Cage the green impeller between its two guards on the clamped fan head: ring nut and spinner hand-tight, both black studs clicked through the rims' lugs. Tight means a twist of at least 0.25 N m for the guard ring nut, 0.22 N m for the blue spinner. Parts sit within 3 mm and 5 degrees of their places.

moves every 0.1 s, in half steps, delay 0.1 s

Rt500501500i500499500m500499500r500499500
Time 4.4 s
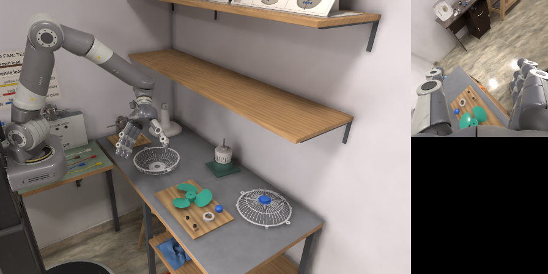C528 R443646502508563423407532516152t500408676i530590678m500590678r470590678e369545512

R498508517503500500500t500509500i500491500m500491500r500491500
R497518541507500499500t500512500i500488500m500488500r500488500
R497526557512504490500t500511499i500489499m500489499r500489499
R495526558515508477500t500508499i500490499m500490499r500490499
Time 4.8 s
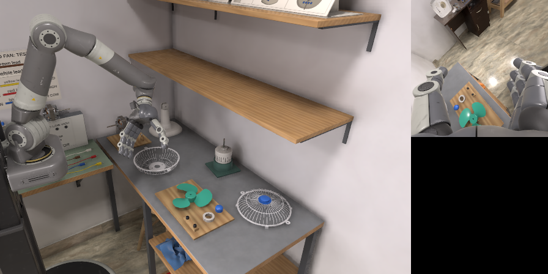C528 R443648508509566425407532518139t500417677i530580679m500580679r470580679e371545512

R493524552516510472500t500507500i500489500m500489500r500489500
R495522548519510472500t500506500i500488500m500488500r500488500
R496520547520512471500t500507500i500488500m500488500r500488500
R496520547521512472500t500507499i500488500m500488500r500488500
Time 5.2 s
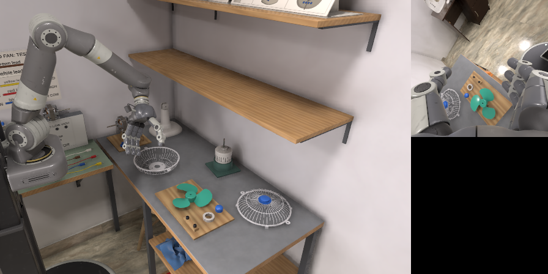C528 R442654520518572433418548530117t500425676i530566678m500566678r470566678e370545514

R495522548521512475500t500508499i500488500m500488500r500488500
R495522548521514475500t500509500i500488500m500488500r500488500
R496522547522516477500t500510500i500488500m500488500r500488500
R496522547524516478500t500511500i500488500m500488500r500488500
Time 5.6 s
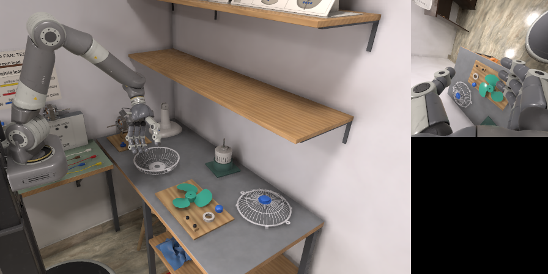C528 R441659531526577442433558546094t500434676i530552678m500552678r470552678e368544515

R495522548524516478500t500511500i500488500m500488500r500488500e503500497
R495524551524516478500t500511500i500488500m500488500r500488500
R496524549525518480500t500510500i500495500m500495500r500495500
R496524549525518483500t500512500i500495500m500495500r500495500
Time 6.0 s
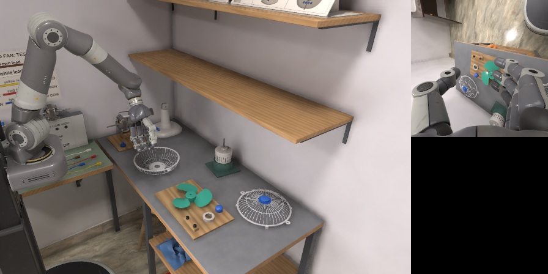C528 R440664542533582452450558565068t500446676i530538678m500538678r470538678e369545516

R495524551526518484500t500512500i500496500m500496500r500496500
R493524549526520484500t500512500
R493524549526520484500t500501500i500499500m500499500r500499500
R493526552526520487500t500507498i500495499m500495499r500495499
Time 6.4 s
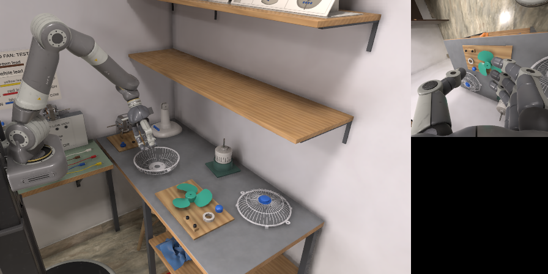C528 R439670553537585463468549581051t500459676i530534678m500534678r470534678e371546517

R493526552527522489500t500505500i500499500m500499500r500499500
R495526551527522489500t500507499i500497500m500497500r500497500
R492526548525524490500t500513497i500494499m500494499r500494499
R490526549525524490500t500502500i500499500m500499500r500499500
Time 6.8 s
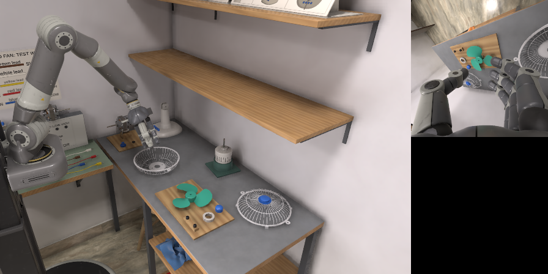C528 R437676564539588473488534593043t500464675i530531678m500531678r470531678e375547519

R490528549525524490500t500499501i500503500m500503500r500503500e522512508
R486528547527524491500e522514508
R487528544525524493500t500497501
R485528543525524493500
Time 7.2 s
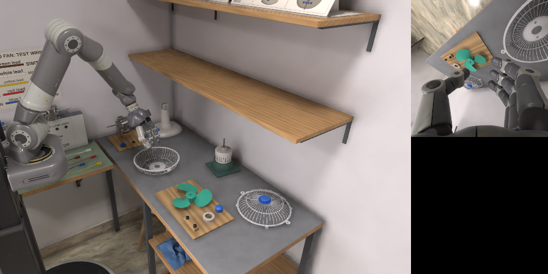C528 R435682575541589482508516598043t500466676i530532678m500532678r470532678e380550522

R483528542525524493500
R480528539525524493500
R478528536526524494500
R475530533527524496500
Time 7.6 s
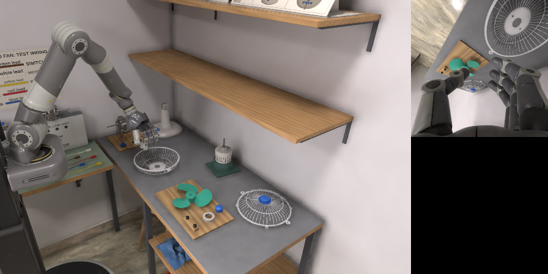C528 R431688585543590491527497596044t500465676i530533678m500533678r470533678e383553527

R473530530526524497500
R471530528526526497500
R467530526526526497500
R469530525526524497500e516514513
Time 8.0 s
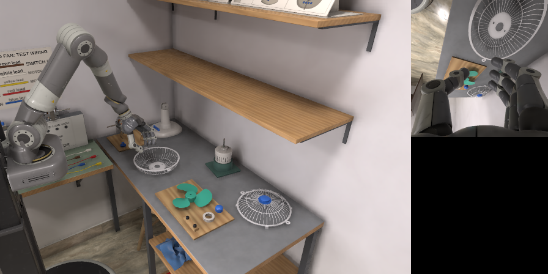C528 R425695592545589500545478586044t500465676i530533678m500533678r470533678e385555531

R468530524527524499500
R468530521527524499500
R465530518527524501500
R465530518527524501500
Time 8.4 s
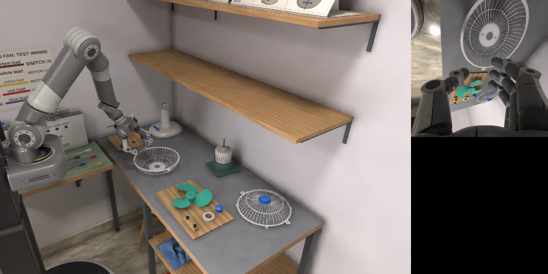C528 R418702597547588509560461570044t500465676i530533678m500533678r470533678e389559535

R464530516528522503500
R463528514528522503500
R460530511527520504500
R459530510525518503500
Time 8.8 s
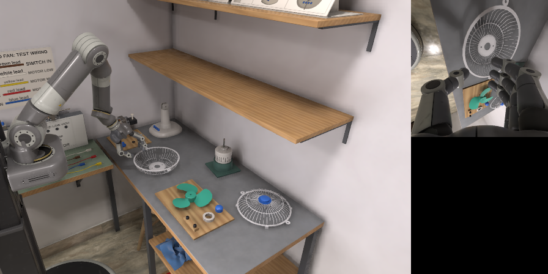C528 R409708600547586519571450550044t500465676i530533678m500533678r470533678e394564537

R459528507518512501500
R461524506510504497500
R473516504505500496500
R488506502502500496500
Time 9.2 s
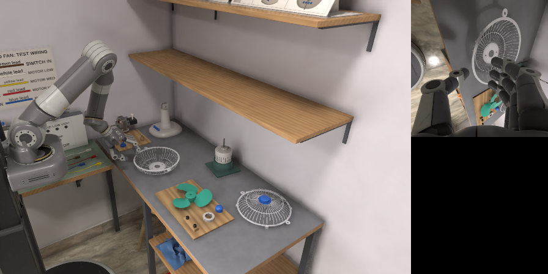C528 R401714602549583525574445538044t500465676i530533678m500533678r470533678e400572543

hold
hold
hold
R508522504
R515542506498500501500
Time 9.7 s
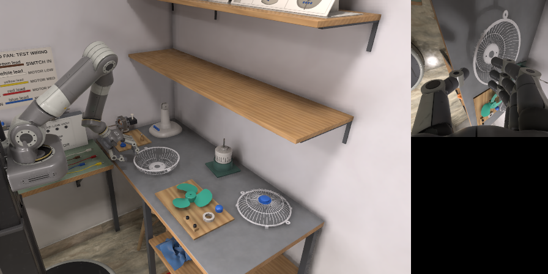C528 R400714602550583526573444538044t500465676i530533678m500533678r470533678e400573545

R515542506
R511532504
R507530502
R508530504
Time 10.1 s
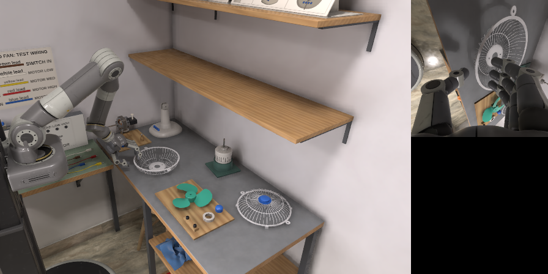C528 R403723603550583525574444538044t500465676i530533678m500533678r470533678e404581549

R510530502
R508528504
R508528504
R508526504
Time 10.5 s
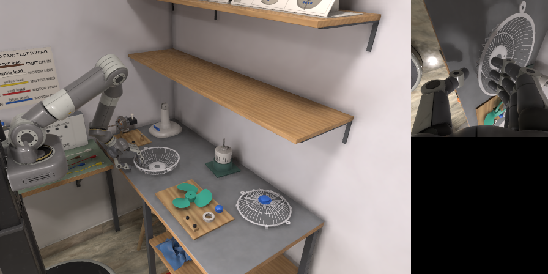C528 R405730604550583525574444538044t500465676i530533678m500533678r470533678e408588551

R504516502
hold
hold
hold
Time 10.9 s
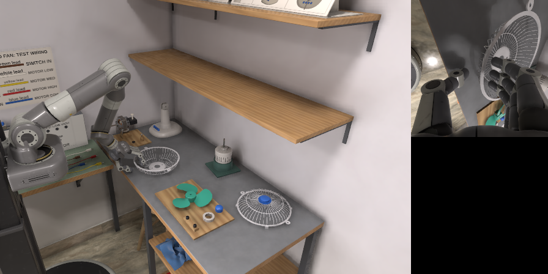C528 R406733605550583525574444538044t500465676i530533678m500533678r470533678e409591553

Rt500504500i500497500m500497500r500497500
Rt500505500i500496500m500496500r500496500
Ri500496500m500496500r500496500
Rt500505500i500496500m500496500r500496500
Rt500505500i500496500m500496500r500496500
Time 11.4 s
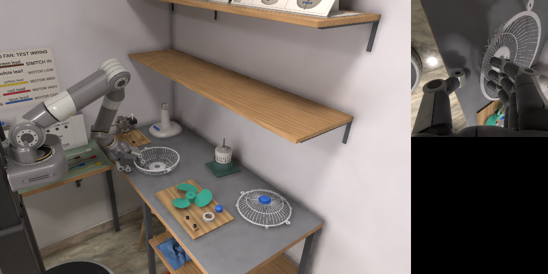C528 R406733605550583525574444538037t500469676i530529678m500529678r470529678e409591553

Rt500505500i500496500m500496500r500496500
Rt500505500i500496500m500496500r500496500
Rt500504500i500496500m500496500r500496500
Rt500504500i500496500m500496500r500496500
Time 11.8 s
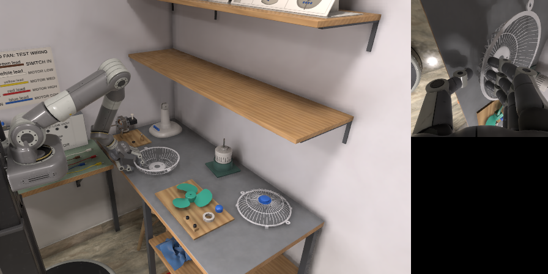C528 R406733605550583525574444538027t500474676i530525678m500525678r470525678e409591553

Rt500504500i500496500m500496500r500496500
Rt500504500i500496500m500496500r500496500
Rt500504500i500496500m500496500r500496500
Rt500504500i500496500m500496500r500496500
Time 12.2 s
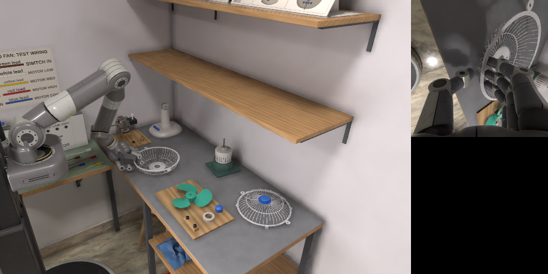C528 R406733605550583525574444538018t500479676i530520678m500520678r470520678e409591553

Rt500504500i500496500m500496500r500496500
Rt500504500i500496500m500496500r500501500
Rt500504500i500496500m500496500r500501500
Rt500504500i500496500m500496500
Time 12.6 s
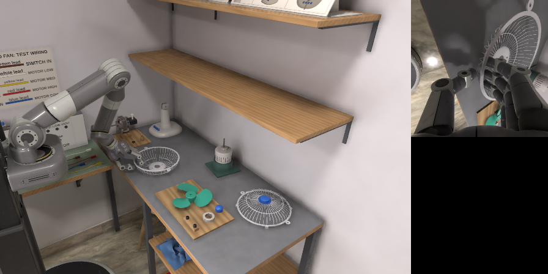C528 R406733605550583525574444538009t500483676i530516678m500516678r470518678e409591553

Rt500504500i500501500m500496500
Rt500504500m500496500
Rt500504500m500496500
Rt500503498i500497499m500498499r500498499
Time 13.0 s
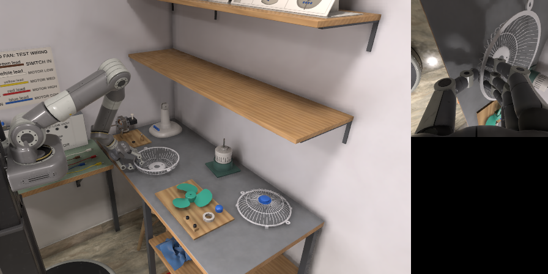C528 R406733605550583525574444538000t500488676i530516678m500512678r470519678e409591553

Rt500512494i500492498m500493497r500493498
Rt500520489i500487496m500488495r500488496
Rt500522488i500487495m500486494r500488496
Rt500522488i500487495r500488496
Rr500489496
hold
Ri500488495
hold
R500496500
R500480500
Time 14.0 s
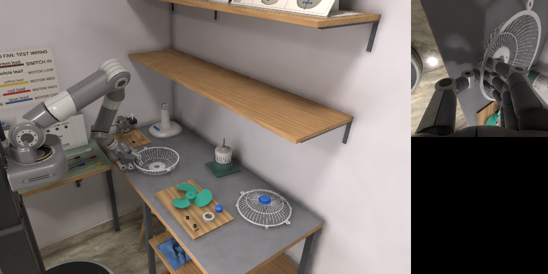C528 R406733605550583525574445538000t500490674i530512677m500510678r470515677e409591552

R500462500
R501456502
R505456503
R520458509502496499500
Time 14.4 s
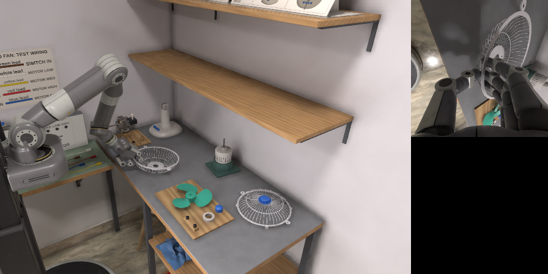C528 R406727605549583525574445538000t500491674i530513677m500511678r470516678e407585549

R538458515502490499500
R558452520502488499500
R570448523502488499500
R575446519502488499500m500486494r500487495e480458457
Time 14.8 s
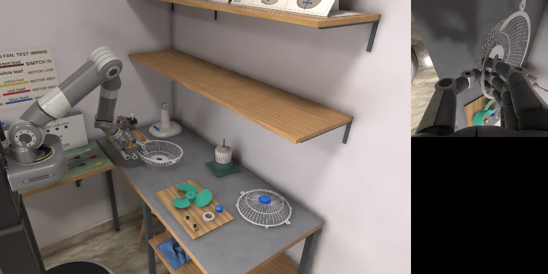C528 R414717608548583528571444542000t500491674i530513677m500511678r470516678e404576541

R577444513502488496500e477460459
R579442506502488496500e477464459
R579442503503490497500e477466462
R578442498503494497500t500520489
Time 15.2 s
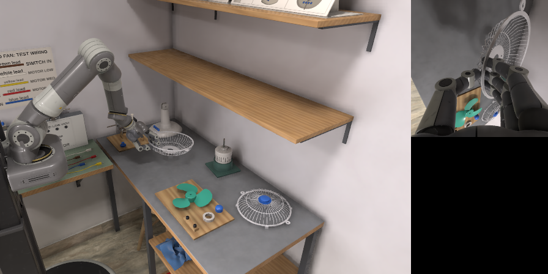C528 R431705612546582533566443549000t500491674i530513678m500511678r470516678e399567532

R579444496502496496500
R581448492502500496500
R582450490505502496500
R585452491505506496500
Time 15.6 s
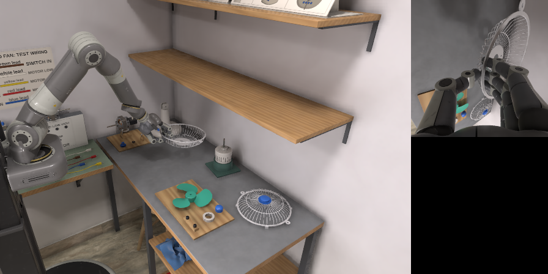C528 R448693611547581535564442550000t500491674i530513678m500511678r470516678e394561527

R585454491502510496500
R586460495502514496500
R589464495502516496500
R593472494502520496500
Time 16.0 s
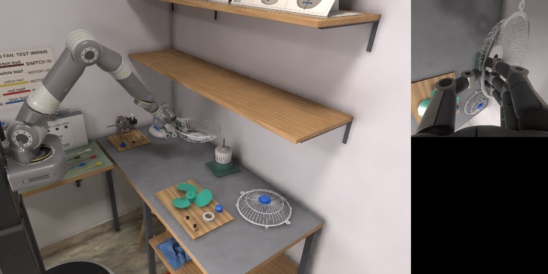C528 R467683609550580534566439544000t500491674i530513678m500511678r470516678e393560527

R593480497503524495500
R588490501502524496500
R582500503502524496500t500520490m500485493r500486494
R567506503502520496500
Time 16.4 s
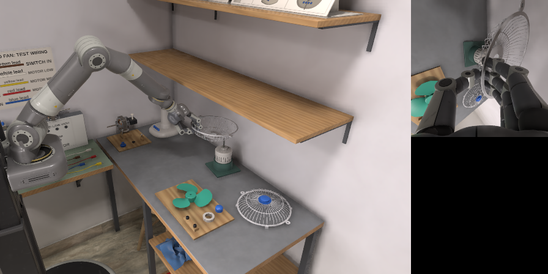C528 R488679609556579525572438532000t500491674i530513678m500511678r470516678e399566529

R544508503500512497500
R521504501499506496500
R506500501
hold
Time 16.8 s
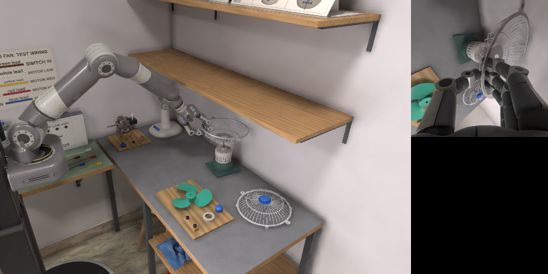C528 R498681609559578519574438525000t500491674i530513678m500511678r470516678e404572533

hold
hold
R499514498504498492500
R495532497506498488500t500519491i500487494
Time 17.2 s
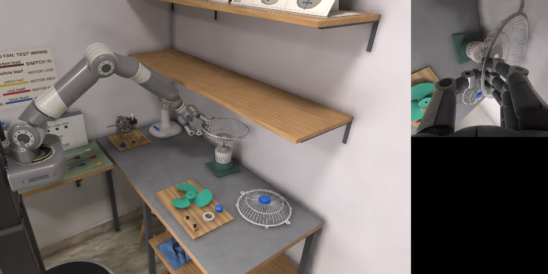C528 R498681609560578519574437524000t500491674i530513678m500511678r470516678e404572533

R494542499505498491500
R497544500
R499542498
R499540498500500497500
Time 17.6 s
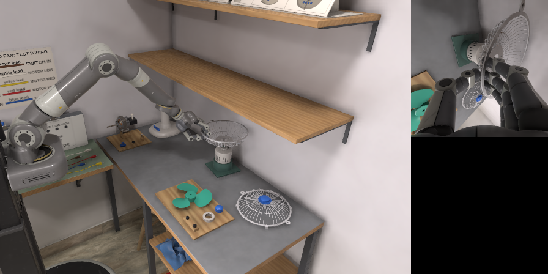C528 R498690609564573522570432523000t500491674i530513678m500511678r470516678e404574537

R500536500
R500528500
R500518500
R500512500
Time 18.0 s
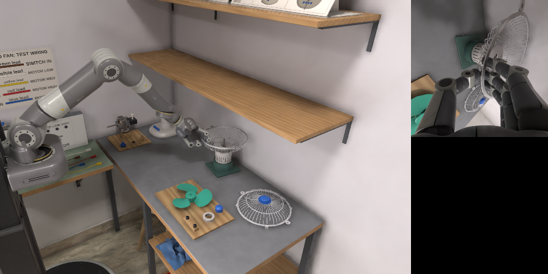C528 R498698609564573522569432524000t500491674i530513678m500511678r470516678e407578539

R500512500
R502512499
R503510500
R503510500
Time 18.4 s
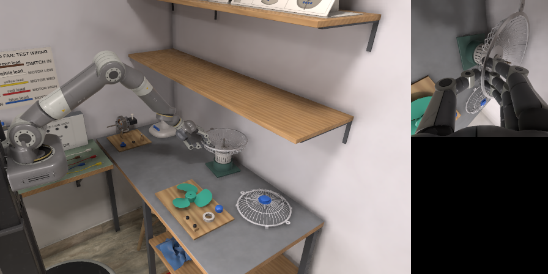C528 R498701609564573522569432524000t500491674i530513678m500511678r470516678e409581539

hold
hold
hold
hold
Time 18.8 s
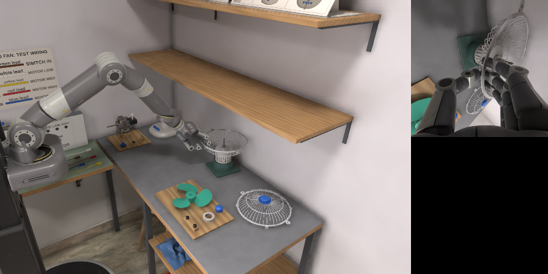C528 R498702609565573522569432523000t500491674i530513678m500511678r470516678e409582539

Rt500518491r500485493
R500500503500502500500
hold
hold
hold
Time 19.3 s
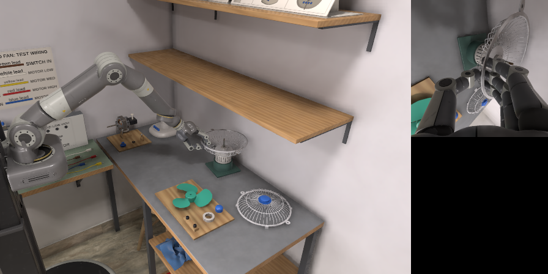C528 R498702609564573522570432523000t500490674i530513678m500511678r470516677e409582540

Rt500509496i500493497m500492497r500493497
Rt500501500i500499500m500499500r500499500
Rt500498500i500502500m500501500r500501500
Rt500497500i500503500m500503500r500503500
Rt500496499i500503499m500504499r500503499
Rt500490501i500508500m500510500r500508500
Rt500479501i500514500m500516500r500515500
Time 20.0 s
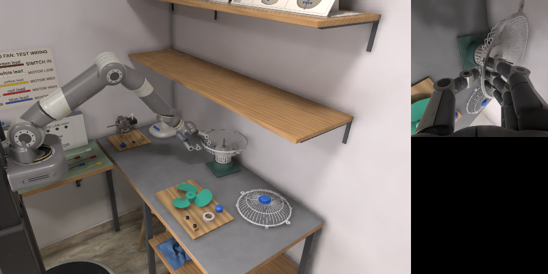C528 R498702609565573522569432523003t500487674i530516678m500514678r470519678e409582540

Rt500483501r500511500
Rt500489501r500504500
hold
hold
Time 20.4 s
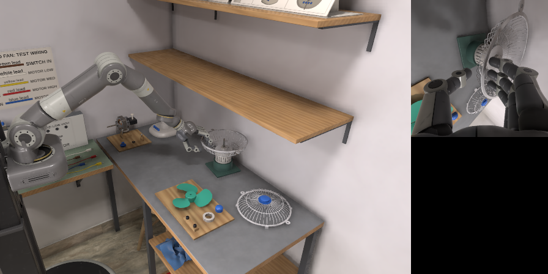C528 R498702609565573522569432523035t500470675i530529678m500528678r470531678e409582540

Rt500499500
R497484500
R493458498
R486436496
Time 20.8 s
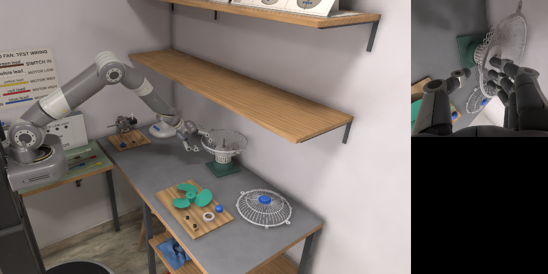C528 R498700609565573522569432523038t500469676i530530678m500529678r470529678e409581539

R483422495
R485424494
R488436494
R492456496
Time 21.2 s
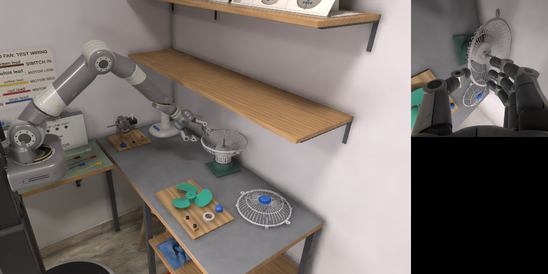C528 R494684608565573522569431523038t500468676i530530678m500530678r470529678e401570536

hold
R500498500
hold
hold
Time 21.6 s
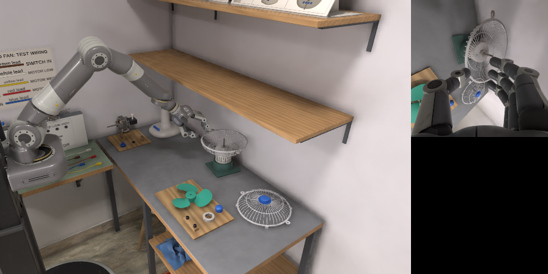C528 R494680608565573522569432523038t500468676i530530678m500530678r470529678e398567535

Rt500487500i500514501m500511500r500492500
Ri500516502r500485495
Ri500516502m500511500r500485495
Ri500514500r500485495
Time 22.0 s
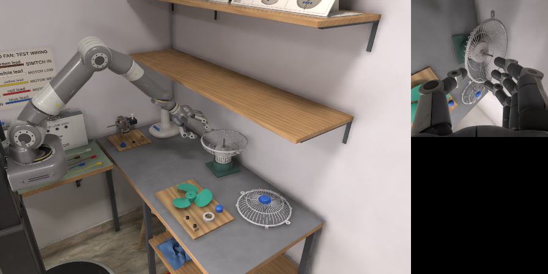C528 R494680608565573522569432523056t500459676i530542679m500538678r470519675e398567535

Ri500512499r500486494
Ri500512498r500486493
Ri500509499r500487493
Rr500487492
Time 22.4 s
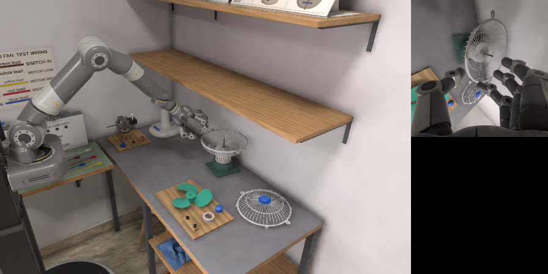C528 R493680608565573522569432523063t500456676i530557679m500542678r470503668e398567535

Rr500488492
Rr500488491
Rr500489491
Rr500489490
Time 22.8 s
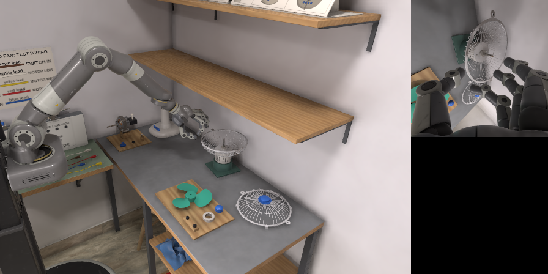C528 R493680608565573522569432523063t500456676i530560678m500542678r470488658e398567535

Rr500490490
R500498500r500492491
Rr500495493e502506493
Rr500497494
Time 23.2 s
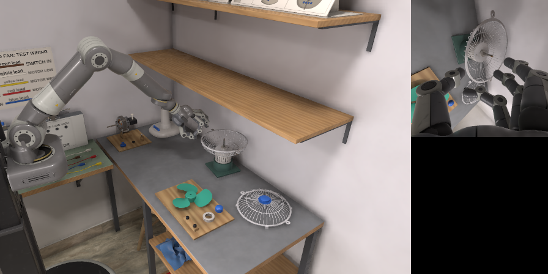C528 R493680608565573522569432523063t500456676i530560678m500542678r470476646e398567535

Rr500498495e496508495
Rr500499495e492510496
Rr500499495e491514495
Rr500499495e491514492
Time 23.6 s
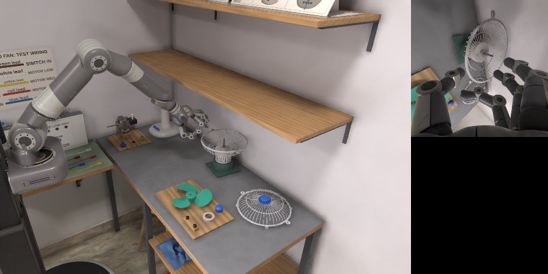C528 R493680608565573522569432523063t500456676i530560678m500542678r470474640e398569534

Rr500500495e491518492
Rr500500495e490520490
Rr500500495e490522490
Rr500500495e488522489
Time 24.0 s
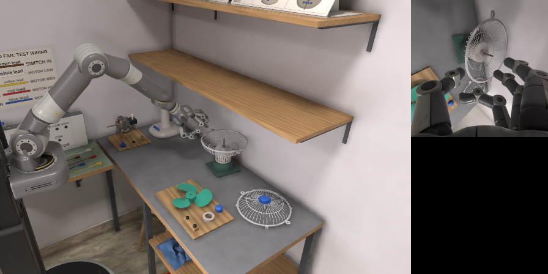C528 R494680608565573522569432523063t500456676i530560678m500542678r470473633e395573532

R500498500r500500495e490526488
Rr500500495e490528488
Rr500500495e488528489
Rr500500495e488530489
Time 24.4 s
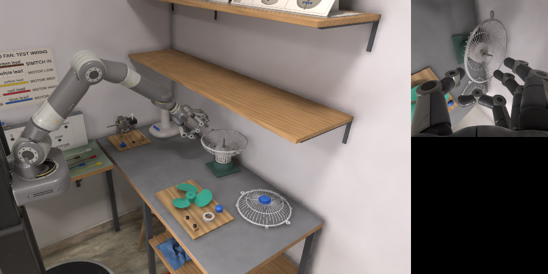C528 R494680608565573522569432523063t500456676i530560678m500542678r470474627e393578529

Rr500501495e488532489
Rr500501495e488532489
Rr500501496e491532489
Re491532489
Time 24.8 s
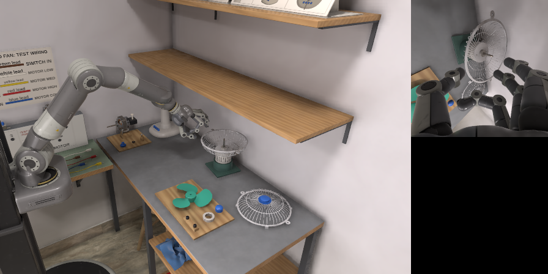C528 R493680608565573522569432523063t500456676i530560678m500542678r470474621e390585526

Re491532492
Re491532492
Re491532492
Re492532493
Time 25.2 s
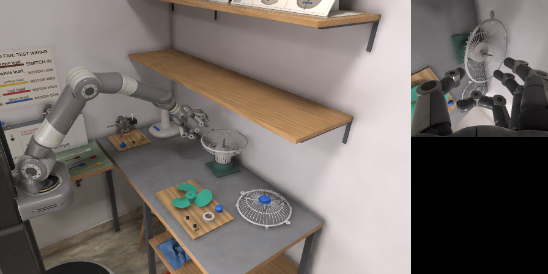C528 R493680608565573522569432523063t500456676i530560678m500542678r470475619e388592524

Re491532495
Re491534495
Re492536493
Re493536495
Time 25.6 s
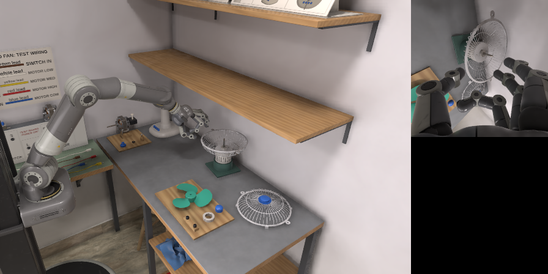C528 R493680608565573522569432523063t500456676i530560678m500542678r470475619e386599523

R500500500e495532497
Re496526498
Re497520500
R500502500e497518500
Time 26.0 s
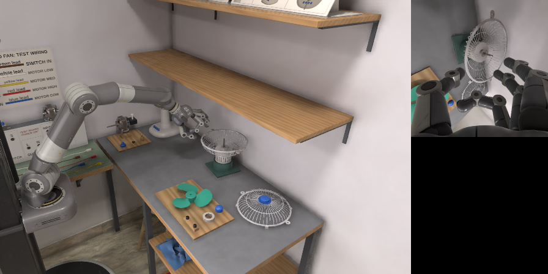C528 R494680608565573522569432523063t500456676i530560678m500542678r470475619e384606521

Re499514498
hold
Re498508501
hold
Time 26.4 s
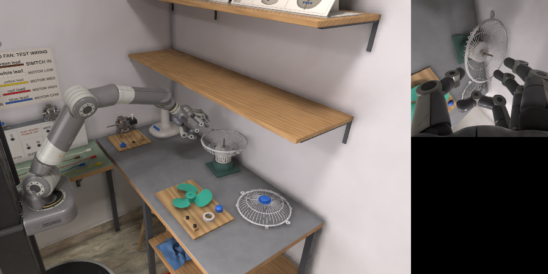C528 R494680607565573522569432523063t500456676i530560678m500542678r470475619e384608521

hold
hold
hold
hold
R503514472504504502500
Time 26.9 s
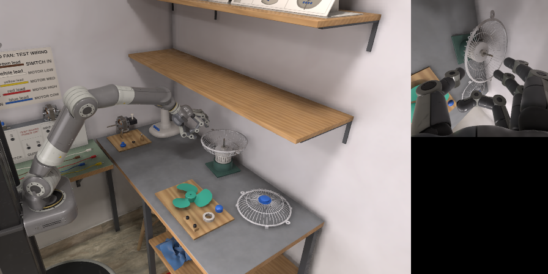C528 R494680608565573522569432523063t500456676i530560678m500542678r470475619e383609521

R505528442508508504500
R508534424515514506500
R508536424520518509500
R507538423524522511500
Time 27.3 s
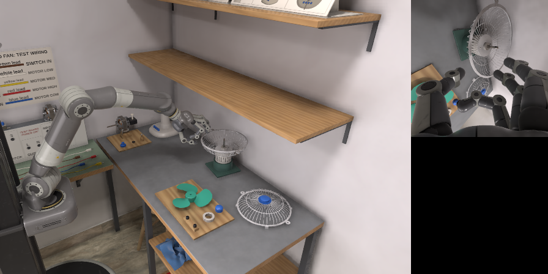C528 R495685597564573523572432514063t500456676i530560678m500542678r470475619e381607516

R508538421524524511500
R507538423524524511500
R508536424524522511500e500502456
R508536421524524511500
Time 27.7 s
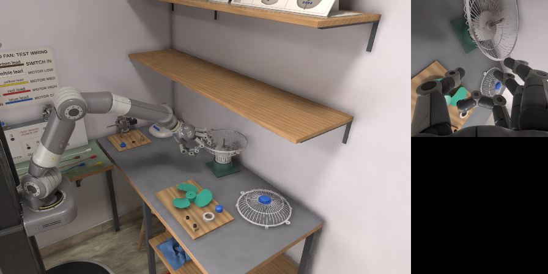C528 R496693580562574525578438488063t500456676i530560678m500542678r470475619e379606509

R508538421524524514500
R507538425524522514500
R508536424523522512500
R507536423523524512500
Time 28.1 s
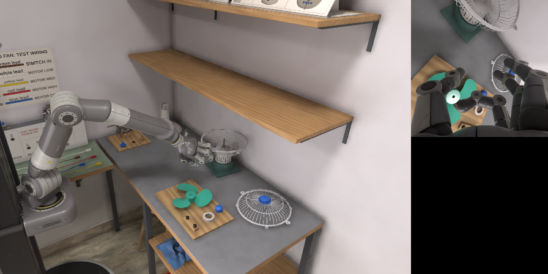C528 R498701563560575528579450463063t500456676i530560678m500542678r470475619e379607499

R508536424523524512500
R508538424524524514500
R507538423524524514500
R508536421521524514500
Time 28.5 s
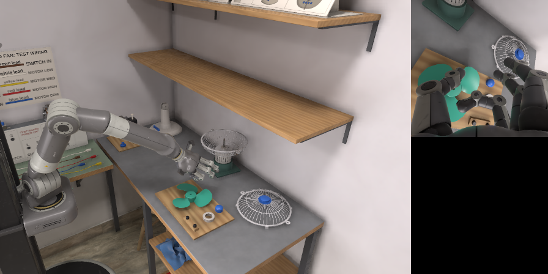C528 R500709546558576530574467441063t500456676i530560678m500542678r470475619e381611488

R508536424521524514500e509532434
R507538423521524514500e509536431
R507536423521524514500e505534439
R506534428520522512500e504532445
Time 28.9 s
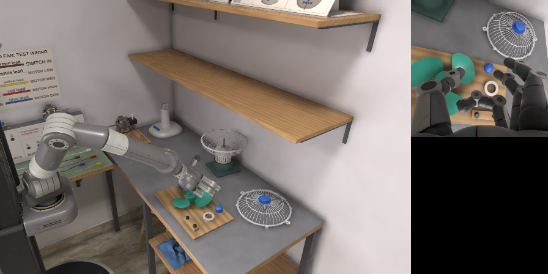C528 R502718529556576532564486424063t500456676i530560678m500542678r470475619e383617474

R507534433517518512500e504532451
R506528444511510507500e503528462
R503520459e500520472
R501508479e499510486
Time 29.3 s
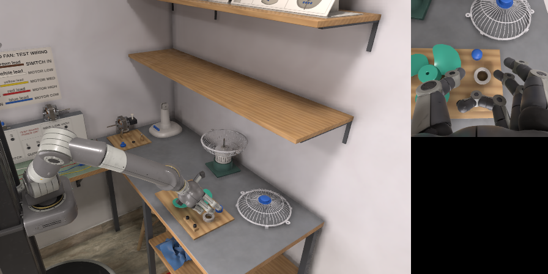C528 R503725514554577535554501416063t500456676i530560678m500542678r470475619e384624463

Re500502497
hold
R500500500
hold
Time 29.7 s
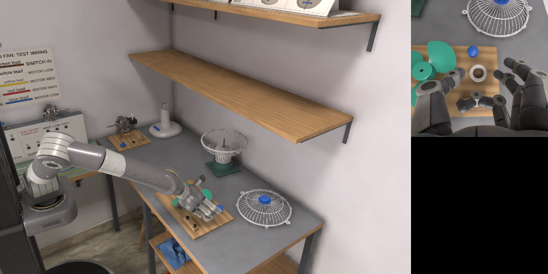C528 R503726512554577535554501416063t500456676i530560678m500542678r470475619e383625461

hold
hold
R507520505
R512540511
R510544510
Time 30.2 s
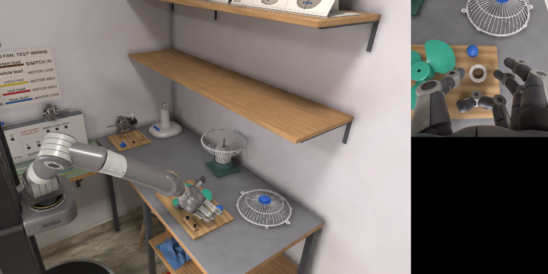C528 R504729512554577535554501416063t500456676i530560678m500542678r470475619e385626461

R504536505
R500530503
R500528500
R500516500
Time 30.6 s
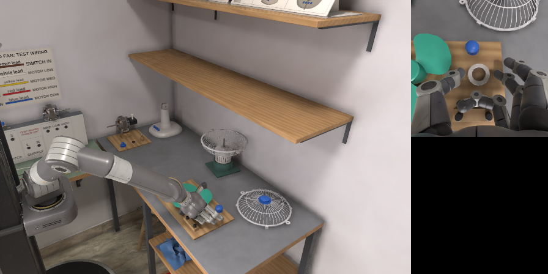C528 R505737513554577535554501416063t500456676i530560678m500542678r470475619e389630462

hold
hold
R500502500t500509500m500489500
Rt500513500m500490501
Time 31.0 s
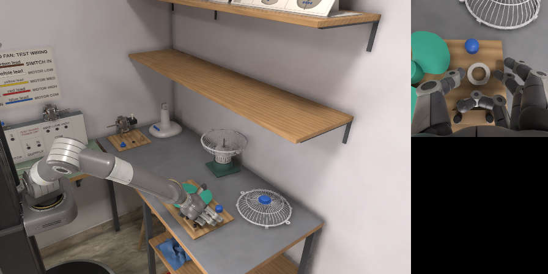C528 R505738513554577535554500416063t500456676i530560678m500542678r470475619e390631462

Rt500517500
Rt500517499
Rt500517499
Rt500515498
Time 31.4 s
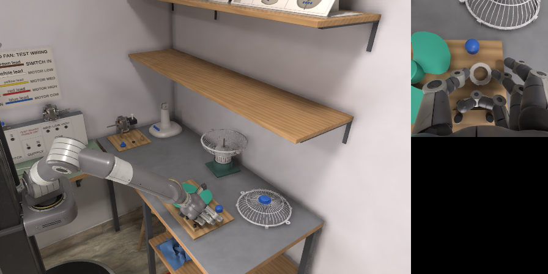C528 R505738514554576535554500416046t500468677i530560678m500538680r470475619e390630462

Rt500510497
Rt500503496
Rt500497496
Rt500492496
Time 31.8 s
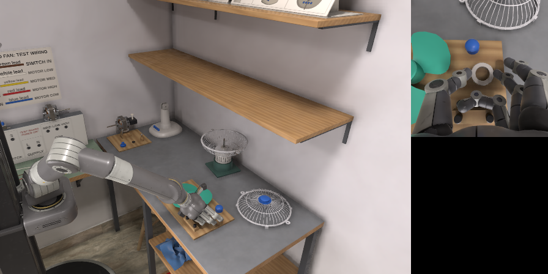C528 R505738513554576535554500416047t500471676i530560678m500541680r470475619e390630462

Rt500489497
Rt500489499
Rt500491502
Rt500501503
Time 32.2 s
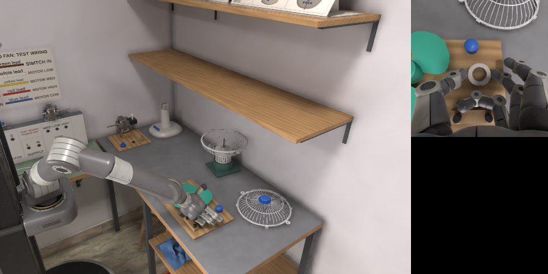C528 R506738513555576534554500416053t500460673i530560678m500536679r470475619e390630462

Rt500506503
hold
Rt500505501
Rt500504500
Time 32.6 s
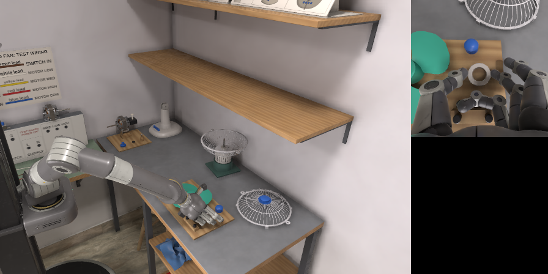C528 R505738513554576534554500416049t500463676i530560678m500535679r470475619e390630462

Rt500505500
Rt500507500
Rt500507500
Rt500507499
hold
Rt500505498
Rt500504497
Rt500503497
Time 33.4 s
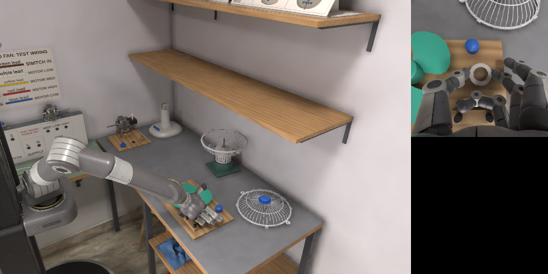C528 R505738513554576535554500416047t500467676i530560678m500537680r470475619e390630462

Rt500502497
Rt500501498
Rt500501500
Rt500501502
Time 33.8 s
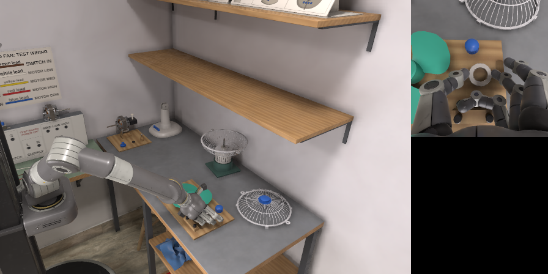C528 R505738513554576535554500416048t500465674i530560678m500536679r470475619e390630462

R500502500t500501504
R500488500t500502504
R498468501t500503503
R499456506t500504501
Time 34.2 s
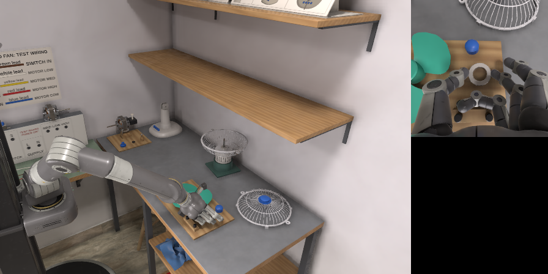C528 R505736513554577535554500416048t500464678i530560678m500536680r470475619e390630462

R501452514t500505498
R502448532t500504495
R501440553t500498495e492468538
R502434570t500496495e494466546
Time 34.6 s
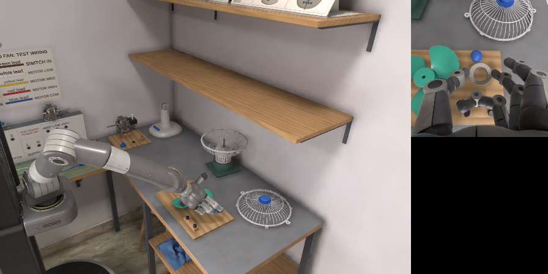C528 R505725518554577535554501416047t500466677i530560678m500536680r470475619e387625465

R503434580t500498495e496466555
R505438586e498470558
R503440587500498500500t500503503
R503442590t500504505
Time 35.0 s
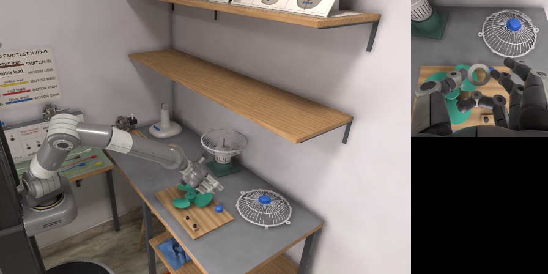C528 R506711536554577535554500416049t500462672i530560678m500534680r470475619e385617477

R503442590
R503446593500498500500
R506448593
R507452595t500503500
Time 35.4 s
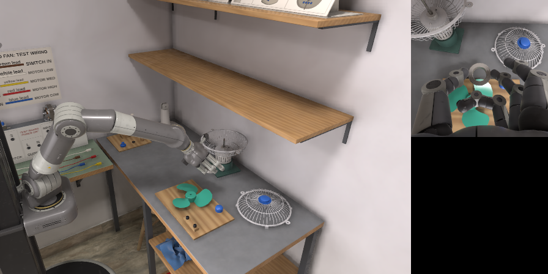C528 R507698556553577536555501417048t500464677i530560678m500535680r470475619e386613490

R508456596499498498500
R512464598e523508551
R518472601
R523486602
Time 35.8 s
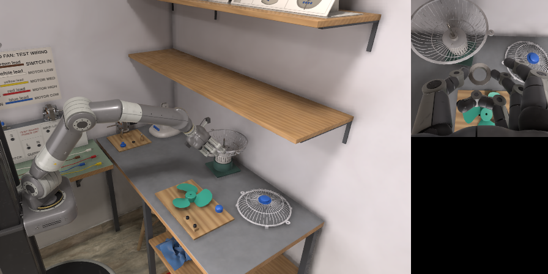C528 R509689578553577536556500417048t500464677i530560678m500535680r470475619e389613502

R529496603502498499500
R536504599
R542508594
R544508590
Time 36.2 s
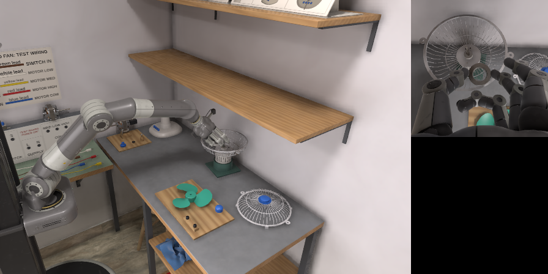C528 R516689600552577536557500418048t500464677i530560678m500535680r470475619e399620516

R544508580
R539506561
R530504543
R518502522
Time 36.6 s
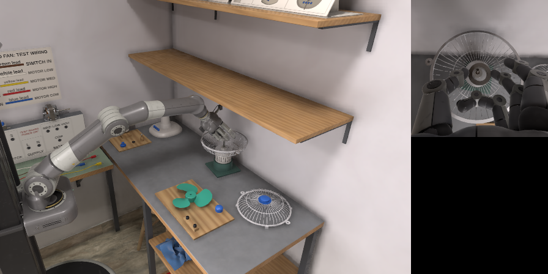C528 R525691617552577536557500418048t500464677i530560678m500535680r470475619e408633532

R506500508
hold
hold
hold
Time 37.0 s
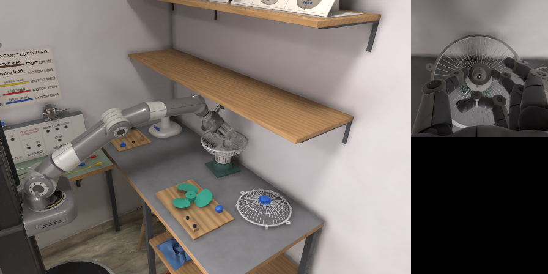C528 R526691619553577537557500418048t500464677i530560678m500535680r470475619e409637535

R500518500501500502500
R499534498503500503500
R502544499
R502542499e511512491
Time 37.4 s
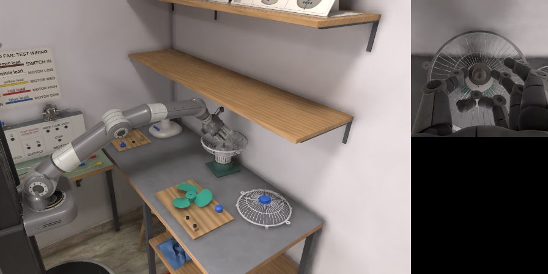C528 R526696619552577537556502417048t500464677i530560678m500535680r470475619e410637535

R497538500
R500530500
R500520500
R500514500
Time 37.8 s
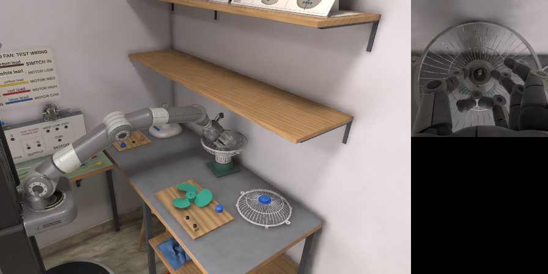C528 R526703618552577537557502418048t500464677i530560678m500535680r470475619e412639533

R499510498
R499510498
R500510500
R500510500
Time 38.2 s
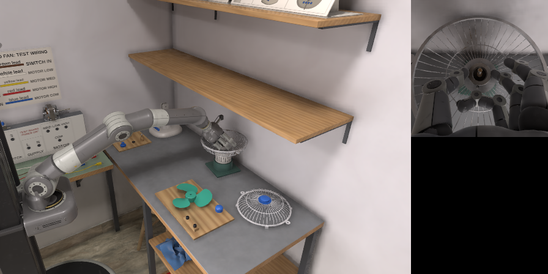C528 R526706618552577537556502417048t500464677i530560678m500535680r470475619e412640533

hold
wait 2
Rt500484499m500507500
Rt500482499m500511500
Rt500482499m500512500
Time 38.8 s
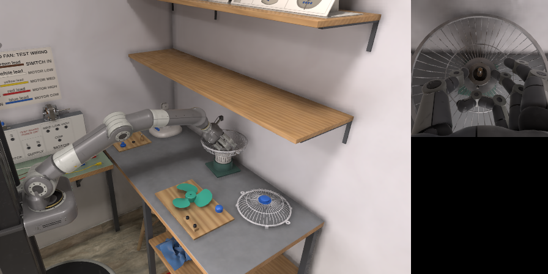C528 R526707618552577537557502418051t500462677i530560678m500536680r470475619e412640533

Rt500496499m500503499
Rt500505500m500497499
Rt500508500m500495499
Rt500507500
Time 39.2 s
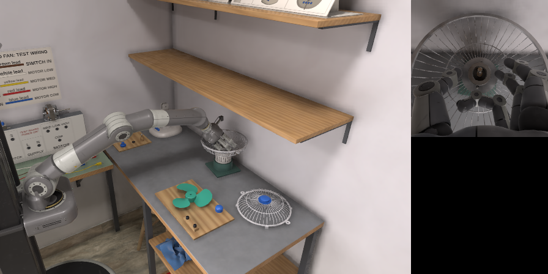C528 R526707618552577537557502418071t500450676i530560678m500544679r470475619e412640533

hold
hold
hold
R479498484
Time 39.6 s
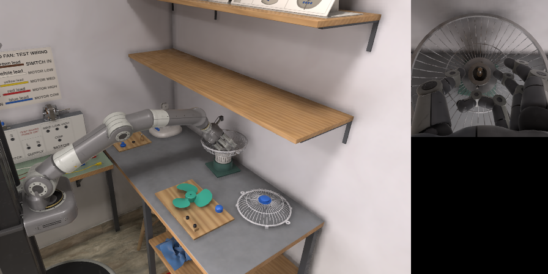C528 R526707618552577537557502418062t500456676i530560678m500541679r470475619e412640533

R461498467499500498500t500501500
R480494457
R511500463497500500500
R525506496
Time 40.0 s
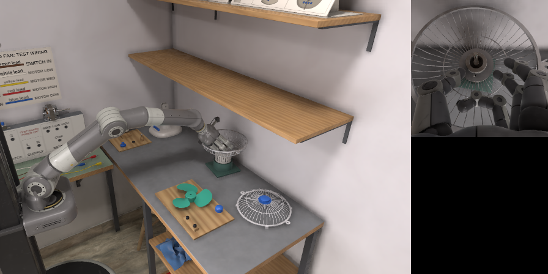C528 R522706611553576537556500417061t500456676i530560678m500541679r470475619e408633528

R521502526
R530500535t500503499
R542502530t500505499
R547502516t500507498
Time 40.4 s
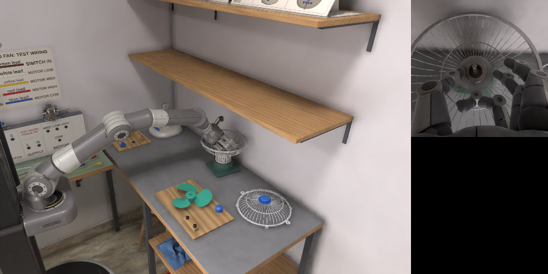C528 R527706616552577536557500418063t500455676i530560678m500541679r470475619e411639532

R542502510t500509498
R506502533t500510498
R467502558t500509499
R458498534t500502501e484470500
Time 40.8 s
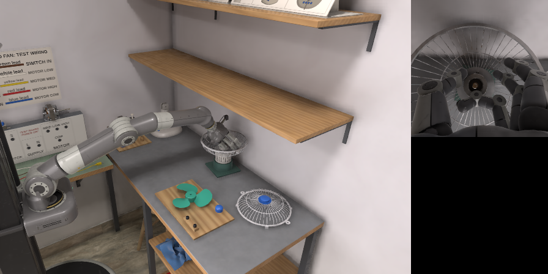C528 R531707622552577536557501418055t500462674i530560678m500541679r470475619e415648539

R470498485t500496502
R471500461t500494501m500495498
R459498471t500495501m500493498
R453498489t500496500m500491498
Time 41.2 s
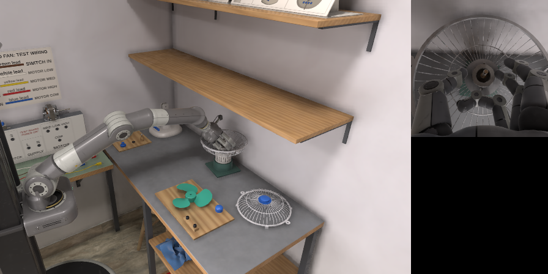C528 R524707620553577536556500417061t500460676i530560678m500544679r470475619e411640535

R460500491m500488498
R497500464m500485498
R537500437m500486498
R544502465m500497500
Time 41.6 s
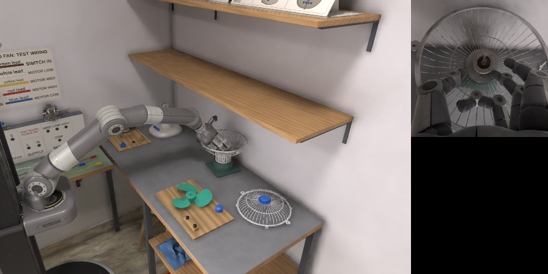C528 R520706614553577536556499417053t500457676i530560678m500533677r470475619e407632530

R530502515m500506501
R530500537t500502500m500509502
R539502530t500504500m500508501
R547502514t500505500
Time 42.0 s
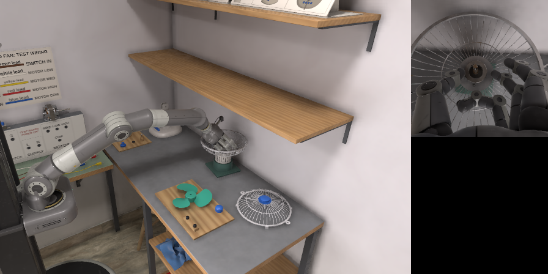C528 R527707616552577537557500418058t500455676i530560678m500537678r470475619e412639532

R542502510t500507500
R506502536t500509500
R468502559t500510499
R458498534t500503499
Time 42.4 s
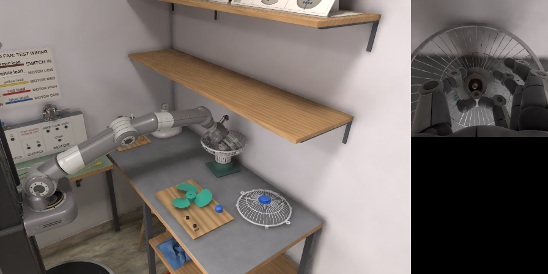C528 R531707623552577536557501418056t500461676i530560678m500540678r470475619e415648539

R467498485t500497500e486456467
R470498463t500494501m500495500
R459498471m500492499
R453500489t500497500m500489498
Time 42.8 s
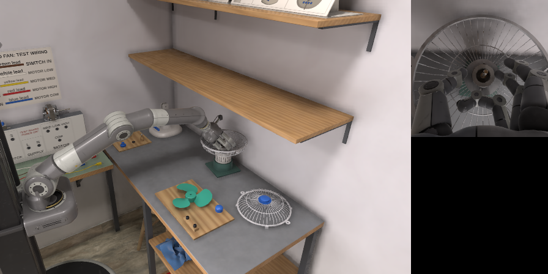C528 R524707620553576536556500417061t500460676i530560678m500544679r470475619e412640535

R458500493t500498500m500486498
R497500464m500484498
R537500437m500486498
R544502465m500498500
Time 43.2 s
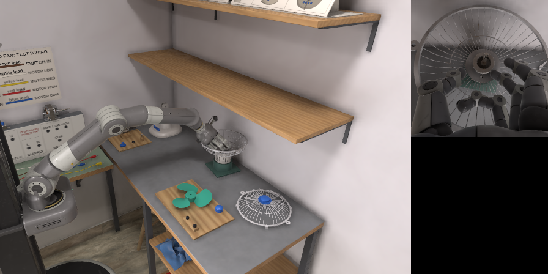C528 R520707614553577536556499417051t500458676i530560678m500532677r470475619e407632530

R530502515m500508501
R530500537m500510502
R539502530t500503499m500508501
R547502514t500504499
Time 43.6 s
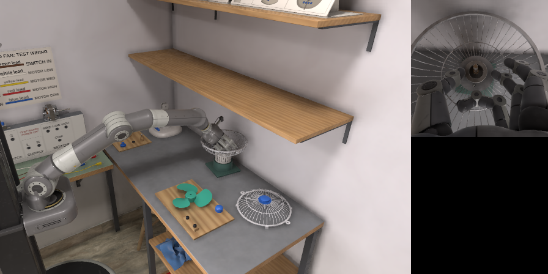C528 R527707617552577536557500418058t500455676i530561678m500537678r470475619e412639532

R543502509t500507498
R505502535t500509498
R465500559t500509499m500501500
R458496534t500503500
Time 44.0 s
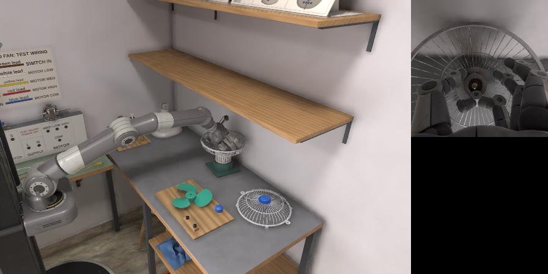C528 R531707622552577536557501418056t500461675i530561678m500540678r470475619e415648539

R470498485t500497501e486460467
R470500463t500495501m500495499e485454453
R459498471t500495501m500492498e477450462
R453498489m500489498
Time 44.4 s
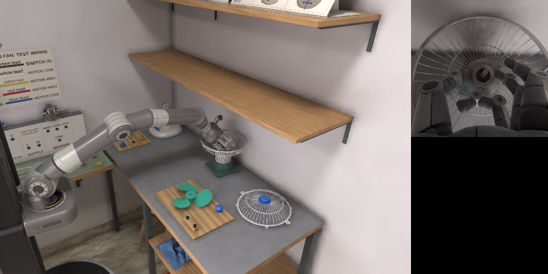C528 R524707620553577536556500417061t500460675i530561678m500544679r470475619e412640535

R458500493m500487498
R497500464m500485498
R537500437m500486498
R545502464m500498500
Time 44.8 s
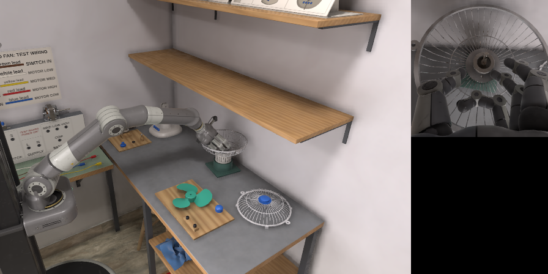C528 R520707614553577536556499417051t500458676i530561678m500532677r470475619e407632530

R530502515m500507501
R530500537m500510502
R539504530t500502500m500508501
R547502514t500503500
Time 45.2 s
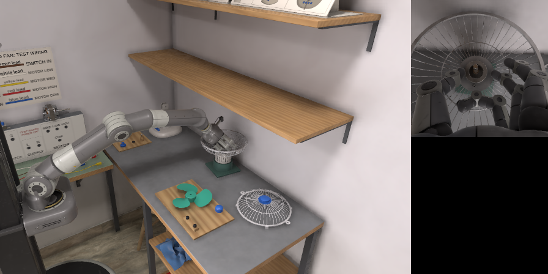C528 R527707617552577537557500418058t500456676i530561678m500537678r470475619e412639532

R543502506t500506500
R520502515t500508500m500501500
R493502526t500509499
R485500523t500508499
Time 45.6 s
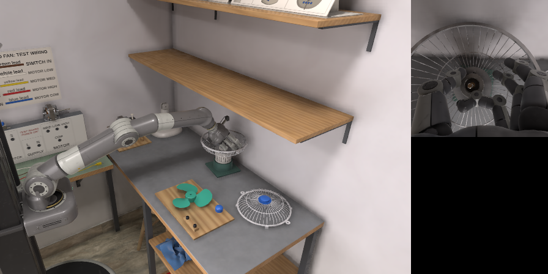C528 R533707620552577536557500418057t500459676i530561678m500540678r470475619e416649538

R493498511t500499500
Rt500495500
hold
Rt500496500
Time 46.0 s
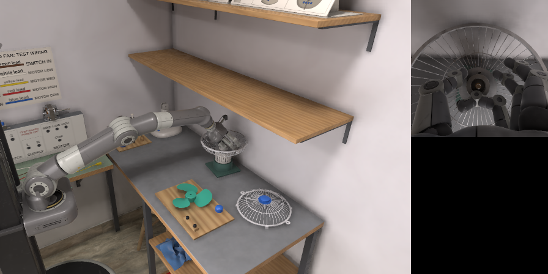C528 R532707622553577536556500417056t500461676i530561678m500540678r470475619e415648540

hold
R493500511
R480500529
R472498523
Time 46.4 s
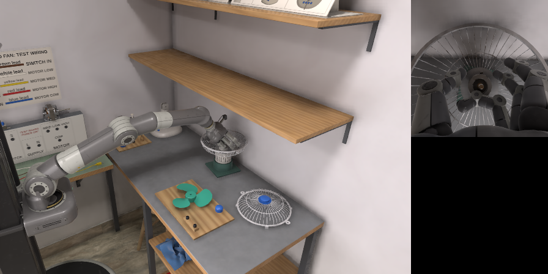C528 R531707624553577536556500417058t500458676i530561678m500540678r470475619e415648540

R474498490
R475500466e489458458
R465498466m500492499
R455500480m500489498
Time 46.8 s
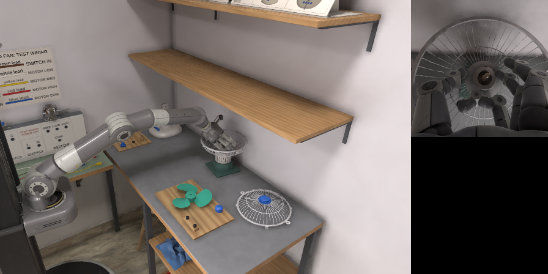C528 R525707621553577536556500417063t500458676i530561678m500545679r470475619e412641537

R450500492m500486498
R474500480m500484498
R520500445m500485497
R544502446m500490498
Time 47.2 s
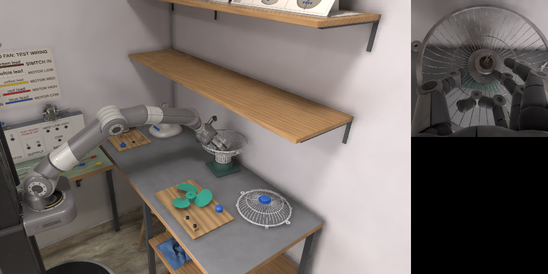C528 R519707616553576536556500417052t500458676i530561678m500534677r470475619e407632531

R537502491m500505501
R525500531t500499500m500510502
R536502535t500501501m500510502
R545502520m500506501
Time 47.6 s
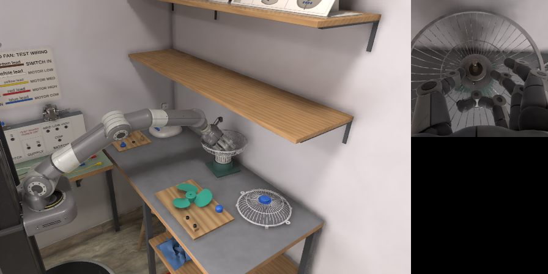C528 R526707616552577536557500418056t500456676i530561678m500536678r470475619e411638531

R548502508t500503501m500503500
R525502521t500506500
R481502553t500509499m500501500
R457498552
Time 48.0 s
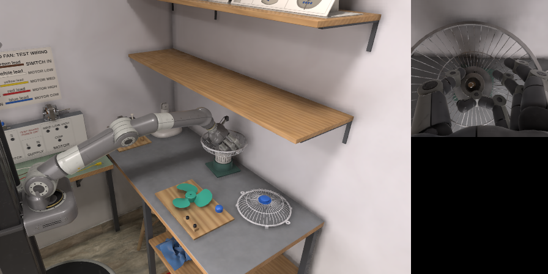C528 R533708620552577536557501417059t500458677i530561678m500540678r470475619e416648538

R464498506t500500499e485464481
R474500467t500496500
R464500465m500492499
R455498482m500490498
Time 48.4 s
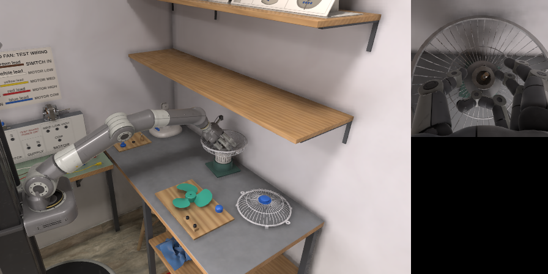C528 R525708621553577536556500417061t500460676i530561678m500544679r470475619e412642536

R451500493m500488498
R475500479m500486498
R520500445m500485498
R545502448m500493499
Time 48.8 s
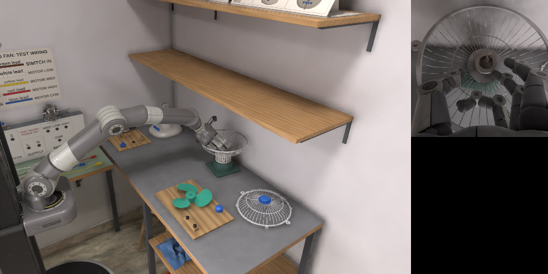C528 R518707616553576536556500417053t500458676i530561678m500534677r470475619e407632531

R537502491m500505501
R525502528m500509502
R536502532m500509501
R545504520t500501500
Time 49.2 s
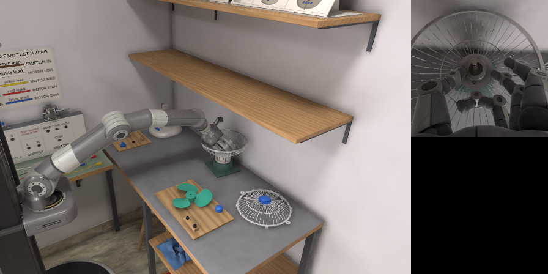C528 R526707616552577536557500418057t500456676i530561678m500537678r470475619e411638530

R549502510t500503500
R526502520t500506500
R483502552t500508499
R457498552t500507499
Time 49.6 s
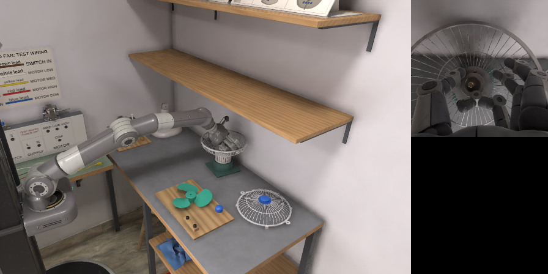C528 R533708620552577536556500417059t500458676i530561678m500540678r470475619e416648538

R463498509t500500499
R473500470t500496501e487456459
R464500465t500496501m500492499
R455500480m500489499
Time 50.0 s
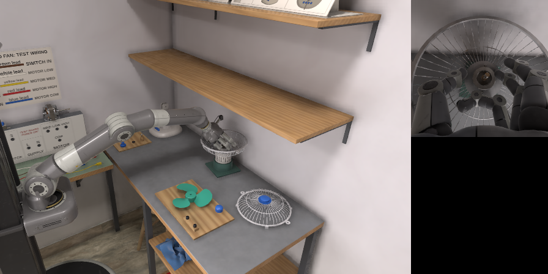C528 R525708621553577536556500417061t500459676i530561678m500544678r470475619e412642536

R451500493m500486498
R468500489t500499500m500485498
R500500474t500498500m500485498
R529496479m500489498
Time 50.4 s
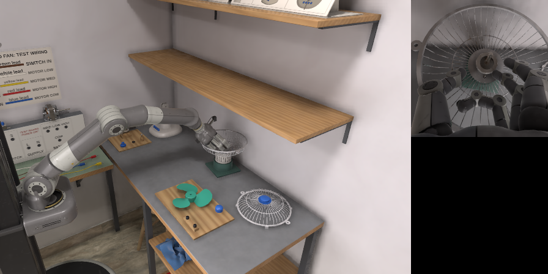C528 R518707617553576536556500417055t500458676i530561678m500536678r470475619e407632531

R548484505m500501500
R540482521m500508501
R518490513t500500499m500510502
Rt500501500m500508501
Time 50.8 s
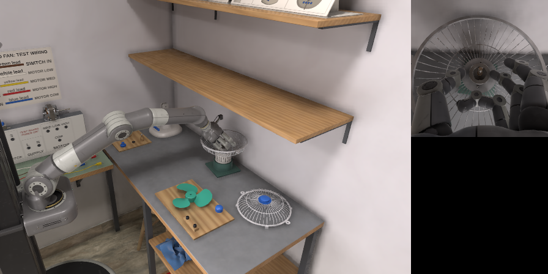C528 R526705619552577536557500418054t500457676i530561678m500534677r470475619e411639533

hold
hold
Rt500516500m500490500
hold
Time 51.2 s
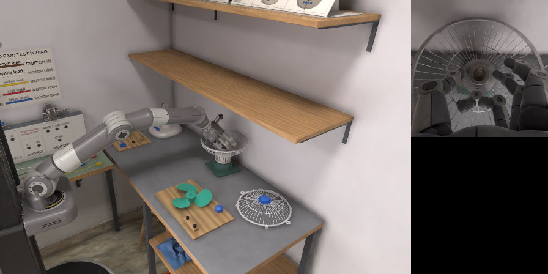C528 R526705618553577536556500417058t500458676i530561678m500540678r470475619e412639533

R500500500m500490500
Rm500493500
Rm500496500
hold
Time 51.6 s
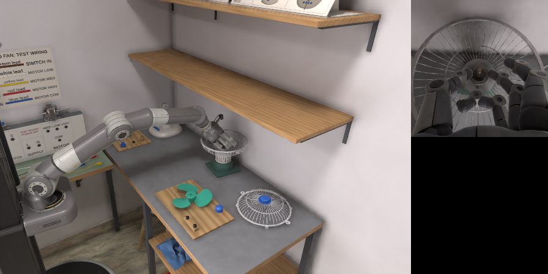C528 R526705618553577536556500417032t500473676i530561678m500528678r470475619e412639533

hold
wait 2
Rt500484500m500511500
hold
Rm500511500
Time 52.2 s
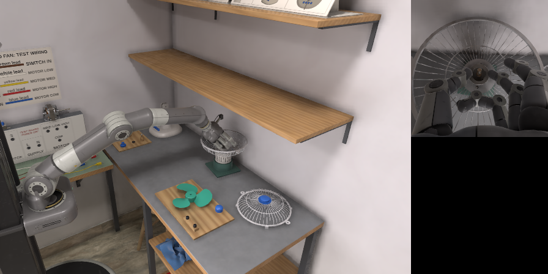C528 R526705618553577536556500417041t500467676i530561678m500531678r470475619e412639533

Rm500507500
Rm500504500
hold
hold
hold
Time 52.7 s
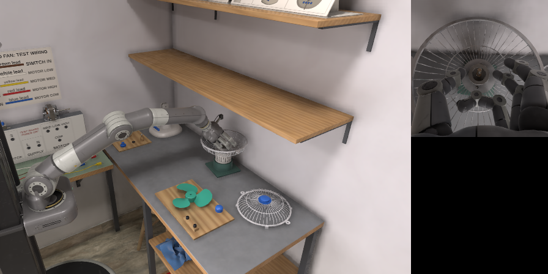C528 R526705618553577536556500417060t500457676i530561678m500540678r470475619e412639533

hold
R477510485
R459520469
R480512457
R512504464
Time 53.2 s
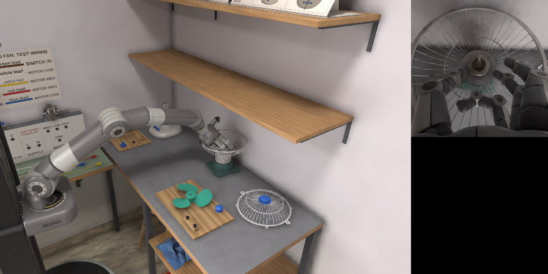C528 R521707613553577536556500417060t500457676i530561678m500540678r470475619e409634530

R525506496
R523508520
R529502533r500501501
R541502531
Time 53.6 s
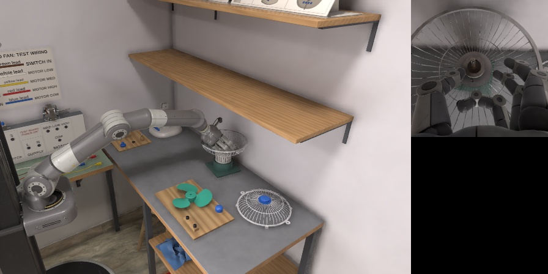C528 R525707614552577536557500418061t500456676i530561678m500540678r470475619e411636530

R548504518t500503500
R542504510t500505501
R505504535t500507500r500500499
R466502560t500508500e489498527
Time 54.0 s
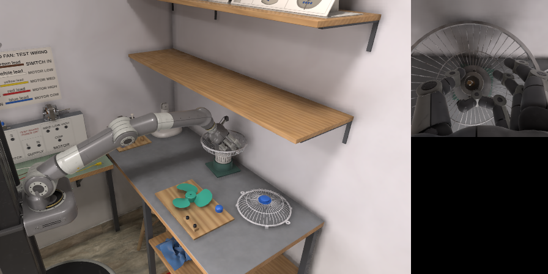C528 R533707619552577536556500417060t500457676i530561678m500540678r470475620e415647537

R459498535t500503500
R470498485t500498500
R468502464t500495500m500494499
R459500471m500491499
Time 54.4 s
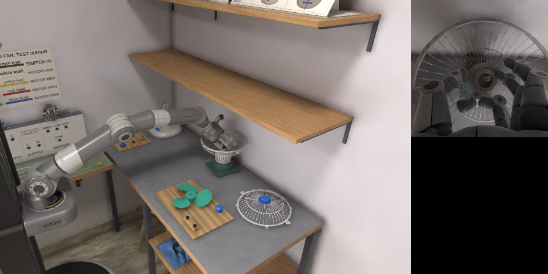C528 R526707622553577536556500417060t500461676i530561678m500544679r470475619e413643537

R454500488m500487498
R460502491m500485498
R495502463m500484498
R535502438m500487498
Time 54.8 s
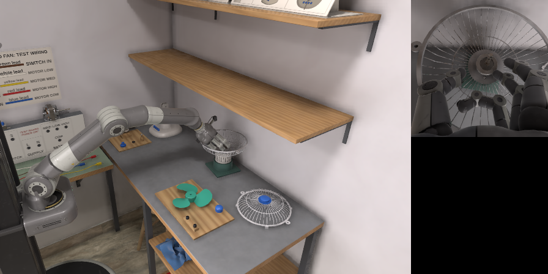C528 R518707618553576536556500417057t500457676i530561678m500537678r470475619e407633531

R545502466m500499500
R531504513m500508501r500500501
R529504533m500510502
R541502529t500501500m500508501
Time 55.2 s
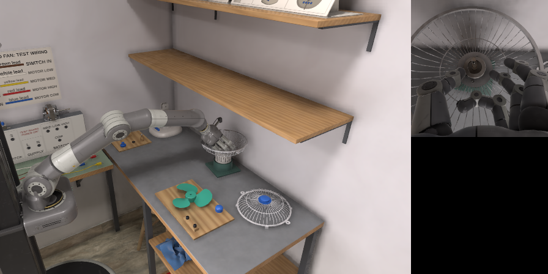C528 R525707615552577536557500418054t500457676i530561678m500534677r470475619e411637530

R545504515
R543502506t500504499
R518502516t500507499
R489500524t500509499m500501500
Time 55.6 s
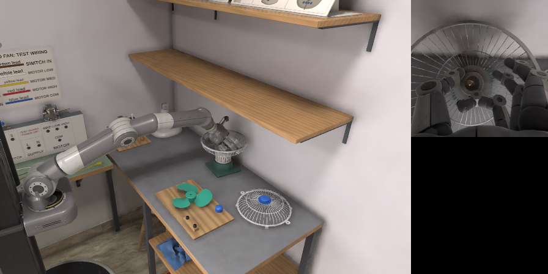C528 R533707618552577536557500418061t500455676i530561678m500540678r470475619e416648537

R463486509t500508499
R456478484t500500501e476438460
R471482477t500496501
hold
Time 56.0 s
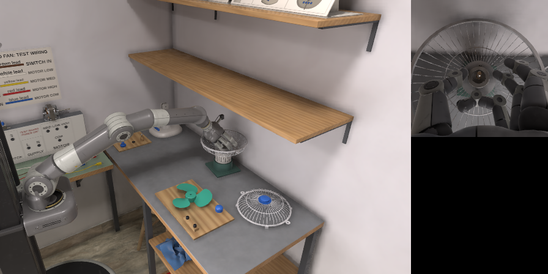C528 R526705618553576536556500417055t500462675i530561678m500540678r470475619e412641534

Rt500496500
hold
R499498498
hold
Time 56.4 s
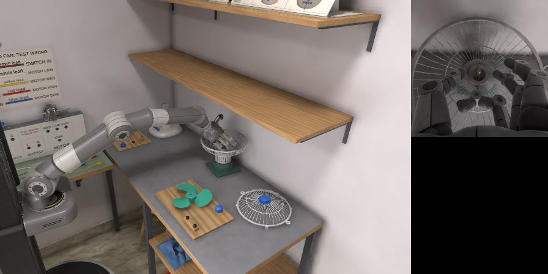C528 R526705618553577536556500417059t500458676i530561678m500540678r470475619e412639533

Rt500516500m500490500
hold
Rm500490500
Rm500493500
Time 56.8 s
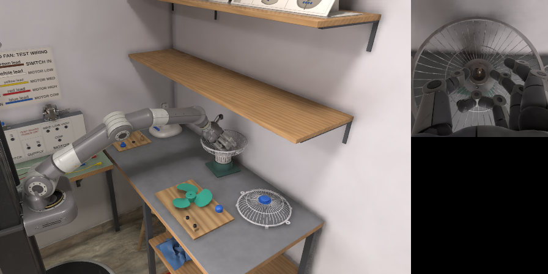C528 R526705618553577536556500417039t500469676i530561678m500532678r470475619e412639533

hold
hold
hold
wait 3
R500510500
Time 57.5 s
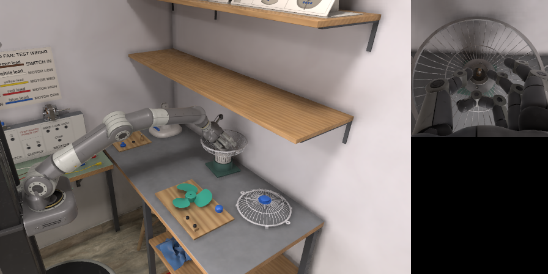C528 R526705618553577536556500417030t500473676i530561678m500527678r470475619e412639533

R502520499
R502524499
R502530499500502500500
R500532500500512503500
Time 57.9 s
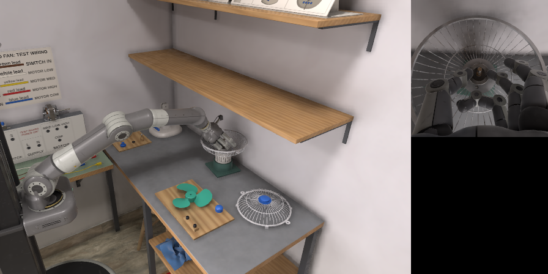C528 R526706618554576537557500418030t500473676i530561678m500527678r470475619e412639533

R500530503498524504500t500499501m500500501
R498530504497532503500m500500502
R498530504497534503500
R500530503498534504500t500499502
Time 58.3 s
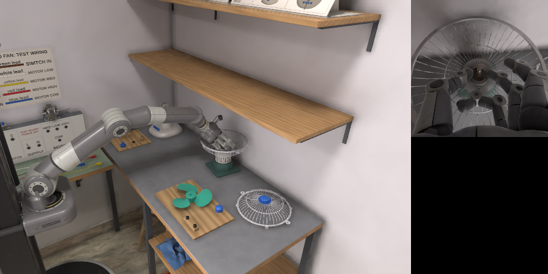C528 R526706618559575529544500410030t500473676i530561678m500526678r470475619e409637538

R500532503498534504500
R503530503498534504500t500499501m500500499
R505530503497534503500m500499498
R505530503497534503500t500497501
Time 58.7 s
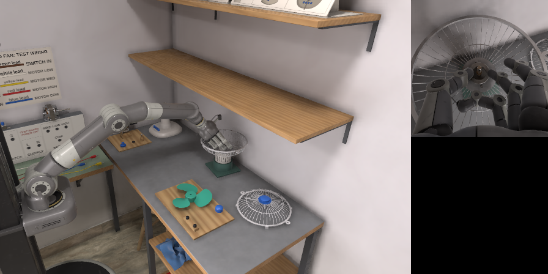C528 R525706618563576515522502402030t500475676i530561678m500528679r470475619e405638548

R503530503494532502500t500495501m500497497
R504530502494520502500t500493502m500495498
R506528501t500491503m500493498
R506520498
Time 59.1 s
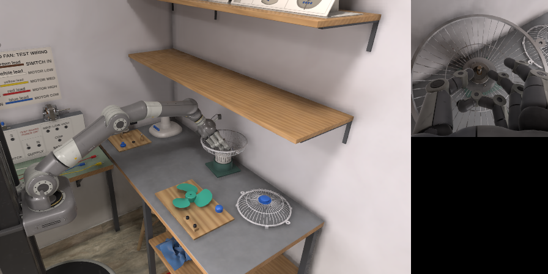C528 R525706619565576503503502400029t500476674i530561678m500528677r470475619e403642556

R506512501
R506504501
R504498502t500500501m500502503
Rt500502500m500502503
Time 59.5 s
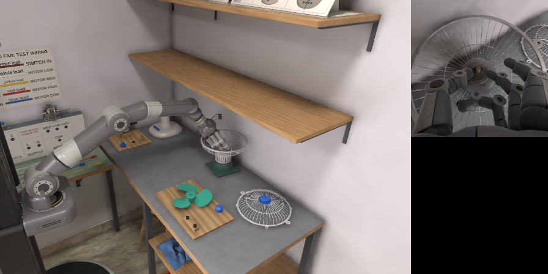C528 R525706618564577502502501400029t500472676i530561678m500525677r470475619e403643557

R501500502t500506499m500503503
Rt500507498m500501500
Rt500507498m500500499
Rt500489500m500508499
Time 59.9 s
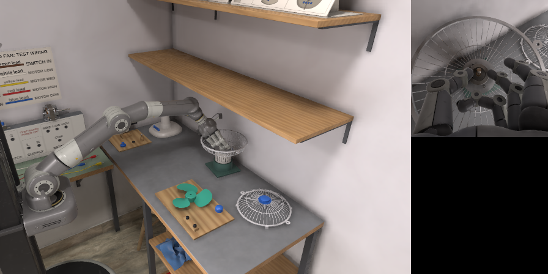C528 R525705619564577501501500400029t500475676i530561678m500527680r470475619e404644558

Rt500484500
Rt500484500m500510500
Rt500483499m500510499
Rt500490500
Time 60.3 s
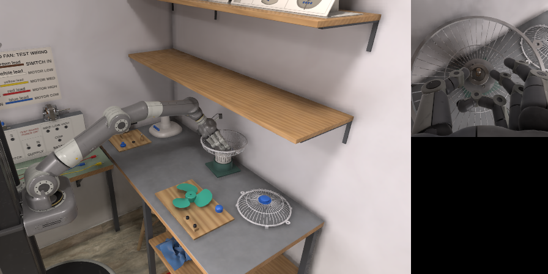C528 R525705619564577501501500400048t500463676i530561678m500535679r470475619e404644558

Rt500496500
Rt500501500m500502500
hold
Rt500502500
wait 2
R500474500
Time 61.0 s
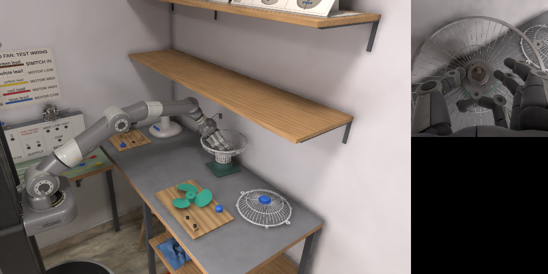C528 R525705619564577501501500400063t500456676i530561678m500542678r470475619e403644558

R500446500
R496436501
R489444506
R472464523
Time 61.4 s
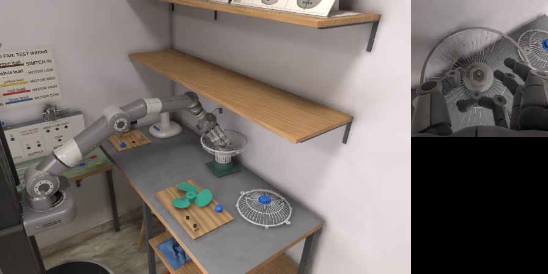C528 R525696619564577501501500400062t500457676i530561678m500542678r470475619e403643558

R450486537e475476507
R437498546
R434500548
R437502546
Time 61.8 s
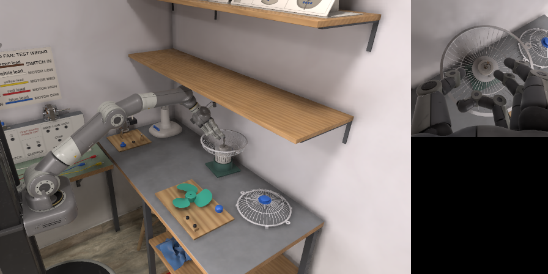C528 R515692626564577501501500400062t500457676i530561678m500542678r470475619e397638559

R443504541
R460508530
R475514520
R490524510
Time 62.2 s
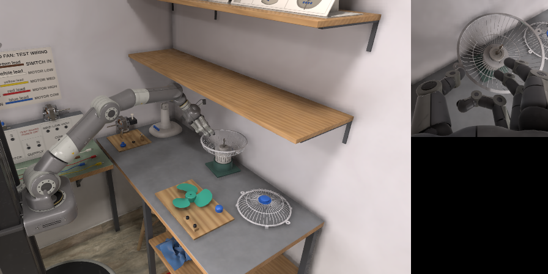C528 R503692635564577501501500400062t500457676i530561678m500542678r470475619e391633563

R498530504
R504524502
R507516502
R507508502
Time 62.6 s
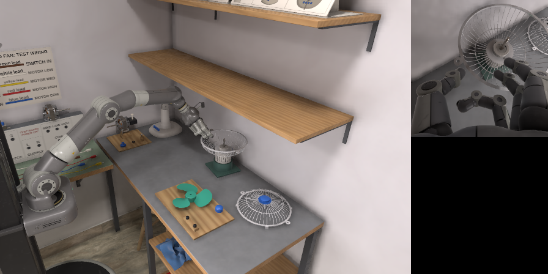C528 R502698636564577500501500400062t500457676i530561678m500542678r470475619e391635564

R505502503
R505500503
R505500503
R504500502
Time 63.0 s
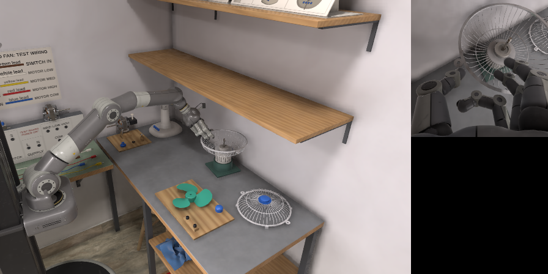C528 R504699637564577501501500400062t500457676i530561678m500542678r470475619e392637565

Rt500501500
hold
Rt500501501
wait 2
R504500502
R507500502
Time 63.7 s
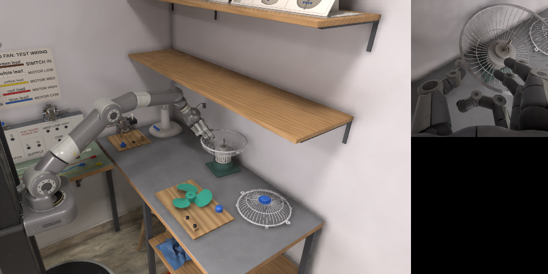C528 R504699637564577501501500400061t500458676i530561678m500542678r470475619e392637565

Rt500499499
Rt500497499
Rt500496499
Rt500495499
Rt500494500
Rt500494501
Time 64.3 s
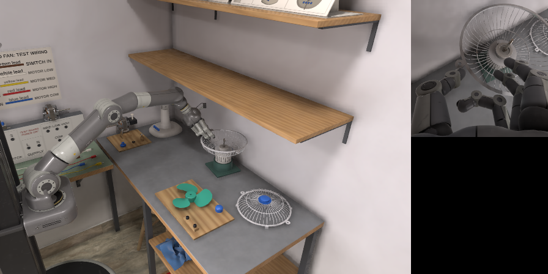C528 R504699638564577501502500400063t500456675i530561678m500542678r470475619e393638566

Rt500496502
R496496495t500498503
R489492493t500500503
R489478493t500504503
R494466492t500504500
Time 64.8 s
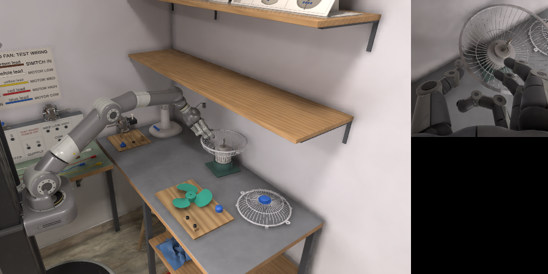C528 R503698637564577501501500400065t500454677i530561678m500542678r470475619e392636565

R510468484t500503498
R530478471
R548492461
R560498454
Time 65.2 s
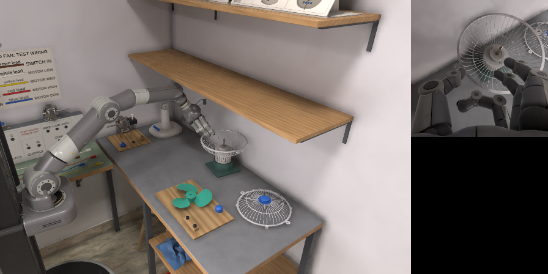C528 R506692633564577501501500400061t500458677i530561678m500542678r470475619e392634563

R564500451502500499500
R561502451t500499500
R551508461e533526481
R540520473e528526487
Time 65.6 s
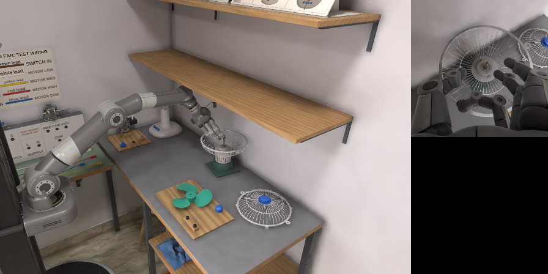C528 R519692623564577501501500400061t500458676i530561678m500542678r470475619e399639559

R526536484e517516496
R513546494e510510500
R506546501e510510502
R506538501
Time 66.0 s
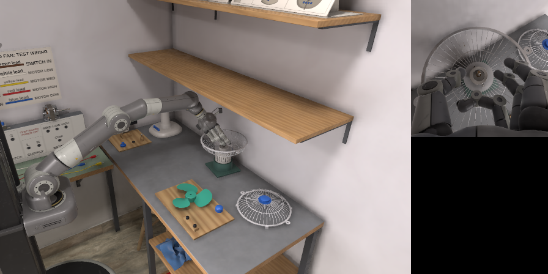C528 R525699619564577501501500400062t500457676i530561678m500542678r470475619e403643557

R503522500
hold
R500498500
hold
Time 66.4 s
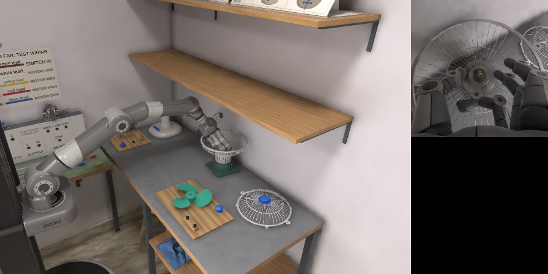C528 R526704619564577501501500400062t500457676i530561678m500542678r470475619e404645557

Rt500512500m500489500
Rt500516500m500490501
Rm500490501
Rm500491500
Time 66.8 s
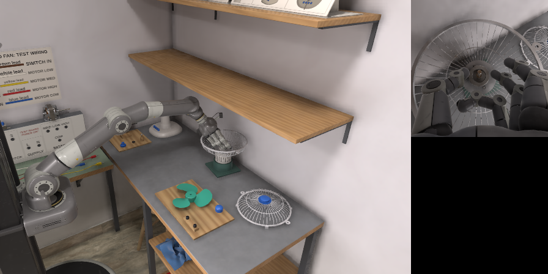C528 R526704619564577501501500400043t500468676i530561678m500534679r470475619e404645557

hold
hold
hold
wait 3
R500510500
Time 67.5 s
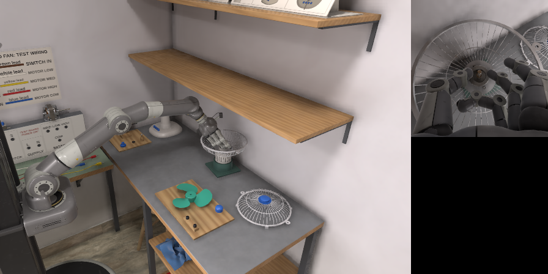C528 R526704619564577501501500400030t500473676i530561678m500527678r470475619e404645557

R499522498
R500524497
R500524497
R500526497500490503500
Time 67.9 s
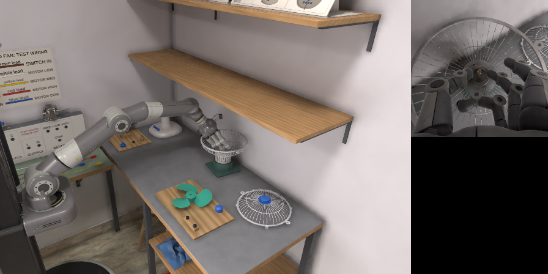C528 R526706619565576501501501400030t500473676i530561678m500526678r470475619e404644557

R500526497498480504500
R502526496498474504500
R499526496497472503500
R497526497497472503500
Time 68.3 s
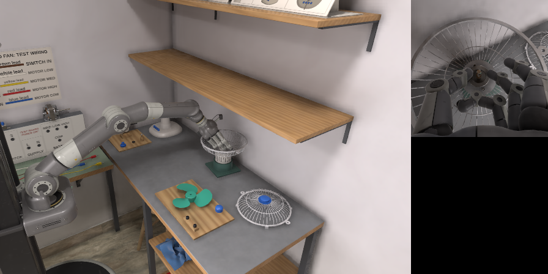C528 R527706619565576510513501401030t500473676i530561678m500527678r470475619e405641552

R497526497498472504500
R497526497497472505500
R496526495495474504500
R495526497497484503500
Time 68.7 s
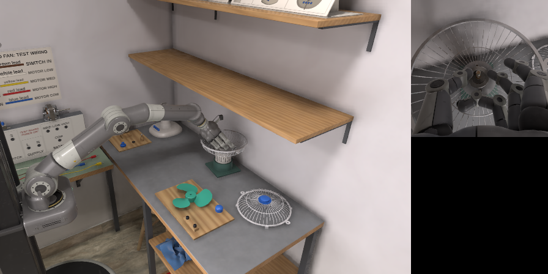C528 R527706619562575522533501406030t500474676i530561678m500527678r470475619e407638544

R495524497t500499501m500499500
R496516498
R496508498495498504500t500498502
R496498498m500498499
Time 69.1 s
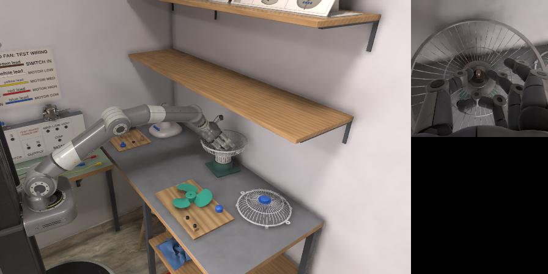C528 R527706618560575527539501408030t500474676i530561678m500527678r470475619e408638541

R497490500t500498501m500499499
R498490501t500498500
Rt500500499m500501501
Rm500501501
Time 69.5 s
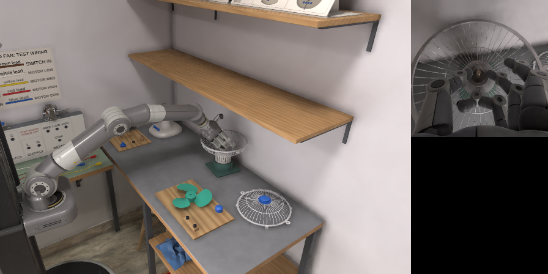C528 R526704618559576526539501408030t500472677i530561678m500525677r470475619e408638541

Rt500501499
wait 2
R500512500
R500522500
R498524501
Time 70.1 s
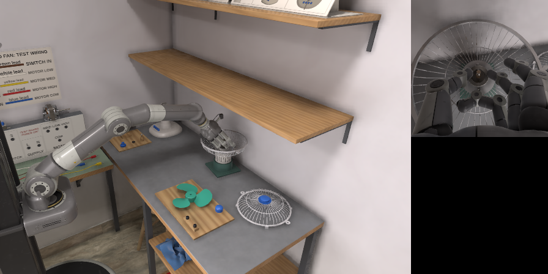C528 R527705618559576526540500408030t500473676i530561678m500526678r470475619e408638541

R499526498
R499532498t500499501m500500499
R500534497
R502534499t500498502
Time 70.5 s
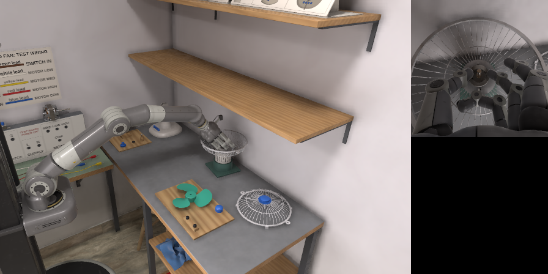C528 R526706619560575527540501408029t500474675i530561678m500527678r470475619e408637541

Rt500497503m500499500
R500534497
hold
hold
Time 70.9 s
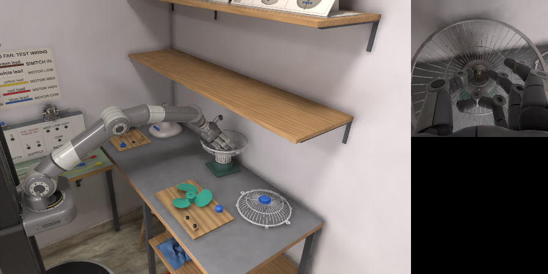C528 R526706619560575528540502408030t500474676i530561678m500527678r470475619e408637541

hold
R502540499
R502546499
R502548499
R502552499494498505500
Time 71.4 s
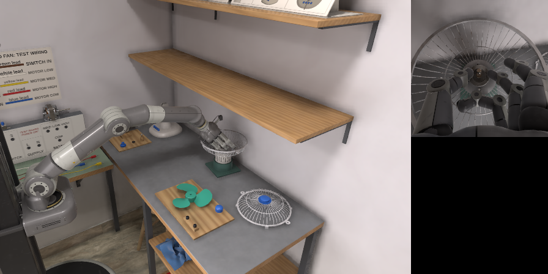C528 R526706619560575528540502408029t500474676i530561678m500527678r470475619e408637540

R502554499494488505500e522522485
R503554497493476503500t500498500m500499501
R503554495493470503500t500497499m500498501
R501552494491468505500
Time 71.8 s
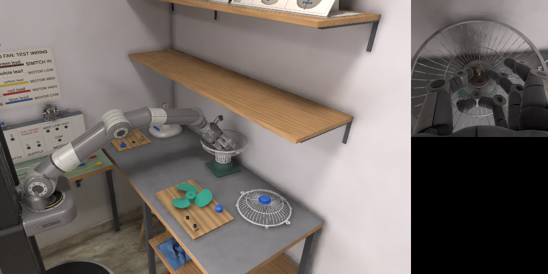C528 R527706619557574535551502414029t500474676i530561678m500527678r470475619e410638536

R501552494491466505500t500496500m500497501
R501552494493466503500m500497500
R501550494494468505500t500497503
R499550496494468505500
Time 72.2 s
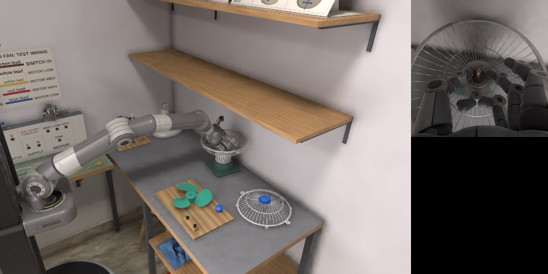C528 R527706618548574547569501428030t500473674i530561678m500526679r470475619e416644528

R499550496493466503500
R501550494493468503500
R501552494494480502500
hold
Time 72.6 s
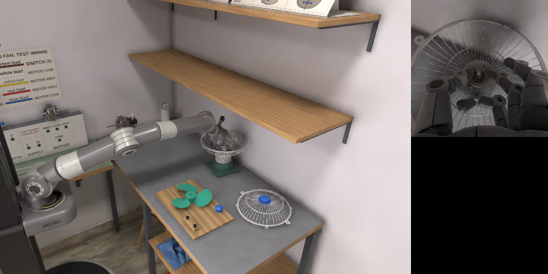C528 R527706618536575556583501445030t500474675i530561678m500527679r470475619e421652525

hold
hold
R502552496491488502500
R503552495491476502500
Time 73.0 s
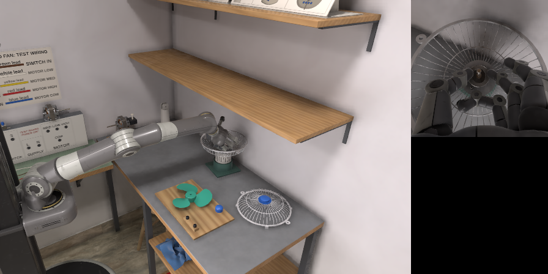C528 R527706618535574557585501447030t500474675i530561678m500527679r470475619e421653524

R503552495491472502500
R503552495491474502500
R503552495493482501500
hold
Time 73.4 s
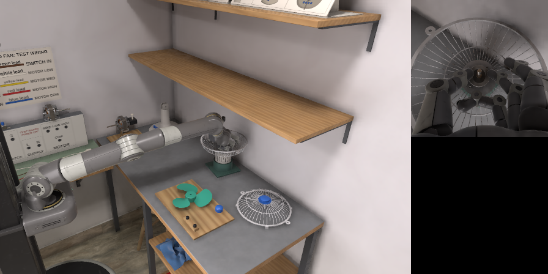C528 R527706618524574562593501463030t500475675i530561678m500528679r470475619e424662529

hold
R503532495
R503514495
R502498496
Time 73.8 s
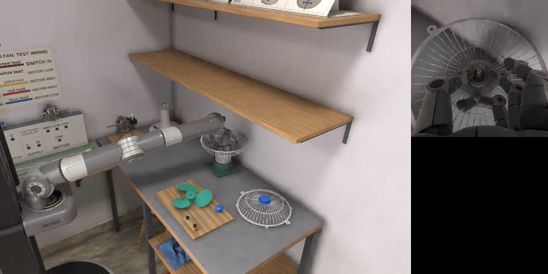C528 R527706618522575562593501465030t500474675i530561678m500528679r470475619e424664531

R499482496494502499500t500499501m500499499
R492468491496510498500t500501500m500500498
R486462486499520498500m500501499
R482460478500526500500e478422438
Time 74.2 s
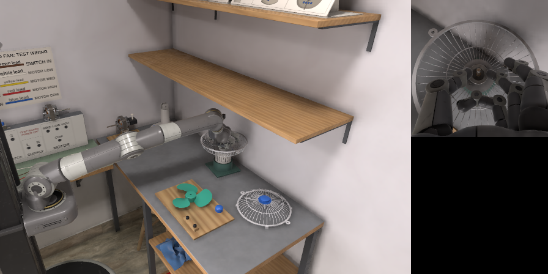C528 R526701616526577559591500459030t500472676i530561678m500526678r470475619e422659530

R504510505500494500500e508522517
hold
hold
hold
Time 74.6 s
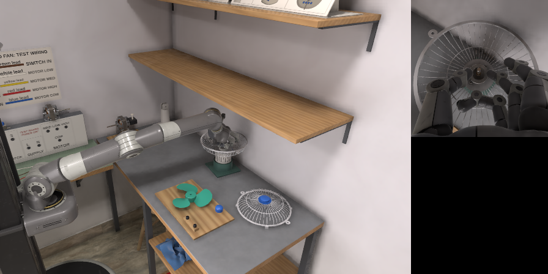C528 R527702617525577559591501459029t500473676i530561678m500526678r470475619e422657528

hold
R497498497500504500500
R488488489500510500500
R480468478499518498500
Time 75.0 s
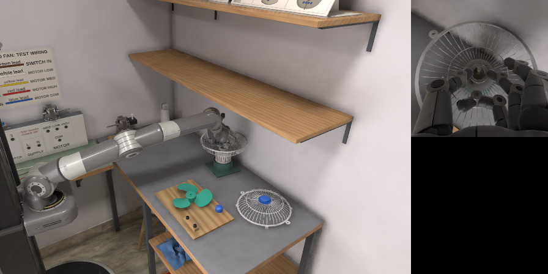C528 R526701616527577558590500457029t500473676i530561678m500526678r470475619e422656527

R478464479499526498500
R477468493500530500500
R473478509498530501500
R473490524498530501500
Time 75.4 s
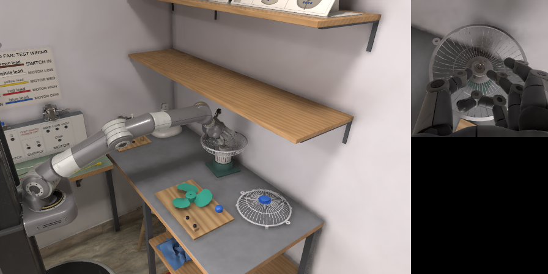C528 R521693613539576552580500440029t500473676i530561678m500526678r470475619e415641520

R473496537500530500500
R471498541500530500500
R471498541498530501500
R471498541498530501500
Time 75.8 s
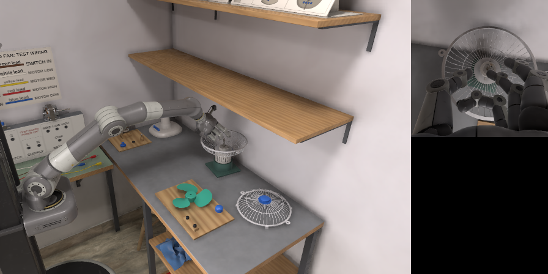C528 R515693620549577541564500424029t500473676i530561678m500526678r470475619e407631527

R471498541498530501500
R471498541497530500500
R473498540497530500500
R474498541500530500500
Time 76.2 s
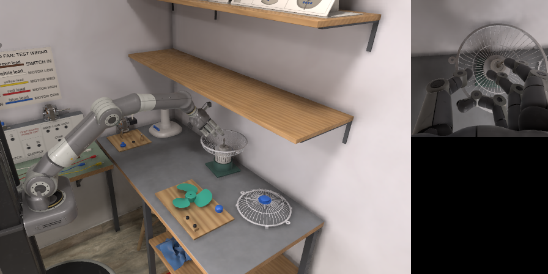C528 R509692629556578529546500411029t500473676i530561678m500526678r470475619e400627540

R474498541500530500500
R475500539497528500500
R478502536497524500500
R488512523500516500500e497520531
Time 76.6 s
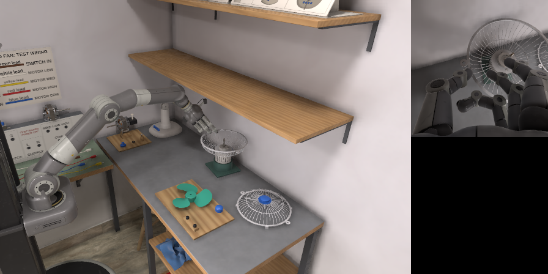C528 R504692637561578516525500403029t500473676i530561678m500526678r470475619e394629554

R497520513500508500500e504516515
R505526503
R505528503
R505522503
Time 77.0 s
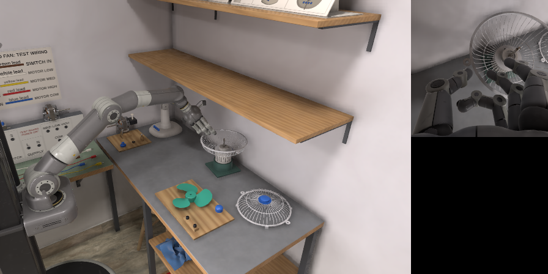C528 R504696640562578512520500402029t500473676i530561678m500526678r470475619e394633559

R507512502
R507502502
R505500503
R507500505
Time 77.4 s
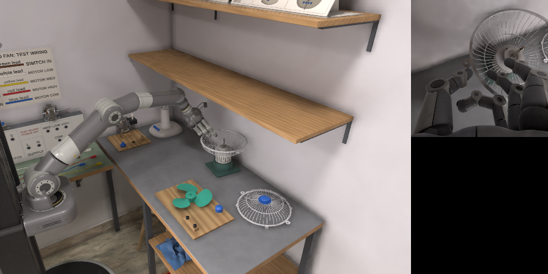C528 R505698640562578512520500402029t500473676i530561678m500526678r470475619e395635560

R507500505
R504500502
hold
hold
R493496495
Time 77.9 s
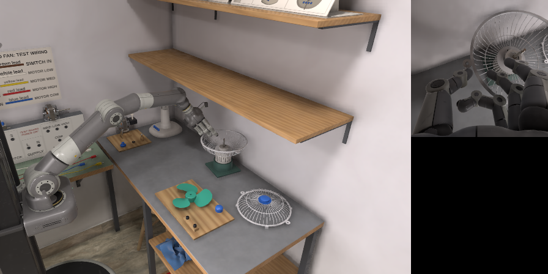C528 R506698641561578512520500402029t500473676i530561678m500526678r470475619e396637561

R484490490
R483472488
R491462489500498500500
R507472477500488500500
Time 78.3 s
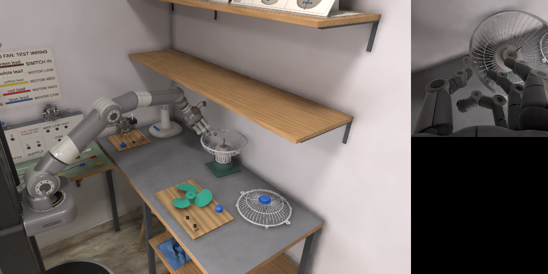C528 R503695640562578513520500402029t500473676i530561678m500526678r470475619e394633559

R520488464500478500500
R529498453500472500500
R530502455500468500500
R530502458502468499500
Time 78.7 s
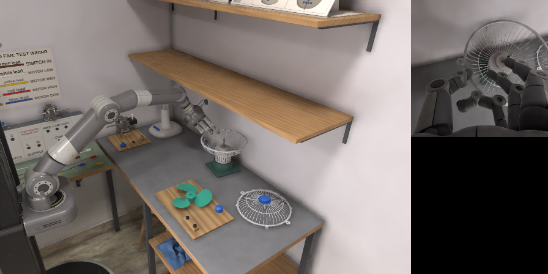C528 R507692633560577521534499406029t500473676i530561678m500526678r470475619e396628549

R530500455503470500500
R531502452501470502500
R534502452500468500500e540520429
R534502452502468499500
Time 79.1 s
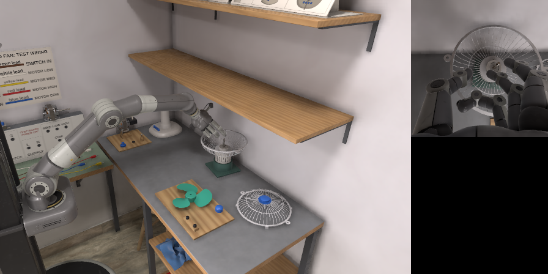C528 R513692624553577534555499416029t500473676i530561678m500526678r470475619e402628536

R532502454503470500500
R530508463503472500500
R530516476501474502500
R527532496500478500500
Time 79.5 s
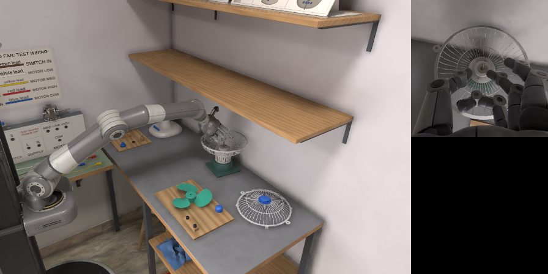C528 R520693614545577546572499431029t500473676i530561678m500526678r470475619e410634523

R524544514502484499500
R520546522500486500500
R518542519500488500500
R512534511
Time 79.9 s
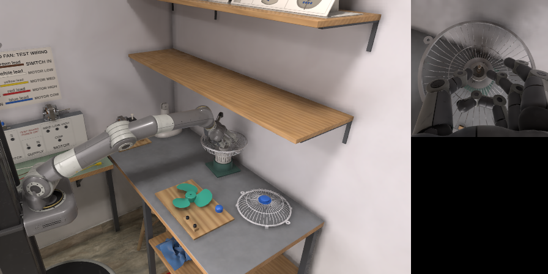C528 R525701616537577552582500442029t500473676i530561678m500526678r470475619e418646524

R504526502
R499522498
R500530500
R500530500498512501500t500498501m500501501
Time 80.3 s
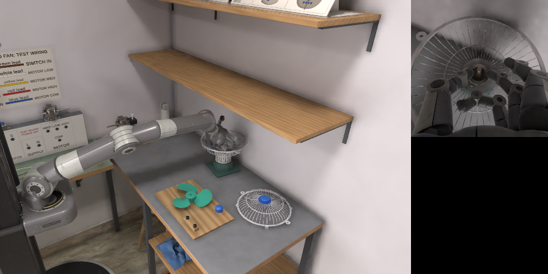C528 R526706618536576554583500444028t500474676i530561678m500526678r470475619e420650525

R500530500498524501500t500497501
R498530501496528501500t500496502m500500502
R498530501496528501500t500495502
R498530501496528501500t500494503m500501502
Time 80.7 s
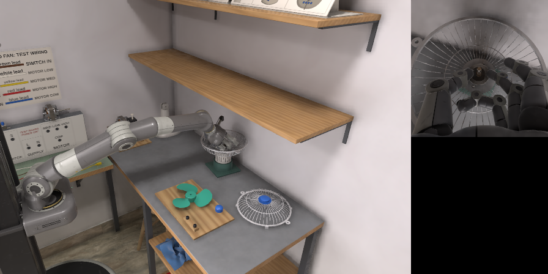C528 R526706618543575549574501433029t500474675i530561678m500526678r470475619e417645526

R500530503496530501500m500502501
R498530504495530504500e482488538
R498530504495530504500
R498530507496530501500
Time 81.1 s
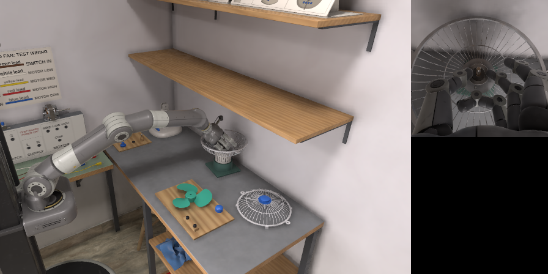C528 R526706618553576539559501419029t500473676i530561678m500525679r470475619e412639532

R498530507496528501500
R499530506496528501500
R501530504494530502500
R499530506495530504500
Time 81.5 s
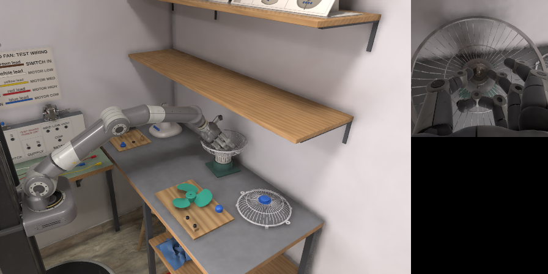C528 R526706618560575528541501409029t500474676i530561678m500526679r470475619e407637540

R501530504497530503500t500499500m500500499
R501530504496532501500t500499499m500500498
R501530504494532502500m500500498
R501528502495530504500t500498500m500500498
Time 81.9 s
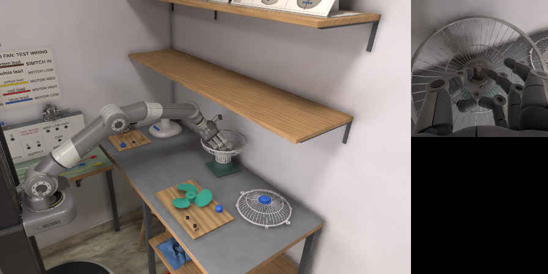C528 R525706619564576514520502402029t500475675i530561678m500527678r470475619e404638550

R502528499497530503500t500496502m500498499
R503528500496532501500t500494504m500496500
R504526502496530501500
R504528499496520501500
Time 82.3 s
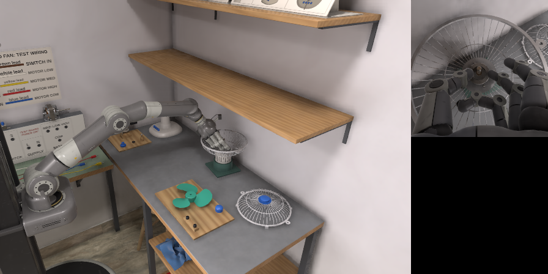C528 R525706619565576500499502400030t500475674i530561678m500528677r470475619e403644559

R506528498
hold
hold
R506538498
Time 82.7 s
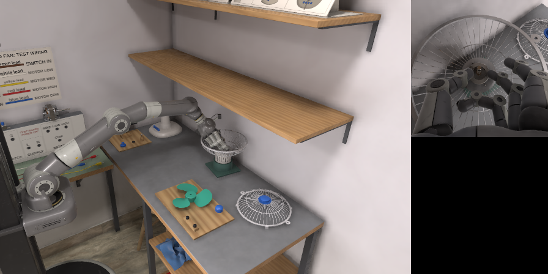C528 R525706619565576495491501400029t500475675i530561678m500527678r470475619e403647562

R506546498497504503500
R509548498495510504500
R512546498495516504500t500498501m500499501
R513546497495520504500t500497501
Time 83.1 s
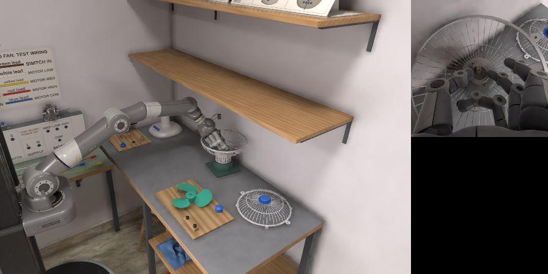C528 R525706619565575494489502401029t500475675i530561678m500527677r470475619e403649563

R513546497497520505500t500496502m500497502
R512546496497514505500t500494503m500496502
R509546495t500492504m500494502
Rt500490505m500493501
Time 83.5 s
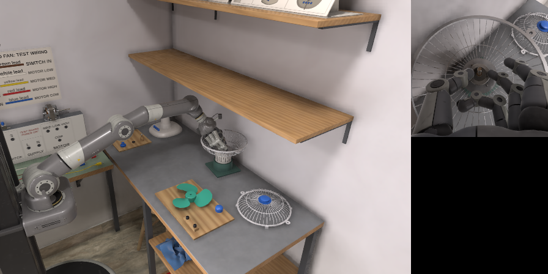C528 R525706619564576487478502402029t500476675i530561678m500528678r470475619e405659568

hold
hold
hold
R506538498
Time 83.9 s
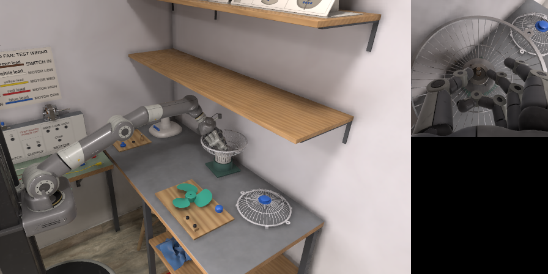C528 R525706619564576486477502403028t500474676i530561678m500526680r470475619e404659568

R500528500
R497518500497498503500
R496510501497494503500t500501498m500505498
R497500500498488504500t500502496m500507498
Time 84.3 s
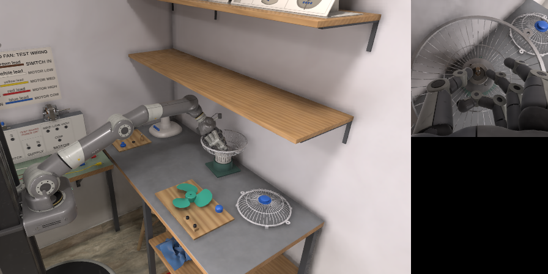C528 R525705619564576486478501402028t500473677i530561678m500524680r470475619e403656567

R499494498500480503500t500502495m500507498
R499490496500474500500t500502495m500502499
R499498498500502500500t500502498m500498500
Rt500500502
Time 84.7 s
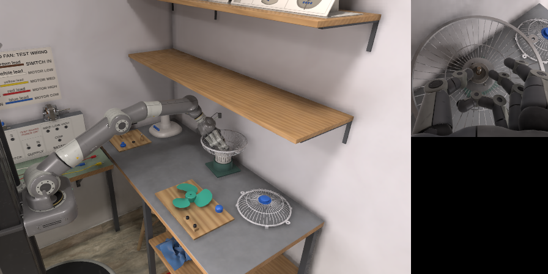C528 R524704619564576495492500400032t500475673i530561678m500530678r470475619e402647562

Rt500498504m500497501
Rt500498504m500498500
hold
R500504503500498500500
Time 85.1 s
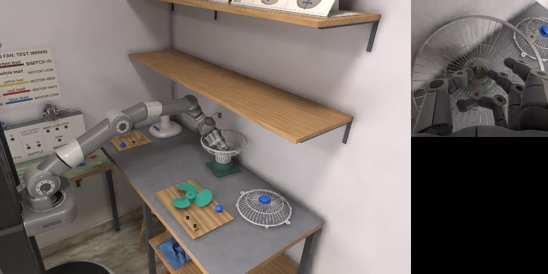C528 R524705619564577491486500401031t500473675i530561678m500527678r470475619e402650565

R502500499500488500500
R502496496500474500500
R502496496503466500500t500500499
R503498497503466500500
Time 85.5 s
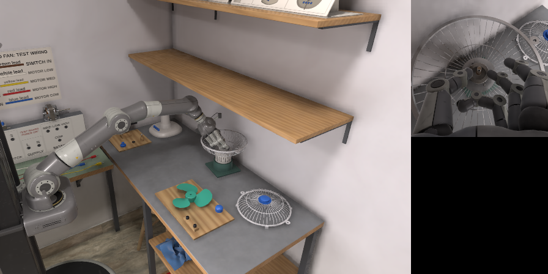C528 R525705619564577497496499400030t500473676i530561678m500527678r470475619e402645561

R505498496501466502500
R503500497501464502500
R503498495503464500500
R503500495503466500500
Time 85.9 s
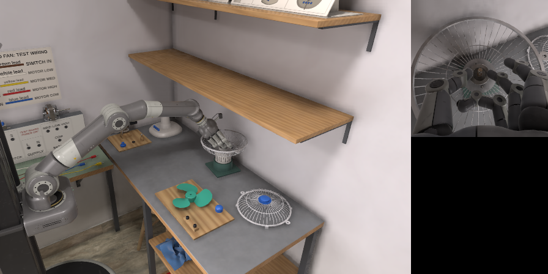C528 R525705619562577514522500402030t500473675i530561678m500527678r470475619e404638551

R505500496501466502500
R503500497501466502500
R503506497503476500500
R502518499502490499500
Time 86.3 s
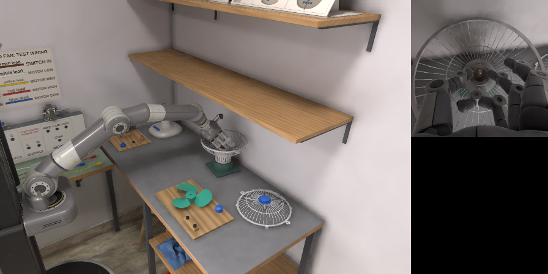C528 R526705619556577530546501411030t500473675i530561678m500527678r470475619e408637540

R500526500
R499530498t500500501
R500540500500500503500m500499501
R500548500t500499502
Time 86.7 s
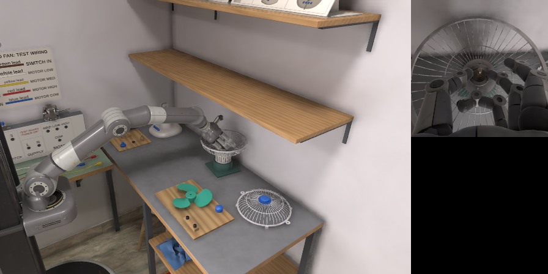C528 R526706618556575534551501414030t500474675i530561678m500527677r470475619e409637538

R500550500498508504500t500499503m500499502
R500550503498520507500m500498502
R500550503496526508500t500498503m500498502e494516541
R501552504495528507500m500497501e494520543
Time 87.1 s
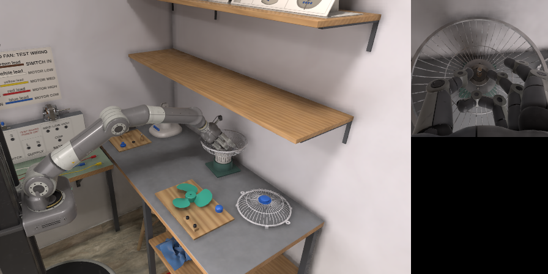C528 R526706618559575531545502411029t500474676i530561678m500527678r470475619e407637540

R500552503497530505500
R500554503497532505500
R501554504498532507500
R501554504498532507500
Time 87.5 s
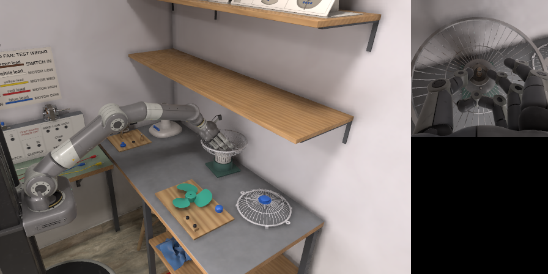C528 R526706619564575520528502404029t500474677i530561678m500527679r470475619e404637548

R498554504496532508500
R498552504496530508500
R498554504498524507500
hold
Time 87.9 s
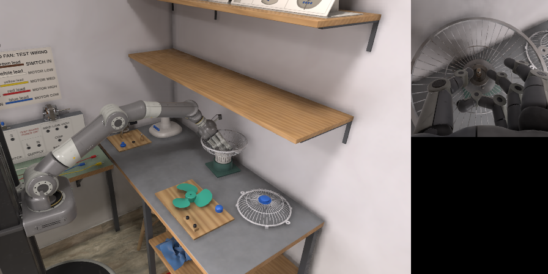C528 R526706619566575507508502400029t500475677i530561678m500527679r470475619e402641556

R501552502
hold
hold
R501536502
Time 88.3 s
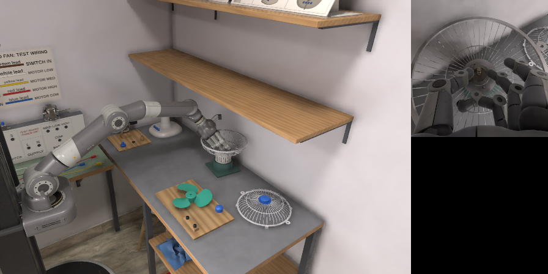C528 R526706619566575505504503400029t500475677i530561678m500527680r470475619e402642558

R501522502
R501506502t500497498m500499498
R501494502t500496497m500502498
R501492502t500495496m500504498
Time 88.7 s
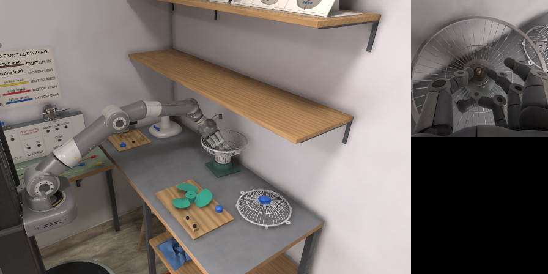C528 R526705619564577504503502400029t500474676i530561678m500527679r470475619e402642558

Rt500497498m500502498
Rt500500501m500499500
R500500500500500500500t500502502
Rm500498501
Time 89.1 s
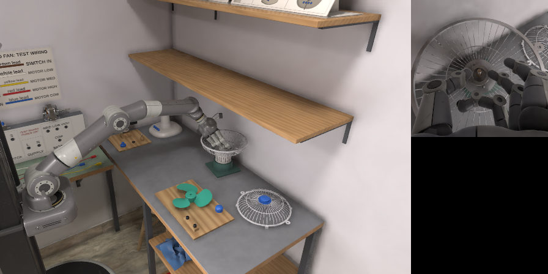C528 R526704619564577503503502400034t500471675i530561678m500529677r470475619e402643558

hold
hold
Rm500499500
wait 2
R499498498
R499498498499502498500
hold
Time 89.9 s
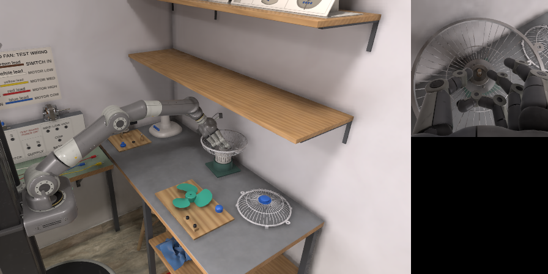C528 R525704619564577503503502400030t500473676i530561678m500527678r470475619e402643558

R500502500500500500500
hold
Rt500484500m500511500
hold
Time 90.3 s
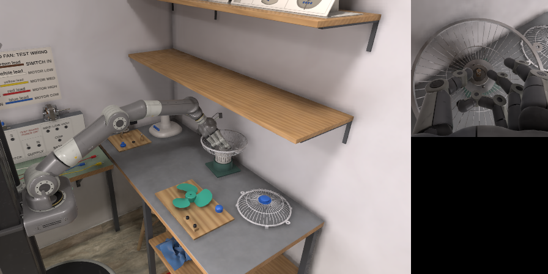C528 R526704619564577502502501400030t500473676i530561678m500527678r470475619e402643559

Rm500511500
Rt500494500m500509500
hold
hold
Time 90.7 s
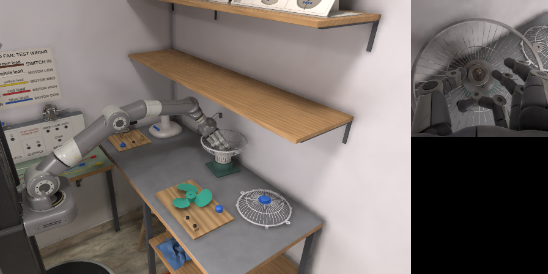C528 R526704619564577502502501400057t500458676i530561678m500539678r470475619e402643559

hold
hold
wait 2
R500470500
R500442500
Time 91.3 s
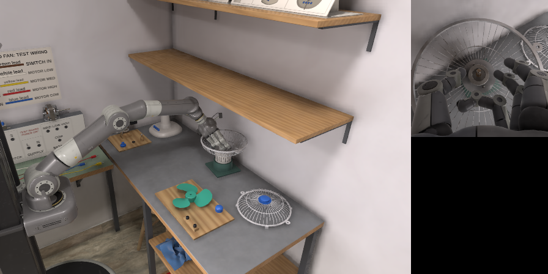C528 R525704619564577502502501400061t500458676i530561678m500542678r470475619e402643559

R492436496500498500500
R482450491500496500500
R467468481500490500500
R452484472500486500500
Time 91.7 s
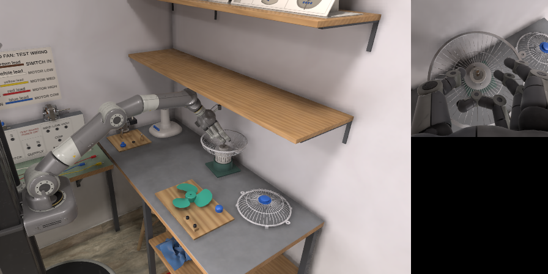C528 R523691618564576504505501400061t500458676i530561678m500542678r470475619e400638557

R445492467500484500500
R439494459500480500500
R431492450500476500500
R426492437500472500500
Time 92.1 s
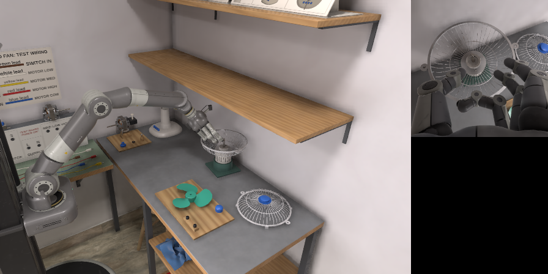C528 R510690610564576513519501402061t500458676i530561678m500542678r470475619e389620545

R429496424500468500500
R438506417500468500500
R450520412500470500500e455466426
R461536413502478499500e465478444
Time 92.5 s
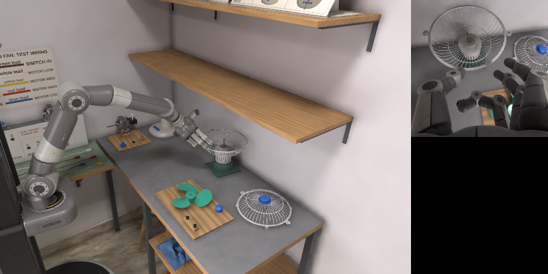C528 R495690593561574528541500409061t500458676i530561678m500542678r470475619e376606526

R471548413502488499500e478486451
R478556412502500499500
R482562414502512499500
R484558429502520499500
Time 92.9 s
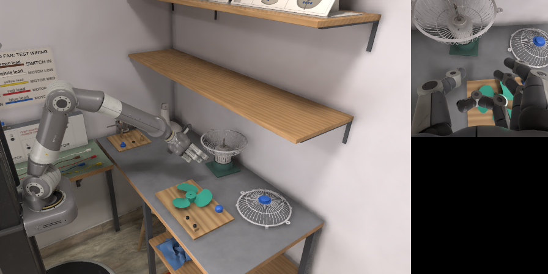C528 R489700574561573532546500411061t500458676i530561678m500543678r470475619e369602516

R488542450500520500500
R492528465500518500500
R495526468500516500500
R495524468499516498500
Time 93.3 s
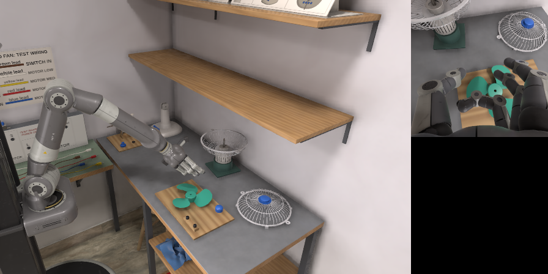C528 R487709563565572524533501406061t500458676i530561678m500543678r470475619e367601519

R495522471499516498500
R495520478499516498500
R497520477500518500500
R497518477500516500500
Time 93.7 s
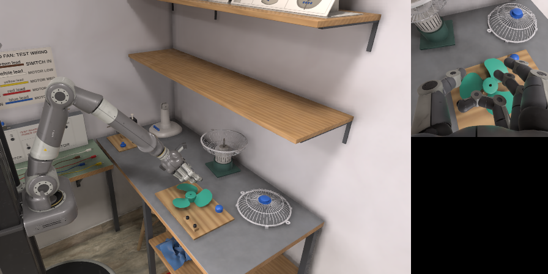C528 R485714557568571515521501402061t500458676i530561678m500543678r470475619e365602527

R496520475499516498500
R495526471499522498500
R495528471499524498500
R496524473499522498500
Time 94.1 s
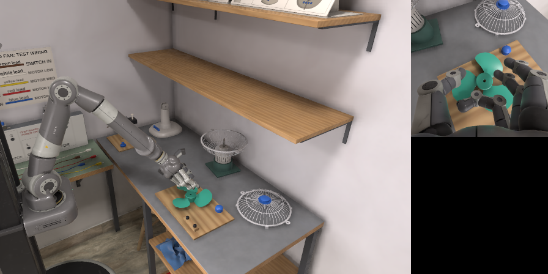C528 R484719551570571506507501400061t500458676i530561678m500543678r470475619e363604537

R497518474499518498500
R499512486497512500500
hold
hold
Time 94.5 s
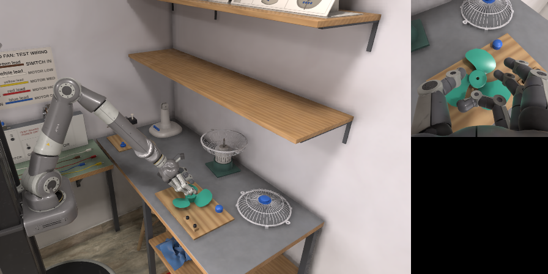C528 R484723546571571497496500400061t500458676i530561678m500543678r470475619e362607548

R500500500500500500500
hold
hold
R508520501
R515538503
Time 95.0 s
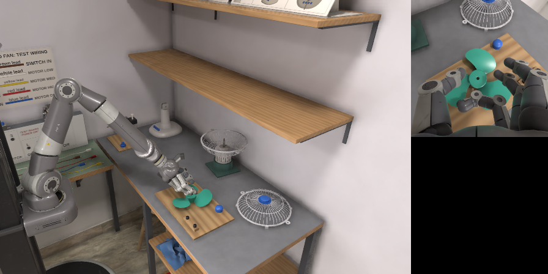C528 R484723546571571497496500400061t500458676i530561678m500543678r470475619e362607549

R514542502
R506534501
R500530500
R501528502
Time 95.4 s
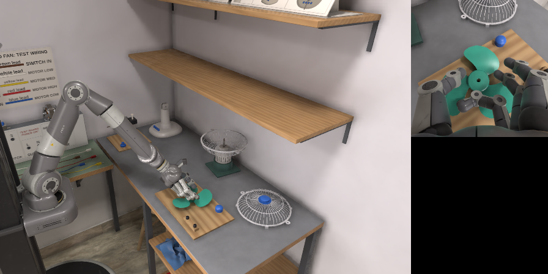C528 R486731547571571497495500400061t500458676i530561678m500543678r470475619e369611551

R500518500
hold
hold
Rt500515500m500491502
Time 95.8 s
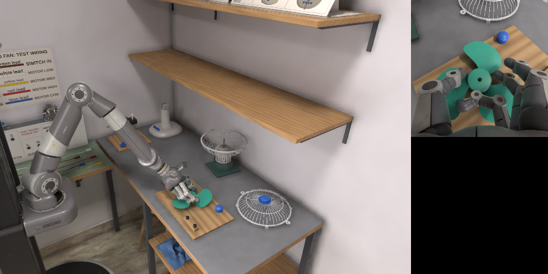C528 R487735547571571497496500400061t500458676i530561678m500543678r470475619e371613553

hold
Rt500513499m500492501
Rt500507499m500496500
Rm500496500
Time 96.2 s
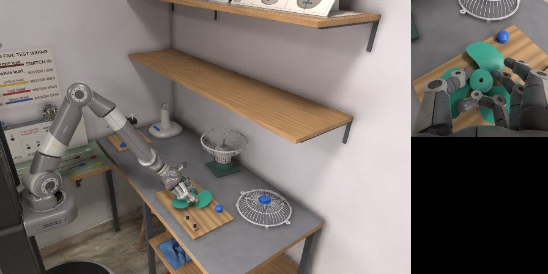C528 R486735547571571497496500400043t500469676i530561678m500536680r470475619e371613552

hold
hold
Rm500495499
hold
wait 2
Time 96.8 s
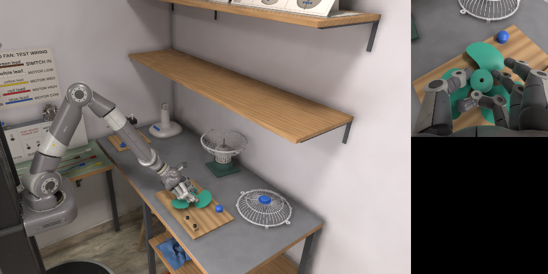C528 R486735547571571497496500400043t500470676i530561678m500536680r470475619e371613552

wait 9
R500482500
R500464500
R498456501
R500456503
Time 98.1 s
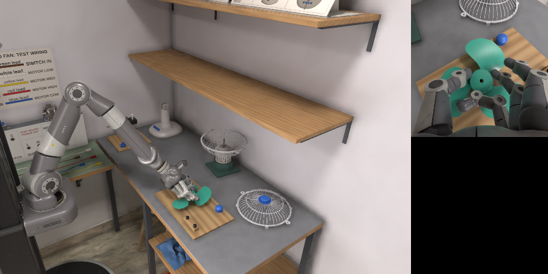C528 R486731547571571497496500400041t500471676i530561678m500535680r470475619e369611551

R499448511
R500502500
hold
hold
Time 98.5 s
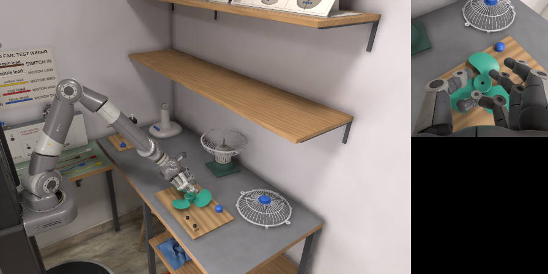C528 R486724548571571497496500400035t500473675i530561678m500532679r470475619e365609550

hold
R497498500
Rt500492501m500507499
Rt500482501m500509499
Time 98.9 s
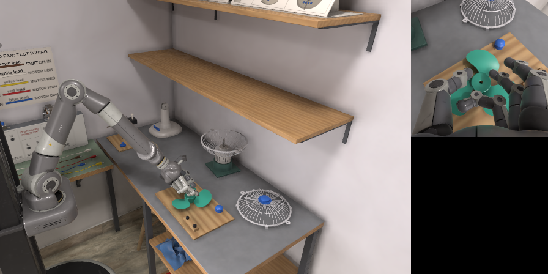C528 R486726547571571497496500400035t500473675i530561678m500532679r470475619e366609550

Rm500509499
Rm500506500
Rm500503500
hold
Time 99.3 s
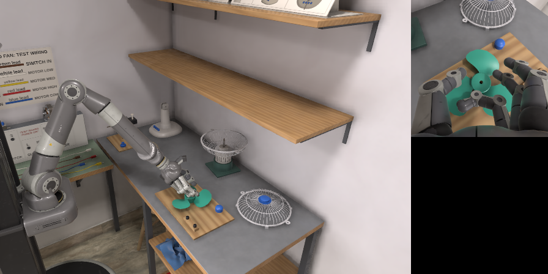C528 R486726547571571497496500400060t500457676i530561678m500541678r470475619e366609550

hold
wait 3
R497504497500490500500
R497508493500482500500
R497506490500478500500
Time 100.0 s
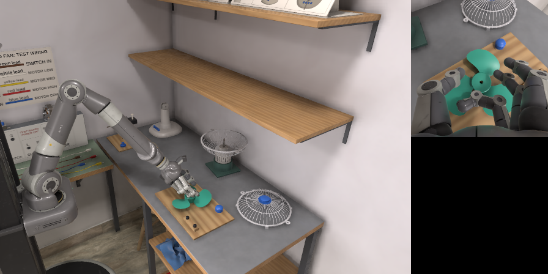C528 R486727547571571499499500400063t500455676i530561678m500542679r470475619e367609547

R495506494501476502500e522484426
R496508495501478502500e521490437
R497510497501484502500e520496448
R497516500502490499500e516502469
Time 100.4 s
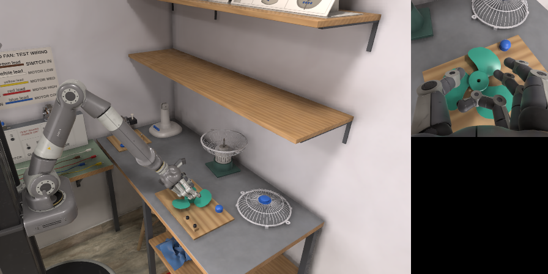C528 R485728546570571510515499401063t500455676i530561678m500542679r470475619e372606534

R497520500502496499500e517506492
R499522498
R500522500
R500516500
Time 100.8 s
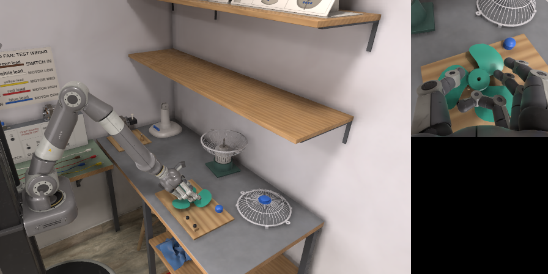C528 R485732546570571513519500402063t500455676i530561678m500542679r470475619e375607531

hold
hold
Rt500506500m500494500
Rt500514500m500490501
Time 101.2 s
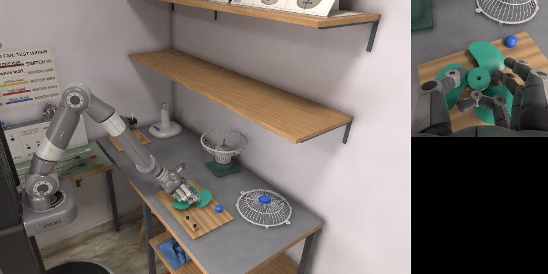C528 R485734546569571514519500402063t500455676i530561678m500542679r470475619e377608531

Rm500490501
Rm500490500
Rt500506499m500488499
Rt500508498m500488498
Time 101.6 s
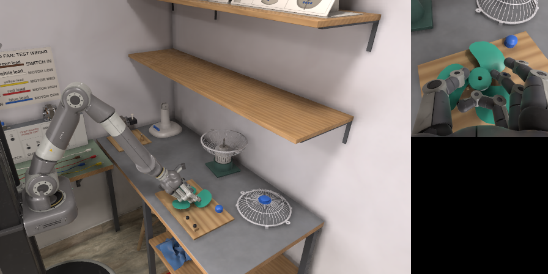C528 R485734546569571514519500402045t500466677i530561678m500534680r470475619e376608531

Rt500511497
Rt500514496m500489498
Rt500516495
Rt500517495
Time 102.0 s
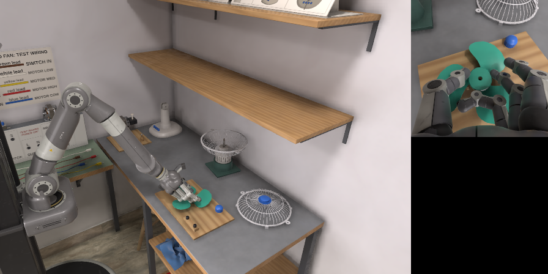C528 R485734546569571514519500402043t500468676i530561678m500534680r470475619e376608531

Rt500517496
hold
R499498498
R500484500
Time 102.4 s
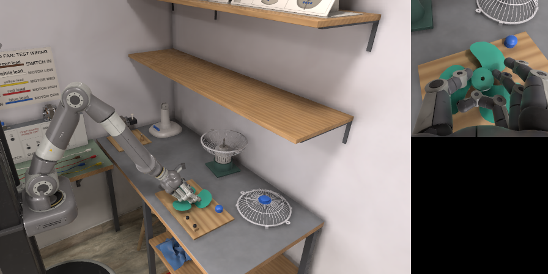C528 R485734546570571513519500402042t500473675i530561678m500539681r470475619e376608531

R500466500
R500456500
R500454503
R502448512
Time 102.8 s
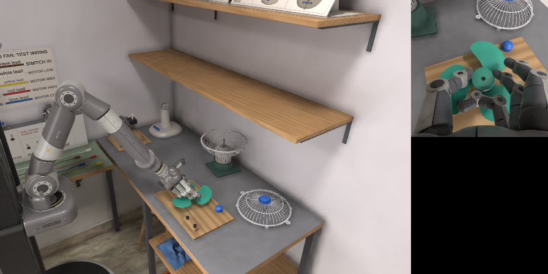C528 R485727546570571513519500402042t500474675i530561678m500540681r470475619e372605529

R502438522500502500500
R502426532500504500500
R503420539500506500500
R505418545500506500500e455490518
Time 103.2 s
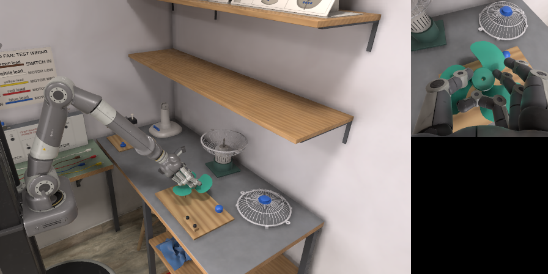C528 R485712551570570512517500401042t500474675i530561678m500540681r470475619e363601528

R508416548498506501500e463492512
R513418551498508501500
R516422561500508500500
R526436571500506500500
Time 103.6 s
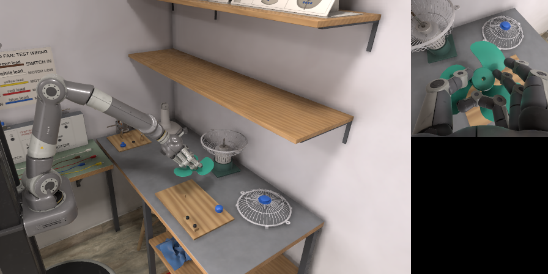C528 R487694562570571509512500401042t500474675i530561678m500540681r470475619e355599531

R536450576500506500500
R547466580
R554480583499504498500
R557492580
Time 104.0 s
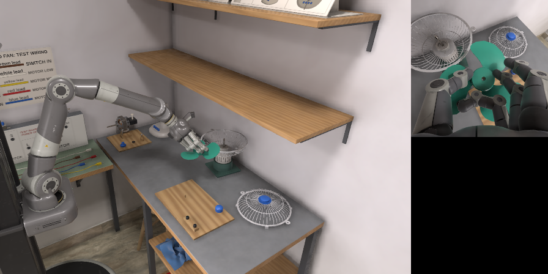C528 R496684579570571506508500400042t500474675i530561678m500540681r470475619e359603540

R558498582
R561500579500502497500
R563504578
R563508578
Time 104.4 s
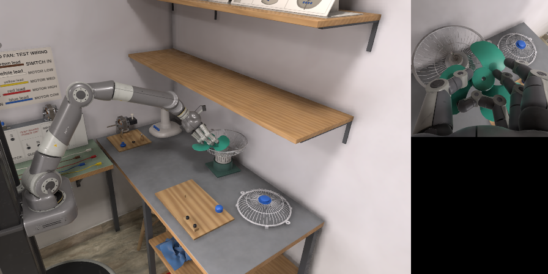C528 R509684597570571504506500400042t500474675i530561678m500540681r470475619e370613554

R563506575
R561506569
R556508563
R543506550
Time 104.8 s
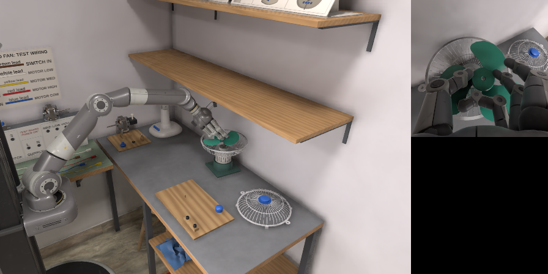C528 R522686613570571503505499400042t500474675i530561678m500540681r470475619e384629564

R532504536
R518500519
R508498507
R500496500502500499500
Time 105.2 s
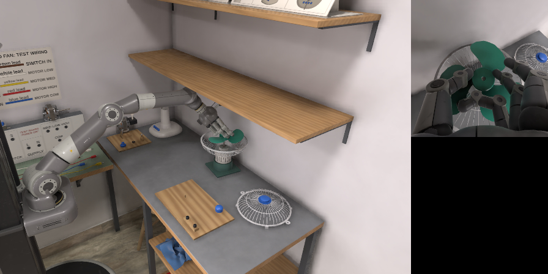C528 R528687620570571504506499400042t500474675i530561678m500540681r470475619e394642568

hold
hold
R501500502497500500500
R500500503496500501500
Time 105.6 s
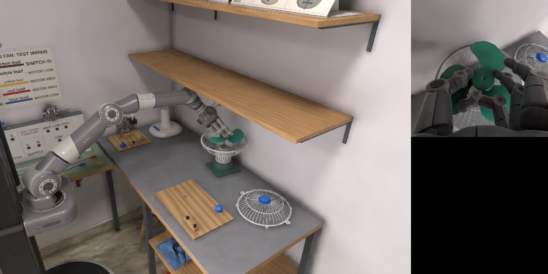C528 R528687620571571504506500400042t500474675i530561678m500540681r470475619e394642568

R501502504496500501500
R501502504494500502500
R501502504494500502500
R501502504494500499500
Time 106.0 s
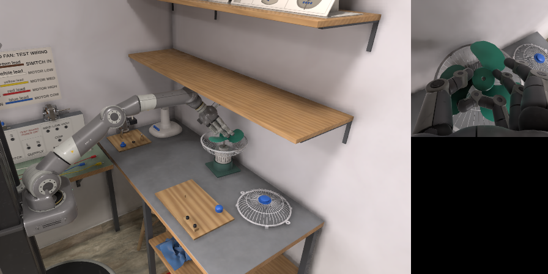C528 R528687621570572501506496400042t500474675i530561678m500540681r470475619e396646569

R500504503496500501500
R500506503496500501500
R500510500
R498512501
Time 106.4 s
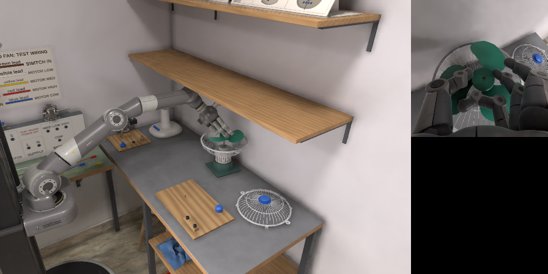C528 R528689622569572498506492400042t500474675i530561678m500540681r470475619e397649570

R500512500
R500514497
R499520498
R498522501
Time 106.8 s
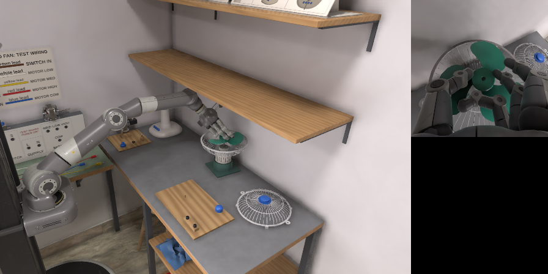C528 R528692622570572498506492400042t500474675i530561678m500540681r470475619e397649570

R500526500
R500526500
R499524498
R500518500
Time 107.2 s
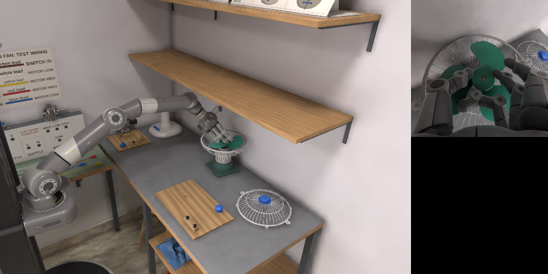C528 R528697622570572498506492400042t500474675i530561678m500540681r470475619e396649571

R500512500
hold
hold
hold
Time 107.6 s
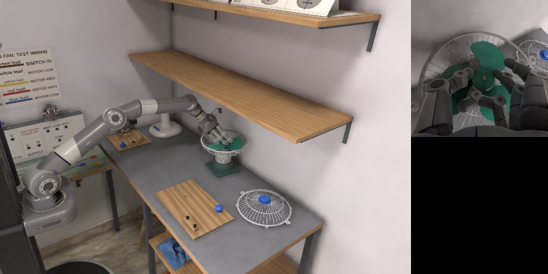C528 R528699622570572498506492400042t500475675i530561678m500540681r470475619e395649572

Rt500483500m500506498
Rt500484500
Rt500484499m500506497
Rt500484499m500505498
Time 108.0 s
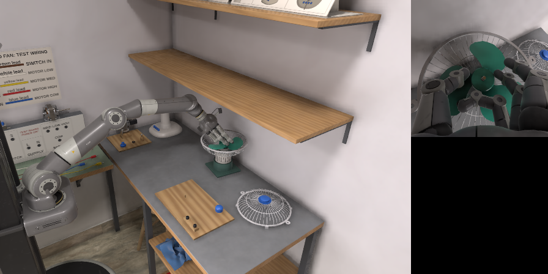C528 R528699622570572498506492400058t500463675i530561678m500544680r470475619e395649572

Rt500496500m500499498
Rt500502501m500497500
hold
Rt500504501
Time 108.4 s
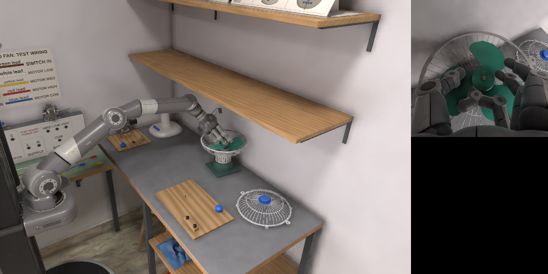C528 R528699622570572498506492400064t500457675i530561678m500544678r470475619e395649572

Rt500503500m500499500
Rt500503500
hold
Rt500501500
R500498500
R499486496
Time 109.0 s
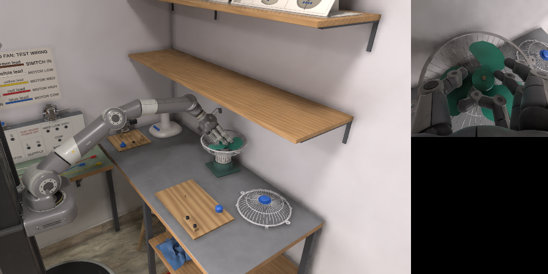C528 R528699622570572498506492400059t500461676i530561678m500543678r470475619e395649572

R497470493
R487458493t500499500
R477454493
R462466482
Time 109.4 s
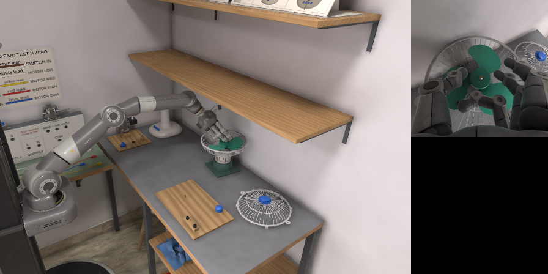C528 R526693621570572499506492400059t500461676i530561678m500543678r470475619e394646571

R447480466t500499500e442420480
R437490448501500502500e434410469
R434492435
R448496419503500503500
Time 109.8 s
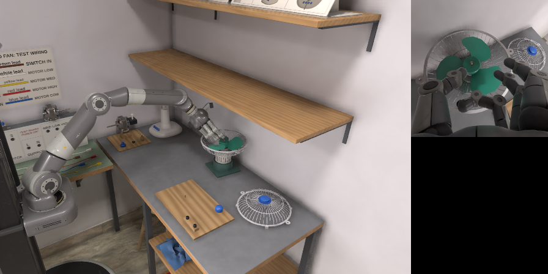C528 R514688612570572499506493400059t500460676i530561678m500543678r470475619e382629567

R465498405501500504500
R483498396502500506500
R494498397
R500504398503498503500
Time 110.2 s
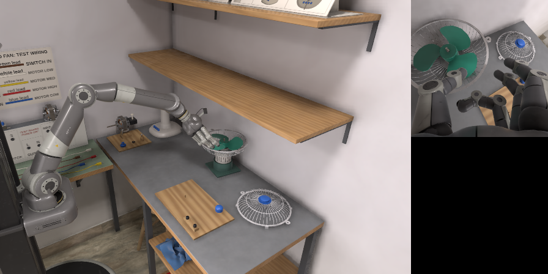C528 R508688591568573501507495400060t500460676i530561678m500543678r470475619e372615555

R504512399503498503500
R508524398501500504500
R509538406501500504500
R511550412503500503500
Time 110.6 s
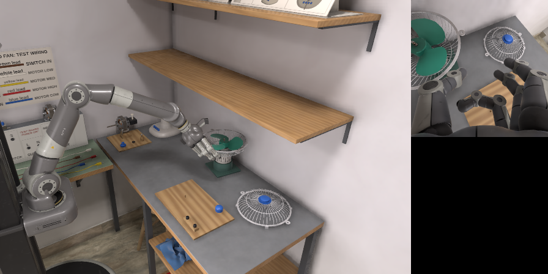C528 R509692568567574503508497400060t500460676i530561678m500543678r470475619e372609543

R512556413
R513560417503500503500
R511564422503498503500
R511568422
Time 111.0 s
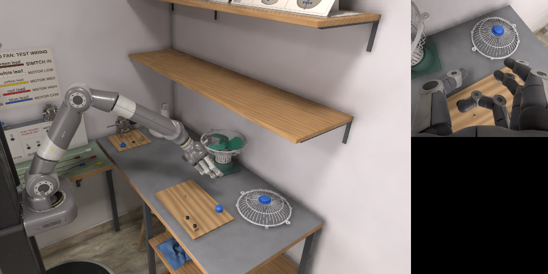C528 R512705550565576504508498400060t500460676i530561678m500543678r470475619e378609534

R513568423501498502500
R510564430
R510558436503500500500
R507546451503500500500
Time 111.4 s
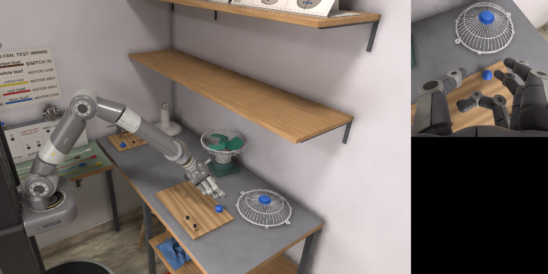C528 R514719534564576505509499400060t500460676i530561678m500543678r470475619e386612524

R505534462
R502520480
R499506493
hold
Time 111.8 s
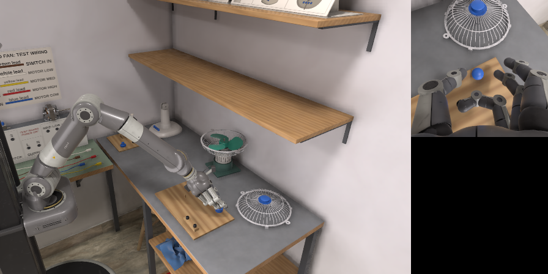C528 R515726527564576506509500400060t500460676i530561678m500543678r470475619e391615517

hold
hold
R507522505
R513542507
R512546506
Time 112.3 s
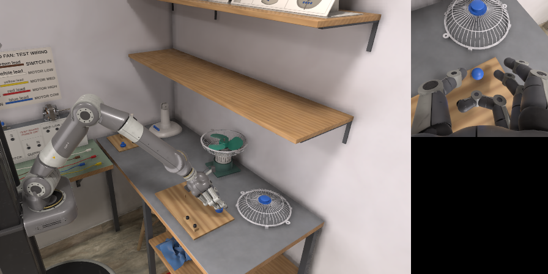C528 R516727527564576506509500400060t500460676i530561678m500543678r470475619e392615517

R506534501500500500500
R500528500
R500528500
R500518500
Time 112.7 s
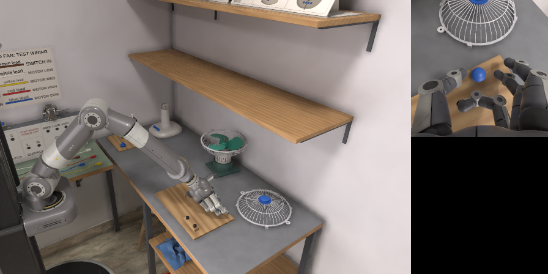C528 R517736528564577506509500400060t500460676i530561678m500543678r470475619e397620517

hold
Rt500499501
Rt500498501
Rm500490500
Rt500503500m500493502
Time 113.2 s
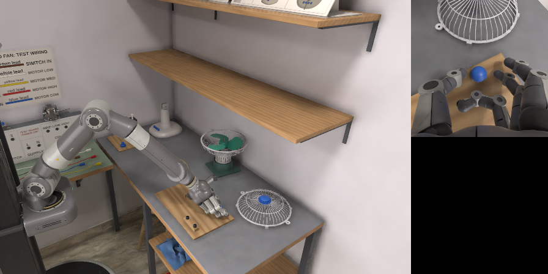C528 R517738528564577506509500400060t500460676i530561678m500543678r470475619e398621517

R498502501t500517500m500493502
Rm500493502
Rm500493502
Rm500493502
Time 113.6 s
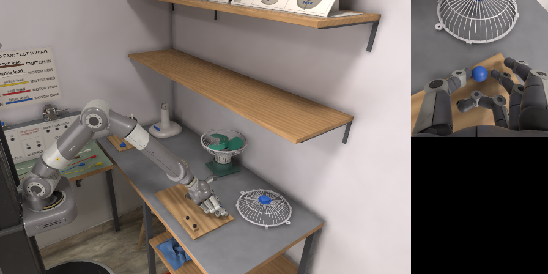C528 R517738528564576506509500400039t500472676i530561678m500535681r470475619e398620517

Rm500492501
Rm500492500
hold
hold
hold
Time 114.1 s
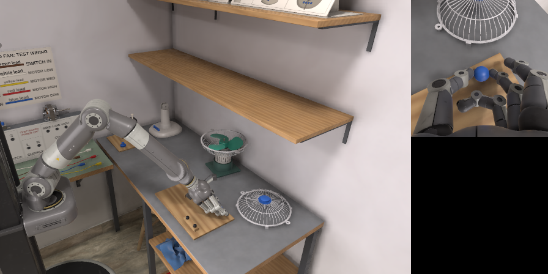C528 R517737527564576505509499400033t500476676i530561678m500532682r470475619e398620518

hold
hold
hold
Rm500495500
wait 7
R503504503
R503502503
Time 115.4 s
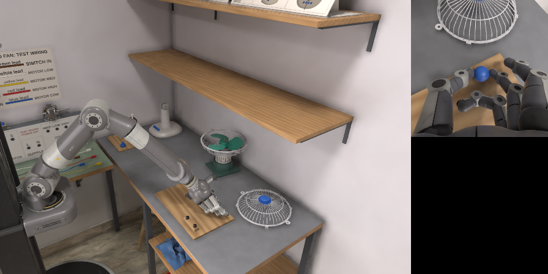C528 R517737527564576505509499400033t500476676i530561678m500532683r470475619e398620518

R501500502
hold
hold
Rt500503500m500484496
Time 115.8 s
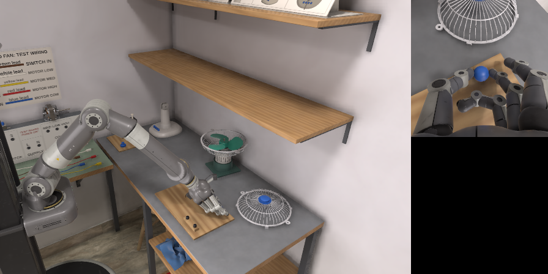C528 R517737528564577506509500400032t500475676i530561678m500531683r470475619e398620518

Rt500501500
Rt500500499
Rt500500498
Rt500502497
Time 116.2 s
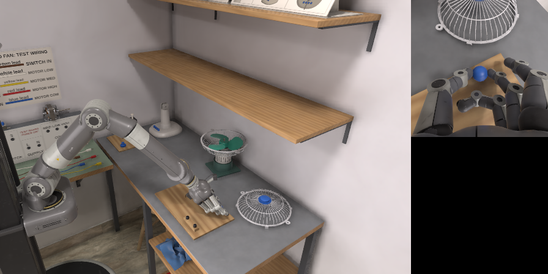C528 R517737528564577506509500400030t500473677i530561678m500526682r470475619e398620517

Rt500505497
R500500500t500508497
Rt500510498
hold
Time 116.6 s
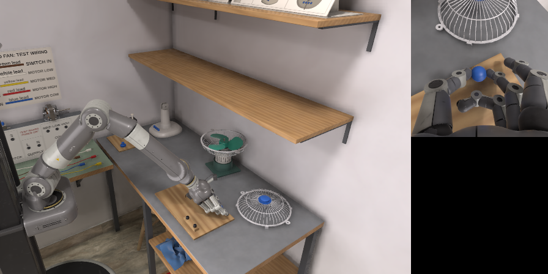C528 R517737528564577506509500400030t500471676i530561678m500524682r470475619e398620517

hold
R500482500
R498462501
R498452507
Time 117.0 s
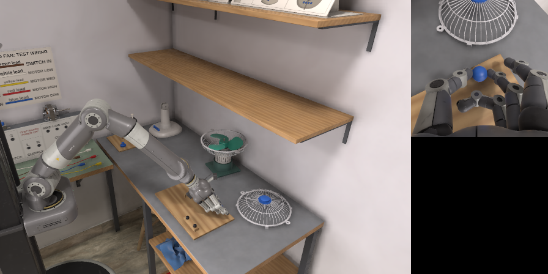C528 R517735528564577506509500400030t500473676i530561678m500526682r470475619e397620517

R498450517
R498444532500498500500
R495434548498494501500e469478512
R493426562498490501500e468476511
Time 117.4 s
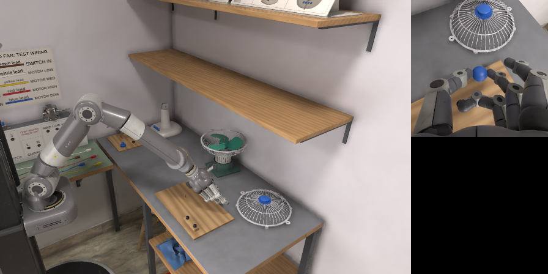C528 R517723533564577507511500401030t500473676i530561678m500526682r470475619e392615520

R491424569500488500500e467478514
R490426577500488500500
R492428579500488500500
R493432580501488502500
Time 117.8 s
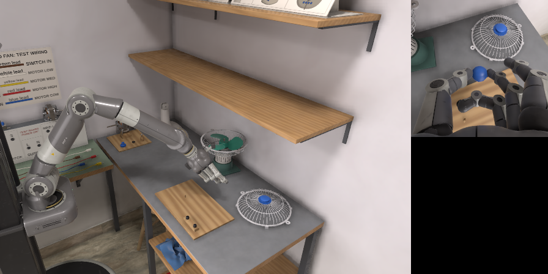C528 R514706549563577512519500402030t500473676i530561678m500526682r470475619e384610523

R493434580501486502500
R491440587500486500500
R492448592500486500500
R495462599500486500500
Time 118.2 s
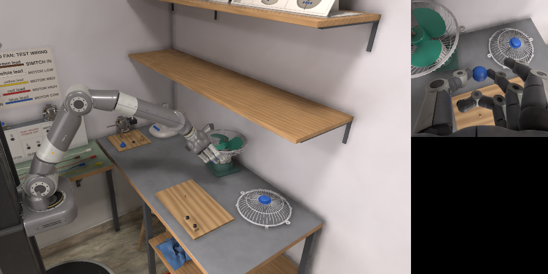C528 R512692568561577519529500404030t500473676i530561678m500526682r470475619e380609527

R499478601500486500500
R503492603502484499500
R510500605502484499500
R522504600500486500500
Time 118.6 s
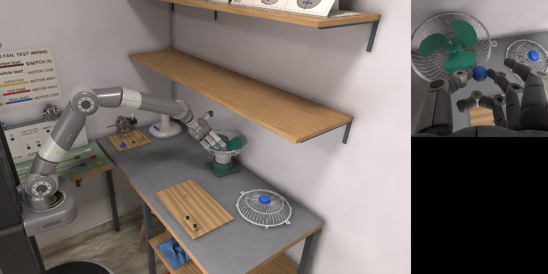C528 R512688591559577526540500408030t500473676i530561678m500526682r470475619e383612534

R532506600500486500500
R542506587502488499500
R548504572502492499500
R544502552
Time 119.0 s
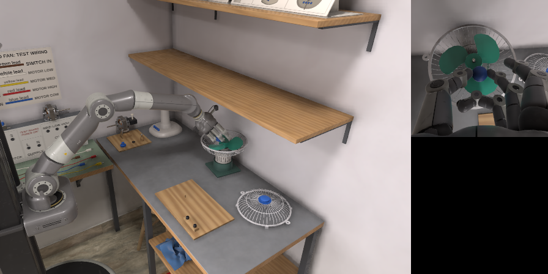C528 R520689611556577531548500412030t500473676i530561678m500526682r470475619e393623543

R533502535
R517500517
hold
hold
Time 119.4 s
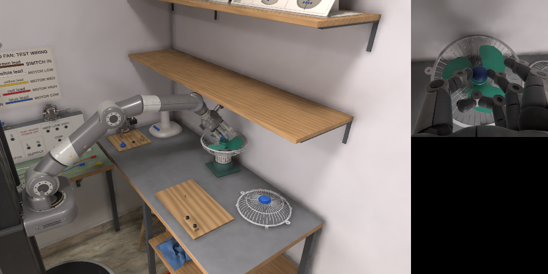C528 R526690618555577531549500413030t500473676i530561678m500526682r470475619e401634549

R502500499502500499500
hold
R500500500
hold
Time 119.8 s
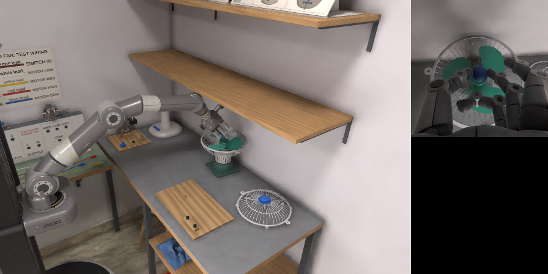C528 R526690618556577532549500413030t500473676i530561678m500526682r470475619e401633549

hold
R498502501499500498500
R498506504496500498500
R498508504
R500510500499500498500
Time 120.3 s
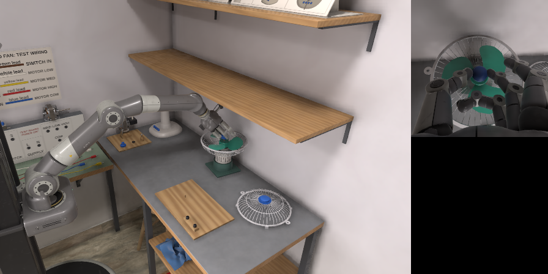C528 R525690619556577530549498413030t500473676i530561678m500526682r470475619e400633550

R500510497
R500508500
R498510501
R500512500
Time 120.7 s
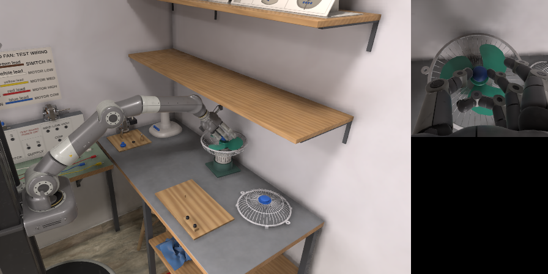C528 R526693619557576530549498413030t500473676i530561678m500526682r470475619e400633550

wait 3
R500502500
R500504500
hold
hold
Rt500487500m500507500
Rt500484499m500510500
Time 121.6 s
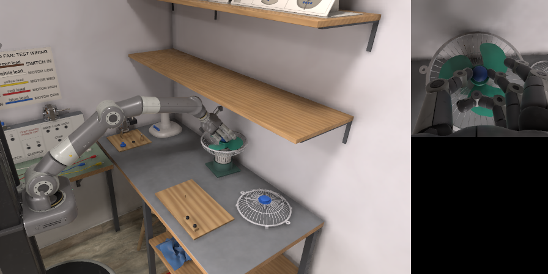C528 R525694619557576530549498413030t500473676i530561678m500526682r470475619e400633550

Rm500510500
Rt500494500m500505499
Rt500502501m500499498
Rt500505501m500498498
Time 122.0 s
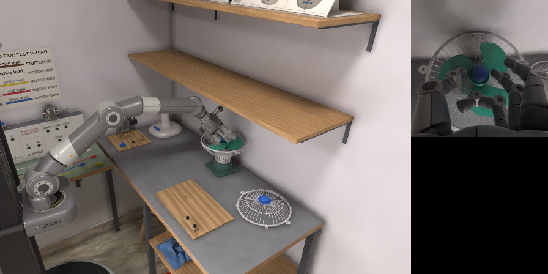C528 R525694619557576530549498413053t500459675i530561678m500535681r470475619e400634550

Rt500505501m500498498
Rt500504500m500499498
hold
hold
R482500487501500502500
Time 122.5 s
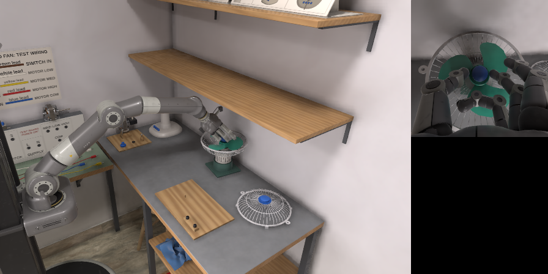C528 R526694619557576530549498413044t500465676i530561678m500532679r470475619e400633550

R469500474
R484496464503500500500
R510500464
R521504491500500503500
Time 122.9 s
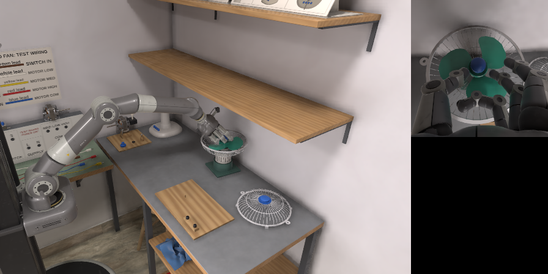C528 R522694614557576531549499413044t500465676i530561678m500532678r470475619e396627546

R519502521
R528500529t500502500
R538502521t500503500
R543500506t500504500
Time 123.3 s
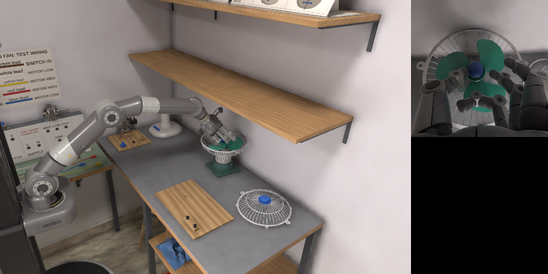C528 R526694616555577531550500413045t500464676i530561678m500532678r470475619e401633548

R538500503t500507499
R505500532t500509498
R472500561t500510497
R465498539t500504499
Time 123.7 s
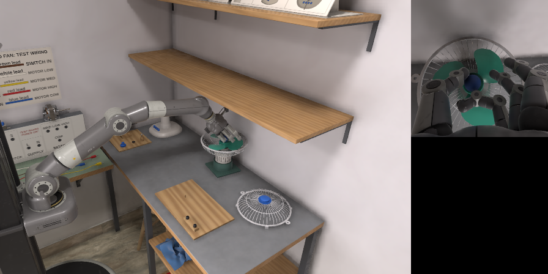C528 R532694620555577531549500413042t500467676i530561678m500533678r470475619e406642551

R474500490t500497501
R474500467t500495502m500496499e476448470
R464498478t500495501m500493498
R458498495m500491497
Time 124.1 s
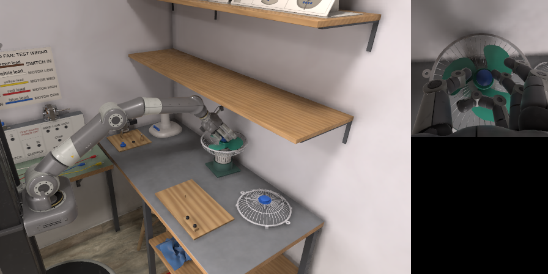C528 R525695621556577531549499413044t500469676i530561678m500536679r470475619e401635551

R463498499t500498500m500490497
R495498468m500487497
R528498439m500486497
R538500461501500502500m500497500
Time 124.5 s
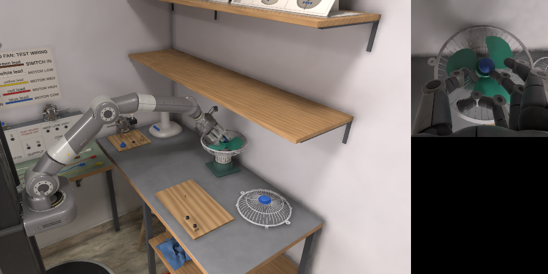C528 R519694618556577531549499413040t500466676i530561678m500529677r470475619e396627547

R526502510m500505502
R528500529m500509503
R538502521t500503500
R542502505t500504499m500504500
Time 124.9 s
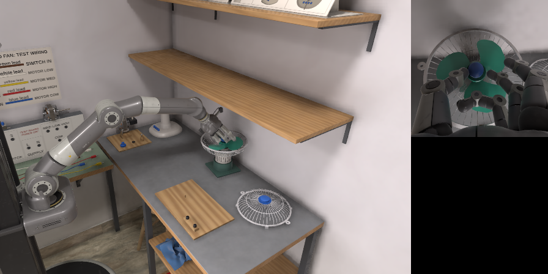C528 R526694616555577532549500413041t500464676i530561678m500528678r470475619e401633547

R535500502t500506499
R505500532t500508498
R472500561t500509497
R463498537t500504499
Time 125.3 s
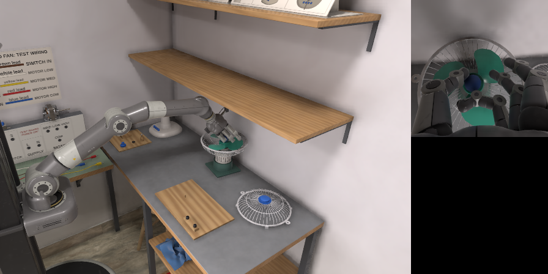C528 R532695620555577532549501413042t500467676i530561678m500532678r470475619e406642551

R474498490t500498501
R472500469t500495502m500496500
R464498478m500493499
R459498494m500490499
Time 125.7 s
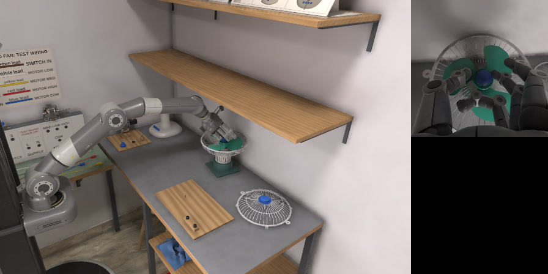C528 R525695621556577532549500413044t500469675i530561678m500536679r470475619e401635551

R463500496t500498500m500486497
R495498468m500485497
R528498442m500486497
R537500463m500497499
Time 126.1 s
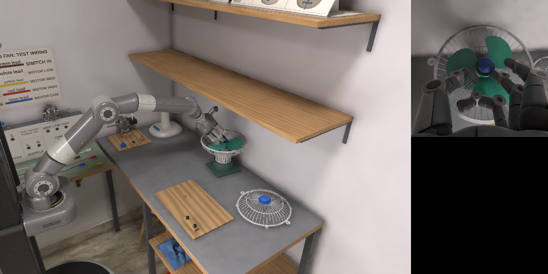C528 R520694618556576532549500413038t500466676i530561678m500527677r470475619e396627547

R526502507m500506501
R527500527t500502500m500510502
R538502521t500504500
R541502506t500505500m500505501
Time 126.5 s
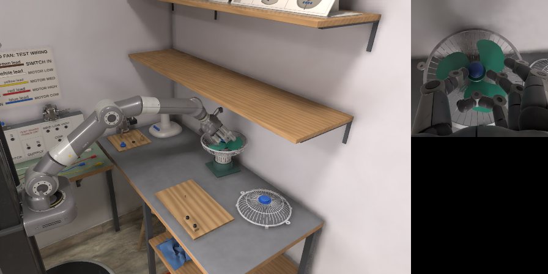C528 R526694616555577532549500413040t500464676i530561678m500527677r470475619e401633547

R535500502t500507499
R507500531t500509498
R474500560t500510497
R465498539t500504499
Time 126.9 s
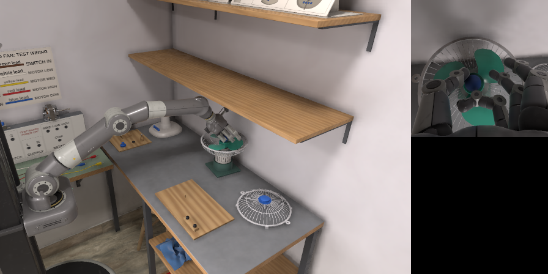C528 R532695620555577532549501413041t500467676i530561678m500532678r470475619e406642551

R474498490t500497501
R474500467t500494502m500497499
R463498476t500494501m500493497
R458498495m500492497
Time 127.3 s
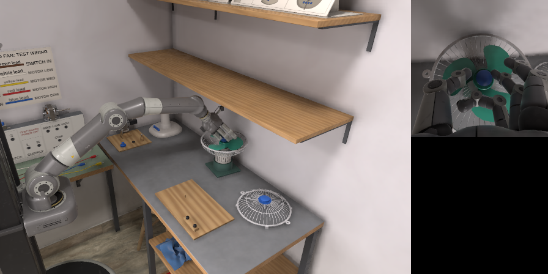C528 R526695621556577532549500413043t500469676i530561678m500535679r470475619e401635551

R465498498m500490497e476468486
R495498468m500486497
R528498439m500486497
R535500461m500496500
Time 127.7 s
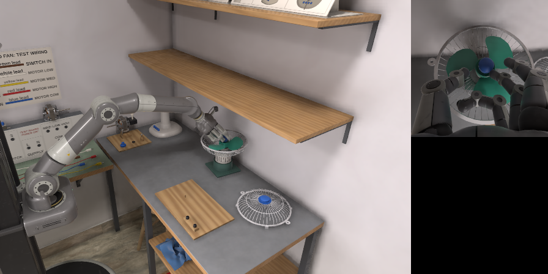C528 R520694618556576532549500413040t500465676i530561678m500529676r470475619e396628547

R525502508m500505502
R528500529t500502500m500509503
R536502522t500503500
R541502506t500504500
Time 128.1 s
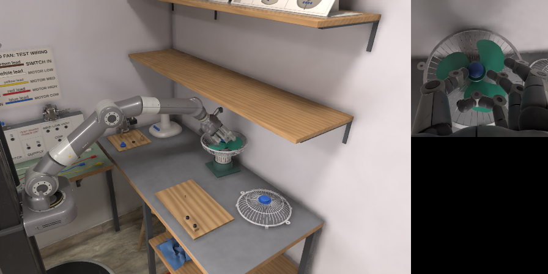C528 R526694616555577532549500413041t500464676i530561678m500528677r470475619e401633547

R537500498t500506499m500502500
R519500511t500509499
R494500525t500510498
R488500523t500509498
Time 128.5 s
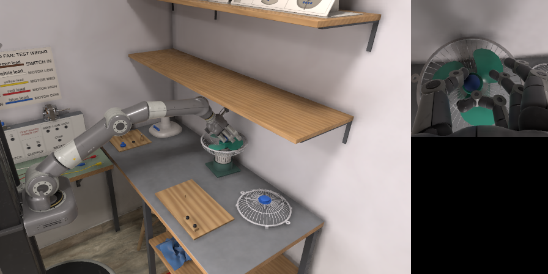C528 R532694618555577532549500413043t500466676i530561678m500532678r470475619e407642550

R495498509t500499500
Rt500495501
Rt500493501
hold
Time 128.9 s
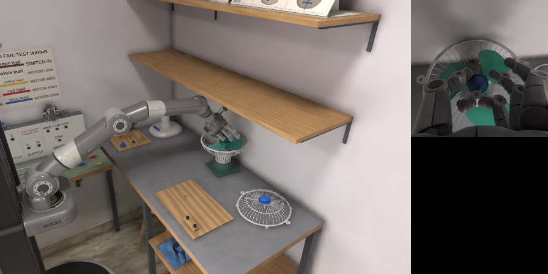C528 R531694621556577531549500413039t500470675i530561678m500532678r470475619e406642551

hold
R489502522
R476502537
R474502516
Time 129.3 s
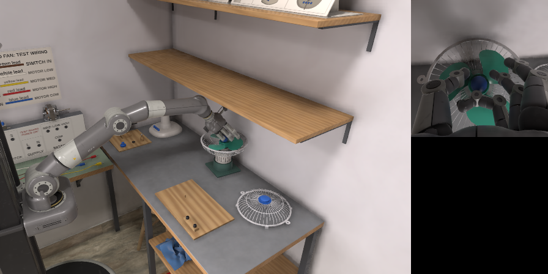C528 R530694623556577532549500413043t500466676i530561678m500532678r470475619e405642552

R479498481
R473498470m500495499
R462498479m500492498
R457498494m500489497
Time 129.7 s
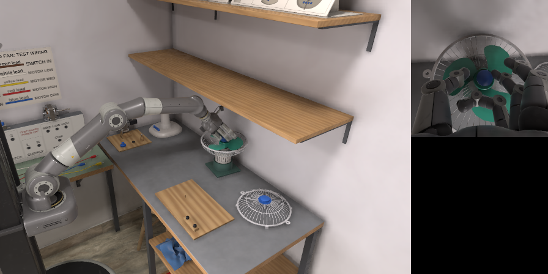C528 R525695622556577532549500413047t500466676i530561678m500536679r470475619e401635551

R462498497m500486497
R495498468m500485497
R528498439m500485496
R537500460m500496499
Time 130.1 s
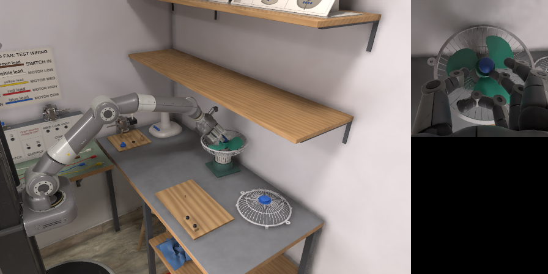C528 R520694618556576531549500413039t500466676i530561678m500528677r470475619e396628547

R526502507m500506502
R528500529m500510503
R538502521t500503500
R542500505t500504500m500505501
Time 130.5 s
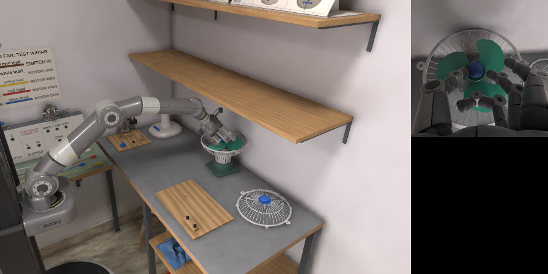C528 R526694616555577532550500413040t500464676i530561678m500528677r470475619e401633547

R537500501t500507500
R506502533t500510499
R472500564t500511498
R463498540t500504499
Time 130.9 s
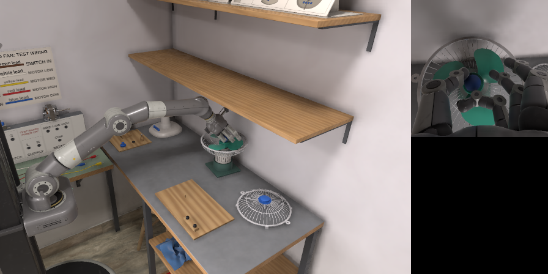C528 R532695620555577532549501413042t500467676i530561678m500532678r470475619e406642551

R472498491t500497500
R474500467t500494501m500495498
R463498476m500493498
R458498495t500496500m500491497
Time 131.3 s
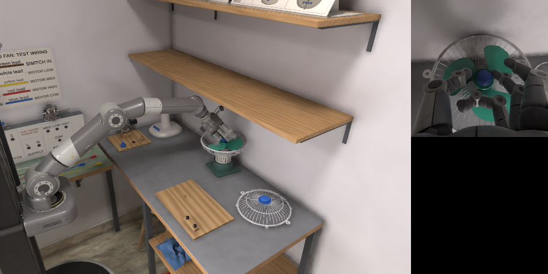C528 R525695621556577532549500413043t500469676i530561678m500536679r470475619e401635551

R462498500m500489497
R493498469m500486497e496480473
R529500438m500485497
R540500457m500495499
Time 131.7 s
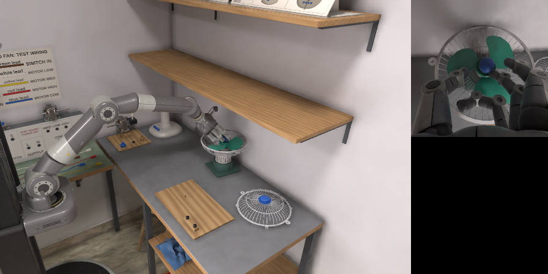C528 R519694618556576531549500413040t500465676i530561678m500529677r470475619e396628547

R526502507m500505502
R527500530t500503500m500509502
R536502522t500504500m500508502
R541500506t500506501
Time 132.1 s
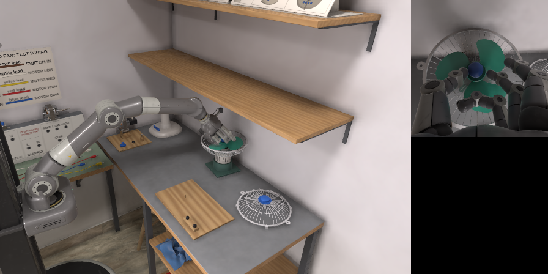C528 R526694616555577532549500413041t500464676i530561678m500528677r470475619e401633547

R537500501t500508500
R505500532t500510499
R471500562t500510498m500501500
R463498540t500504498
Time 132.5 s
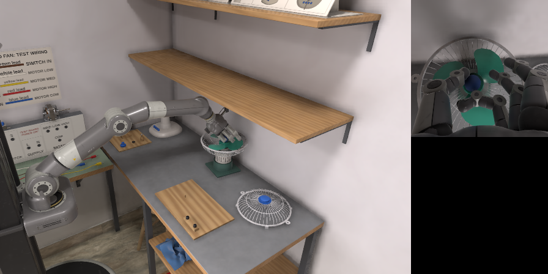C528 R532695620555577532549501413041t500468677i530561678m500532678r470475619e406642551

R474500493t500497500
R473500470t500494501m500495499
R463498476t500494501m500492498
R457498494m500489497
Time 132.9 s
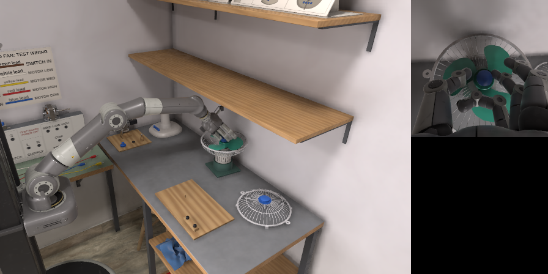C528 R525695621556577531549500413043t500470676i530561678m500536679r470475619e401635551

R463498499m500486497
R493498469m500485497
R528500439t500499500m500485497
R539500459m500495499
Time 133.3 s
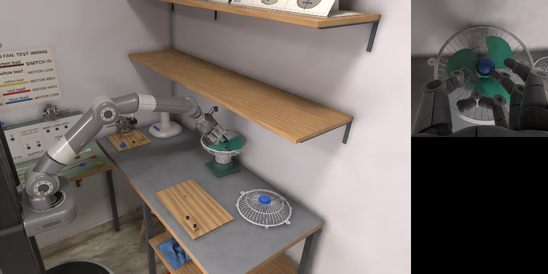C528 R519694618556577531549500413038t500466676i530561678m500528677r470475619e396628547

R526502507m500506501
R527500530m500509502
R536502522t500503500m500509502
R542502505t500504499
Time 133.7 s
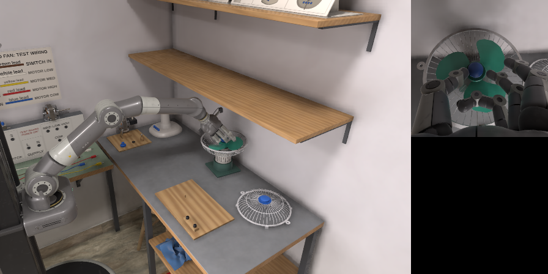C528 R526694616555577532550500413040t500464676i530561678m500527677r470475619e401633547

R538500500t500506499
R505502532t500508498
R471502562t500510497
R461498541t500504499
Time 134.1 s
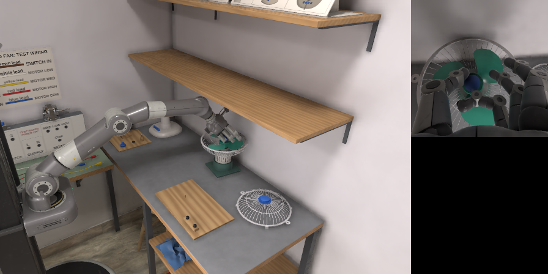C528 R532695619555577532549501413042t500466676i530561678m500532678r470475619e406642551

R474498493t500498501
R473500470t500495502m500496499
R462498479m500492498
R458498495m500490497
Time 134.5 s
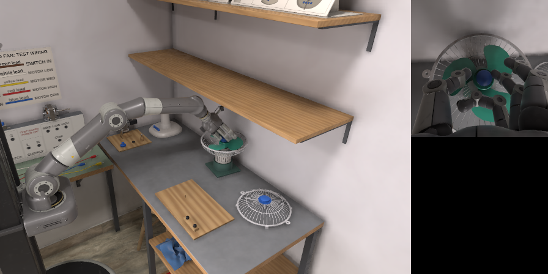C528 R525695621556577531549500413044t500469675i530561678m500536679r470475619e401635551

R460498501t500498500m500487497
R483498488m500485497
R509498470m500485497
R516500472
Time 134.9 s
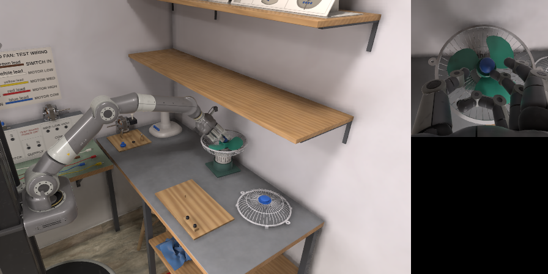C528 R519694619556576531549500413041t500466676i530561678m500530678r470475619e395628548

Rm500503501
Rm500509502
R500500500m500510502
Rm500507501
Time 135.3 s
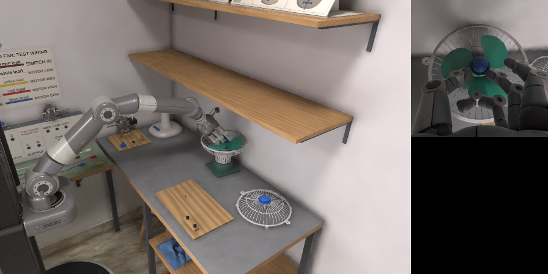C528 R520694616556577532549500413037t500465676i530561678m500525677r470475619e396628546

hold
R502498499
hold
R500500497
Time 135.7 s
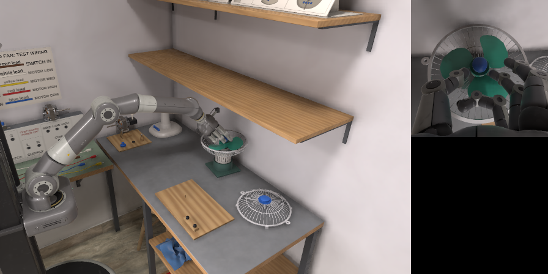C528 R521694616556577532549500413043t500465676i530561678m500532678r470475619e397628546

hold
hold
hold
R511500481
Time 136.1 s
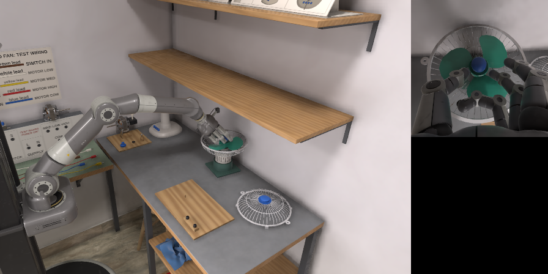C528 R521694615556577532549500413043t500465676i530561678m500532678r470475619e397628546

R521500468
R521500488
R519500521
R529500530t500503500
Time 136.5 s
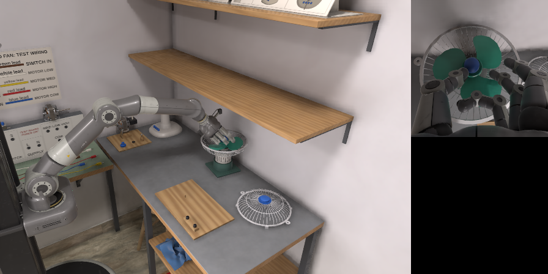C528 R524694613555577532549500413045t500463676i530561678m500532678r470475619e398629545

R538504521t500505499
R542504505t500507499
R538504500t500509499
R507504531t500510498
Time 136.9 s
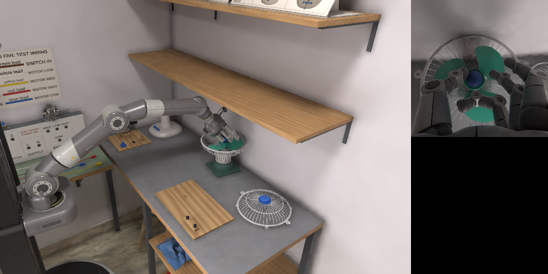C528 R531694617555577532549501413045t500463676i530561678m500532678r470475619e404638549

R472502561t500511498
R463498540t500505499
R475498492t500497501e479460484
R475500469t500493501m500495499
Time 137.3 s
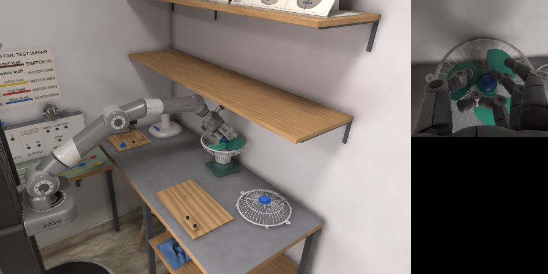C528 R527694624556577531549500413040t500473675i530561678m500536679r470475619e403640553

R463498476m500492499
R457498494m500490498
R463500499m500487497
R496500470m500485497
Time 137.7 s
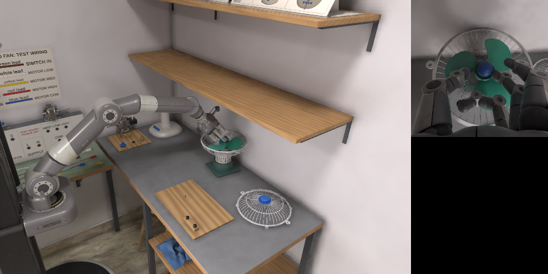C528 R520694620556576532549500413045t500467676i530561678m500535679r470475619e398630548

R529500438m500486497
R539500459t500499500m500497499
R526502507m500507501
R528502529m500510502
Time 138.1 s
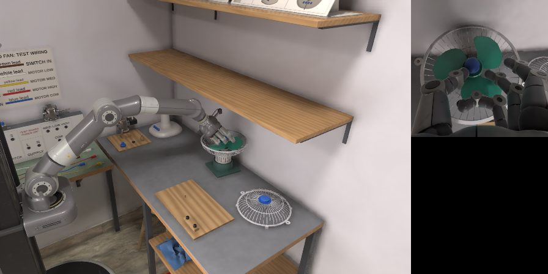C528 R524694613555577532549501413035t500464676i530561678m500522676r470475619e399629544

R538504521t500503500m500508502
R542502505m500505501
R538502500t500506501
R507502531t500509500
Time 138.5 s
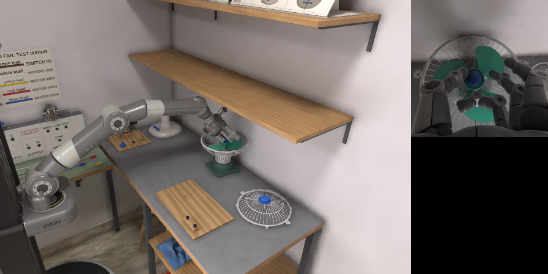C528 R531694617555577532549501413046t500462676i530561678m500532678r470475619e405638548

R472502564t500512499
R463500543t500506498
R474500493t500498499
R474500467t500494500m500496500
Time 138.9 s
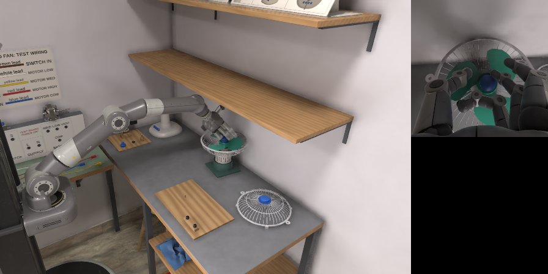C528 R527695624556577531549500413040t500472676i530561678m500536679r470475619e404640553

R463498476m500493499
R458496495m500491498
R463500499t500498500m500488497
R495500468m500486497
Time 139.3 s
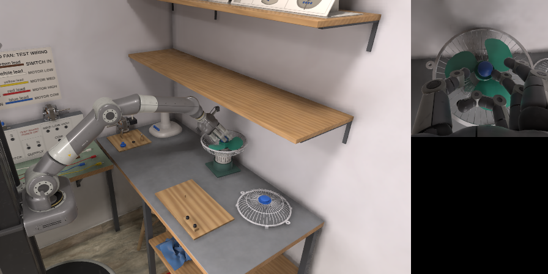C528 R520694620556576532549500413046t500467676i530561678m500536679r470475619e397630549

R529500438m500486496
R540500457m500496499
R528502506m500506501
R527500530m500509502
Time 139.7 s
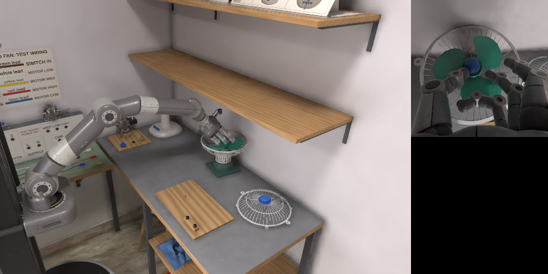C528 R524694613555577532549501413035t500464676i530561678m500523676r470475619e398629545

R539504523t500502500m500508502
R543504506t500503501
R537502501t500506501
R505502532t500508500
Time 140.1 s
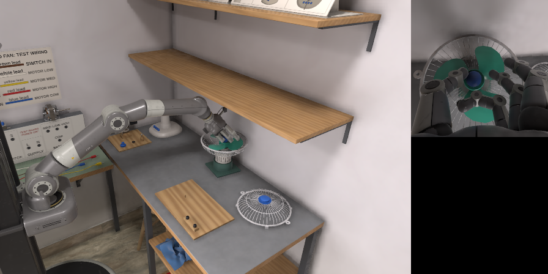C528 R531694617555577532549501413046t500462677i530561678m500532678r470475619e405638549

R473502563t500510498
R464500542t500505498
R474500493t500498499
R474500467t500495500m500497499
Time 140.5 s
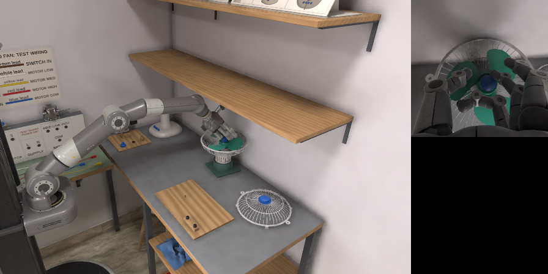C528 R527695625556577531549500413041t500471675i530561678m500536679r470475619e404640553

R463498476m500494498e471448474
R458498495m500491498e471456483
R463500499m500488497e472466491
R486500486m500485497e487482487
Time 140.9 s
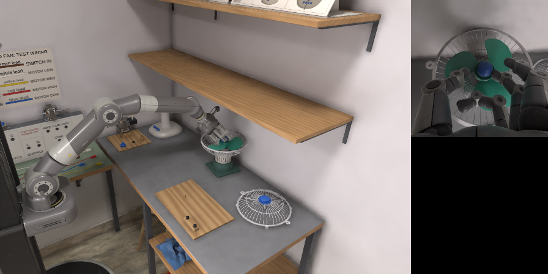C528 R520695620556576532549500413046t500467675i530561678m500536678r470475619e398630548

R509500470m500485497
R516500472t500499500m500491498
Rm500504502
Rm500510503
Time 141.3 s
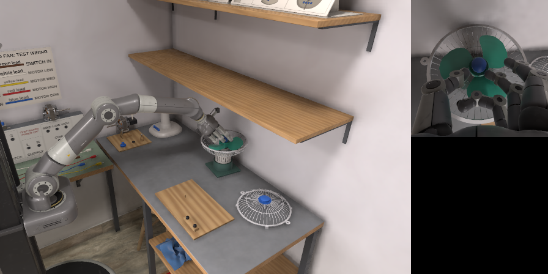C528 R521695615556577532549500413032t500466676i530561678m500521675r470475619e397628546

Rm500510502
Rm500506501
R496492495499494498500m500503500
R492486493500486497500
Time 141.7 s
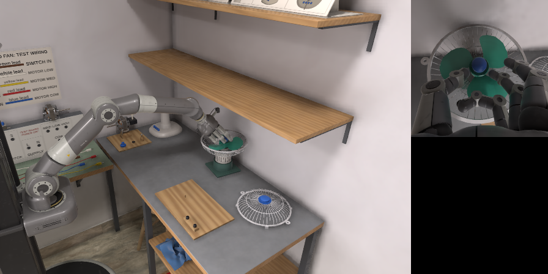C528 R521694615556577532550500413042t500466676i530561678m500531678r470475619e397628546

R492482491500484497500
R492482491500484497500
R492482486500480497500
R492480478499476496500
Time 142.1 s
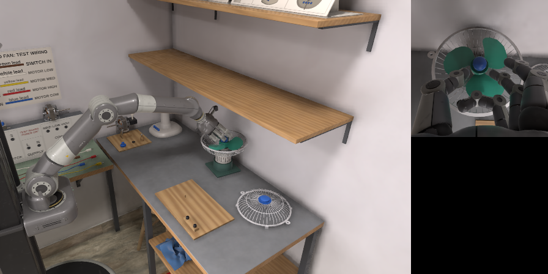C528 R519691614553575538560498420043t500466676i530561678m500532678r470475619e397625540

R495478471499474496500
R493478472500474497500
R494480474500478497500
R496484480500482497500
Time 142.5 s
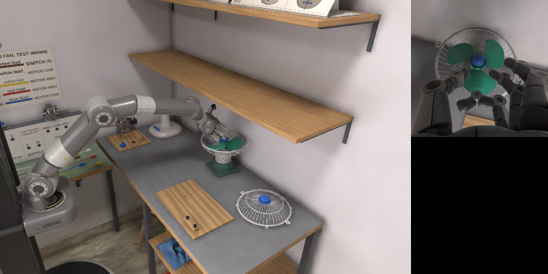C528 R517686608548574547574495433043t500466676i530561678m500532678r470475619e398622530

R497492490502490499500
hold
hold
hold
hold
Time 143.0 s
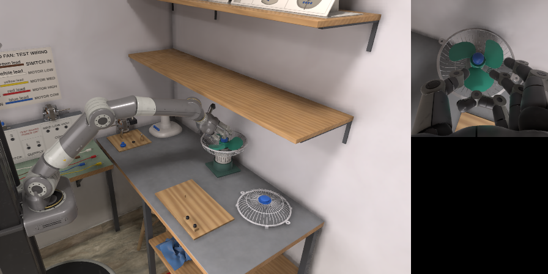C528 R517684606546573551578495437043t500466676i530561678m500532678r470475619e398622525

hold
R498500501
R500498503
hold
R500500500
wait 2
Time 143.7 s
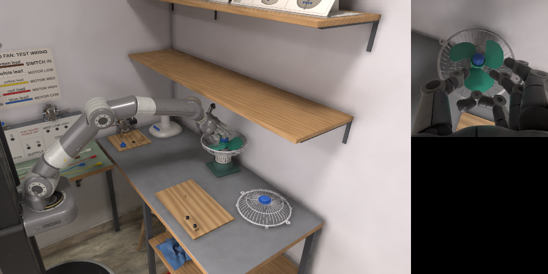C528 R517684606546573551578495437043t500466676i530561678m500532678r470475619e398622526

Rt500497502i500504500m500503501r500502507
Rt500485505i500520499m500517504r500521539
Rt500462505i500537495m500538504r500580562
Rt500449500i500548486m500544501r500629538
Rt500456496i500541482m500541496r500626499
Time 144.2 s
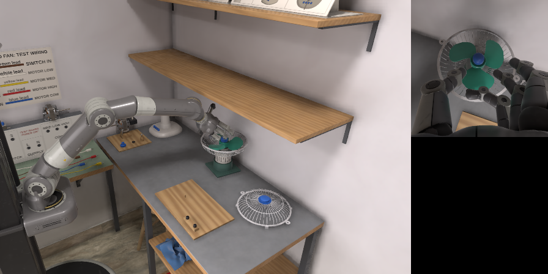C528 R517684606546573551578495437074t500452680i530580678m500549682r470496660e398622526

Rt500472494i500528483r500580475
hold
Rr500511491
Rt500498499
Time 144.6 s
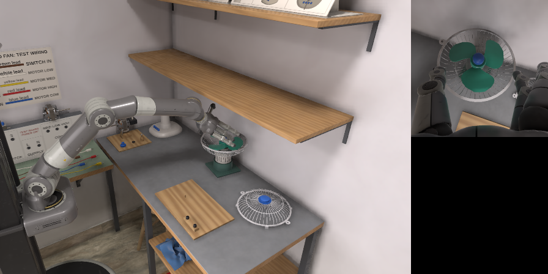C528 R517684606546573551578495437152t500409677i530623659m500589679r470621660e398622526

R503502503t500507499m500492499
R506504508t500512500m500489500
R510506512498500501500m500490499
R511508514t500509499m500490499
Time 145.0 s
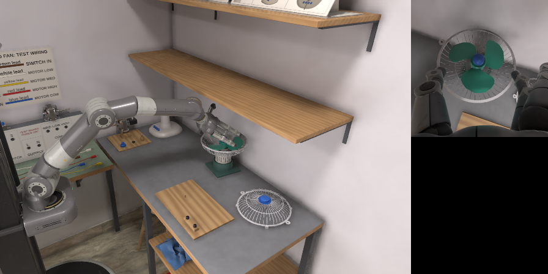C528 R517685607546573551578495437144t500415677i530624657m500582679r470625657e399623526

R511508514t500507499m500489499
R511506514t500507499m500488500
R511506514498500501500t500507499m500488500
R510506512t500507500m500487500
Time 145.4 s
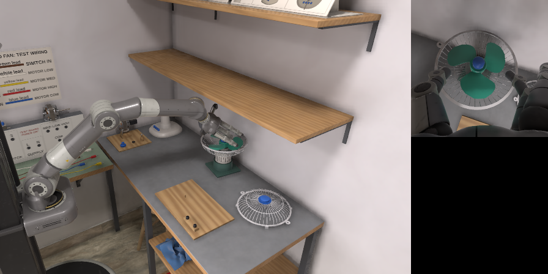C528 R520686610545574550578495437121t500424676i530624657m500569678r470625657e402626529

R511508514t500508500m500488500
R510508512t500508500m500487500
R511514514497500503500t500509500m500487500
R515518519494500505500t500509500m500488500
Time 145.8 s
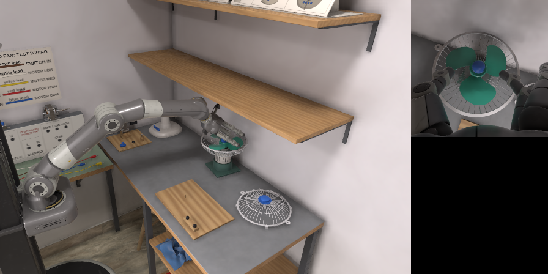C528 R522688613544575550578495437098t500433676i530624657m500554678r470625657e405630532

R518524522494500505500t500510500m500488500
R516528520493502503500t500510500m500490500
R510522512494502502500t500510500m500495500
Rt500510500m500496500
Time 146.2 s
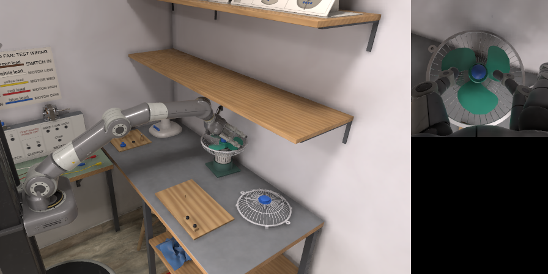C528 R526693617542579545578495437073t500443676i530624657m500539678r470625657e409639540

R502500499t500512500m500498500
Rt500512500
Rt500502500
Rt500505499i500498502m500489498r500498501
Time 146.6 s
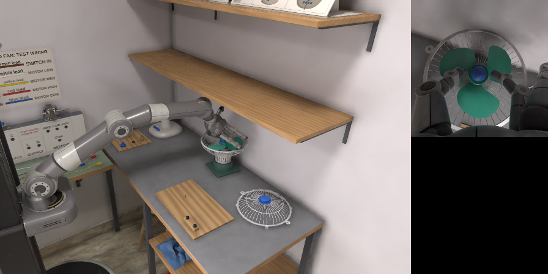C528 R526694618541579545578495437058t500455676i530624657m500536678r470625657e410641541

Rt500512497i500493506m500478494r500495504
Rt500514497m500476493r500493506
Rt500521495i500492506m500471489r500492506
Rt500518495i500492506m500472489r500492506
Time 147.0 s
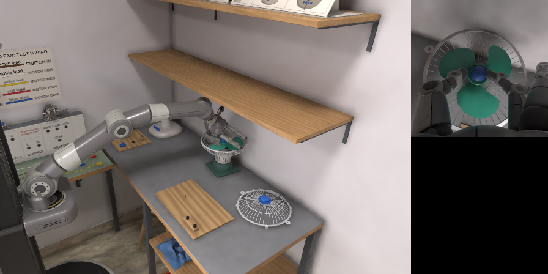C528 R527694618542579544578494437034t500465674i530619662m500522675r470621660e410641541

Rt500519495i500492506m500470488r500492506
Rt500519495i500492505r500492505
Rt500517496i500492505m500472489r500492505
Rt500513497i500493504m500477491r500492505
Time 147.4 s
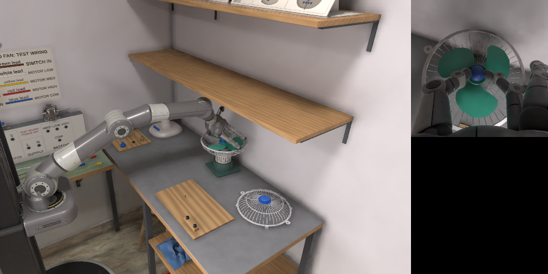C528 R527694617542579544577494437024t500470674i530610669m500518675r470611668e410641541

Rt500508498i500494503m500482493r500492504
Rt500504499i500497501m500487496r500497502
R498506507t500501500i500503498m500493498r500502499
R501510504t500499500i500508495m500496499r500506496
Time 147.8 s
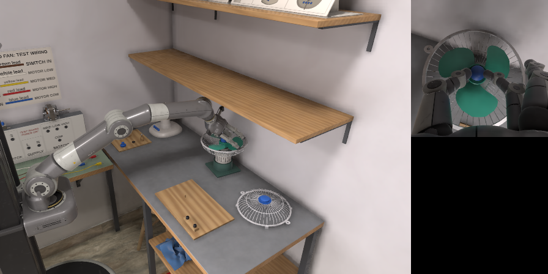C528 R527694617542579544577494437025t500470674i530602673m500519676r470604672e410641541

R504514505501502502500i500510494r500508495
R502514506501514502500i500509495r500508495
R499514506500526503500i500506496m500496499r500507496
R498514507498532501500i500503498m500497500r500504497
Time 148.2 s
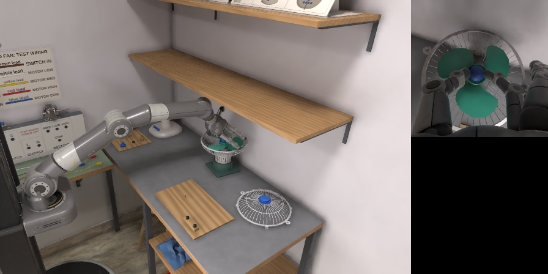C528 R527694617544579543575495434028t500468675i530612667m500519676r470611667e409640541

R498514507498534501500i500502498r500502498
R498512507498534501500r500502498
R498512507500534500500
R499512506500534500500
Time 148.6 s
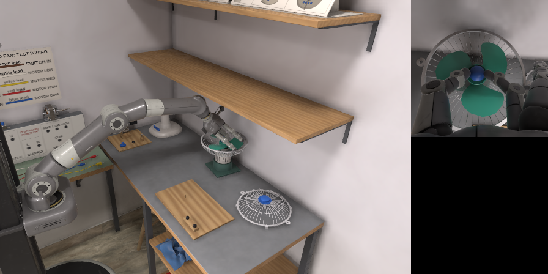C528 R526694617553579531556495418029t500467675i530615664m500519676r470615664e404637548

R499512506498534501500
R499512506498534501500
R498512504498530501500m500495498
R498510504498518501500t500503500i500499501m500493498r500499501
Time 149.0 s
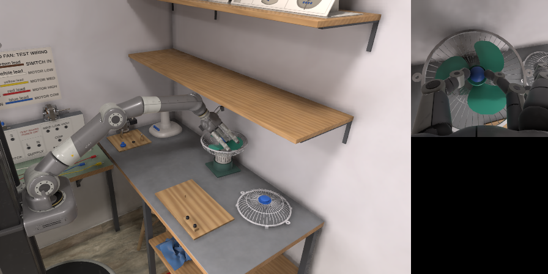C528 R526695618559579517534495406030t500467675i530616664m500520677r470617663e400639557

Rm500491497r500498502
Rt500504500i500498502m500490497r500497502
Rt500506499i500497502m500488496r500497502
Rt500507499i500497502m500487496
R500508500501502502500t500508498i500497502m500486495r500497502
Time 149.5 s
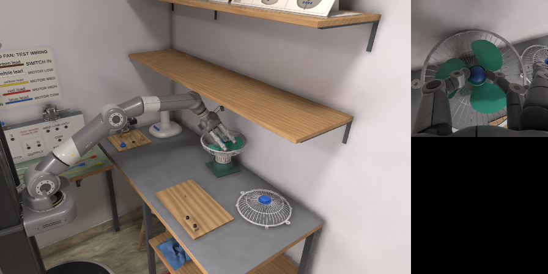C528 R526695618560579512527494404029t500467675i530613666m500520677r470614665e400641559

Ri500498501m500485495
Rt500509498i500497502m500484494r500496503
Ri500509493m500483494r500508494
Rt500510498i500513490r500513490
Ri500512490r500513489
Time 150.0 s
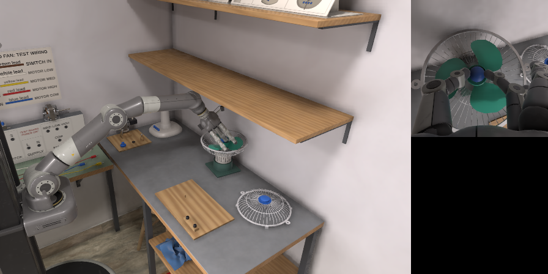C528 R526695618560579512526494404029t500467675i530612667m500520677r470614665e400641560

Ri500508493r500510491
Rr500503497
Ri500502499
Ri500501499r500498502
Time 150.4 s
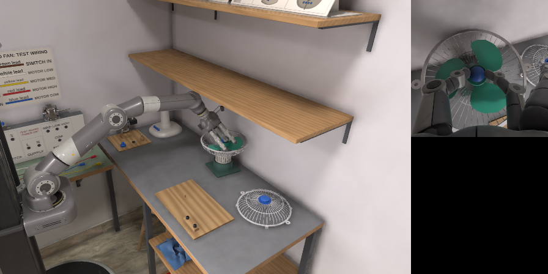C528 R526695618560579512526495404029t500468675i530625656m500520677r470628654e400641559

hold
hold
hold
R500508503500514500500
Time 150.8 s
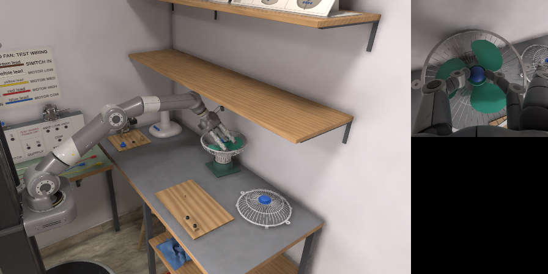C528 R526695618560579512526495404029t500468675i530622660m500520677r470626655e400641559

R498508504500530500500
R499508506498536501500
R499508506498532501500
R500508503500520500500
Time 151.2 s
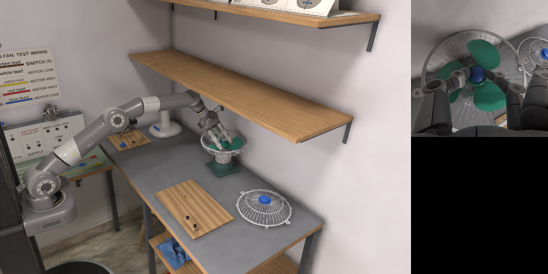C528 R526695618561579502509495401028t500468675i530621660m500519677r470626656e400647565

hold
hold
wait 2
Rt500493500i500505495m500507499
Rt500489500m500506499
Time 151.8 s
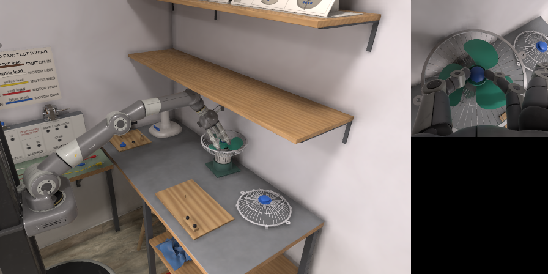C528 R526695618561579496501495400028t500468675i530621660m500520677r470626656e402652567

Rt500486499m500506498
Rt500494500m500508500
Rt500502500m500511501
Rt500506501m500508503
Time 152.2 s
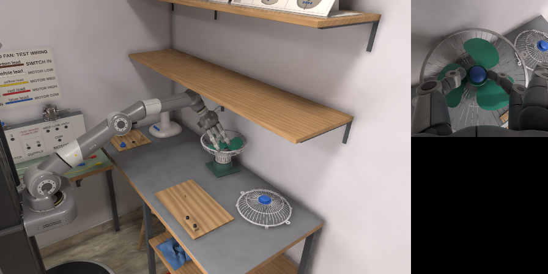C528 R526696618561579496501495400046t500457675i530621660m500526675r470626656e402653567

hold
hold
Rt500502500
hold
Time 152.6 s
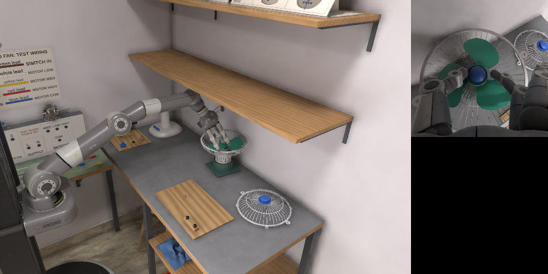C528 R526696618561579496501495400049t500462676i530621660m500535678r470626656e402652567

hold
R500496500500484500500
R501490502500470500500
R499488498501464502500
R500496497501462502500
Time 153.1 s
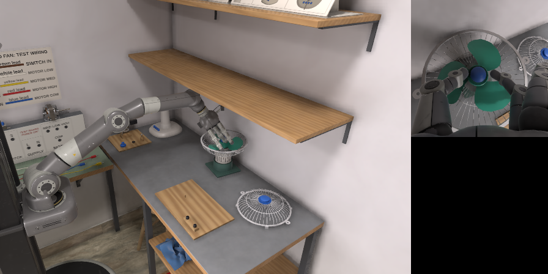C528 R526694619561579505515494401048t500463676i530621660m500535678r470626656e400647564

R500500497500462500500
R500498497502462499500
R500498497503464500500
R503500495501464502500
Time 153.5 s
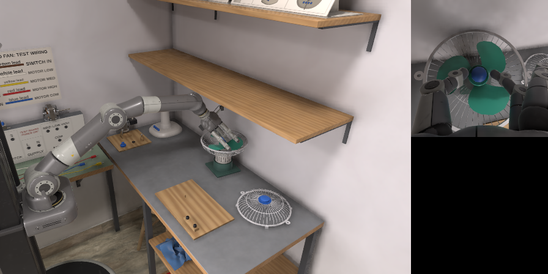C528 R526694619557579522543494410048t500463676i530621660m500535678r470626656e401638556

R502500496501462502500e528500449
R502502496500462500500
R503502495500464500500
R503502497501466502500
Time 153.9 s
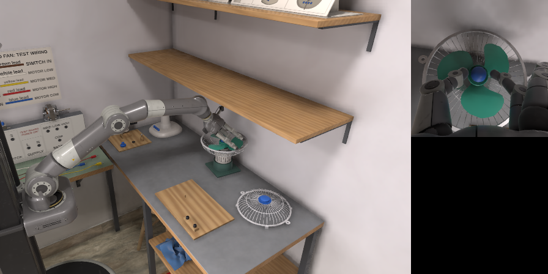C528 R526695618549579537566494426048t500463676i530621660m500535678r470626656e406638546

R503502497503478500500
hold
hold
hold
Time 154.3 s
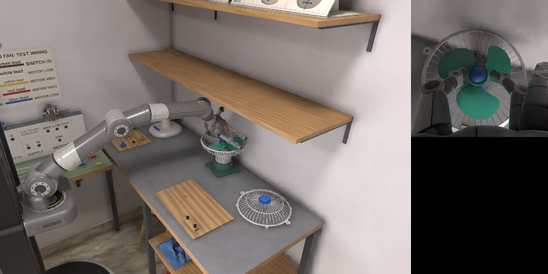C528 R527695618543579543576494435048t500463676i530621660m500535678r470626656e410641541

R500500500t500512500m500491500
Rt500513501m500489498
Rt500513501m500488498
Rt500513500m500489498
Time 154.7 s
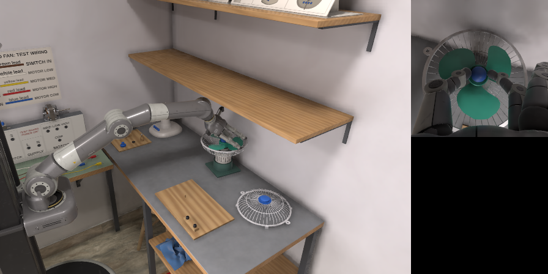C528 R526695618543579544576495435033t500471677i530621660m500527677r470626656e410641541

Rt500514500m500489498
Rt500515499
Rt500518496
Rt500523492
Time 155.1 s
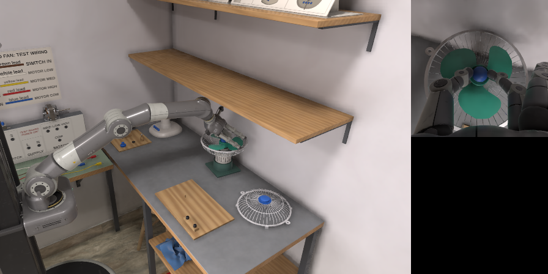C528 R526694619543579544576495435030t500474679i530621660m500527679r470626656e409640541

Rt500525490
Rt500526489
hold
hold
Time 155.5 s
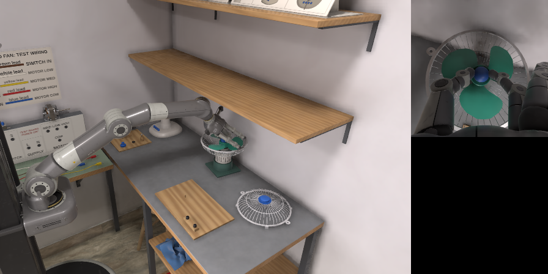C528 R525695619543579544576495435029t500478678i530621660m500530679r470626656e409640542

R505504496
R500504500500502500500
R500504500498514501500
R501504502498528501500
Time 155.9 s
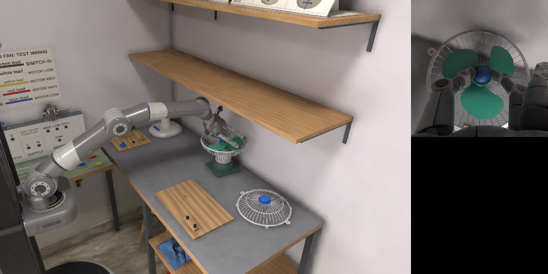C528 R525695620544579543574495433029t500480677i530621660m500532679r470626656e409639542

R503504500500536500500
R504504499500536500500
R503506497500536500500
R503506497500536500500
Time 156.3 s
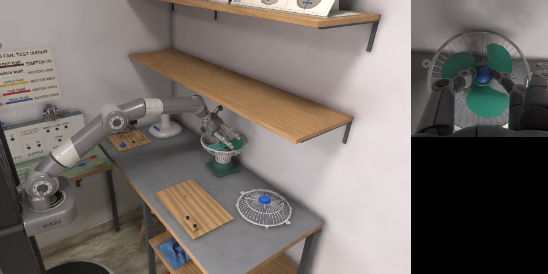C528 R525695621553579531556495417029t500482676i530621660m500534680r470626656e404637549

R505506496500538503500
R505504496500538503500
R506504495500538500500
R506504495499534498500
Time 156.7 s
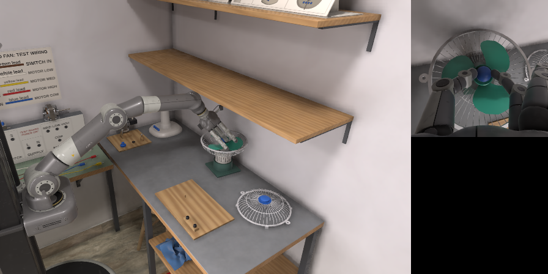C528 R525695621558580516532496405028t500483676i530621660m500535680r470626656e400640558

R505504493497522500500
hold
R505502491
hold
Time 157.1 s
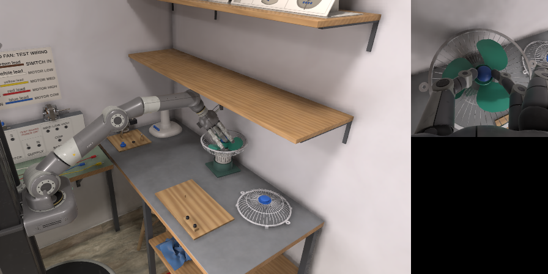C528 R525695622560579509521495402028t500484675i530621660m500536680r470626656e400644563

hold
Rt500488499m500504500
Rt500491497m500505500
Rm500507500
Rt500491497m500504500
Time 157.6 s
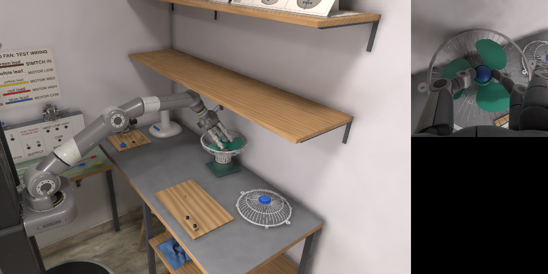C528 R525695621560579508520495402036t500478674i530621660m500537680r470626656e400645563

Rt500488498m500499500
Rt500483501
Rt500488503m500498499
Rt500494503m500500498
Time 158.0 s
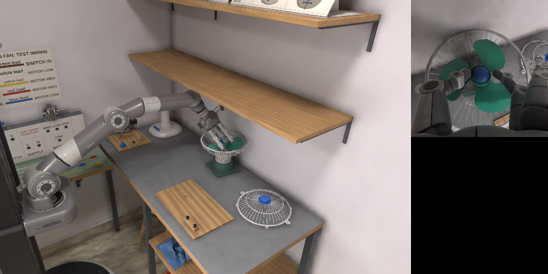C528 R526695620560579508520495402050t500466672i530621660m500540680r470626656e400645563

Rt500499502m500501498
Rt500501502
hold
hold
R487482497502500493500t500501500
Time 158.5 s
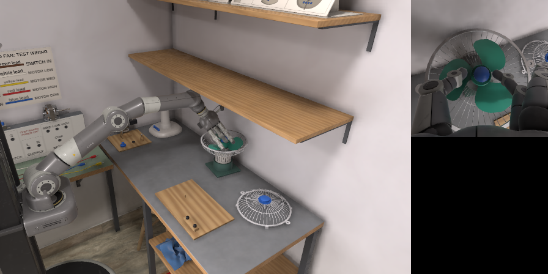C528 R526695620560579508520495402056t500461676i530621660m500540678r470626656e400645563

R474468490503500487500
R457468478502500490500
R451486462
R456492435500498497500
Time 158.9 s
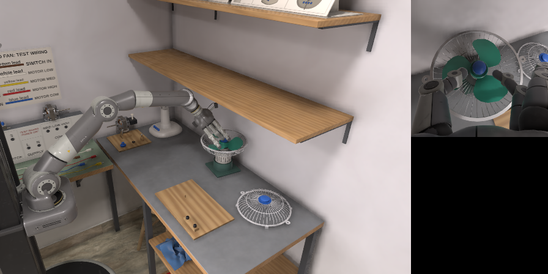C528 R519690617565575509520495402055t500461676i530621660m500540678r470626656e391632561

R467488414502496496500
R495486404502494496500
R525492403502494496500
R546498407502496496500
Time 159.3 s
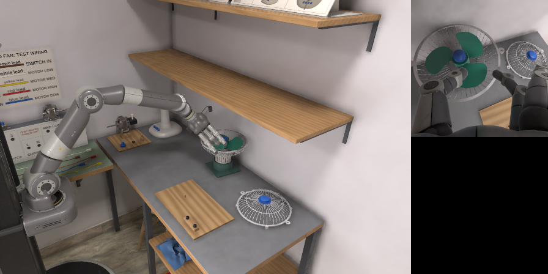C528 R515688598568572513523496403055t500461676i530621660m500540678r470626656e381617550

R555498409503496495500e534498437
R562502414503494495500e543506435
R565508415503494495500e546514442
R567520420505494496500
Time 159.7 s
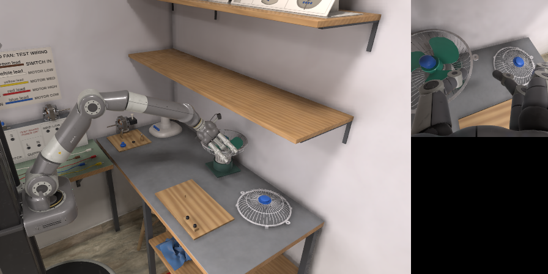C528 R528688579570570517526496404055t500461676i530621660m500540678r470626656e388616537

R567530423505494496500
R565536424503494495500
R560540431503496495500
R550538444503496495500
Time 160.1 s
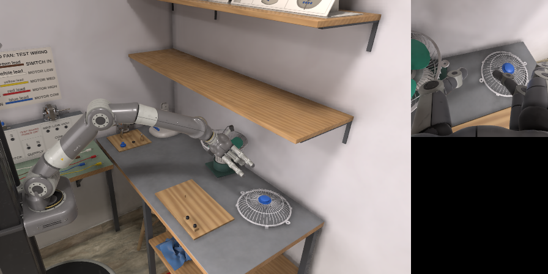C528 R542694562571567521530498405055t500461676i530621660m500540678r470626656e399622524

R540534457
R522518477
R506506495502500499500
R498498501
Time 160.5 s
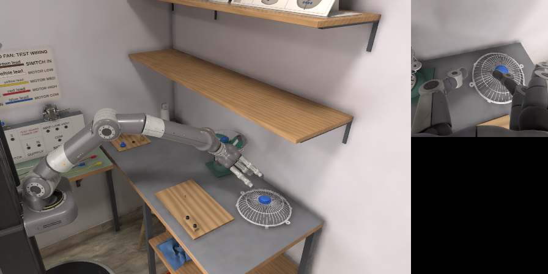C528 R550700555572565523532499405055t500461676i530621660m500540678r470626656e407629517

hold
Rm500501500
Rt500492503i500505496m500508502
R500500500t500474506m500522504
Rt500459503m500539502r500499501
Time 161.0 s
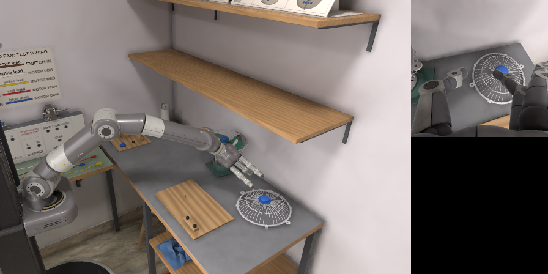C528 R550700555572565523532499405059t500460676i530621660m500542679r470626656e407629517

Rt500455497i500501499m500539498
Rm500524497
Rt500484496m500514496
Rt500493498
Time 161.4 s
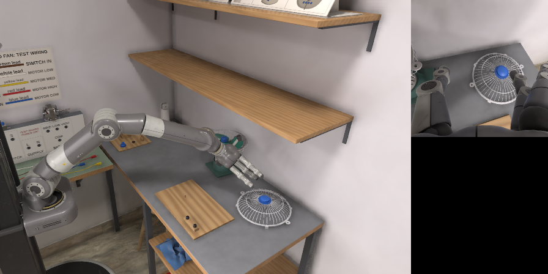C528 R550700555572565523532499405145t500415678i530625657m500584680r470625656e407629517

Rt500496499
R503502497t500501499m500497500
R518516481502498499500t500510499m500488500
R537534460t500511499m500488500
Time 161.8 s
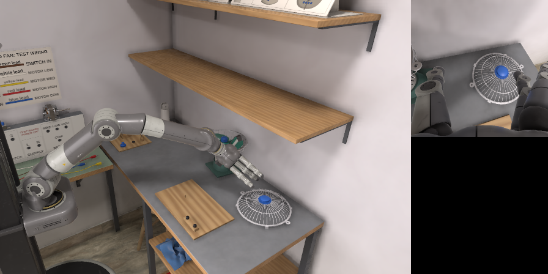C528 R550700555572565523532499405152t500409677i530625657m500589678r470625657e407630517

R553548442502496496500t500510499m500490499
R559550440t500508500m500489500
R558548438503496495500t500507500m500489500
R551544446505496496500t500507500m500488500
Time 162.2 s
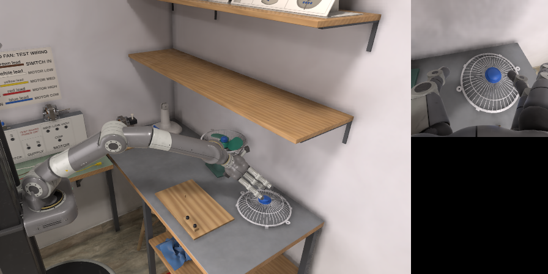C528 R560709544573564525534499406128t500422676i530625657m500574678r470625657e416641509

R540536455503498497500t500507500m500489500
R529524469t500507500m500488500
R513512484500500497500t500508500m500488500
Rt500508500m500488500
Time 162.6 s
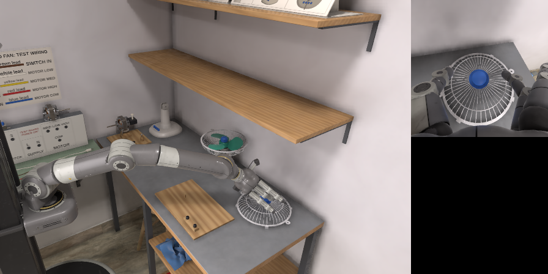C528 R570717534573562528536500407106t500430676i530625657m500559678r470625657e423656503

Rt500509499m500488495
R500498500t500509500m500488490
Rt500510500m500488485
Rt500510500m500496493
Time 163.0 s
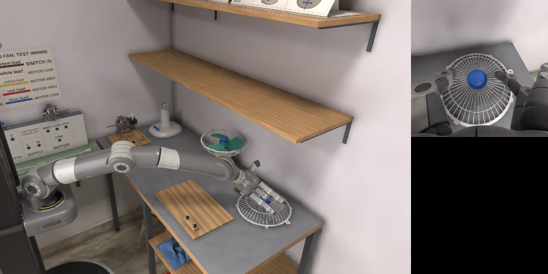C528 R570718534573562528536500407080t500439676i530625657m500543673r470625657e423656502

Rt500510500m500497494
Rt500511493m500499497
Rt500512488
Rt500511485
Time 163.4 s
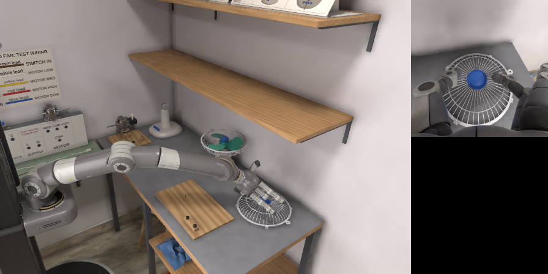C528 R570718534573562528536500407062t500451675i530625657m500536663r470625657e423656502

Rt500509496i500498502m500494498r500498501
Rt500497503i500500499m500500499r500499500
R504512505t500499499m500501500
R510532510t500500496i500501499r500502499
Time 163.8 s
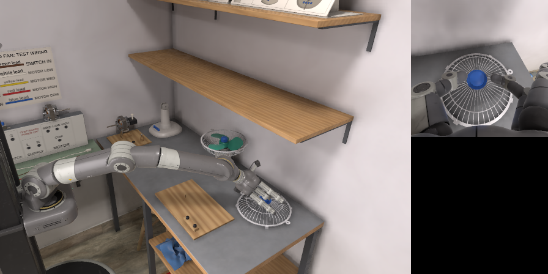C528 R570718534574562528536500407047t500462665i530624658m500533661r470623658e423656502

R513546513
R510542510i500503497
R504532505t500500498i500504497
R500526500
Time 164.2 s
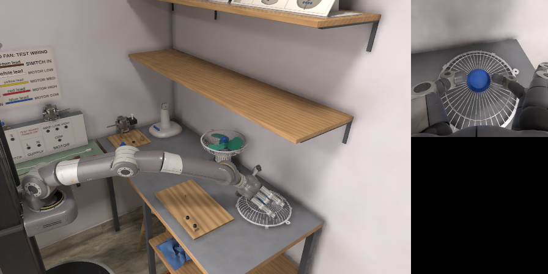C528 R572726536573562528536500407050t500462661i530622659m500535662r470625656e425663504

R500522500i500503497
R500510500i500501499
hold
hold
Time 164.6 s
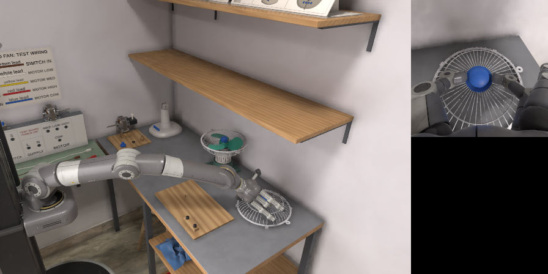C528 R573730536573562528536500407050t500462659i530625657m500535662r470625657e426665504

hold
Rt500509498m500492498
Rt500502499m500497499
Rt500506498i500495504m500490497r500497503
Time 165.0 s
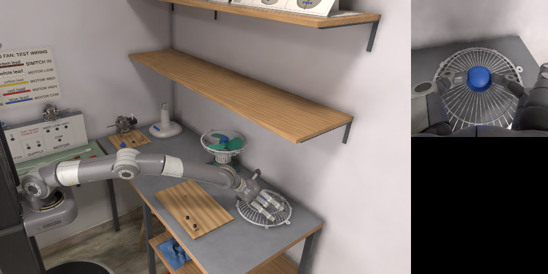C528 R572730536574562528536500407043t500465659i530625657m500532661r470625657e426665504

Ri500501500m500497499r500499500
Rt500507500i500501499m500495500
Rt500504499i500501499m500496499r500500499
Rt500504499i500497503m500495498r500498502
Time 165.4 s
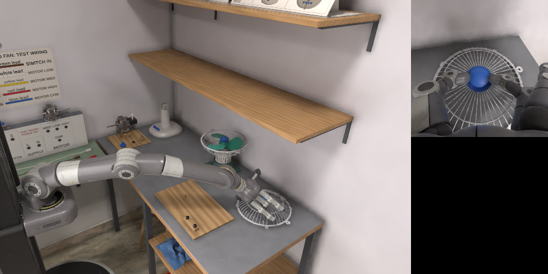C528 R572730536574562528536500407036t500469658i530624657m500528660r470623658e426665504

Rt500504498i500495505m500493497
Rt500505498i500494505m500492497r500497503
Rm500491497r500494505
Rt500506497m500490496r500493506
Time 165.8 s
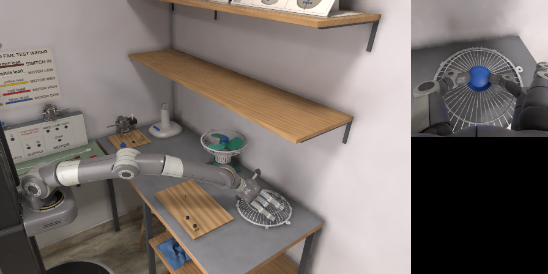C528 R572730536573562528536500407035t500469658i530618662m500528660r470621660e426665504

Ri500496503m500489496r500493505
Rt500507497i500494504m500489495r500495504
hold
Rt500508497i500495503m500487495r500496502
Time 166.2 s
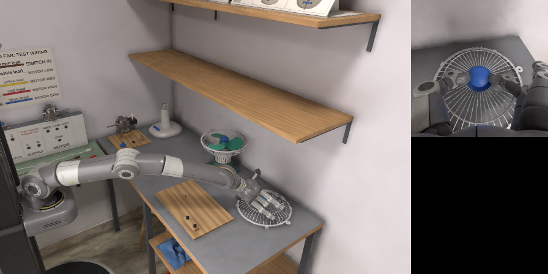C528 R572730536574562528536500407035t500469658i530613666m500528660r470613666e426665504

Rt500509496i500496502m500486494r500498501
Ri500496502r500497502
Rt500510496i500497502m500485493r500495503
Ri500497502m500484493r500493504
hold
Rt500511495i500497502m500483492r500492505
Rt500512494i500496502m500482491
Ri500513492r500513490
Ri500515490r500514489
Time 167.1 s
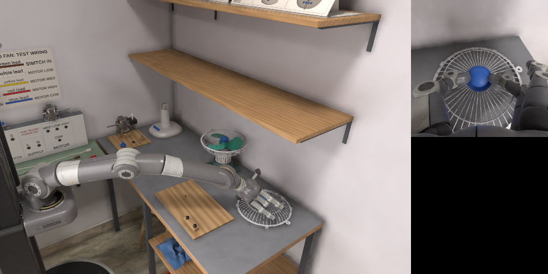C528 R572730536574562528536499407035t500469658i530604671m500528660r470610668e426665504

Rt500512495i500514490r500514489
Ri500511491r500511490
Ri500509493r500505496
Rr500501499
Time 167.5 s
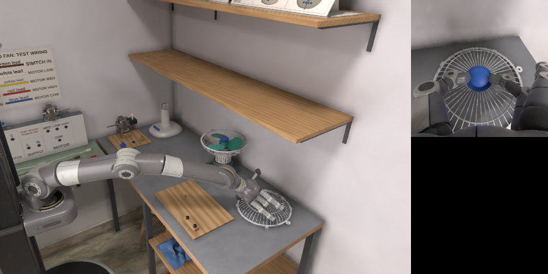C528 R572730536574562528536500407035t500469658i530621660m500528660r470625656e426665504

hold
hold
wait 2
R500484500
R500466500
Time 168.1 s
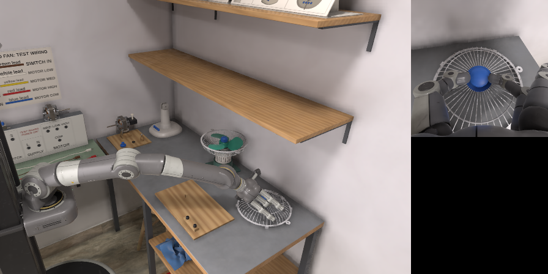C528 R572730536573562528536500407035t500469658i530625657m500528660r470626655e426665504

R500454500
R500460500
R500476500
hold
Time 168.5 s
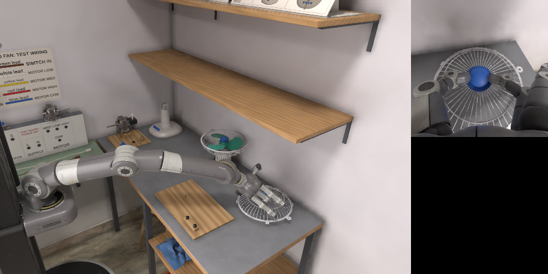C528 R573722536574562528536500407035t500469659i530625657m500528660r470626655e425662505

hold
hold
R489472506
R479442512
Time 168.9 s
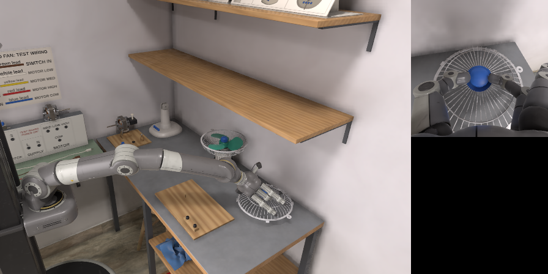C528 R572721536573562528536500407035t500469659i530625657m500528660r470626655e425661505

R467420516500502500500
R462420520500504500500e465422505
R459418523500504500500
R458418524498504501500
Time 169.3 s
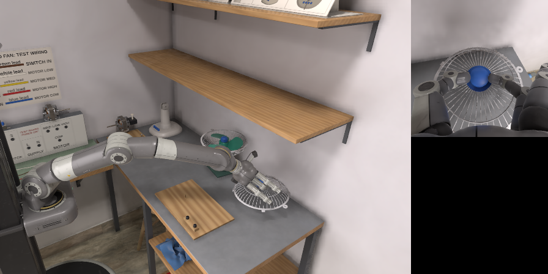C528 R566707539574561527534500406035t500469659i530625657m500528660r470626655e419647505

R454422526498506501500
R453426528500506503500
R449426529500506503500
R445430534498506501500
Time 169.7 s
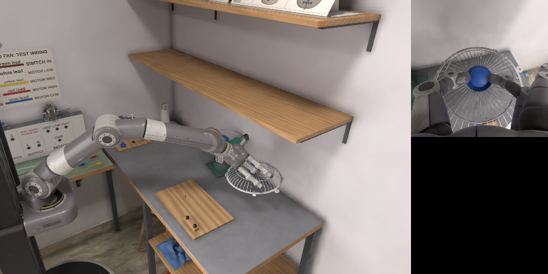C528 R556690544575561524530500405035t500469659i530625657m500528660r470626655e408631510

R441440545500506500500
R438452550500506500500
R436464554498506501500
R436472561498506501500
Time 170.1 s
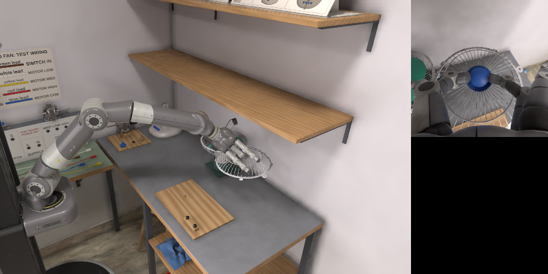C528 R543676553577561520526500403035t500469659i530625657m500528660r470626655e395618518

R436482567498506501500
R438488570498508501500
R444494574498508501500
R450500581498506501500e465492549
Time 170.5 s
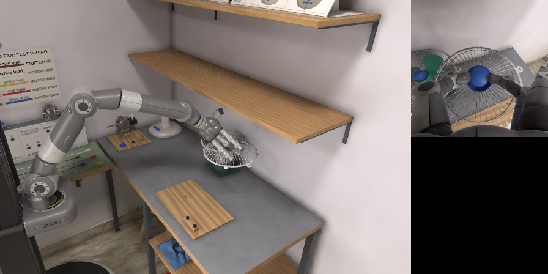C528 R529672567577561516521500402035t500469659i530625657m500528660r470626655e383610529

R461506585498506501500
R472510587500506500500
R486514594500506500500
R497516592500506500500
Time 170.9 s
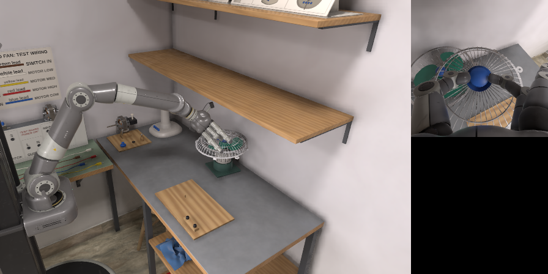C528 R520673585578561513516500401035t500469659i530625657m500528660r470626655e377610540

R509516591500504500500
R517516589
R522516582
R523516574
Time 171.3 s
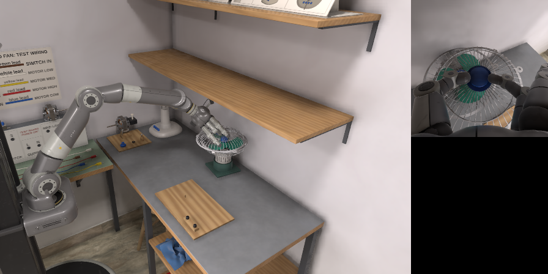C528 R522676605578562510513500401035t500469659i530625657m500528660r470626655e381619554

R521510558500500500500
R514506540
R508504519
hold
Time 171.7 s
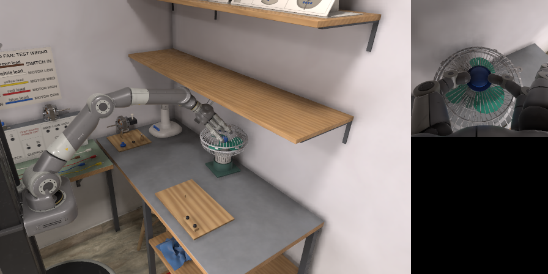C528 R526679618578562509512500401035t500469659i530625657m500528660r470626655e387629562

hold
hold
hold
R501508502
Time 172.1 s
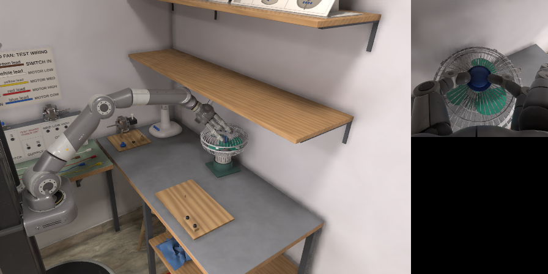C528 R526680619578562510513500401035t500470659i530625657m500528660r470626655e387630562

R503518500
R503520500
R500514500
R500510500
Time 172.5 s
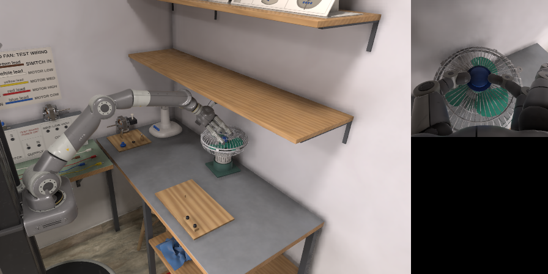C528 R527683619578562510513500401035t500470659i530625657m500528660r470626655e388631563

R500510500
R500510500
R500508500
hold
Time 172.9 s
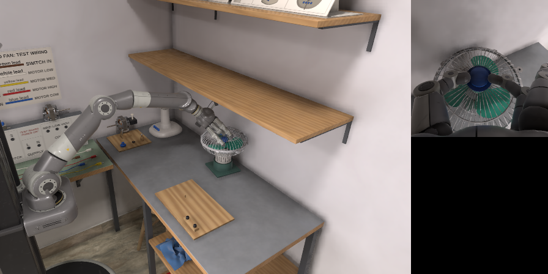C528 R527685619578562510513500401035t500469659i530625657m500528660r470626655e388631563

hold
hold
R497500500
R497502500
hold
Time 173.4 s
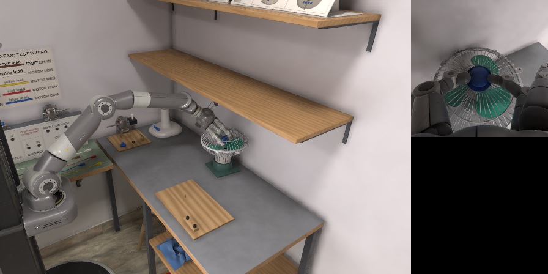C528 R527686619578562510513500401035t500470659i530625657m500528660r470626655e388631563

R500504500
hold
hold
hold
R500502500
hold
hold
R503502500
hold
hold
R500502500
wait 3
R500502500499498498500
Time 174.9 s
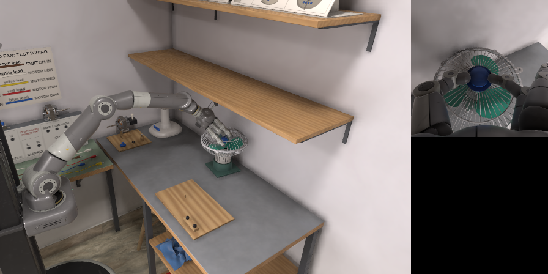C528 R527686619578562510513500401035t500470659i530625657m500528660r470626655e388632564

hold
R500502500500500500500
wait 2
Rt500506498m500490496
Rt500500501i500501500m500499500
Rt500498500m500501500
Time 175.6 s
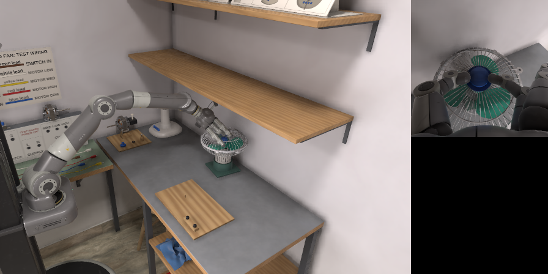C528 R527686619578562510513499401035t500469659i530625657m500528660r470626655e388631564

Rt500497500m500503500
Rt500495500m500505500
Rt500493501m500509503
Rt500494502i500500501m500507503r500499501
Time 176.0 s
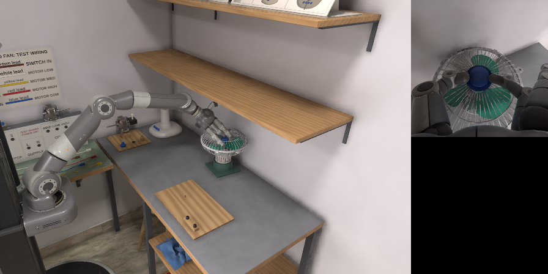C528 R527686619578562510513499401042t500466659i530625656m500531661r470626655e388631564

hold
R493492498r500499502
R479482494
R467478481
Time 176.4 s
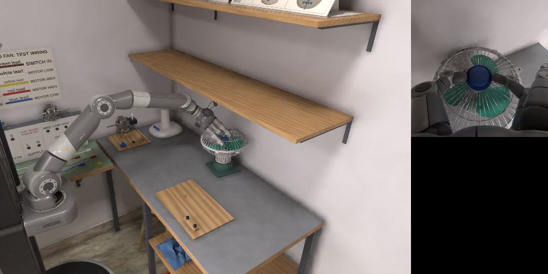C528 R526685619578562510513499401052t500461661i530625657m500537663r470626656e387631563

R459484461
R457496440500504503500
R451504424499506506500e457446460
R451510411498508507500
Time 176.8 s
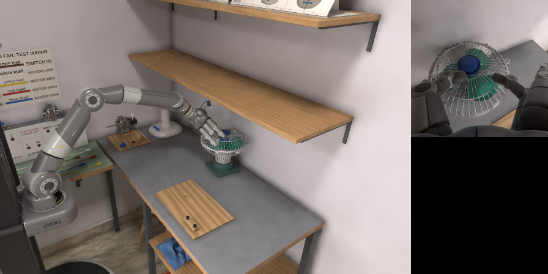C528 R517683609578562509512500401052t500461661i530624657m500537663r470624658e378621559

R453516407499508506500
R456522407501508507500
R460526406499508508500
R462530405498508507500
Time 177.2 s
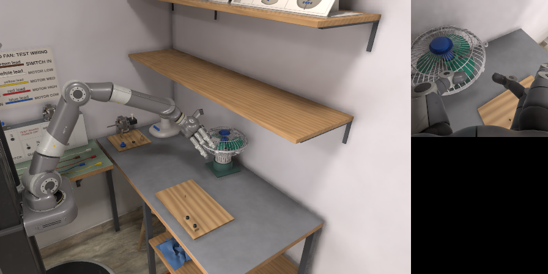C528 R506687588576565505506500400052t500461661i530624657m500537663r470624658e369610550

R462534408499506506500
R463536409499506506500
R465538405499508506500
R464540408499508506500
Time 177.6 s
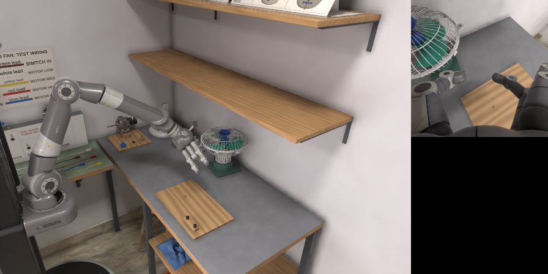C528 R498694567573568501502500400052t500461661i530624657m500537663r470624658e363605542

R466542410499508506500
R467544411499508506500
R468548410501508507500
R470550411501506507500
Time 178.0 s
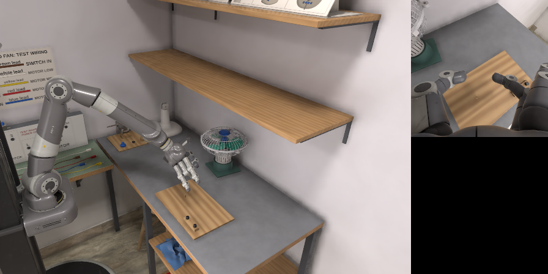C528 R491704547571571498496500400052t500461661i530624657m500537663r470624658e360602537

R470552411499506506500
R469552414499508506500
R468554415499508506500
R472552417499506506500
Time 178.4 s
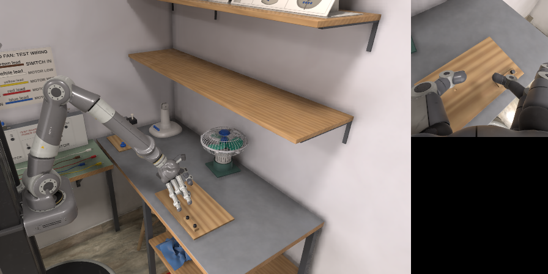C528 R484716528567574494491500400052t500461661i530624657m500537663r470624658e361601532

R474548423501504504500
R477542436
R481532454
R487520472498502501500
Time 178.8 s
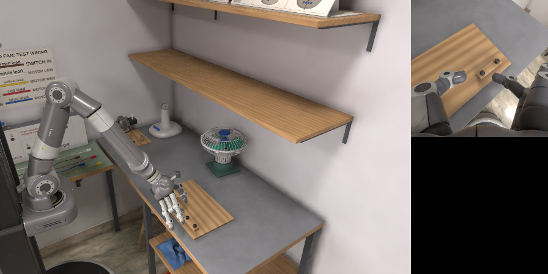C528 R478726512566575493489500401052t500461661i530624657m500537663r470624658e365602528

hold
hold
hold
hold
hold
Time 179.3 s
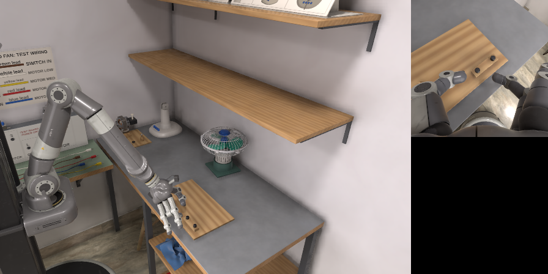C528 R477727510565575492488500401052t500461661i530624657m500537663r470624658e367602528

R518516501t500510497m500492497e523512512
R534530501t500513497m500488497e546524519
R531536501m500489497e546524519
R517530499t500506498e534520516
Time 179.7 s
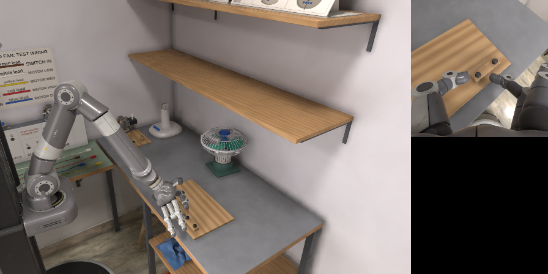C528 R482732510565576492488500401036t500470659i530624657m500529661r470624658e372605530

R507526499t500504499m500498499r500501499e525518518
R503524500t500502500m500498500e519514518
Re510508512
Rr500502498
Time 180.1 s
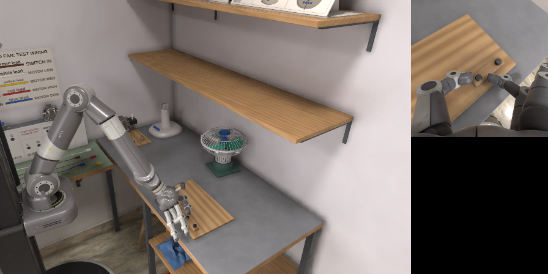C528 R484737510565575492488500401027t500474658i530624657m500524660r470623658e378609533

R500500500
hold
hold
hold
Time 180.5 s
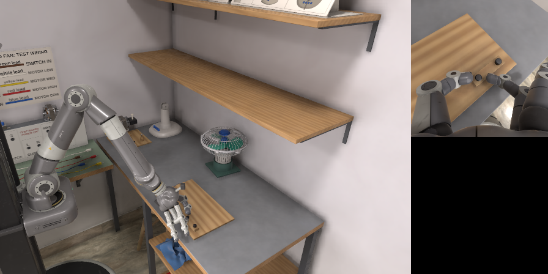C528 R484737510565575492488500401026t500475658i530624657m500524660r470623659e378609534

Rt500504500m500495500r500502498
hold
Rt500504500m500495500
Rt500504500m500495500
Rm500495500
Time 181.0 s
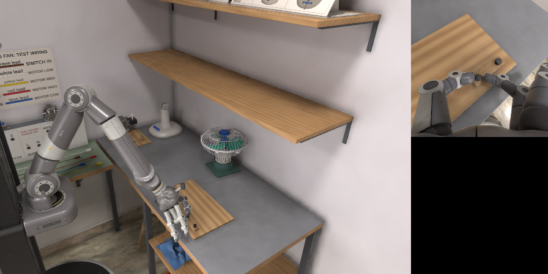C528 R484737510565575492488500401017t500478658i530624657m500519660r470622659e378609534

Rt500503500m500495500
Rt500504500m500495500
Rt500504500m500495500
Rt500505499m500495500
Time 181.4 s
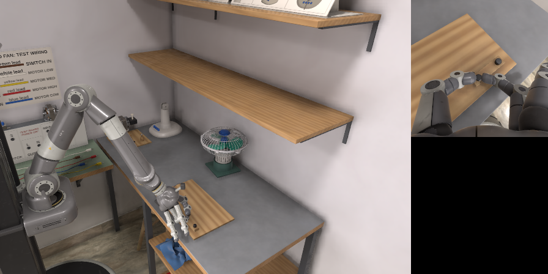C528 R484737510565575492488500401008t500482659i530624657m500513660r470622659e378609534

Rt500501498m500497498r500502498
Rt500502497i500497502m500494496r500499500
Rt500505497i500495504m500491495r500497502
Ri500493506r500495504
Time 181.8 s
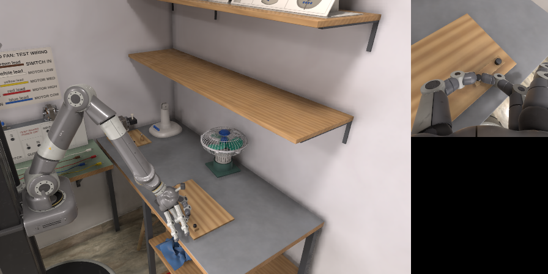C528 R484737510565575492488500401007t500482658i530621660m500512660r470619662e378609534

Rt500505498i500494505m500492496r500495504
Ri500495504r500496503
Ri500495504r500497502
Ri500495503r500497502
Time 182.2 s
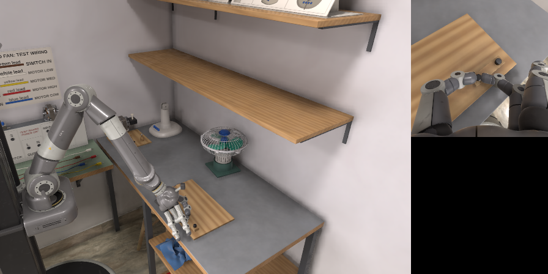C528 R484737510565575492488500401007t500482658i530613667m500512661r470611668e378609534

hold
hold
hold
hold
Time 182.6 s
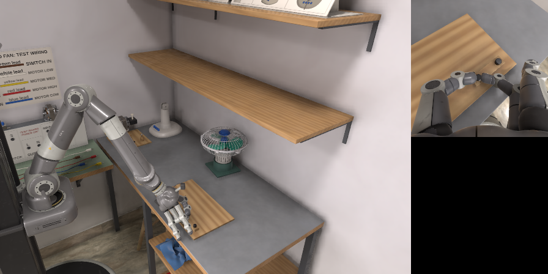C528 R484737510565575492488500401007t500482658i530603673m500512661r470606671e378609534

hold
hold
hold
Ri500505497r500501499
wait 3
Rt500506497m500490495
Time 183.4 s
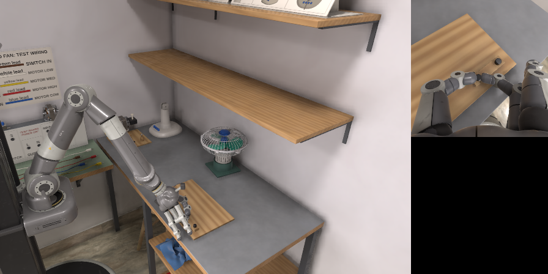C528 R484737510565575492488500401007t500482658i530607671m500512661r470604673e378609534

Rt500507497m500489494
Rt500508496m500487493
Rm500486492
Rt500509495m500485491
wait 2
Ri500503498r500507495
hold
Ri500503498
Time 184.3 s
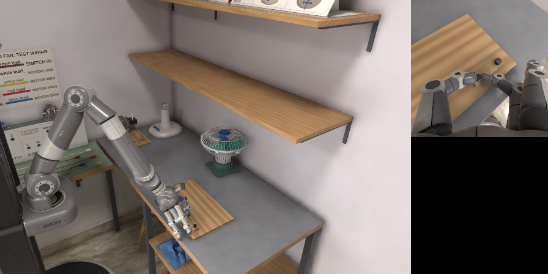C528 R484737510565575492488500401006t500482659i530608670m500512661r470603673e378609534

Ri500503498
Ri500503498
Ri500503498
Ri500503498
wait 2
R500488500
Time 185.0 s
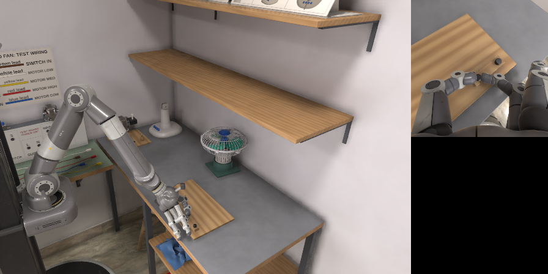C528 R484737510565575492488500401006t500482659i530613667m500512661r470604673e378609534

R500476500
R500468500
R500468500
R500466500
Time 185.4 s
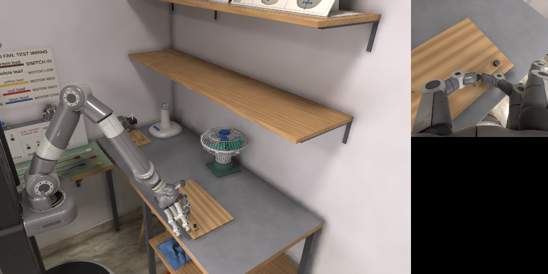C528 R484733510565575492488500401006t500482659i530613667m500512661r470604673e375607531

R500462500
R502476499
R500492500
hold
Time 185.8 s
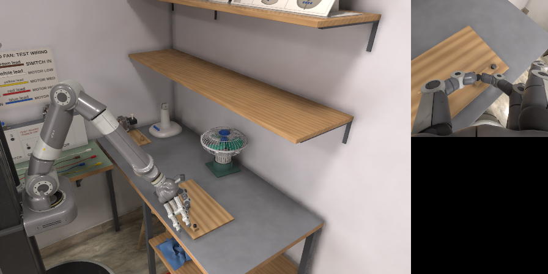C528 R484726510565575492488500401006t500482659i530613667m500512661r470604673e370604526

R500500500
hold
hold
Ri500503498r500504498
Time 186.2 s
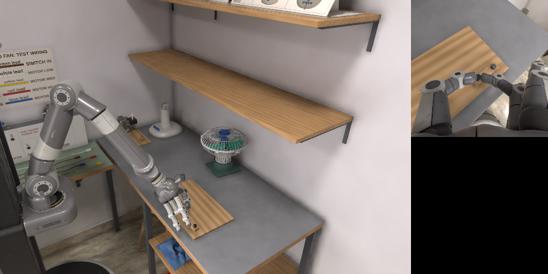C528 R484726510565575492488500401006t500482659i530613667m500512661r470604673e370603526

hold
Ri500503498
Ri500503498r500503498
Ri500503498r500504497
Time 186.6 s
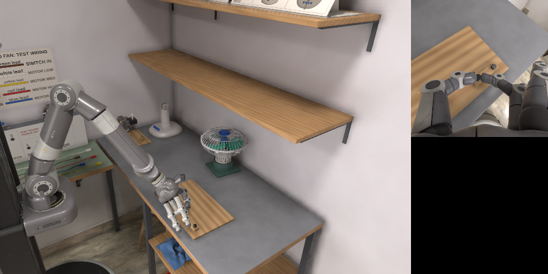C528 R484726510565575492488500401006t500482659i530616664m500512661r470607671e370604526

Ri500503498
Ri500503498r500504497
Ri500503497r500506495
hold
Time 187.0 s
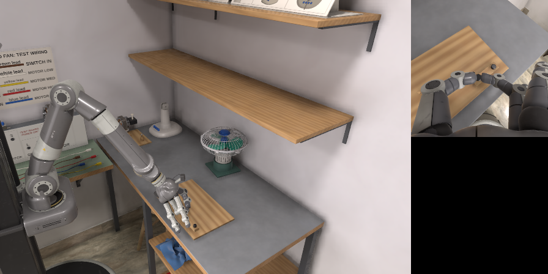C528 R484726510565575492488500401006t500482659i530619662m500512661r470611668e370604526

hold
B504500500
B515500500
B529500500
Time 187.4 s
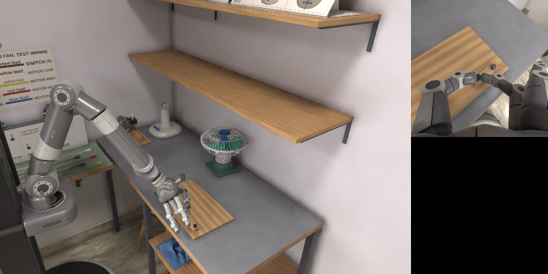C528 R484726510565575492488500401006t500482659i530617664m500512661r470615664e371604526

B543500500
B552500500
B555500500
B554500500
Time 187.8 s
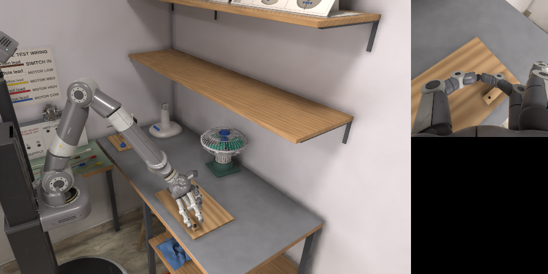C528 R499726518565575492488500401006t500482659i530616664m500512661r470616664e386603535

B548500500
B537500500
B523500500
hold
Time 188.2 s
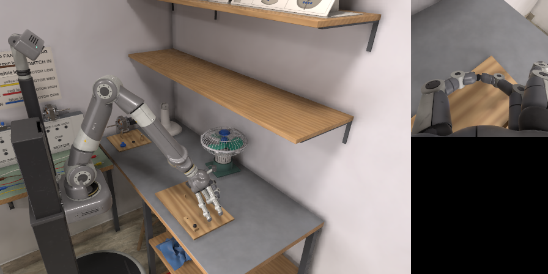C528 R518727529565576492488500401006t500482659i530616664m500512661r470616664e404604545

hold
hold
hold
R492482525
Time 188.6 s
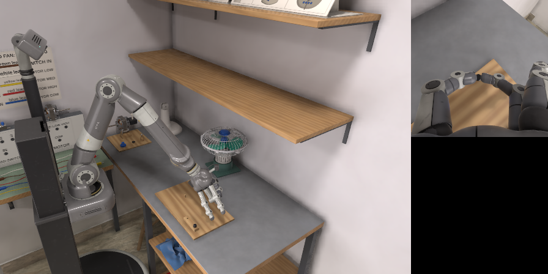C528 R519726529565575492488500401006t500482659i530616664m500512661r470616664e406603546

R480462549
R478456556500502500500
R482462551500506500500
R482466548500506500500
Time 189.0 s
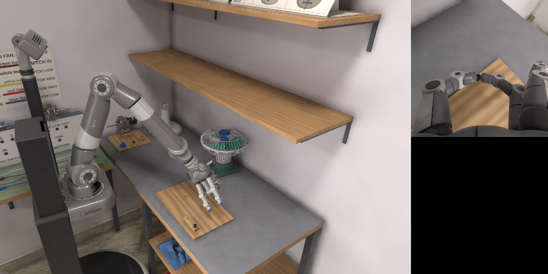C528 R516720538565575492487500401006t500482659i530616664m500512661r470616664e398601548

R479464550500506500500e459492515
R479464550500508500500e461492509
R480466549500508500500e462494507
R477464554498508501500
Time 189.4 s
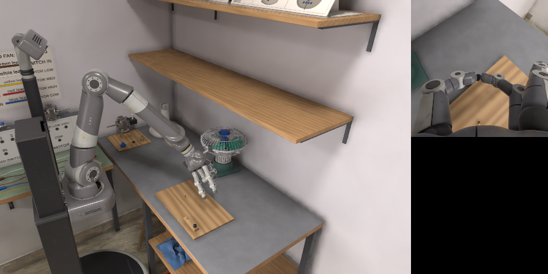C528 R512712548565575489482500402006t500482659i530616664m500512661r470616664e389599552

R472458564498508501500
R468454572500510500500
R463454581500512500500
R462454587500512500500
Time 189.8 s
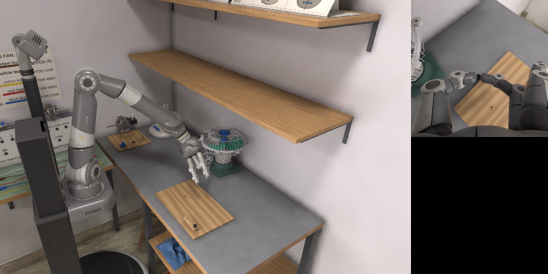C528 R505703562564575484476500403006t500482659i530616664m500512661r470616664e381598551

R460460591498512501500
R461466595498512501500
R464474599500514500500
R466480602500514500500
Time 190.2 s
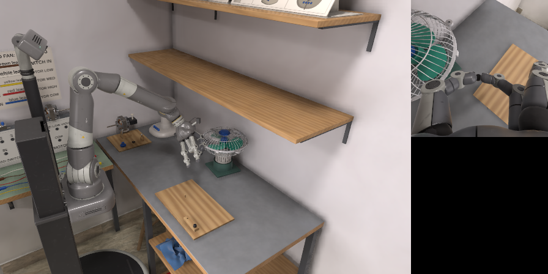C528 R496694581562575478467500406006t500482659i530616664m500512661r470616664e376598553

R468490603498514501500
R473498607498514501500
R480504606500514500500
R486506607500516500500
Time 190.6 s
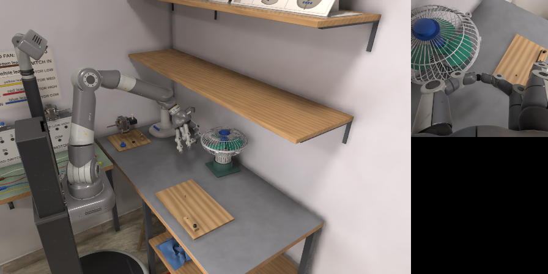C528 R489691604559575471456500410006t500482659i530616664m500512661r470616664e374603570

R496508606500516500500
R507510605500516500500
R522510598500516500500
R533508589502516499500
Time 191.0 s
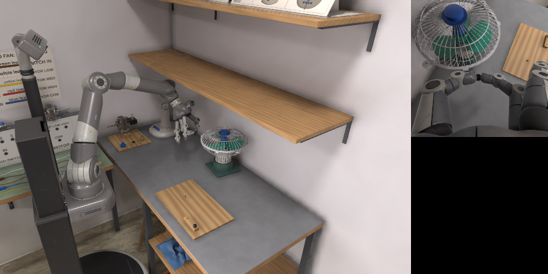C528 R487692628555575463445499416006t500482659i530616664m500512661r470616664e376616591

R541502573502514499500
R545496553500512500500
R546492545500510500500
R550492539502508499500
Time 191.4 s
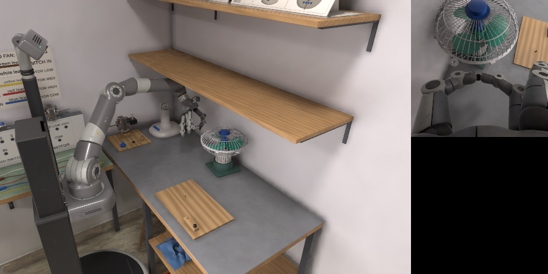C528 R495693644550575457435499424006t500482659i530616664m500512661r470616664e389634606

R554492529502506499500
R554494516
R547496504
R532496498
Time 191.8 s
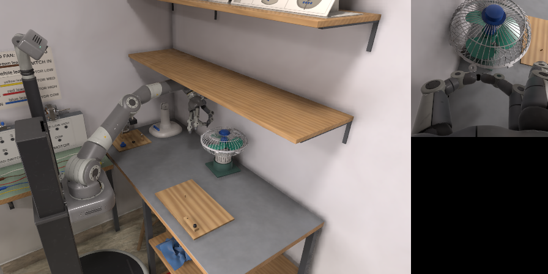C528 R506692651547575455432499427006t500482659i530616664m500512661r470616664e407651610

R516496497
hold
hold
hold
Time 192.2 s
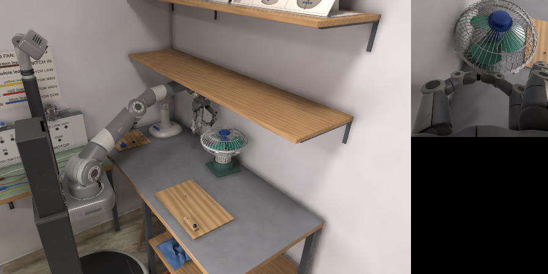C528 R510692651548575455432499427006t500482659i530616664m500512661r470616664e412655609

hold
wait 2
R505500493
R511502488
R511502488
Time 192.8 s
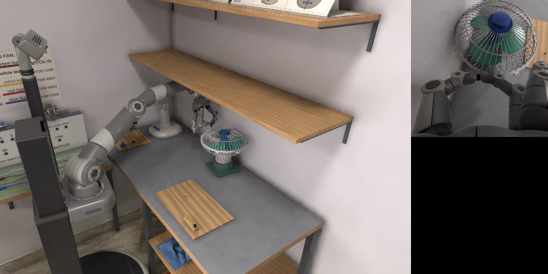C528 R511692650548575455432500427006t500482659i530616664m500512661r470616664e411654609

R508504494
R503506497
R500506497
R499506498
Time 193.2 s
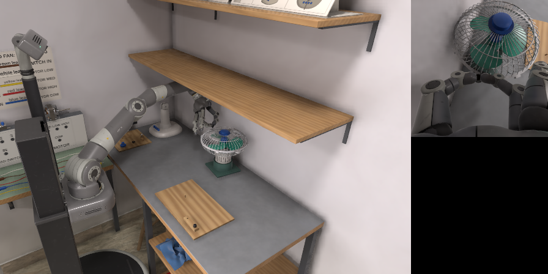C528 R512693649548575455432500427006t500482659i530616664m500512661r470616664e412654609

R500506500
hold
hold
hold
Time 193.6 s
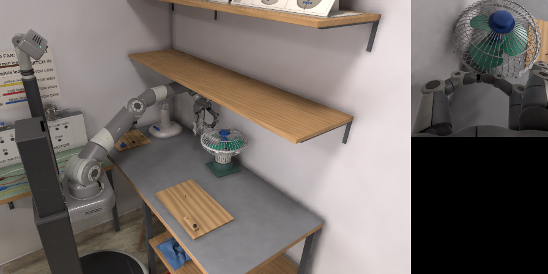C528 R512694649548575455432500427006t500482659i530616664m500512661r470616664e411653609

hold
hold
R500504500
R499510498
R499512498
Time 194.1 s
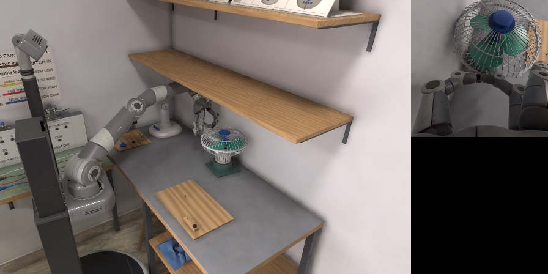C528 R512695649548575455432500427006t500482659i530616664m500512661r470616664e411653609

R500510500
R500512500
R500512500
hold
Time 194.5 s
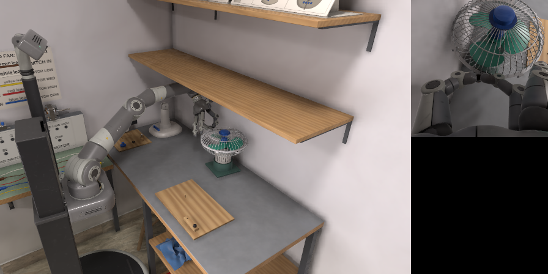C528 R512696649548575455432500427006t500482659i530616664m500512661r470616664e410653610

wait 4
R502506499
R502502499
R502498499
R502496499
hold
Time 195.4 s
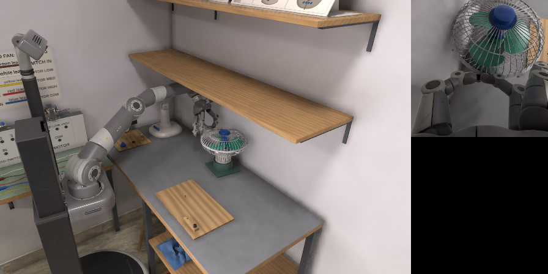C528 R512696649548575455432500427006t500482659i530616664m500512661r470616664e410653610

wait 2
Rt500505498i500502499m500492496r500504497
Rt500499500i500501500m500499500r500501500
Rt500498500m500501500r500499500
Rt500497500m500503500
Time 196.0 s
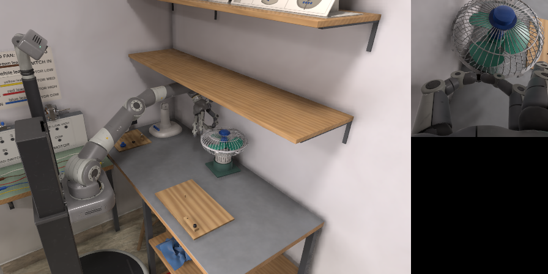C528 R512696649548575455432500427007t500482659i530617663m500512661r470618663e410653610

Rt500495500m500505500
Rt500491500i500503497m500511500r500504497
R498500501t500494499i500506495m500509499r500505497
Rt500497499i500505495r500505496
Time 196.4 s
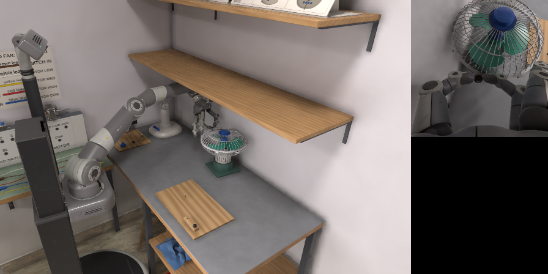C528 R512696649548575455432500427020t500476659i530616665m500519661r470617663e410653609

Ri500508493r500505496
Ri500505496r500505496
hold
Ri500505496
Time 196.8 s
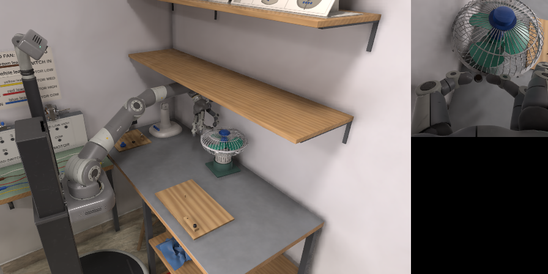C528 R512696649548575455432500427026t500474658i530621661m500523660r470624657e410653610

Ri500503497
hold
Ri500502498
R494496505i500504496
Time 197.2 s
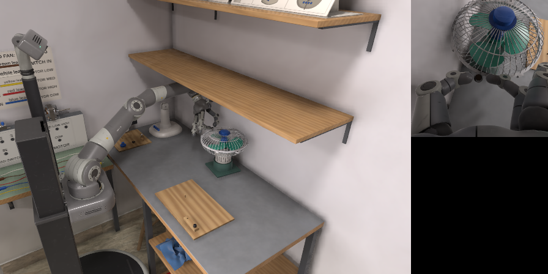C528 R512696649548575455432500427026t500474658i530622660m500523660r470625657e410653610

R482488512
R470484511501496502500i500504496
R463492502503490503500i500504496
R458498490505486506500
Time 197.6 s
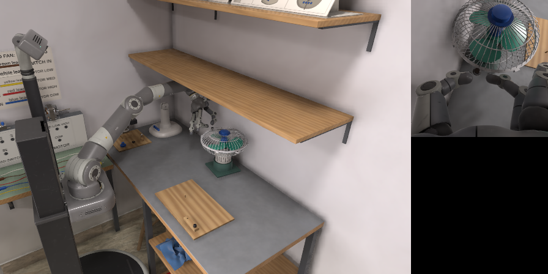C528 R507694651548576457434500425026t500474658i530622659m500523660r470625657e407651610

R458506483505480506500i500503497
R461510477505476506500
R461512470505472506500
R463512463503470507500e453414435
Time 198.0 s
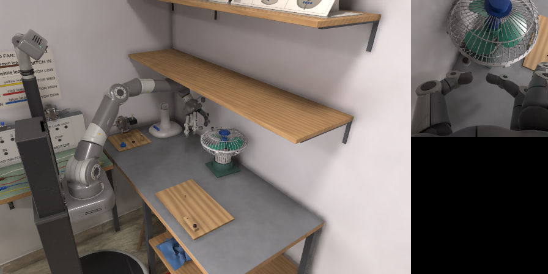C528 R499696647551580468447500415026t500474658i530621660m500523660r470625657e392633604

R463514458503466507500i500503497
R468514454503466507500
R470514450502466509500
R475512446502466509500i500503497
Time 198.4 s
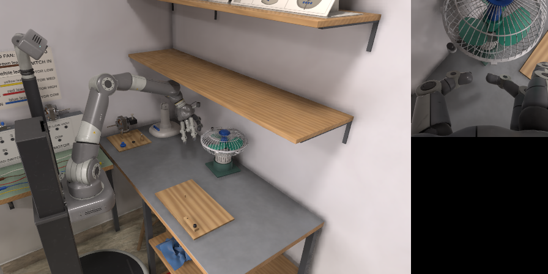C528 R491699638554583483471500404026t500474658i530620661m500523660r470625657e383615589

R478512441502466509500
R483512437502466509500
R487510436501466507500i500503497
R490510434499466508500
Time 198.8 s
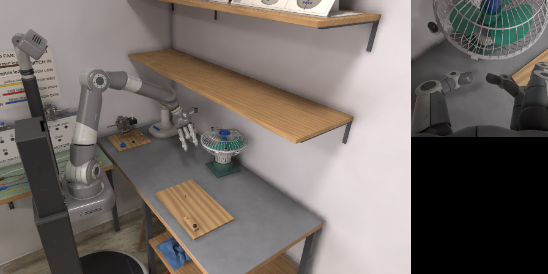C528 R486702625551586499497500400026t500474658i530619662m500523660r470625657e381604571

R495512427499466508500i500503497
R498512422501466507500i500507494
R500512418499466506500
R502512416499466506500i500508493
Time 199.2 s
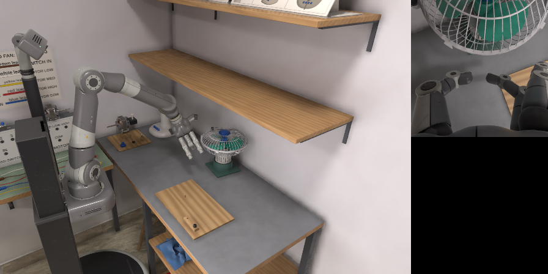C528 R485705609546588511524500403026t500474658i530620661m500523660r470625657e382598553

R506512415499468506500i500503497
R508512417498470504500
R506512418498472501500
R508514417498474501500
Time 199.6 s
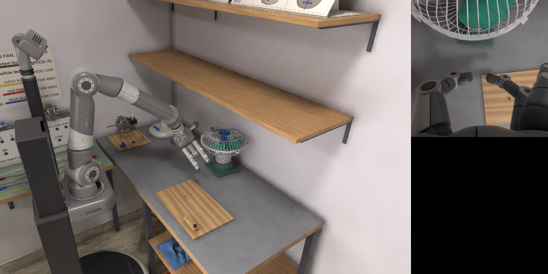C528 R487708591539589521547500412026t500474658i530624657m500523660r470625657e382596542

R511514414498476501500
R509514413500476500500
R507516407502476499500
R508516401502478499500
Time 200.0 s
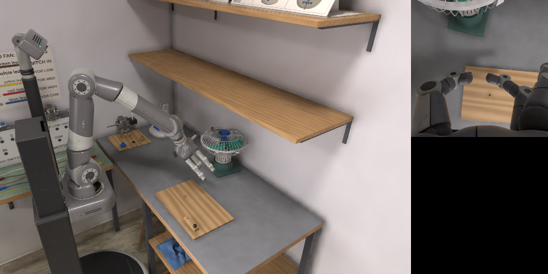C528 R488711572535589528562500422026t500474658i530625657m500523660r470625657e382596537

R509518400503480497500
R508520398503482495500
R504522397503484495500
R501522396505486496500
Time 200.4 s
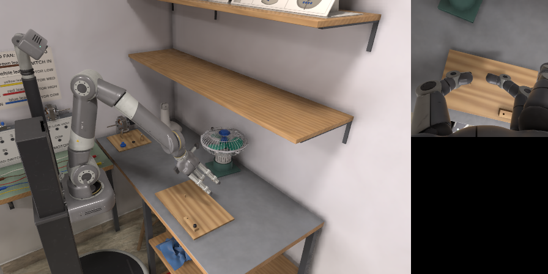C528 R490715550533588535573500432026t500474658i530625657m500523660r470625657e387596535

R500522398506490495500
R500524398508492494500
R497524397508492494500
R497524397508494494500
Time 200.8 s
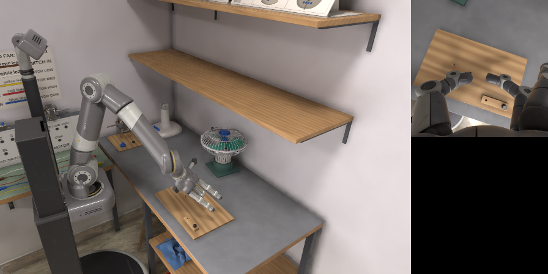C528 R490720527533584543578500438026t500474658i530625657m500523660r470625657e397599533

R495524399509496492500
R493524403509498492500
R494524410509504492500e552530463
R494520423508510494500e540526467
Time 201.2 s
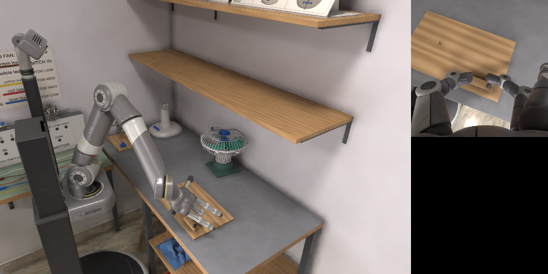C528 R489725505537579549580500440026t500474658i530625657m500523660r470625657e411604526

R495514443505510493500
R495508463503510497500
R499504483502506499500
R500502497
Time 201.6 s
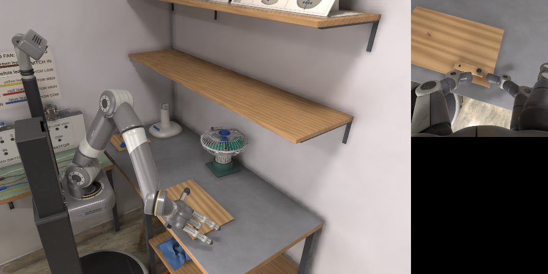C528 R489727494543576550575500434026t500474658i530625657m500523660r470625657e417609520

hold
hold
hold
R510516512
R519530523
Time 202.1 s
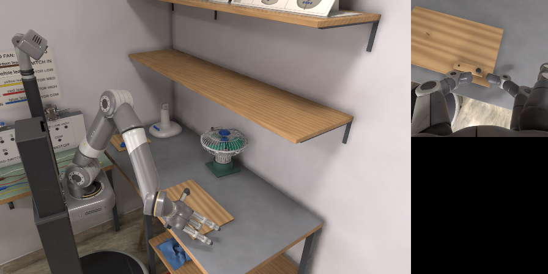C528 R489728494543575550575500434026t500474658i530625657m500523660r470625657e418609520

R519534523
R510528515
R502526506
R501524502
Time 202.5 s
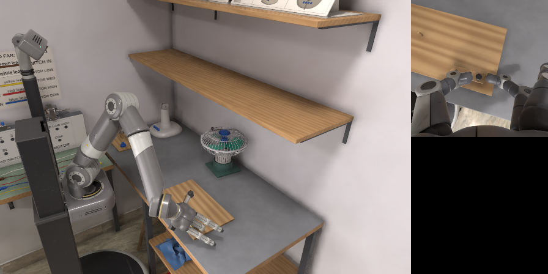C528 R492734498543575550576500435026t500474658i530625657m500523660r470625657e422612520

R500514500
hold
R498500501
hold
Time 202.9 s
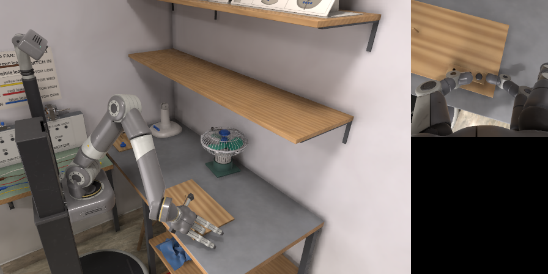C528 R492738498543575550575500434026t500474658i530625657m500523660r470625657e424613520

hold
hold
Rt500505500m500495500
hold
Rm500495500
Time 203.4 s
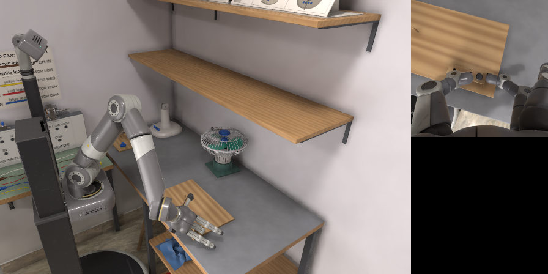C528 R492738498543575550575500434022t500476658i530625657m500521660r470625657e424613520

Rt500503500m500495500
Rt500503500m500495500
Rt500503500m500495500
Rt500504500m500495500
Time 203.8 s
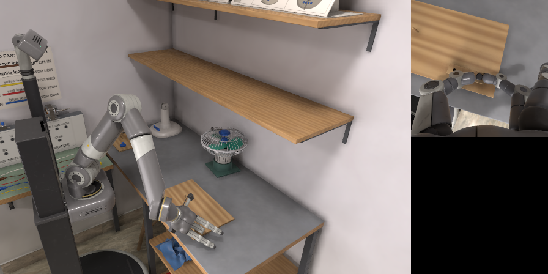C528 R492738498543575550575500434012t500480658i530625657m500515660r470625657e424613520

Rt500504500m500498500
Rt500504500m500501500
Rt500501499m500497498
Rt500501498i500496503m500493497r500496503
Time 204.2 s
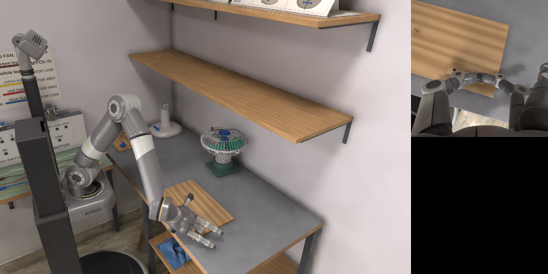C528 R492738498543575550575500434008t500483659i530625657m500515661r470625657e424613520

Ri500493506m500493497r500493506
Rt500502498i500493506r500493506
Ri500494505m500494497r500494505
Rt500503498i500493505m500493497r500493505
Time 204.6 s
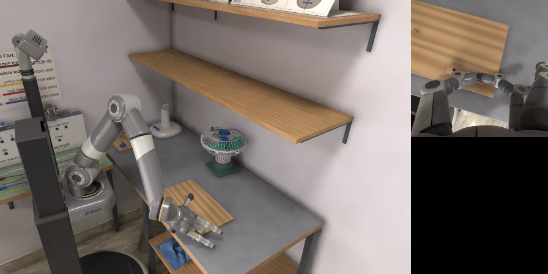C528 R492738498543575550575500434007t500482658i530618662m500513660r470618662e424613520

Rt500504498i500494504m500492496r500494504
Ri500494504r500494504
Rt500505498i500494504m500491496r500494504
Rt500505497i500494504m500490495r500494504
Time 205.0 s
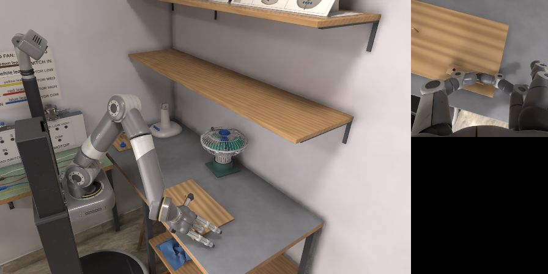C528 R492738498543575550575500434007t500483658i530611667m500513660r470611667e424613520

Rt500506497i500494504m500489494r500494504
Ri500494503m500488494r500494503
hold
Rt500507496i500495502m500487493r500495502
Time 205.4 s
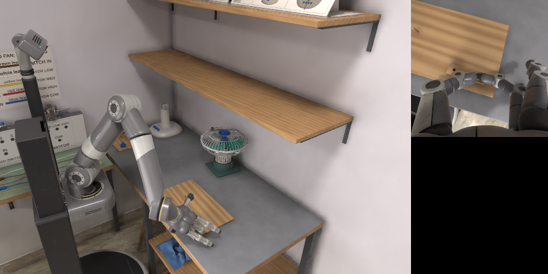C528 R492738498543575549575500434007t500483658i530603672m500513660r470604672e424613520

Ri500495503m500486492r500495503
Ri500495503r500494503
hold
R501492502i500497501r500494503
R501476502
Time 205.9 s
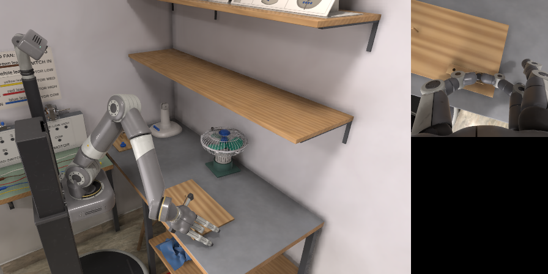C528 R492737498543575549575499434007t500483658i530597675m500513660r470600673e424613520

R503464503t500506496i500498501m500488493r500496502
R503460507t500504498i500498501m500492496r500497501
R512460518500496500500t500503498m500493497
R523458535500490500500i500499500r500499500
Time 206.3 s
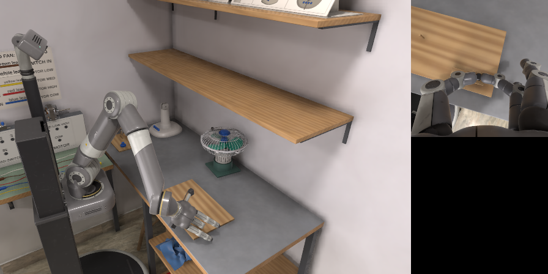C528 R492731499543575549575500434007t500482658i530595676m500513660r470595676e420610521

R535456554500482500500
R544456567500474500500r500501500
R547456575500468500500
R550458578500468500500
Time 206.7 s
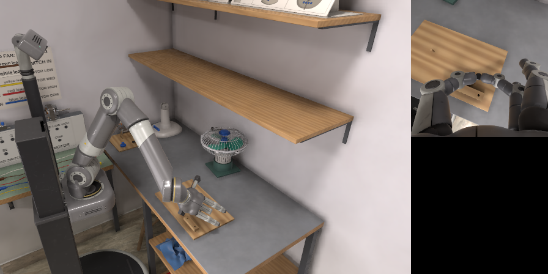C528 R499721510536576554583500445007t500482658i530594676m500512660r470594676e417608525

R550462578500470500500
R551464579500470500500
R551464579503472500500
R552464581503472500500e536524522
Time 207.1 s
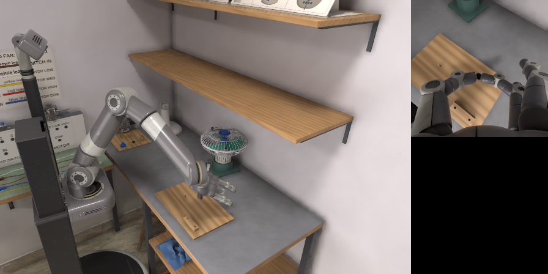C528 R510712528522576561594500466007t500482658i530594676m500512660r470595676e421610529

R552466581502470499500t500504498i500501500m500493496
R551468582502470499500
R551466579502472499500m500494496
R551466579502472499500
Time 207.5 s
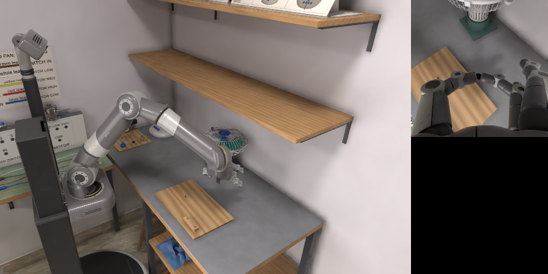C528 R521705546507576565599500488007t500482658i530595676m500512660r470595676e430617534

R551468582502472499500
R552470584500472500500m500493496
R547472578500474500500t500505497m500491495
R538478567502478499500m500493496
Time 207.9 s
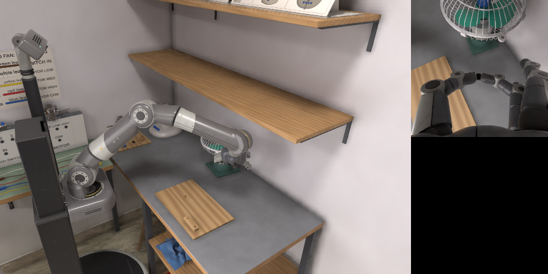C528 R532697564493576565599501511007t500482658i530595676m500512660r470595676e441628536

R534482558503482497500m500491495
R531484552503488497500t500506496m500490494
R529486549502494499500t500507496m500488493
R522490544t500508496m500487493
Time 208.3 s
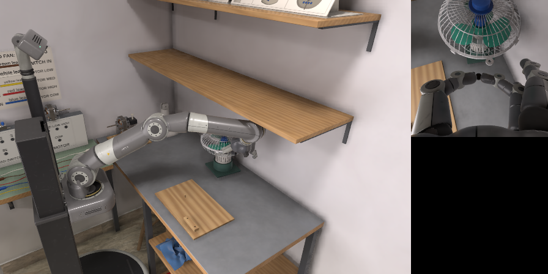C528 R540693578484576563597500525007t500482658i530595676m500512660r470595676e452643538

R516496536m500487492
R511500520m500487493
Rt500505497i500499500m500491495r500499500
Rt500504498m500494497
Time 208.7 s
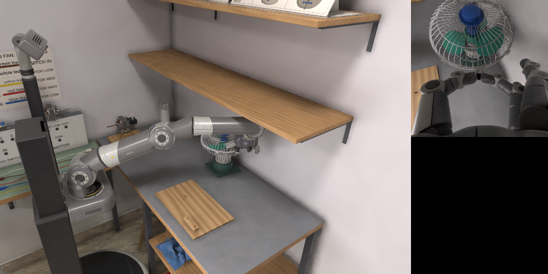C528 R543692585483576563597500526007t500482658i530595676m500512660r470595676e457652539

hold
Rr500501500
hold
hold
R498500510
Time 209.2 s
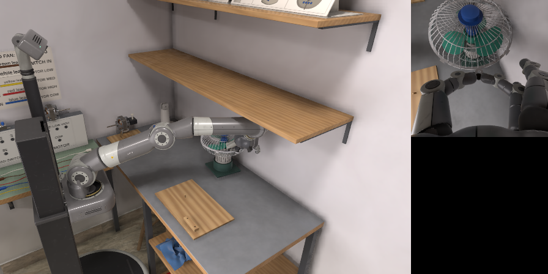C528 R543692585484576563597499526007t500482658i530594676m500512660r470595676e457652539

R497502518
R498502520
R500504513
R499506506
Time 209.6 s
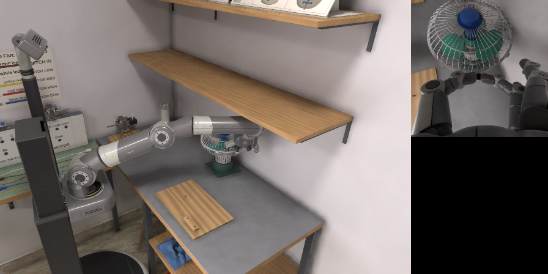C528 R543692588483576563597500526007t500482658i530594676m500512660r470595676e456651541

R498506501
R500506500
R500506500
R500504500
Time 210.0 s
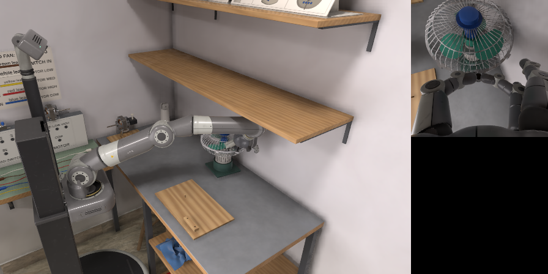C528 R543694589484576563597499526007t500482658i530594676m500512660r470595676e456651541

hold
R500500500
hold
hold
R500504500
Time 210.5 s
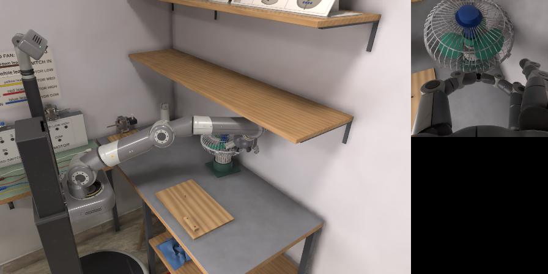C528 R543694589484576563597499526007t500482658i530594676m500512660r470595676e456651542

R500510500
R500512500
R500510500
R500510500
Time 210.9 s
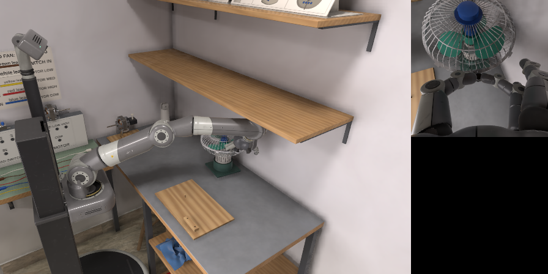C528 R543696589484575563597500526007t500482658i530594676m500512660r470595676e456651542

R500512500i500501500m500493496
Rt500505498m500492496
Rm500490495
Rt500506497m500489494
Rt500507496m500488493
Rt500508496m500486492
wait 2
R500506500
R500502500
R500500500
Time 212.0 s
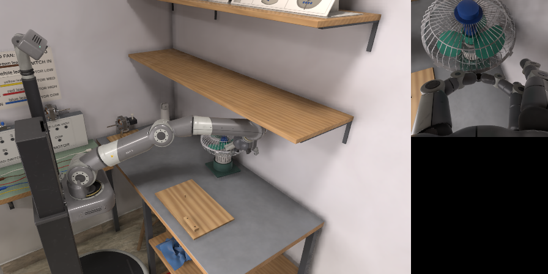C528 R543697589484576563597499526007t500482658i530595676m500513660r470595676e456650542

R500496500
Rt500505497i500499500m500490494r500499500
Rt500503498m500494496
Rt500504498m500492496
Rt500505498m500491495r500501500
Rt500506497m500490494
Rt500507496i500501500m500488493
Rt500506497m500491495
Rt500502499i500499500m500497498
Rt500499500i500499500m500501500
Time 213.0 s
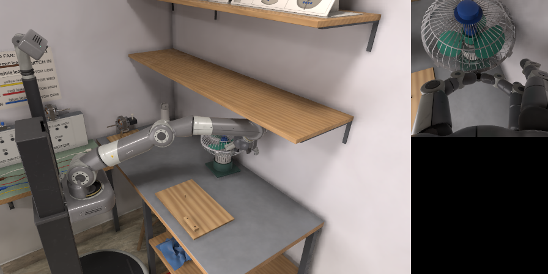C528 R543696589484576563597500526007t500482658i530595676m500512660r470595676e456650542

Rt500497500m500502500
Rt500496500m500504500
Rt500492500i500509496m500509500r500508496
Rt500494500i500520490m500509500r500517491
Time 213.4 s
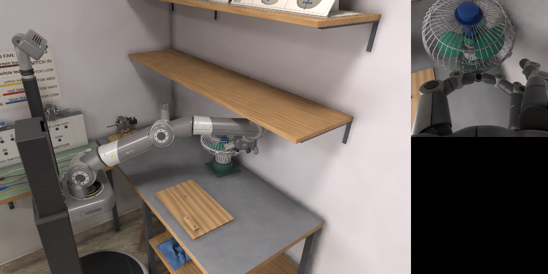C528 R543696589484576563597499526012t500479658i530594676m500515660r470595676e456650542

Ri500518490r500517490
Ri500516489r500516489
Ri500513490r500513490
Ri500511492r500511491
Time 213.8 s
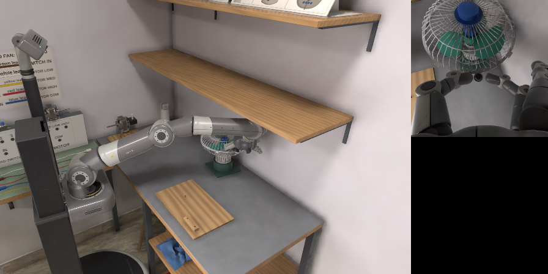C528 R543696589484576563597499526025t500475658i530615664m500523660r470615665e456650542

Rr500508494
R500498497i500503497
R502492486i500501499
R501486473
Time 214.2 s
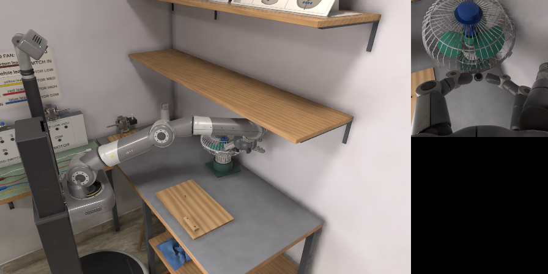C528 R543696589484576563597500526026t500474658i530624658m500523660r470625657e456650542

R490486465
R476492460
R468498454500506500500
R466506445498514501500
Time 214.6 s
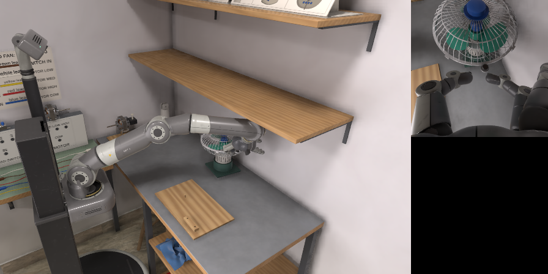C528 R540694581484575564597499525026t500474658i530625657m500523660r470625657e453645539

R465512438498522501500
R467514434498526501500
R470514437498526501500
R476514445498524501500
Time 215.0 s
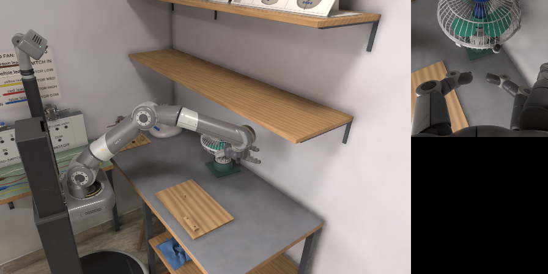C528 R533696567495575566600500508026t500474658i530625657m500523660r470625657e442628536

R485508466500516500500
R494502487
hold
hold
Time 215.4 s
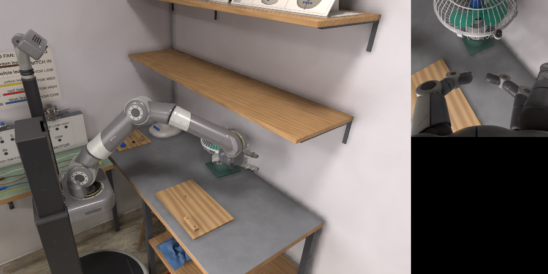C528 R530698561502575566600500498026t500474658i530625657m500523660r470625657e436622535

R500500500
hold
R497500497498502501500t500495500m500506500
R486500486497510503500t500488502m500514503
R474500474494520502500t500485510m500522516
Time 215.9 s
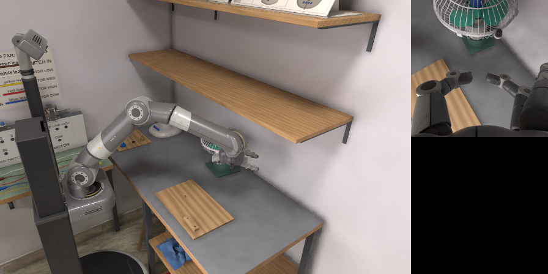C528 R530698560502576565600500497027t500473658i530625657m500524660r470625657e435622535

R465498466493528501500t500474517m500526517
R461500462493530501500t500473514m500521510
R459500459493532503500t500473509m500521504
R460500460491532505500
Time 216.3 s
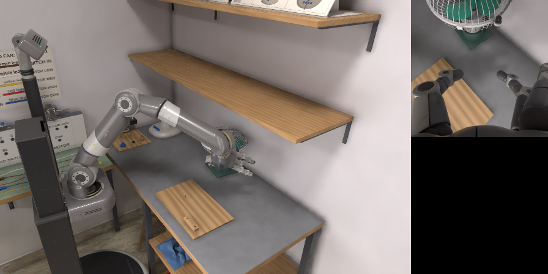C528 R524698553513578561598501478080t500449673i530625657m500552677r470625657e425613536

R461500462490532503500t500491500
R463500463490532503500
R465500466493528503500
R471500470494522502500
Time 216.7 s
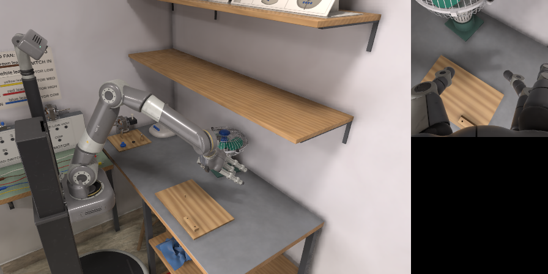C528 R515698544525582551589501454111t500432676i530625657m500566678r470625657e411605537

R478500476494518502500
R485500484494512502500
hold
hold
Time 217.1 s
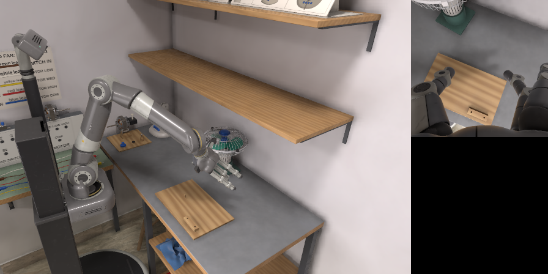C528 R510698539531584543581500442111t500432676i530625657m500566678r470625657e402601536

R500500500500500500500
R498500501
hold
hold
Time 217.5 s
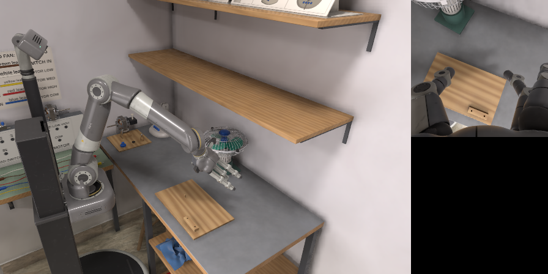C528 R510698538531585543581500441111t500432676i530625657m500566678r470625657e402601536

hold
hold
hold
hold
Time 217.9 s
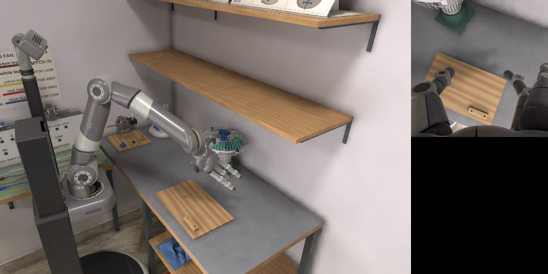C528 R510699538531585543581500441111t500432676i530625657m500566678r470625657e402601536

hold
hold
hold
hold
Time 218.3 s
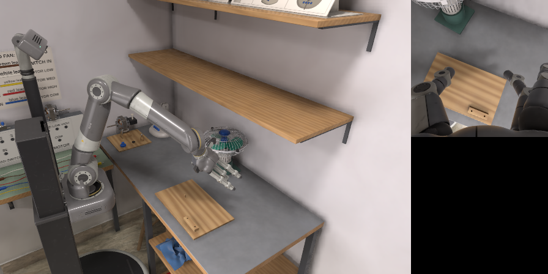C528 R510699538531585543581500441111t500432676i530625657m500566678r470625657e402601536

done
